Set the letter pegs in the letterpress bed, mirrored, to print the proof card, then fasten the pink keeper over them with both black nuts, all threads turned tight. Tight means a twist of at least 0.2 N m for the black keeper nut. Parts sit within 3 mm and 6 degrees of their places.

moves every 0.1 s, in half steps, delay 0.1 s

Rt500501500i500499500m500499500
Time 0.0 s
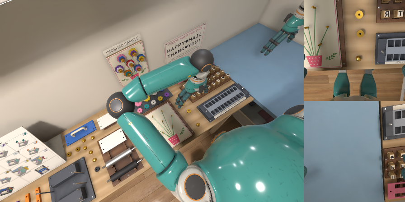C560 R637635391500600501410501457126t500425646i512574647m488574647e673585326 L527644330500600500591500542126t500575645i512426647m488426647e459599302

Rt500509500i500491500m500491500 L496500500500504500500
Rt500512500i500488500m500488500 L488500500500508500500
Rt500511500i500489500m500489500 L474500502500516500500
Rt500508499i500490499m500490499 L461498501500526500500
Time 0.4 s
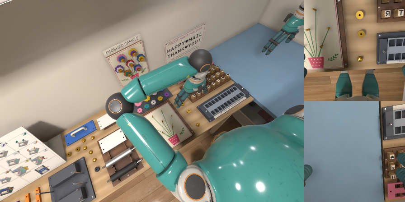C560 R637635391500600501410501457112t500435646i512564647m488564647e673585326 L525644330500600500593500537126t500575645i512426647m488426647e458600301

Rt500507500i500489500m500489500 L453496502500534500500
Rt500506500i500489500m500489500 L451498502500536500500
Rt500506500i500488500m500488500 L451498502500534500500e473506471
Rt500507500i500489500m500489500 L449498501500534500500e472496464
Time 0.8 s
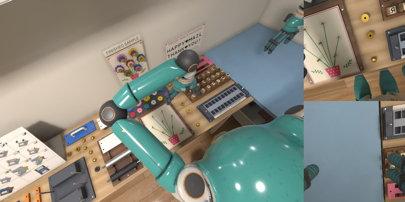C560 R637635391500600501410501457092t500443646i512552647m488552647e673585326 L515643331501600500599499514126t500575645i512426647m488426647e452603297

Rt500507500i500489500m500489500 L449496501500536500500e473494462
Rt500508500i500488500m500488500 L449498501500536500500e478502470
Rt500509500i500488500m500488500 L451498502499536502500
Rt500509500i500488500m500488500 L451498502499536502500e478504470
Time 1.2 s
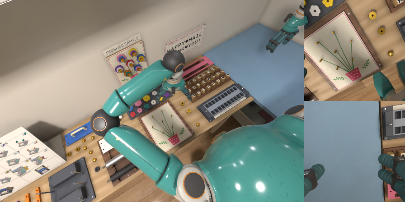C560 R637635391500600501410501457070t500451646i512538647m488538647e673585326 L504643331501600500599499487126t500575645i512426647m488426647e446603289

Rt500509500i500488500m500488500 L450498500500536500500e481494464
Rt500509500i500488500m500488500 L450496500500536500500e481496464
Rt500512500i500494500m500494500 L451498502500536500500e483506472
Rt500512500i500494500m500494500 L450498504500536500500e482512474
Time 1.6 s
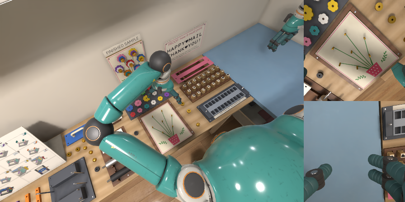C560 R637635391500600501410501457046t500462646i512525647m488525647e673585326 L493642331500600500592500461126t500575645i512426647m488426647e441603282

Rt500512500i500496500m500496500 L449498501500534500500e485506473
Rt500506500i500498500m500498500 L449498501502534501500e486510476
Rt500508498i500492498m500492498 L449498501502536501500e486512476
Rt500505500i500499500m500499500 L451498502499536502500e490500476
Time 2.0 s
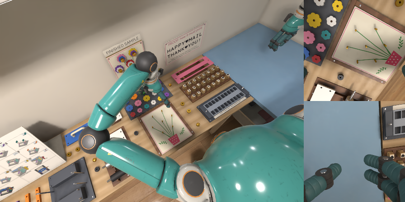C560 R637635391500600501410501457030t500474646i512521647m488521647e673585326 L482641332500600500578500438126t500575645i512426647m488426647e438605276

Rt500508497i500494498m500494498 L451498502499536502500e493492476
Rt500515495i500490497m500490497 L451496502500536500500e493494476
Rt500500501i500502500m500502500 L451496502500534500500e492500477
L452498501500534500500
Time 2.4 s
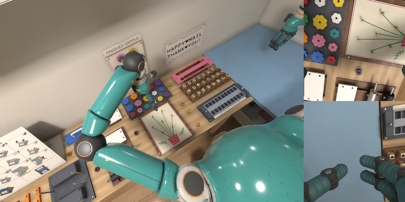C560 R637635391500600501410501457011t500485642i512513645m488513645e673585326 L471641332500600500559500419126t500575645i512426647m488426647e436605271

Rt500493503 L461500501500528500500
Ri500504501m500504501 L472498501500520500500
Rt500499500 L486498501501512503500
L495500502
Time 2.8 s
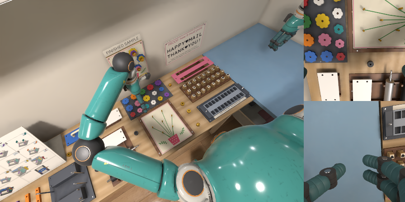C560 R637635391500600501410501457023t500479645i512519646m488519646e673585326 L463640333500600500543500410126t500575645i512426647m488426647e435606268

L500502500500500500500
hold
L500500500
B495500505
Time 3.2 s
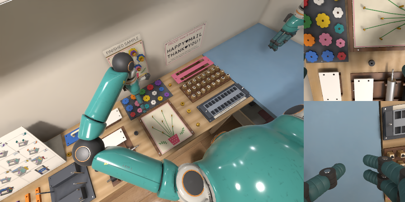C560 R637635391500600501410501457023t500479645i512520646m488520646e673585326 L463641333500600500542500409126t500575645i512426647m488426647e434606268

B482501515
B468501526
B462501531
B469500526
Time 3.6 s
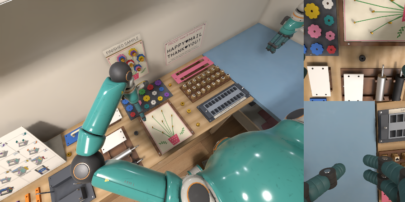C560 R633635386501600500412501453024t500479645i512520646m488520646e673585324 L462641319500600500547500412126t500575645i512426647m488426647e437606256

B484500513
hold
hold
hold
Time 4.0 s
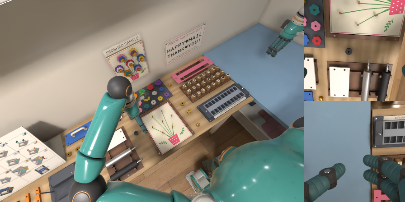C560 R631635383500600501414501449024t500479645i512520646m488520646e673585321 L463641309500600500550500413126t500575645i512426647m488426647e440606241

hold
hold
hold
hold
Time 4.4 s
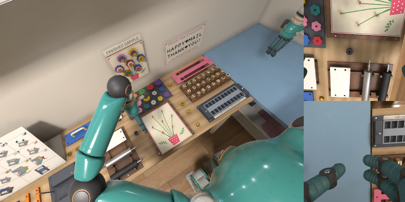C560 R631635383500600501414501450024t500479645i512520646m488520646e673585321 L463640309500600500550500413126t500575645i512426647m488426647e440606242

hold
hold
hold
R496502500499500502500
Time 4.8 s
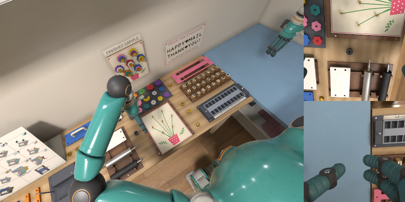C560 R631635383500600501414501450024t500479645i512520646m488520646e673585321 L463641309500600500550500413126t500575645i512426647m488426647e440606242

R489504499499500506500
R482506499499500511500e502502501
R474508497498498515500e500500500
R466508495497498519500e502504501
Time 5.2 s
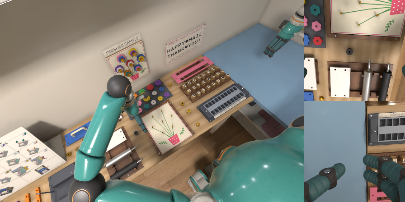C560 R628636382495600500414495449024t500479645i512520646m488520646e673585321 L463640309500600500550500413126t500575645i512426647m488426647e440606242

R459508496495500525500e505508503
R450508495493502528500e505508503
R444506494493502533500e504508505
R437502495493502537500e507510504
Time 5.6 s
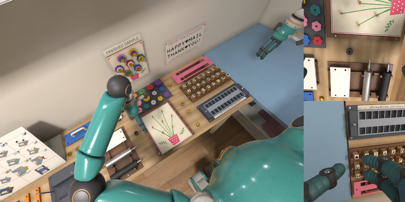C560 R618638381476597496416478450024t500479645i512520646m488520646e673586322 L463640309500600500550500413126t500575645i512426647m488426647e440606242

R431496496493506542500e507512504
R429492497492508544500e507514504
R427484501490512547500e506514506
R426476505489516549500e508514507
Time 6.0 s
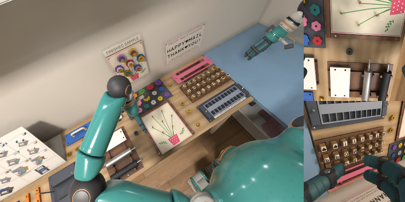C560 R602637380447585493426450455024t500479645i512520646m488520646e675589323 L462641309500600500550500413126t500575645i512426647m488426647e440606242

R430468511485518551500e508516507
R433462518484522553500e505516507
R441460529483530552500e508518507
R449456538478534552500e507518508
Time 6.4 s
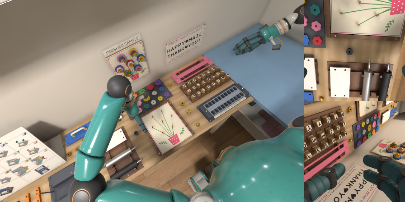C560 R586629384419558496445421472024t500479645i512520646m488520646e676592325 L462641309500600500550500413126t500575645i512426647m488426647e440606242

R459458548475538550500e503516511
R472466560472542546500
R485474569469546544500
R497488576463550541500
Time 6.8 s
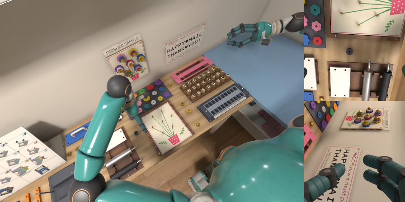C560 R578620395405526515474404502024t500479645i512520646m488520646e677596327 L462641309500600500550500413126t500575645i512426647m488426647e440606242

R508506580459552537500
R519526581454554529500
R528550577448554524500
R535572565444552519500
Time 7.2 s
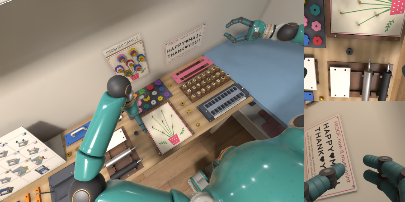C560 R580622413412512546506407537024t500479645i512520646m488520646e678601329 L462641309500600500550500413126t500575645i512426647m488426647e440606242

R538594551439550512500
R540608536435548505500
R545612522437546497500
R547600510446540486500
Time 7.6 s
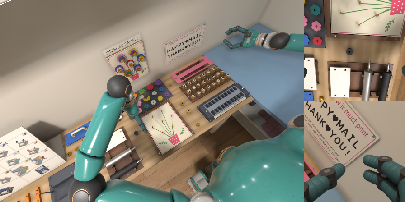C560 R590644424432532566533434567024t500479645i512520646m488520646e678605332 L462641309500600500550500413126t500575645i512426647m488426647e440606242

R547574498457528474500
R547542494467518468500
R544516490475508463500
R544502483477498462500
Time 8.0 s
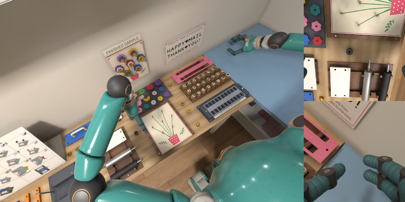C560 R602659423456565562534449579024t500479645i512520646m488520646e677606333 L462641309500600500550500413126t500575645i512426647m488426647e440606242

R537496475475492466500
R532496467474486468500
R519502465475476470500
R505514471474466472500e482522529
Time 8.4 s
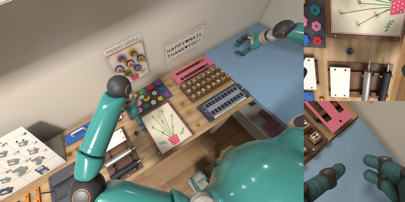C560 R608658417468582547517456588024t500479645i512520646m488520646e677606334 L462641309500600500550500413126t500575645i512426647m488426647e440606242

R488530480476458473500e467528548
R467542489477448471500e450532561
R453546494481446473500e438530566
R452536501488454477500e436520558
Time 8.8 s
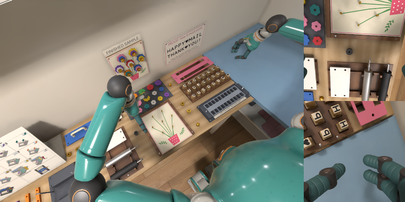C560 R605666413474594523481472594024t500479645i512520646m488520646e672612342 L463641309500600500550500413126t500575645i512426647m488426647e440606242

R456528501491458479500e440514547
R457520499492460482500e441512541
R460512498494462483500e442502534
R464506499494466483500e446498527
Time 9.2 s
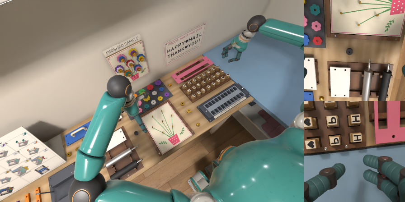C560 R594672412485599507446486583024t500479645i512520646m488520646e655616355 L462641309500600500550500413126t500575645i512426647m488426647e440606242

R468500496495470484500e447496526
R472500496496472486500e455496519
R476498498497476489500e460492514
R480496498497480489500e464492512
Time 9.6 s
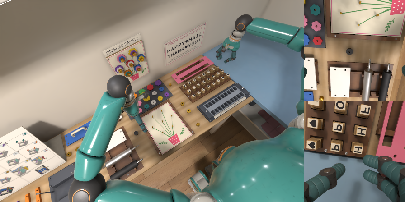C560 R589672412494600502430494571024t500479645i512520646m488520646e647615358 L462641309500600500550500413126t500575645i512426647m488426647e440606242

R485494498498484492500e474490506
R489494499498490495500e482492504
R494496499500494496500
hold
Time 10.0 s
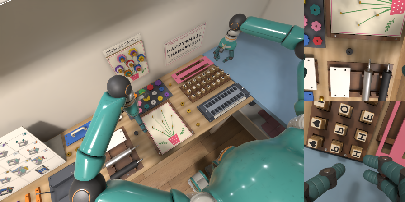C560 R586670412499600500423499564024t500479645i512520646m488520646e641613360 L462641309500600500550500413126t500575645i512426647m488426647e440606242

hold
hold
R500522500500498500500
R497544501
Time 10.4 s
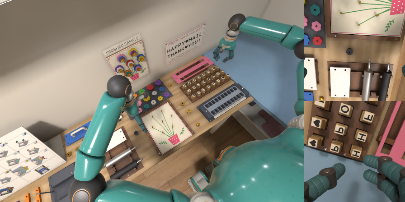C560 R586671412500600500422500563024t500479645i512520646m488520646e640613360 L462641309500600500550500413126t500575645i512426647m488426647e440606242

R496554503498498499500
R496550503498498499500
R499532502
hold
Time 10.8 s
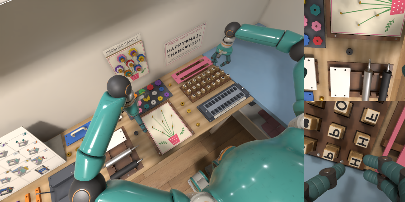C560 R585681412501600499421501562024t500479645i512520646m488520646e639617361 L462641309500600500550500413126t500575645i512426647m488426647e440606242

hold
hold
R496512498
R495524497
R496528498
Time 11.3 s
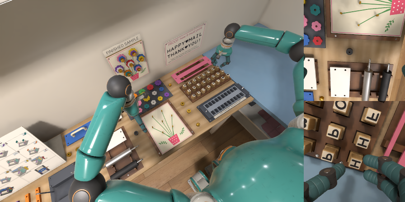C560 R585683412500600500421501562024t500479645i512520646m488520646e639618361 L462641309500600500550500413126t500575645i512426647m488426647e440606242

R500522500t500504500i500496500m500496500
R500516500t500505500
R500508500t500505500i500496500m500496500
R500504500t500505500i500496500m500496500
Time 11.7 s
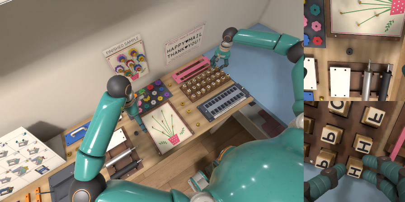C560 R585688412500600499421501562019t500482645i512518646m488518646e639620362 L462641309500600500550500413126t500575645i512426647m488426647e440606242

Ri500496500m500496500
Rt500504498i500498499m500497499
R500498500t500508496i500495498m500494497
R500486500t500512494i500493497m500491496
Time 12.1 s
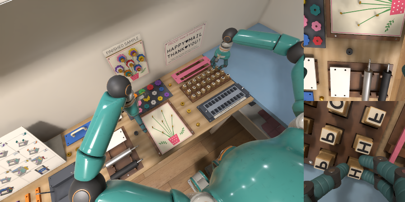C560 R585688412500600500421501562013t500485646i512514646m488516647e639620362 L462641309500600500550500413126t500575645i512426647m488426647e440606242

R500468500m500490496
R501454498t500509496i500495498m500488496
R502450492t500508497
R507460479499500497500e515474490
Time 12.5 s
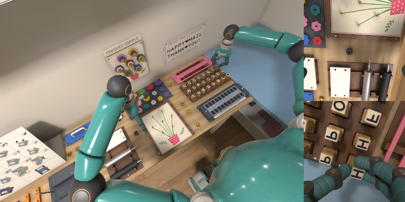C560 R585682411500600500421501562007t500488644i512507643m488517646e639618361 L462641309500600500550500413126t500575645i512426647m488426647e440606242

R513474464500498496500m500487495
R523486446500498491500
R530496430499498490500
R534500414500496488500
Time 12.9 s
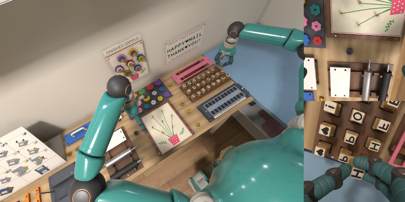C560 R588676404504600500421503561006t500488644i512506643m488517646e645614359 L462641309500600500550500413126t500575645i512426647m488426647e440606242

R536500406498496487500
R537498404499496486500
R538500407499498486500
R532502422498498487500e529486480
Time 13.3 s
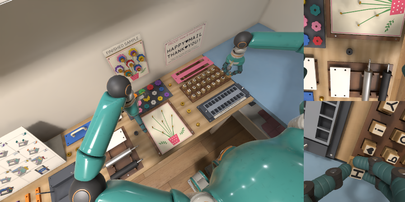C560 R596676382514599501420511558006t500488644i512506643m488517646e658611352 L462641309500600500550500413126t500575645i512426647m488426647e440606242

R524504440498498492500
R515514460498498495500
R512526475
R505532487
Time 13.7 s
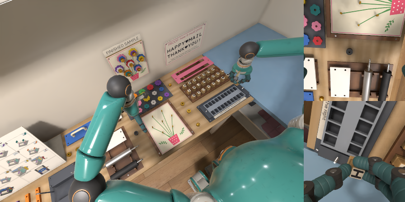C560 R601677370519598501420516557006t500488644i512506643m488517646e661610350 L462641309500600500550500414126t500575645i512426647m488426647e440606242

R502530496
R500518500t500507498m500486495
R500506500
hold
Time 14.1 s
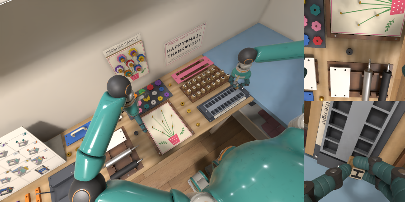C560 R602683369520598500420516557006t500488644i512506643m488517646e661611350 L462641309500600500550500413126t500575645i512426647m488426647e440606242

hold
R497506501t500509497i500499500m500486495
R493512501499502502500
R493510501
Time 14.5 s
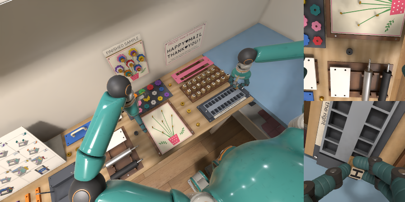C560 R602683369520598500420516557007t500487645i512506643m488516646e661611350 L463641309500600500550500413126t500575645i512426647m488426647e440606242

R493504501
R498504499502500508500
R504508500505500516500
R512512500505500523500
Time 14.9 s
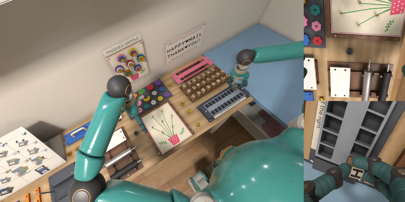C560 R600685369517599500420514558006t500488645i512505643m488516647e661612350 L462641309500600500550500413126t500575645i512426647m488426647e440606242

R510512499508500527500
R510510499507500524500
R507506499504500518500
R503504499501500510500
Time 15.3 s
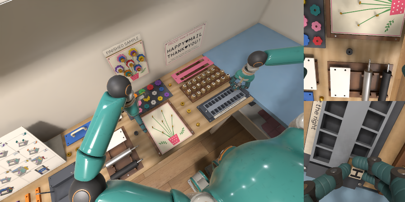C560 R602687368500600505419497558006t500487645i512505643m488516647e671610342 L463640309500600500550500413126t500575645i512426647m488426647e440606242

R500502500
hold
hold
Rt500505498m500492497
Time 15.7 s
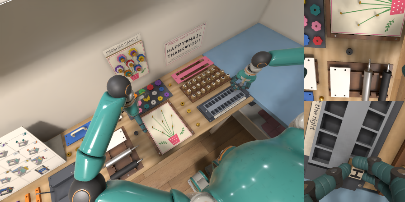C560 R603687368495600505419493558006t500488645i512505643m488516647e673610340 L462641309500600500550500413126t500575645i512426647m488426647e440606242

Rt500499500m500499500
Rt500498500i500502500m500501500
Rt500497500i500503500m500503500
Rt500497500i500505501m500504500
Rt500494500i500508502m500505500
Ri500509502m500503500
Ri500509502m500499500
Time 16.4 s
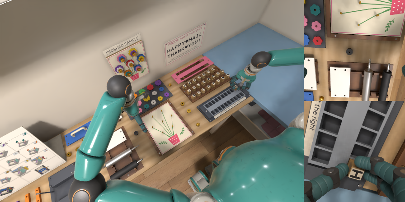C560 R603688368495600505419493558015t500483645i512509644m488520647e673610340 L462641309500600500550500413126t500575645i512426647m488426647e440606242

Ri500507502m500498500
hold
R500492500
R500476500
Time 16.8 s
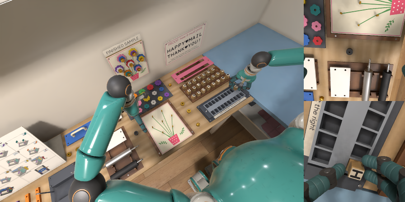C560 R603688368495600505419493558023t500479645i512518646m488520647e673610340 L462641309500600500550500413126t500575645i512426647m488426647e440606242

R495468502
R484472505i500501500
R464480512
R437492520498502499500
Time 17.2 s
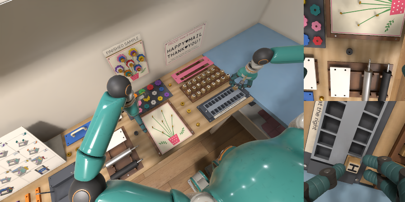C560 R601682369495600505419493558023t500479645i512519646m488520647e672609340 L463640309500600500550500413126t500575645i512426647m488426647e440606242

R417500527497502496500
R404502529497502496500e409514566
R400502532496502498500e405508557
R398502531498502499500
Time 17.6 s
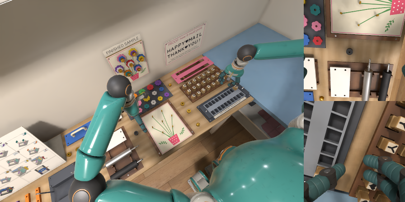C560 R584681374497600504420496559024t500479645i512520646m488520647e657612353 L462641309500600500550500414126t500575645i512426647m488426647e440606242

R398504531498502499500
R398502531498502499500
R401502530496502498500
R404502529
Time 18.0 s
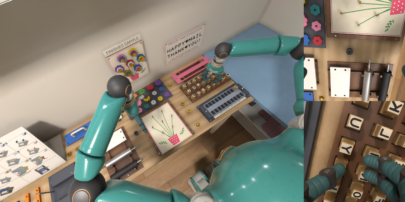C560 R562682381499600501421498561024t500479645i512520646m488520647e635615362 L463641309500600500550500413126t500575645i512426647m488426647e440606242

R420502524498502499500
R443500516
R467500509
R488500505
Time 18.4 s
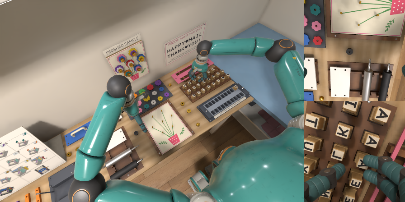C560 R544682386500600499421501562024t500479645i512520646m488520647e615618364 L462641309500600500550500413126t500575645i512426647m488426647e440606242

hold
hold
R500500500
R499506502
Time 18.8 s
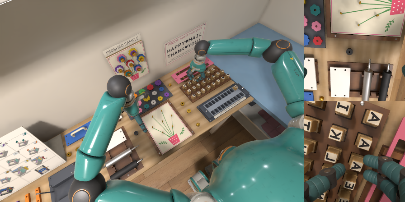C560 R543682387500600500421500562024t500479645i512520646m488520647e615618364 L463641309500600500550500413126t500575645i512426647m488426647e440606242

R499518506
R499526506e493504501
R499524502
R500518500t500505500i500496500m500495500
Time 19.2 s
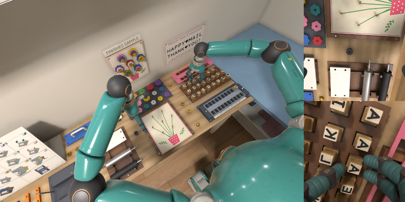C560 R543686388500600500421500562024t500479645i512520646m488520647e614619365 L462640309500600500550500413126t500575645i512426647m488426647e440606242

R500514500
R500506500i500496500m500494500
Rt500505500i500496500m500495500
Rt500499500i500496500m500499499
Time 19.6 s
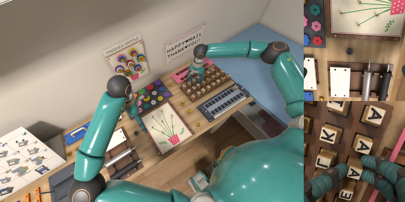C560 R543688388500600500421500562016t500483645i512516646m488515647e614620365 L462641309500600500550500413126t500575645i512426647m488426647e440606242

Rt500502499i500499500m500497499
R500492500t500507497i500497498m500493497
R500478500t500513495i500494497m500490496
R503462499t500513495i500493497m500489496
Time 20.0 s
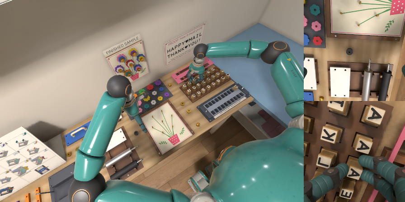C560 R543687388500600500421500562012t500485645i512513645m488515647e614620365 L462641309500600500550500413126t500575645i512426647m488426647e440606242

R505452498m500488496
R512454495501500498500t500509496m500486495
R526466489500498496500i500498500
R545480481499498493500
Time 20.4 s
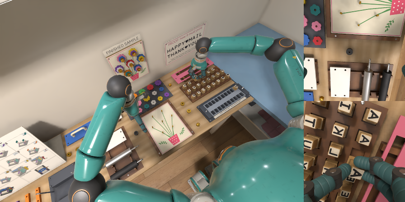C560 R545677387500600500421500562007t500488644i512507643m488516647e615616364 L462641309500600500550500413126t500575645i512426647m488426647e440606242

R562492475499498493500
R577498467499498493500
R589500463499498490500e576484487
R595500461499498490500t500509497m500484494e576482483
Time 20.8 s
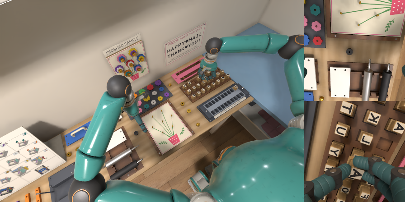C560 R560676381506600500420504560006t500488644i512506643m488516647e627614363 L462641309500600500550500413126t500575645i512426647m488426647e440606241

R595500461500498488500e578488479
R595500461500498488500e578490475
R595500461499496490500e571490471
R584500464499498490500
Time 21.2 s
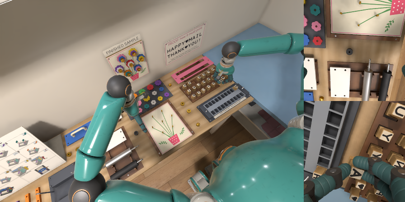C560 R581676372513599500420510559006t500487645i512506643m488516647e644611358 L462641309500600500550500413126t500575645i512426647m488426647e440606241

R568500472499498490500
R550508480
R532520488
R517530494499500497500
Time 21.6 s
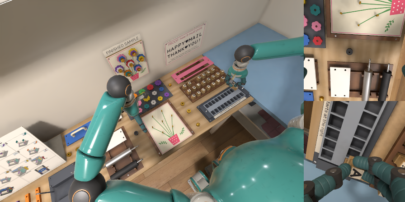C560 R594677366518598500420514558006t500487645i512506643m488516647e656609353 L462640309500600500550500413126t500575645i512426647m488426647e440606242

R506534497
R500526500
R500512500
hold
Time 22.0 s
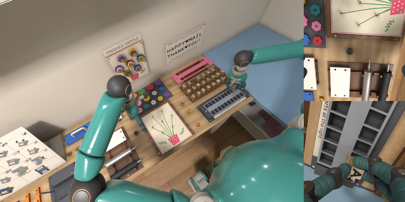C560 R596683366519598500420516558006t500487645i512506643m488516647e657611353 L462641309500600500550500414126t500575645i512426647m488426647e440606242

hold
R498504499502498501500
R496510498503496499500
R496508500
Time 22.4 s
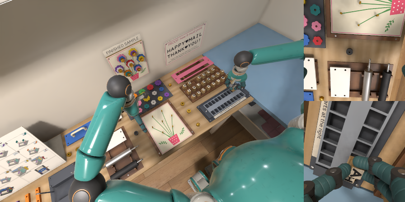C560 R596684366519598501419515557006t500487645i512506643m488516647e657611353 L462641309500600500550500413126t500575645i512426647m488426647e440606242

R495504502502500501500
R499504502502502508500
R505508498505500516500
R510510499505500523500
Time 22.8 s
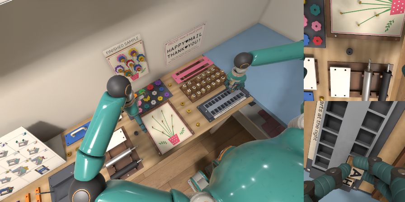C560 R595685366516599503419511557006t500487645i512506643m488516647e657612353 L462641309500600500550500413126t500575645i512426647m488426647e440606242

R511510497506500526500
R510510499505500523500
R507506499504500518500
R503504499503500511500
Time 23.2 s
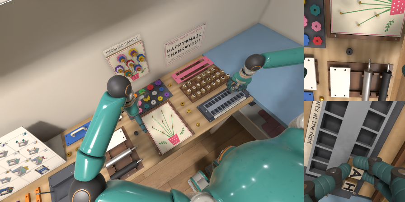C560 R597687365497600507418493557006t500487645i512506643m488516647e669611344 L463641309500600500550500413126t500575645i512426647m488426647e440606242

R501500498
R500500500
hold
Rt500506498m500488496
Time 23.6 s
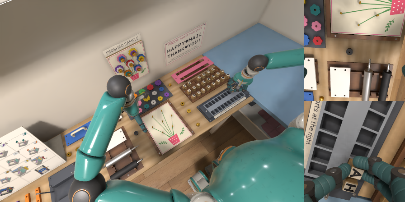C560 R597687365495600508418491557006t500487645i512506643m488516647e670610343 L462641309500600500550500413126t500575645i512426647m488426647e440606242

Rt500502499m500496499
Rt500499500i500501500m500501500
Rt500498500i500502500m500502500
Rt500497500i500504500m500503500
Rt500496500i500505501m500504500
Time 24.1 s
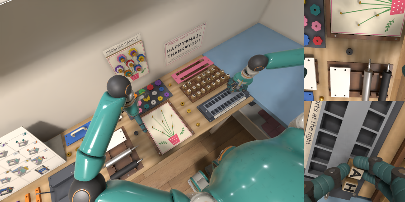C560 R597687365495600508418491557010t500485645i512507643m488518648e670610343 L462641309500600500550500413126t500575645i512426647m488426647e440606242

Rt500494500i500509502m500504499
Ri500509502m500501499
Ri500508502
hold
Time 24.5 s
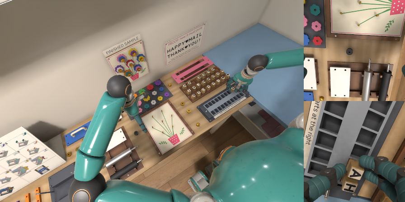C560 R597687365495600508418491557022t500479645i512516645m488521647e670610343 L462641309500600500550500413126t500575645i512426647m488426647e440606242

R500498500i500503501
R500486500i500502501
R501472503
R499470511498500499500
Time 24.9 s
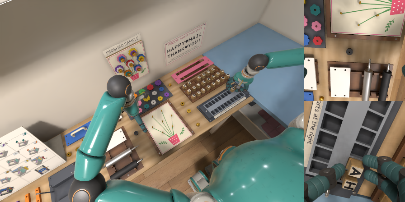C560 R597685365495600508418491557024t500479645i512519646m488520647e670610342 L462641309500600500550500413126t500575645i512426647m488426647e440606242

R496476523
R489488549496502498500
R484496574495504497500
R480502590495504497500e451506539
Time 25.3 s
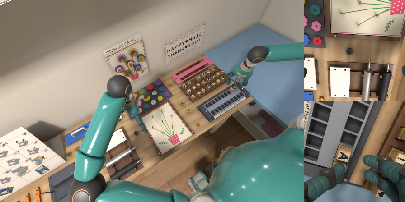C560 R596681373496600506419494558024t500479645i512520647m488520647e668610344 L463640309500600500550500413126t500575645i512426647m488426647e440606242

R480504599495504497500
R480502599495504497500
R482504591496504495500
R486502570
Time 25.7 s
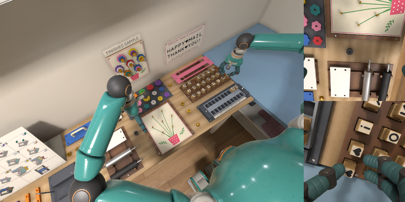C560 R592682394499600501421499561024t500479645i512520647m488520647e657612353 L462641309500600500550500413126t500575645i512426647m488426647e440606242

R491502545500502500500
R497500521500502500500
hold
R500500500
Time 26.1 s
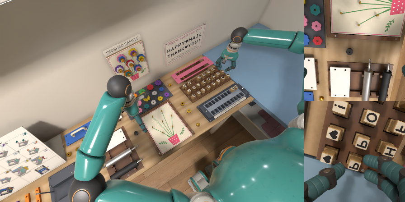C560 R590682402500600499421500562024t500479645i512520647m488520647e649615357 L463641309500600500550500413126t500575645i512426647m488426647e440606242

hold
R500502500
R502514501
R502526501
R501528503
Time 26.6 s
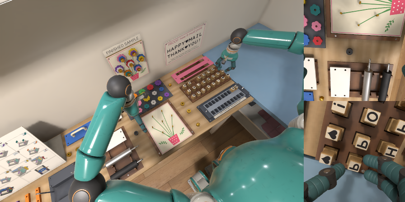C560 R591685402500600500421500562024t500479645i512520647m488520647e649616357 L462641309500600500550500413126t500575645i512426647m488426647e440606242

R499522502t500503500i500496500m500496500
R500514500t500504500i500495500m500495500
R501508498i500495500m500495500
R500504500t500504501i500495500m500495500
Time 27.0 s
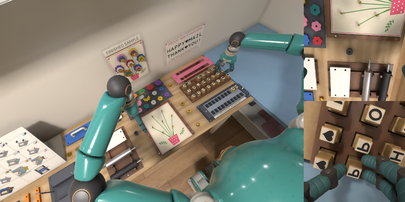C560 R591688402500600500421500562018t500482645i512516647m488517647e649617358 L462641309500600500550500413126t500575645i512426647m488426647e440606242

Rt500504501m500496500
Rt500499500i500499500m500499500
R500498500t500504498i500497499m500496499
R500484500t500509496i500494498m500493497
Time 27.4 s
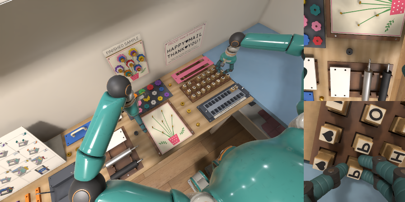C560 R591688402500600500421500562014t500483646i512513647m488515647e649617358 L462641309500600500550500413126t500575645i512426647m488426647e440606242

R500466500t500513494i500491496m500490496
R500450496i500493497
R501448489t500510496i500494498m500487495e507476492
R500460475500498496500i500497499m500486495
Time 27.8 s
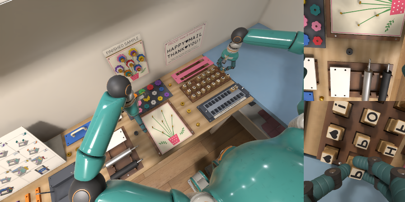C560 R591680402500600500421500562006t500487644i512505643m488516647e650615357 L462641309500600500550500413126t500575645i512426647m488426647e440606242

R499476456499496493500
R499490431500496488500m500485494
R501496411501496487500
R502500398501496487500
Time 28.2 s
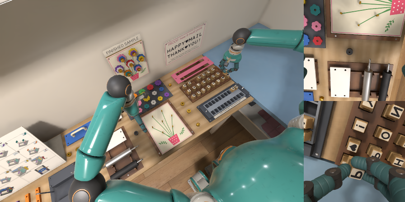C560 R591676390506600500420505560005t500487644i512504643m488516647e652611355 L462641309500600500550500413126t500575645i512426647m488426647e440606242

R499500394499496486500
R499500406499498486500
R500504425500498488500e490490501
R500514447498498492500
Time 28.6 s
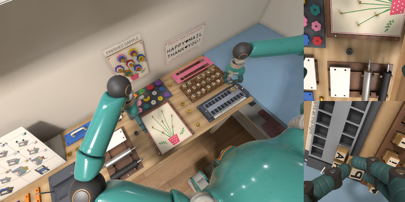C560 R591676369516599502420512558005t500487644i512504643m488516647e654610354 L462641309500600500550500413126t500575645i512426647m488426647e440606242

R501524466498498495500
R500532484
R500532496
R500520500
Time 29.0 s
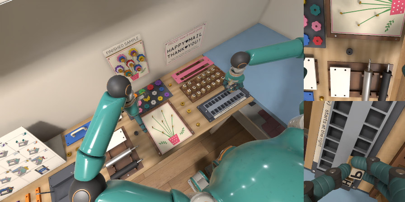C560 R591681363519598501419515557005t500487644i512504643m488516647e653610355 L462641309500600500550500413126t500575645i512426647m488426647e440606242

R500508500
hold
hold
R499506502504500502500
R497512501508498502500
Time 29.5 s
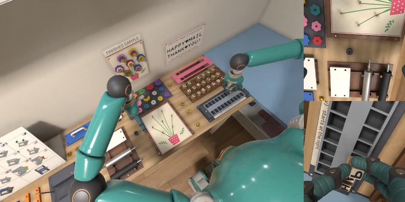C560 R591683363519598501419515557005t500487644i512504643m488516647e652611355 L462641309500600500550500413126t500575645i512426647m488426647e440606242

R496510500506498501500
R496504500504500502500t500508498m500484494
R500506500502500508500
R504508500505500516500
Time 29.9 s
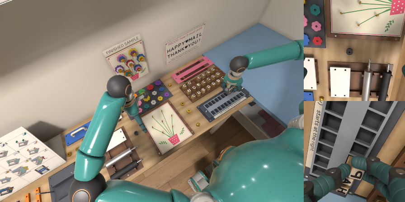C560 R590685363518598505419512557006t500487644i512504643m488516647e652611355 L462641309500600500550500413126t500575645i512426647m488426647e440606242

R510510499505500523500
R512510500506500526500t500509496m500487495
R510510499507500524500i500501500m500488495
R505508498505500519500t500508497i500501501
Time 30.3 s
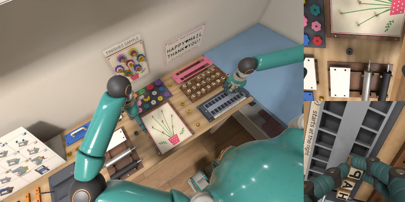C560 R591687362503600509418497557006t500486645i512503643m488514647e662611349 L463641309500600500550500413126t500575645i512426647m488426647e440606242

R503504499t500507497
Rt500508497m500487495
hold
hold
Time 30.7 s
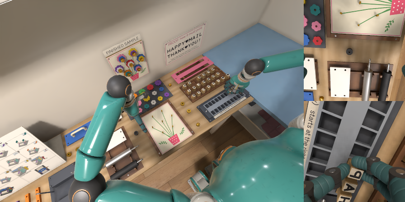C560 R592688362495599512418489557006t500486645i512504644m488515647e667611346 L462641309500600500550500414126t500575645i512426647m488426647e440606242

Rt500506498m500490497
Rt500502499m500497499
Rt500499500i500501500m500501500
Rt500498500i500503500m500502500
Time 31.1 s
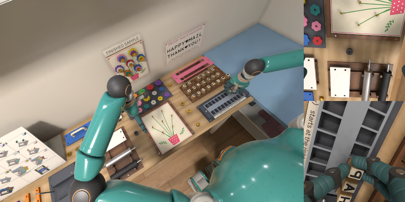C560 R592688362495599511418489557007t500486645i512504644m488516647e667611346 L462641309500600500550500413126t500575645i512426647m488426647e440606242

Rt500496500i500504500m500503499
Rt500496500i500505500m500504499
Rt500494500i500510501m500504499
Rt500497500i500511502m500502500
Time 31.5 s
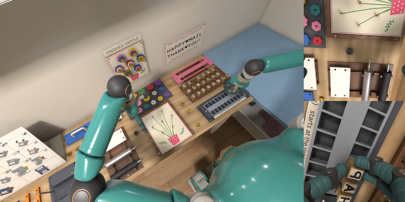C560 R592688362495599511418489557015t500482645i512508644m488519646e667611346 L462641309500600500550500413126t500575645i512426647m488426647e440606242

hold
Ri500506502
R500498500
R500486500
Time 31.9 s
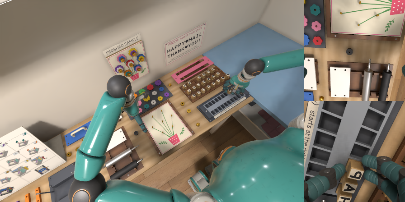C560 R592688362495599511418489557023t500479645i512518646m488520647e667611346 L462641309500600500550500413126t500575645i512426647m488426647e440606242

R501472503
R497468510
R493472521497500501500
R486486545496502500500
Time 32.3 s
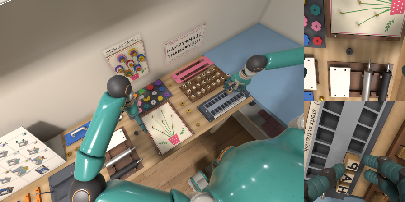C560 R592682364494599511419489557024t500479645i512519646m488520647e667610345 L463640309500600500550500413126t500575645i512426647m488426647e440606242

R481498567493502496500
R474502584491504495500
R470502595491504495500e442506539
R472504596493504496500
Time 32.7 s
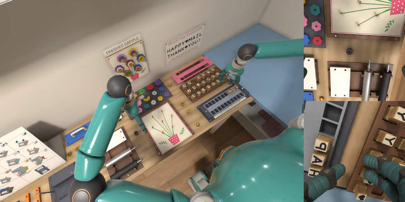C560 R587681379497600505420494559024t500479645i512519646m488520647e660611350 L462641309500600500550500413126t500575645i512426647m488426647e440606242

R473502590493504496500
R481502567495502497500
R488502542498502499500
R496502520
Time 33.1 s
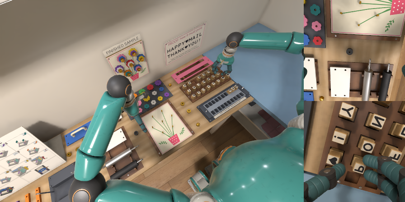C560 R583682396500600500421500561024t500479645i512519646m488520647e647614358 L462641309500600500550500413126t500575645i512426647m488426647e440606242

hold
hold
hold
R500512500
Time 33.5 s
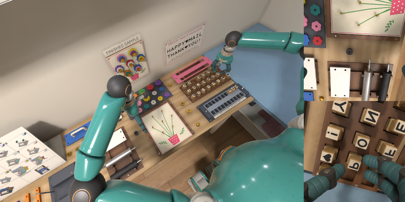C560 R582682397500600500421500562024t500479645i512519646m488520647e646614359 L463641309500600500550500413126t500575645i512426647m488426647e440606242

R500524500
R500526500
R502520501t500503500i500496500m500496500
R500514500t500504500i500495500m500495500
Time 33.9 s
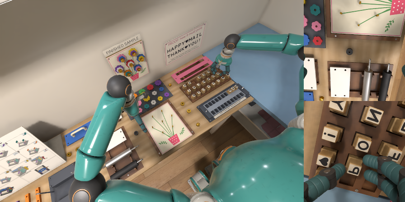C560 R582686397500600500421500562023t500479645i512519646m488520647e645616359 L462641309500600500550500413126t500575645i512426647m488426647e440606242

R500510500m500495500
Rt500504501i500495500m500495500
Rt500504501m500496500
Rt500499500i500499500m500499500
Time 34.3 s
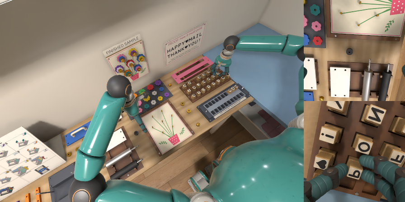C560 R582688397500600500421500562014t500484646i512513647m488515647e645617359 L462641309500600500550500413126t500575645i512426647m488426647e440606242

R500498500t500504498i500497499m500496498
R500484500t500509495i500494497m500492496
R501466498t500512495i500492497m500490496
R500454496
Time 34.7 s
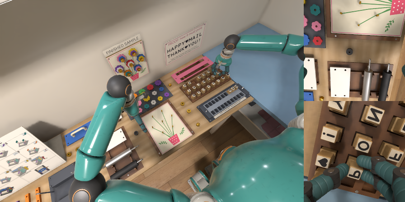C560 R582686397500600500421500562010t500485644i512510645m488515646e645616359 L462641309500600500550500413126t500575645i512426647m488426647e440606242

R500450491498500499500m500488496
R502460476500498496500i500498499e503478495
R503476458500498491500t500509497m500487496e509478491
R505490434500498488500
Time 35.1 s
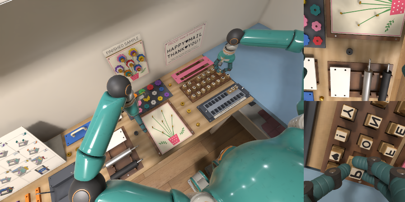C560 R583677393502600501421501561006t500487644i512505643m488516647e647612358 L462640309500600500550500414126t500575645i512426647m488426647e440606242

R508498415501496487500
R509500402501494487500i500499500m500485495
R508500399499496486500
R508500411499496486500
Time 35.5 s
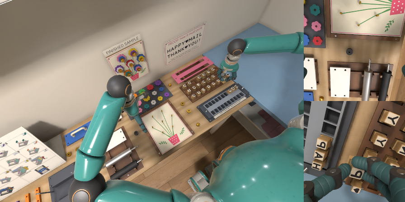C560 R584676375511599502419508559006t500487644i512504643m488516647e650610356 L463641309500600500550500413126t500575645i512426647m488426647e440606242

R505502429500496488500
R502514451499498493500
R503526470498500495500e491500504
R502532485
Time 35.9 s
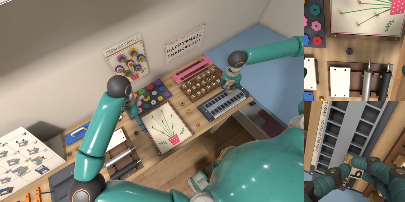C560 R585678361519598502419514557006t500487644i512504643m488516647e648609356 L462641309500600500550500413126t500575645i512426647m488426647e440606242

R500530496
R500520500
Rt500508497
hold
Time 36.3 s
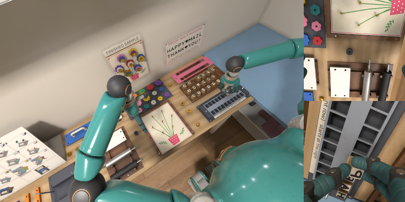C560 R585683360519598502419515557006t500487644i512504643m488516647e647611357 L463641309500600500550500413126t500575645i512426647m488426647e440606242

Rt500507497
R500500500
R500506500504498502500
R498510499505496503500
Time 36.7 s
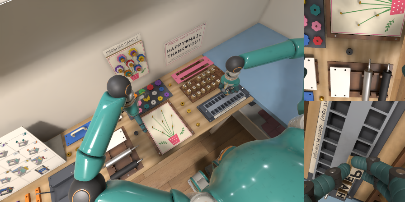C560 R585683360519598502419515557006t500487645i512504643m488515647e647611357 L462641309500600500550500413126t500575645i512426647m488426647e440606242

R496508500504498502500
R495504502502500501500
R499504502503500506500
R505508498505500516500
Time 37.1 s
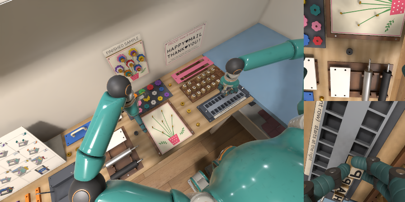C560 R584685360517598505418512556006t500486645i512504643m488515647e647611357 L462641309500600500550500413126t500575645i512426647m488426647e440606242

R511510497505500523500
R512512500506500526500
R510510499505500523500
R505506498504500518500
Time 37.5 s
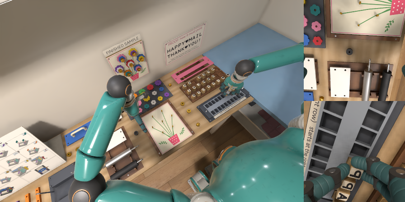C560 R586687359499600510418494556006t500486645i512504643m488515647e660611351 L463641309500600500550500413126t500575645i512426647m488426647e440606242

R503502499503500511500
hold
hold
Rt500507498m500490496
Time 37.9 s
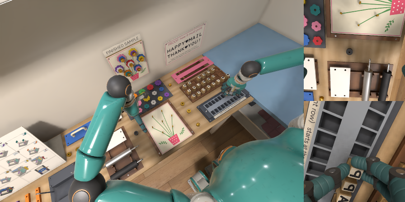C560 R587687359494599511418489556006t500486645i512504643m488515647e662611349 L462641309500600500550500413126t500575645i512426647m488426647e440606242

Rt500502499m500496499
Rt500499500i500501500m500501500
Rt500498500i500502500m500502500
Rt500497500i500504500m500503500
Rt500496500i500505501m500504500
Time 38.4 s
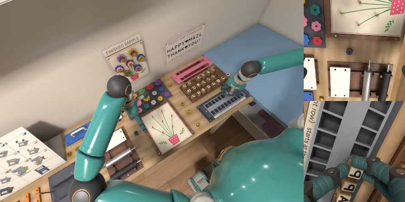C560 R587687359494599511418489556010t500484645i512505643m488517648e662611349 L462641309500600500550500413126t500575645i512426647m488426647e440606242

Rt500494500i500511502m500504499
Rt500496500i500511502
Ri500510502m500501499
Ri500506502
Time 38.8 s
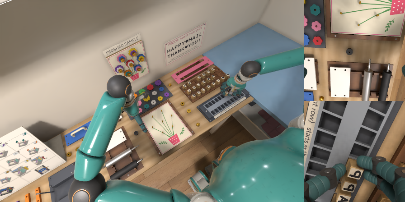C560 R587687359494599511418489556020t500479645i512513645m488520647e662611349 L462641309500600500550500413126t500575645i512426647m488426647e440606242

R500498500
R500488500i500502501
R500474500
R494470506498500499500
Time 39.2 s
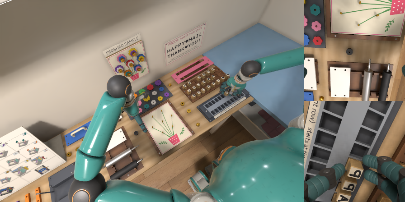C560 R587686359494599511418489556024t500479645i512519646m488520647e663611349 L462641309500600500550500413126t500575645i512426647m488426647e440606242

R486474517496502498500
R471486536495504497500
R455498553491504495500
R445504563489506494500e429510541
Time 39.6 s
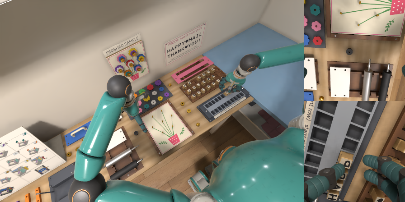C560 R583681363495600509419491558024t500479645i512519646m488520647e659610351 L463640309500600500550500413126t500575645i512426647m488426647e440606242

R444504565489506494500e427510537
R458502552493504496500e443506525
R473502533495502497500
R487500516498502499500
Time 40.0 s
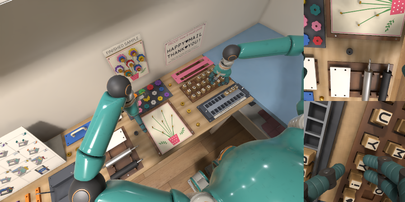C560 R573682376500600501421499561024t500479645i512519646m488520647e645612359 L462641309500600500550500413126t500575645i512426647m488426647e440606242

hold
hold
hold
R502514501
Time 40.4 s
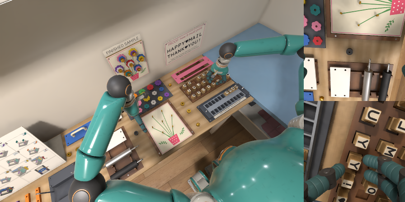C560 R571682378500600500421500562024t500479645i512519646m488520647e642613359 L463641309500600500550500413126t500575645i512426647m488426647e440606242

R502526501
R501528498
R501522498t500503500i500496500m500496500
R500514500t500504500i500495500m500495500
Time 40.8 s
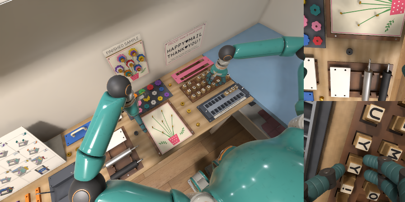C560 R571686378500600500421500562024t500479645i512519646m488520647e642614360 L462641309500600500550500413126t500575645i512426647m488426647e440606242

R500508500
R500504500t500504501i500495500m500495500
R500502500t500504501m500495500
Rt500504500m500496500
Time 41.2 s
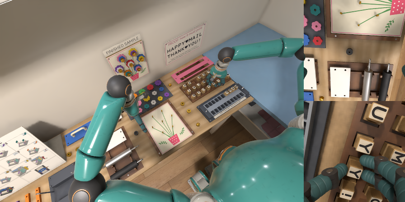C560 R571688378500600500421500562016t500483645i512515647m488516647e642615360 L462641309500600500550500413126t500575645i512426647m488426647e440606242

R500498500t500503498i500498499m500497499
R500484500t500508496i500495498m500493497
R500468500t500511495i500492497m500490496
R501454498i500493497
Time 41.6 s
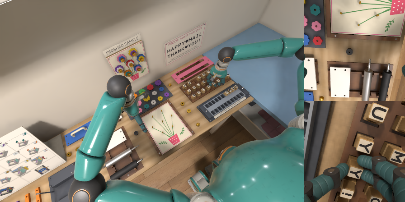C560 R571687378500600500421500562011t500485645i512511646m488515647e642615360 L462641309500600500550500413126t500575645i512426647m488426647e440606242

R502448492t500510496i500494498m500488495
R509458480500498496500t500510496m500487495
R515476465501496489500
R521490445502494485500m500486495e500482496
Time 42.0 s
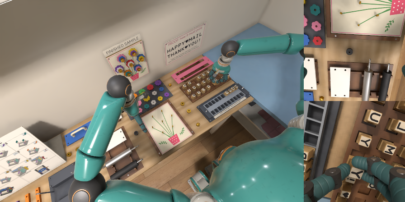C560 R572677376501600500421501561006t500487644i512504643m488515647e644611359 L462641309500600500550500413126t500575645i512426647m488426647e440606242

R526496432503494481500
R528500433503494481500
R524504445502494485500
R515514460500498488500
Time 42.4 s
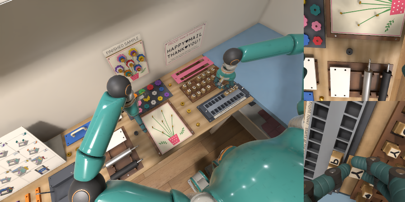C560 R578676363513599503419509558006t500487644i512504643m488515647e644608358 L462641309500600500550500414126t500575645i512426647m488426647e440606241

R509526475499500493500
R504532489
R502530496
R501520498
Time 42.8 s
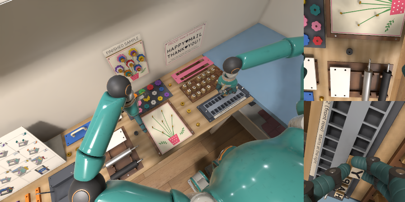C560 R580681357519598504419513557006t500487644i512504643m488515647e642610359 L462641309500600500550500413126t500575645i512426647m488426647e440606242

hold
hold
hold
R499504502
R496510503501500498500
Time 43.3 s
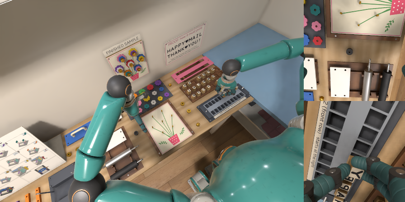C560 R580683357519598504419514557006t500487644i512504643m488515647e642611359 L462641309500600500550500413126t500575645i512426647m488426647e440606241

R495508502t500509497m500485494
R495504502500500500500
R500504500502500508500
R505508498505500516500
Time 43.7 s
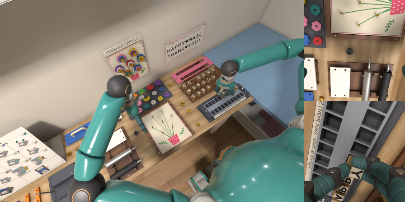C560 R579684357520598504419514557006t500487645i512504643m488515647e641612360 L462641309500600500550500413126t500575645i512426647m488426647e440606241

R510512499505500523500
R510512499506500526500
R510510499505500523500
R507506499504500518500t500508497m500487495
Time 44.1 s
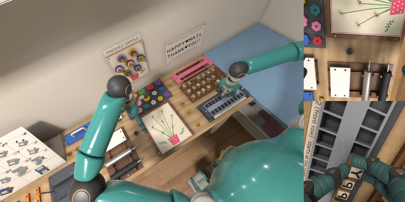C560 R581687357504600508418499557006t500486645i512504643m488515647e651612356 L463641309500600500550500413126t500575645i512426647m488426647e440606241

R503504499503500511500
Ri500501500
hold
hold
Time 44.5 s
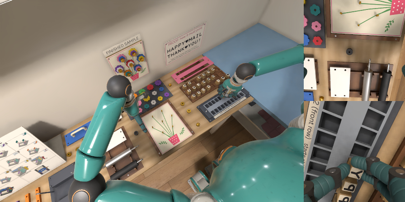C560 R581687356495599510418490557006t500486645i512504643m488515647e657612353 L462641309500600500550500413126t500575645i512426647m488426647e440606241

Rt500504499m500493498
Rt500499500i500499500m500499500
Rt500498500i500501500m500501500
Rt500497500i500503500m500503500
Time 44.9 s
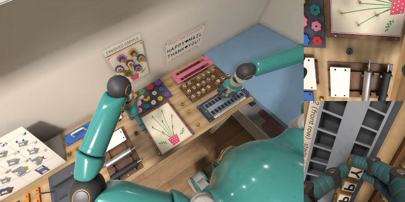C560 R581687356496599510418491557008t500485645i512504643m488516647e657612353 L462641309500600500550500413126t500575645i512426647m488426647e440606241

Rt500497499i500504500m500504499
Rt500495500i500510501m500505499
Ri500511502m500503499
Ri500510503m500501500
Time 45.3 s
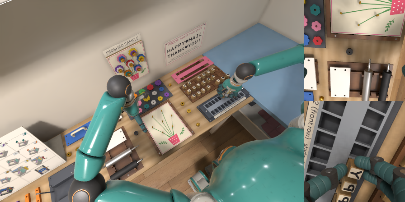C560 R581688356495599510418491557017t500481645i512510644m488520647e657612353 L462641309500600500550500413126t500575645i512426647m488426647e440606241

R500492500i500507502
R500476500
R502468508498500499500i500503501
R505472523
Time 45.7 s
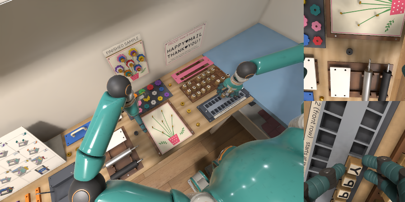C560 R581684357495599510418491557023t500479645i512519646m488520647e657611353 L462641309500600500550500413126t500575645i512426647m488426647e440606242

R510484549496502498500
R514494578493504496500
R518502599490504497500e494500503
R519504606490504497500
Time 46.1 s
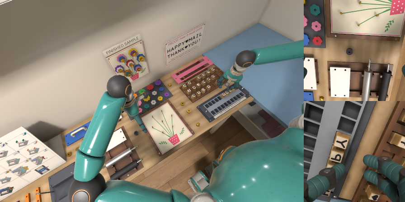C560 R584681369498600506419495559024t500479645i512520647m488520647e658611352 L463641309500600500550500413126t500575645i512426647m488426647e440606241

R515502593493504496500
R512502566495504497500
R509502537
R503500515
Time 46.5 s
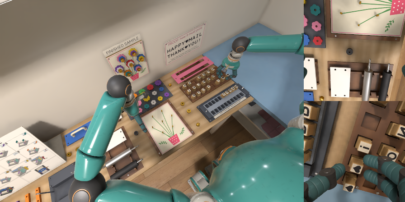C560 R588682387500600500421500562024t500479645i512520647m488520647e654612354 L462640309500600500550500413126t500575645i512426647m488426647e440606242

hold
hold
hold
R500514500
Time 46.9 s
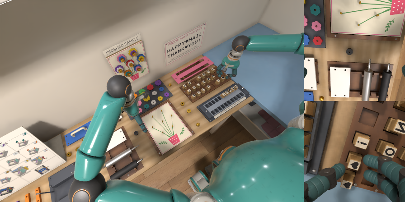C560 R588682388500600500421500561024t500479645i512520647m488520647e654612354 L462641309500600500550500413126t500575645i512426647m488426647e440606242

R500526500
R501528498
R501522498t500503500i500496500m500496500
R500516500t500504500i500495500m500495500
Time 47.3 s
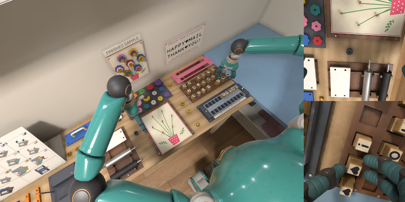C560 R588687388500600500421500562024t500479645i512520647m488520647e654613355 L462641309500600500550500413126t500575645i512426647m488426647e440606242

R500510500i500495500m500495500
Rt500504501i500495500m500495500
Rt500504501i500496500m500496500
Rt500500499i500499500m500499500
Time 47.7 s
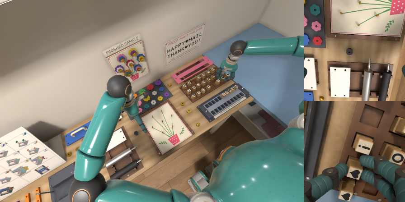C560 R588688388500600500421500562015t500483646i512514647m488515647e653614355 L462641309500600500550500413126t500575645i512426647m488426647e440606242

R500498500t500504497i500497498m500496498
R500484500t500509495i500494497m500492496
R500468500t500512495i500492496m500490495
R499454497m500490496
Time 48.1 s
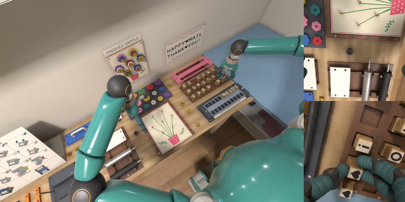C560 R588686388500600500421500562010t500485644i512510645m488515646e654614355 L462641309500600500550500413126t500575645i512426647m488426647e440606242

R498448492t500509497i500496499m500489496
R491458479500500496500m500487496
R485474462499498493500
R477490442501496489500i500499500e481484505
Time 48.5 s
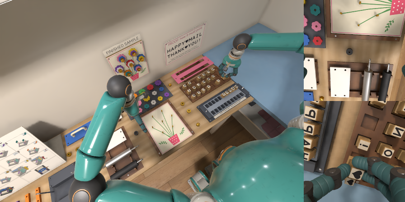C560 R587677384502600501421501561006t500487644i512505643m488516647e654611354 L463640309500600500550500413126t500575645i512426647m488426647e440606242

R471498424502496488500
R465500410502496485500
R464500404500494484500
R468500418501494487500i500499500m500486495
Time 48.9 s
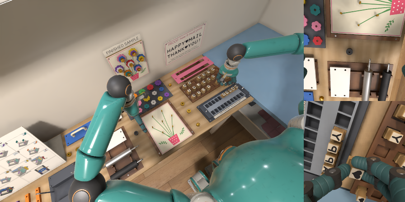C560 R579676364513599503419509558006t500487644i512504643m488516647e645608357 L462641309500600500550500413126t500575645i512426647m488426647e440606242

R476504436501496489500
R484514455500498491500
R489524474
R495532488
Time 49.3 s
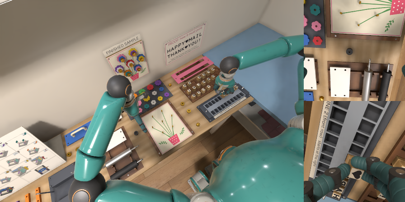C560 R575678355519598504419513557006t500487644i512504643m488515647e638608360 L462641309500600500550500413126t500575645i512426647m488426647e440606242

R497532496
R500520500
hold
R500500500
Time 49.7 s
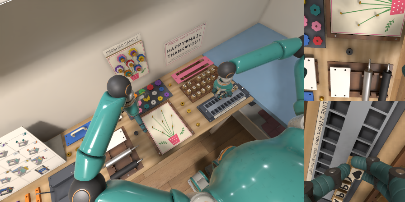C560 R575683354519598503419514557006t500487644i512504643m488515647e636611361 L462641309500600500550500413126t500575645i512426647m488426647e440606242

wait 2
R500506500502500501500
R498512499
R496510500502502501500
R495506502
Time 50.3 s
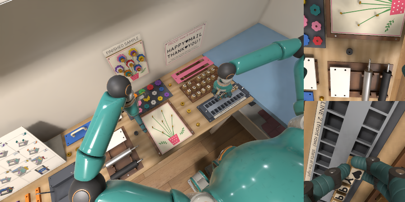C560 R575685354518598504419513557006t500487644i512504643m488515647e636612361 L462641309500600500550500413126t500575645i512426647m488426647e440606242

R500506500502500508500m500485494
R505508498505500516500
R510510499506500522500
R510510499506500526500
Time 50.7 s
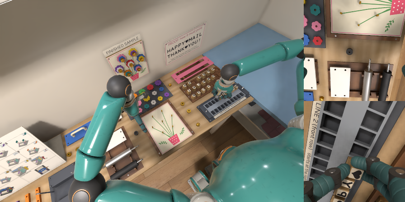C560 R575686354511599507418505558006t500487644i512503643m488515647e639612360 L463641309500600500550500413126t500575645i512426647m488426647e440606242

R510508499505500523500
R507506499505500519500
R503504499
hold
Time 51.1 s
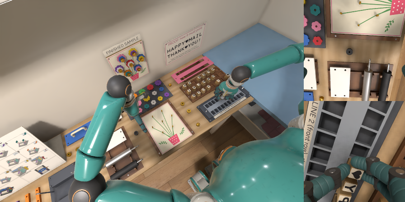C560 R576688353495599511419489557006t500487644i512503643m488515647e651613356 L463641309500600500550500413126t500575645i512426647m488426647e440606242

hold
Rt500506498m500489496
Rt500502499m500496499
Rt500499500i500501500m500501500
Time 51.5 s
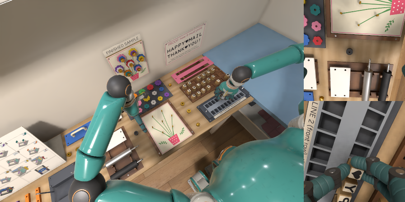C560 R576688353495599511419490557006t500486644i512503643m488515647e651613356 L462641309500600500550500413126t500575645i512426647m488426647e440606242

Rt500498500i500502500m500502500
Rt500497500i500504500m500503500
Rt500496500i500505501m500504500
Rt500494500i500511502
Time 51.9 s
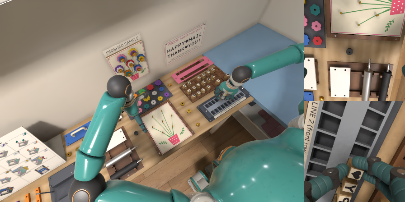C560 R576688353495599511419490557011t500484644i512506643m488518647e651613356 L462641309500600500550500413126t500575645i512426647m488426647e440606242

Rt500496501i500511503
Rt500498501i500510503
Ri500507502
R500498500m500499499
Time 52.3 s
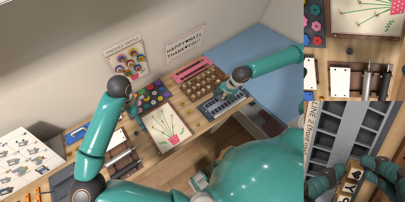C560 R576688353495599511419490557023t500479645i512517646m488521647e651613356 L462641309500600500550500413126t500575645i512426647m488426647e440606242

R500486500
R500474500e503484495
R496470507e500482496
R489472517498500499500
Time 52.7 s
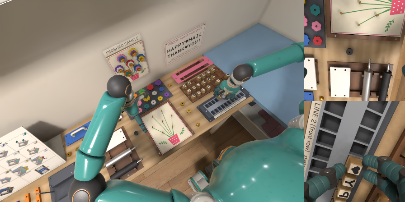C560 R576684353495599511419490557023t500479645i512519647m488519646e652611355 L463640309500600500550500413126t500575645i512426647m488426647e440606242

R475484537495502497500
R464496558492502498500
R452502574492504498500
R446504582493504496500
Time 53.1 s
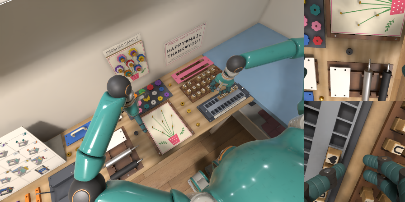C560 R570681363497600507419493559023t500479645i512520647m488519646e647610357 L462641309500600500550500413126t500575645i512426647m488426647e440606242

R447504580493504496500e436510521
R449502575492504498500e436506517
R462500557
R478500536498500499500
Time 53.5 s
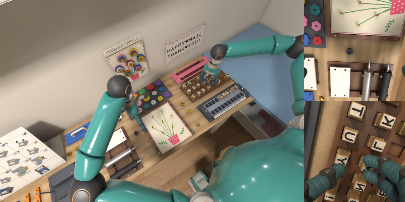C560 R559682380499600500421499562023t500479645i512520647m488519646e633613362 L462640309500600500550500413126t500575645i512426647m488426647e440606242

R490502518
hold
hold
hold
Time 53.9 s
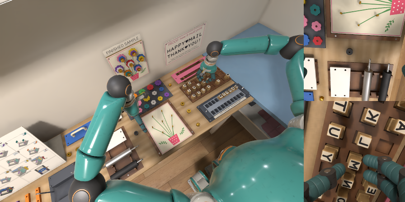C560 R557682383500600500421500561023t500479645i512520647m488519646e629614363 L462641309500600500550500413126t500575645i512426647m488426647e440606242

R500512500500502500500
R500524500
R500528500
R500522500t500504500i500496500m500497500
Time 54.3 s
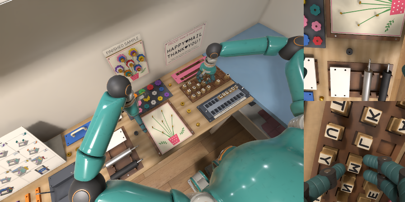C560 R557685383500600500422500562023t500479645i512520647m488519646e629615363 L462641309500600500550500413126t500575645i512426647m488426647e440606242

R500514500t500505500i500495500m500496500
R500508500t500505500i500495500m500496500
R500504500t500505500i500495500m500496500
Rm500496500
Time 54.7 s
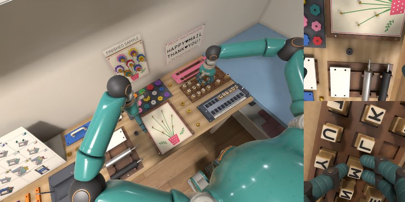C560 R557688383500600500422500562015t500484645i512515647m488516646e628617364 L462641309500600500550500413126t500575645i512426647m488426647e440606242

Rt500504498i500497499m500497499
R500498500t500508496i500495497m500494497
R500486500t500512494i500492496m500491496
R500470500m500490496
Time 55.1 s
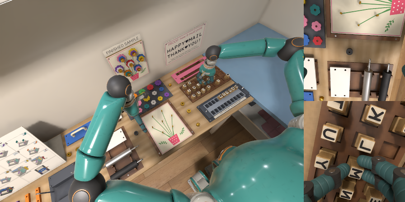C560 R557688383500600500422500562010t500486644i512511645m488516646e628617364 L462641309500600500550500413126t500575645i512426647m488426647e440606242

R502454496t500509497m500488496
R504450493
R507460479502498496500i500499500
R513474464502498492500i500499500m500486495
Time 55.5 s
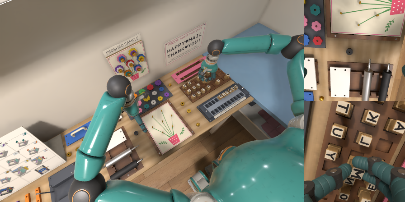C560 R558678382500600500421500562006t500488644i512505643m488517647e630614363 L462641309500600500550500413126t500575645i512426647m488426647e440606242

R522486444501498489500e508476493
R527496426501496487500
R531500414502494485500
R534500409502494483500
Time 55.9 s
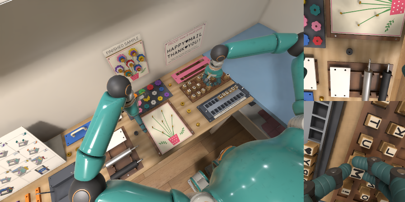C560 R564676366510600502420506559006t500488644i512505643m488517647e632609361 L462641309500600500550500413126t500575645i512426647m488426647e440606242

R531502423503496486500
R523504442501496489500
R515514460499498493500
R507526474498500495500
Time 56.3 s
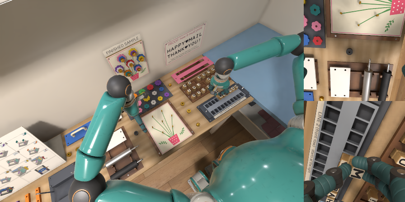C560 R569676353517598505419512557006t500488644i512505643m488517647e632608361 L462640309500600500550500413126t500575645i512426647m488426647e440606242

R504532489
R502530496
R500518500
R500506500
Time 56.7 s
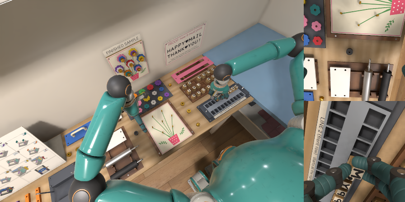C560 R570683351519598504419513557006t500488644i512505643m488517647e630610362 L462641309500600500550500413126t500575645i512426647m488426647e440606242

hold
hold
R500506500
R500512500498500499500
R496510500
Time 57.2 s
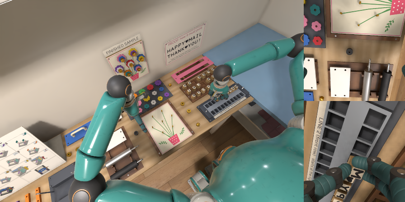C560 R570684351519598503419514557006t500488644i512505643m488517647e630612362 L463641309500600500550500413126t500575645i512426647m488426647e440606242

R495504502499500502500e494494499
R500504500502500508500
R505506498505500516500
R510510499505500523500
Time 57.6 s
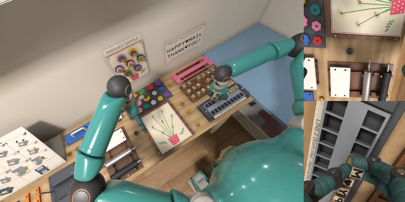C560 R569685350516599504419510557006t500488644i512505643m488517647e631611362 L462641309500600500550500413126t500575645i512426647m488426647e440606242

R512512500506500526500
R510510499505500523500
R505506498505500519500i500499500m500485494
R503504499
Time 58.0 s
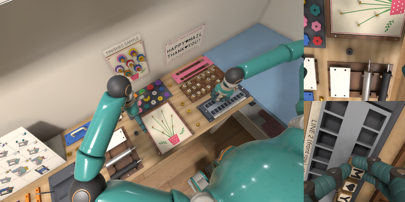C560 R571687350498600508418494557006t500488644i512505643m488517646e642612359 L463641309500600500550500413126t500575645i512426647m488426647e440606242

hold
hold
Rt500506498m500489496
Rt500502499m500496499
Rt500499500i500501500m500501500
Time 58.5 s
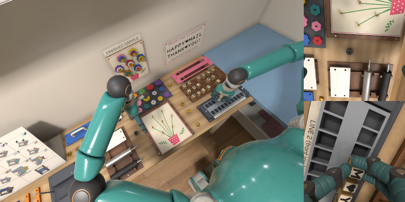C560 R571688350495599510418491557005t500488644i512504643m488516646e645612358 L462641309500600500550500413126t500575645i512426647m488426647e440606242

Rt500498500i500503500m500502500
Rt500497500i500504500m500503500
Rt500496500i500505501m500504500
Rt500494500i500510502m500504500
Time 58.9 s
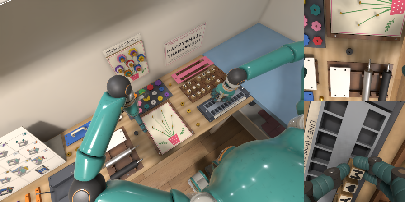C560 R571688350496599509418491557011t500485645i512507643m488519647e645612358 L462641309500600500550500413126t500575645i512426647m488426647e440606242

Ri500510503m500502500
Rt500497501i500509503m500499500
Rt500498501i500506502
R500496500i500504501
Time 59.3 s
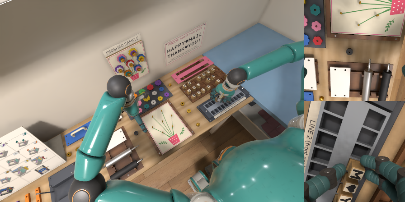C560 R571688350496599509418491557022t500480645i512517646m488521647e645612358 L462641309500600500550500413126t500575645i512426647m488426647e440606242

R500484500
R499472502
R490470506
R474474513498500499500
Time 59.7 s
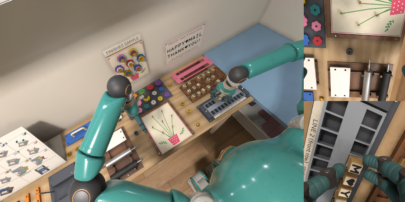C560 R571684350496599509419491557024t500479646i512519647m488520647e646611358 L463641309500600500550500413126t500575645i512426647m488426647e440606242

R451486530496502498500
R429498545496502500500
R415502551494502499500e418508521
R408502554495504497500e408506518
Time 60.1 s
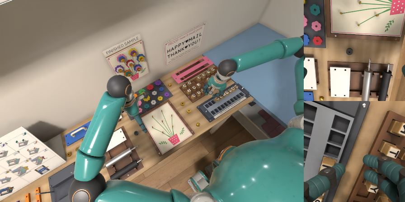C560 R559681358497600506419493558024t500479646i512520647m488520647e637611361 L462641309500600500550500413126t500575645i512426647m488426647e440606242

R406500558496504498500
R406502558496502500500
R410504555496502500500
R415502551496502498500
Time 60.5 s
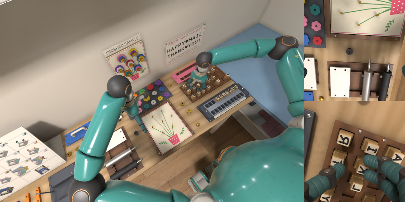C560 R539682370499600502420498560024t500479646i512520647m488520647e616614364 L462641309500600500550500413126t500575645i512426647m488426647e440606242

R435502539498502499500
R458500527500502500500
R481500514
hold
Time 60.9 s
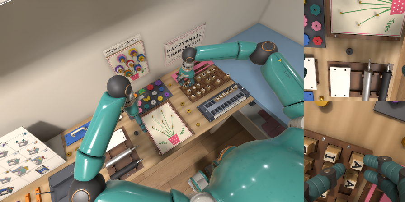C560 R527682378500600500421500562024t500479646i512520647m488520647e600617362 L462641309500600500550500413126t500575645i512426647m488426647e440606242

hold
hold
R502514501
R502526501e502506501
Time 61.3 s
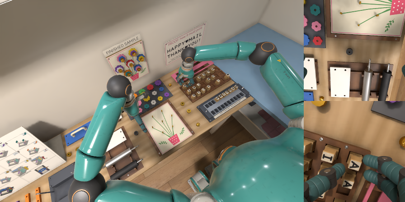C560 R526682378500600501421500562024t500479646i512520647m488520647e599617362 L463641309500600500550500413126t500575645i512426647m488426647e440606241

R502528501e497506501
R499520502t500505500i500496500m500496500
R500514500i500495500m500495500
R500510500t500505500i500495500m500495500
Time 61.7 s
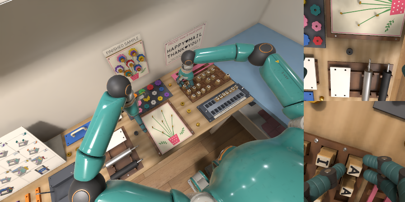C560 R527687378500600501421500562021t500481646i512518647m488519647e599619362 L462640309500600500550500414126t500575645i512426647m488426647e440606242

R500504500t500505500i500495500m500495500
Rt500503499i500498499m500498499
Rt500507497i500495498m500495498
R500498500t500511495i500493497m500491496
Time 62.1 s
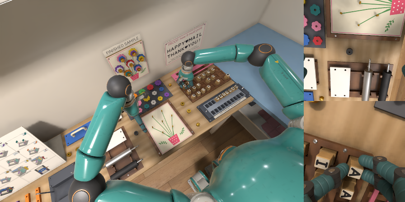C560 R527688378500600501421500562013t500485646i512513646m488516647e599620363 L462641309500600500550500413126t500575645i512426647m488426647e440606242

R500484500t500512495i500493497m500490496
R500468500i500494498m500488496
R503454499
R507450495m500486495
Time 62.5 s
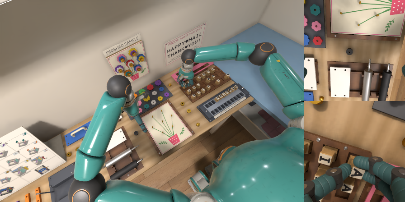C560 R527684378500600501421500562006t500488644i512506643m488517647e599618362 L462641309500600500550500413126t500575645i512426647m488426647e440606242

R518458485499500497500i500498500m500485495
R532476474499498493500
R549488461500498491500e539478503
R563496448501498489500e549480502
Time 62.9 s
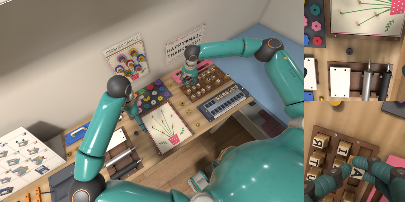C560 R532676374503600501421502561006t500488644i512505644m488517647e603614363 L462641309500600500550500413126t500575645i512426647m488426647e440606242

R575500439501496489500e556480501
R581502435502496488500
R582498434502496488500
R580500434501496487500
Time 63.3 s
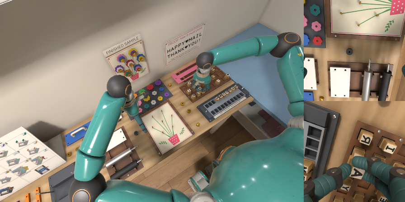C560 R548676361510599503420507559006t500488644i512505644m488517647e615609363 L463640309500600500550500413126t500575645i512426647m488426647e440606242

R569500445500496488500
R554502457499498490500
R537514470499500493500
R522526480500500496500
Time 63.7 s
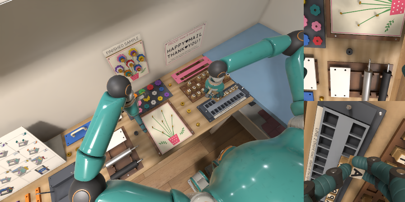C560 R563677349518598504419512557006t500488644i512505644m488517647e625608362 L463640309500600500550500413126t500575645i512426647m488426647e440606242

R512532491e497506501
R504530497498500499500
R500518500t500508497i500499499m500484494
hold
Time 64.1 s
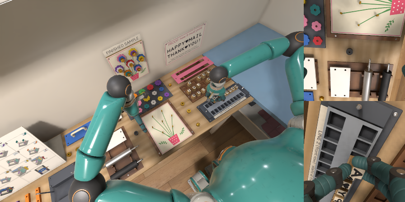C560 R565683347519598503419514557006t500488644i512505644m488517647e624609363 L462641309500600500550500413126t500575645i512426647m488426647e440606242

hold
hold
R499506502501498498500
R499512502
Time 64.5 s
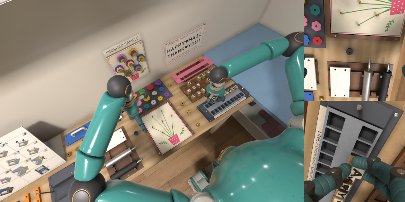C560 R564683348519598504419514557006t500488645i512504643m488516647e624610363 L462641309500600500550500413126t500575645i512426647m488426647e440606242

R496510503501498498500
R495504502
R498504499502500508500
R505508498505500516500
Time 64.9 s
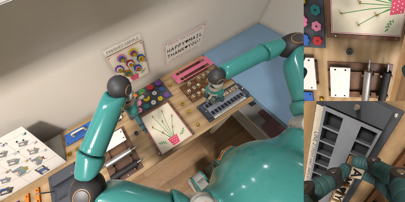C560 R564685348520598504418514556006t500488645i512504643m488516647e623611363 L462641309500600500550500413126t500575645i512426647m488426647e440606242

R510512499505500523500
R512512500506500526500
R510510499505500523500
R505508498504500518500
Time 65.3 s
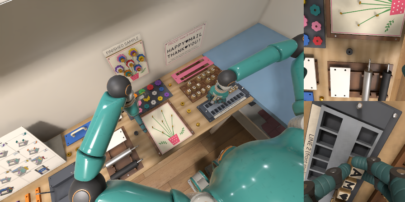C560 R566687347501600509418496556006t500487645i512504643m488516647e635612361 L463641309500600500550500413126t500575645i512426647m488426647e440606242

R503504499503502511500
hold
R500502500500500500500
hold
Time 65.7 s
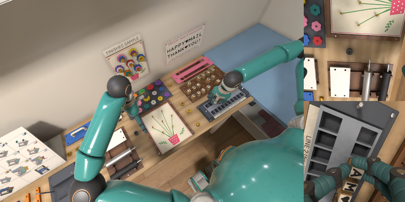C560 R566688347496599511418491557006t500487645i512504643m488516647e638612361 L462641309500600500550500413126t500575645i512426647m488426647e440606242

Rt500507498m500489496
Rt500502499m500496499
Rt500499500i500501500m500501500
Rt500498500i500502500m500502500
Rt500497500i500504501m500503500
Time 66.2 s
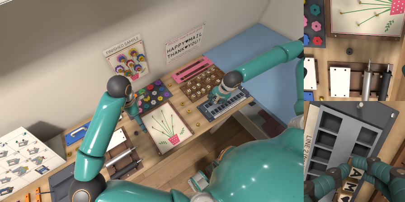C560 R566688347496599510418491557008t500486645i512504643m488517647e638612361 L462641309500600500550500413126t500575645i512426647m488426647e440606242

Rt500496500i500505501m500504500
Rt500494500i500510502m500504499
Ri500510502m500501499
Ri500509502
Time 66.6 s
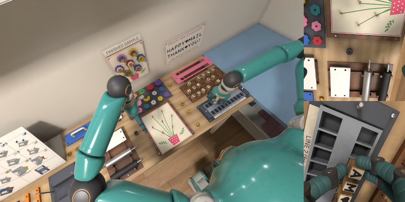C560 R566688347496599510418491557018t500481645i512511644m488521647e638612361 L462641309500600500550500413126t500575645i512426647m488426647e440606242

Ri500506502m500499500
R500498500
R500484500i500502501
R499470502
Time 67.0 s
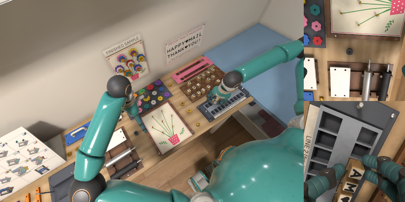C560 R566687347496599510418491557023t500479645i512519646m488520646e638612361 L462641309500600500550500413126t500575645i512426647m488426647e440606242

R490470506498500499500i500501500
R476476514
R451486530496502498500
R432496545494504499500e436504513
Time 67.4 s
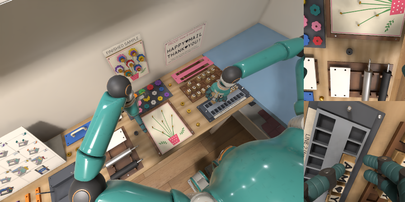C560 R562681349497600509418492557024t500479645i512519646m488520646e637610360 L463640309500600500550500413126t500575645i512426647m488426647e440606242

R416502552492504498500e424504513
R410504555492504498500
R411502554494504499500
R417502550494504499500
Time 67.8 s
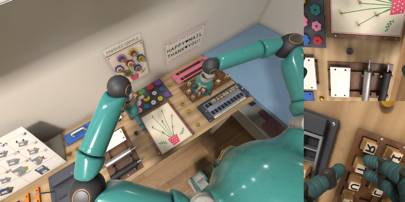C560 R544682361499600503420497560024t500479645i512520646m488520646e621611363 L462641309500600500550500413126t500575645i512426647m488426647e440606242

R438502539496504500500
R459502525497502501500
R481500514
hold
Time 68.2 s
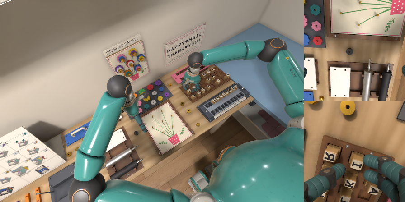C560 R532682368500600500421500562024t500479645i512520646m488520646e607615363 L462641309500600500550500413126t500575645i512426647m488426647e440606242

R500500500
hold
R500502500
R500512500
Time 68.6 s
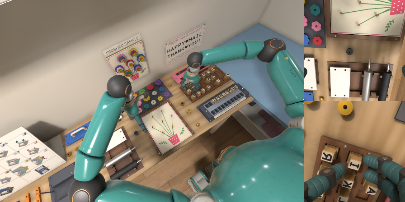C560 R532682368500600500421500562024t500479645i512520646m488520646e606615363 L463641309500600500550500413126t500575645i512426647m488426647e440606242

R500524500
R500526500
R500522500t500503500i500496500m500496500
R500516500t500504500i500495500m500495500
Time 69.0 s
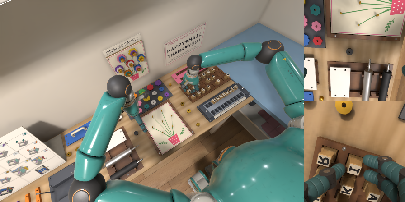C560 R532686369500600500421500562024t500479645i512520646m488520646e606617364 L462641309500600500550500413126t500575645i512426647m488426647e440606242

R500510500
Rt500504500i500495500m500495500
Rt500504500m500496500
Rt500499500i500500501m500499500
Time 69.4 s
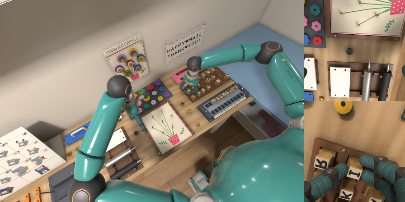C560 R532688368500600500421500562015t500483645i512514646m488515647e606619364 L462641309500600500550500413126t500575645i512426647m488426647e440606242

R500498500t500503499i500498499m500497499
R500484500t500508497i500494498m500493497e501486498
R500468500t500513495i500491496m500490496e502474496
R504454497t500511495i500493497e506472497
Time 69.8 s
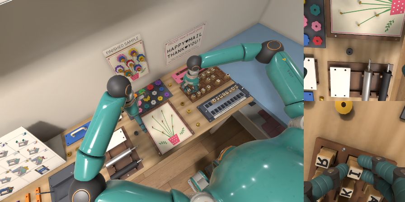C560 R532686369499600500421499562011t500485645i512510646m488515647e606617364 L462641309500600500550500413126t500575645i512426647m488426647e440606242

R508450493t500510496i500495498m500488496
R518460485500500496500m500487495
R530474475502498492500t500508497m500486495
R546490459501496489500
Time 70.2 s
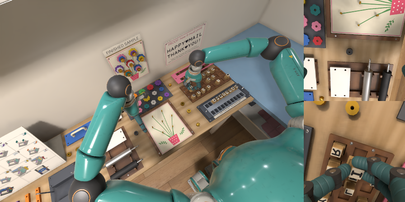C560 R535677366501600501421501562006t500487644i512505643m488516647e608612363 L463641309500600500550500413126t500575645i512426647m488426647e440606242

R560496446501496487500
R572500437502496485500
R575500434502494483500e531482497
R563500444502494485500e523484496
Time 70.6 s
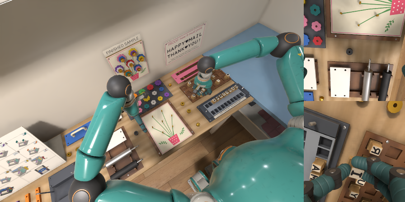C560 R549676354511599503420507559006t500487644i512504643m488516647e615609363 L462641309500600500550500413126t500575645i512426647m488426647e440606242

R549504456501496487500e513492498
R534516471500498491500e509500500
R521524482500500496500
R509532491
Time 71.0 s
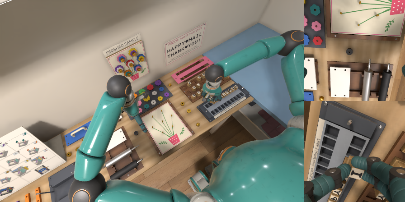C560 R558678345518598504419513557006t500487644i512504643m488516647e618607362 L462640309500600500550500413126t500575645i512426647m488426647e440606242

R502532496
R498520499
R500506500
hold
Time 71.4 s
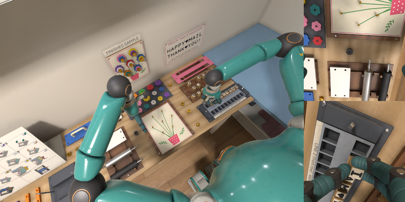C560 R559683345519598504419513557006t500487644i512504643m488516647e618610363 L462641309500600500550500413126t500575645i512426647m488426647e440606242

hold
R500504500t500508497i500499500m500485494
R499510502500498500500
R495508502
R495504502499500502500
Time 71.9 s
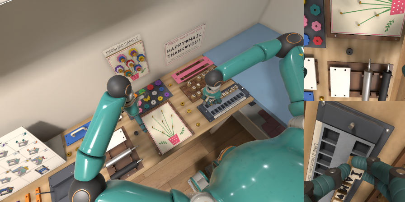C560 R559684345519598504419513557006t500487644i512504643m488516647e618610363 L462641309500600500550500413126t500575645i512426647m488426647e440606242

R500504500502500508500
R505508498505500516500
R510510499505500523500
R512512500506500526500
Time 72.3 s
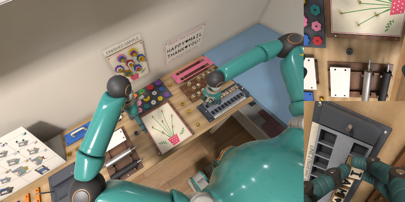C560 R559686344511599506418506557006t500487644i512504643m488515647e624611363 L463641309500600500550500413126t500575645i512426647m488426647e440606242

R510510499505500523500
R505508498504500518500
R503504499
R502500501501500503500
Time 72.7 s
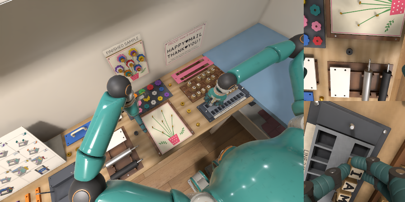C560 R561688344495599510418491556006t500487644i512504643m488515647e632612362 L463641309500600500550500413126t500575645i512426647m488426647e440606242

R500500500
hold
Rt500506498m500488496
Rt500502500m500496499
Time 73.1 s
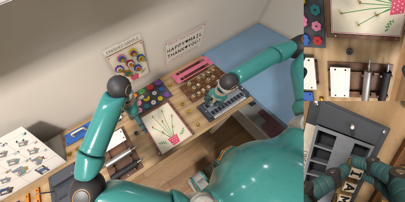C560 R561688344495599510418490556006t500487644i512504643m488515647e632612362 L462641309500600500550500413126t500575645i512426647m488426647e440606242

Rt500499500i500501500m500501500
Rt500498500i500502500m500502500
Rt500497499i500504500m500503499
Rt500496500i500505501m500504500
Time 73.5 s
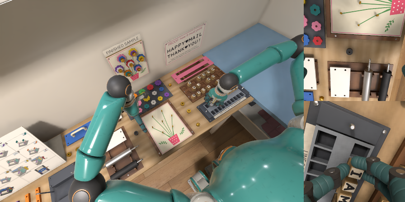C560 R561687344495599510418490556008t500485645i512504643m488517647e632612362 L462641309500600500550500413126t500575645i512426647m488426647e440606242

Rt500494500i500511502
Rt500496501i500511503m500502500
Ri500510503
Ri500506502
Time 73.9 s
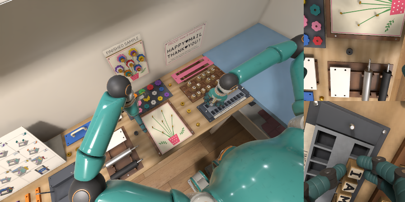C560 R561688344495599510418490556020t500480645i512513645m488520647e632612362 L462641309500600500550500413126t500575645i512426647m488426647e440606242

R500498500i500504501
R500486500
R501474503
R497470510
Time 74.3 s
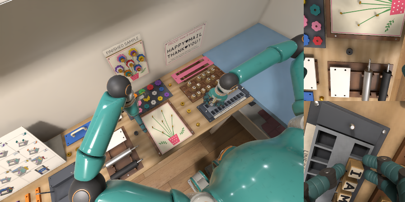C560 R561686344495599510418490556024t500479645i512519647m488520647e633612362 L462641309500600500550500413126t500575645i512426647m488426647e440606242

R491474520498502499500
R483486543496502498500e496494500
R475496566495502497500e487498502
R470502584493504496500
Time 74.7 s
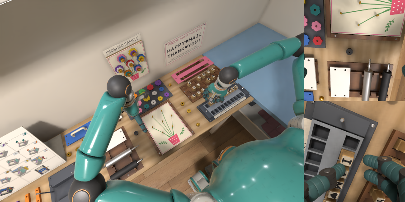C560 R559681349496600508419492557024t500479645i512520647m488520647e633610361 L463641309500600500550500413126t500575645i512426647m488426647e440606242

R465502593493504496500
R466502591493504496500
R470502584494504499500
R478502565496504500500
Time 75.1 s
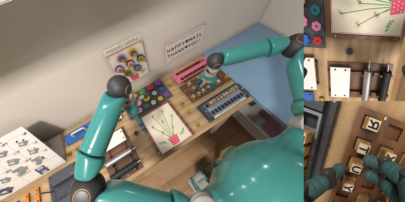C560 R552682368499600503420498560024t500479645i512520647m488520647e626612363 L462641309500600500550500413126t500575645i512426647m488426647e440606242

R486502542498502499500
R492502518
Re496496498
hold
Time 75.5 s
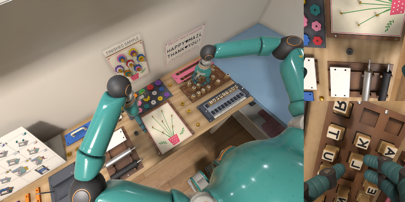C560 R549682378500600500421500561024t500479645i512520647m488520647e622615364 L462641309500600500550500413126t500575645i512426647m488426647e440606242

hold
R497512501500502500500
R496524503
R497526501
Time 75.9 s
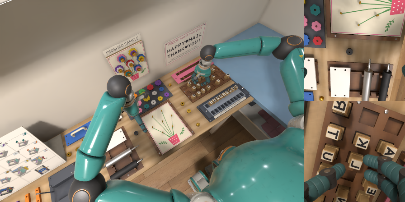C560 R549683378500600500421500562024t500479645i512520647m488520647e621614364 L463641309500600500550500413126t500575645i512426647m488426647e440606242

R500522500t500503500i500495500m500496500
R500514500t500504500m500495500
R500508500t500504500i500495500m500495500
R500504500t500504501i500495500m500495500
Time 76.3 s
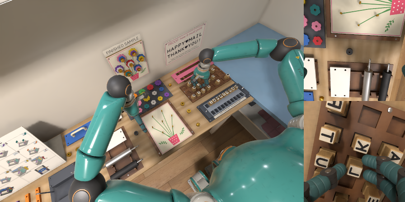C560 R548688378500600500421500562018t500482645i512516647m488517647e621617364 L463641309500600500550500413126t500575645i512426647m488426647e440606242

Rt500504500m500495500
Rt500502499i500498499m500498499
R500498500t500507497i500495498m500494498
R500484500t500511495i500492497m500491496
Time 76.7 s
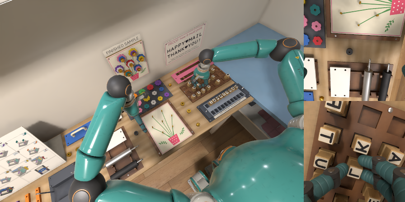C560 R548688378500600500421500562013t500484646i512513647m488515647e621617364 L462641309500600500550500413126t500575645i512426647m488426647e440606242

R500468500t500511495i500493497m500490496
R500454496t500511496i500493498m500488496
R501450489m500487495e501468494
R504460477500500496500t500509497i500498499m500486495e498472495
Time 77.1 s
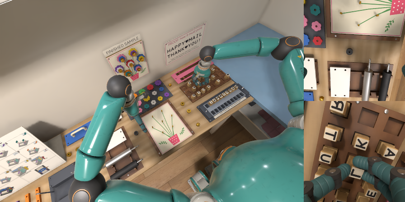C560 R548682378500600500421500562006t500487644i512505644m488516647e621614364 L462641309500600500550500413126t500575645i512426647m488426647e440606242

R506476460502498492500i500498499m500485494
R511490435501496489500t500509496
R514496416502496488500
R515500403502494485500
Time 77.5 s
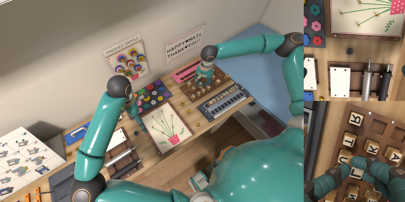C560 R550676369505600501421503561005t500487644i512504643m488516647e621610363 L462641309500600500550500413126t500575645i512426647m488426647e440606242

R514500400502494483500e468482496
R512500413502496485500e468482496
R510502432500496488500
R508516452499498493500
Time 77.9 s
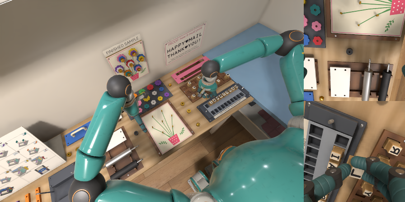C560 R553676349515599504419510558005t500487644i512503643m488516647e616606362 L462640309500600500550500414126t500575645i512426647m488426647e440606242

R505526471500498496500
R502532488
R500530496
R500520500
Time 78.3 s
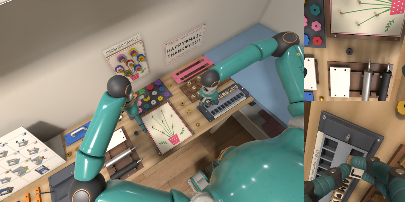C560 R554682342519598504419513557005t500487644i512503643m488516647e612609363 L462641309500600500550500413126t500575645i512426647m488426647e440606242

hold
hold
hold
R500504500501502498500
R498508499502504496500
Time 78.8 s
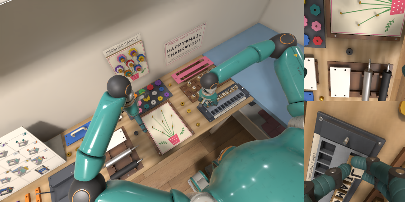C560 R554683342519598504419513557005t500487644i512503643m488516647e611610363 L462641309500600500550500413126t500575645i512426647m488426647e440606242

R496508500
R495504502500500500500
R500506500502500508500t500509497i500499500m500484494
R505508498505500516500
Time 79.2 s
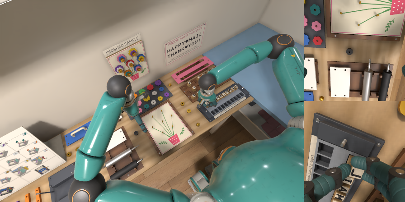C560 R553685342521598505420514558005t500487644i512503643m488516647e610610363 L462641309500600500550500413126t500575645i512426647m488426647e440606242

R510510499505500523500
R512510500506500526500
R510510499505500523500t500508497i500501500m500488495
R507508499504500518500m500488496
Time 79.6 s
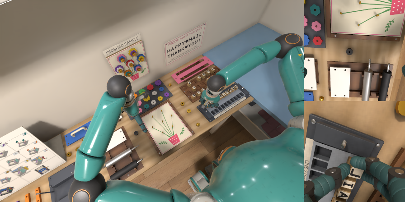C560 R555686341505599509419499558005t500487645i512503643m488515647e619611363 L463641309500600500550500413126t500575645i512426647m488426647e440606242

R503504499501500510500t500507498i500502501m500489496
Rt500506498
R500502500500500500500
Rt500505498m500489496
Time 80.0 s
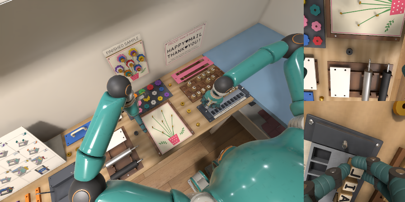C560 R555687341497599510419491558006t500487645i512504644m488516647e624612363 L463641309500600500550500413126t500575645i512426647m488426647e440606242

Rt500504499m500492497
Rt500501500m500497499
Rt500499500m500501500
Rt500498500i500502500m500502500
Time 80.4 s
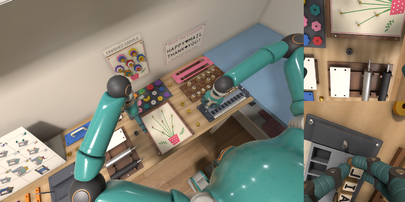C560 R555687341497599511419491558007t500486645i512505644m488516647e624612363 L462641309500600500550500413126t500575645i512426647m488426647e440606242

Rt500497500i500504500m500503500
Rt500496500i500505500m500504500
Rt500494500i500511502m500505500
Rt500496500i500511502m500502499
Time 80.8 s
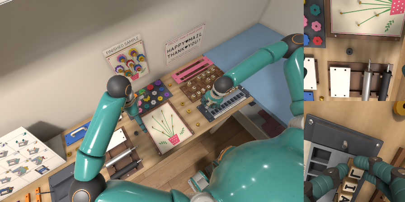C560 R555688341497599510419491558013t500483645i512508644m488519647e624612363 L462641309500600500550500413126t500575645i512426647m488426647e440606242

Ri500509502m500500499
Ri500506501
R500496500m500499500
R500486500
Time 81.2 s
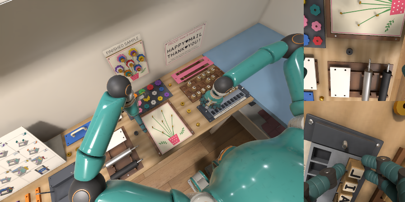C560 R555688341497599510419491558023t500479645i512518646m488521646e624612363 L462641309500600500550500413126t500575645i512426647m488426647e440606242

R499474502e505480496
R496470507
R491474520498502499500
R481486542494502499500
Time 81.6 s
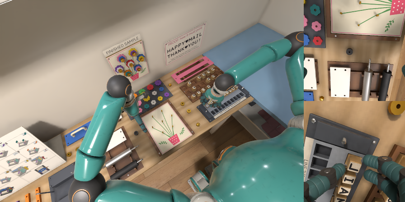C560 R555683342497599511419491558024t500479645i512520646m488520647e625609362 L463640309500600500550500413126t500575645i512426647m488426647e440606242

R471498564490502497500
R467504576490504497500
R466504577490504497500
R473502561492502498500e476506503
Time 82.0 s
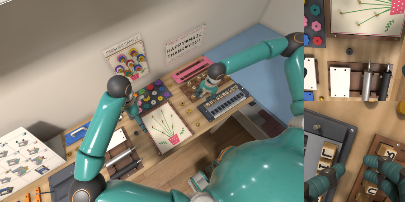C560 R550682354499600504420497560024t500479645i512520646m488520647e623611363 L462641309500600500550500413126t500575645i512426647m488426647e440606242

R482502540496502500500
R491500520
hold
R500500500500500500500
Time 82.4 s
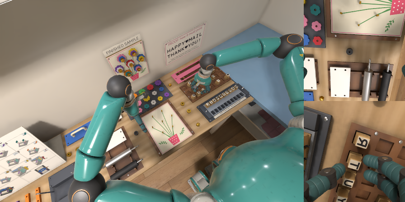C560 R546682364500600500421500562024t500479645i512520646m488520647e620612363 L462641309500600500550500414126t500575645i512426647m488426647e440606241

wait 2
R501512498
R502524496
R501528498
R500522500t500504500i500496500m500496500
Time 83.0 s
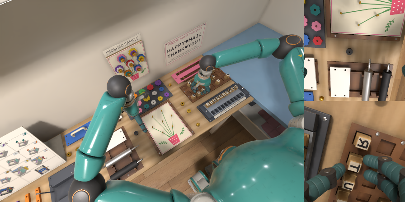C560 R546685363500600500421500562024t500479645i512520646m488520647e620613364 L462641309500600500550500413126t500575645i512426647m488426647e440606241

R500516500t500505500m500495500
R500510500t500505500i500496500m500495500
Rt500505500i500495500m500495500
Rt500501500i500500501m500499500
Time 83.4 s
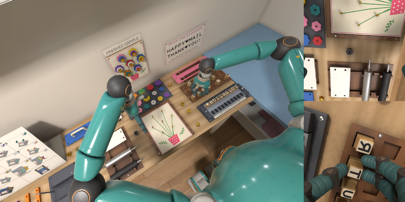C560 R546688363500600500421500562016t500483645i512516646m488516647e619615364 L462641309500600500550500413126t500575645i512426647m488426647e440606241

Rt500505498i500497499m500496498
R500498500t500509496i500495498m500493497
R500484500t500512494i500492496m500490496
R500466500t500511495
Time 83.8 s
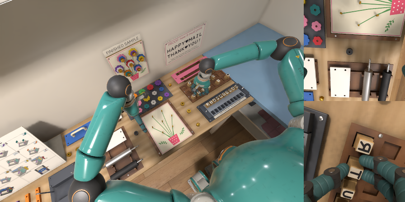C560 R546688364500600500421500562012t500485645i512513646m488516647e619615364 L462641309500600500550500413126t500575645i512426647m488426647e440606241

R503454499t500510496i500495498m500488496
R510450499m500487495
R524460497501500498500t500508497m500486495
R541476495500500496500e532478492
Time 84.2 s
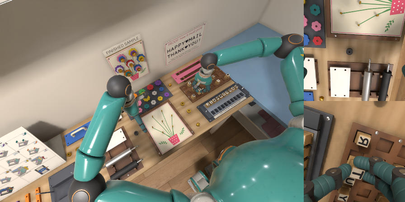C560 R548678363500600500421500562006t500488644i512506643m488517647e623610363 L462641309500600500550500413126t500575645i512426647m488426647e440606241

R565488495501498494500
R584496492500496491500
R596500491501496489500
R603500491501498489500
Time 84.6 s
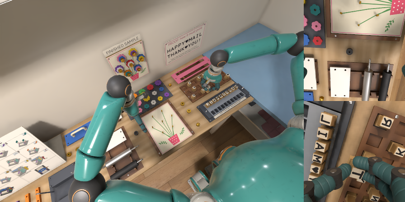C560 R560676362504600501421503561006t500488644i512506643m488517647e632608361 L462641309500600500550500413126t500575645i512426647m488426647e440606242

R606500490501498489500
R609500489501496489500
R609500489501496489500
R603500491501498489500
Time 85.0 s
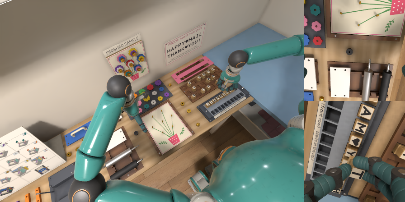C560 R587676359512599503419508559006t500488644i512506643m488517647e656607352 L462641309500600500550500413126t500575645i512426647m488426647e440606242

R587502491501498489500
R570504493500498491500
R548512497501498494500
R530524499
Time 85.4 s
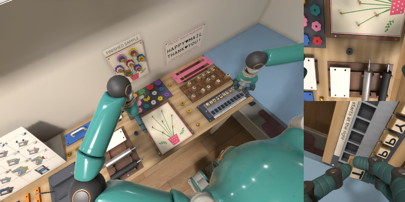C560 R603676358518598504419513558006t500488644i512506643m488517647e666607345 L463641309500600500550500413126t500575645i512426647m488426647e440606242

R514532499
R505532498
R500520500t500507497m500485494
hold
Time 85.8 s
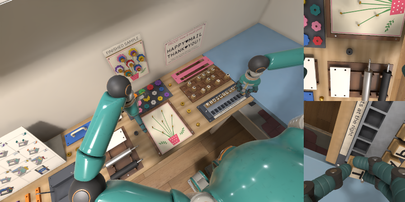C560 R608682357519598504419513557006t500488644i512506643m488517647e668609344 L462641309500600500550500414126t500575645i512426647m488426647e440606242

hold
hold
R500506500
R500512500
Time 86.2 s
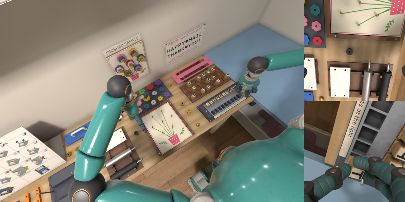C560 R607683357519598504419513557006t500488644i512506643m488516647e668609344 L462641309500600500550500413126t500575645i512426647m488426647e440606242

R497510501
R495504502
R498504499501500507500
R505508498505500516500
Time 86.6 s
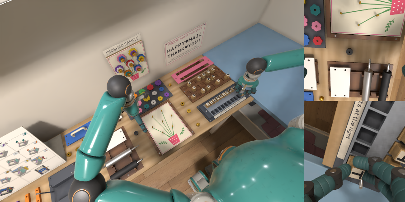C560 R607685358519598504419514557006t500488644i512506643m488516647e667609345 L462641309500600500550500413126t500575645i512426647m488426647e440606242

R510510499505500523500
R511512497506500526500
R510510499505500523500
R507506499505500519500
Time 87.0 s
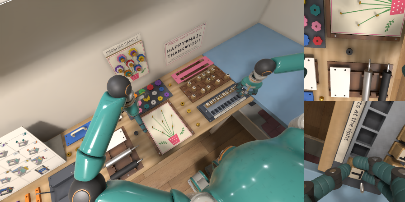C560 R608687357504600508418499557007t500487644i512506643m488516647e676608336 L463641309500600500550500413126t500575645i512426647m488426647e440606242

hold
hold
hold
Rt500506498m500489496
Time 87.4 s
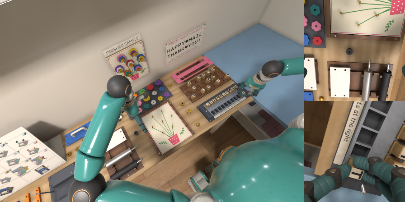C560 R609688357496599510418491557007t500487644i512506643m488516647e680608331 L463641309500600500550500413126t500575645i512426647m488426647e440606242

Rt500502500m500496499
Rt500499500i500501500m500501500
Rt500498500i500502500m500502500
R500502500t500497499i500504500m500503499
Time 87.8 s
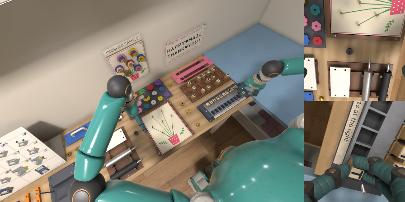C560 R609688357496599510418491557008t500486645i512506643m488517647e680608331 L462641309500600500550500413126t500575645i512426647m488426647e440606242

Rt500497500i500504501m500503500
Rt500497500m500503500
Ri500506501m500501500
R500498500t500497501i500507502
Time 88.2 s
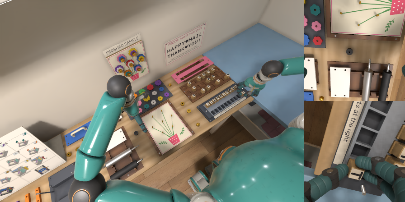C560 R609688357496599510418491557015t500483644i512510643m488520647e680608331 L462641309500600500550500413126t500575645i512426647m488426647e440606242

R500486500t500497501i500508502
R499472502i500506502
R496468507
R488472518i500503501
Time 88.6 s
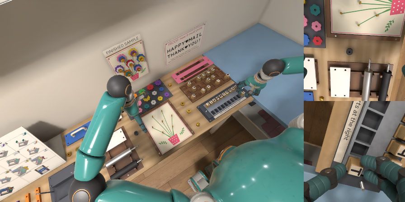C560 R609685357496599510418491557021t500480645i512517645m488520646e680607330 L462641309500600500550500413126t500575645i512426647m488426647e440606242

R473486540496500500500t500499500
R459496562496502500500
R448502577496502498500
R445502584495502497500e431506567
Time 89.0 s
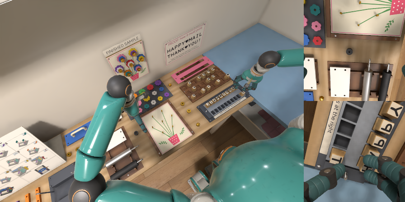C560 R604681365496600508419492558024t500479645i512520646m488520646e675608337 L463641309500600500550500413126t500575645i512426647m488426647e440606242

R444502585495502497500e425498561
R441500586496502498500e423504556
R443502587496504498500e421512552
R444504585496504498500e417514548
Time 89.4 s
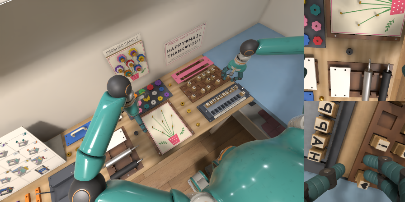C560 R591681384498600504420496559024t500479645i512520646m488520646e659609351 L462641309500600500550500413126t500575645i512426647m488426647e440606242

R445502584498502499500e419512540
R448502577498502499500
R461500558498502499500
R477502538
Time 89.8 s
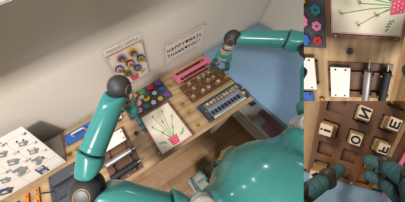C560 R580682402500600501421499561024t500479645i512520646m488520646e641612360 L462640309500600500550500413126t500575645i512426647m488426647e440606242

R489500519
hold
hold
hold
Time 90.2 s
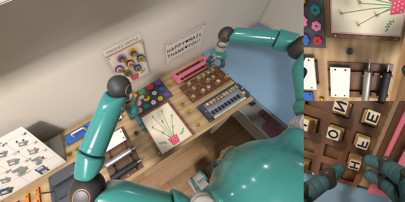C560 R576682407500600500421500561024t500479645i512520646m488520646e635614362 L463641309500600500550500413126t500575645i512426647m488426647e440606242

R501512503500498500500
R501524503499496502500
R500526500
R500522500t500504500i500496500m500496500
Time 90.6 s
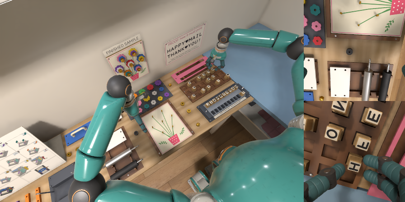C560 R577684407500600500420500560024t500479645i512520646m488520646e635615362 L462641309500600500550500413126t500575645i512426647m488426647e440606242

R500516500
R500508500t500504500i500496500m500495500
R500504500t500504500i500496500m500495500
Rt500504500i500496500m500495500
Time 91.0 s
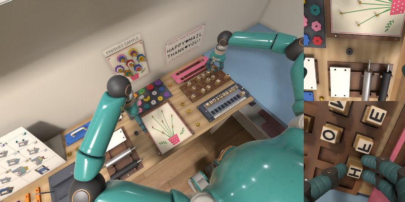C560 R577688407499600500420500560017t500482645i512517646m488517646e635617362 L462641309500600500550500413126t500575645i512426647m488426647e440606242

Rt500504499i500498499m500498499
R500498500t500508497i500495498m500494498
R500484500t500512495i500493497m500491496
R501468498t500510495
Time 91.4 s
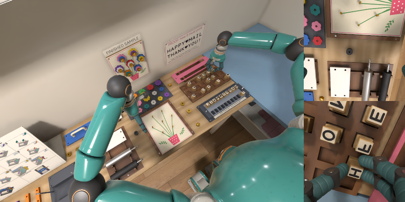C560 R577688407500600500420500560012t500485645i512513646m488515647e635617362 L462641309500600500550500413126t500575645i512426647m488426647e440606241

R502456496t500510496i500494498m500488496
R504450493501500498500m500486495e506476494
R509460480500500496500e515474490
R516474463500498496500e524480490
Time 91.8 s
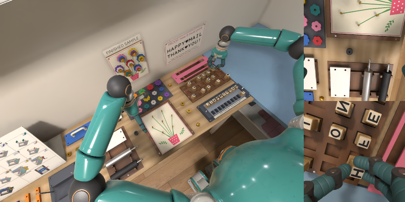C560 R577679406500600500420500560007t500488644i512506643m488516647e636613361 L463641309500600500550500413126t500575645i512426647m488426647e440606242

R528488445501498494500e540486486
R535496428500498491500e550486480
R542500416500498491500e555486475
R544498408500498491500e554484473
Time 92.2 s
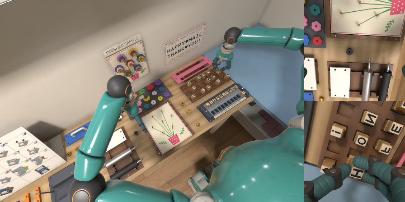C560 R583676395505600501419503559006t500487644i512506643m488516647e645609358 L463641309500600500550500413126t500575645i512426647m488426647e440606242

R548502405501500489500
R547500407501498489500
R545500406500498488500
R544500408500498488500m500485494
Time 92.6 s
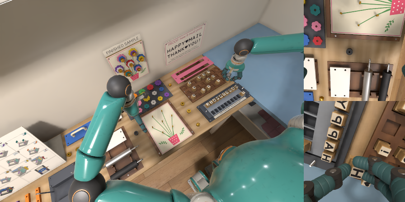C560 R592676375511599503419507558006t500487644i512506643m488516647e656607352 L462641309500600500550500413126t500575645i512426647m488426647e440606242

R538500423500498491500
R528504440499500493500
R520514461498500495500
R512526475
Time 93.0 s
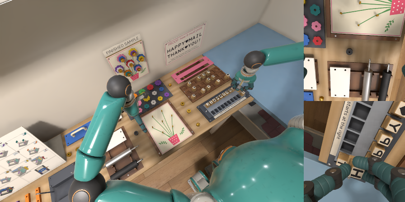C560 R600676358518598505419512558006t500487644i512506643m488516647e663606347 L463640309500600500550500413126t500575645i512426647m488426647e440606242

R507532488
R502530496
R500518500
R499506502
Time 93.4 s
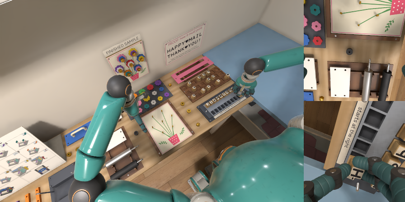C560 R602682354519598504419513557006t500487644i512506643m488516647e664608347 L462641309500600500550500413126t500575645i512426647m488426647e440606242

hold
hold
R500506500
R500510500
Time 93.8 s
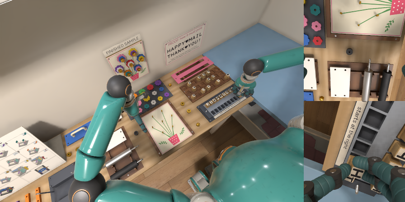C560 R602683354519598504419513557006t500487644i512506643m488516647e663608347 L462641309500600500550500413126t500575645i512426647m488426647e440606242

R497508501
R495504502
R499504502502500508500
R505508498505500516500
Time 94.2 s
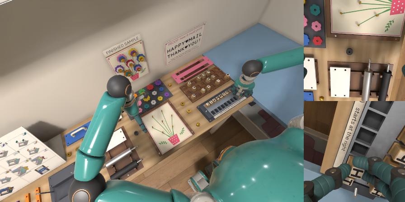C560 R602685355517598504419512557006t500487644i512506643m488516647e664609347 L462641309500600500550500413126t500575645i512426647m488426647e440606242

R510510499505500523500
R510512499506500526500
R510510499505500523500
R507508499504500518500
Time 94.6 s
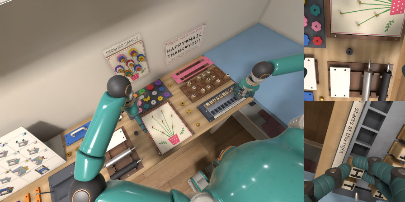C560 R603687354502600508418497557006t500487644i512506643m488516647e672609340 L463641309500600500550500413126t500575645i512426647m488426647e440606242

R503504499
R500502500501500503500
hold
R500500500
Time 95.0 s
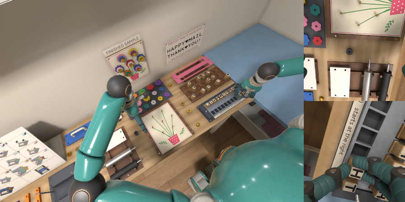C560 R604688354496599510418491557006t500487644i512505643m488516647e677608335 L462641309500600500550500413126t500575645i512426647m488426647e440606242

Rt500506498m500488496
Rt500502500m500496499
Rt500499500i500501500m500501500
Rt500498500i500502500m500502500
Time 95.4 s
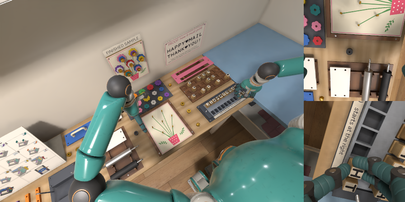C560 R604688354496599510419491557007t500486645i512505643m488516647e677608335 L462641309500600500550500413126t500575645i512426647m488426647e440606242

R500502500t500497499i500504500m500503499
Rt500496500i500505501m500504500
hold
Rt500497500i500506501m500501500
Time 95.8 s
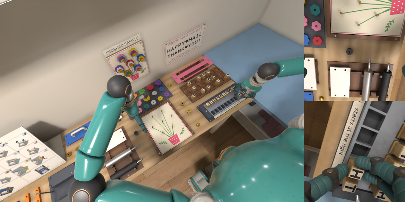C560 R604688354496599509419491557014t500483644i512509643m488520647e677608335 L462641309500600500550500413126t500575645i512426647m488426647e440606242

R500498500t500497501i500507502
R500484500i500508502
R497470501i500506502
R488468505
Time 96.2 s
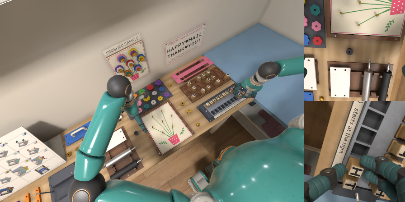C560 R604685354496599510418491557021t500480645i512517645m488520647e677608335 L462641309500600500550500413126t500575645i512426647m488426647e440606242

R476476510t500499500i500502501
R452486521498500499500
R426496530496502498500
R409502537496502498500i500501500e408500575
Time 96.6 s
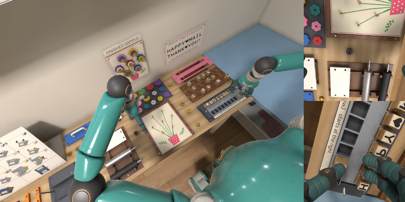C560 R596681357496600509419492557024t500479645i512519646m488520647e673608339 L463640309500600500550500413126t500575645i512426647m488426647e440606242

R403502540496502498500e400496568
R402500542496502500500e397498558
R402502542496502500500
R400502541496502500500
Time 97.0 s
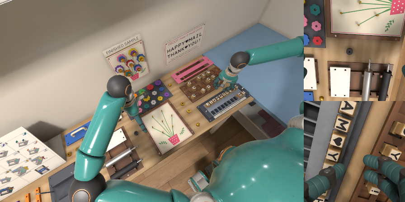C560 R575681366498600505420495559024t500479645i512520646m488520647e652608354 L462641309500600500550500413126t500575645i512426647m488426647e440606242

R400502541
R400502541498502499500
R403502540496502498500
R404502538496502500500e398512510
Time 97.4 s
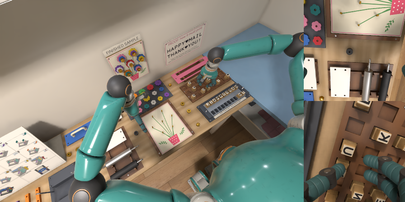C560 R553682375499600502420498561024t500479645i512520646m488520647e629610362 L462641309500600500550500413126t500575645i512426647m488426647e440606242

R411502537497502501500e402510503
R431500530500502500500
R457500520
R479498509
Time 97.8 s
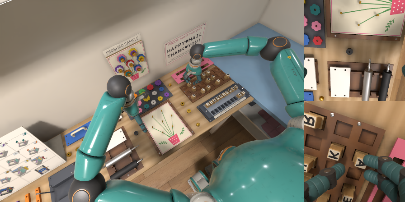C560 R536682382500600500421500562024t500479645i512520646m488520647e609613363 L462641309500600500550500413126t500575645i512426647m488426647e440606242

hold
hold
hold
R502514501
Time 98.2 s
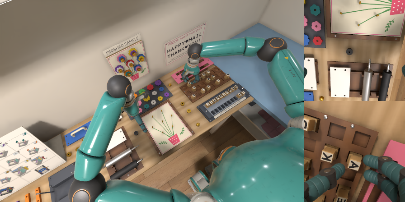C560 R535682383500600500421500562024t500479645i512520646m488520647e606614363 L463641309500600500550500413126t500575645i512426647m488426647e440606242

R502526501
R502528501
R500522500t500504500i500496500m500496500
R500516500t500505500m500495500
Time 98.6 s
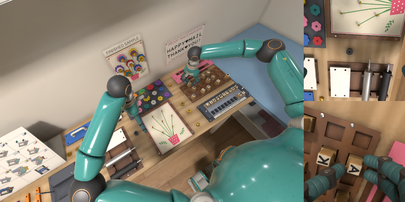C560 R535686383500600500421500562024t500479645i512520646m488520647e606616363 L462641309500600500550500413126t500575645i512426647m488426647e440606242

R500510500i500495500m500495500
Rt500505500i500495500m500495500
Rt500501500i500499500m500499500
Rt500505498i500498499m500496499
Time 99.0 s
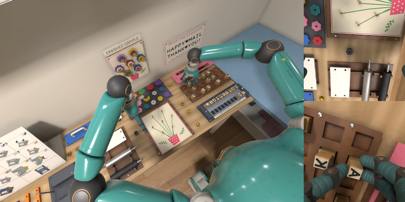C560 R535688383500600500421500562014t500484646i512515646m488516647e606617364 L462641309500600500550500413126t500575645i512426647m488426647e440606242

R500498500t500509496i500495498m500493497
R500484500t500512495i500492497m500490496
R500468500t500510496
R503454499t500510496i500495498m500487495
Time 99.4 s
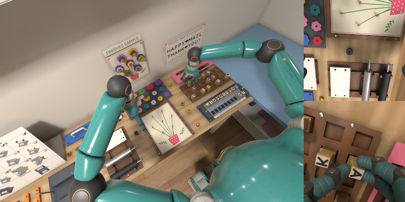C560 R535686383500600501421500562008t500487644i512509644m488516647e606616363 L462641309500600500550500413126t500575645i512426647m488426647e440606242

R507452495498500499500t500509497
R519460490499500497500m500486495e518474496
R535474483500500496500i500499500e531472497
R554488473500498496500
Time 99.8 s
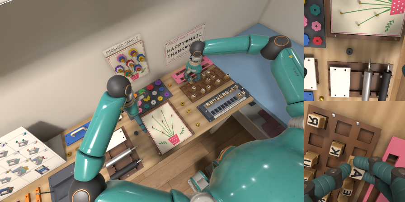C560 R538677382501600500421501562007t500488644i512506643m488516647e609612363 L462640309500600500550500414126t500575645i512426647m488426647e440606242

R572498465501498494500
R584500460500498491500
R590500454500498491500
R592500453500496491500
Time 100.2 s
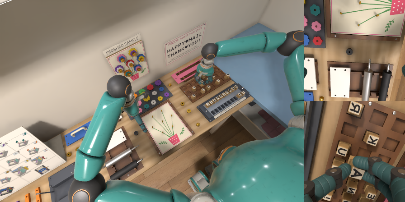C560 R554676373506600501420504561006t500488644i512506643m488516647e622608362 L463641309500600500550500413126t500575645i512426647m488426647e440606241

R594500454500496491500
R595500452501498489500e573488479
R593500451501498489500e574486474
R592498453500498491500i500499500m500485495e571492471
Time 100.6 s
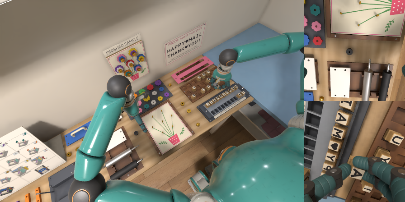C560 R575676363512599503420508559006t500488644i512506643m488516647e639606359 L463641309500600500550500413126t500575645i512426647m488426647e440606241

R589498455500498491500e568496469
R576500462500498491500
R558504470499498493500
R538514480498498495500
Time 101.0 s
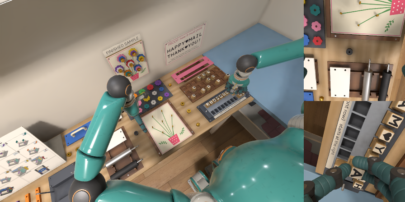C560 R592676354517598504419512558006t500488645i512505643m488516647e654605352 L463640309500600500550500413126t500575645i512426647m488426647e440606242

R525526488
R512532495
R504530497
R500518500
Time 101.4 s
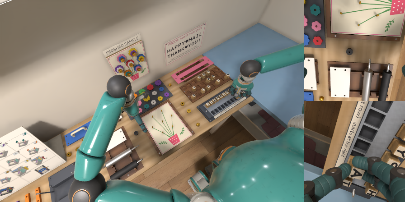C560 R597682351519598504419514557006t500488645i512505643m488516647e659606350 L462641309500600500550500413126t500575645i512426647m488426647e440606242

hold
Rm500484494
hold
R499502502
R499506502
R499510502
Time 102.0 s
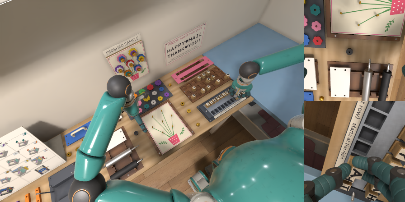C560 R597683351519598504419514557006t500487645i512505643m488516647e658607351 L462641309500600500550500413126t500575645i512426647m488426647e440606242

R497508501
R495504502
R499506502501500507500
R505508498502500517500
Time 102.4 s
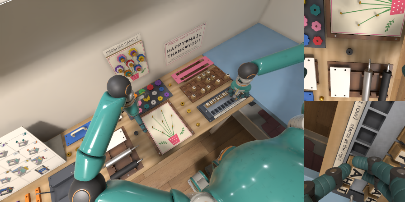C560 R596685352519598504419514557006t500487645i512505643m488516647e657608352 L463641309500600500550500413126t500575645i512426647m488426647e440606242

R510510499505500523500
R510512499508500527500
R510510499507500524500
R507508499504500518500
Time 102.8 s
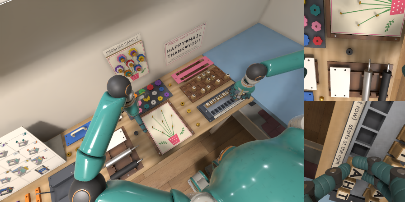C560 R598687351504600507418499557006t500487645i512505643m488516647e667608344 L463641309500600500550500413126t500575645i512426647m488426647e440606242

R503504499502500508500
R500502500501500503500
Rt500508497m500485494
hold
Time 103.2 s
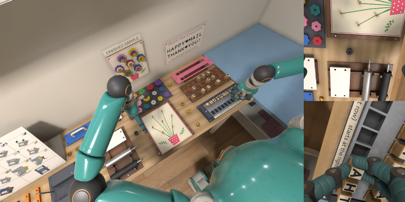C560 R599688351496599509418491557006t500487645i512505643m488516647e673608340 L462641309500600500550500413126t500575645i512426647m488426647e440606242

Rt500506498m500489496
Rt500502499m500496499
Rt500499500i500501500m500501500
Rt500498500i500502500m500502500
Rt500497500i500504500m500503500
Rt500496500i500505501m500504500
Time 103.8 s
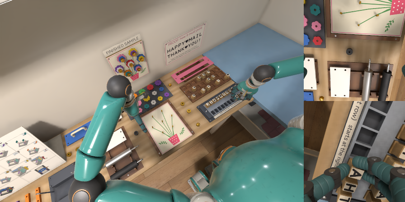C560 R599688351496599509418491557009t500485645i512506643m488517647e673608340 L462641309500600500550500413126t500575645i512426647m488426647e440606242

R500500500t500494500i500510502m500504500
Rt500496500i500510502m500502499
Ri500509502m500500499
hold
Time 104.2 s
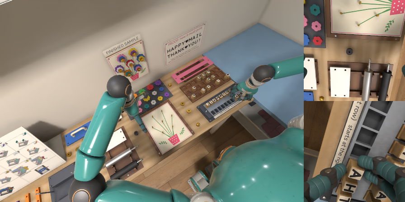C560 R599688351496599509418491557020t500480645i512514645m488521647e672608340 L462641309500600500550500413126t500575645i512426647m488426647e440606242

R500498500i500503501
R500484500i500502501
R499472502
R493470508
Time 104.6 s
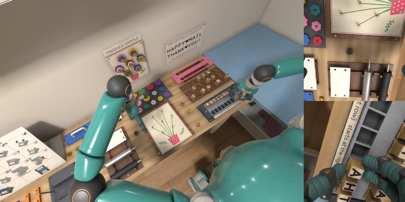C560 R599687351496599509418491557023t500479645i512519646m488520646e673608339 L462641309500600500550500413126t500575645i512426647m488426647e440606242

R483474518498502499500
R466484536496502498500
R448496556496502498500
R437502568495502497500e429498554
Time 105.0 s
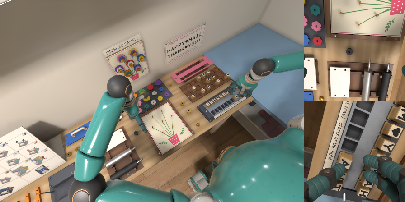C560 R595681355496600508419492558023t500479645i512520647m488520646e669607342 L463640309500600500550500413126t500575645i512426647m488426647e440606242

R431504576494504499500e421496552
R430502578496504500500
R430502578496502498500
R431502576495502497500
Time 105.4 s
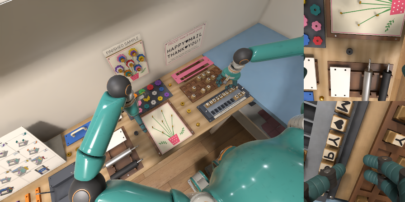C560 R579682373498600503420497560023t500479645i512520647m488520646e648608356 L462640309500600500550500413126t500575645i512426647m488426647e440606242

R434502569496504498500
R451502551498502499500
R470500534500502500500
R486500517500502500500
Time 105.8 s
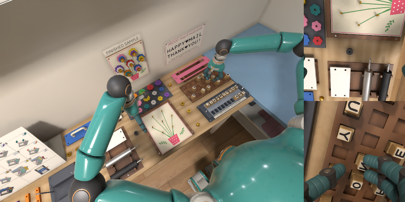C560 R567682386500600500421500561023t500479645i512520647m488520646e636610361 L462641309500600500550500413126t500575645i512426647m488426647e440606242

hold
hold
hold
R502512501
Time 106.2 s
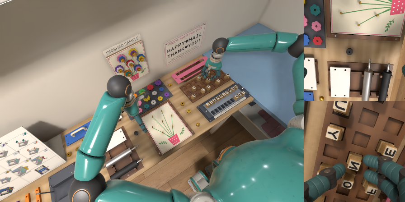C560 R565682388500600500422500562023t500479645i512520647m488520646e634611361 L463641309500600500550500413126t500575645i512426647m488426647e440606242

R502524501e500502500
R503528499
R500520500t500503500i500496500m500496500
R500514500t500504500i500495500m500495500
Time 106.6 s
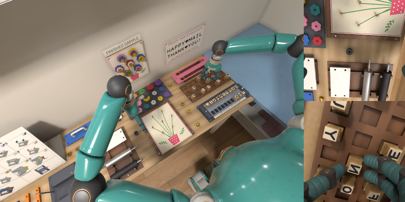C560 R566686388500600500422500562023t500479645i512520647m488520646e634612362 L462641309500600500550500413126t500575645i512426647m488426647e440607242

R500510500i500495500
Rt500504500i500495500m500495500
Rt500504500i500496500m500496500
Rt500502499i500498499m500498499
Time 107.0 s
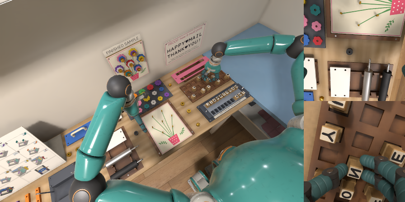C560 R566688388500600500422500562015t500483645i512515647m488516647e634613362 L462641309500600500550500413126t500575645i512426647m488426647e440606242

R500498500t500506498i500496498m500495498
R500484500t500510495i500493496m500491496
R500468500t500511495i500493497
R502456496i500494498m500489496
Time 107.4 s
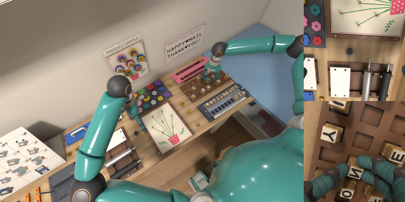C560 R566687388500600500422500562010t500485645i512510645m488515647e634612362 L462641309500600500550500413126t500575645i512426647m488426647e440606242

R507452492500498500500t500509497m500488496
R512460482501498498500
R521474466501498494500m500487495
R535488449500498491500i500498500m500486495e527482488
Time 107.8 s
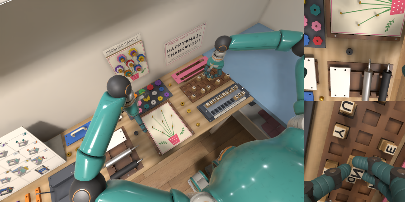C560 R567678386500600500421500561006t500487644i512505643m488516647e636609360 L462641309500600500550500413126t500575645i512426647m488426647e440606242

R543496435501498489500e536484485
R552500422501496489500e542486482
R556500415502496488500
R559500414501496487500
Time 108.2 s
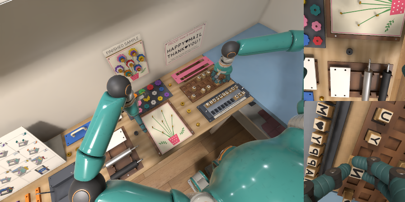C560 R576676372507600502420505560006t500487644i512505644m488516647e644605357 L462641309500600500550500413126t500575645i512426647m488426647e440606242

R556500415501496487500
R547500428500498488500
R537504445500498491500t500509497i500498499m500485495
R525514463499498493500
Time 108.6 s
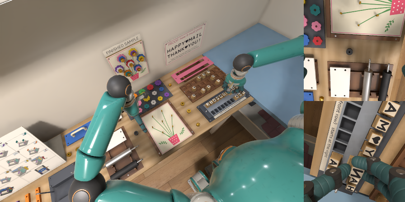C560 R588676354516599504419511558006t500487644i512504644m488516647e652604353 L463641309500600500550500413126t500575645i512426647m488426647e440606242

R515526476
R507532488
R502530496
R500518500
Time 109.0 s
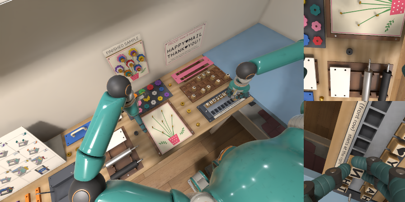C560 R592681348519598504419514557006t500487645i512504643m488516647e653606353 L462641309500600500550500413126t500575645i512426647m488426647e440606242

Rt500508497i500499500m500487495
Rt500507497i500500499
R500500500i500501500
Rt500507498
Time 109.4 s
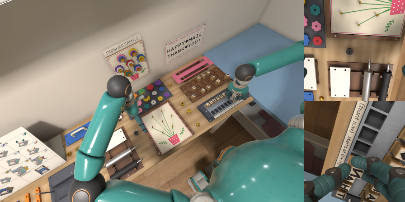C560 R592683348519598504419514557006t500487645i512504643m488516647e652607354 L462641309500600500550500413126t500575645i512426647m488426647e440606242

R499506502500500496500t500507497i500499500m500486495
R496510503499502493500t500509496m500485494e481498510
R495508502t500509496i500498499e480498507
R495502502500500500500t500509497i500499500e492498502
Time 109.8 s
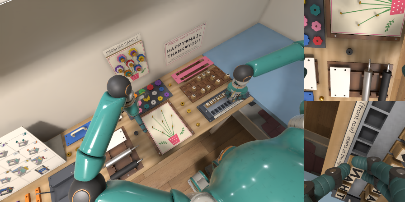C560 R592684349522598503420516557006t500487645i512504643m488515647e650607355 L463641309500600500550500413126t500575645i512426647m488426647e440606242

R500504500502500508500t500508497
R505508498505500516500
R510512499505500523500
R512512500506500526500t500507498m500488496
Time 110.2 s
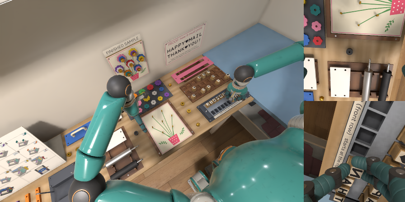C560 R592685348517598505419511558006t500487645i512504644m488515647e653607354 L462641309500600500550500413126t500575645i512426647m488426647e440606242

R510508499507500524500i500501500m500489496
R507506499505500519500
R503504499t500506497m500490496
Rt500505498i500501501
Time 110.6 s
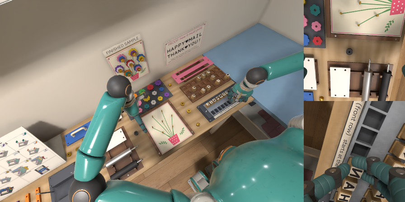C560 R593687348500600509419494558006t500486645i512504644m488515647e665608346 L463641309500600500550500413126t500575645i512426647m488426647e440606242

Ri500501501m500491497
Rt500506498m500488495
Rt500505499i500499500m500491497
Rt500502499m500497499
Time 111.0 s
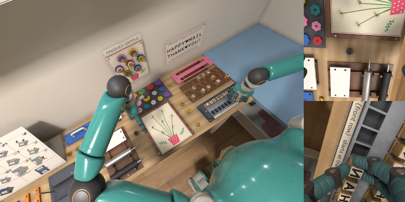C560 R593687348499600509419493558007t500486645i512506644m488515647e666608346 L462641309500600500550500413126t500575645i512426647m488426647e440606242

Rt500499500i500501500m500501500
Rt500498500i500503500m500502500
Rt500497500i500504500m500503500
Rt500496500i500505500m500504500
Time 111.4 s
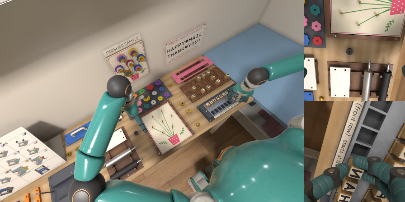C560 R593688348499600509419494558010t500484645i512507644m488517647e666608346 L462641309500600500550500413126t500575645i512426647m488426647e440606242

Rt500494500i500510501m500504499
Rt500496500i500510502m500502499
Ri500509502
hold
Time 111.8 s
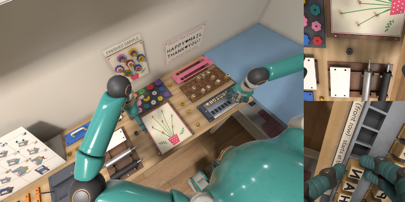C560 R593688348499600509419494558022t500479645i512516645m488521646e665608346 L462641309500600500550500413126t500575645i512426647m488426647e440606242

R500498500
R500486500
R499474502
R491470504i500501500
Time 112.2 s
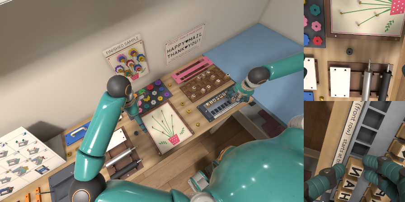C560 R593686348499600509419494558024t500479645i512519646m488520646e666608346 L462641309500600500550500413126t500575645i512426647m488426647e440606242

R478474511
R456486521498500499500
R435496530496502500500
R420500538496502500500e422496546
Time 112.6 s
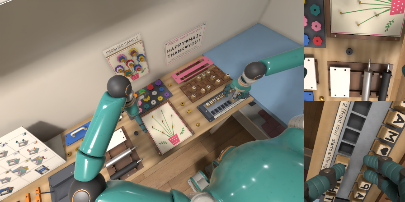C560 R584681353499600508419495558024t500479645i512520646m488520646e658607351 L463641309500600500550500413126t500575645i512426647m488426647e440606242

R411502542496502500500e410496544
R408502543496502500500e408498538
R408500543496502500500
R408500543497502501500
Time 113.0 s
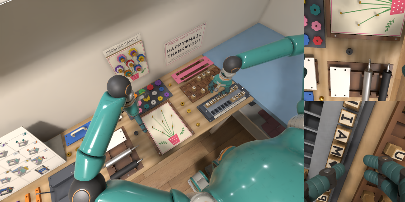C560 R567681361500600504420497560024t500479645i512520646m488520646e643606358 L462640309500600500550500413126t500575645i512426647m488426647e440606242

R408502543496502503500
R411502542495502502500
R420502538496502500500
R439502528
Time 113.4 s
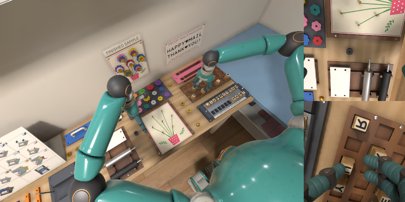C560 R546682371500600500421500561024t500479645i512520646m488520646e619610363 L462641309500600500550500413126t500575645i512426647m488426647e440606242

R463500518500502500500
R483500511
hold
hold
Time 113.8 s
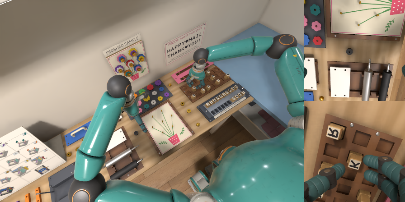C560 R540682374501600500422501562024t500479645i512520646m488520646e613611363 L462641309500600500550500413126t500575645i512426647m488426647e440606242

hold
R499512497e503498499
R499524497500498500500e497506501
R501528498e495508502
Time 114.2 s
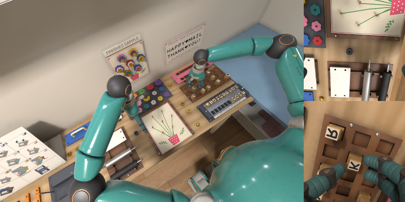C560 R540684373500600500421500562024t500479645i512520646m488520646e613611363 L462640309500600500550500413126t500575645i512426647m488426647e440606242

R500522500t500504500i500496500m500496500
R500512500
R500512500t500504500i500496500m500496500
Rt500504500i500495500m500496500
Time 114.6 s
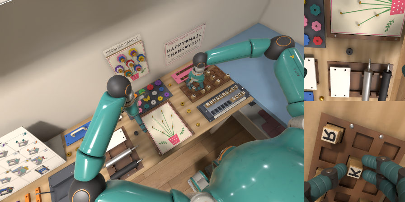C560 R540688373500600500421500561017t500482645i512517646m488517646e612613363 L462641309500600500550500413126t500575645i512426647m488426647e440606242

Rt500504500m500496500
Rt500501500i500499500m500498500
R500496500t500504498i500498499m500497499
R500482500t500508496i500495498m500493497
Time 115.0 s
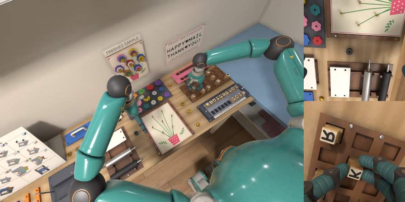C560 R540688373500600500421500561014t500484646i512514646m488516647e612613363 L462641309500600500550500413126t500575645i512426647m488426647e440606242

R501466498t500512495i500492497m500491496
R506454497t500510496m500490496
R510450494t500510497i500495498m500489496
R524460486501498498500t500508497m500487495
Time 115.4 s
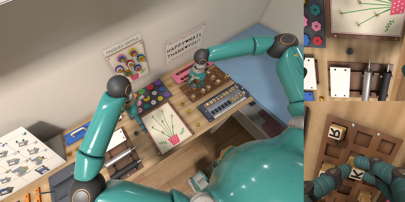C560 R541680373500600500421500561007t500488644i512507644m488517647e614610363 L462641309500600500550500413126t500575645i512426647m488426647e440606242

R540478477501498494500
R562490463500498491500t500509497i500499500m500486496
R579498452501498489500e559482492
R591500447501496489500e564480487
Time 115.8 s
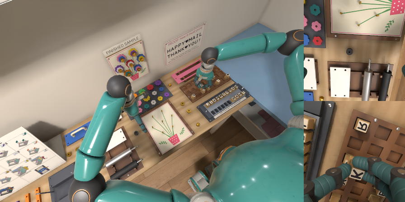C560 R552676366505600501420503560006t500488644i512505643m488517647e621607362 L462641309500600500550500413126t500575645i512426647m488426647e440606242

R594500445502496488500i500499500m500485494
R595502443501498487500
R594502445501498487500
R584500451501496489500t500508497m500487496
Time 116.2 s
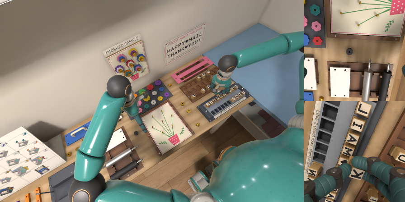C560 R572676354513599503419509558005t500488645i512504643m488517647e636603359 L462641309500600500550500413126t500575645i512426647m488426647e440606242

R568502460500498491500t500507497i500501501m500488496
R548512472499500493500
R529524481498500495500t500506498m500488496
R514532492i500501500m500489496e497504501
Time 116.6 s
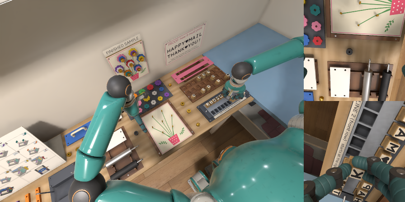C560 R586678346518598504419513557006t500488645i512505644m488517647e646604356 L463641309500600500550500413126t500575645i512426647m488426647e440606242

R504532497t500505498i500501500
R500520500t500505498i500502500
Rt500504499i500502501m500490497
Rt500505498m500489496
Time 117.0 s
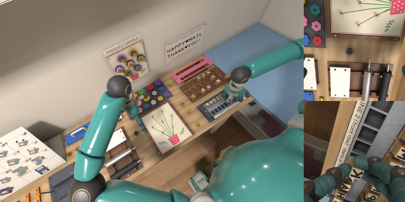C560 R587683345519598503419514557007t500487645i512506644m488517647e646605356 L462641309500600500550500413126t500575645i512426647m488426647e440606242

Rt500506498i500500501m500488496
hold
Rt500505498m500490497
R498502499498500499500t500504498i500501500m500491497
R497508501496500495500t500503499i500502500m500492497
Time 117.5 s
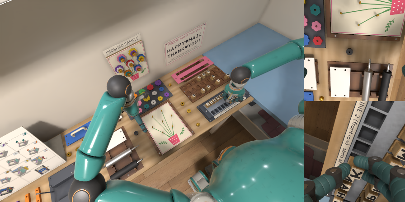C560 R587683345519598503419514557008t500487645i512507645m488516647e646605356 L462641309500600500550500413126t500575645i512426647m488426647e440606242

R495508502496500495500
R493504501496500498500m500491497
R497504501500500504500t500506498i500499500m500490497
R503506499502500513500t500507497m500490496
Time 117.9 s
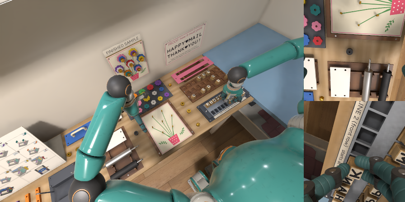C560 R585685346521598501420517557009t500486646i512509645m488515647e644606357 L462641309500600500550500413126t500575645i512426647m488426647e440606242

R508510498505500521500
R512512500507500524500m500491497
R512510500507500524500t500506498
R508508498506500522500
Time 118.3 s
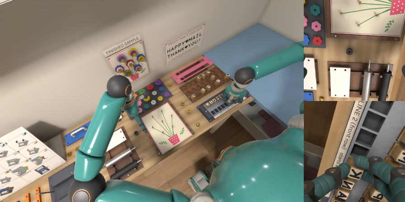C560 R587686345508600504418505557008t500486645i512507645m488515647e653607354 L463641309500600500550500413126t500575645i512426647m488426647e440606242

R505506498503500515500
hold
hold
Rm500491497
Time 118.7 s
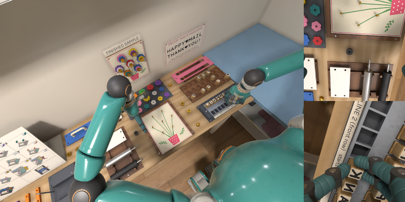C560 R588687345497600507418494557008t500486645i512507645m488515647e661608349 L463640309500600500550500413126t500575645i512426647m488426647e440606242

hold
Rt500503499m500496498
Rt500499500m500499500
Rt500498500i500502500m500501500
Rt500497500i500503500m500503500
Rt500496500i500505500m500504500
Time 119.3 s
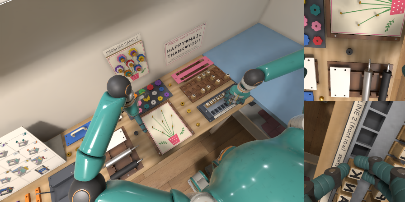C560 R588688345497600506418494557010t500485646i512508645m488516647e661608349 L462641309500600500550500413126t500575645i512426647m488426647e440606242

R500500500t500494500i500509501m500506500
Rt500496500i500509501m500503500
Rm500500499
Ri500504501
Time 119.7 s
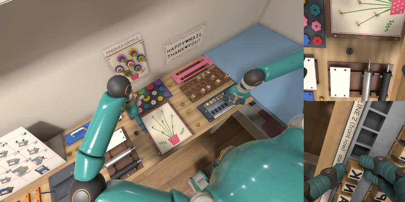C560 R588688345497600506418494557022t500479646i512515646m488521647e660608349 L462641309500600500550500413126t500575645i512426647m488426647e440606242

hold
R500492500i500502501
R500478500i500501500
R502472505
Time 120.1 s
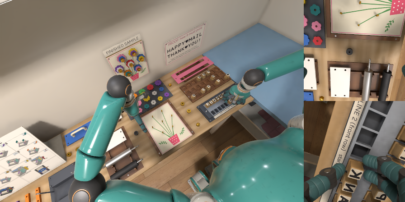C560 R588686345497600506418494557023t500479646i512519647m488520646e661607349 L462641309500600500550500413126t500575645i512426647m488426647e440606242

R503472515
R506480535498502499500
R510492560
R514500583496502498500
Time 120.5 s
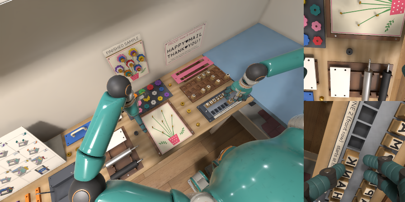C560 R588681349497600506418494558024t500479646i512520646m488520646e663606347 L462641309500600500550500413126t500575645i512426647m488426647e440606242

R516502596496504498500
R516502600496504498500
R516502600
R516502600498502499500e482500513
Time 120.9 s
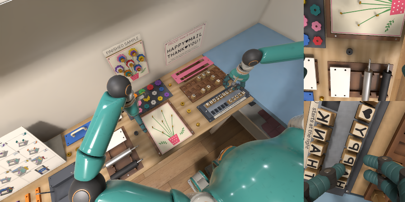C560 R592682368499600503420498560024t500479646i512520646m488520646e663608348 L463641309500600500550500413126t500575645i512426647m488426647e440606242

R515502597497504501500
R513502580498504499500
R508502555
R503500531500500500500
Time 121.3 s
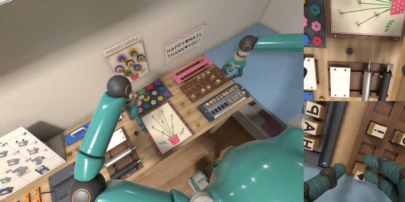C560 R596682388500600500421500561024t500479646i512520646m488520646e659608351 L462641309500600500550500413126t500575645i512426647m488426647e440606242

R502500513
hold
hold
R503512499
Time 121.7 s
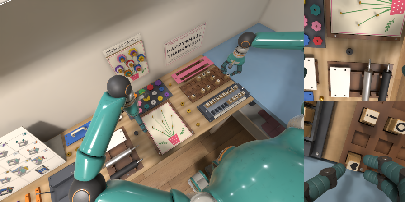C560 R596682393500600500421500561024t500479646i512520646m488520646e657609352 L462641309500600500550500413126t500575645i512426647m488426647e440606242

R505524498500502500500
R505528498
R502522501t500505500i500496500m500496500
R500514500
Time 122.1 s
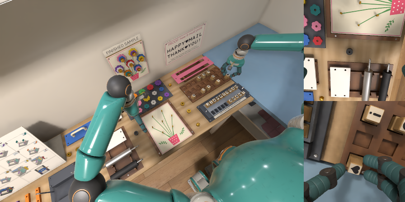C560 R597686393500600500422500562024t500479646i512520646m488520646e657610352 L462641309500600500550500413126t500575645i512426647m488426647e440606242

R498508499t500505500i500496500m500496500
R498504499t500505500i500495500m500496500
Rm500496500
Rt500503499i500499500m500499500
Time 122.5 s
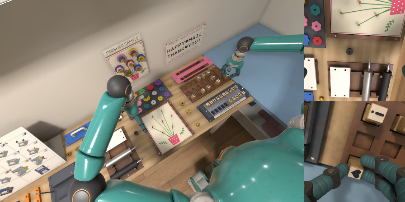C560 R597688392500600500422500562015t500484646i512515646m488516646e657611352 L462641309500600500550500413126t500575645i512426647m488426647e440606242

R500498500t500507497i500497498m500495498
R500484500t500511494i500494497m500491496
R500466500t500511495i500493497m500489496
R497452496t500511496i500494498m500488496
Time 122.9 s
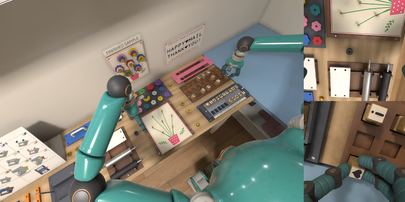C560 R597687392500600500422500562010t500487645i512511645m488517647e657610352 L462641309500600500550500413126t500575645i512426647m488426647e440606242

R497450489501500498500t500509497m500487495
R493462476502500496500m500486495
R487478457501498494500
R479490434500496491500t500509496i500499500m500485495e496486498
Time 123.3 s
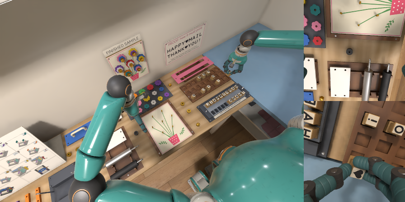C560 R596677388501600501421500562006t500489644i512506643m488517647e659607350 L462641309500600500550500413126t500575645i512426647m488426647e440606242

R472496414501496489500e490484501
R468500400500496488500
R469502394500496488500
R468502393501498487500
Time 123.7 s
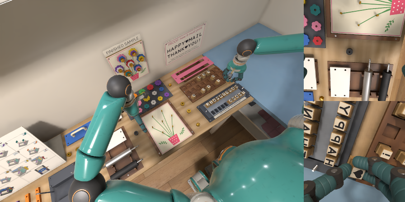C560 R590676372508600502420505560006t500489644i512506643m488517647e657605351 L462641309500600500550500414126t500575645i512426647m488426647e440606242

R468500397502498488500
R472500409500496491500
R477502426499496493500e450486516
R485514448498498495500
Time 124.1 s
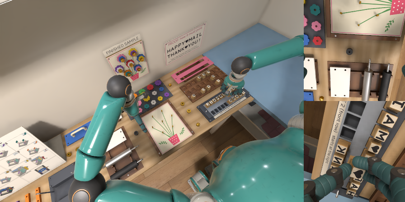C560 R583676348517599504419511558006t500489644i512506643m488517647e644603356 L462641309500600500550500413126t500575645i512426647m488426647e440606242

R491524467498500495500
R494532485
R497532496
R500520500499500502500t500508497m500485494
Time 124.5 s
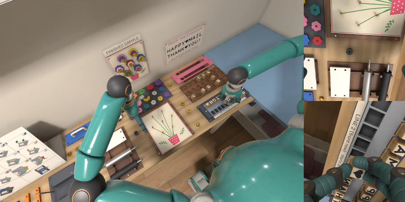C560 R581681342520598504419514557006t500489644i512506643m488517647e639604358 L462641309500600500550500413126t500575645i512426647m488426647e440606242

hold
hold
R500500500
hold
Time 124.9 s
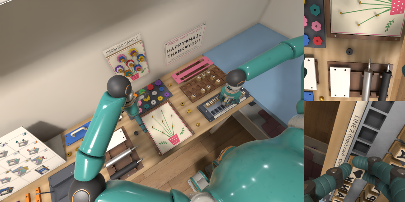C560 R581683342519598504419514557006t500488645i512505643m488517647e639605358 L463641309500600500550500413126t500575645i512426647m488426647e440606242

Re501516503
Re506528506
Re510538508
Re505542507
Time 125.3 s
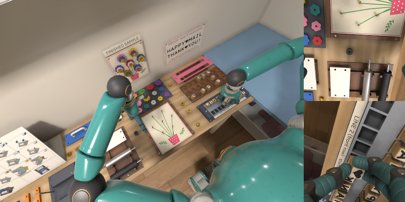C560 R581683342519598504419514557006t500488645i512505643m488517647e640610359 L462641309500600500550500413126t500575645i512426647m488426647e440606242

Rt500508497e505542507
Re505542507
Re503544506 Le500500500
Re500546504
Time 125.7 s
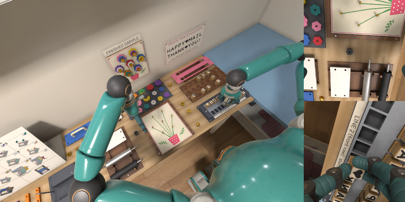C560 R581683342519598504419514557006t500488645i512505643m488517647e641617361 L462640309500600500550500413126t500575645i512426647m488426647e440606242

Re498544504
R502502501e499542502
R502506501
R499508502
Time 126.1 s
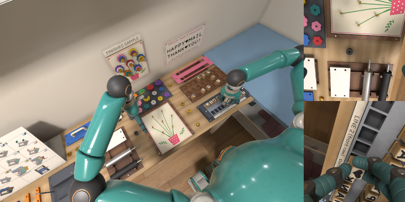C560 R581683342519598504419514557006t500488645i512505643m488517647e642626361 L462641309500600500550500413126t500575645i512426647m488426647e440606242

R496506500t500507498i500501501m500486495
R496504500499500502500
R500506500501500510500
R506510501504500518500t500507497i500501500m500489496
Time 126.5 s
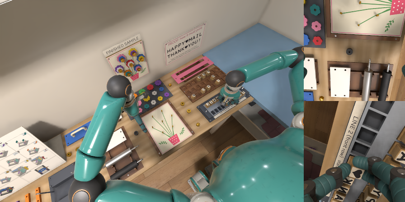C560 R581685342519598503419514557007t500487646i512506644m488516647e642628362 L462641309500600500550500413126t500575645i512426647m488426647e440606242

R512512500507500524500t500506497i500501500m500490496
R510510499506500526500t500505498i500502500m500491496e566498472
R508508498506500522500m500490496e555524475
R507506499505500516500t500508497i500499500m500489495e539542478
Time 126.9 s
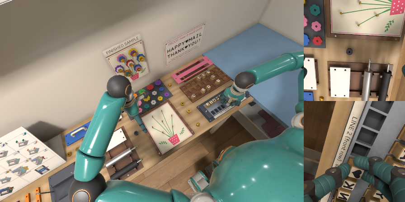C560 R582687342503600507418498557008t500486645i512507644m488516647e653627357 L463641309500600500550500413126t500575645i512426647m488426647e440606242

Rt500511496i500497499m500487495
R502502501
Rm500486495
Rt500509497m500487495
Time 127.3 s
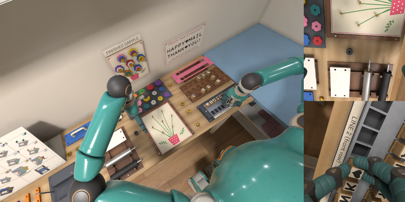C560 R583688342496599509418491557006t500487645i512505644m488516647e658632354 L462641309500600500550500414126t500575645i512426647m488426647e440606241

Rt500506498m500491497
Rt500501499m500498499
Rt500499500i500501500m500501500
Rt500497500i500503500m500502500
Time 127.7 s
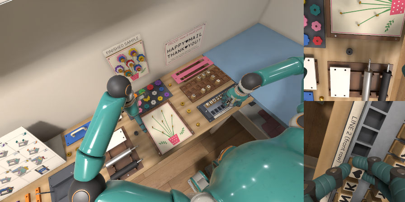C560 R583688342496599509418491557007t500487645i512505643m488517647e658632354 L463641309500600500550500413126t500575645i512426647m488426647e440606241

Rt500496500i500505501m500503500
Rt500494500i500508501m500505500
Rt500494500i500509502
Rt500496500i500509502m500501500
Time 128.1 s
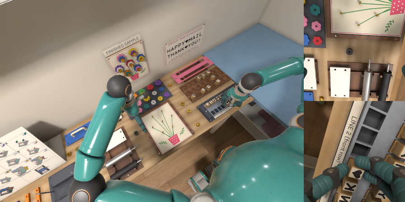C560 R583688342496599509418491557015t500483645i512509644m488520647e658632354 L462641309500600500550500413126t500575645i512426647m488426647e440606241

Ri500507502m500499500
hold
R500496500i500503501
R500484500
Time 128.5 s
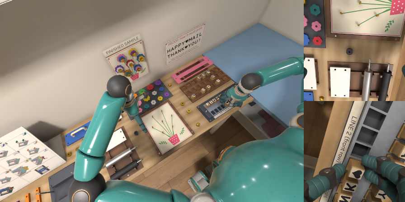C560 R583688342496600509418491557024t500479645i512518646m488521647e658632354 L462641309500600500550500413126t500575645i512426647m488426647e440606241

R499472502e499494502
R492470510
R482476524498502499500
R469488547496502498500
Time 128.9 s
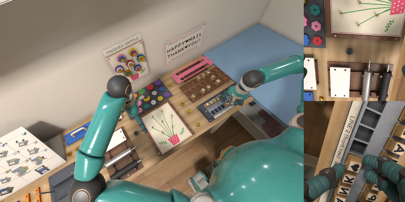C560 R582683343496599509418491557024t500479645i512520647m488520647e657631355 L463641309500600500550500413126t500575645i512426647m488426647e440606242

R457498565494502499500
R448502578492504498500
R445502584495504497500
R445502584495504497500
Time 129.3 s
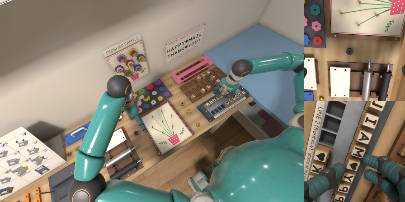C560 R572681358498600504420496560024t500479645i512520647m488520647e646636360 L463641309500600500550500413126t500575645i512426647m488426647e440606242

R451502576495504497500
R465502556
R477502533500500500500
hold
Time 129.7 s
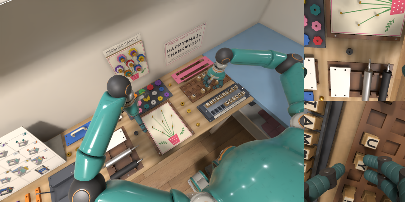C560 R564682371500600500421500561024t500479645i512520647m488520647e637638362 L462641309500600500550500413126t500575645i512426647m488426647e440606242

R498500504
hold
hold
R500512500500502500500
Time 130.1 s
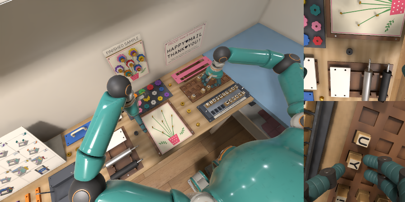C560 R563682373500600500421500561024t500479645i512520647m488520647e635638363 L463641309500600500550500413126t500575645i512426647m488426647e440606242

R499524497
R499526497
R500522500t500504500i500496500m500495500
R500516500t500505500i500495500m500494500
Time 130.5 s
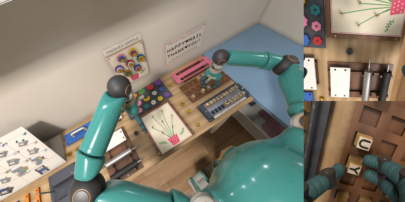C560 R563686373500600500422500562024t500479645i512520647m488520647e636640362 L462641309500600500550500413126t500575645i512426647m488426647e440606242

R500510500i500495500
Rt500505500i500495500m500495500
Rt500503499i500498499m500497499
Rt500507497i500495498m500494497
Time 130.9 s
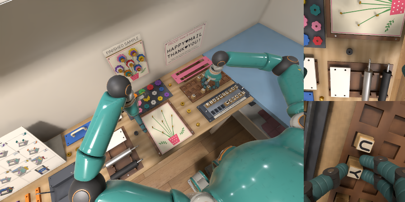C560 R563688373500600500421500562014t500484646i512514647m488515647e636641362 L462641309500600500550500413126t500575645i512426647m488426647e440606242

R500498500t500511495i500493497m500490496
R500484500t500511495i500493497m500489496
R500468500i500494498m500488496
R502454496m500487495
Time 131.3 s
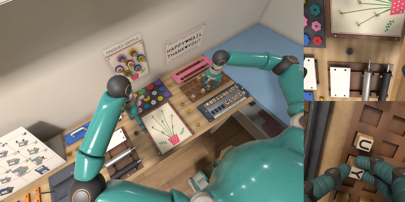C560 R563686373500600500421500562008t500487644i512507644m488516647e636641362 L462641309500600500550500413126t500575645i512426647m488426647e440606242

R505450491t500509497e501470503
R509460480500500496500m500486495e504464502
R514476462500498491500e506464501
R521488441501496489500e507464499
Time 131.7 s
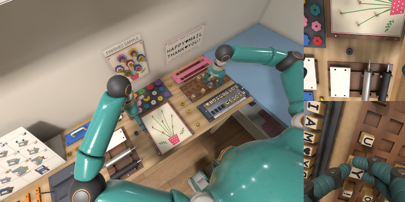C560 R564677370502600501421501562006t500487644i512505643m488516647e636635363 L462640309500600500550500413126t500575645i512426647m488426647e440606242

R528496424501496487500e510468499
R535500412502496485500e505468498
R538502407501496482500e496466500
R531502419500496484500
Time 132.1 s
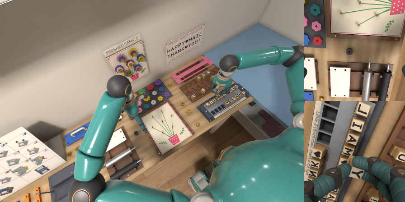C560 R571676353512599503420508559006t500487644i512505643m488516647e637627363 L463641309500600500550500413126t500575645i512426647m488426647e440606242

R523502437500496488500e489484503
R517514457499496493500e488484500
R510524474
R504530489499500497500
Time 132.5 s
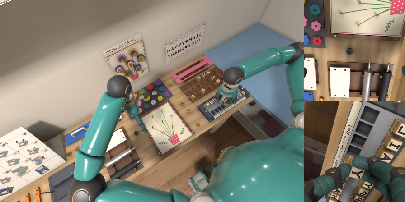C560 R576678340519598504419513557006t500487644i512505643m488516647e635623363 L462641309500600500550500413126t500575645i512426647m488426647e440606242

R502532496i500499500m500485494
R500520500
R500506500499500502500
hold
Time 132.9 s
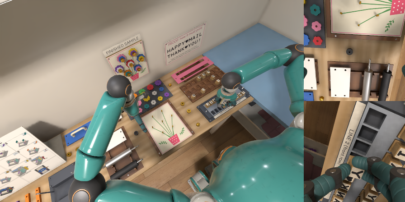C560 R576683339520598503419514557006t500487644i512505643m488516647e635625363 L462641309500600500550500413126t500575645i512426647m488426647e440606242

hold
R500506500
R500510500
R496508500
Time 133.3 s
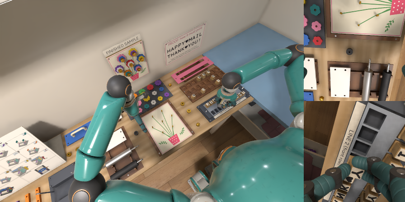C560 R576684339519598503419514557006t500487644i512505643m488516647e635626363 L462641309500600500550500413126t500575645i512426647m488426647e440606242

R493504501
R499504502502500508500
R504506500505500516500
R510510499505500523500
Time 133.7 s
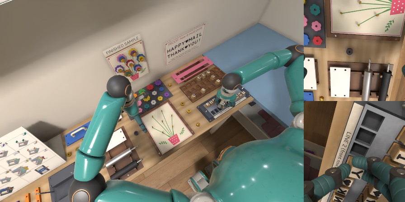C560 R576685339516599504419510557006t500487644i512505643m488516647e636626363 L462641309500600500550500413126t500575645i512426647m488426647e440606242

R513514498506500526500
R510510499505500523500
R505506498504500518500e544508483
R503504499
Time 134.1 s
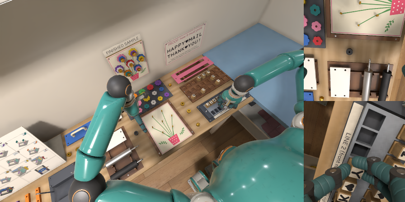C560 R577687339498600508418494557006t500487644i512505643m488516647e648625359 L463641309500600500550500413126t500575645i512426647m488426647e440606241

R502502501501500503500
hold
hold
Rt500504499m500492498
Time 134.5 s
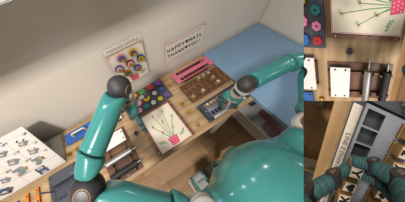C560 R578688339496600509418491557006t500487644i512505643m488516647e651627358 L462641309500600500550500413126t500575645i512426647m488426647e440606242

Rt500499500m500499500
Rt500499500i500502500m500502500
Rt500497500i500503501m500503500
Rt500497500i500505501m500504500
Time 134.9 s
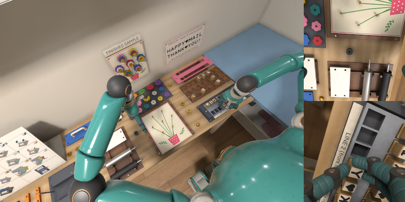C560 R578687339496600509418491557009t500485645i512505643m488517647e651627358 L462641309500600500550500413126t500575645i512426647m488426647e440606242

Rt500495500i500509501m500504499
Ri500510502m500502499
Rt500497500i500509502
Ri500507502
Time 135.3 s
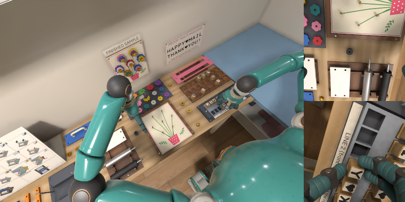C560 R578688339496600509418491557020t500481645i512514645m488521647e651627358 L462641309500600500550500413126t500575645i512426647m488426647e440606242

hold
R500492500t500499501
R500476500
R499468506i500501500
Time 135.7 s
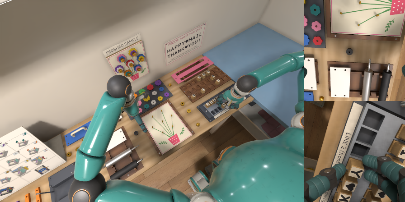C560 R578686339496600509418492557023t500479645i512519646m488521646e651626358 L462641309500600500550500413126t500575645i512426647m488426647e440606242

R498472520
R496482544498502499500
R494492572496502498500m500499500
R492500594495502497500
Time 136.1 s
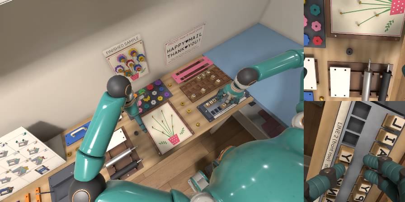C560 R577681348497600508419493558024t500479646i512520646m488520646e653623357 L462641309500600500550500413126t500575645i512426647m488426647e440606242

R491502607494502499500
R492504610496504500500
R492502610496504498500
R490502609496502498500
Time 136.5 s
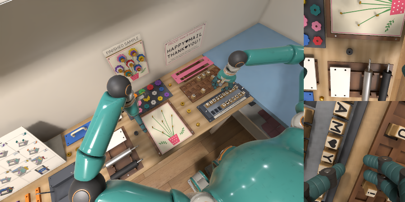C560 R576682369498600503420496560024t500479646i512520646m488520646e652625357 L463641309500600500550500413126t500575645i512426647m488426647e440606242

R489502606496502498500
R492502589e465504513
R495502563498502499500
R496500537
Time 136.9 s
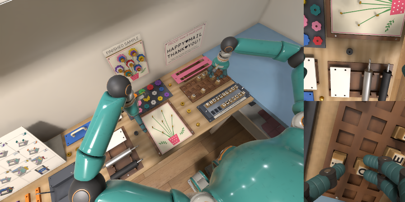C560 R574682389500600500421500561024t500479646i512520646m488520646e644627361 L462640309500600500550500414126t500575645i512426647m488426647e440606242

hold
R499500502503500499500
hold
hold
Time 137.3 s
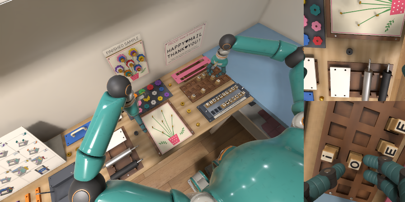C560 R574682392500600500421500562024t500479646i512520646m488520646e642628361 L462641309500600500550500413126t500575645i512426647m488426647e440606242

R500512500
R500524500
R500528500
R500524500t500505499i500496500m500496500
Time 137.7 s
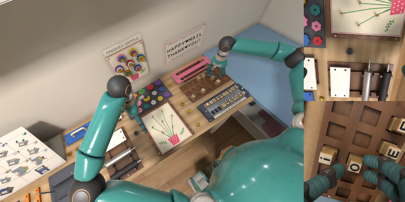C560 R574685393500600500421500562024t500479646i512520646m488520646e642629361 L462641309500600500550500413126t500575645i512426647m488426647e440606241

R500516500t500506499
R500508500t500506500i500496500m500496500
Rt500504500i500496500m500495500
Rt500499500i500499500m500498500
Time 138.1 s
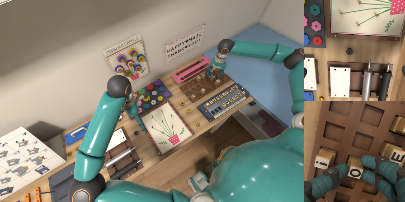C560 R574688393500600500421500562015t500484645i512516646m488516647e642630361 L462641309500600500550500413126t500575645i512426647m488426647e440606241

Rt500504498i500498499m500497499
R500498500t500509496i500495498m500494497
R500486500t500513495i500492497m500491497
R500470500m500491496
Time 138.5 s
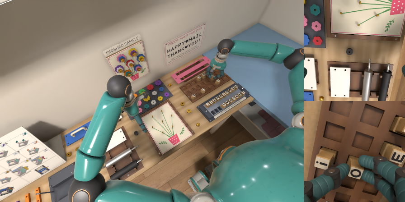C560 R574688392500600500421500562011t500486644i512512645m488516646e642630361 L462641309500600500550500413126t500575645i512426647m488426647e440606241

R499456497i500495498m500488496
R499450493i500497499m500486495
R498458478499500497500t500508497
R497472464500500496500
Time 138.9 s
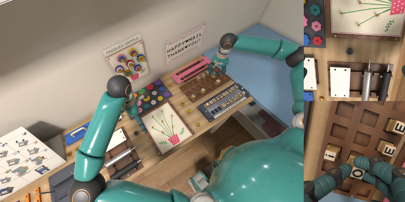C560 R574678391500600500421500562006t500488644i512507643m488517647e642627361 L462641309500600500550500413126t500575645i512426647m488426647e440606241

R497488443501498494500
R498496426500498491500
R497500411500498491500e503490499
R493500400500496491500
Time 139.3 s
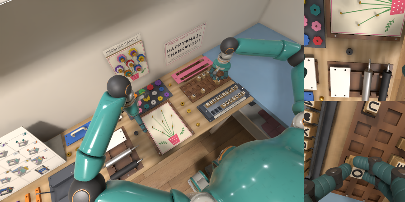C560 R573676378505600501421503561006t500488644i512506643m488517647e643625361 L463641309500600500550500413126t500575645i512426647m488426647e440606241

R495500397500496488500
R494500396500496488500
R494502399500498488500
R495500401500498488500
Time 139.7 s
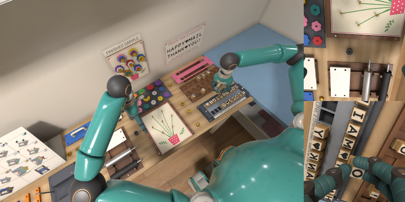C560 R572676355513599503419509559006t500488644i512506643m488517647e639624362 L463640309500600500550500413126t500575645i512426647m488426647e440606242

R495500417500498491500e457486508
R496504436499498493500e463478505
R498514458498498495500e473492503
R499526472
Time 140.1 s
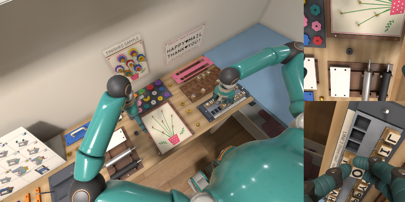C560 R571677339519598504419514558006t500488644i512506643m488517647e630622364 L462640309500600500550500414126t500575645i512426647m488426647e440606242

R498532487
R499530497
R500520500
R500506500
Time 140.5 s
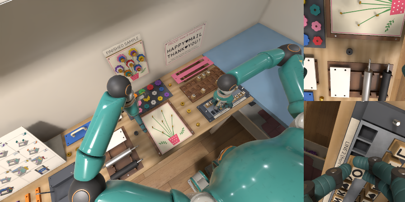C560 R571683336520598503419514557006t500488644i512506643m488517647e628626364 L463641309500600500550500413126t500575645i512426647m488426647e440606242

hold
hold
R500504500
R501508498502500501500t500508497i500499500m500485494
R498508499
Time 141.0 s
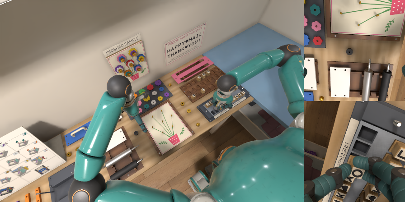C560 R571684336520598503419514557006t500488644i512506643m488517647e628626364 L462641309500600500550500413126t500575645i512426647m488426647e440606241

R495504502502498501500
R497504501502498508500
R505508498505500516500
R510512499506502522500
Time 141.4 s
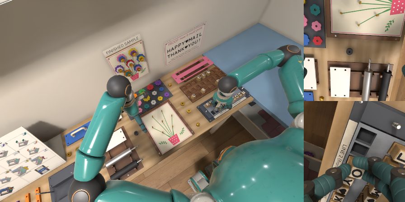C560 R570685336515599505418510557006t500488644i512506643m488516647e629627364 L462641309500600500550500413126t500575645i512426647m488426647e440606241

R512512500506500526500
R510510499505500523500
R508508498504500518500
hold
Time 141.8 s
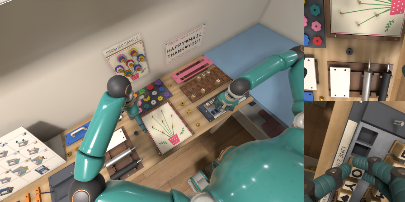C560 R573688336497599510418492557006t500488644i512505643m488516647e642627361 L463641309500600500550500413126t500575645i512426647m488426647e440606241

R500500500501500503500
hold
hold
Rt500507498m500489496
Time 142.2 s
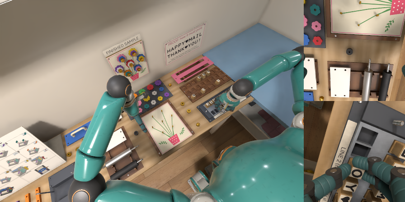C560 R573687336496599510418491557006t500488644i512505643m488516647e643626361 L462641309500600500550500414126t500575645i512426647m488426647e440606241

Rt500502499m500496499
Rt500499500i500501500m500501500
Rt500498500i500502500m500502500
Rt500497500i500504500m500503500
Rt500496500i500505501m500504500
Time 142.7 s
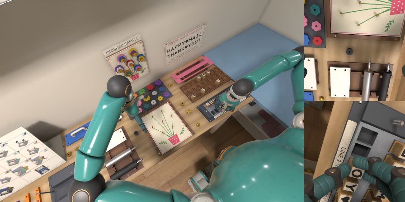C560 R573687336496599510418491557009t500486645i512506643m488518647e643626361 L462641309500600500550500413126t500575645i512426647m488426647e440606241

Rt500496500
Rt500496500i500506501m500501500
Ri500507502m500499500
Rt500498500i500508502
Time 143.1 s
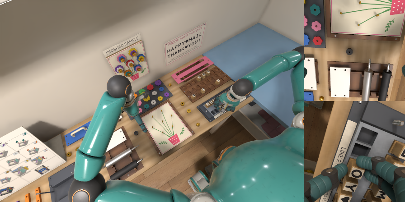C560 R572688336496599510418491557017t500482645i512511644m488521647e643627361 L462641309500600500550500413126t500575645i512426647m488426647e440606241

R500498500i500506502
R500486500t500499501
R499474502i500502501
R495470509
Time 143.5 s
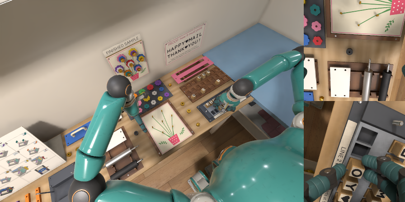C560 R572686336496599510418491557022t500480645i512518646m488520647e643626361 L462641309500600500550500413126t500575645i512426647m488426647e440606241

R488474521498500499500i500501500
R476486544496502498500i500501500
R464496565494504499500
R454502580492504498500
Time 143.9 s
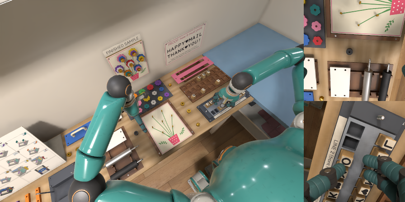C560 R570681341497600509419492558023t500479646i512519646m488520647e642624361 L463640309500600500550500413126t500575645i512426647m488426647e440606241

R450504587492504498500
R450504587493504496500
R454502580495504497500
R463500562496502500500
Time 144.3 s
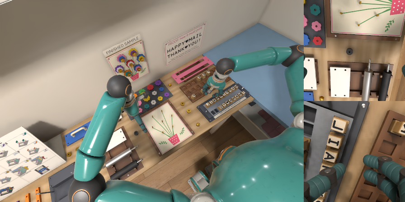C560 R560682359499600502420498561024t500479646i512520646m488520647e635627363 L462641309500600500550500413126t500575645i512426647m488426647e440606241

R478500540
R489500519500502500500
hold
hold
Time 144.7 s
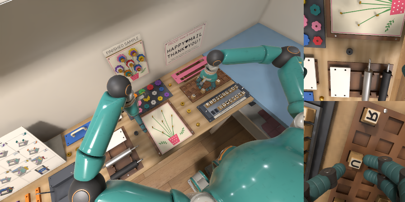C560 R554682368500600500421500562024t500479646i512520646m488520647e629628364 L462641309500600500550500413126t500575645i512426647m488426647e440606242

hold
R498514499e500498500
R496526498
R498528499
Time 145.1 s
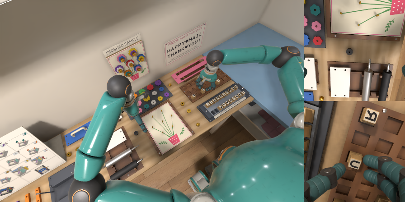C560 R554684368500600500422500562024t500479646i512520646m488520647e629629364 L463640309500600500550500413126t500575645i512426647m488426647e440606241

R500524500t500505500i500496500m500495500
R500516500t500506500i500495500m500494500
R500508500
R500504500t500504500i500495500m500495500
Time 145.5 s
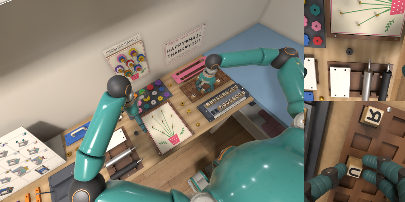C560 R554688368500600500422500562016t500483646i512517646m488516647e629630364 L462641309500600500550500413126t500575645i512426647m488426647e440606241

Rt500503499i500499500m500497499
Rt500508496i500496498m500494497
R500498500t500512494i500494497m500490496
R500484500t500512495i500493497m500489496
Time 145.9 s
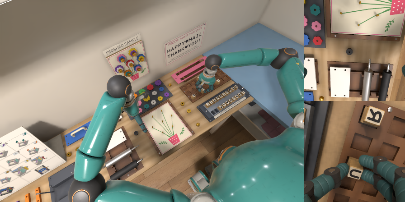C560 R554688368500600500422500562011t500486645i512513646m488516647e629630364 L462641309500600500550500413126t500575645i512426647m488426647e440606241

R500466500m500487495
R502454496
R503450490501498498500i500498500m500485495
R508460477502498496500
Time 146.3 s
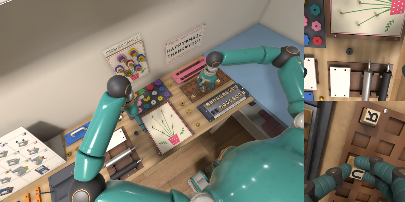C560 R554682368500600500422500562007t500488644i512507643m488517647e629628364 L462641309500600500550500413126t500575645i512426647m488426647e440606241

R512476461501498494500
R520488440500496488500
R526496423501496487500
R530500409502496485500e486488501
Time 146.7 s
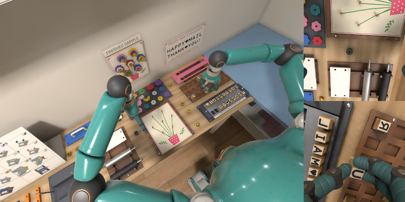C560 R557676360505600501420503560006t500488644i512506644m488516647e628625364 L463641309500600500550500413126t500575645i512426647m488426647e440606241

R533500404502496483500
R529500415502496485500
R522504435501496487500
R515514456
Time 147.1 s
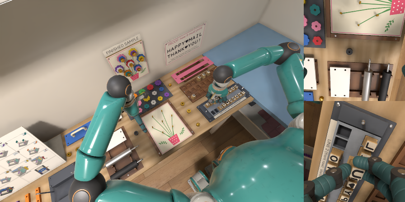C560 R563676340515599503419510558006t500488644i512506644m488516647e624623365 L462640309500600500550500413126t500575645i512426647m488426647e440606242

R508524473498498495500
R505532487
R502532496
R500520500
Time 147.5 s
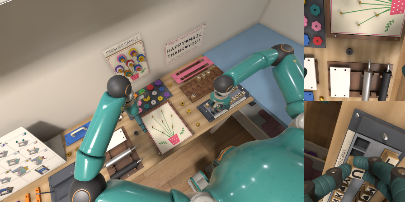C560 R566681333520598504419514557006t500488644i512506644m488516647e621626365 L462641309500600500550500413126t500575645i512426647m488426647e440606242

Rt500508497m500484494
hold
hold
R500506500500502504500
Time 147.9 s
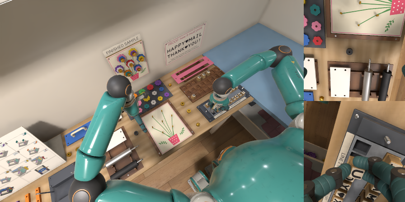C560 R566683333520598503419515557006t500488645i512506644m488516647e621627365 L462641309500600500550500413126t500575645i512426647m488426647e440606242

R500512500502504505500
R497510501503504504500
R495504502503502504500
R498504499502500508500
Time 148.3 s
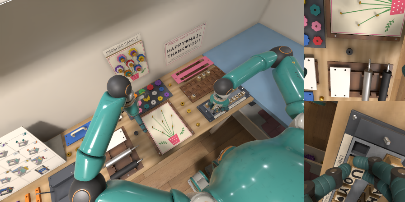C560 R565685333517598504420512559007t500487645i512506644m488516647e622628365 L463641309500600500550500413126t500575645i512426647m488426647e440606242

R505508498505500516500t500508497i500501500m500486494
R510512499505500523500
R512512500506500526500t500507497
R509510500505500523500t500508497
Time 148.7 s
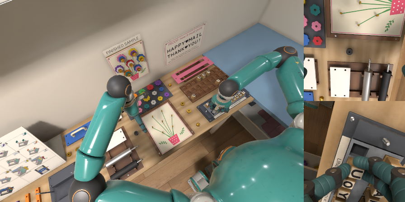C560 R566686333506600507419501559007t500487645i512507644m488516647e628629364 L463641309500600500550500413126t500575645i512426647m488426647e440606242

R505506498504500518500t500509497i500499500m500486494
R503504499m500486494
R503502499501500503500
R500502500m500485494
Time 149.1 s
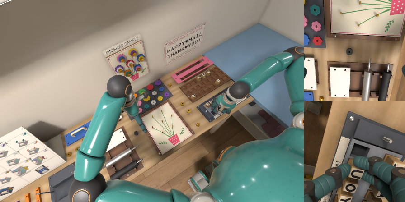C560 R567688333493599510420489559007t500487645i512506644m488516647e637629363 L463640309500600500550500413126t500575645i512426647m488426647e440606242

hold
Rt500506498m500489496
Rt500502499m500496499
Rt500499500i500501500m500501500
Rt500498500i500503500m500502500
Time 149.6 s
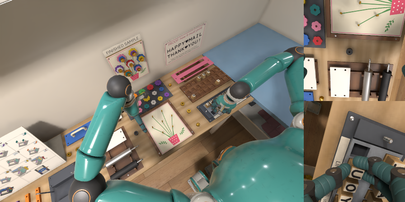C560 R567688333493599510420489559007t500487645i512506644m488516647e637629363 L462641309500600500550500413126t500575645i512426647m488426647e440606242

Rt500497500i500504500m500503500
Rt500496500i500505501m500504500
Rt500494500i500509502m500504499
Ri500509502m500501499
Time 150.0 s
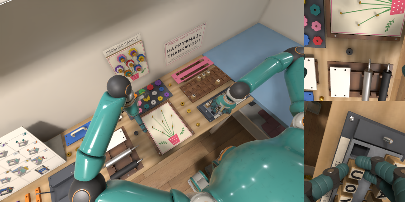C560 R567688333493599510420489559015t500483645i512510644m488520647e637629363 L462641309500600500550500413126t500575645i512426647m488426647e440606242

Ri500508502
hold
R500498500i500503501
R500484500
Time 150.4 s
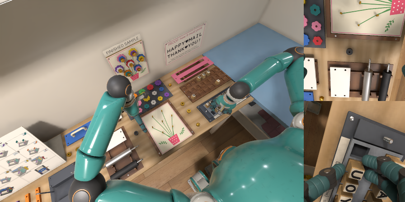C560 R567688333493599510420489559023t500479645i512518646m488521647e637629363 L462641309500600500550500413126t500575645i512426647m488426647e440606242

R501470503
R503468511
R507474524498500499500
R512486552496500498500
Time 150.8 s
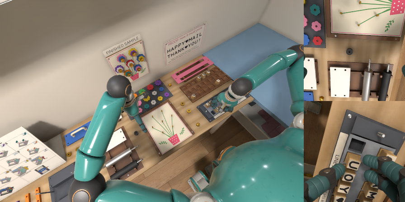C560 R568682335493599510420489559024t500479645i512519646m488521647e638626362 L462641309500600500550500413126t500575645i512426647m488426647e440606242

R516498578495502497500
R521502594495502497500e547484480
R524502602495502497500
R524502605496502495500
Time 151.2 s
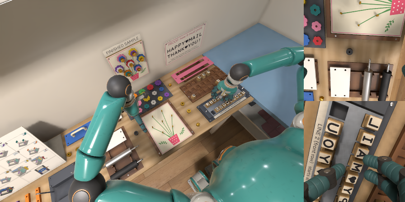C560 R572681352495600506420493560024t500479645i512519646m488521647e647623359 L463640309500600500550500413126t500575645i512426647m488426647e440606241

R524502605496502495500
R524502602495502497500
R523502595495502497500
R517502573
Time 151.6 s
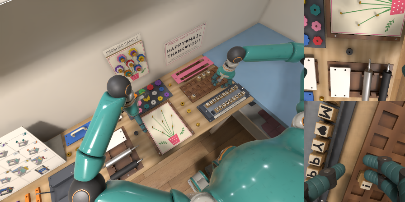C560 R577682374498600501421498561024t500479645i512519646m488521647e651623357 L462641309500600500550500413126t500575645i512426647m488426647e440606241

R510500544499500497500
R505500521
hold
R500500500
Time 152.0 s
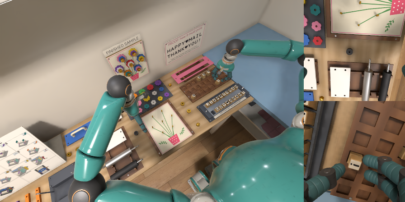C560 R580682383500600500421500562024t500479645i512519646m488521647e650623358 L462641309500600500550500413126t500575645i512426647m488426647e440606241

hold
R500502500
R499512502
R499524502500502500500
R500526500
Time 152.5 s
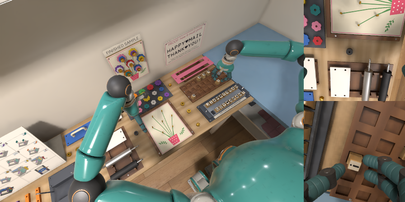C560 R580684383500600500421500562024t500479645i512519646m488521647e650624358 L462641309500600500550500413126t500575645i512426647m488426647e440606241

R500522500t500503500i500496500m500496500
R500514500t500504500m500495500
R500508500i500495500m500495500
R500504500t500504500i500495500m500495500
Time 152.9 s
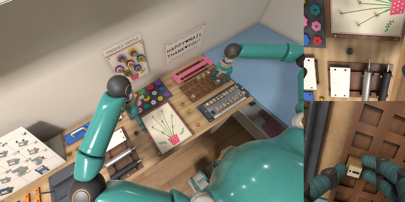C560 R580688383500600500422500562018t500482645i512517646m488517647e650626358 L462641309500600500550500413126t500575645i512426647m488426647e440606241

Rt500504500m500495500
Rt500500501i500500499m500499500
R500498500t500504498i500498499m500496498
R500486500t500509496i500495498m500493497
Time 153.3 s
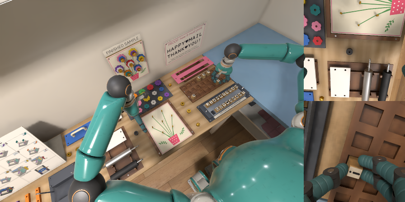C560 R580688383500600500422500562014t500483646i512513646m488515647e650626358 L462641309500600500550500413126t500575645i512426647m488426647e440606241

R500470500t500512494i500492497m500491496
R499456497m500490496
R498450492t500509497m500488496
R493460480501500498500
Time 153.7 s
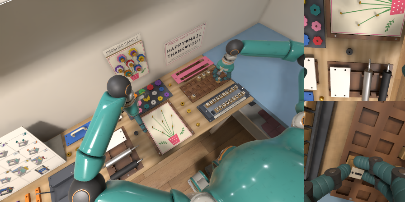C560 R579681383500600500422500562007t500487643i512506643m488516647e650624358 L462641309500600500550500413126t500575645i512426647m488426647e440606241

R487474465500498496500m500487495e492482502
R480488445499498493500i500498500m500486495
R474496431500498491500
R470500417500496491500
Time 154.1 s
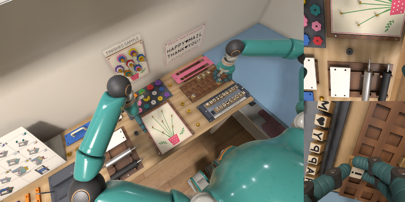C560 R576676373503600501421502562006t500487644i512505643m488516647e648621359 L462641309500600500550500414126t500575645i512426647m488426647e440606241

R466500408500496491500
R465500403501496489500t500509497m500485495
R466500401500498488500
R466500404500498488500
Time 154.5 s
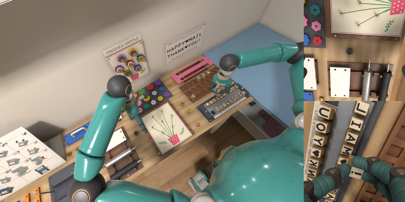C560 R569676353511599502420507559006t500487644i512504643m488516647e638622362 L463641309500600500550500413126t500575645i512426647m488426647e440606241

R466500408500496488500
R472500423500496491500e421496507
R478504440499498493500e442482502
R487514458e462482499
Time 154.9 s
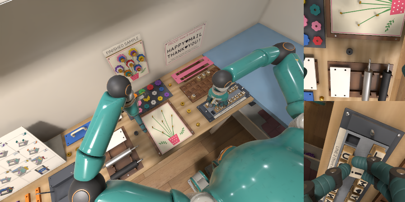C560 R562676335518598503419513558006t500487645i512504643m488516647e621623365 L462641309500600500550500413126t500575645i512426647m488426647e440606242

R490524476t500508497
R497532489m500486494
R499530497500500500500
R500520500t500507497m500486495
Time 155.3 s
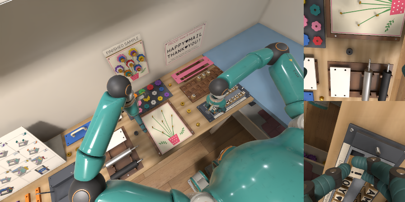C560 R560682330519598503420514558006t500487645i512504643m488516647e615622365 L463641309500600500550500413126t500575645i512426647m488426647e440606242

hold
hold
hold
R500504500499500497500
R497508501500500496500
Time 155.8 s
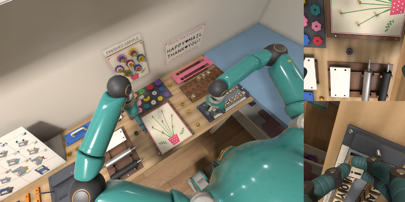C560 R560684330520598503420515558006t500487645i512504643m488515647e614624365 L463641309500600500550500413126t500575645i512426647m488426647e440606242

R495508502
R495504502
R500504500502500508500
R505508498505500516500
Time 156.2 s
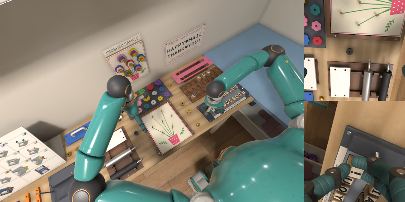C560 R560685330521598503420515558006t500486645i512504643m488515647e613625365 L462641309500600500550500413126t500575645i512426647m488426647e440606242

R510510499505500523500
R513510498506500526500
R510510499505500523500
R507508499505500516500
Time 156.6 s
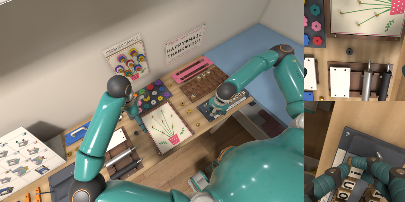C560 R561687330504600508418499558006t500486645i512504643m488515647e622625365 L463641309500600500550500413126t500575645i512426647m488426647e440606241

R503504499502500508500
R501502498
hold
hold
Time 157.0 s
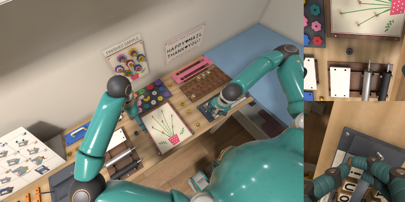C560 R562687330498600509419493558006t500486645i512504643m488515647e626626365 L462641309500600500550500413126t500575645i512426647m488426647e440606241

Rt500504499m500493498
Rt500499500m500499500
Rt500498500i500502500m500501500
Rt500497500i500503500m500503500
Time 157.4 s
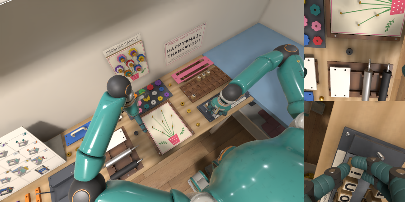C560 R562687330498600509419493558008t500485645i512504643m488516648e626626365 L462641309500600500550500413126t500575645i512426647m488426647e440606242

Rt500497500i500505501m500504500
Rt500495500i500509501m500505499
Rt500496500i500511502m500503499
Ri500510502m500501499
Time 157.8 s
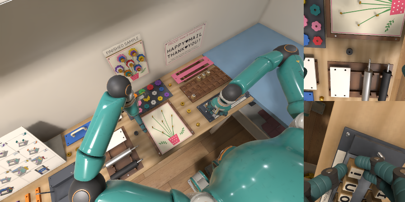C560 R562688330498600509419494558017t500481645i512510644m488520647e626626365 L462641309500600500550500413126t500575645i512426647m488426647e440606242

Ri500507502
hold
R500490500t500491500i500511501m500508500 Lt500492500i500509500m500509500
R500472500t500483500i500518501m500517500 Lt500488500i500512500m500512500
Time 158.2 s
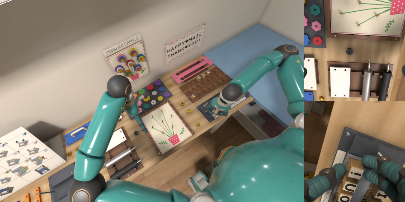C560 R562687330498600509419494558023t500479645i512519646m488520646e626626365 L462641309500600500550500413126t500575645i512426647m488426647e440606242

R499460506t500476500i500525500m500524500 Lt500489500i500511500m500511500
R497458514t500473500i500528500m500527500 Lt500491499i500511499m500511499
R492468535499504502500t500475500i500526500m500525500 Lt500493500i500511500m500511500
R488486559497510501500 Lt500494500i500511500m500511500
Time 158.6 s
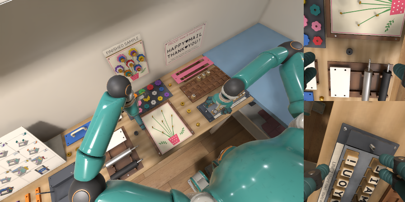C560 R561679334498600509419493559084t500449646i512549647m488550647e628621364 L462641309500600500550500413100t500560646i512443647m488443647e440606242

R484500578498512499500e520496497 Lt500494500i500512500m500512500
R482504586498512499500 Lt500493500i500512500m500512500
R480502590497512501500 Lt500493500i500512500m500512500
R479504591497512501500 Lt500492500i500512500m500512500
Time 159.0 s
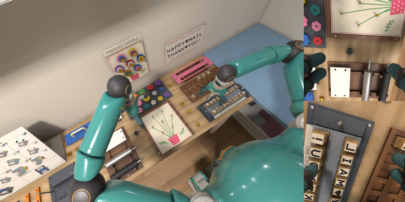C560 R558679349499600507424495565100t500441646i512558647m488558647e631621364 L462641309500600500550500413082t500554646i512455647m488455647e440606242

R479504591497512501500 Lt500491500i500512500m500512500
R480504590497514501500 Lt500491500i500512500m500512500
R481502592500514500500 Lt500491500i500512500m500512500
R482502591500512500500e473498503 Lt500491500i500505500m500505500
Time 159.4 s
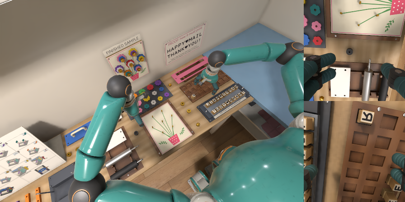C560 R554679369499600504431497573101t500440645i512558647m488558647e630623364 L462641309500600500550500413059t500544646i512468647m488468647e440606241

R480504590499512502500 Lt500489500i500505500m500505500
R479502591499512502500 Lt500488500i500504500m500504500
R481504592500514500500 Lt500488500
R479504591500514500500 Lt500494499i500507499m500507499
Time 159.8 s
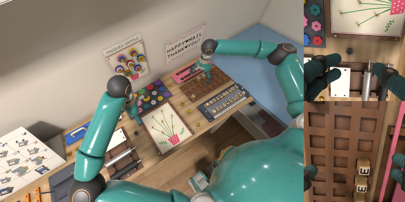C560 R550680389500600502438498579101t500440645i512558647m488558647e623624365 L463641309500600500550500413040t500531646i512475647m488475647e440606242

R480504590497512501500 Lt500497500i500501500m500501500
R479504591497512501500 Lt500494498i500504499m500504499
R481502581500512500500 Lt500498500i500498500m500498500
R486502558502508501500
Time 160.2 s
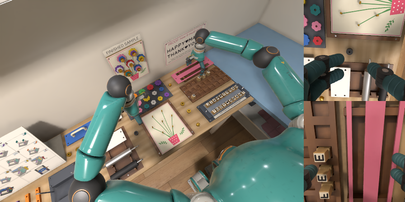C560 R546681409500600499446500584101t500440645i512558647m488558647e608626365 L463641309500600500550500413029t500525645i512479646m488479646e440606242

R491500536502504501500
hold
R498500504
hold
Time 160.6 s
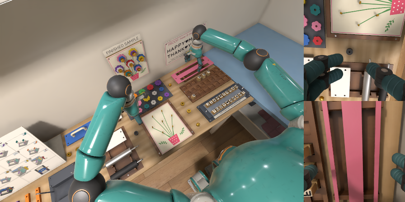C560 R545681415500600500449500586101t500440645i512558647m488558647e598626363 L462641309500600500550500413031t500525645i512477646m488477646e440606242

hold
R504518502503502499500
R505536503504502497500
R504542502
R500538500
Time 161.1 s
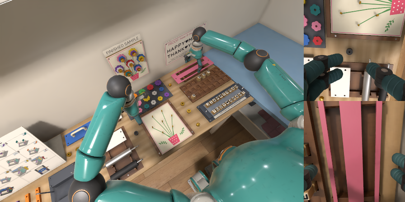C560 R545685416500600501449499586101t500440645i512558647m488558647e599628363 L462641309500600500550500413031t500525645i512477646m488477646e440606241

R500530500
R500522500t500507500i500496500m500497500
R500512500t500513500i500489500m500489500
Ri500489500m500489500
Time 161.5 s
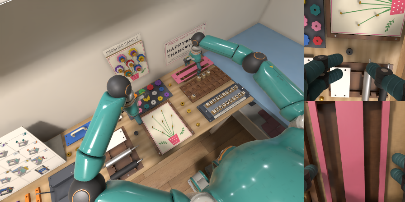C560 R545691416501600501449499586100t500441645i512558647m488558647e599632363 L462641309500600500550500413031t500525645i512477646m488477646e440606241

Rt500501500i500501500m500501500
R500500500t500499500i500501500m500501500
Rt500504501i500497501m500498501
Rt500508501i500493501m500493501
Rt500511500i500491500m500491500
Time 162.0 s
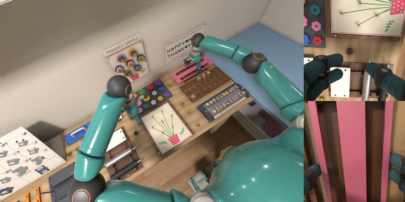C560 R545692416501600502449499586089t500447646i512553647m488553647e599632363 L462641309500600500550500413031t500525645i512477646m488477646e440606241

R500498500t500511500i500491500m500491500
R500488500
R500474500e502480501
R501458498
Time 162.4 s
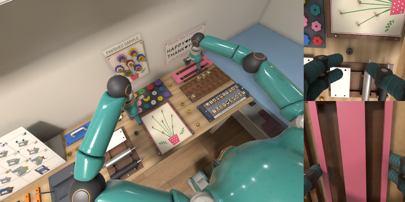C560 R545690416501600501449499586086t500449646i512551647m488551647e599632363 L462641309500600500550500413031t500525645i512477646m488477646e440606241

R503448495
R511458481
R519472465
R533488445
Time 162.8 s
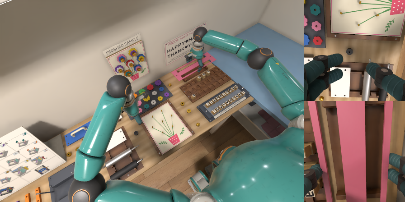C560 R548681412501600502449499586086t500449646i512551647m488551647e606626364 L462641309500600500550500413031t500525645i512477646m488477646e440606241

R541496429
R548500417e596490500
R552500410e590484495
R553500408
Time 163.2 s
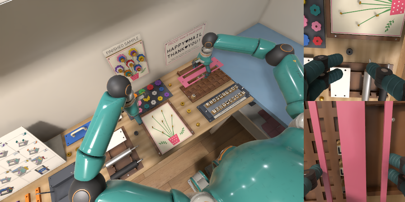C560 R556681397500600502449498586085t500449646i512551647m488551647e621625365 L463641309500600500550500413031t500525645i512477646m488477646e440606242

R553500408
R553502408
R553500408
R553502408
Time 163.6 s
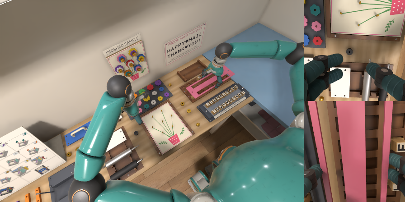C560 R567681377500600502449498586085t500449646i512551647m488551647e639623362 L462641309500600500550500413031t500525645i512477646m488477646e440606241

R552502410e558480477
R548500417e550476475
R542500427
R530502446
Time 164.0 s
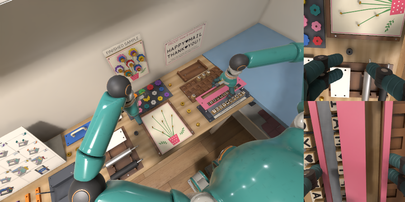C560 R578682358500600502449498586085t500449646i512551647m488551647e652619357 L462641309500600500550500413031t500525645i512477646m488477646e440606241

R520506463
R511512481
R506516489
R503512495498500499500
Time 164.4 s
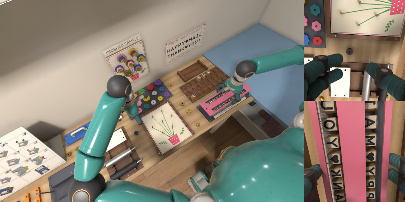C560 R582684351500600502449498586085t500449646i512551647m488551647e656618354 L462640309500600500550500413031t500525645i512477646m488477646e440606241

hold
hold
hold
R501502503497500501500
R501504503
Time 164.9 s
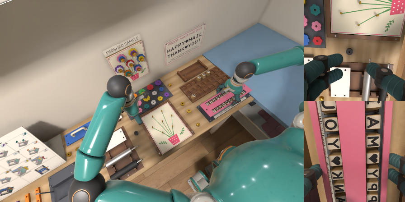C560 R582685351500600501449499586085t500449646i512551647m488551647e657618354 L462641309500600500550500413031t500525645i512477646m488477646e440606241

R502504501
R500504500
R500504500
R499502502
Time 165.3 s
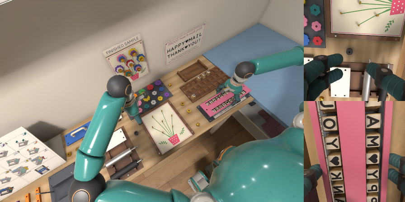C560 R583686351500600500449500586085t500449646i512551647m488551647e657619354 L462641309500600500550500413031t500525645i512477646m488477646e440606242

R500502500
R501502498
hold
R500502500
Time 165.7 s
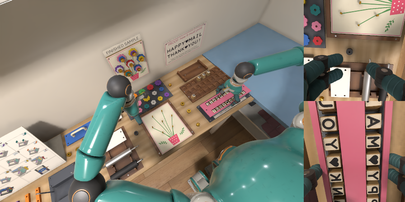C560 R583687351500600500449500586085t500449646i512551647m488551647e657619354 L462641309500600500550500413031t500525645i512477646m488477646e440606242

R499504502
R499506502
hold
R500500500
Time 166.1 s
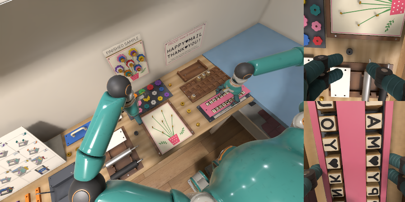C560 R582688351500600500449500586085t500449646i512551647m488551647e657619354 L462641309500600500550500413031t500525645i512477646m488477646e440606242

hold
hold
R500494500
R500488500
R500484500
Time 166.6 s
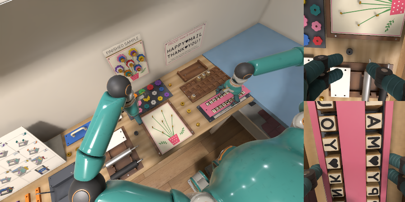C560 R582687351500600500449500586085t500449646i512551647m488551647e657619354 L462641309500600500550500413031t500525645i512477646m488477646e440606241

R500486500
R500490500
hold
hold
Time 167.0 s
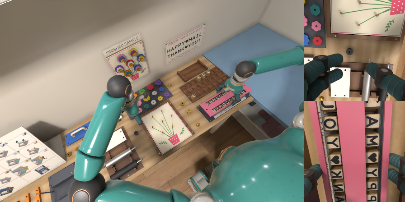C560 R582685351500600500449500586085t500449646i512551647m488551647e657618354 L462641309500600500550500413031t500525645i512477646m488477646e440606241

hold
R501504498
R501508498
R501506498
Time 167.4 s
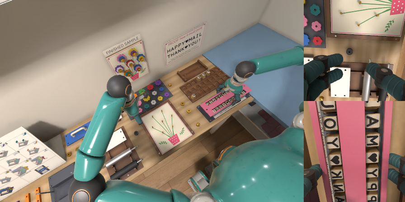C560 R583685351500600500449500586085t500449646i512551647m488551647e657618354 L462641309500600500550500413031t500525645i512477646m488477646e440606241

R500504500
R500504500
hold
hold
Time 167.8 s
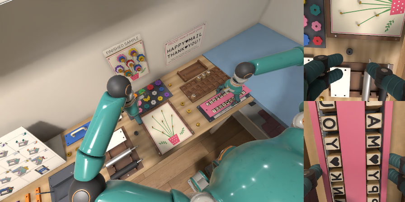C560 R583687351500600500449500586085t500449646i512551647m488551647e657619354 L462641309500600500550500413031t500525645i512477646m488477646e440606241

R501500498
R501502498
R499504502
R499504502
R500504500
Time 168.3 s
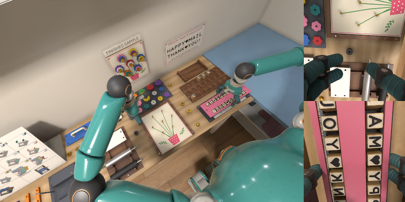C560 R583687351500600500449500586085t500449646i512551647m488551647e657619354 L462641309500600500550500413031t500525645i512477646m488477646e440606241

R501504498
hold
R500500500
hold
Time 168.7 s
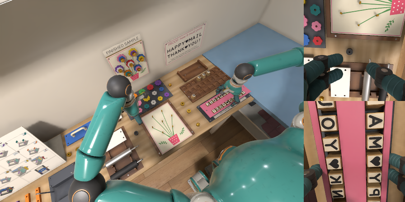C560 R583688351500600500449500586085t500449646i512551647m488551647e657620354 L462641309500600500550500413031t500525645i512477646m488477646e440606241

L498502499
R500504500 L490508490
R500508500 L478516478
R500512500 L459528459
R500512500 L442540443
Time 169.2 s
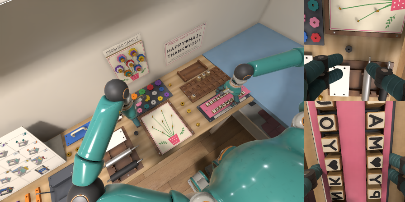C560 R583689351500600500449500586085t500449646i512551647m488551647e657620354 L459643306500600500550500413031t500525645i512477646m488477646e439607238

R498508499 L435546436
R498506499t500508500i500494500m500494500 L432548433
R500504500t500503500i500498500m500498500 L432548433
R500498500t500499500i500501500m500501500 L431548434
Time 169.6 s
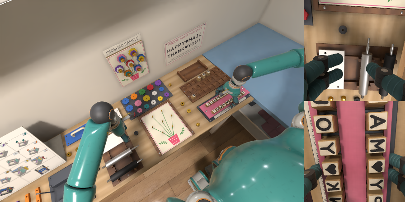C560 R583691351500600500449500586086t500448646i512551647m488551647e656621355 L445653292500600500550500414031t500525645i512477646m488477646e437609221

R500484500t500498500i500502500m500502500 L433546435
R500466500t500497500i500503500m500503500 L438544438
R500436500t500496500i500504500m500504500 L453534453500498500500
R500414500t500496500m500503500 L470522472
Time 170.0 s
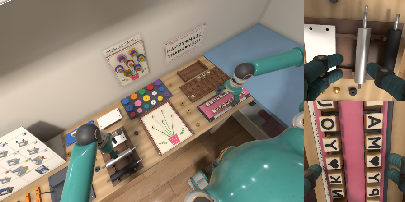C560 R583686351500600500449500586091t500446646i512553647m488554647e657620354 L431663278500600500550500414031t500525645i512477646m488477646e440609205

R496412500t500497500m500502500 L484510487
R486422497500498500500t500507500i500497500m500497500e487472502
R463444489500496500500t500514500i500489500m500489500e461482517
R439466482500496500500
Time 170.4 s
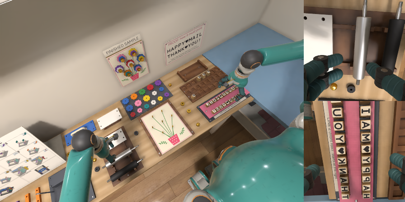C560 R580668350499600500449499586092t500446646i512555647m488555647e656613353 L428665276500600500551500414031t500525645i512477646m488477646e441608202

R419486478500494500500i500489500m500489500
R405496473500492500500i500489500m500489500
R400500470498492499500i500489500m500489500
R397500471500492500500t500504500i500488500m500488500
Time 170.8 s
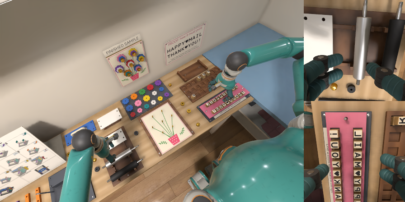C560 R562665345500600500444500583067t500456646i512541647m488541647e638614361 L428665276500600500551500414031t500525645i512477646m488477646e441608202

R397500471500492500500t500507500i500488500m500488500
R397500471500492500500t500511500i500488500m500488500e390498501
R397502471501492503500t500512499i500494499m500494499
R397500471501492503500t500512499i500494499m500494499
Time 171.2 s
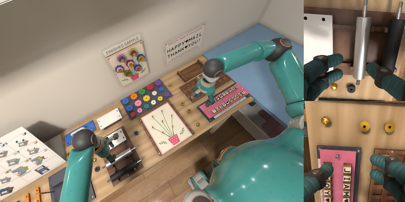C560 R539665339500600500439500580046t500464646i512528647m488527647e612615364 L428665276500600500551500414031t500525645i512477646m488477646e441608202

R398500469500494500500t500503499i500496499m500496499
R397500471500492500500t500504499i500493499m500493499
R397500471501492503500t500501500i500501500m500500501
R397500471501492503500t500505500i500499500m500498500
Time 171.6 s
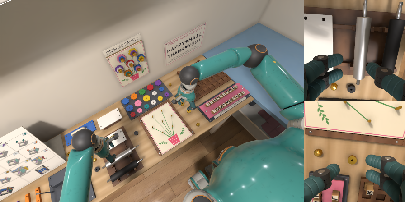C560 R517665332501600500435501576033t500472645i512522646m488522646e589616359 L428665276500600500551500414031t500525645i512477646m488477646e441608202

R398500469499492502500t500502501i500502501m500502501e410494448
R398500469499492502500t500501500i500498500m500499499
R401500473501492503500t500501500i500501500m500501500
R409500475502494501500
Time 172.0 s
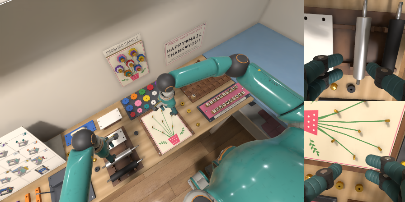C560 R495665326500600499431501572031t500475645i512523646m488522646e568615347 L428665276500600500551500414031t500525645i512477646m488477646e441608202

R428500481502496501500i500501500
R453500486501496503500
R478500495
hold
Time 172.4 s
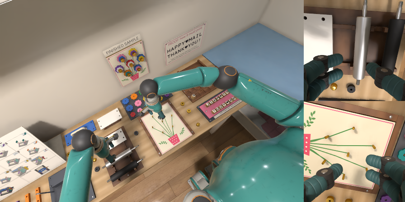C560 R481665322500600500428500570031t500475645i512524646m488523646e555616334 L428665276500600500551500414031t500525645i512477646m488477646e441608202

hold
hold
hold
hold
B500504500
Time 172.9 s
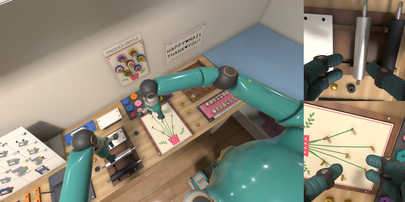C560 R481665322500600500428500570031t500475645i512524646m488523646e554616334 L428665276500600500551500414031t500525645i512477646m488477646e441608202

B500510500
B500516500
R496500498 B500523500
B500528500
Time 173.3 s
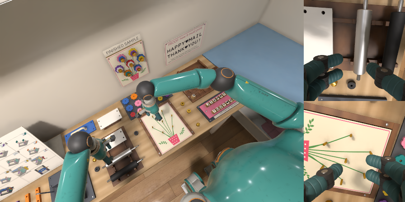C560 R477665319499600500428500570031t500475645i512524646m488523646e551616332 L424665273500600500551500414031t500525645i512477646m488477646e438608200

B500531500
B500533500
B499534500
B499533500
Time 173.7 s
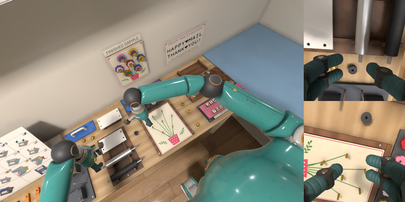C560 R463665311500600500428500570031t500475645i512524646m488523646e537616323 L410665265500600500551500414031t500525645i512477646m488477646e423608192

B500530500
B500526500
B500522500
B500516500
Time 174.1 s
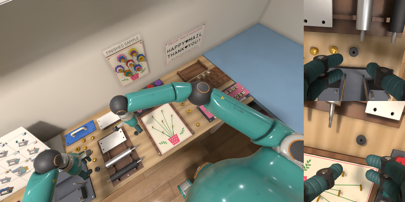C560 R454665306500600500428500570031t500475645i512524646m488523646e528616318 L400665260500600500551500414031t500525645i512477646m488477646e415608187

B500509500
hold
hold
hold
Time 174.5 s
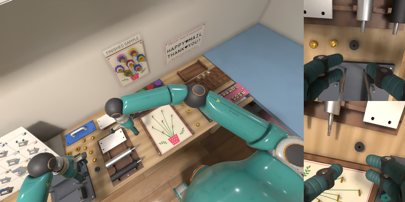C560 R451665304500600500428500570031t500475645i512524646m488523646e524616316 L398665258500600500551500414031t500525645i512477646m488477646e411608184

hold
hold
R500520500 L500520500
R500542500 L500542500
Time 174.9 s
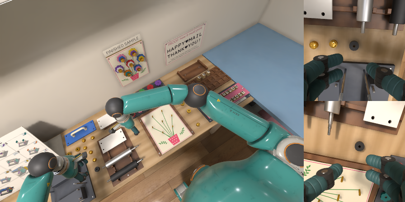C560 R451665304500600500428499570031t500475645i512524646m488523646e524616316 L398665258500600500551500414031t500525645i512477646m488477646e411608184

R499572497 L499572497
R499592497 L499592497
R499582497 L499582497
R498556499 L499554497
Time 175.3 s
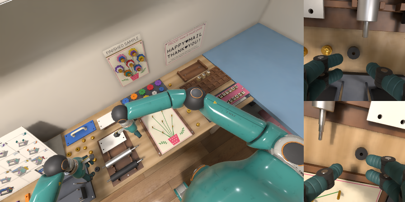C560 R451682304500600500428500570031t500475645i512524646m488523646e524624317 L398682258500600500551500414031t500525645i512477646m488477646e410610185

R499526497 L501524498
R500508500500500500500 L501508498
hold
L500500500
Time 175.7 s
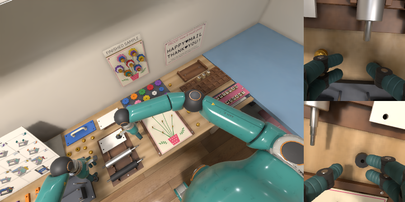C560 R451687304500600500428500569031t500475645i512524646m488523646e524628317 L398687258500600500551500414031t500525645i512477646m488477646e410611186

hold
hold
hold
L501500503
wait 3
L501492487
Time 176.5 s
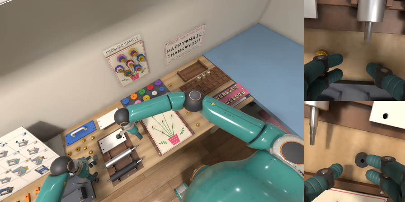C560 R451687304500600500428500569031t500475645i512524646m488523646e524628317 L398687258500600500551500414031t500525645i512477646m488477646e410612186

L502484471
L505488455
L505498446
L504508452
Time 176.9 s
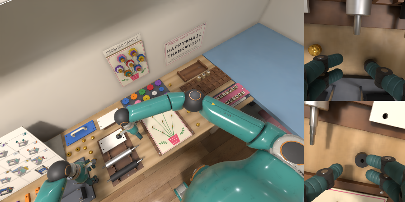C560 R451687304500600500428500569031t500475645i512524646m488523646e524628317 L398685252500600500551500414031t500525645i512477646m488477646e412608181

L503514465
L502510483
hold
hold
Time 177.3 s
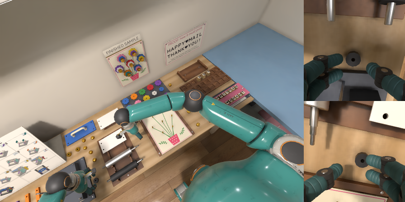C560 R451687304500600500428500569031t500475645i512524646m488523646e524628317 L399687245500600500551500414031t500525645i512477646m488477646e416605175

R493506508
R488512514 L498502499
R491514511 L496514498
R495516504 L496526498
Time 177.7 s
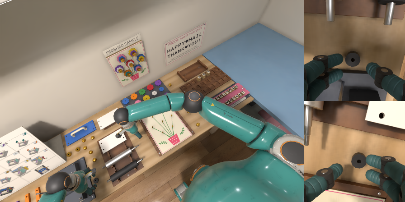C560 R449688305500600500428500570031t500475645i512524646m488523646e523629316 L399687245500600500551500414031t500525645i512477646m488477646e416605175

R500522500 L498530499
R501524498e498506499 L500528500
R500520500500500500500 L500520500
R499512502 L500512500
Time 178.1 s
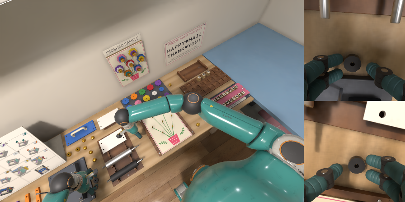C560 R449693306500600500428500569031t500475645i512524646m488523646e523631316 L398693244500600500551500414031t500525645i512477646m488477646e414606177

R500506500 L500508500
hold
L500500500
Rt500503500i500497500m500496500 Lt500496500i500503500m500503500
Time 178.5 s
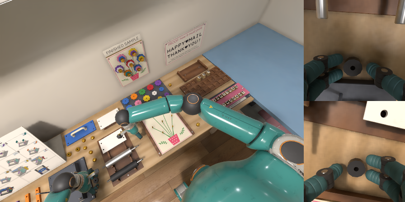C560 R449694306500600500428500569031t500475645i512524646m488523646e523632315 L398695244500600500551500414031t500525645i512477646m488477646e414607177

Rt500510500i500489500m500490500 Lt500489500i500510500m500510500
R500502500t500503500i500498500m500498500 Lt500497500i500502500m500502500
Rt500502500i500498500m500498500 Lt500498500i500502500m500502500
Ri500498500m500499500 Lt500498500i500501500m500501500
R500500500t500505499i500496499m500495499 Lt500493498i500505499m500505499
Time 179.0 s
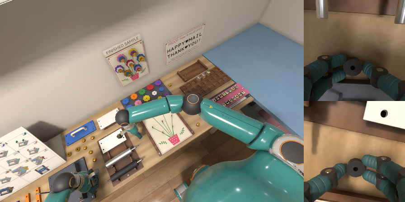C560 R449694306500600500428500569022t500480645i512519646m488519647e523632316 L398694244500600500551500414022t500520645i512481646m488481646e414607177

Rt500509497i500493498m500492498 Lt500489497i500508498m500508498
Rt500512496i500492497m500491497 Lt500489496i500509497m500509497
hold
Ri500493498 Lt500490496i500509497m500509497
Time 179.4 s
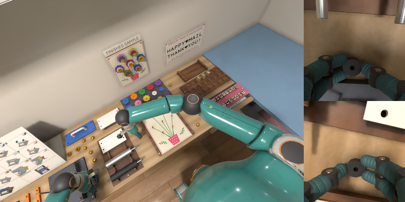C560 R449694306500600500428500569017t500482645i512516646m488517647e523632316 L398694244500600500551500414017t500517645i512483646m488483646e414607177

Rt500509497m500491497
hold
R500498500 L500498500
R500482500 L500482500
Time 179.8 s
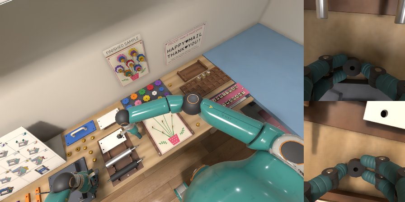C560 R449694306500600500428500569017t500482645i512516646m488517647e523632316 L398694244500600500551500414017t500517645i512483646m488483646e414607177

R500462500 L500462500
R502438501 L502438501
R507424504 L507422504
R526432510 L526428515
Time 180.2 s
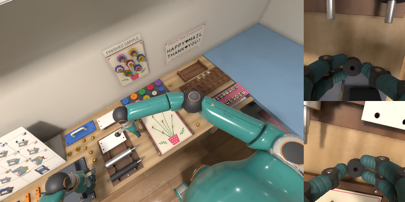C560 R449684306500600500428500570017t500482645i512516646m488517647e523628316 L399684245500600500551500414017t500517645i512483646m488483646e416605175

R551450519e540468547 L548448529500496500500
R573472529 L570474543500494500500
R587490537 L585492549498492499500
R597498540498498499500 L594500554498492499500
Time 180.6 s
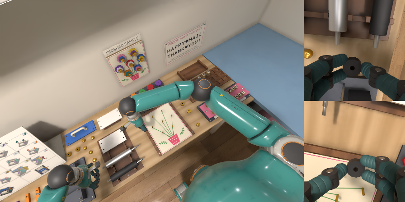C560 R461675311500600500428500570017t500482645i512516646m488517647e532621326 L410675251500600500553501415017t500517645i512483646m488483646e416605176

R603500541 L599500557501492498500
R604502539e598498554 L599500557501492498500e471528578
R604500539501500498500e600494546 L599500557500492500500e472528592
R603500541e601496537 L596500558500492500500e480526603
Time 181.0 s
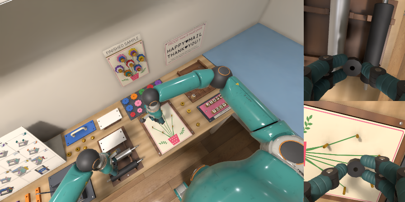C560 R484675319499600500427500569017t500482645i512516646m488517647e553622340 L432675263500600500559500419017t500517645i512483646m488483646e409611190

R603500541e606500531 L597502556501490498500
R603500541498498499500e606498522 L599500557500492500500
R603500541 L599500557500492500500
R603500541t500508497i500495498m500492497 L599500557501492498500
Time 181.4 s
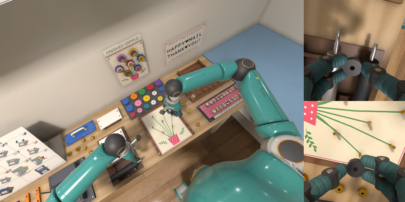C560 R506675328499600500427500568017t500482645i512516646m488517647e576621346 L453675276499600500563500422017t500517645i512483646m488483646e406617214

R604500539t500506498i500496499m500494498 L599500557501492498500
R602500538501498498500 L597500556500490500500
R602500538 L597500556500490500500
R603500541e608480470 L599500557500492500500e564504611
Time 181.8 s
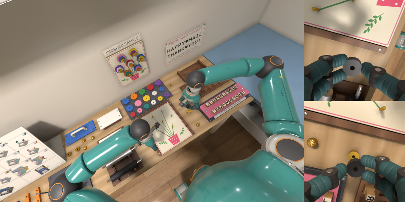C560 R529675336500600500426500568017t500482645i512516646m488517647e600620346 L475675288500600500569500427017t500517645i512483646m488483646e413621241

R603500541 L599500557500492500500e570496600
R604500539 L599500557501492498500
R601498540 L597500556501492498500
R601500540500498500500t500507498m500493498 L597500556503492499500
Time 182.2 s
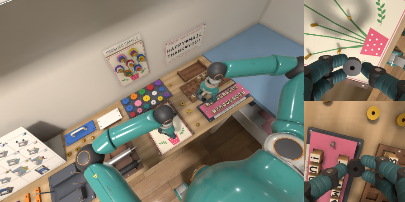C560 R552675345500600500426500568017t500482645i512516646m488517647e624616338 L497675300500600499573499431017t500517645i512483646m488483646e428621264

R603500541t500508497i500495498 L598498559503492499500
R603500541 L599500557500492500500
R601498540 L597500556500492500500
R601500540501498498500 L597500556503492499500
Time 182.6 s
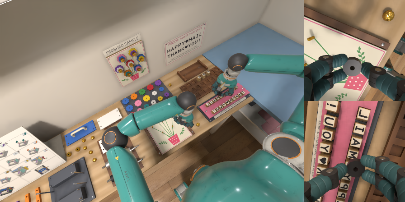C560 R575675354500600500426500567017t500482645i512516646m488517647e641611325 L518675313500600499577499436017t500517645i512483646m488483646e448622279

R603500541 L596500558503492499500
R604500539 L593500556503492499500
R601500540 L585500549503494499500
R596500537 L567508539503494499500
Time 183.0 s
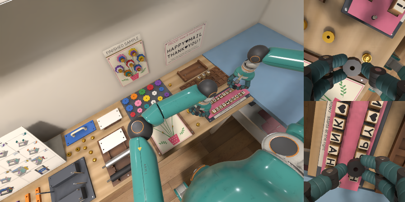C560 R597675362500600500425500566017t500482645i512516646m488517647e650605312 L539675324500600499581500441017t500517645i512483646m488483646e471621287

R586500534e515494474 L550520530
R567508528 L529530518
R550518521 L513532509
R532528513 L503520504
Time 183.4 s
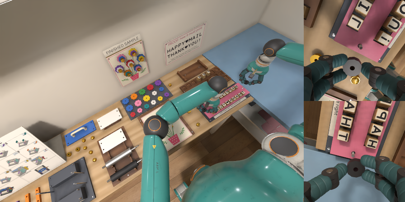C560 R614676369500600500425501566017t500482645i512516646m488517647e653603307 L549680330500600500582500443017t500517645i512483646m488483646e485623289

R515532506
R504520502
L500500500500498500500
R498500499
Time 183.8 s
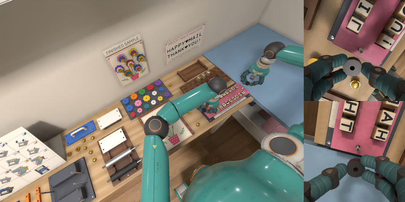C560 R618681370501600500425501566017t500482645i512516646m488517647e652603307 L549681330500600500582500443017t500517645i512483646m488483646e486624289

hold
hold
R494502494 L508502502
R487506491 L515504506
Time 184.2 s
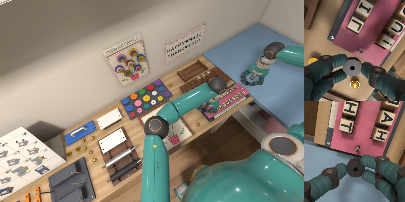C560 R617681370501600500425501566017t500482645i512516646m488517647e652603307 L549681330500600500582500443017t500517645i512483646m488483646e486624289

R483508489 L521506507
R481510485499498502500 L521508507
R487508491 L516508504
R496508498 L505506503
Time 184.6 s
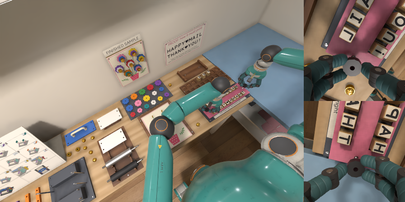C560 R614683367500600500424500565017t500482645i512516646m488517647e652603307 L553683331500600500582500443017t500517645i512483646m488483646e491625289

R499506502 L499506502
R499504502i500495499m500492497
R498502499 L498502499
R500502496 L499502497
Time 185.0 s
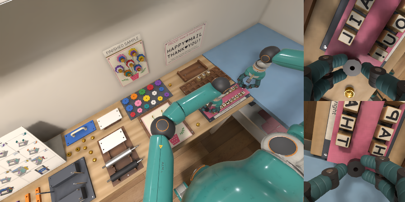C560 R613684368500600500424500566017t500482645i512516646m488517647e652604308 L553684332500600500582500443017t500517645i512483646m488483646e492626289

R504502497 L501502498
L504500500
R502502501t500508497 L502502501
R499502502i500494498
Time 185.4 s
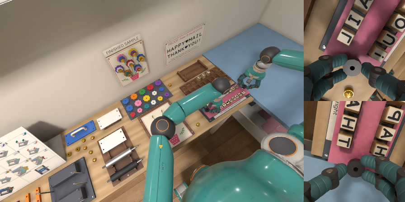C560 R614684367500600500424500565017t500482645i512516646m488517646e652603307 L554684331500600500582500443017t500517645i512483646m488483646e492626289

R499504502t500509497 L498504499
R500504500m500491497 L500504500
hold
hold
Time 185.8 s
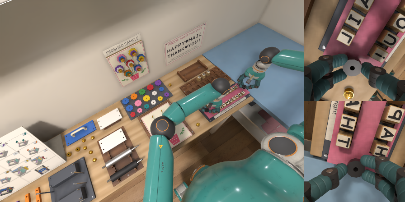C560 R614685367500600500424500565017t500482645i512516646m488517646e652604308 L554685331500600500582500443017t500517645i512483646m488483646e492626289

hold
R500504500 L500504500
R500506500500504500500 L500508500500504500500
R498508499500516500500 L500508500500516500500
R498506499500530500500 L500506500500530500500
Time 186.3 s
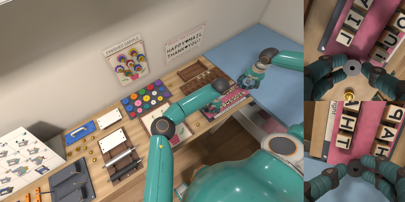C560 R614686367500600500426500568017t500482645i512516646m488517646e652604308 L554686331500600500581500441017t500517645i512483646m488483646e492627289

R500504500500536500500 L498504499500536500500
R500502500500536500500 L498502499500536500500
R500502500500536500500 L498502499499536502500
R500502500500534500500t500507498i500495499m500493498 L498500499499534502500t500493497i500506498m500506498
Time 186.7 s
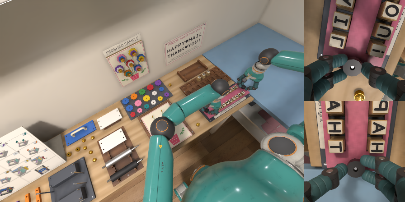C560 R613686367500600500449500586017t500482645i512516646m488517646e652604308 L553687331500600500560500420017t500517645i512483646m488483646e492627289

R501502498498522499500t500502499i500498499m500498499 L500500500500522500500t500498499i500502499m500502499
Rt500499500i500501500m500501500 Lt500501500i500499500m500499500
R500502500500502500500t500498500i500502500m500502500 Lt500502500i500498500m500498500
Rt500497500i500503500m500503500 Lt500503500i500497500m500497500
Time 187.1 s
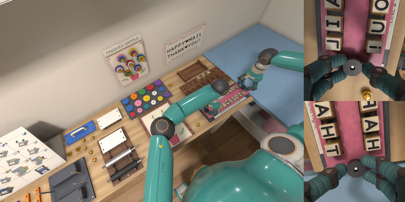C560 R613687367500600500458500591020t500481645i512517646m488519647e652604308 L553687331500600500552500415020t500518645i512481646m488482646e492627289

Rt500496500i500505500m500504500 Lt500504500i500496500m500496500
R500500500t500493500i500508500m500507500 Lt500508500i500492500m500492500
Li500494500m500494500
Rm500504500 Li500496500
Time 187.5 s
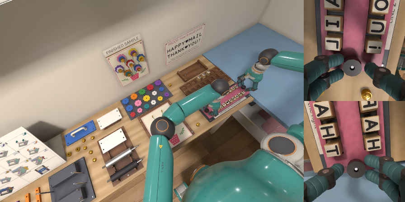C560 R613687367500600500458500591030t500476645i512523646m488523647e652604308 L553687331500600500552500415031t500524645i512476646m488477646e492627289

Li500499500
R500500500502500501500 L500500500502500501500
R501498498509500505500 L500498500509502505500
R502494496520500509500 L501496498517502511500
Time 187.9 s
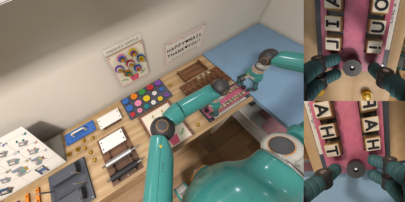C560 R613687367499600502458497591035t500473645i512526646m488526647e652603307 L553687332499600503552503415036t500527645i512474646m488474646e491626289

R503492495527500513500e523480446 L503492495524502515500
R503492495531498515500 L505492496528502515500
R503494499527496513500 L503494499525504514500
R504496502518490510500 L503496499519508511500
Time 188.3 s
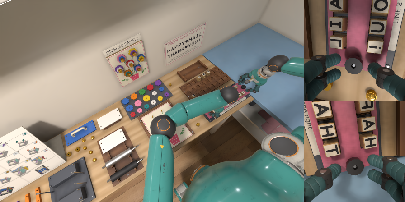C560 R614685367490597521458477588035t500473645i512526646m488526647e656599298 L554685331489597519549522416036t500527645i512474646m488474646e492623288

R505498507510480508500 L503498499512518507500
R508498511506470506500 L503500499507530504500
R508500514505468503500 L504500500504536500500
R506500510505472503500 L504498500504536500500
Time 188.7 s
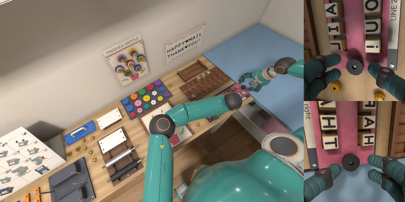C560 R615685369481595526445468578035t500473645i512526646m488526647e657598293 L554685331489595530534532411036t500527645i512474646m488474646e491620288

R504500509504476502500 L504500500504536500500
R505500507502480501500 L504500500506536501500
R501498507502482501500 L504500500506536501500
R501498507503482504500 L504500500504536500500
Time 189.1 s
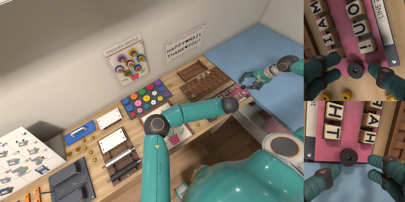C560 R616685370476594524433466566035t500473645i512526646m488526647e658600294 L556684332498593536509536407036t500527645i512474646m488474646e487620288

R501500507503480504500 L504500500504536500500
R499500506502480501500 L504500502504534500500
R497500505502482501500 L502500501504532500500
R496500507501482503500 L502500501504526500500
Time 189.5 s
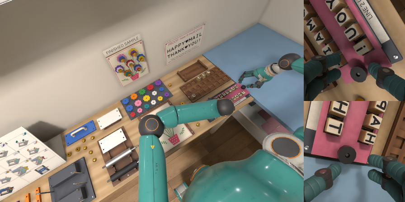C560 R615684372471593521425464555035t500473645i512526646m488526647e658601295 L557684332507592539484539409036t500527645i512474646m488474646e482620288

R493500508501480503500 L496498507502514501500
R492500510501476503500 L491500511
R489500512503470504500 L484500509
R486500513503466504500 L473500508
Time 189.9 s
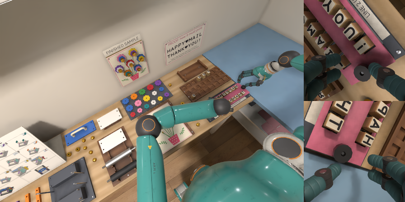C560 R614684373465592517418462542035t500473645i512526646m488526647e658603298 L556684333511591539475540412037t500528645i512474646m488474646e479620288

R486500513503470504500 L470502513t500498500
R485500510501474503500 L475502520
R481500497 L486500529t500496500
R483500486500496500500 L492500530
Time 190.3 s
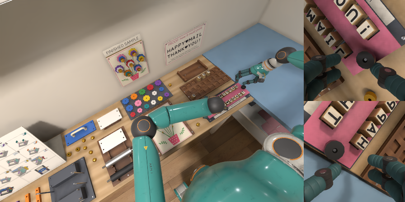C560 R610684375461591510411459523035t500473645i512526646m488526647e656605303 L551684336510592539476540412039t500530646i512474646m488474646e475620288

R499500481 L487500516t500494499
R515500481 L482500495t500494499
R517502473 L498500467t500498499
R509500466t500499501 L522500448t500501500
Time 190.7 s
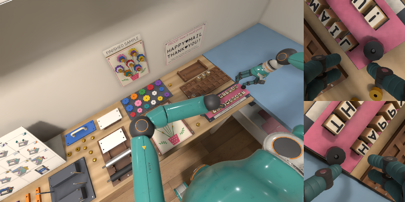C560 R611684373461591510411459522035t500474645i512526646m488526647e657605301 L548684337510591539476540412034t500525645i512474646m488474646e473620287

R498500462 L547498464
R486502467 L558498493
R478502478 L540500518t500501500
R476502485t500504499 L513502526
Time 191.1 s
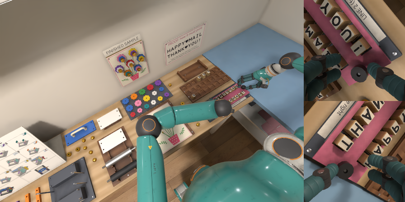C560 R611684366461592510411460522039t500469646i512526646m488526647e658603296 L558684332510591539476540412035t500526645i512474646m488474646e479620288

R494500485t500505499 L491500513
R515500490t500506499e507502483 L480500496
R532500516t500504499e504512500 L472500493
R532500545t500500499e495514525 L465500501
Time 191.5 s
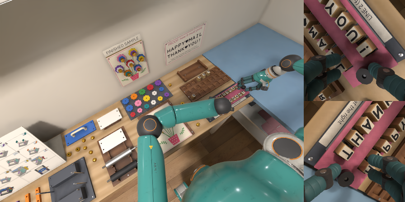C560 R611684364461591510411459522035t500474646i512526646m488526647e659603293 L557684333511591539476540412037t500528645i512474646m488474646e480620288

R504502559t500499500 L467502514
R475502557t500498500 L474502522
R467500527 L484500530t500496500
R475500495 L491500529t500495500
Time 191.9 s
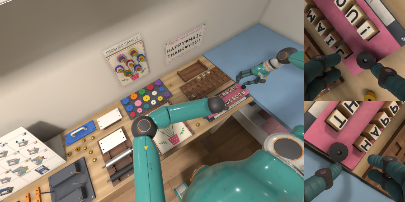C560 R611684375460591509411459522035t500473645i512526646m488526647e656606302 L551684336510592539476540412040t500531646i512474646m488474646e475620288

R496500482 L487500516t500494499
R515500481 L482500495t500494499
R519502474 L495502468t500497499
R512500466 L522500448t500501500
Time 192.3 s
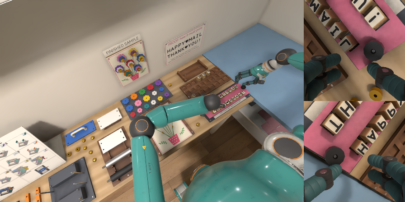C560 R611684372461591511411459522036t500473645i512526646m488526647e657605300 L548685336511591539476540412034t500525645i512474646m488474646e473620287

R499500461t500499501 L548498463
R487500465 L559498492
R479500477t500503500 L540500518
R475502484t500505499 L512502527
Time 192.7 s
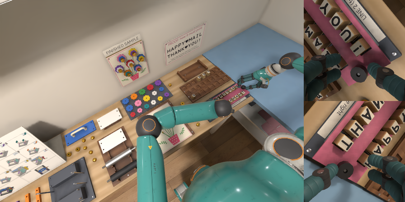C560 R611684366461591510411460522040t500469646i512526646m488526647e659604296 L558684332510591539476540412036t500527645i512474646m488474646e479620288

R482500492 L491500513
Rt500506499 L479500493
Rt500506499 L471500495
Rt500506499 L467502502
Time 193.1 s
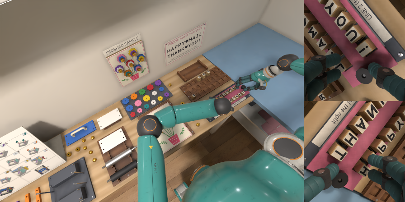C560 R608684364461591510411460523038t500471646i512526646m488526647e659603295 L556684333511591539476540412037t500528645i512474646m488474646e480620288

Rt500506499 L467502514
R496500503 L472502521
L484500530t500496500
L494500531
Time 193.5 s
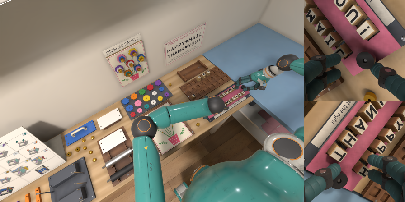C560 R608685364461591509411460523036t500473646i512526646m488526647e659603295 L550684337510592539476540412040t500531646i512474646m488474646e475620288

L500500521t500494499
Lt500493499
Lt500492498
hold
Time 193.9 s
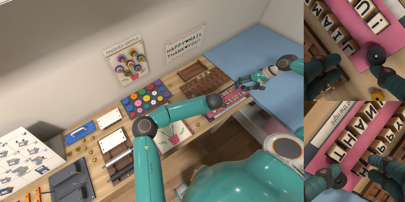C560 R608685364461591509411460523035t500473646i512526646m488526647e659603295 L550684339510592539476540412038t500529646i512474646m488474646e476621288

Rt500504498 Lt500493498
R502498501t500503498 L500500500t500495499
R512498495 L489500496
R523498495 L480500487
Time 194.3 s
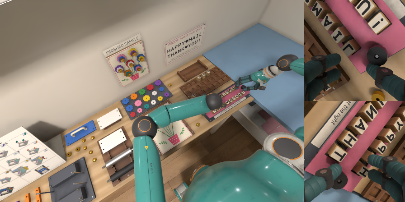C560 R609684364460591510412459523033t500476644i512526646m488526647e659603294 L549685339510591539476540412033t500524645i512474646m488474646e474621288

R534500517t500501500 L495500463t500501500
R533502543t500498501 L524500449t500504501
R507502558t500497501 L550500468
R477500558t500497501 L559500496
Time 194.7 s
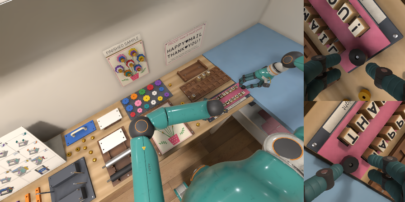C560 R614684369460591510411459523033t500475644i512526646m488526647e659604296 L551684331510591539476541412034t500525645i512474646m488474646e473620287

R467500527 L539500517
R474500493 L512500525
R495498479 L492500510
R515500481 L481500494
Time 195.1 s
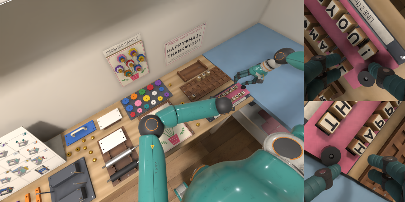C560 R609684374461591510411459522036t500473645i512526646m488526647e656605303 L558684334510592539476540412037t500528646i512474646m488474646e482620288

R517502473 L471500495
R508500468 L465500501
R496500466 L466500511
R485502469t500502500 L473502519t500497499
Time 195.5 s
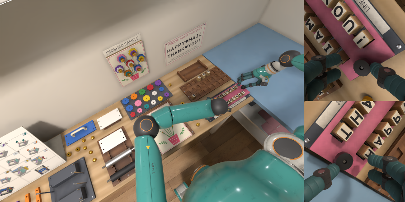C560 R612684369461591510411459522038t500470646i512526646m488526647e658604298 L553684333511592539476540412039t500529646i512474646m488474646e477620288

R479502477t500504500e507504488 L484500530t500496499
R477502483 L490500531
R494500485t500506499 L487500516t500494499
R516500491t500506499 L480502496t500494499
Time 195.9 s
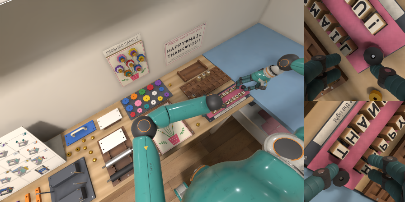C560 R609685364461591510411460522038t500471646i512526646m488526647e659604295 L550684338510592539476540412038t500529646i512474646m488474646e475620288

R532500516 L495502468t500497499
R532500545t500499500 L524500449t500501500
R507502558 L549500465
R476502555 L559500496t500502501
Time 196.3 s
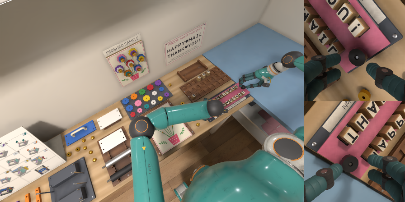C560 R614684370460591510412459523034t500474645i512526646m488526647e659604296 L551685331510591539476541412034t500525645i512474646m488474646e473620287

R467500527 L540500518
R473500494 L512500525
R495498479 L491498511
R515500481 L481500494
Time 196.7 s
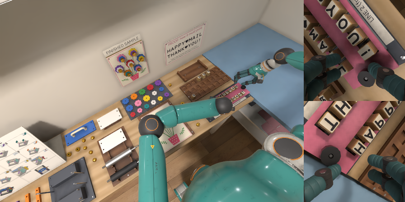C560 R609684374461591510411459522036t500473645i512526646m488526647e656606303 L558685334510592539476540412037t500528646i512474646m488474646e482620288

R519502474 L471502495
R510500465 L465500501
R498500462t500499500 L466500511
R485500469 L472502521t500497499
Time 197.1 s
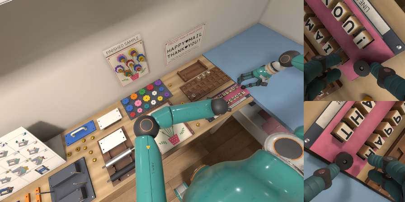C560 R612684369461591510411459522038t500471646i512526646m488526647e658604298 L553684333511592539476540412039t500530646i512474646m488474646e477620288

R478500478t500503500 L484502530t500496499
R477502483t500504500 L490500531
R494502485t500506499 L485500515t500494499
R516500491 L480500496t500494499
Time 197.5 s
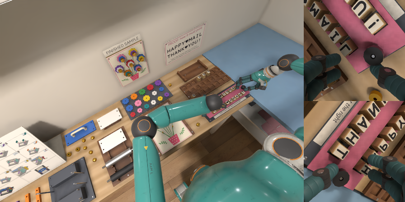C560 R609685364461591510411460522039t500470646i512526646m488526647e659603295 L550685338510592539476540412038t500529646i512474646m488474646e475621288

R532500516t500504499 L495500468t500498499
R533500543t500500501 L524500449t500501500
R506502560t500499500 L551502466
R477502558 L559500496
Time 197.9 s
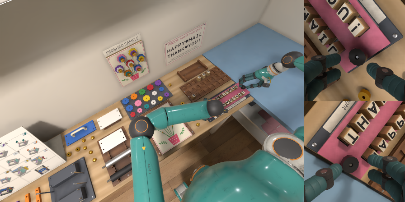C560 R614685369460591510411459523035t500474646i512526646m488526647e658604296 L551685331510591539476541412035t500526645i512474646m488474646e473620287

R467500527t500499500 L540500518
R474500493 L512500525
R495498479 L490500510
R515498481 L481500494
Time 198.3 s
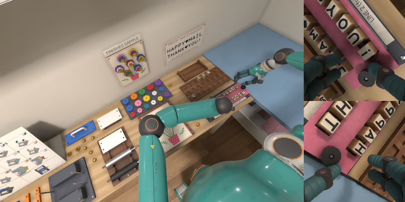C560 R609685374461591510411459522036t500473646i512526646m488526647e656605303 L558685334510592539476540412037t500528645i512474646m488474646e482620288

R516502475 L471500495
R509500466e513500473 L465500501
R498500462 L466500511
R485500469 L473500519t500497500
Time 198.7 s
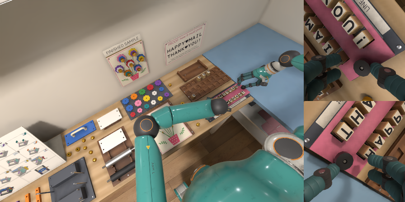C560 R612685369461591510411459522038t500470646i512526646m488526647e658604298 L553685333511592539476540412038t500529646i512474646m488474646e477620288

R479502477 L482502529
R477502483t500504499 L490502531t500496500
R494500485t500505499 L486500517t500494499
R516500491t500506499 L481500497
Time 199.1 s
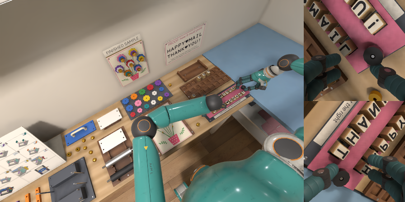C560 R609685364461591510411460522039t500470646i512526646m488526647e659604295 L550685338510592539476540412038t500529646i512474646m488474646e475621288

R532500516 L495500468
R532500545t500501500 L522502448t500501500
R506502560t500499500 L549500465
R476502555t500498500 L559500496
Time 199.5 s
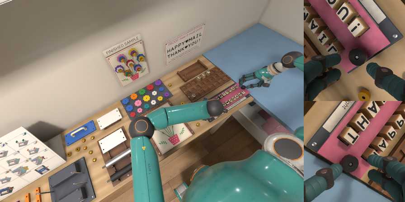C560 R614685370460591510412459523034t500475645i512526646m488526647e659604296 L551685331510591539476541412035t500525645i512474646m488474646e473620287

R468502526 L540500518
R474500493 L512500525
R495498481 L491500511
R515498481 L481500494
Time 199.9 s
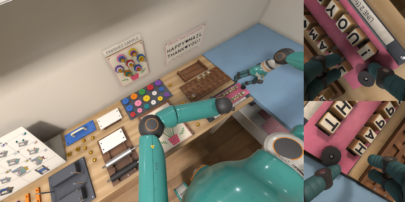C560 R609685374461591510411459522036t500473645i512526646m488526647e656606303 L558685334510592539476540412037t500528646i512474646m488474646e482620288

R519502474 L471500495
R509502466 L465500501
R497500464 L466500511
R485500469 L472502521
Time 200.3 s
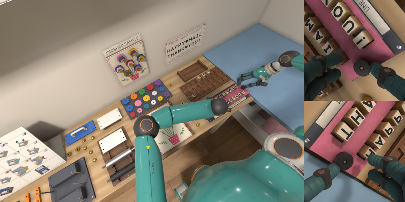C560 R612685369461591510411460522038t500471646i512526646m488526647e658604298 L553685333511592539476540412038t500529646i512474646m488474646e477620288

R479500477t500503500 L484502530t500497499
R475502484t500504500 L492502530t500495499
R483502493t500505500 L498500520
R492500498t500506499 L501500510t500494499
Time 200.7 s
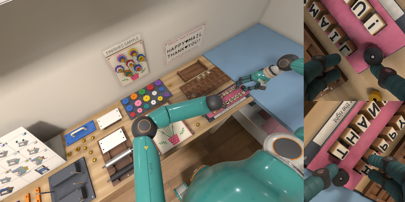C560 R608685364461592510411460523039t500470646i512526646m488526647e659603295 L550685338510592539476540412039t500530646i512474646m488474646e475621288

Lt500493499
Rt500505499
R501500503 L501500503t500492499
R511500497t500505499 L490500497t500491499
R523500495 L481500489t500491499
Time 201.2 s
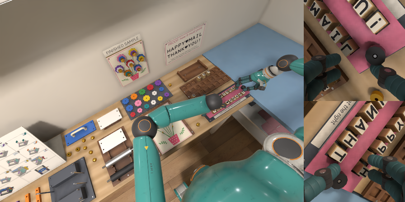C560 R608685364461591510411459523036t500473646i512526646m488526647e659603295 L550685339510592538475540412039t500530646i512474646m488474646e475621288

R534500517 L495500468t500496499
R533500543t500498500 L524500449t500503500
R507502558t500497500 L551500466t500505500
R476502555t500496500 L559500496
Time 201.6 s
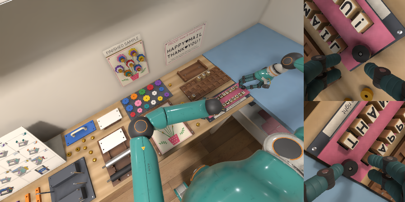C560 R614685368460591510412459523033t500476645i512526646m488526647e658604296 L550685332511591539476541412032t500523645i512474646m488474646e473620287

R465500526t500498500 L540500518
R474500493 L512500525
R497500480 L490500510
R515500481e512502479 L481500494
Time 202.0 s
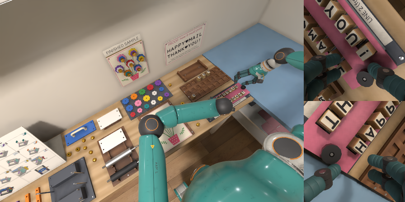C560 R609685374461591509411459523036t500473645i512526646m488526647e656605303 L558685334510592539476540412036t500527645i512474646m488474646e482620288

R517500473 L471500495
R509500464t500499501 L465500501t500499500
R497500464 L466500511t500498500
R487502470 L473502519t500497500
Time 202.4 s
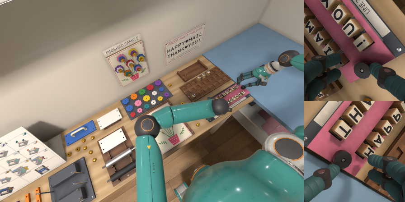C560 R612685370461591510411459522038t500471646i512526646m488526647e658605298 L554685333511592539476540412038t500529645i512474646m488474646e477620288

R478502478 L482502529
R477502483t500505499 L490500531t500496500
R494500485t500506499 L486500517t500495500
R516500491t500506499 L480500496t500495500
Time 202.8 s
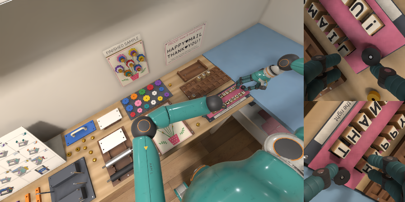C560 R609685364461592510411460523039t500470646i512526646m488526647e659604295 L550685338510592539476540412039t500530646i512474646m488474646e475621288

R532500516 L496500466
R533500543t500499500 L524500449t500501500
R507502558 L550502468
R476502555 L559500496
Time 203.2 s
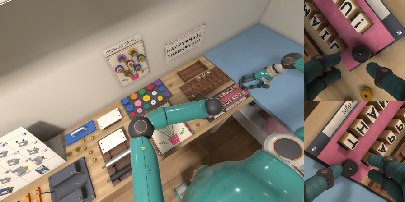C560 R614685368460591510411459523034t500475645i512526646m488526647e659604296 L550685332511591539476541412034t500525646i512474646m488474646e473620287

R467500527 L541500516
R475500495 L525500525t500494499
R501502482 L513502514t500488498
R519504483 L501504503t500483498
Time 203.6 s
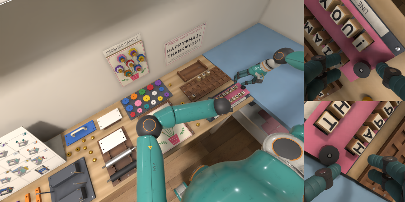C560 R608685374461592510411460522036t500473646i512526646m488526647e656606303 L555684333508592538474539411049t500540647i512474646m488474646e481620288

R519504474 L488504500t500480497
R513502464t500496501 L479502505t500480497
R500504459t500495501 L478500515t500482496
R486504463497500501500 L481500522t500485496
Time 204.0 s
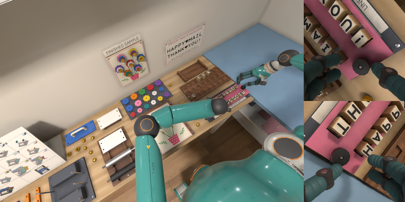C560 R612684371461591511411459522035t500474645i512526646m488526647e658604298 L553685333510592538475539412039t500530646i512474646m488474646e477620288

R477502476 L485500531
R476502485t500502499 L492498535t500488497
R483502493t500504499 L502498526
Rt500505499
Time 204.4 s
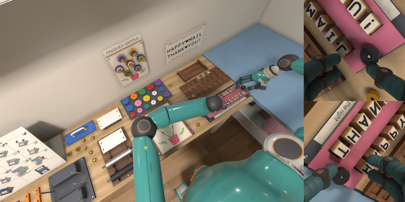C560 R609685365461592510411460522040t500469646i512526646m488526647e659603295 L550685338510592539475540412031t500522644i512474646m488474646e475621288

Rt500505499 Lt500499500
Rt500506499 Lt500503501
R500500500 L496500500t500506502
R512500495t500506499 L487502495t500508502
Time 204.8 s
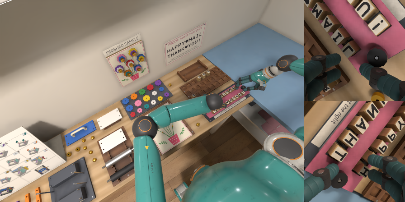C560 R608685364461591510411459522039t500470646i512526646m488526647e659603295 L550685339510591539476540412025t500516643i512474646m488474646e476621288

R523498495e509506484 L480502487t500509503
R532498516 L496500466t500507502
R533500543t500499500 L523500451t500505501
R507502558t500497501 L548500467
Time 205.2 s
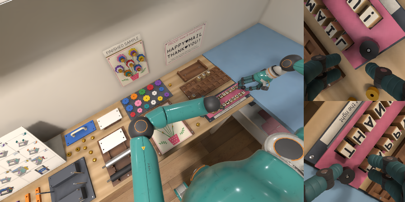C560 R612685365460591510411459522033t500476645i512526646m488526647e660604294 L548685335511591539476541412034t500525645i512474646m488474646e472620287

R475502557 L559500496
R467500527 L540500518
R475500495 L511500526
R496500482 L489500512
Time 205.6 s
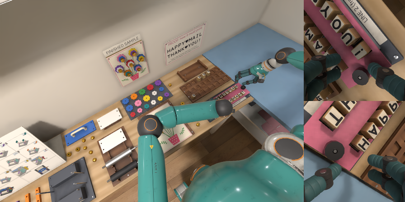C560 R610685375460591510411459522036t500473646i512526646m488526647e656606303 L558685333510592539476540412036t500527645i512474646m488474646e481620288

R517500482 L480500496
R519502474 L472502496
R510500465 L467502502t500498500
R498500462 L468502512
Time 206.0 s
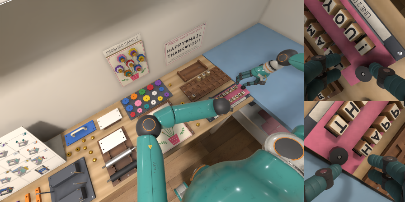C560 R612685372461591511411459522036t500473646i512526646m488526647e658605299 L556685333511592539476540412038t500529646i512474646m488474646e479620288

R488500468 L472502521
R479502477t500503499 L482502529t500496499
R476502485 L490502531
R493500487t500504499 L486502517t500493499
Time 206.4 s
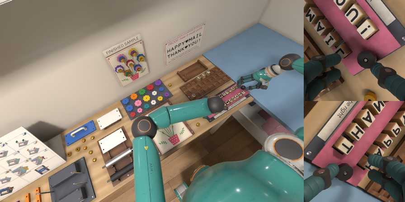C560 R610685365461591510411460522039t500470646i512526646m488526647e659604295 L551685336510592538476540412040t500531646i512474646m488474646e475620288

R516500493t500504499 L479500497
R532500517 L494500469
R532500545t500501500 L523500451t500501500
R507502558t500499500 L549500465
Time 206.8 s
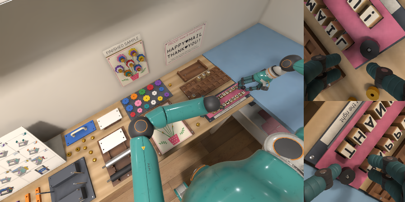C560 R612685365461591510411459522035t500474645i512526646m488526647e659604294 L548685336511591539476541412034t500525645i512474646m488474646e472620287

R476502555 L559500496
R467500527 L540500518
R475500495 L512500525t500501500
R498498483 L490500510
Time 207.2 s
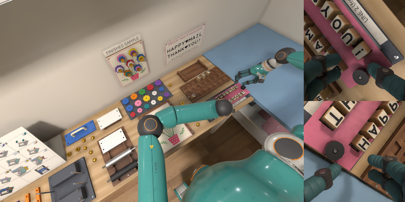C560 R610685375460591509411459522036t500473645i512526646m488526647e656606303 L558685333510592539476540412035t500526645i512474646m488474646e481620288

R517498482 L481500494
R519502474e513502473 L471502495
R509502466t500499501 L467502502
R497500464t500499501 L466500511
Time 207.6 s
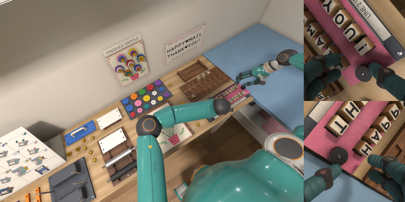C560 R612685371461591511411459522036t500473645i512526646m488526647e658605298 L555685333511592539476540412037t500528645i512474646m488474646e477620288

R486502467 L471502520t500498500
R479502477 L482502529
R476502482t500504500 L490502531t500496500
R494500485t500505499 L486500517t500495499
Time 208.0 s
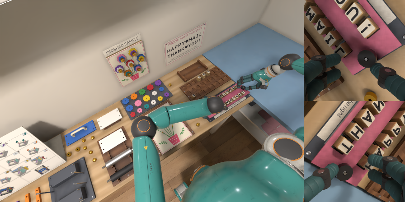C560 R610685365461592510411460522040t500469646i512526646m488526647e659604295 L550685337510592539476540412040t500531646i512474646m488474646e475621288

R516500493 L480500496t500494499
R532500517t500502499 L496500466
R532500545t500499500 L524500449t500501500
R507502558t500499500 L551500466
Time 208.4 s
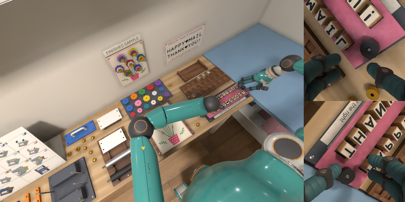C560 R612685365461591510411459522035t500474645i512526646m488526647e659604294 L548685335511591539476541412034t500525645i512474646m488474646e472620287

R476502555 L559500496
R467500527 L539502517
R475500495 L512500525
R496498482 L491500511
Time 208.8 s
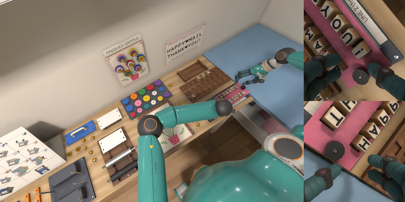C560 R610685375460591510411459522036t500473645i512526646m488526647e656606303 L558685333510592539476540412036t500527645i512474646m488474646e481620288

R515498481 L481500494
R520500472 L471500495
R513502464t500496501 L467500502
R502504455t500493502 L466502511
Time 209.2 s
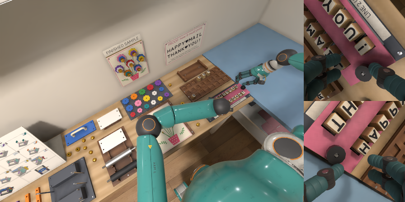C560 R611684373460591512411459521031t500478644i512526646m488526647e657605299 L556685333511592539476540412038t500529645i512474646m488474646e478620288

R490508451t500491502 L471502519t500497500
R480508445t500491502 L480502528t500496500
R468510450t500493501 L489500528t500494500
R475514479t500494502 L484500516t500492499
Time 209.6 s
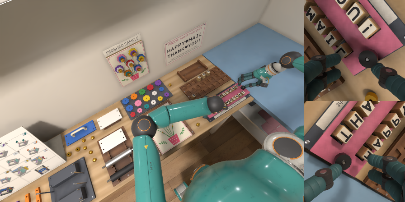C560 R610684365461592511411460521037t500472645i512526646m488526647e659604294 L550685337510592538476540412041t500532646i512474646m488474646e475621288

Rt500498501 L479502500t500491499
Rt500502500 L499502470t500496499
L524500449t500501500
R500500500t500503499 L549500465t500503500
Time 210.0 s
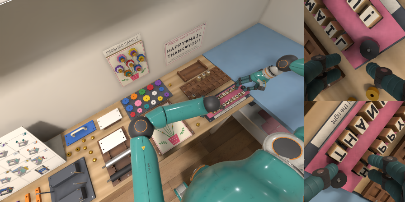C560 R608685364461591510411460522040t500469646i512526646m488526647e659604295 L548685335511591539476540412033t500524645i512474646m488474646e472620287

Rt500503499 L559500496
Rt500503499 L540500518
Rt500503500 L512500525
Rt500503500 L491500513
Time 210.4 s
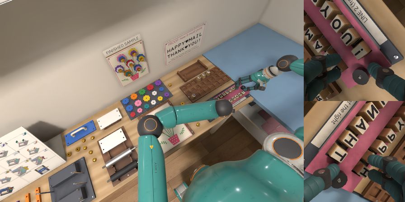C560 R608685364461591510411459522038t500471645i512526646m488526647e659604295 L558685333510592539476540412036t500527645i512474646m488474646e481620288

L480500496
L471500495
Rt500502500 L467502502
L467502514
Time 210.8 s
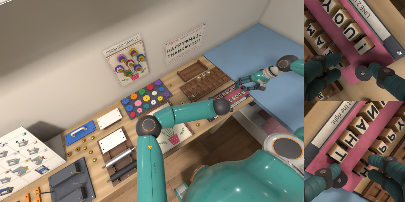C560 R608685364460591510411459522036t500473646i512526646m488526647e659604295 L556685333511591539476540412037t500528645i512474646m488474646e478620288

L472502521t500497500
L483502527
Rt500500499 L492500532
L500500521t500494499
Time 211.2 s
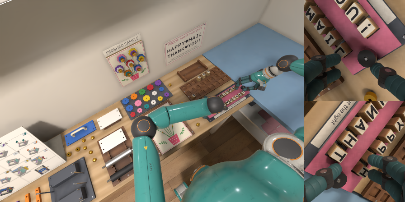C560 R608685364461591510411459522035t500474646i512526646m488526647e659604295 L550685336510592539476540412039t500530646i512474646m488474646e475621288

L501500510
Lt500493499
Lt500492499
hold
Lt500492498
R501502503t500500501 Lt500492498
R503502504 Lt500491498
Rt500499501
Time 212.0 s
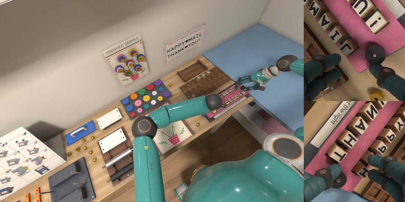C560 R608685364461591510411459522035t500474645i512526646m488526647e659604295 L550685339510592538475540412038t500529646i512474646m488474646e475621288

Lt500491498
hold
Rt500499500 Lt500490497
R504502502500504500500t500502500i500499500m500499500 L497498501
R504502502499514497500t500506498i500497499m500496499 L486496492501496498500
R505502503496524495500t500509497i500494498m500493498 L483496489501492498500t500493498
R505500503496530495500t500511497i500491498m500491498e503500495 L488500489500486500500t500504501
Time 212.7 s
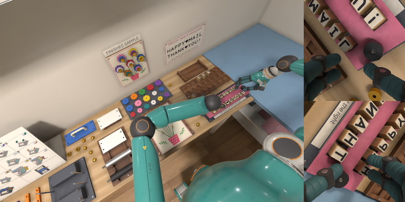C560 R608685364462592512413461529031t500477645i512524646m488524646e659603294 L548684338510592539477540411029t500520643i512474646m488474646e474621288

R507500504496534495500 L494500490500480500500t500507502
R505500503496536495500t500507498i500495499m500494499 L501500487500476500500
R505502503497536494500t500491503i500504502m500504502 L502500485498474499500
R505500503497534494500t500488504 L504500484498472499500
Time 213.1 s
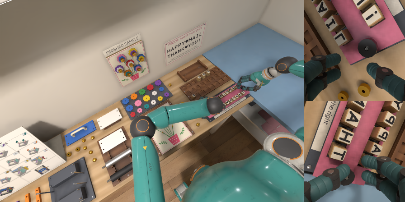C560 R610685365470594518422465552014t500486642i512517644m488516645e659602293 L547685335504592540491540409035t500526645i512474646m488474646e474619287

R507502504494534494500t500486504 L503500486499474502500
R507502504494534494500t500490502 L504500489499476502500
R505502503494534494500t500499500 L505500491498478499500
R504502500496534495500t500503499 L507500492496480498500
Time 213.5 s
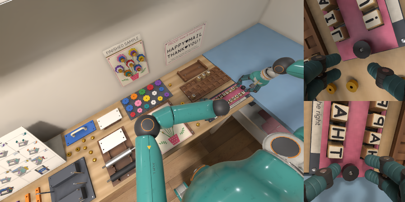C560 R611685366479595521437470571033t500472647i512522646m488522647e658600294 L547685332496592539509539408036t500526645i512474646m488474646e478619288

R504502502496534495500 L508500493496480500500
R504500502496532495500t500503499 L513502493496480500500
R504502502494528494500 L514502496496478500500
R504504505490522492500 L511502497495478497500
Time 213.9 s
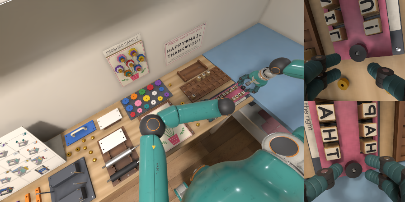C560 R612686366487597522455475586029t500476645i512522646m488522647e657599296 L549685330491593535523536410036t500526645i512474646m488474646e483619288

R504504505484520491500 L511500497495480497500t500499500i500501500
R504506505477518492500 L510500499496482500500t500496499i500503499m500503499
R503506506475516491500 L510500503496482500500t500499500i500501500m500501500
R502506505477512492500 L509502505495482497500t500496499i500503499m500503499
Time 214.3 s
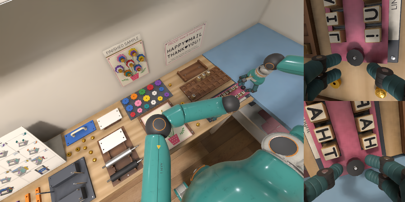C560 R614687367497600508469491595029t500476645i512522647m488522647e654602304 L552685330487595529539532413032t500524645i512476646m488476646e489620288

R501508503483508493500 L507502504494482494500t500499501i500502501m500502501
R500510500490504497500 L507502504493482496500t500498500i500501500m500501500
R500508500 L507502508493478496500t500494499i500504500m500504500
R501506498500500500500m500501500 L507502508490476492500t500501500i500501500m500501500
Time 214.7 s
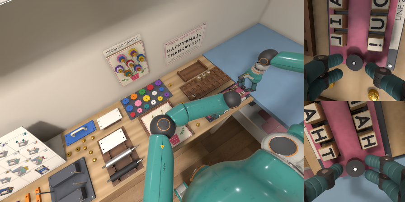C560 R614688368500600500472500596029t500476645i512522647m488522647e652604308 L553685331486596523550527418029t500523645i512477646m488477646e492621288

L503504506485476490500
L497506505481480485500
L496508503480484482500
Ri500501500 L495508502480484482500
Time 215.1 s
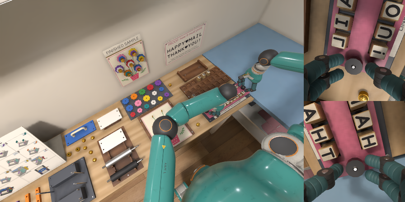C560 R614688368500600500472500596029t500476645i512522646m488522646e652604308 L553686332492599509565512425028t500523645i512478646m488478646e494624288

L496508503484488487500
L499508502
Rt500500501m500501501 L500508500
L500506500500500500500
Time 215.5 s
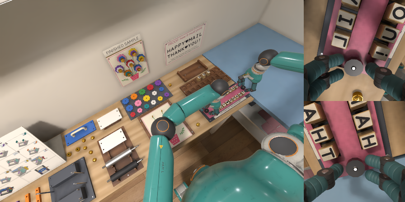C560 R614688367500600500472500596029t500477645i512523646m488522646e652604308 L553688332500600500570500429028t500523645i512478646m488478646e492628289

Rm500501501 L500506500t500500501
Li500499501
hold
R502504501500492500500m500501500 L498504499500492500500t500501501
R503500504500478500500 L498500499500480500500
R503496504500458500500t500499500 L498498499500460500500
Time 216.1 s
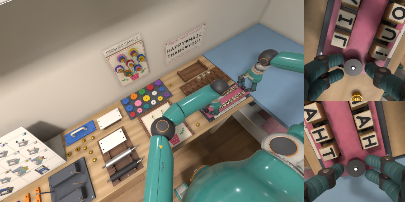C560 R614688367500600500470500596029t500477646i512523646m488522647e652604308 L553688331500600500572499431028t500523645i512478647m488478646e492628289

R501496503500440500500 L498498499502440501500
R500498500500446500500m500499500 L498498499502446501500
R498500499500472500500 L500500500500472500500
R500500500500492500500 Lt500500499
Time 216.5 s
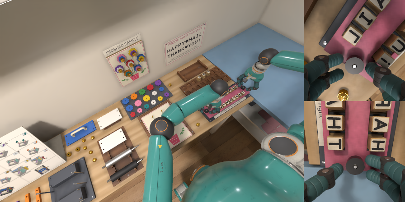C560 R614687368500600500439500579030t500476646i512523646m488523647e652604309 L553687331500600500592500460029t500524646i512477647m488478646e491627289

hold
Rt500509500i500492500m500492500 Lt500494499i500506499m500507500
Rt500504499i500498500m500498500 Lt500489500m500510500
Rt500512496i500492498m500491497 Lt500490500
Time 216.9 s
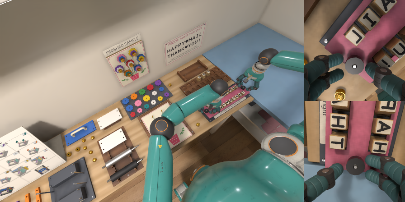C560 R614687368500600500436500577027t500477646i512522646m488521647e652604309 L553687331500600500593500463028t500523645i512478647m488479646e491627289

Rt500506500i500501500m500494500 Lt500501500i500505500m500504500
Rt500499500m500496500 Lt500495498i500504499m500502499
Rm500501501 Lt500485493i500513496m500509496
Rt500509496i500491498m500495498 Lt500474487i500518492m500516492
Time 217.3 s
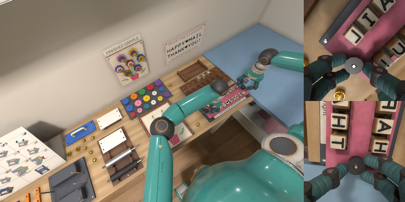C560 R614687368500600500436500577018t500483646i512521647m488515646e652604309 L553687331500600500593500463018t500519646i512482647m488486646e491627289

Rt500518492i500485495m500489495 Lt500472486i500520491m500517492
R500500500500514500500t500513496i500490497m500493497 L497500501499514502500i500521491
R500500500500538500500t500513495i500489496m500492497 L497498501499538502500
R500500500500556500500t500515493i500487495m500491496 L497498501500556500500
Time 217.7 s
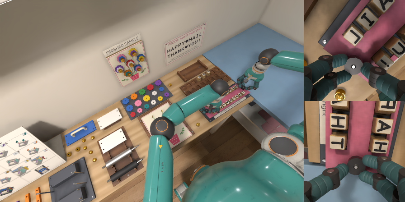C560 R614687368500600500439500579015t500484644i512519646m488513645e652604309 L553687331500600500591500459014t500516645i512483646m488489645e491627289

R499500502500562500500t500518491i500485494m500488495 L497498501500562500500
R497500501500560500500t500520490i500483493m500487494 L497498501500562500500
R496500500500560500500t500522489i500481492m500490496 L499498502500560500500
R495500502500554500500t500523488i500479491m500495498 L499498502500554500500
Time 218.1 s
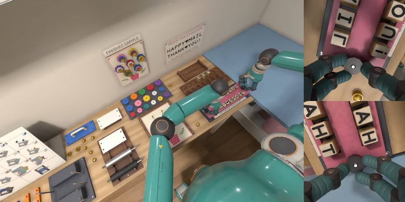C560 R615688368500600500478500597010t500485644i512518646m488506643e652604308 L553687331500600500566500425013t500516645i512483646m488489645e491627289

R494500503500546500500m500497499e502506501 L500498500500548500500
R494500503502534501500 L500498500500534500500
hold
hold
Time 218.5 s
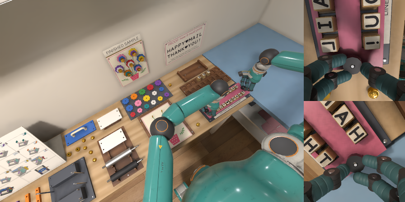C560 R615687367501600500511500599009t500486644i512518646m488505642e652604308 L553687331500600500537500407013t500516645i512482646m488490645e491627289

Li500523490m500514494
hold
R494502506t500511495i500488496m500498499 Lt500487495i500512496m500507498
Rt500499500i500499500m500499500 Lt500499500i500501500m500500499
Rt500498501i500501500m500501500 Lt500502500i500499500m500499500
Rt500497500i500503499m500503500 Lt500503500i500498500m500497500
Rt500498500i500503500m500504501 Lt500503500i500497500m500496500
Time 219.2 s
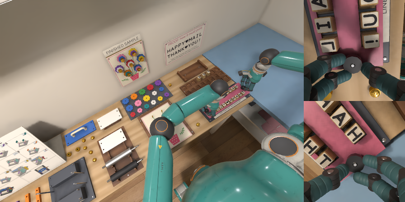C560 R615687367501600500512500599012t500484644i512519647m488505642e652604308 L552687331500600500536500407016t500518645i512480647m488489645e491627289

hold
Ri500501500m500502500
Ri500499500 L502502501i500500499m500498500
Lt500500499
Li500501500
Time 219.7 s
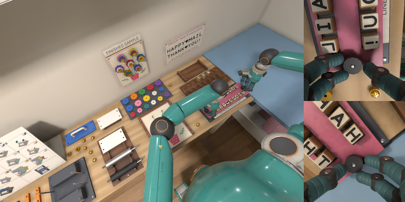C560 R615687368500600500513500599017t500481644i512521646m488509643e652604308 L553687331500600500536500407022t500520645i512478647m488485645e491627289

R496502503500476500500i500501500m500502500 L500500500500476500500t500502500i500499500m500494500
R496502503500432500500i500501500 L500500500500432500500m500492501
R497502501499400502500 L499500502500402500500t500503501m500491501
R498502499501390503500 L499500502500392500500m500496501
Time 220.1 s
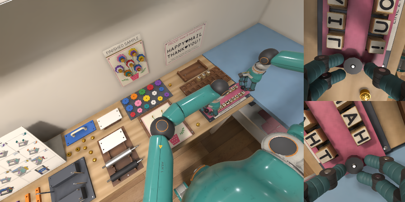C560 R614687368500600500480500598018t500481644i512522646m488510642e652604308 L553687331500600500564500423026t500522645i512478646m488480645e491627289

R497502501502412501500m500501501 L500500500501414498500m500499501
R496500500500456500500 L500500500501458498500
L498500499500488500500
Rt500500499m500502501
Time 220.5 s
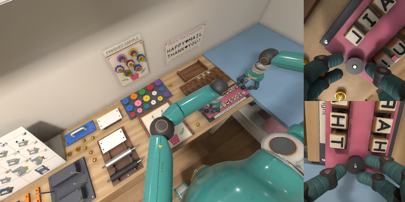C560 R614687368500600500436500577018t500481644i512522646m488510642e652604308 L553687331500600500593500463029t500523646i512477646m488477646e491627289

Rt500496501i500492500m500504504 L500500500t500495500i500508500m500508500
Ri500490500m500503504 Li500511500m500511500
R498502499t500496502i500496500 Lt500495500m500507500
Rt500502500i500498499m500501501 Lt500500499i500505500m500505500
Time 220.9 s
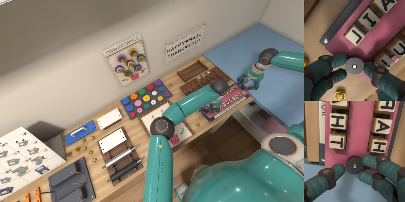C560 R614687368500600500436500577020t500477645i512517647m488513646e652604309 L553687331500600500593500463019t500521646i512484647m488485647e491627289

Rt500514496i500491496m500493497 Lt500493497i500503498m500503498
Rt500524490i500483493m500485493 Lt500482493i500511495m500510496
Rt500524489i500481492m500483492 Lt500473488i500518492m500517492
Rt500518492i500482493m500486494 Lt500473487i500520491
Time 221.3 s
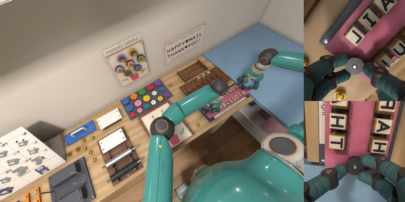C560 R614688368500600500436500577014t500483644i512517646m488511645e652604309 L553687331500600500593500463016t500519645i512484646m488488645e491627289

R498500499500514500500t500516493i500483493m500487495 L497500501500514500500t500476489
R498500499500538500500t500518492i500481492m500486494 L497500501500538500500t500474487i500522490m500515493
R500500500500556500500t500521490i500479491m500484493 L497498501500556500500
R500500500500562500500t500522490i500479491m500482492 L499498502500562500500i500523490
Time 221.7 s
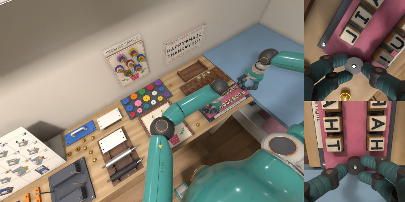C560 R614687368500600500451500587014t500483644i512516646m488511645e652604308 L553687331500600500585500447012t500517645i512484646m488491644e491627289

R502500501500562500500m500481491 L501498503500562500500i500524489m500511495
R504502502498560499500i500482492 L503498504500562500500m500508497
R504504500498556499500m500479490 L503500504500556500500i500526488m500503499
R505510498498548499500m500483492e503506499 L504500505500548500500m500501500
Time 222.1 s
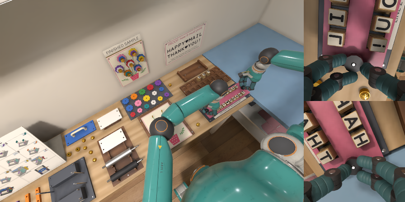C560 R614686368500600500493500600006t500487642i512511644m488510645e652604309 L552687331500600500554500416009t500516644i512482647m488498642e491627289

R504510497498534499500t500519490i500484493 L505500503500536500500
Rm500483492
Rm500482492 Li500528487
R504510497500502500500
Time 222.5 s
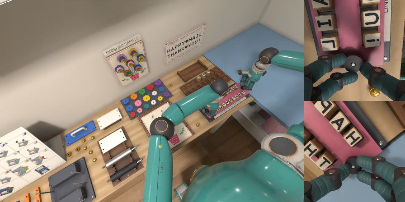C560 R614686368500600500512500599007t500487643i512511645m488511645e652604308 L552687331499600500537500407009t500516644i512482647m488498642e491627289

Lm500500501
hold
Rt500517492i500486494m500484493 Lt500487495i500515495
Rt500507497i500496498m500495497 Lt500499500i500501500m500500499
Rt500495502i500507501m500507501 Lt500502500i500499500m500498500
Rt500491503i500510502m500511501 Lt500503500i500498500m500497500
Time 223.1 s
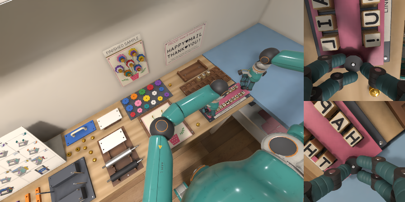C560 R614686368499600501513499599007t500487643i512511645m488511645e652604308 L552687331499600500537500407010t500516645i512481647m488498642e491627289

Rt500488504i500512503m500512502 Lt500503499i500497499m500495500
Rt500486504i500508502 Lt500503500i500497500m500494501
Rt500485504i500503500m500503500 Lt500502500i500497500
Rt500484505 Lt500499500i500499500m500493502
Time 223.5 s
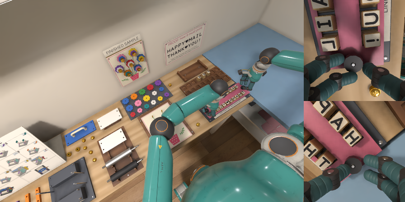C560 R614686368499600501514499599019t500486642i512522647m488521647e652604308 L552687331499600500536500407016t500520644i512478647m488497641e491627289

R502512496t500482505m500501500 L505500503501476498500t500501501m500483505
Rt500488503i500501500m500501500 L505502503501432498500t500502501m500477506
R500504500500474500500t500499500 L504502502501402498500m500474507
R498502499500430500500 L504504502501392498500t500502500m500475506
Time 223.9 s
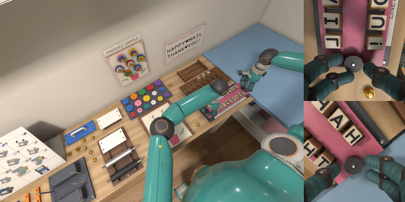C560 R614687368500600500514500599033t500472647i512522646m488522646e652604308 L552687331499600500556500417021t500521645i512477647m488489642e491627289

R498500499500400500500t500504499 L500500500500414500500m500494502
R500500500502390501500t500504499 L500498500500458500500t500501500m500505500
R502500501502414501500t500504499 Lm500509499
R502500501500458500500
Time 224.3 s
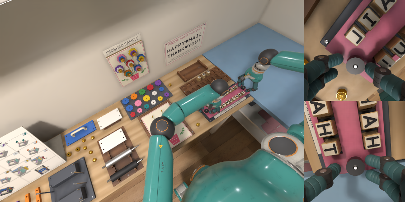C560 R614688368500600500444500583032t500474646i512523647m488523646e652604308 L553687331500600500593500463031t500523645i512477647m488473648e491627289

R499500502 L500500500500500500500
Rt500501500
Rt500509500i500492500m500492500 Lt500492500i500509500m500509500
Rt500503499i500498500m500498500 Lt500497499i500503499m500503499
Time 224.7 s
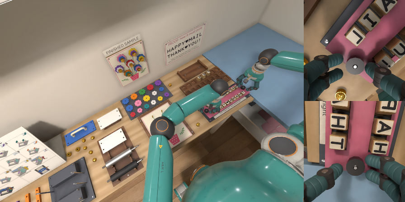C560 R614688368500600500435500576030t500476646i512523647m488523646e652604309 L553687331500600500593500463029t500523645i512477647m488477647e491627289

Rt500512496i500491498m500491498 Lt500488496i500510497m500509497
Rt500501500i500499500m500495500 Lt500481491i500514494m500514494
Rt500499500 Lt500474487i500519492m500518492
Rt500498501m500497501 L497500501t500477488m500514494
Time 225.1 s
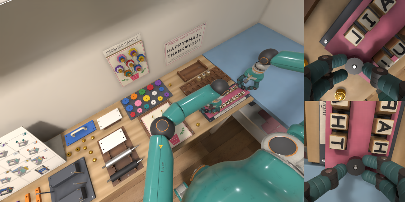C560 R614688368500600500436500577018t500482644i512518646m488516646e652604309 L553687331500600500593500463017t500518644i512483646m488486644e491627289

Rt500509497i500493498m500496498 Lt500476488i500520492m500513495
Rt500517493i500486495m500489495
R501500498500514500500t500512495i500490496m500493496 L497498501500514500500
R500500500500538500500t500513495i500488496m500493497 L497498501500538500500
R498498499500556500500t500515494i500486495m500491497 L497500501500556500500
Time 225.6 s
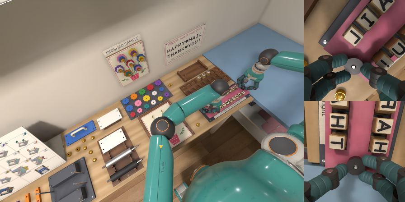C560 R614688368500600500439500579015t500483644i512518646m488513645e652604308 L553687331500600500591500459014t500517644i512483645m488488644e491627289

R499498502500562500500t500518492i500484494m500489496 L497500501500562500500
R501500503500562500500t500520490i500484493m500487494 L497498501500562500500
R502500501499560497500t500522489i500483493m500484493 L498498504500560500500
R504500502499556497500t500524488i500483493m500482492 L502500505500556500500i500523490m500508497
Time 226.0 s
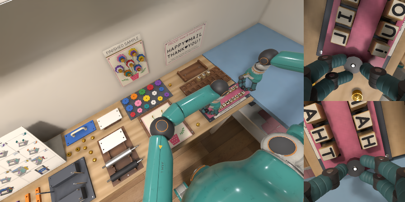C560 R614688368500600500482500598014t500483644i512515646m488514646e652604309 L552687331500600500562500422011t500515643i512482646m488493643e491627289

R505500503500548500500 L503500504500550500500t500478489i500524490m500505498
R505500503500534500500i500484493 L503500504501534498500
R505500503500518500500 L504500505501518498500i500526489m500501499
hold
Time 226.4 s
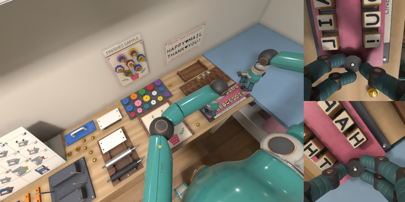C560 R614688367500600500511500599015t500483644i512515646m488514646e652604309 L552687331500600500537500407009t500515643i512481647m488496641e491627289

L505502503
L505502503500502500500i500527488m500499501
Rt500513495i500491497m500490497
Rt500501500i500499500m500499500
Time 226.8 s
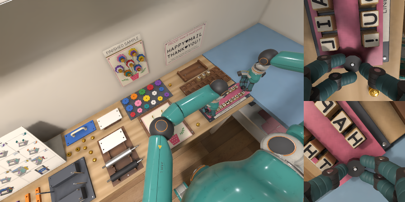C560 R614688367500600500512500599015t500483644i512515646m488514646e652604309 L552687331500600500537500407009t500515643i512481647m488496641e491627289

Rt500499500i500501500m500501500
Rt500498500i500502500m500503500
Rt500498500i500502500m500504500
Rt500499499 Li500528487m500498502
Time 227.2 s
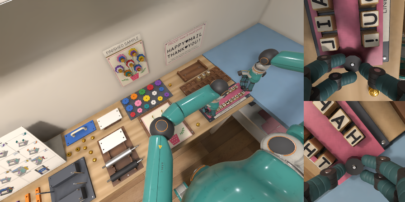C560 R614688368500600500513500599020t500480645i512518646m488516646e652604308 L552687331499600500537500407009t500514643i512481647m488496641e491627289

Rt500499499
hold
R499500502500476500500t500499500i500502500m500501500
R499500502500432500500e504508500
R502502501500400500500i500503500m500503500
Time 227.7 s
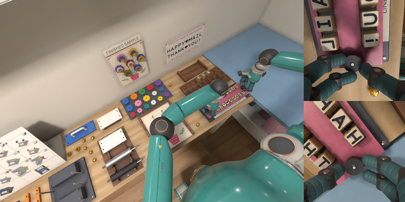C560 R614688368500600500506500600023t500479644i512519647m488518646e652604309 L552687331499600499537500407009t500514643i512481647m488496642e491627289

R502502501502390501500t500499501m500503500
R503502499500416500500i500502500
R499500502500460500500t500499501m500502501 Lt500479490i500529486m500497502
R499500502500488500500t500499500
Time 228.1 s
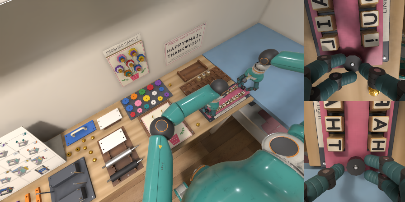C560 R614688368500600500440500580027t500478645i512522647m488521646e652604308 L552687331499600499537500407009t500514643i512481647m488496642e491627289

Rt500499500
Rt500505500i500493500m500495500
Rt500510500i500490500m500494500
Rt500507500i500495500
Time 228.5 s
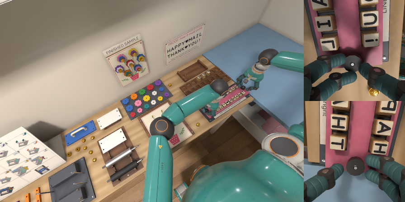C560 R614687368500600500435500576027t500477645i512521647m488522647e652604308 L552687331499600499537500407009t500514643i512481647m488496642e491627289

Rt500505500i500500499m500494500 Li500529485m500496503
Rt500502500i500497499m500499500
Rt500511495i500488496m500492497
Rt500520490i500481493m500486493
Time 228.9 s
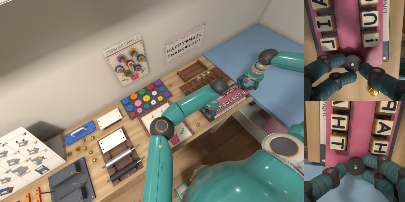C560 R614687368500600500436500576017t500483646i512518647m488516647e652604308 L552687331499600499537500407009t500514643i512481647m488496642e491627289

Rt500520490m500486494
R502502501500514500500
R500500500500538500500
R499500502500556500500t500520491i500481493m500487495
R499500502500562500500t500522489i500479492m500485494 Li500530484m500495503
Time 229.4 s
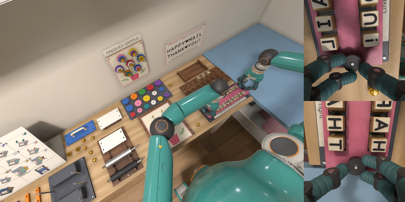C560 R614688368500600500451500587014t500484645i512517647m488513645e652604308 L552687331499600499537500407009t500514643i512481647m488496642e491627289

R499500502499562502500t500525487i500477490m500486494
R498500504500560500500t500526486i500476490m500485494
R503500504500556500500m500484493
R504500505500548500500i500479491
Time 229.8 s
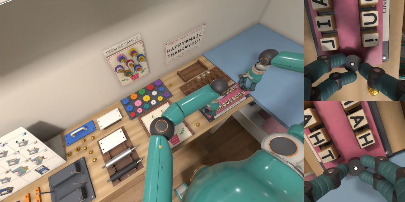C560 R614688367500600500488500599013t500484645i512515646m488514646e652604308 L552687331499600499537500407008t500514643i512481647m488496642e491627289

R504500505500536500500i500480491m500481492
hold
hold
hold
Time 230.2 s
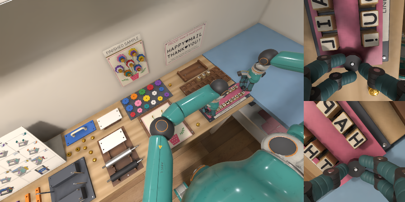C560 R613688367499600500511500599013t500484645i512514646m488515646e652604308 L552687331499600499537500407008t500514643i512481647m488496642e491627289

Rt500514494i500490496m500490496 Lt500490496i500517493m500497501
Rt500501500i500499500m500499500 Lt500501500i500501500m500501500
Rt500499500i500502500m500501500 Lt500501500i500499500m500498500
Rt500498500i500503500m500503500 Lt500502500i500497500m500496501
Rt500497499i500505500m500504500 Lt500502500i500496500m500494501
Rm500504500
R504502502t500498499i500503499 Li500499500m500494502
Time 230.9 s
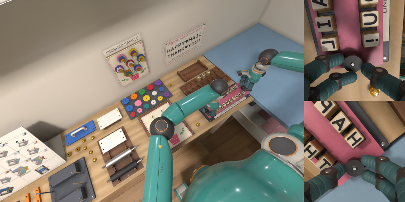C560 R614687368499600500512500599021t500480646i512517647m488518646e652604308 L552687331499600500536500407013t500517644i512478647m488497641e491627289

Rt500499500i500501500 Li500501500m500493503
R500494500i500502500 L505494503t500499499m500492503
R500480500 L505480503m500491504
R504458500m500501500 L503458499i500501500m500491504
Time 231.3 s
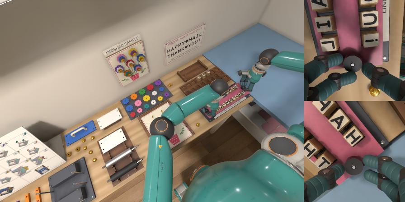C560 R614687368500600500513500599025t500478645i512520646m488520646e652604308 L552687331499600500536500407015t500518644i512477647m488495641e491626289

R509434500i500501500 L500434496m500494502
R518422501t500491500i500509500m500509500e510494478 L491422484t500510502i500494500m500486502
R532422500t500488500i500512500m500512500e511496476 L484420471t500515502i500489499m500482501
R546422500 L478422461t500515502i500490500m500483502
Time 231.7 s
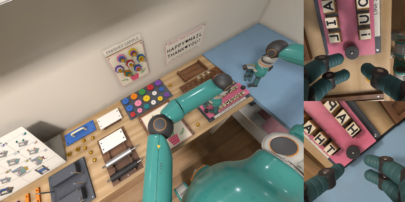C560 R616674368499600500513500599028t500477645i512522646m488522646e654602304 L552674330500600500535500407021t500519643i512477647m488485645e489620288

R552424501 L475424454m500489501
R546436500 L478436458
R534456501 L484456471i500499500
R520476502 L491476484t500501500
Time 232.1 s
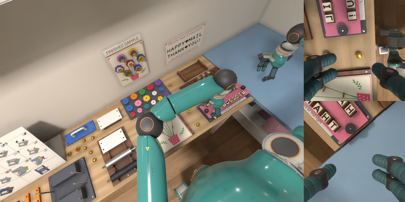C560 R626658368499600500513500599049t500466645i512532646m488532646e656600299 L547658321500600501535501406048t500533645i512468647m488469647e481611287

Lm500499500
R500498500
hold
hold
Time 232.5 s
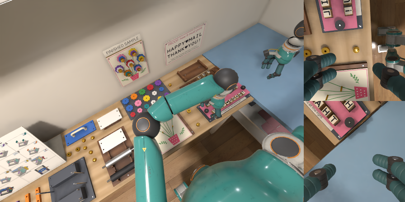C560 R629655368499600500513500599050t500466645i512533646m488533646e656599298 L546655319500600500535500406049t500534645i512467647m488468647e479609286

hold
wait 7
L500498500
hold
hold
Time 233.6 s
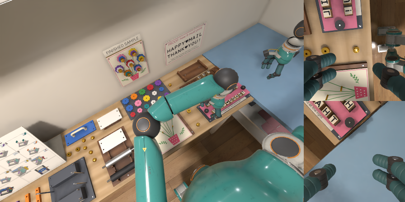C560 R629655368499600500513500599050t500466645i512533646m488533646e656599298 L546655319500600500535500406050t500534645i512467647m488468647e479609286

hold
hold
hold
hold
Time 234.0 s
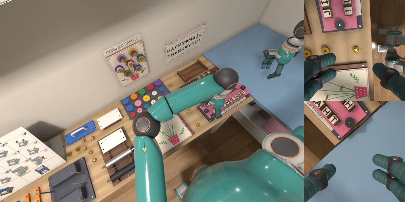C560 R629655368499600500513500599050t500466645i512533646m488533646e656599298 L546655319500600500535500406050t500534645i512467647m488468647e479609286

done
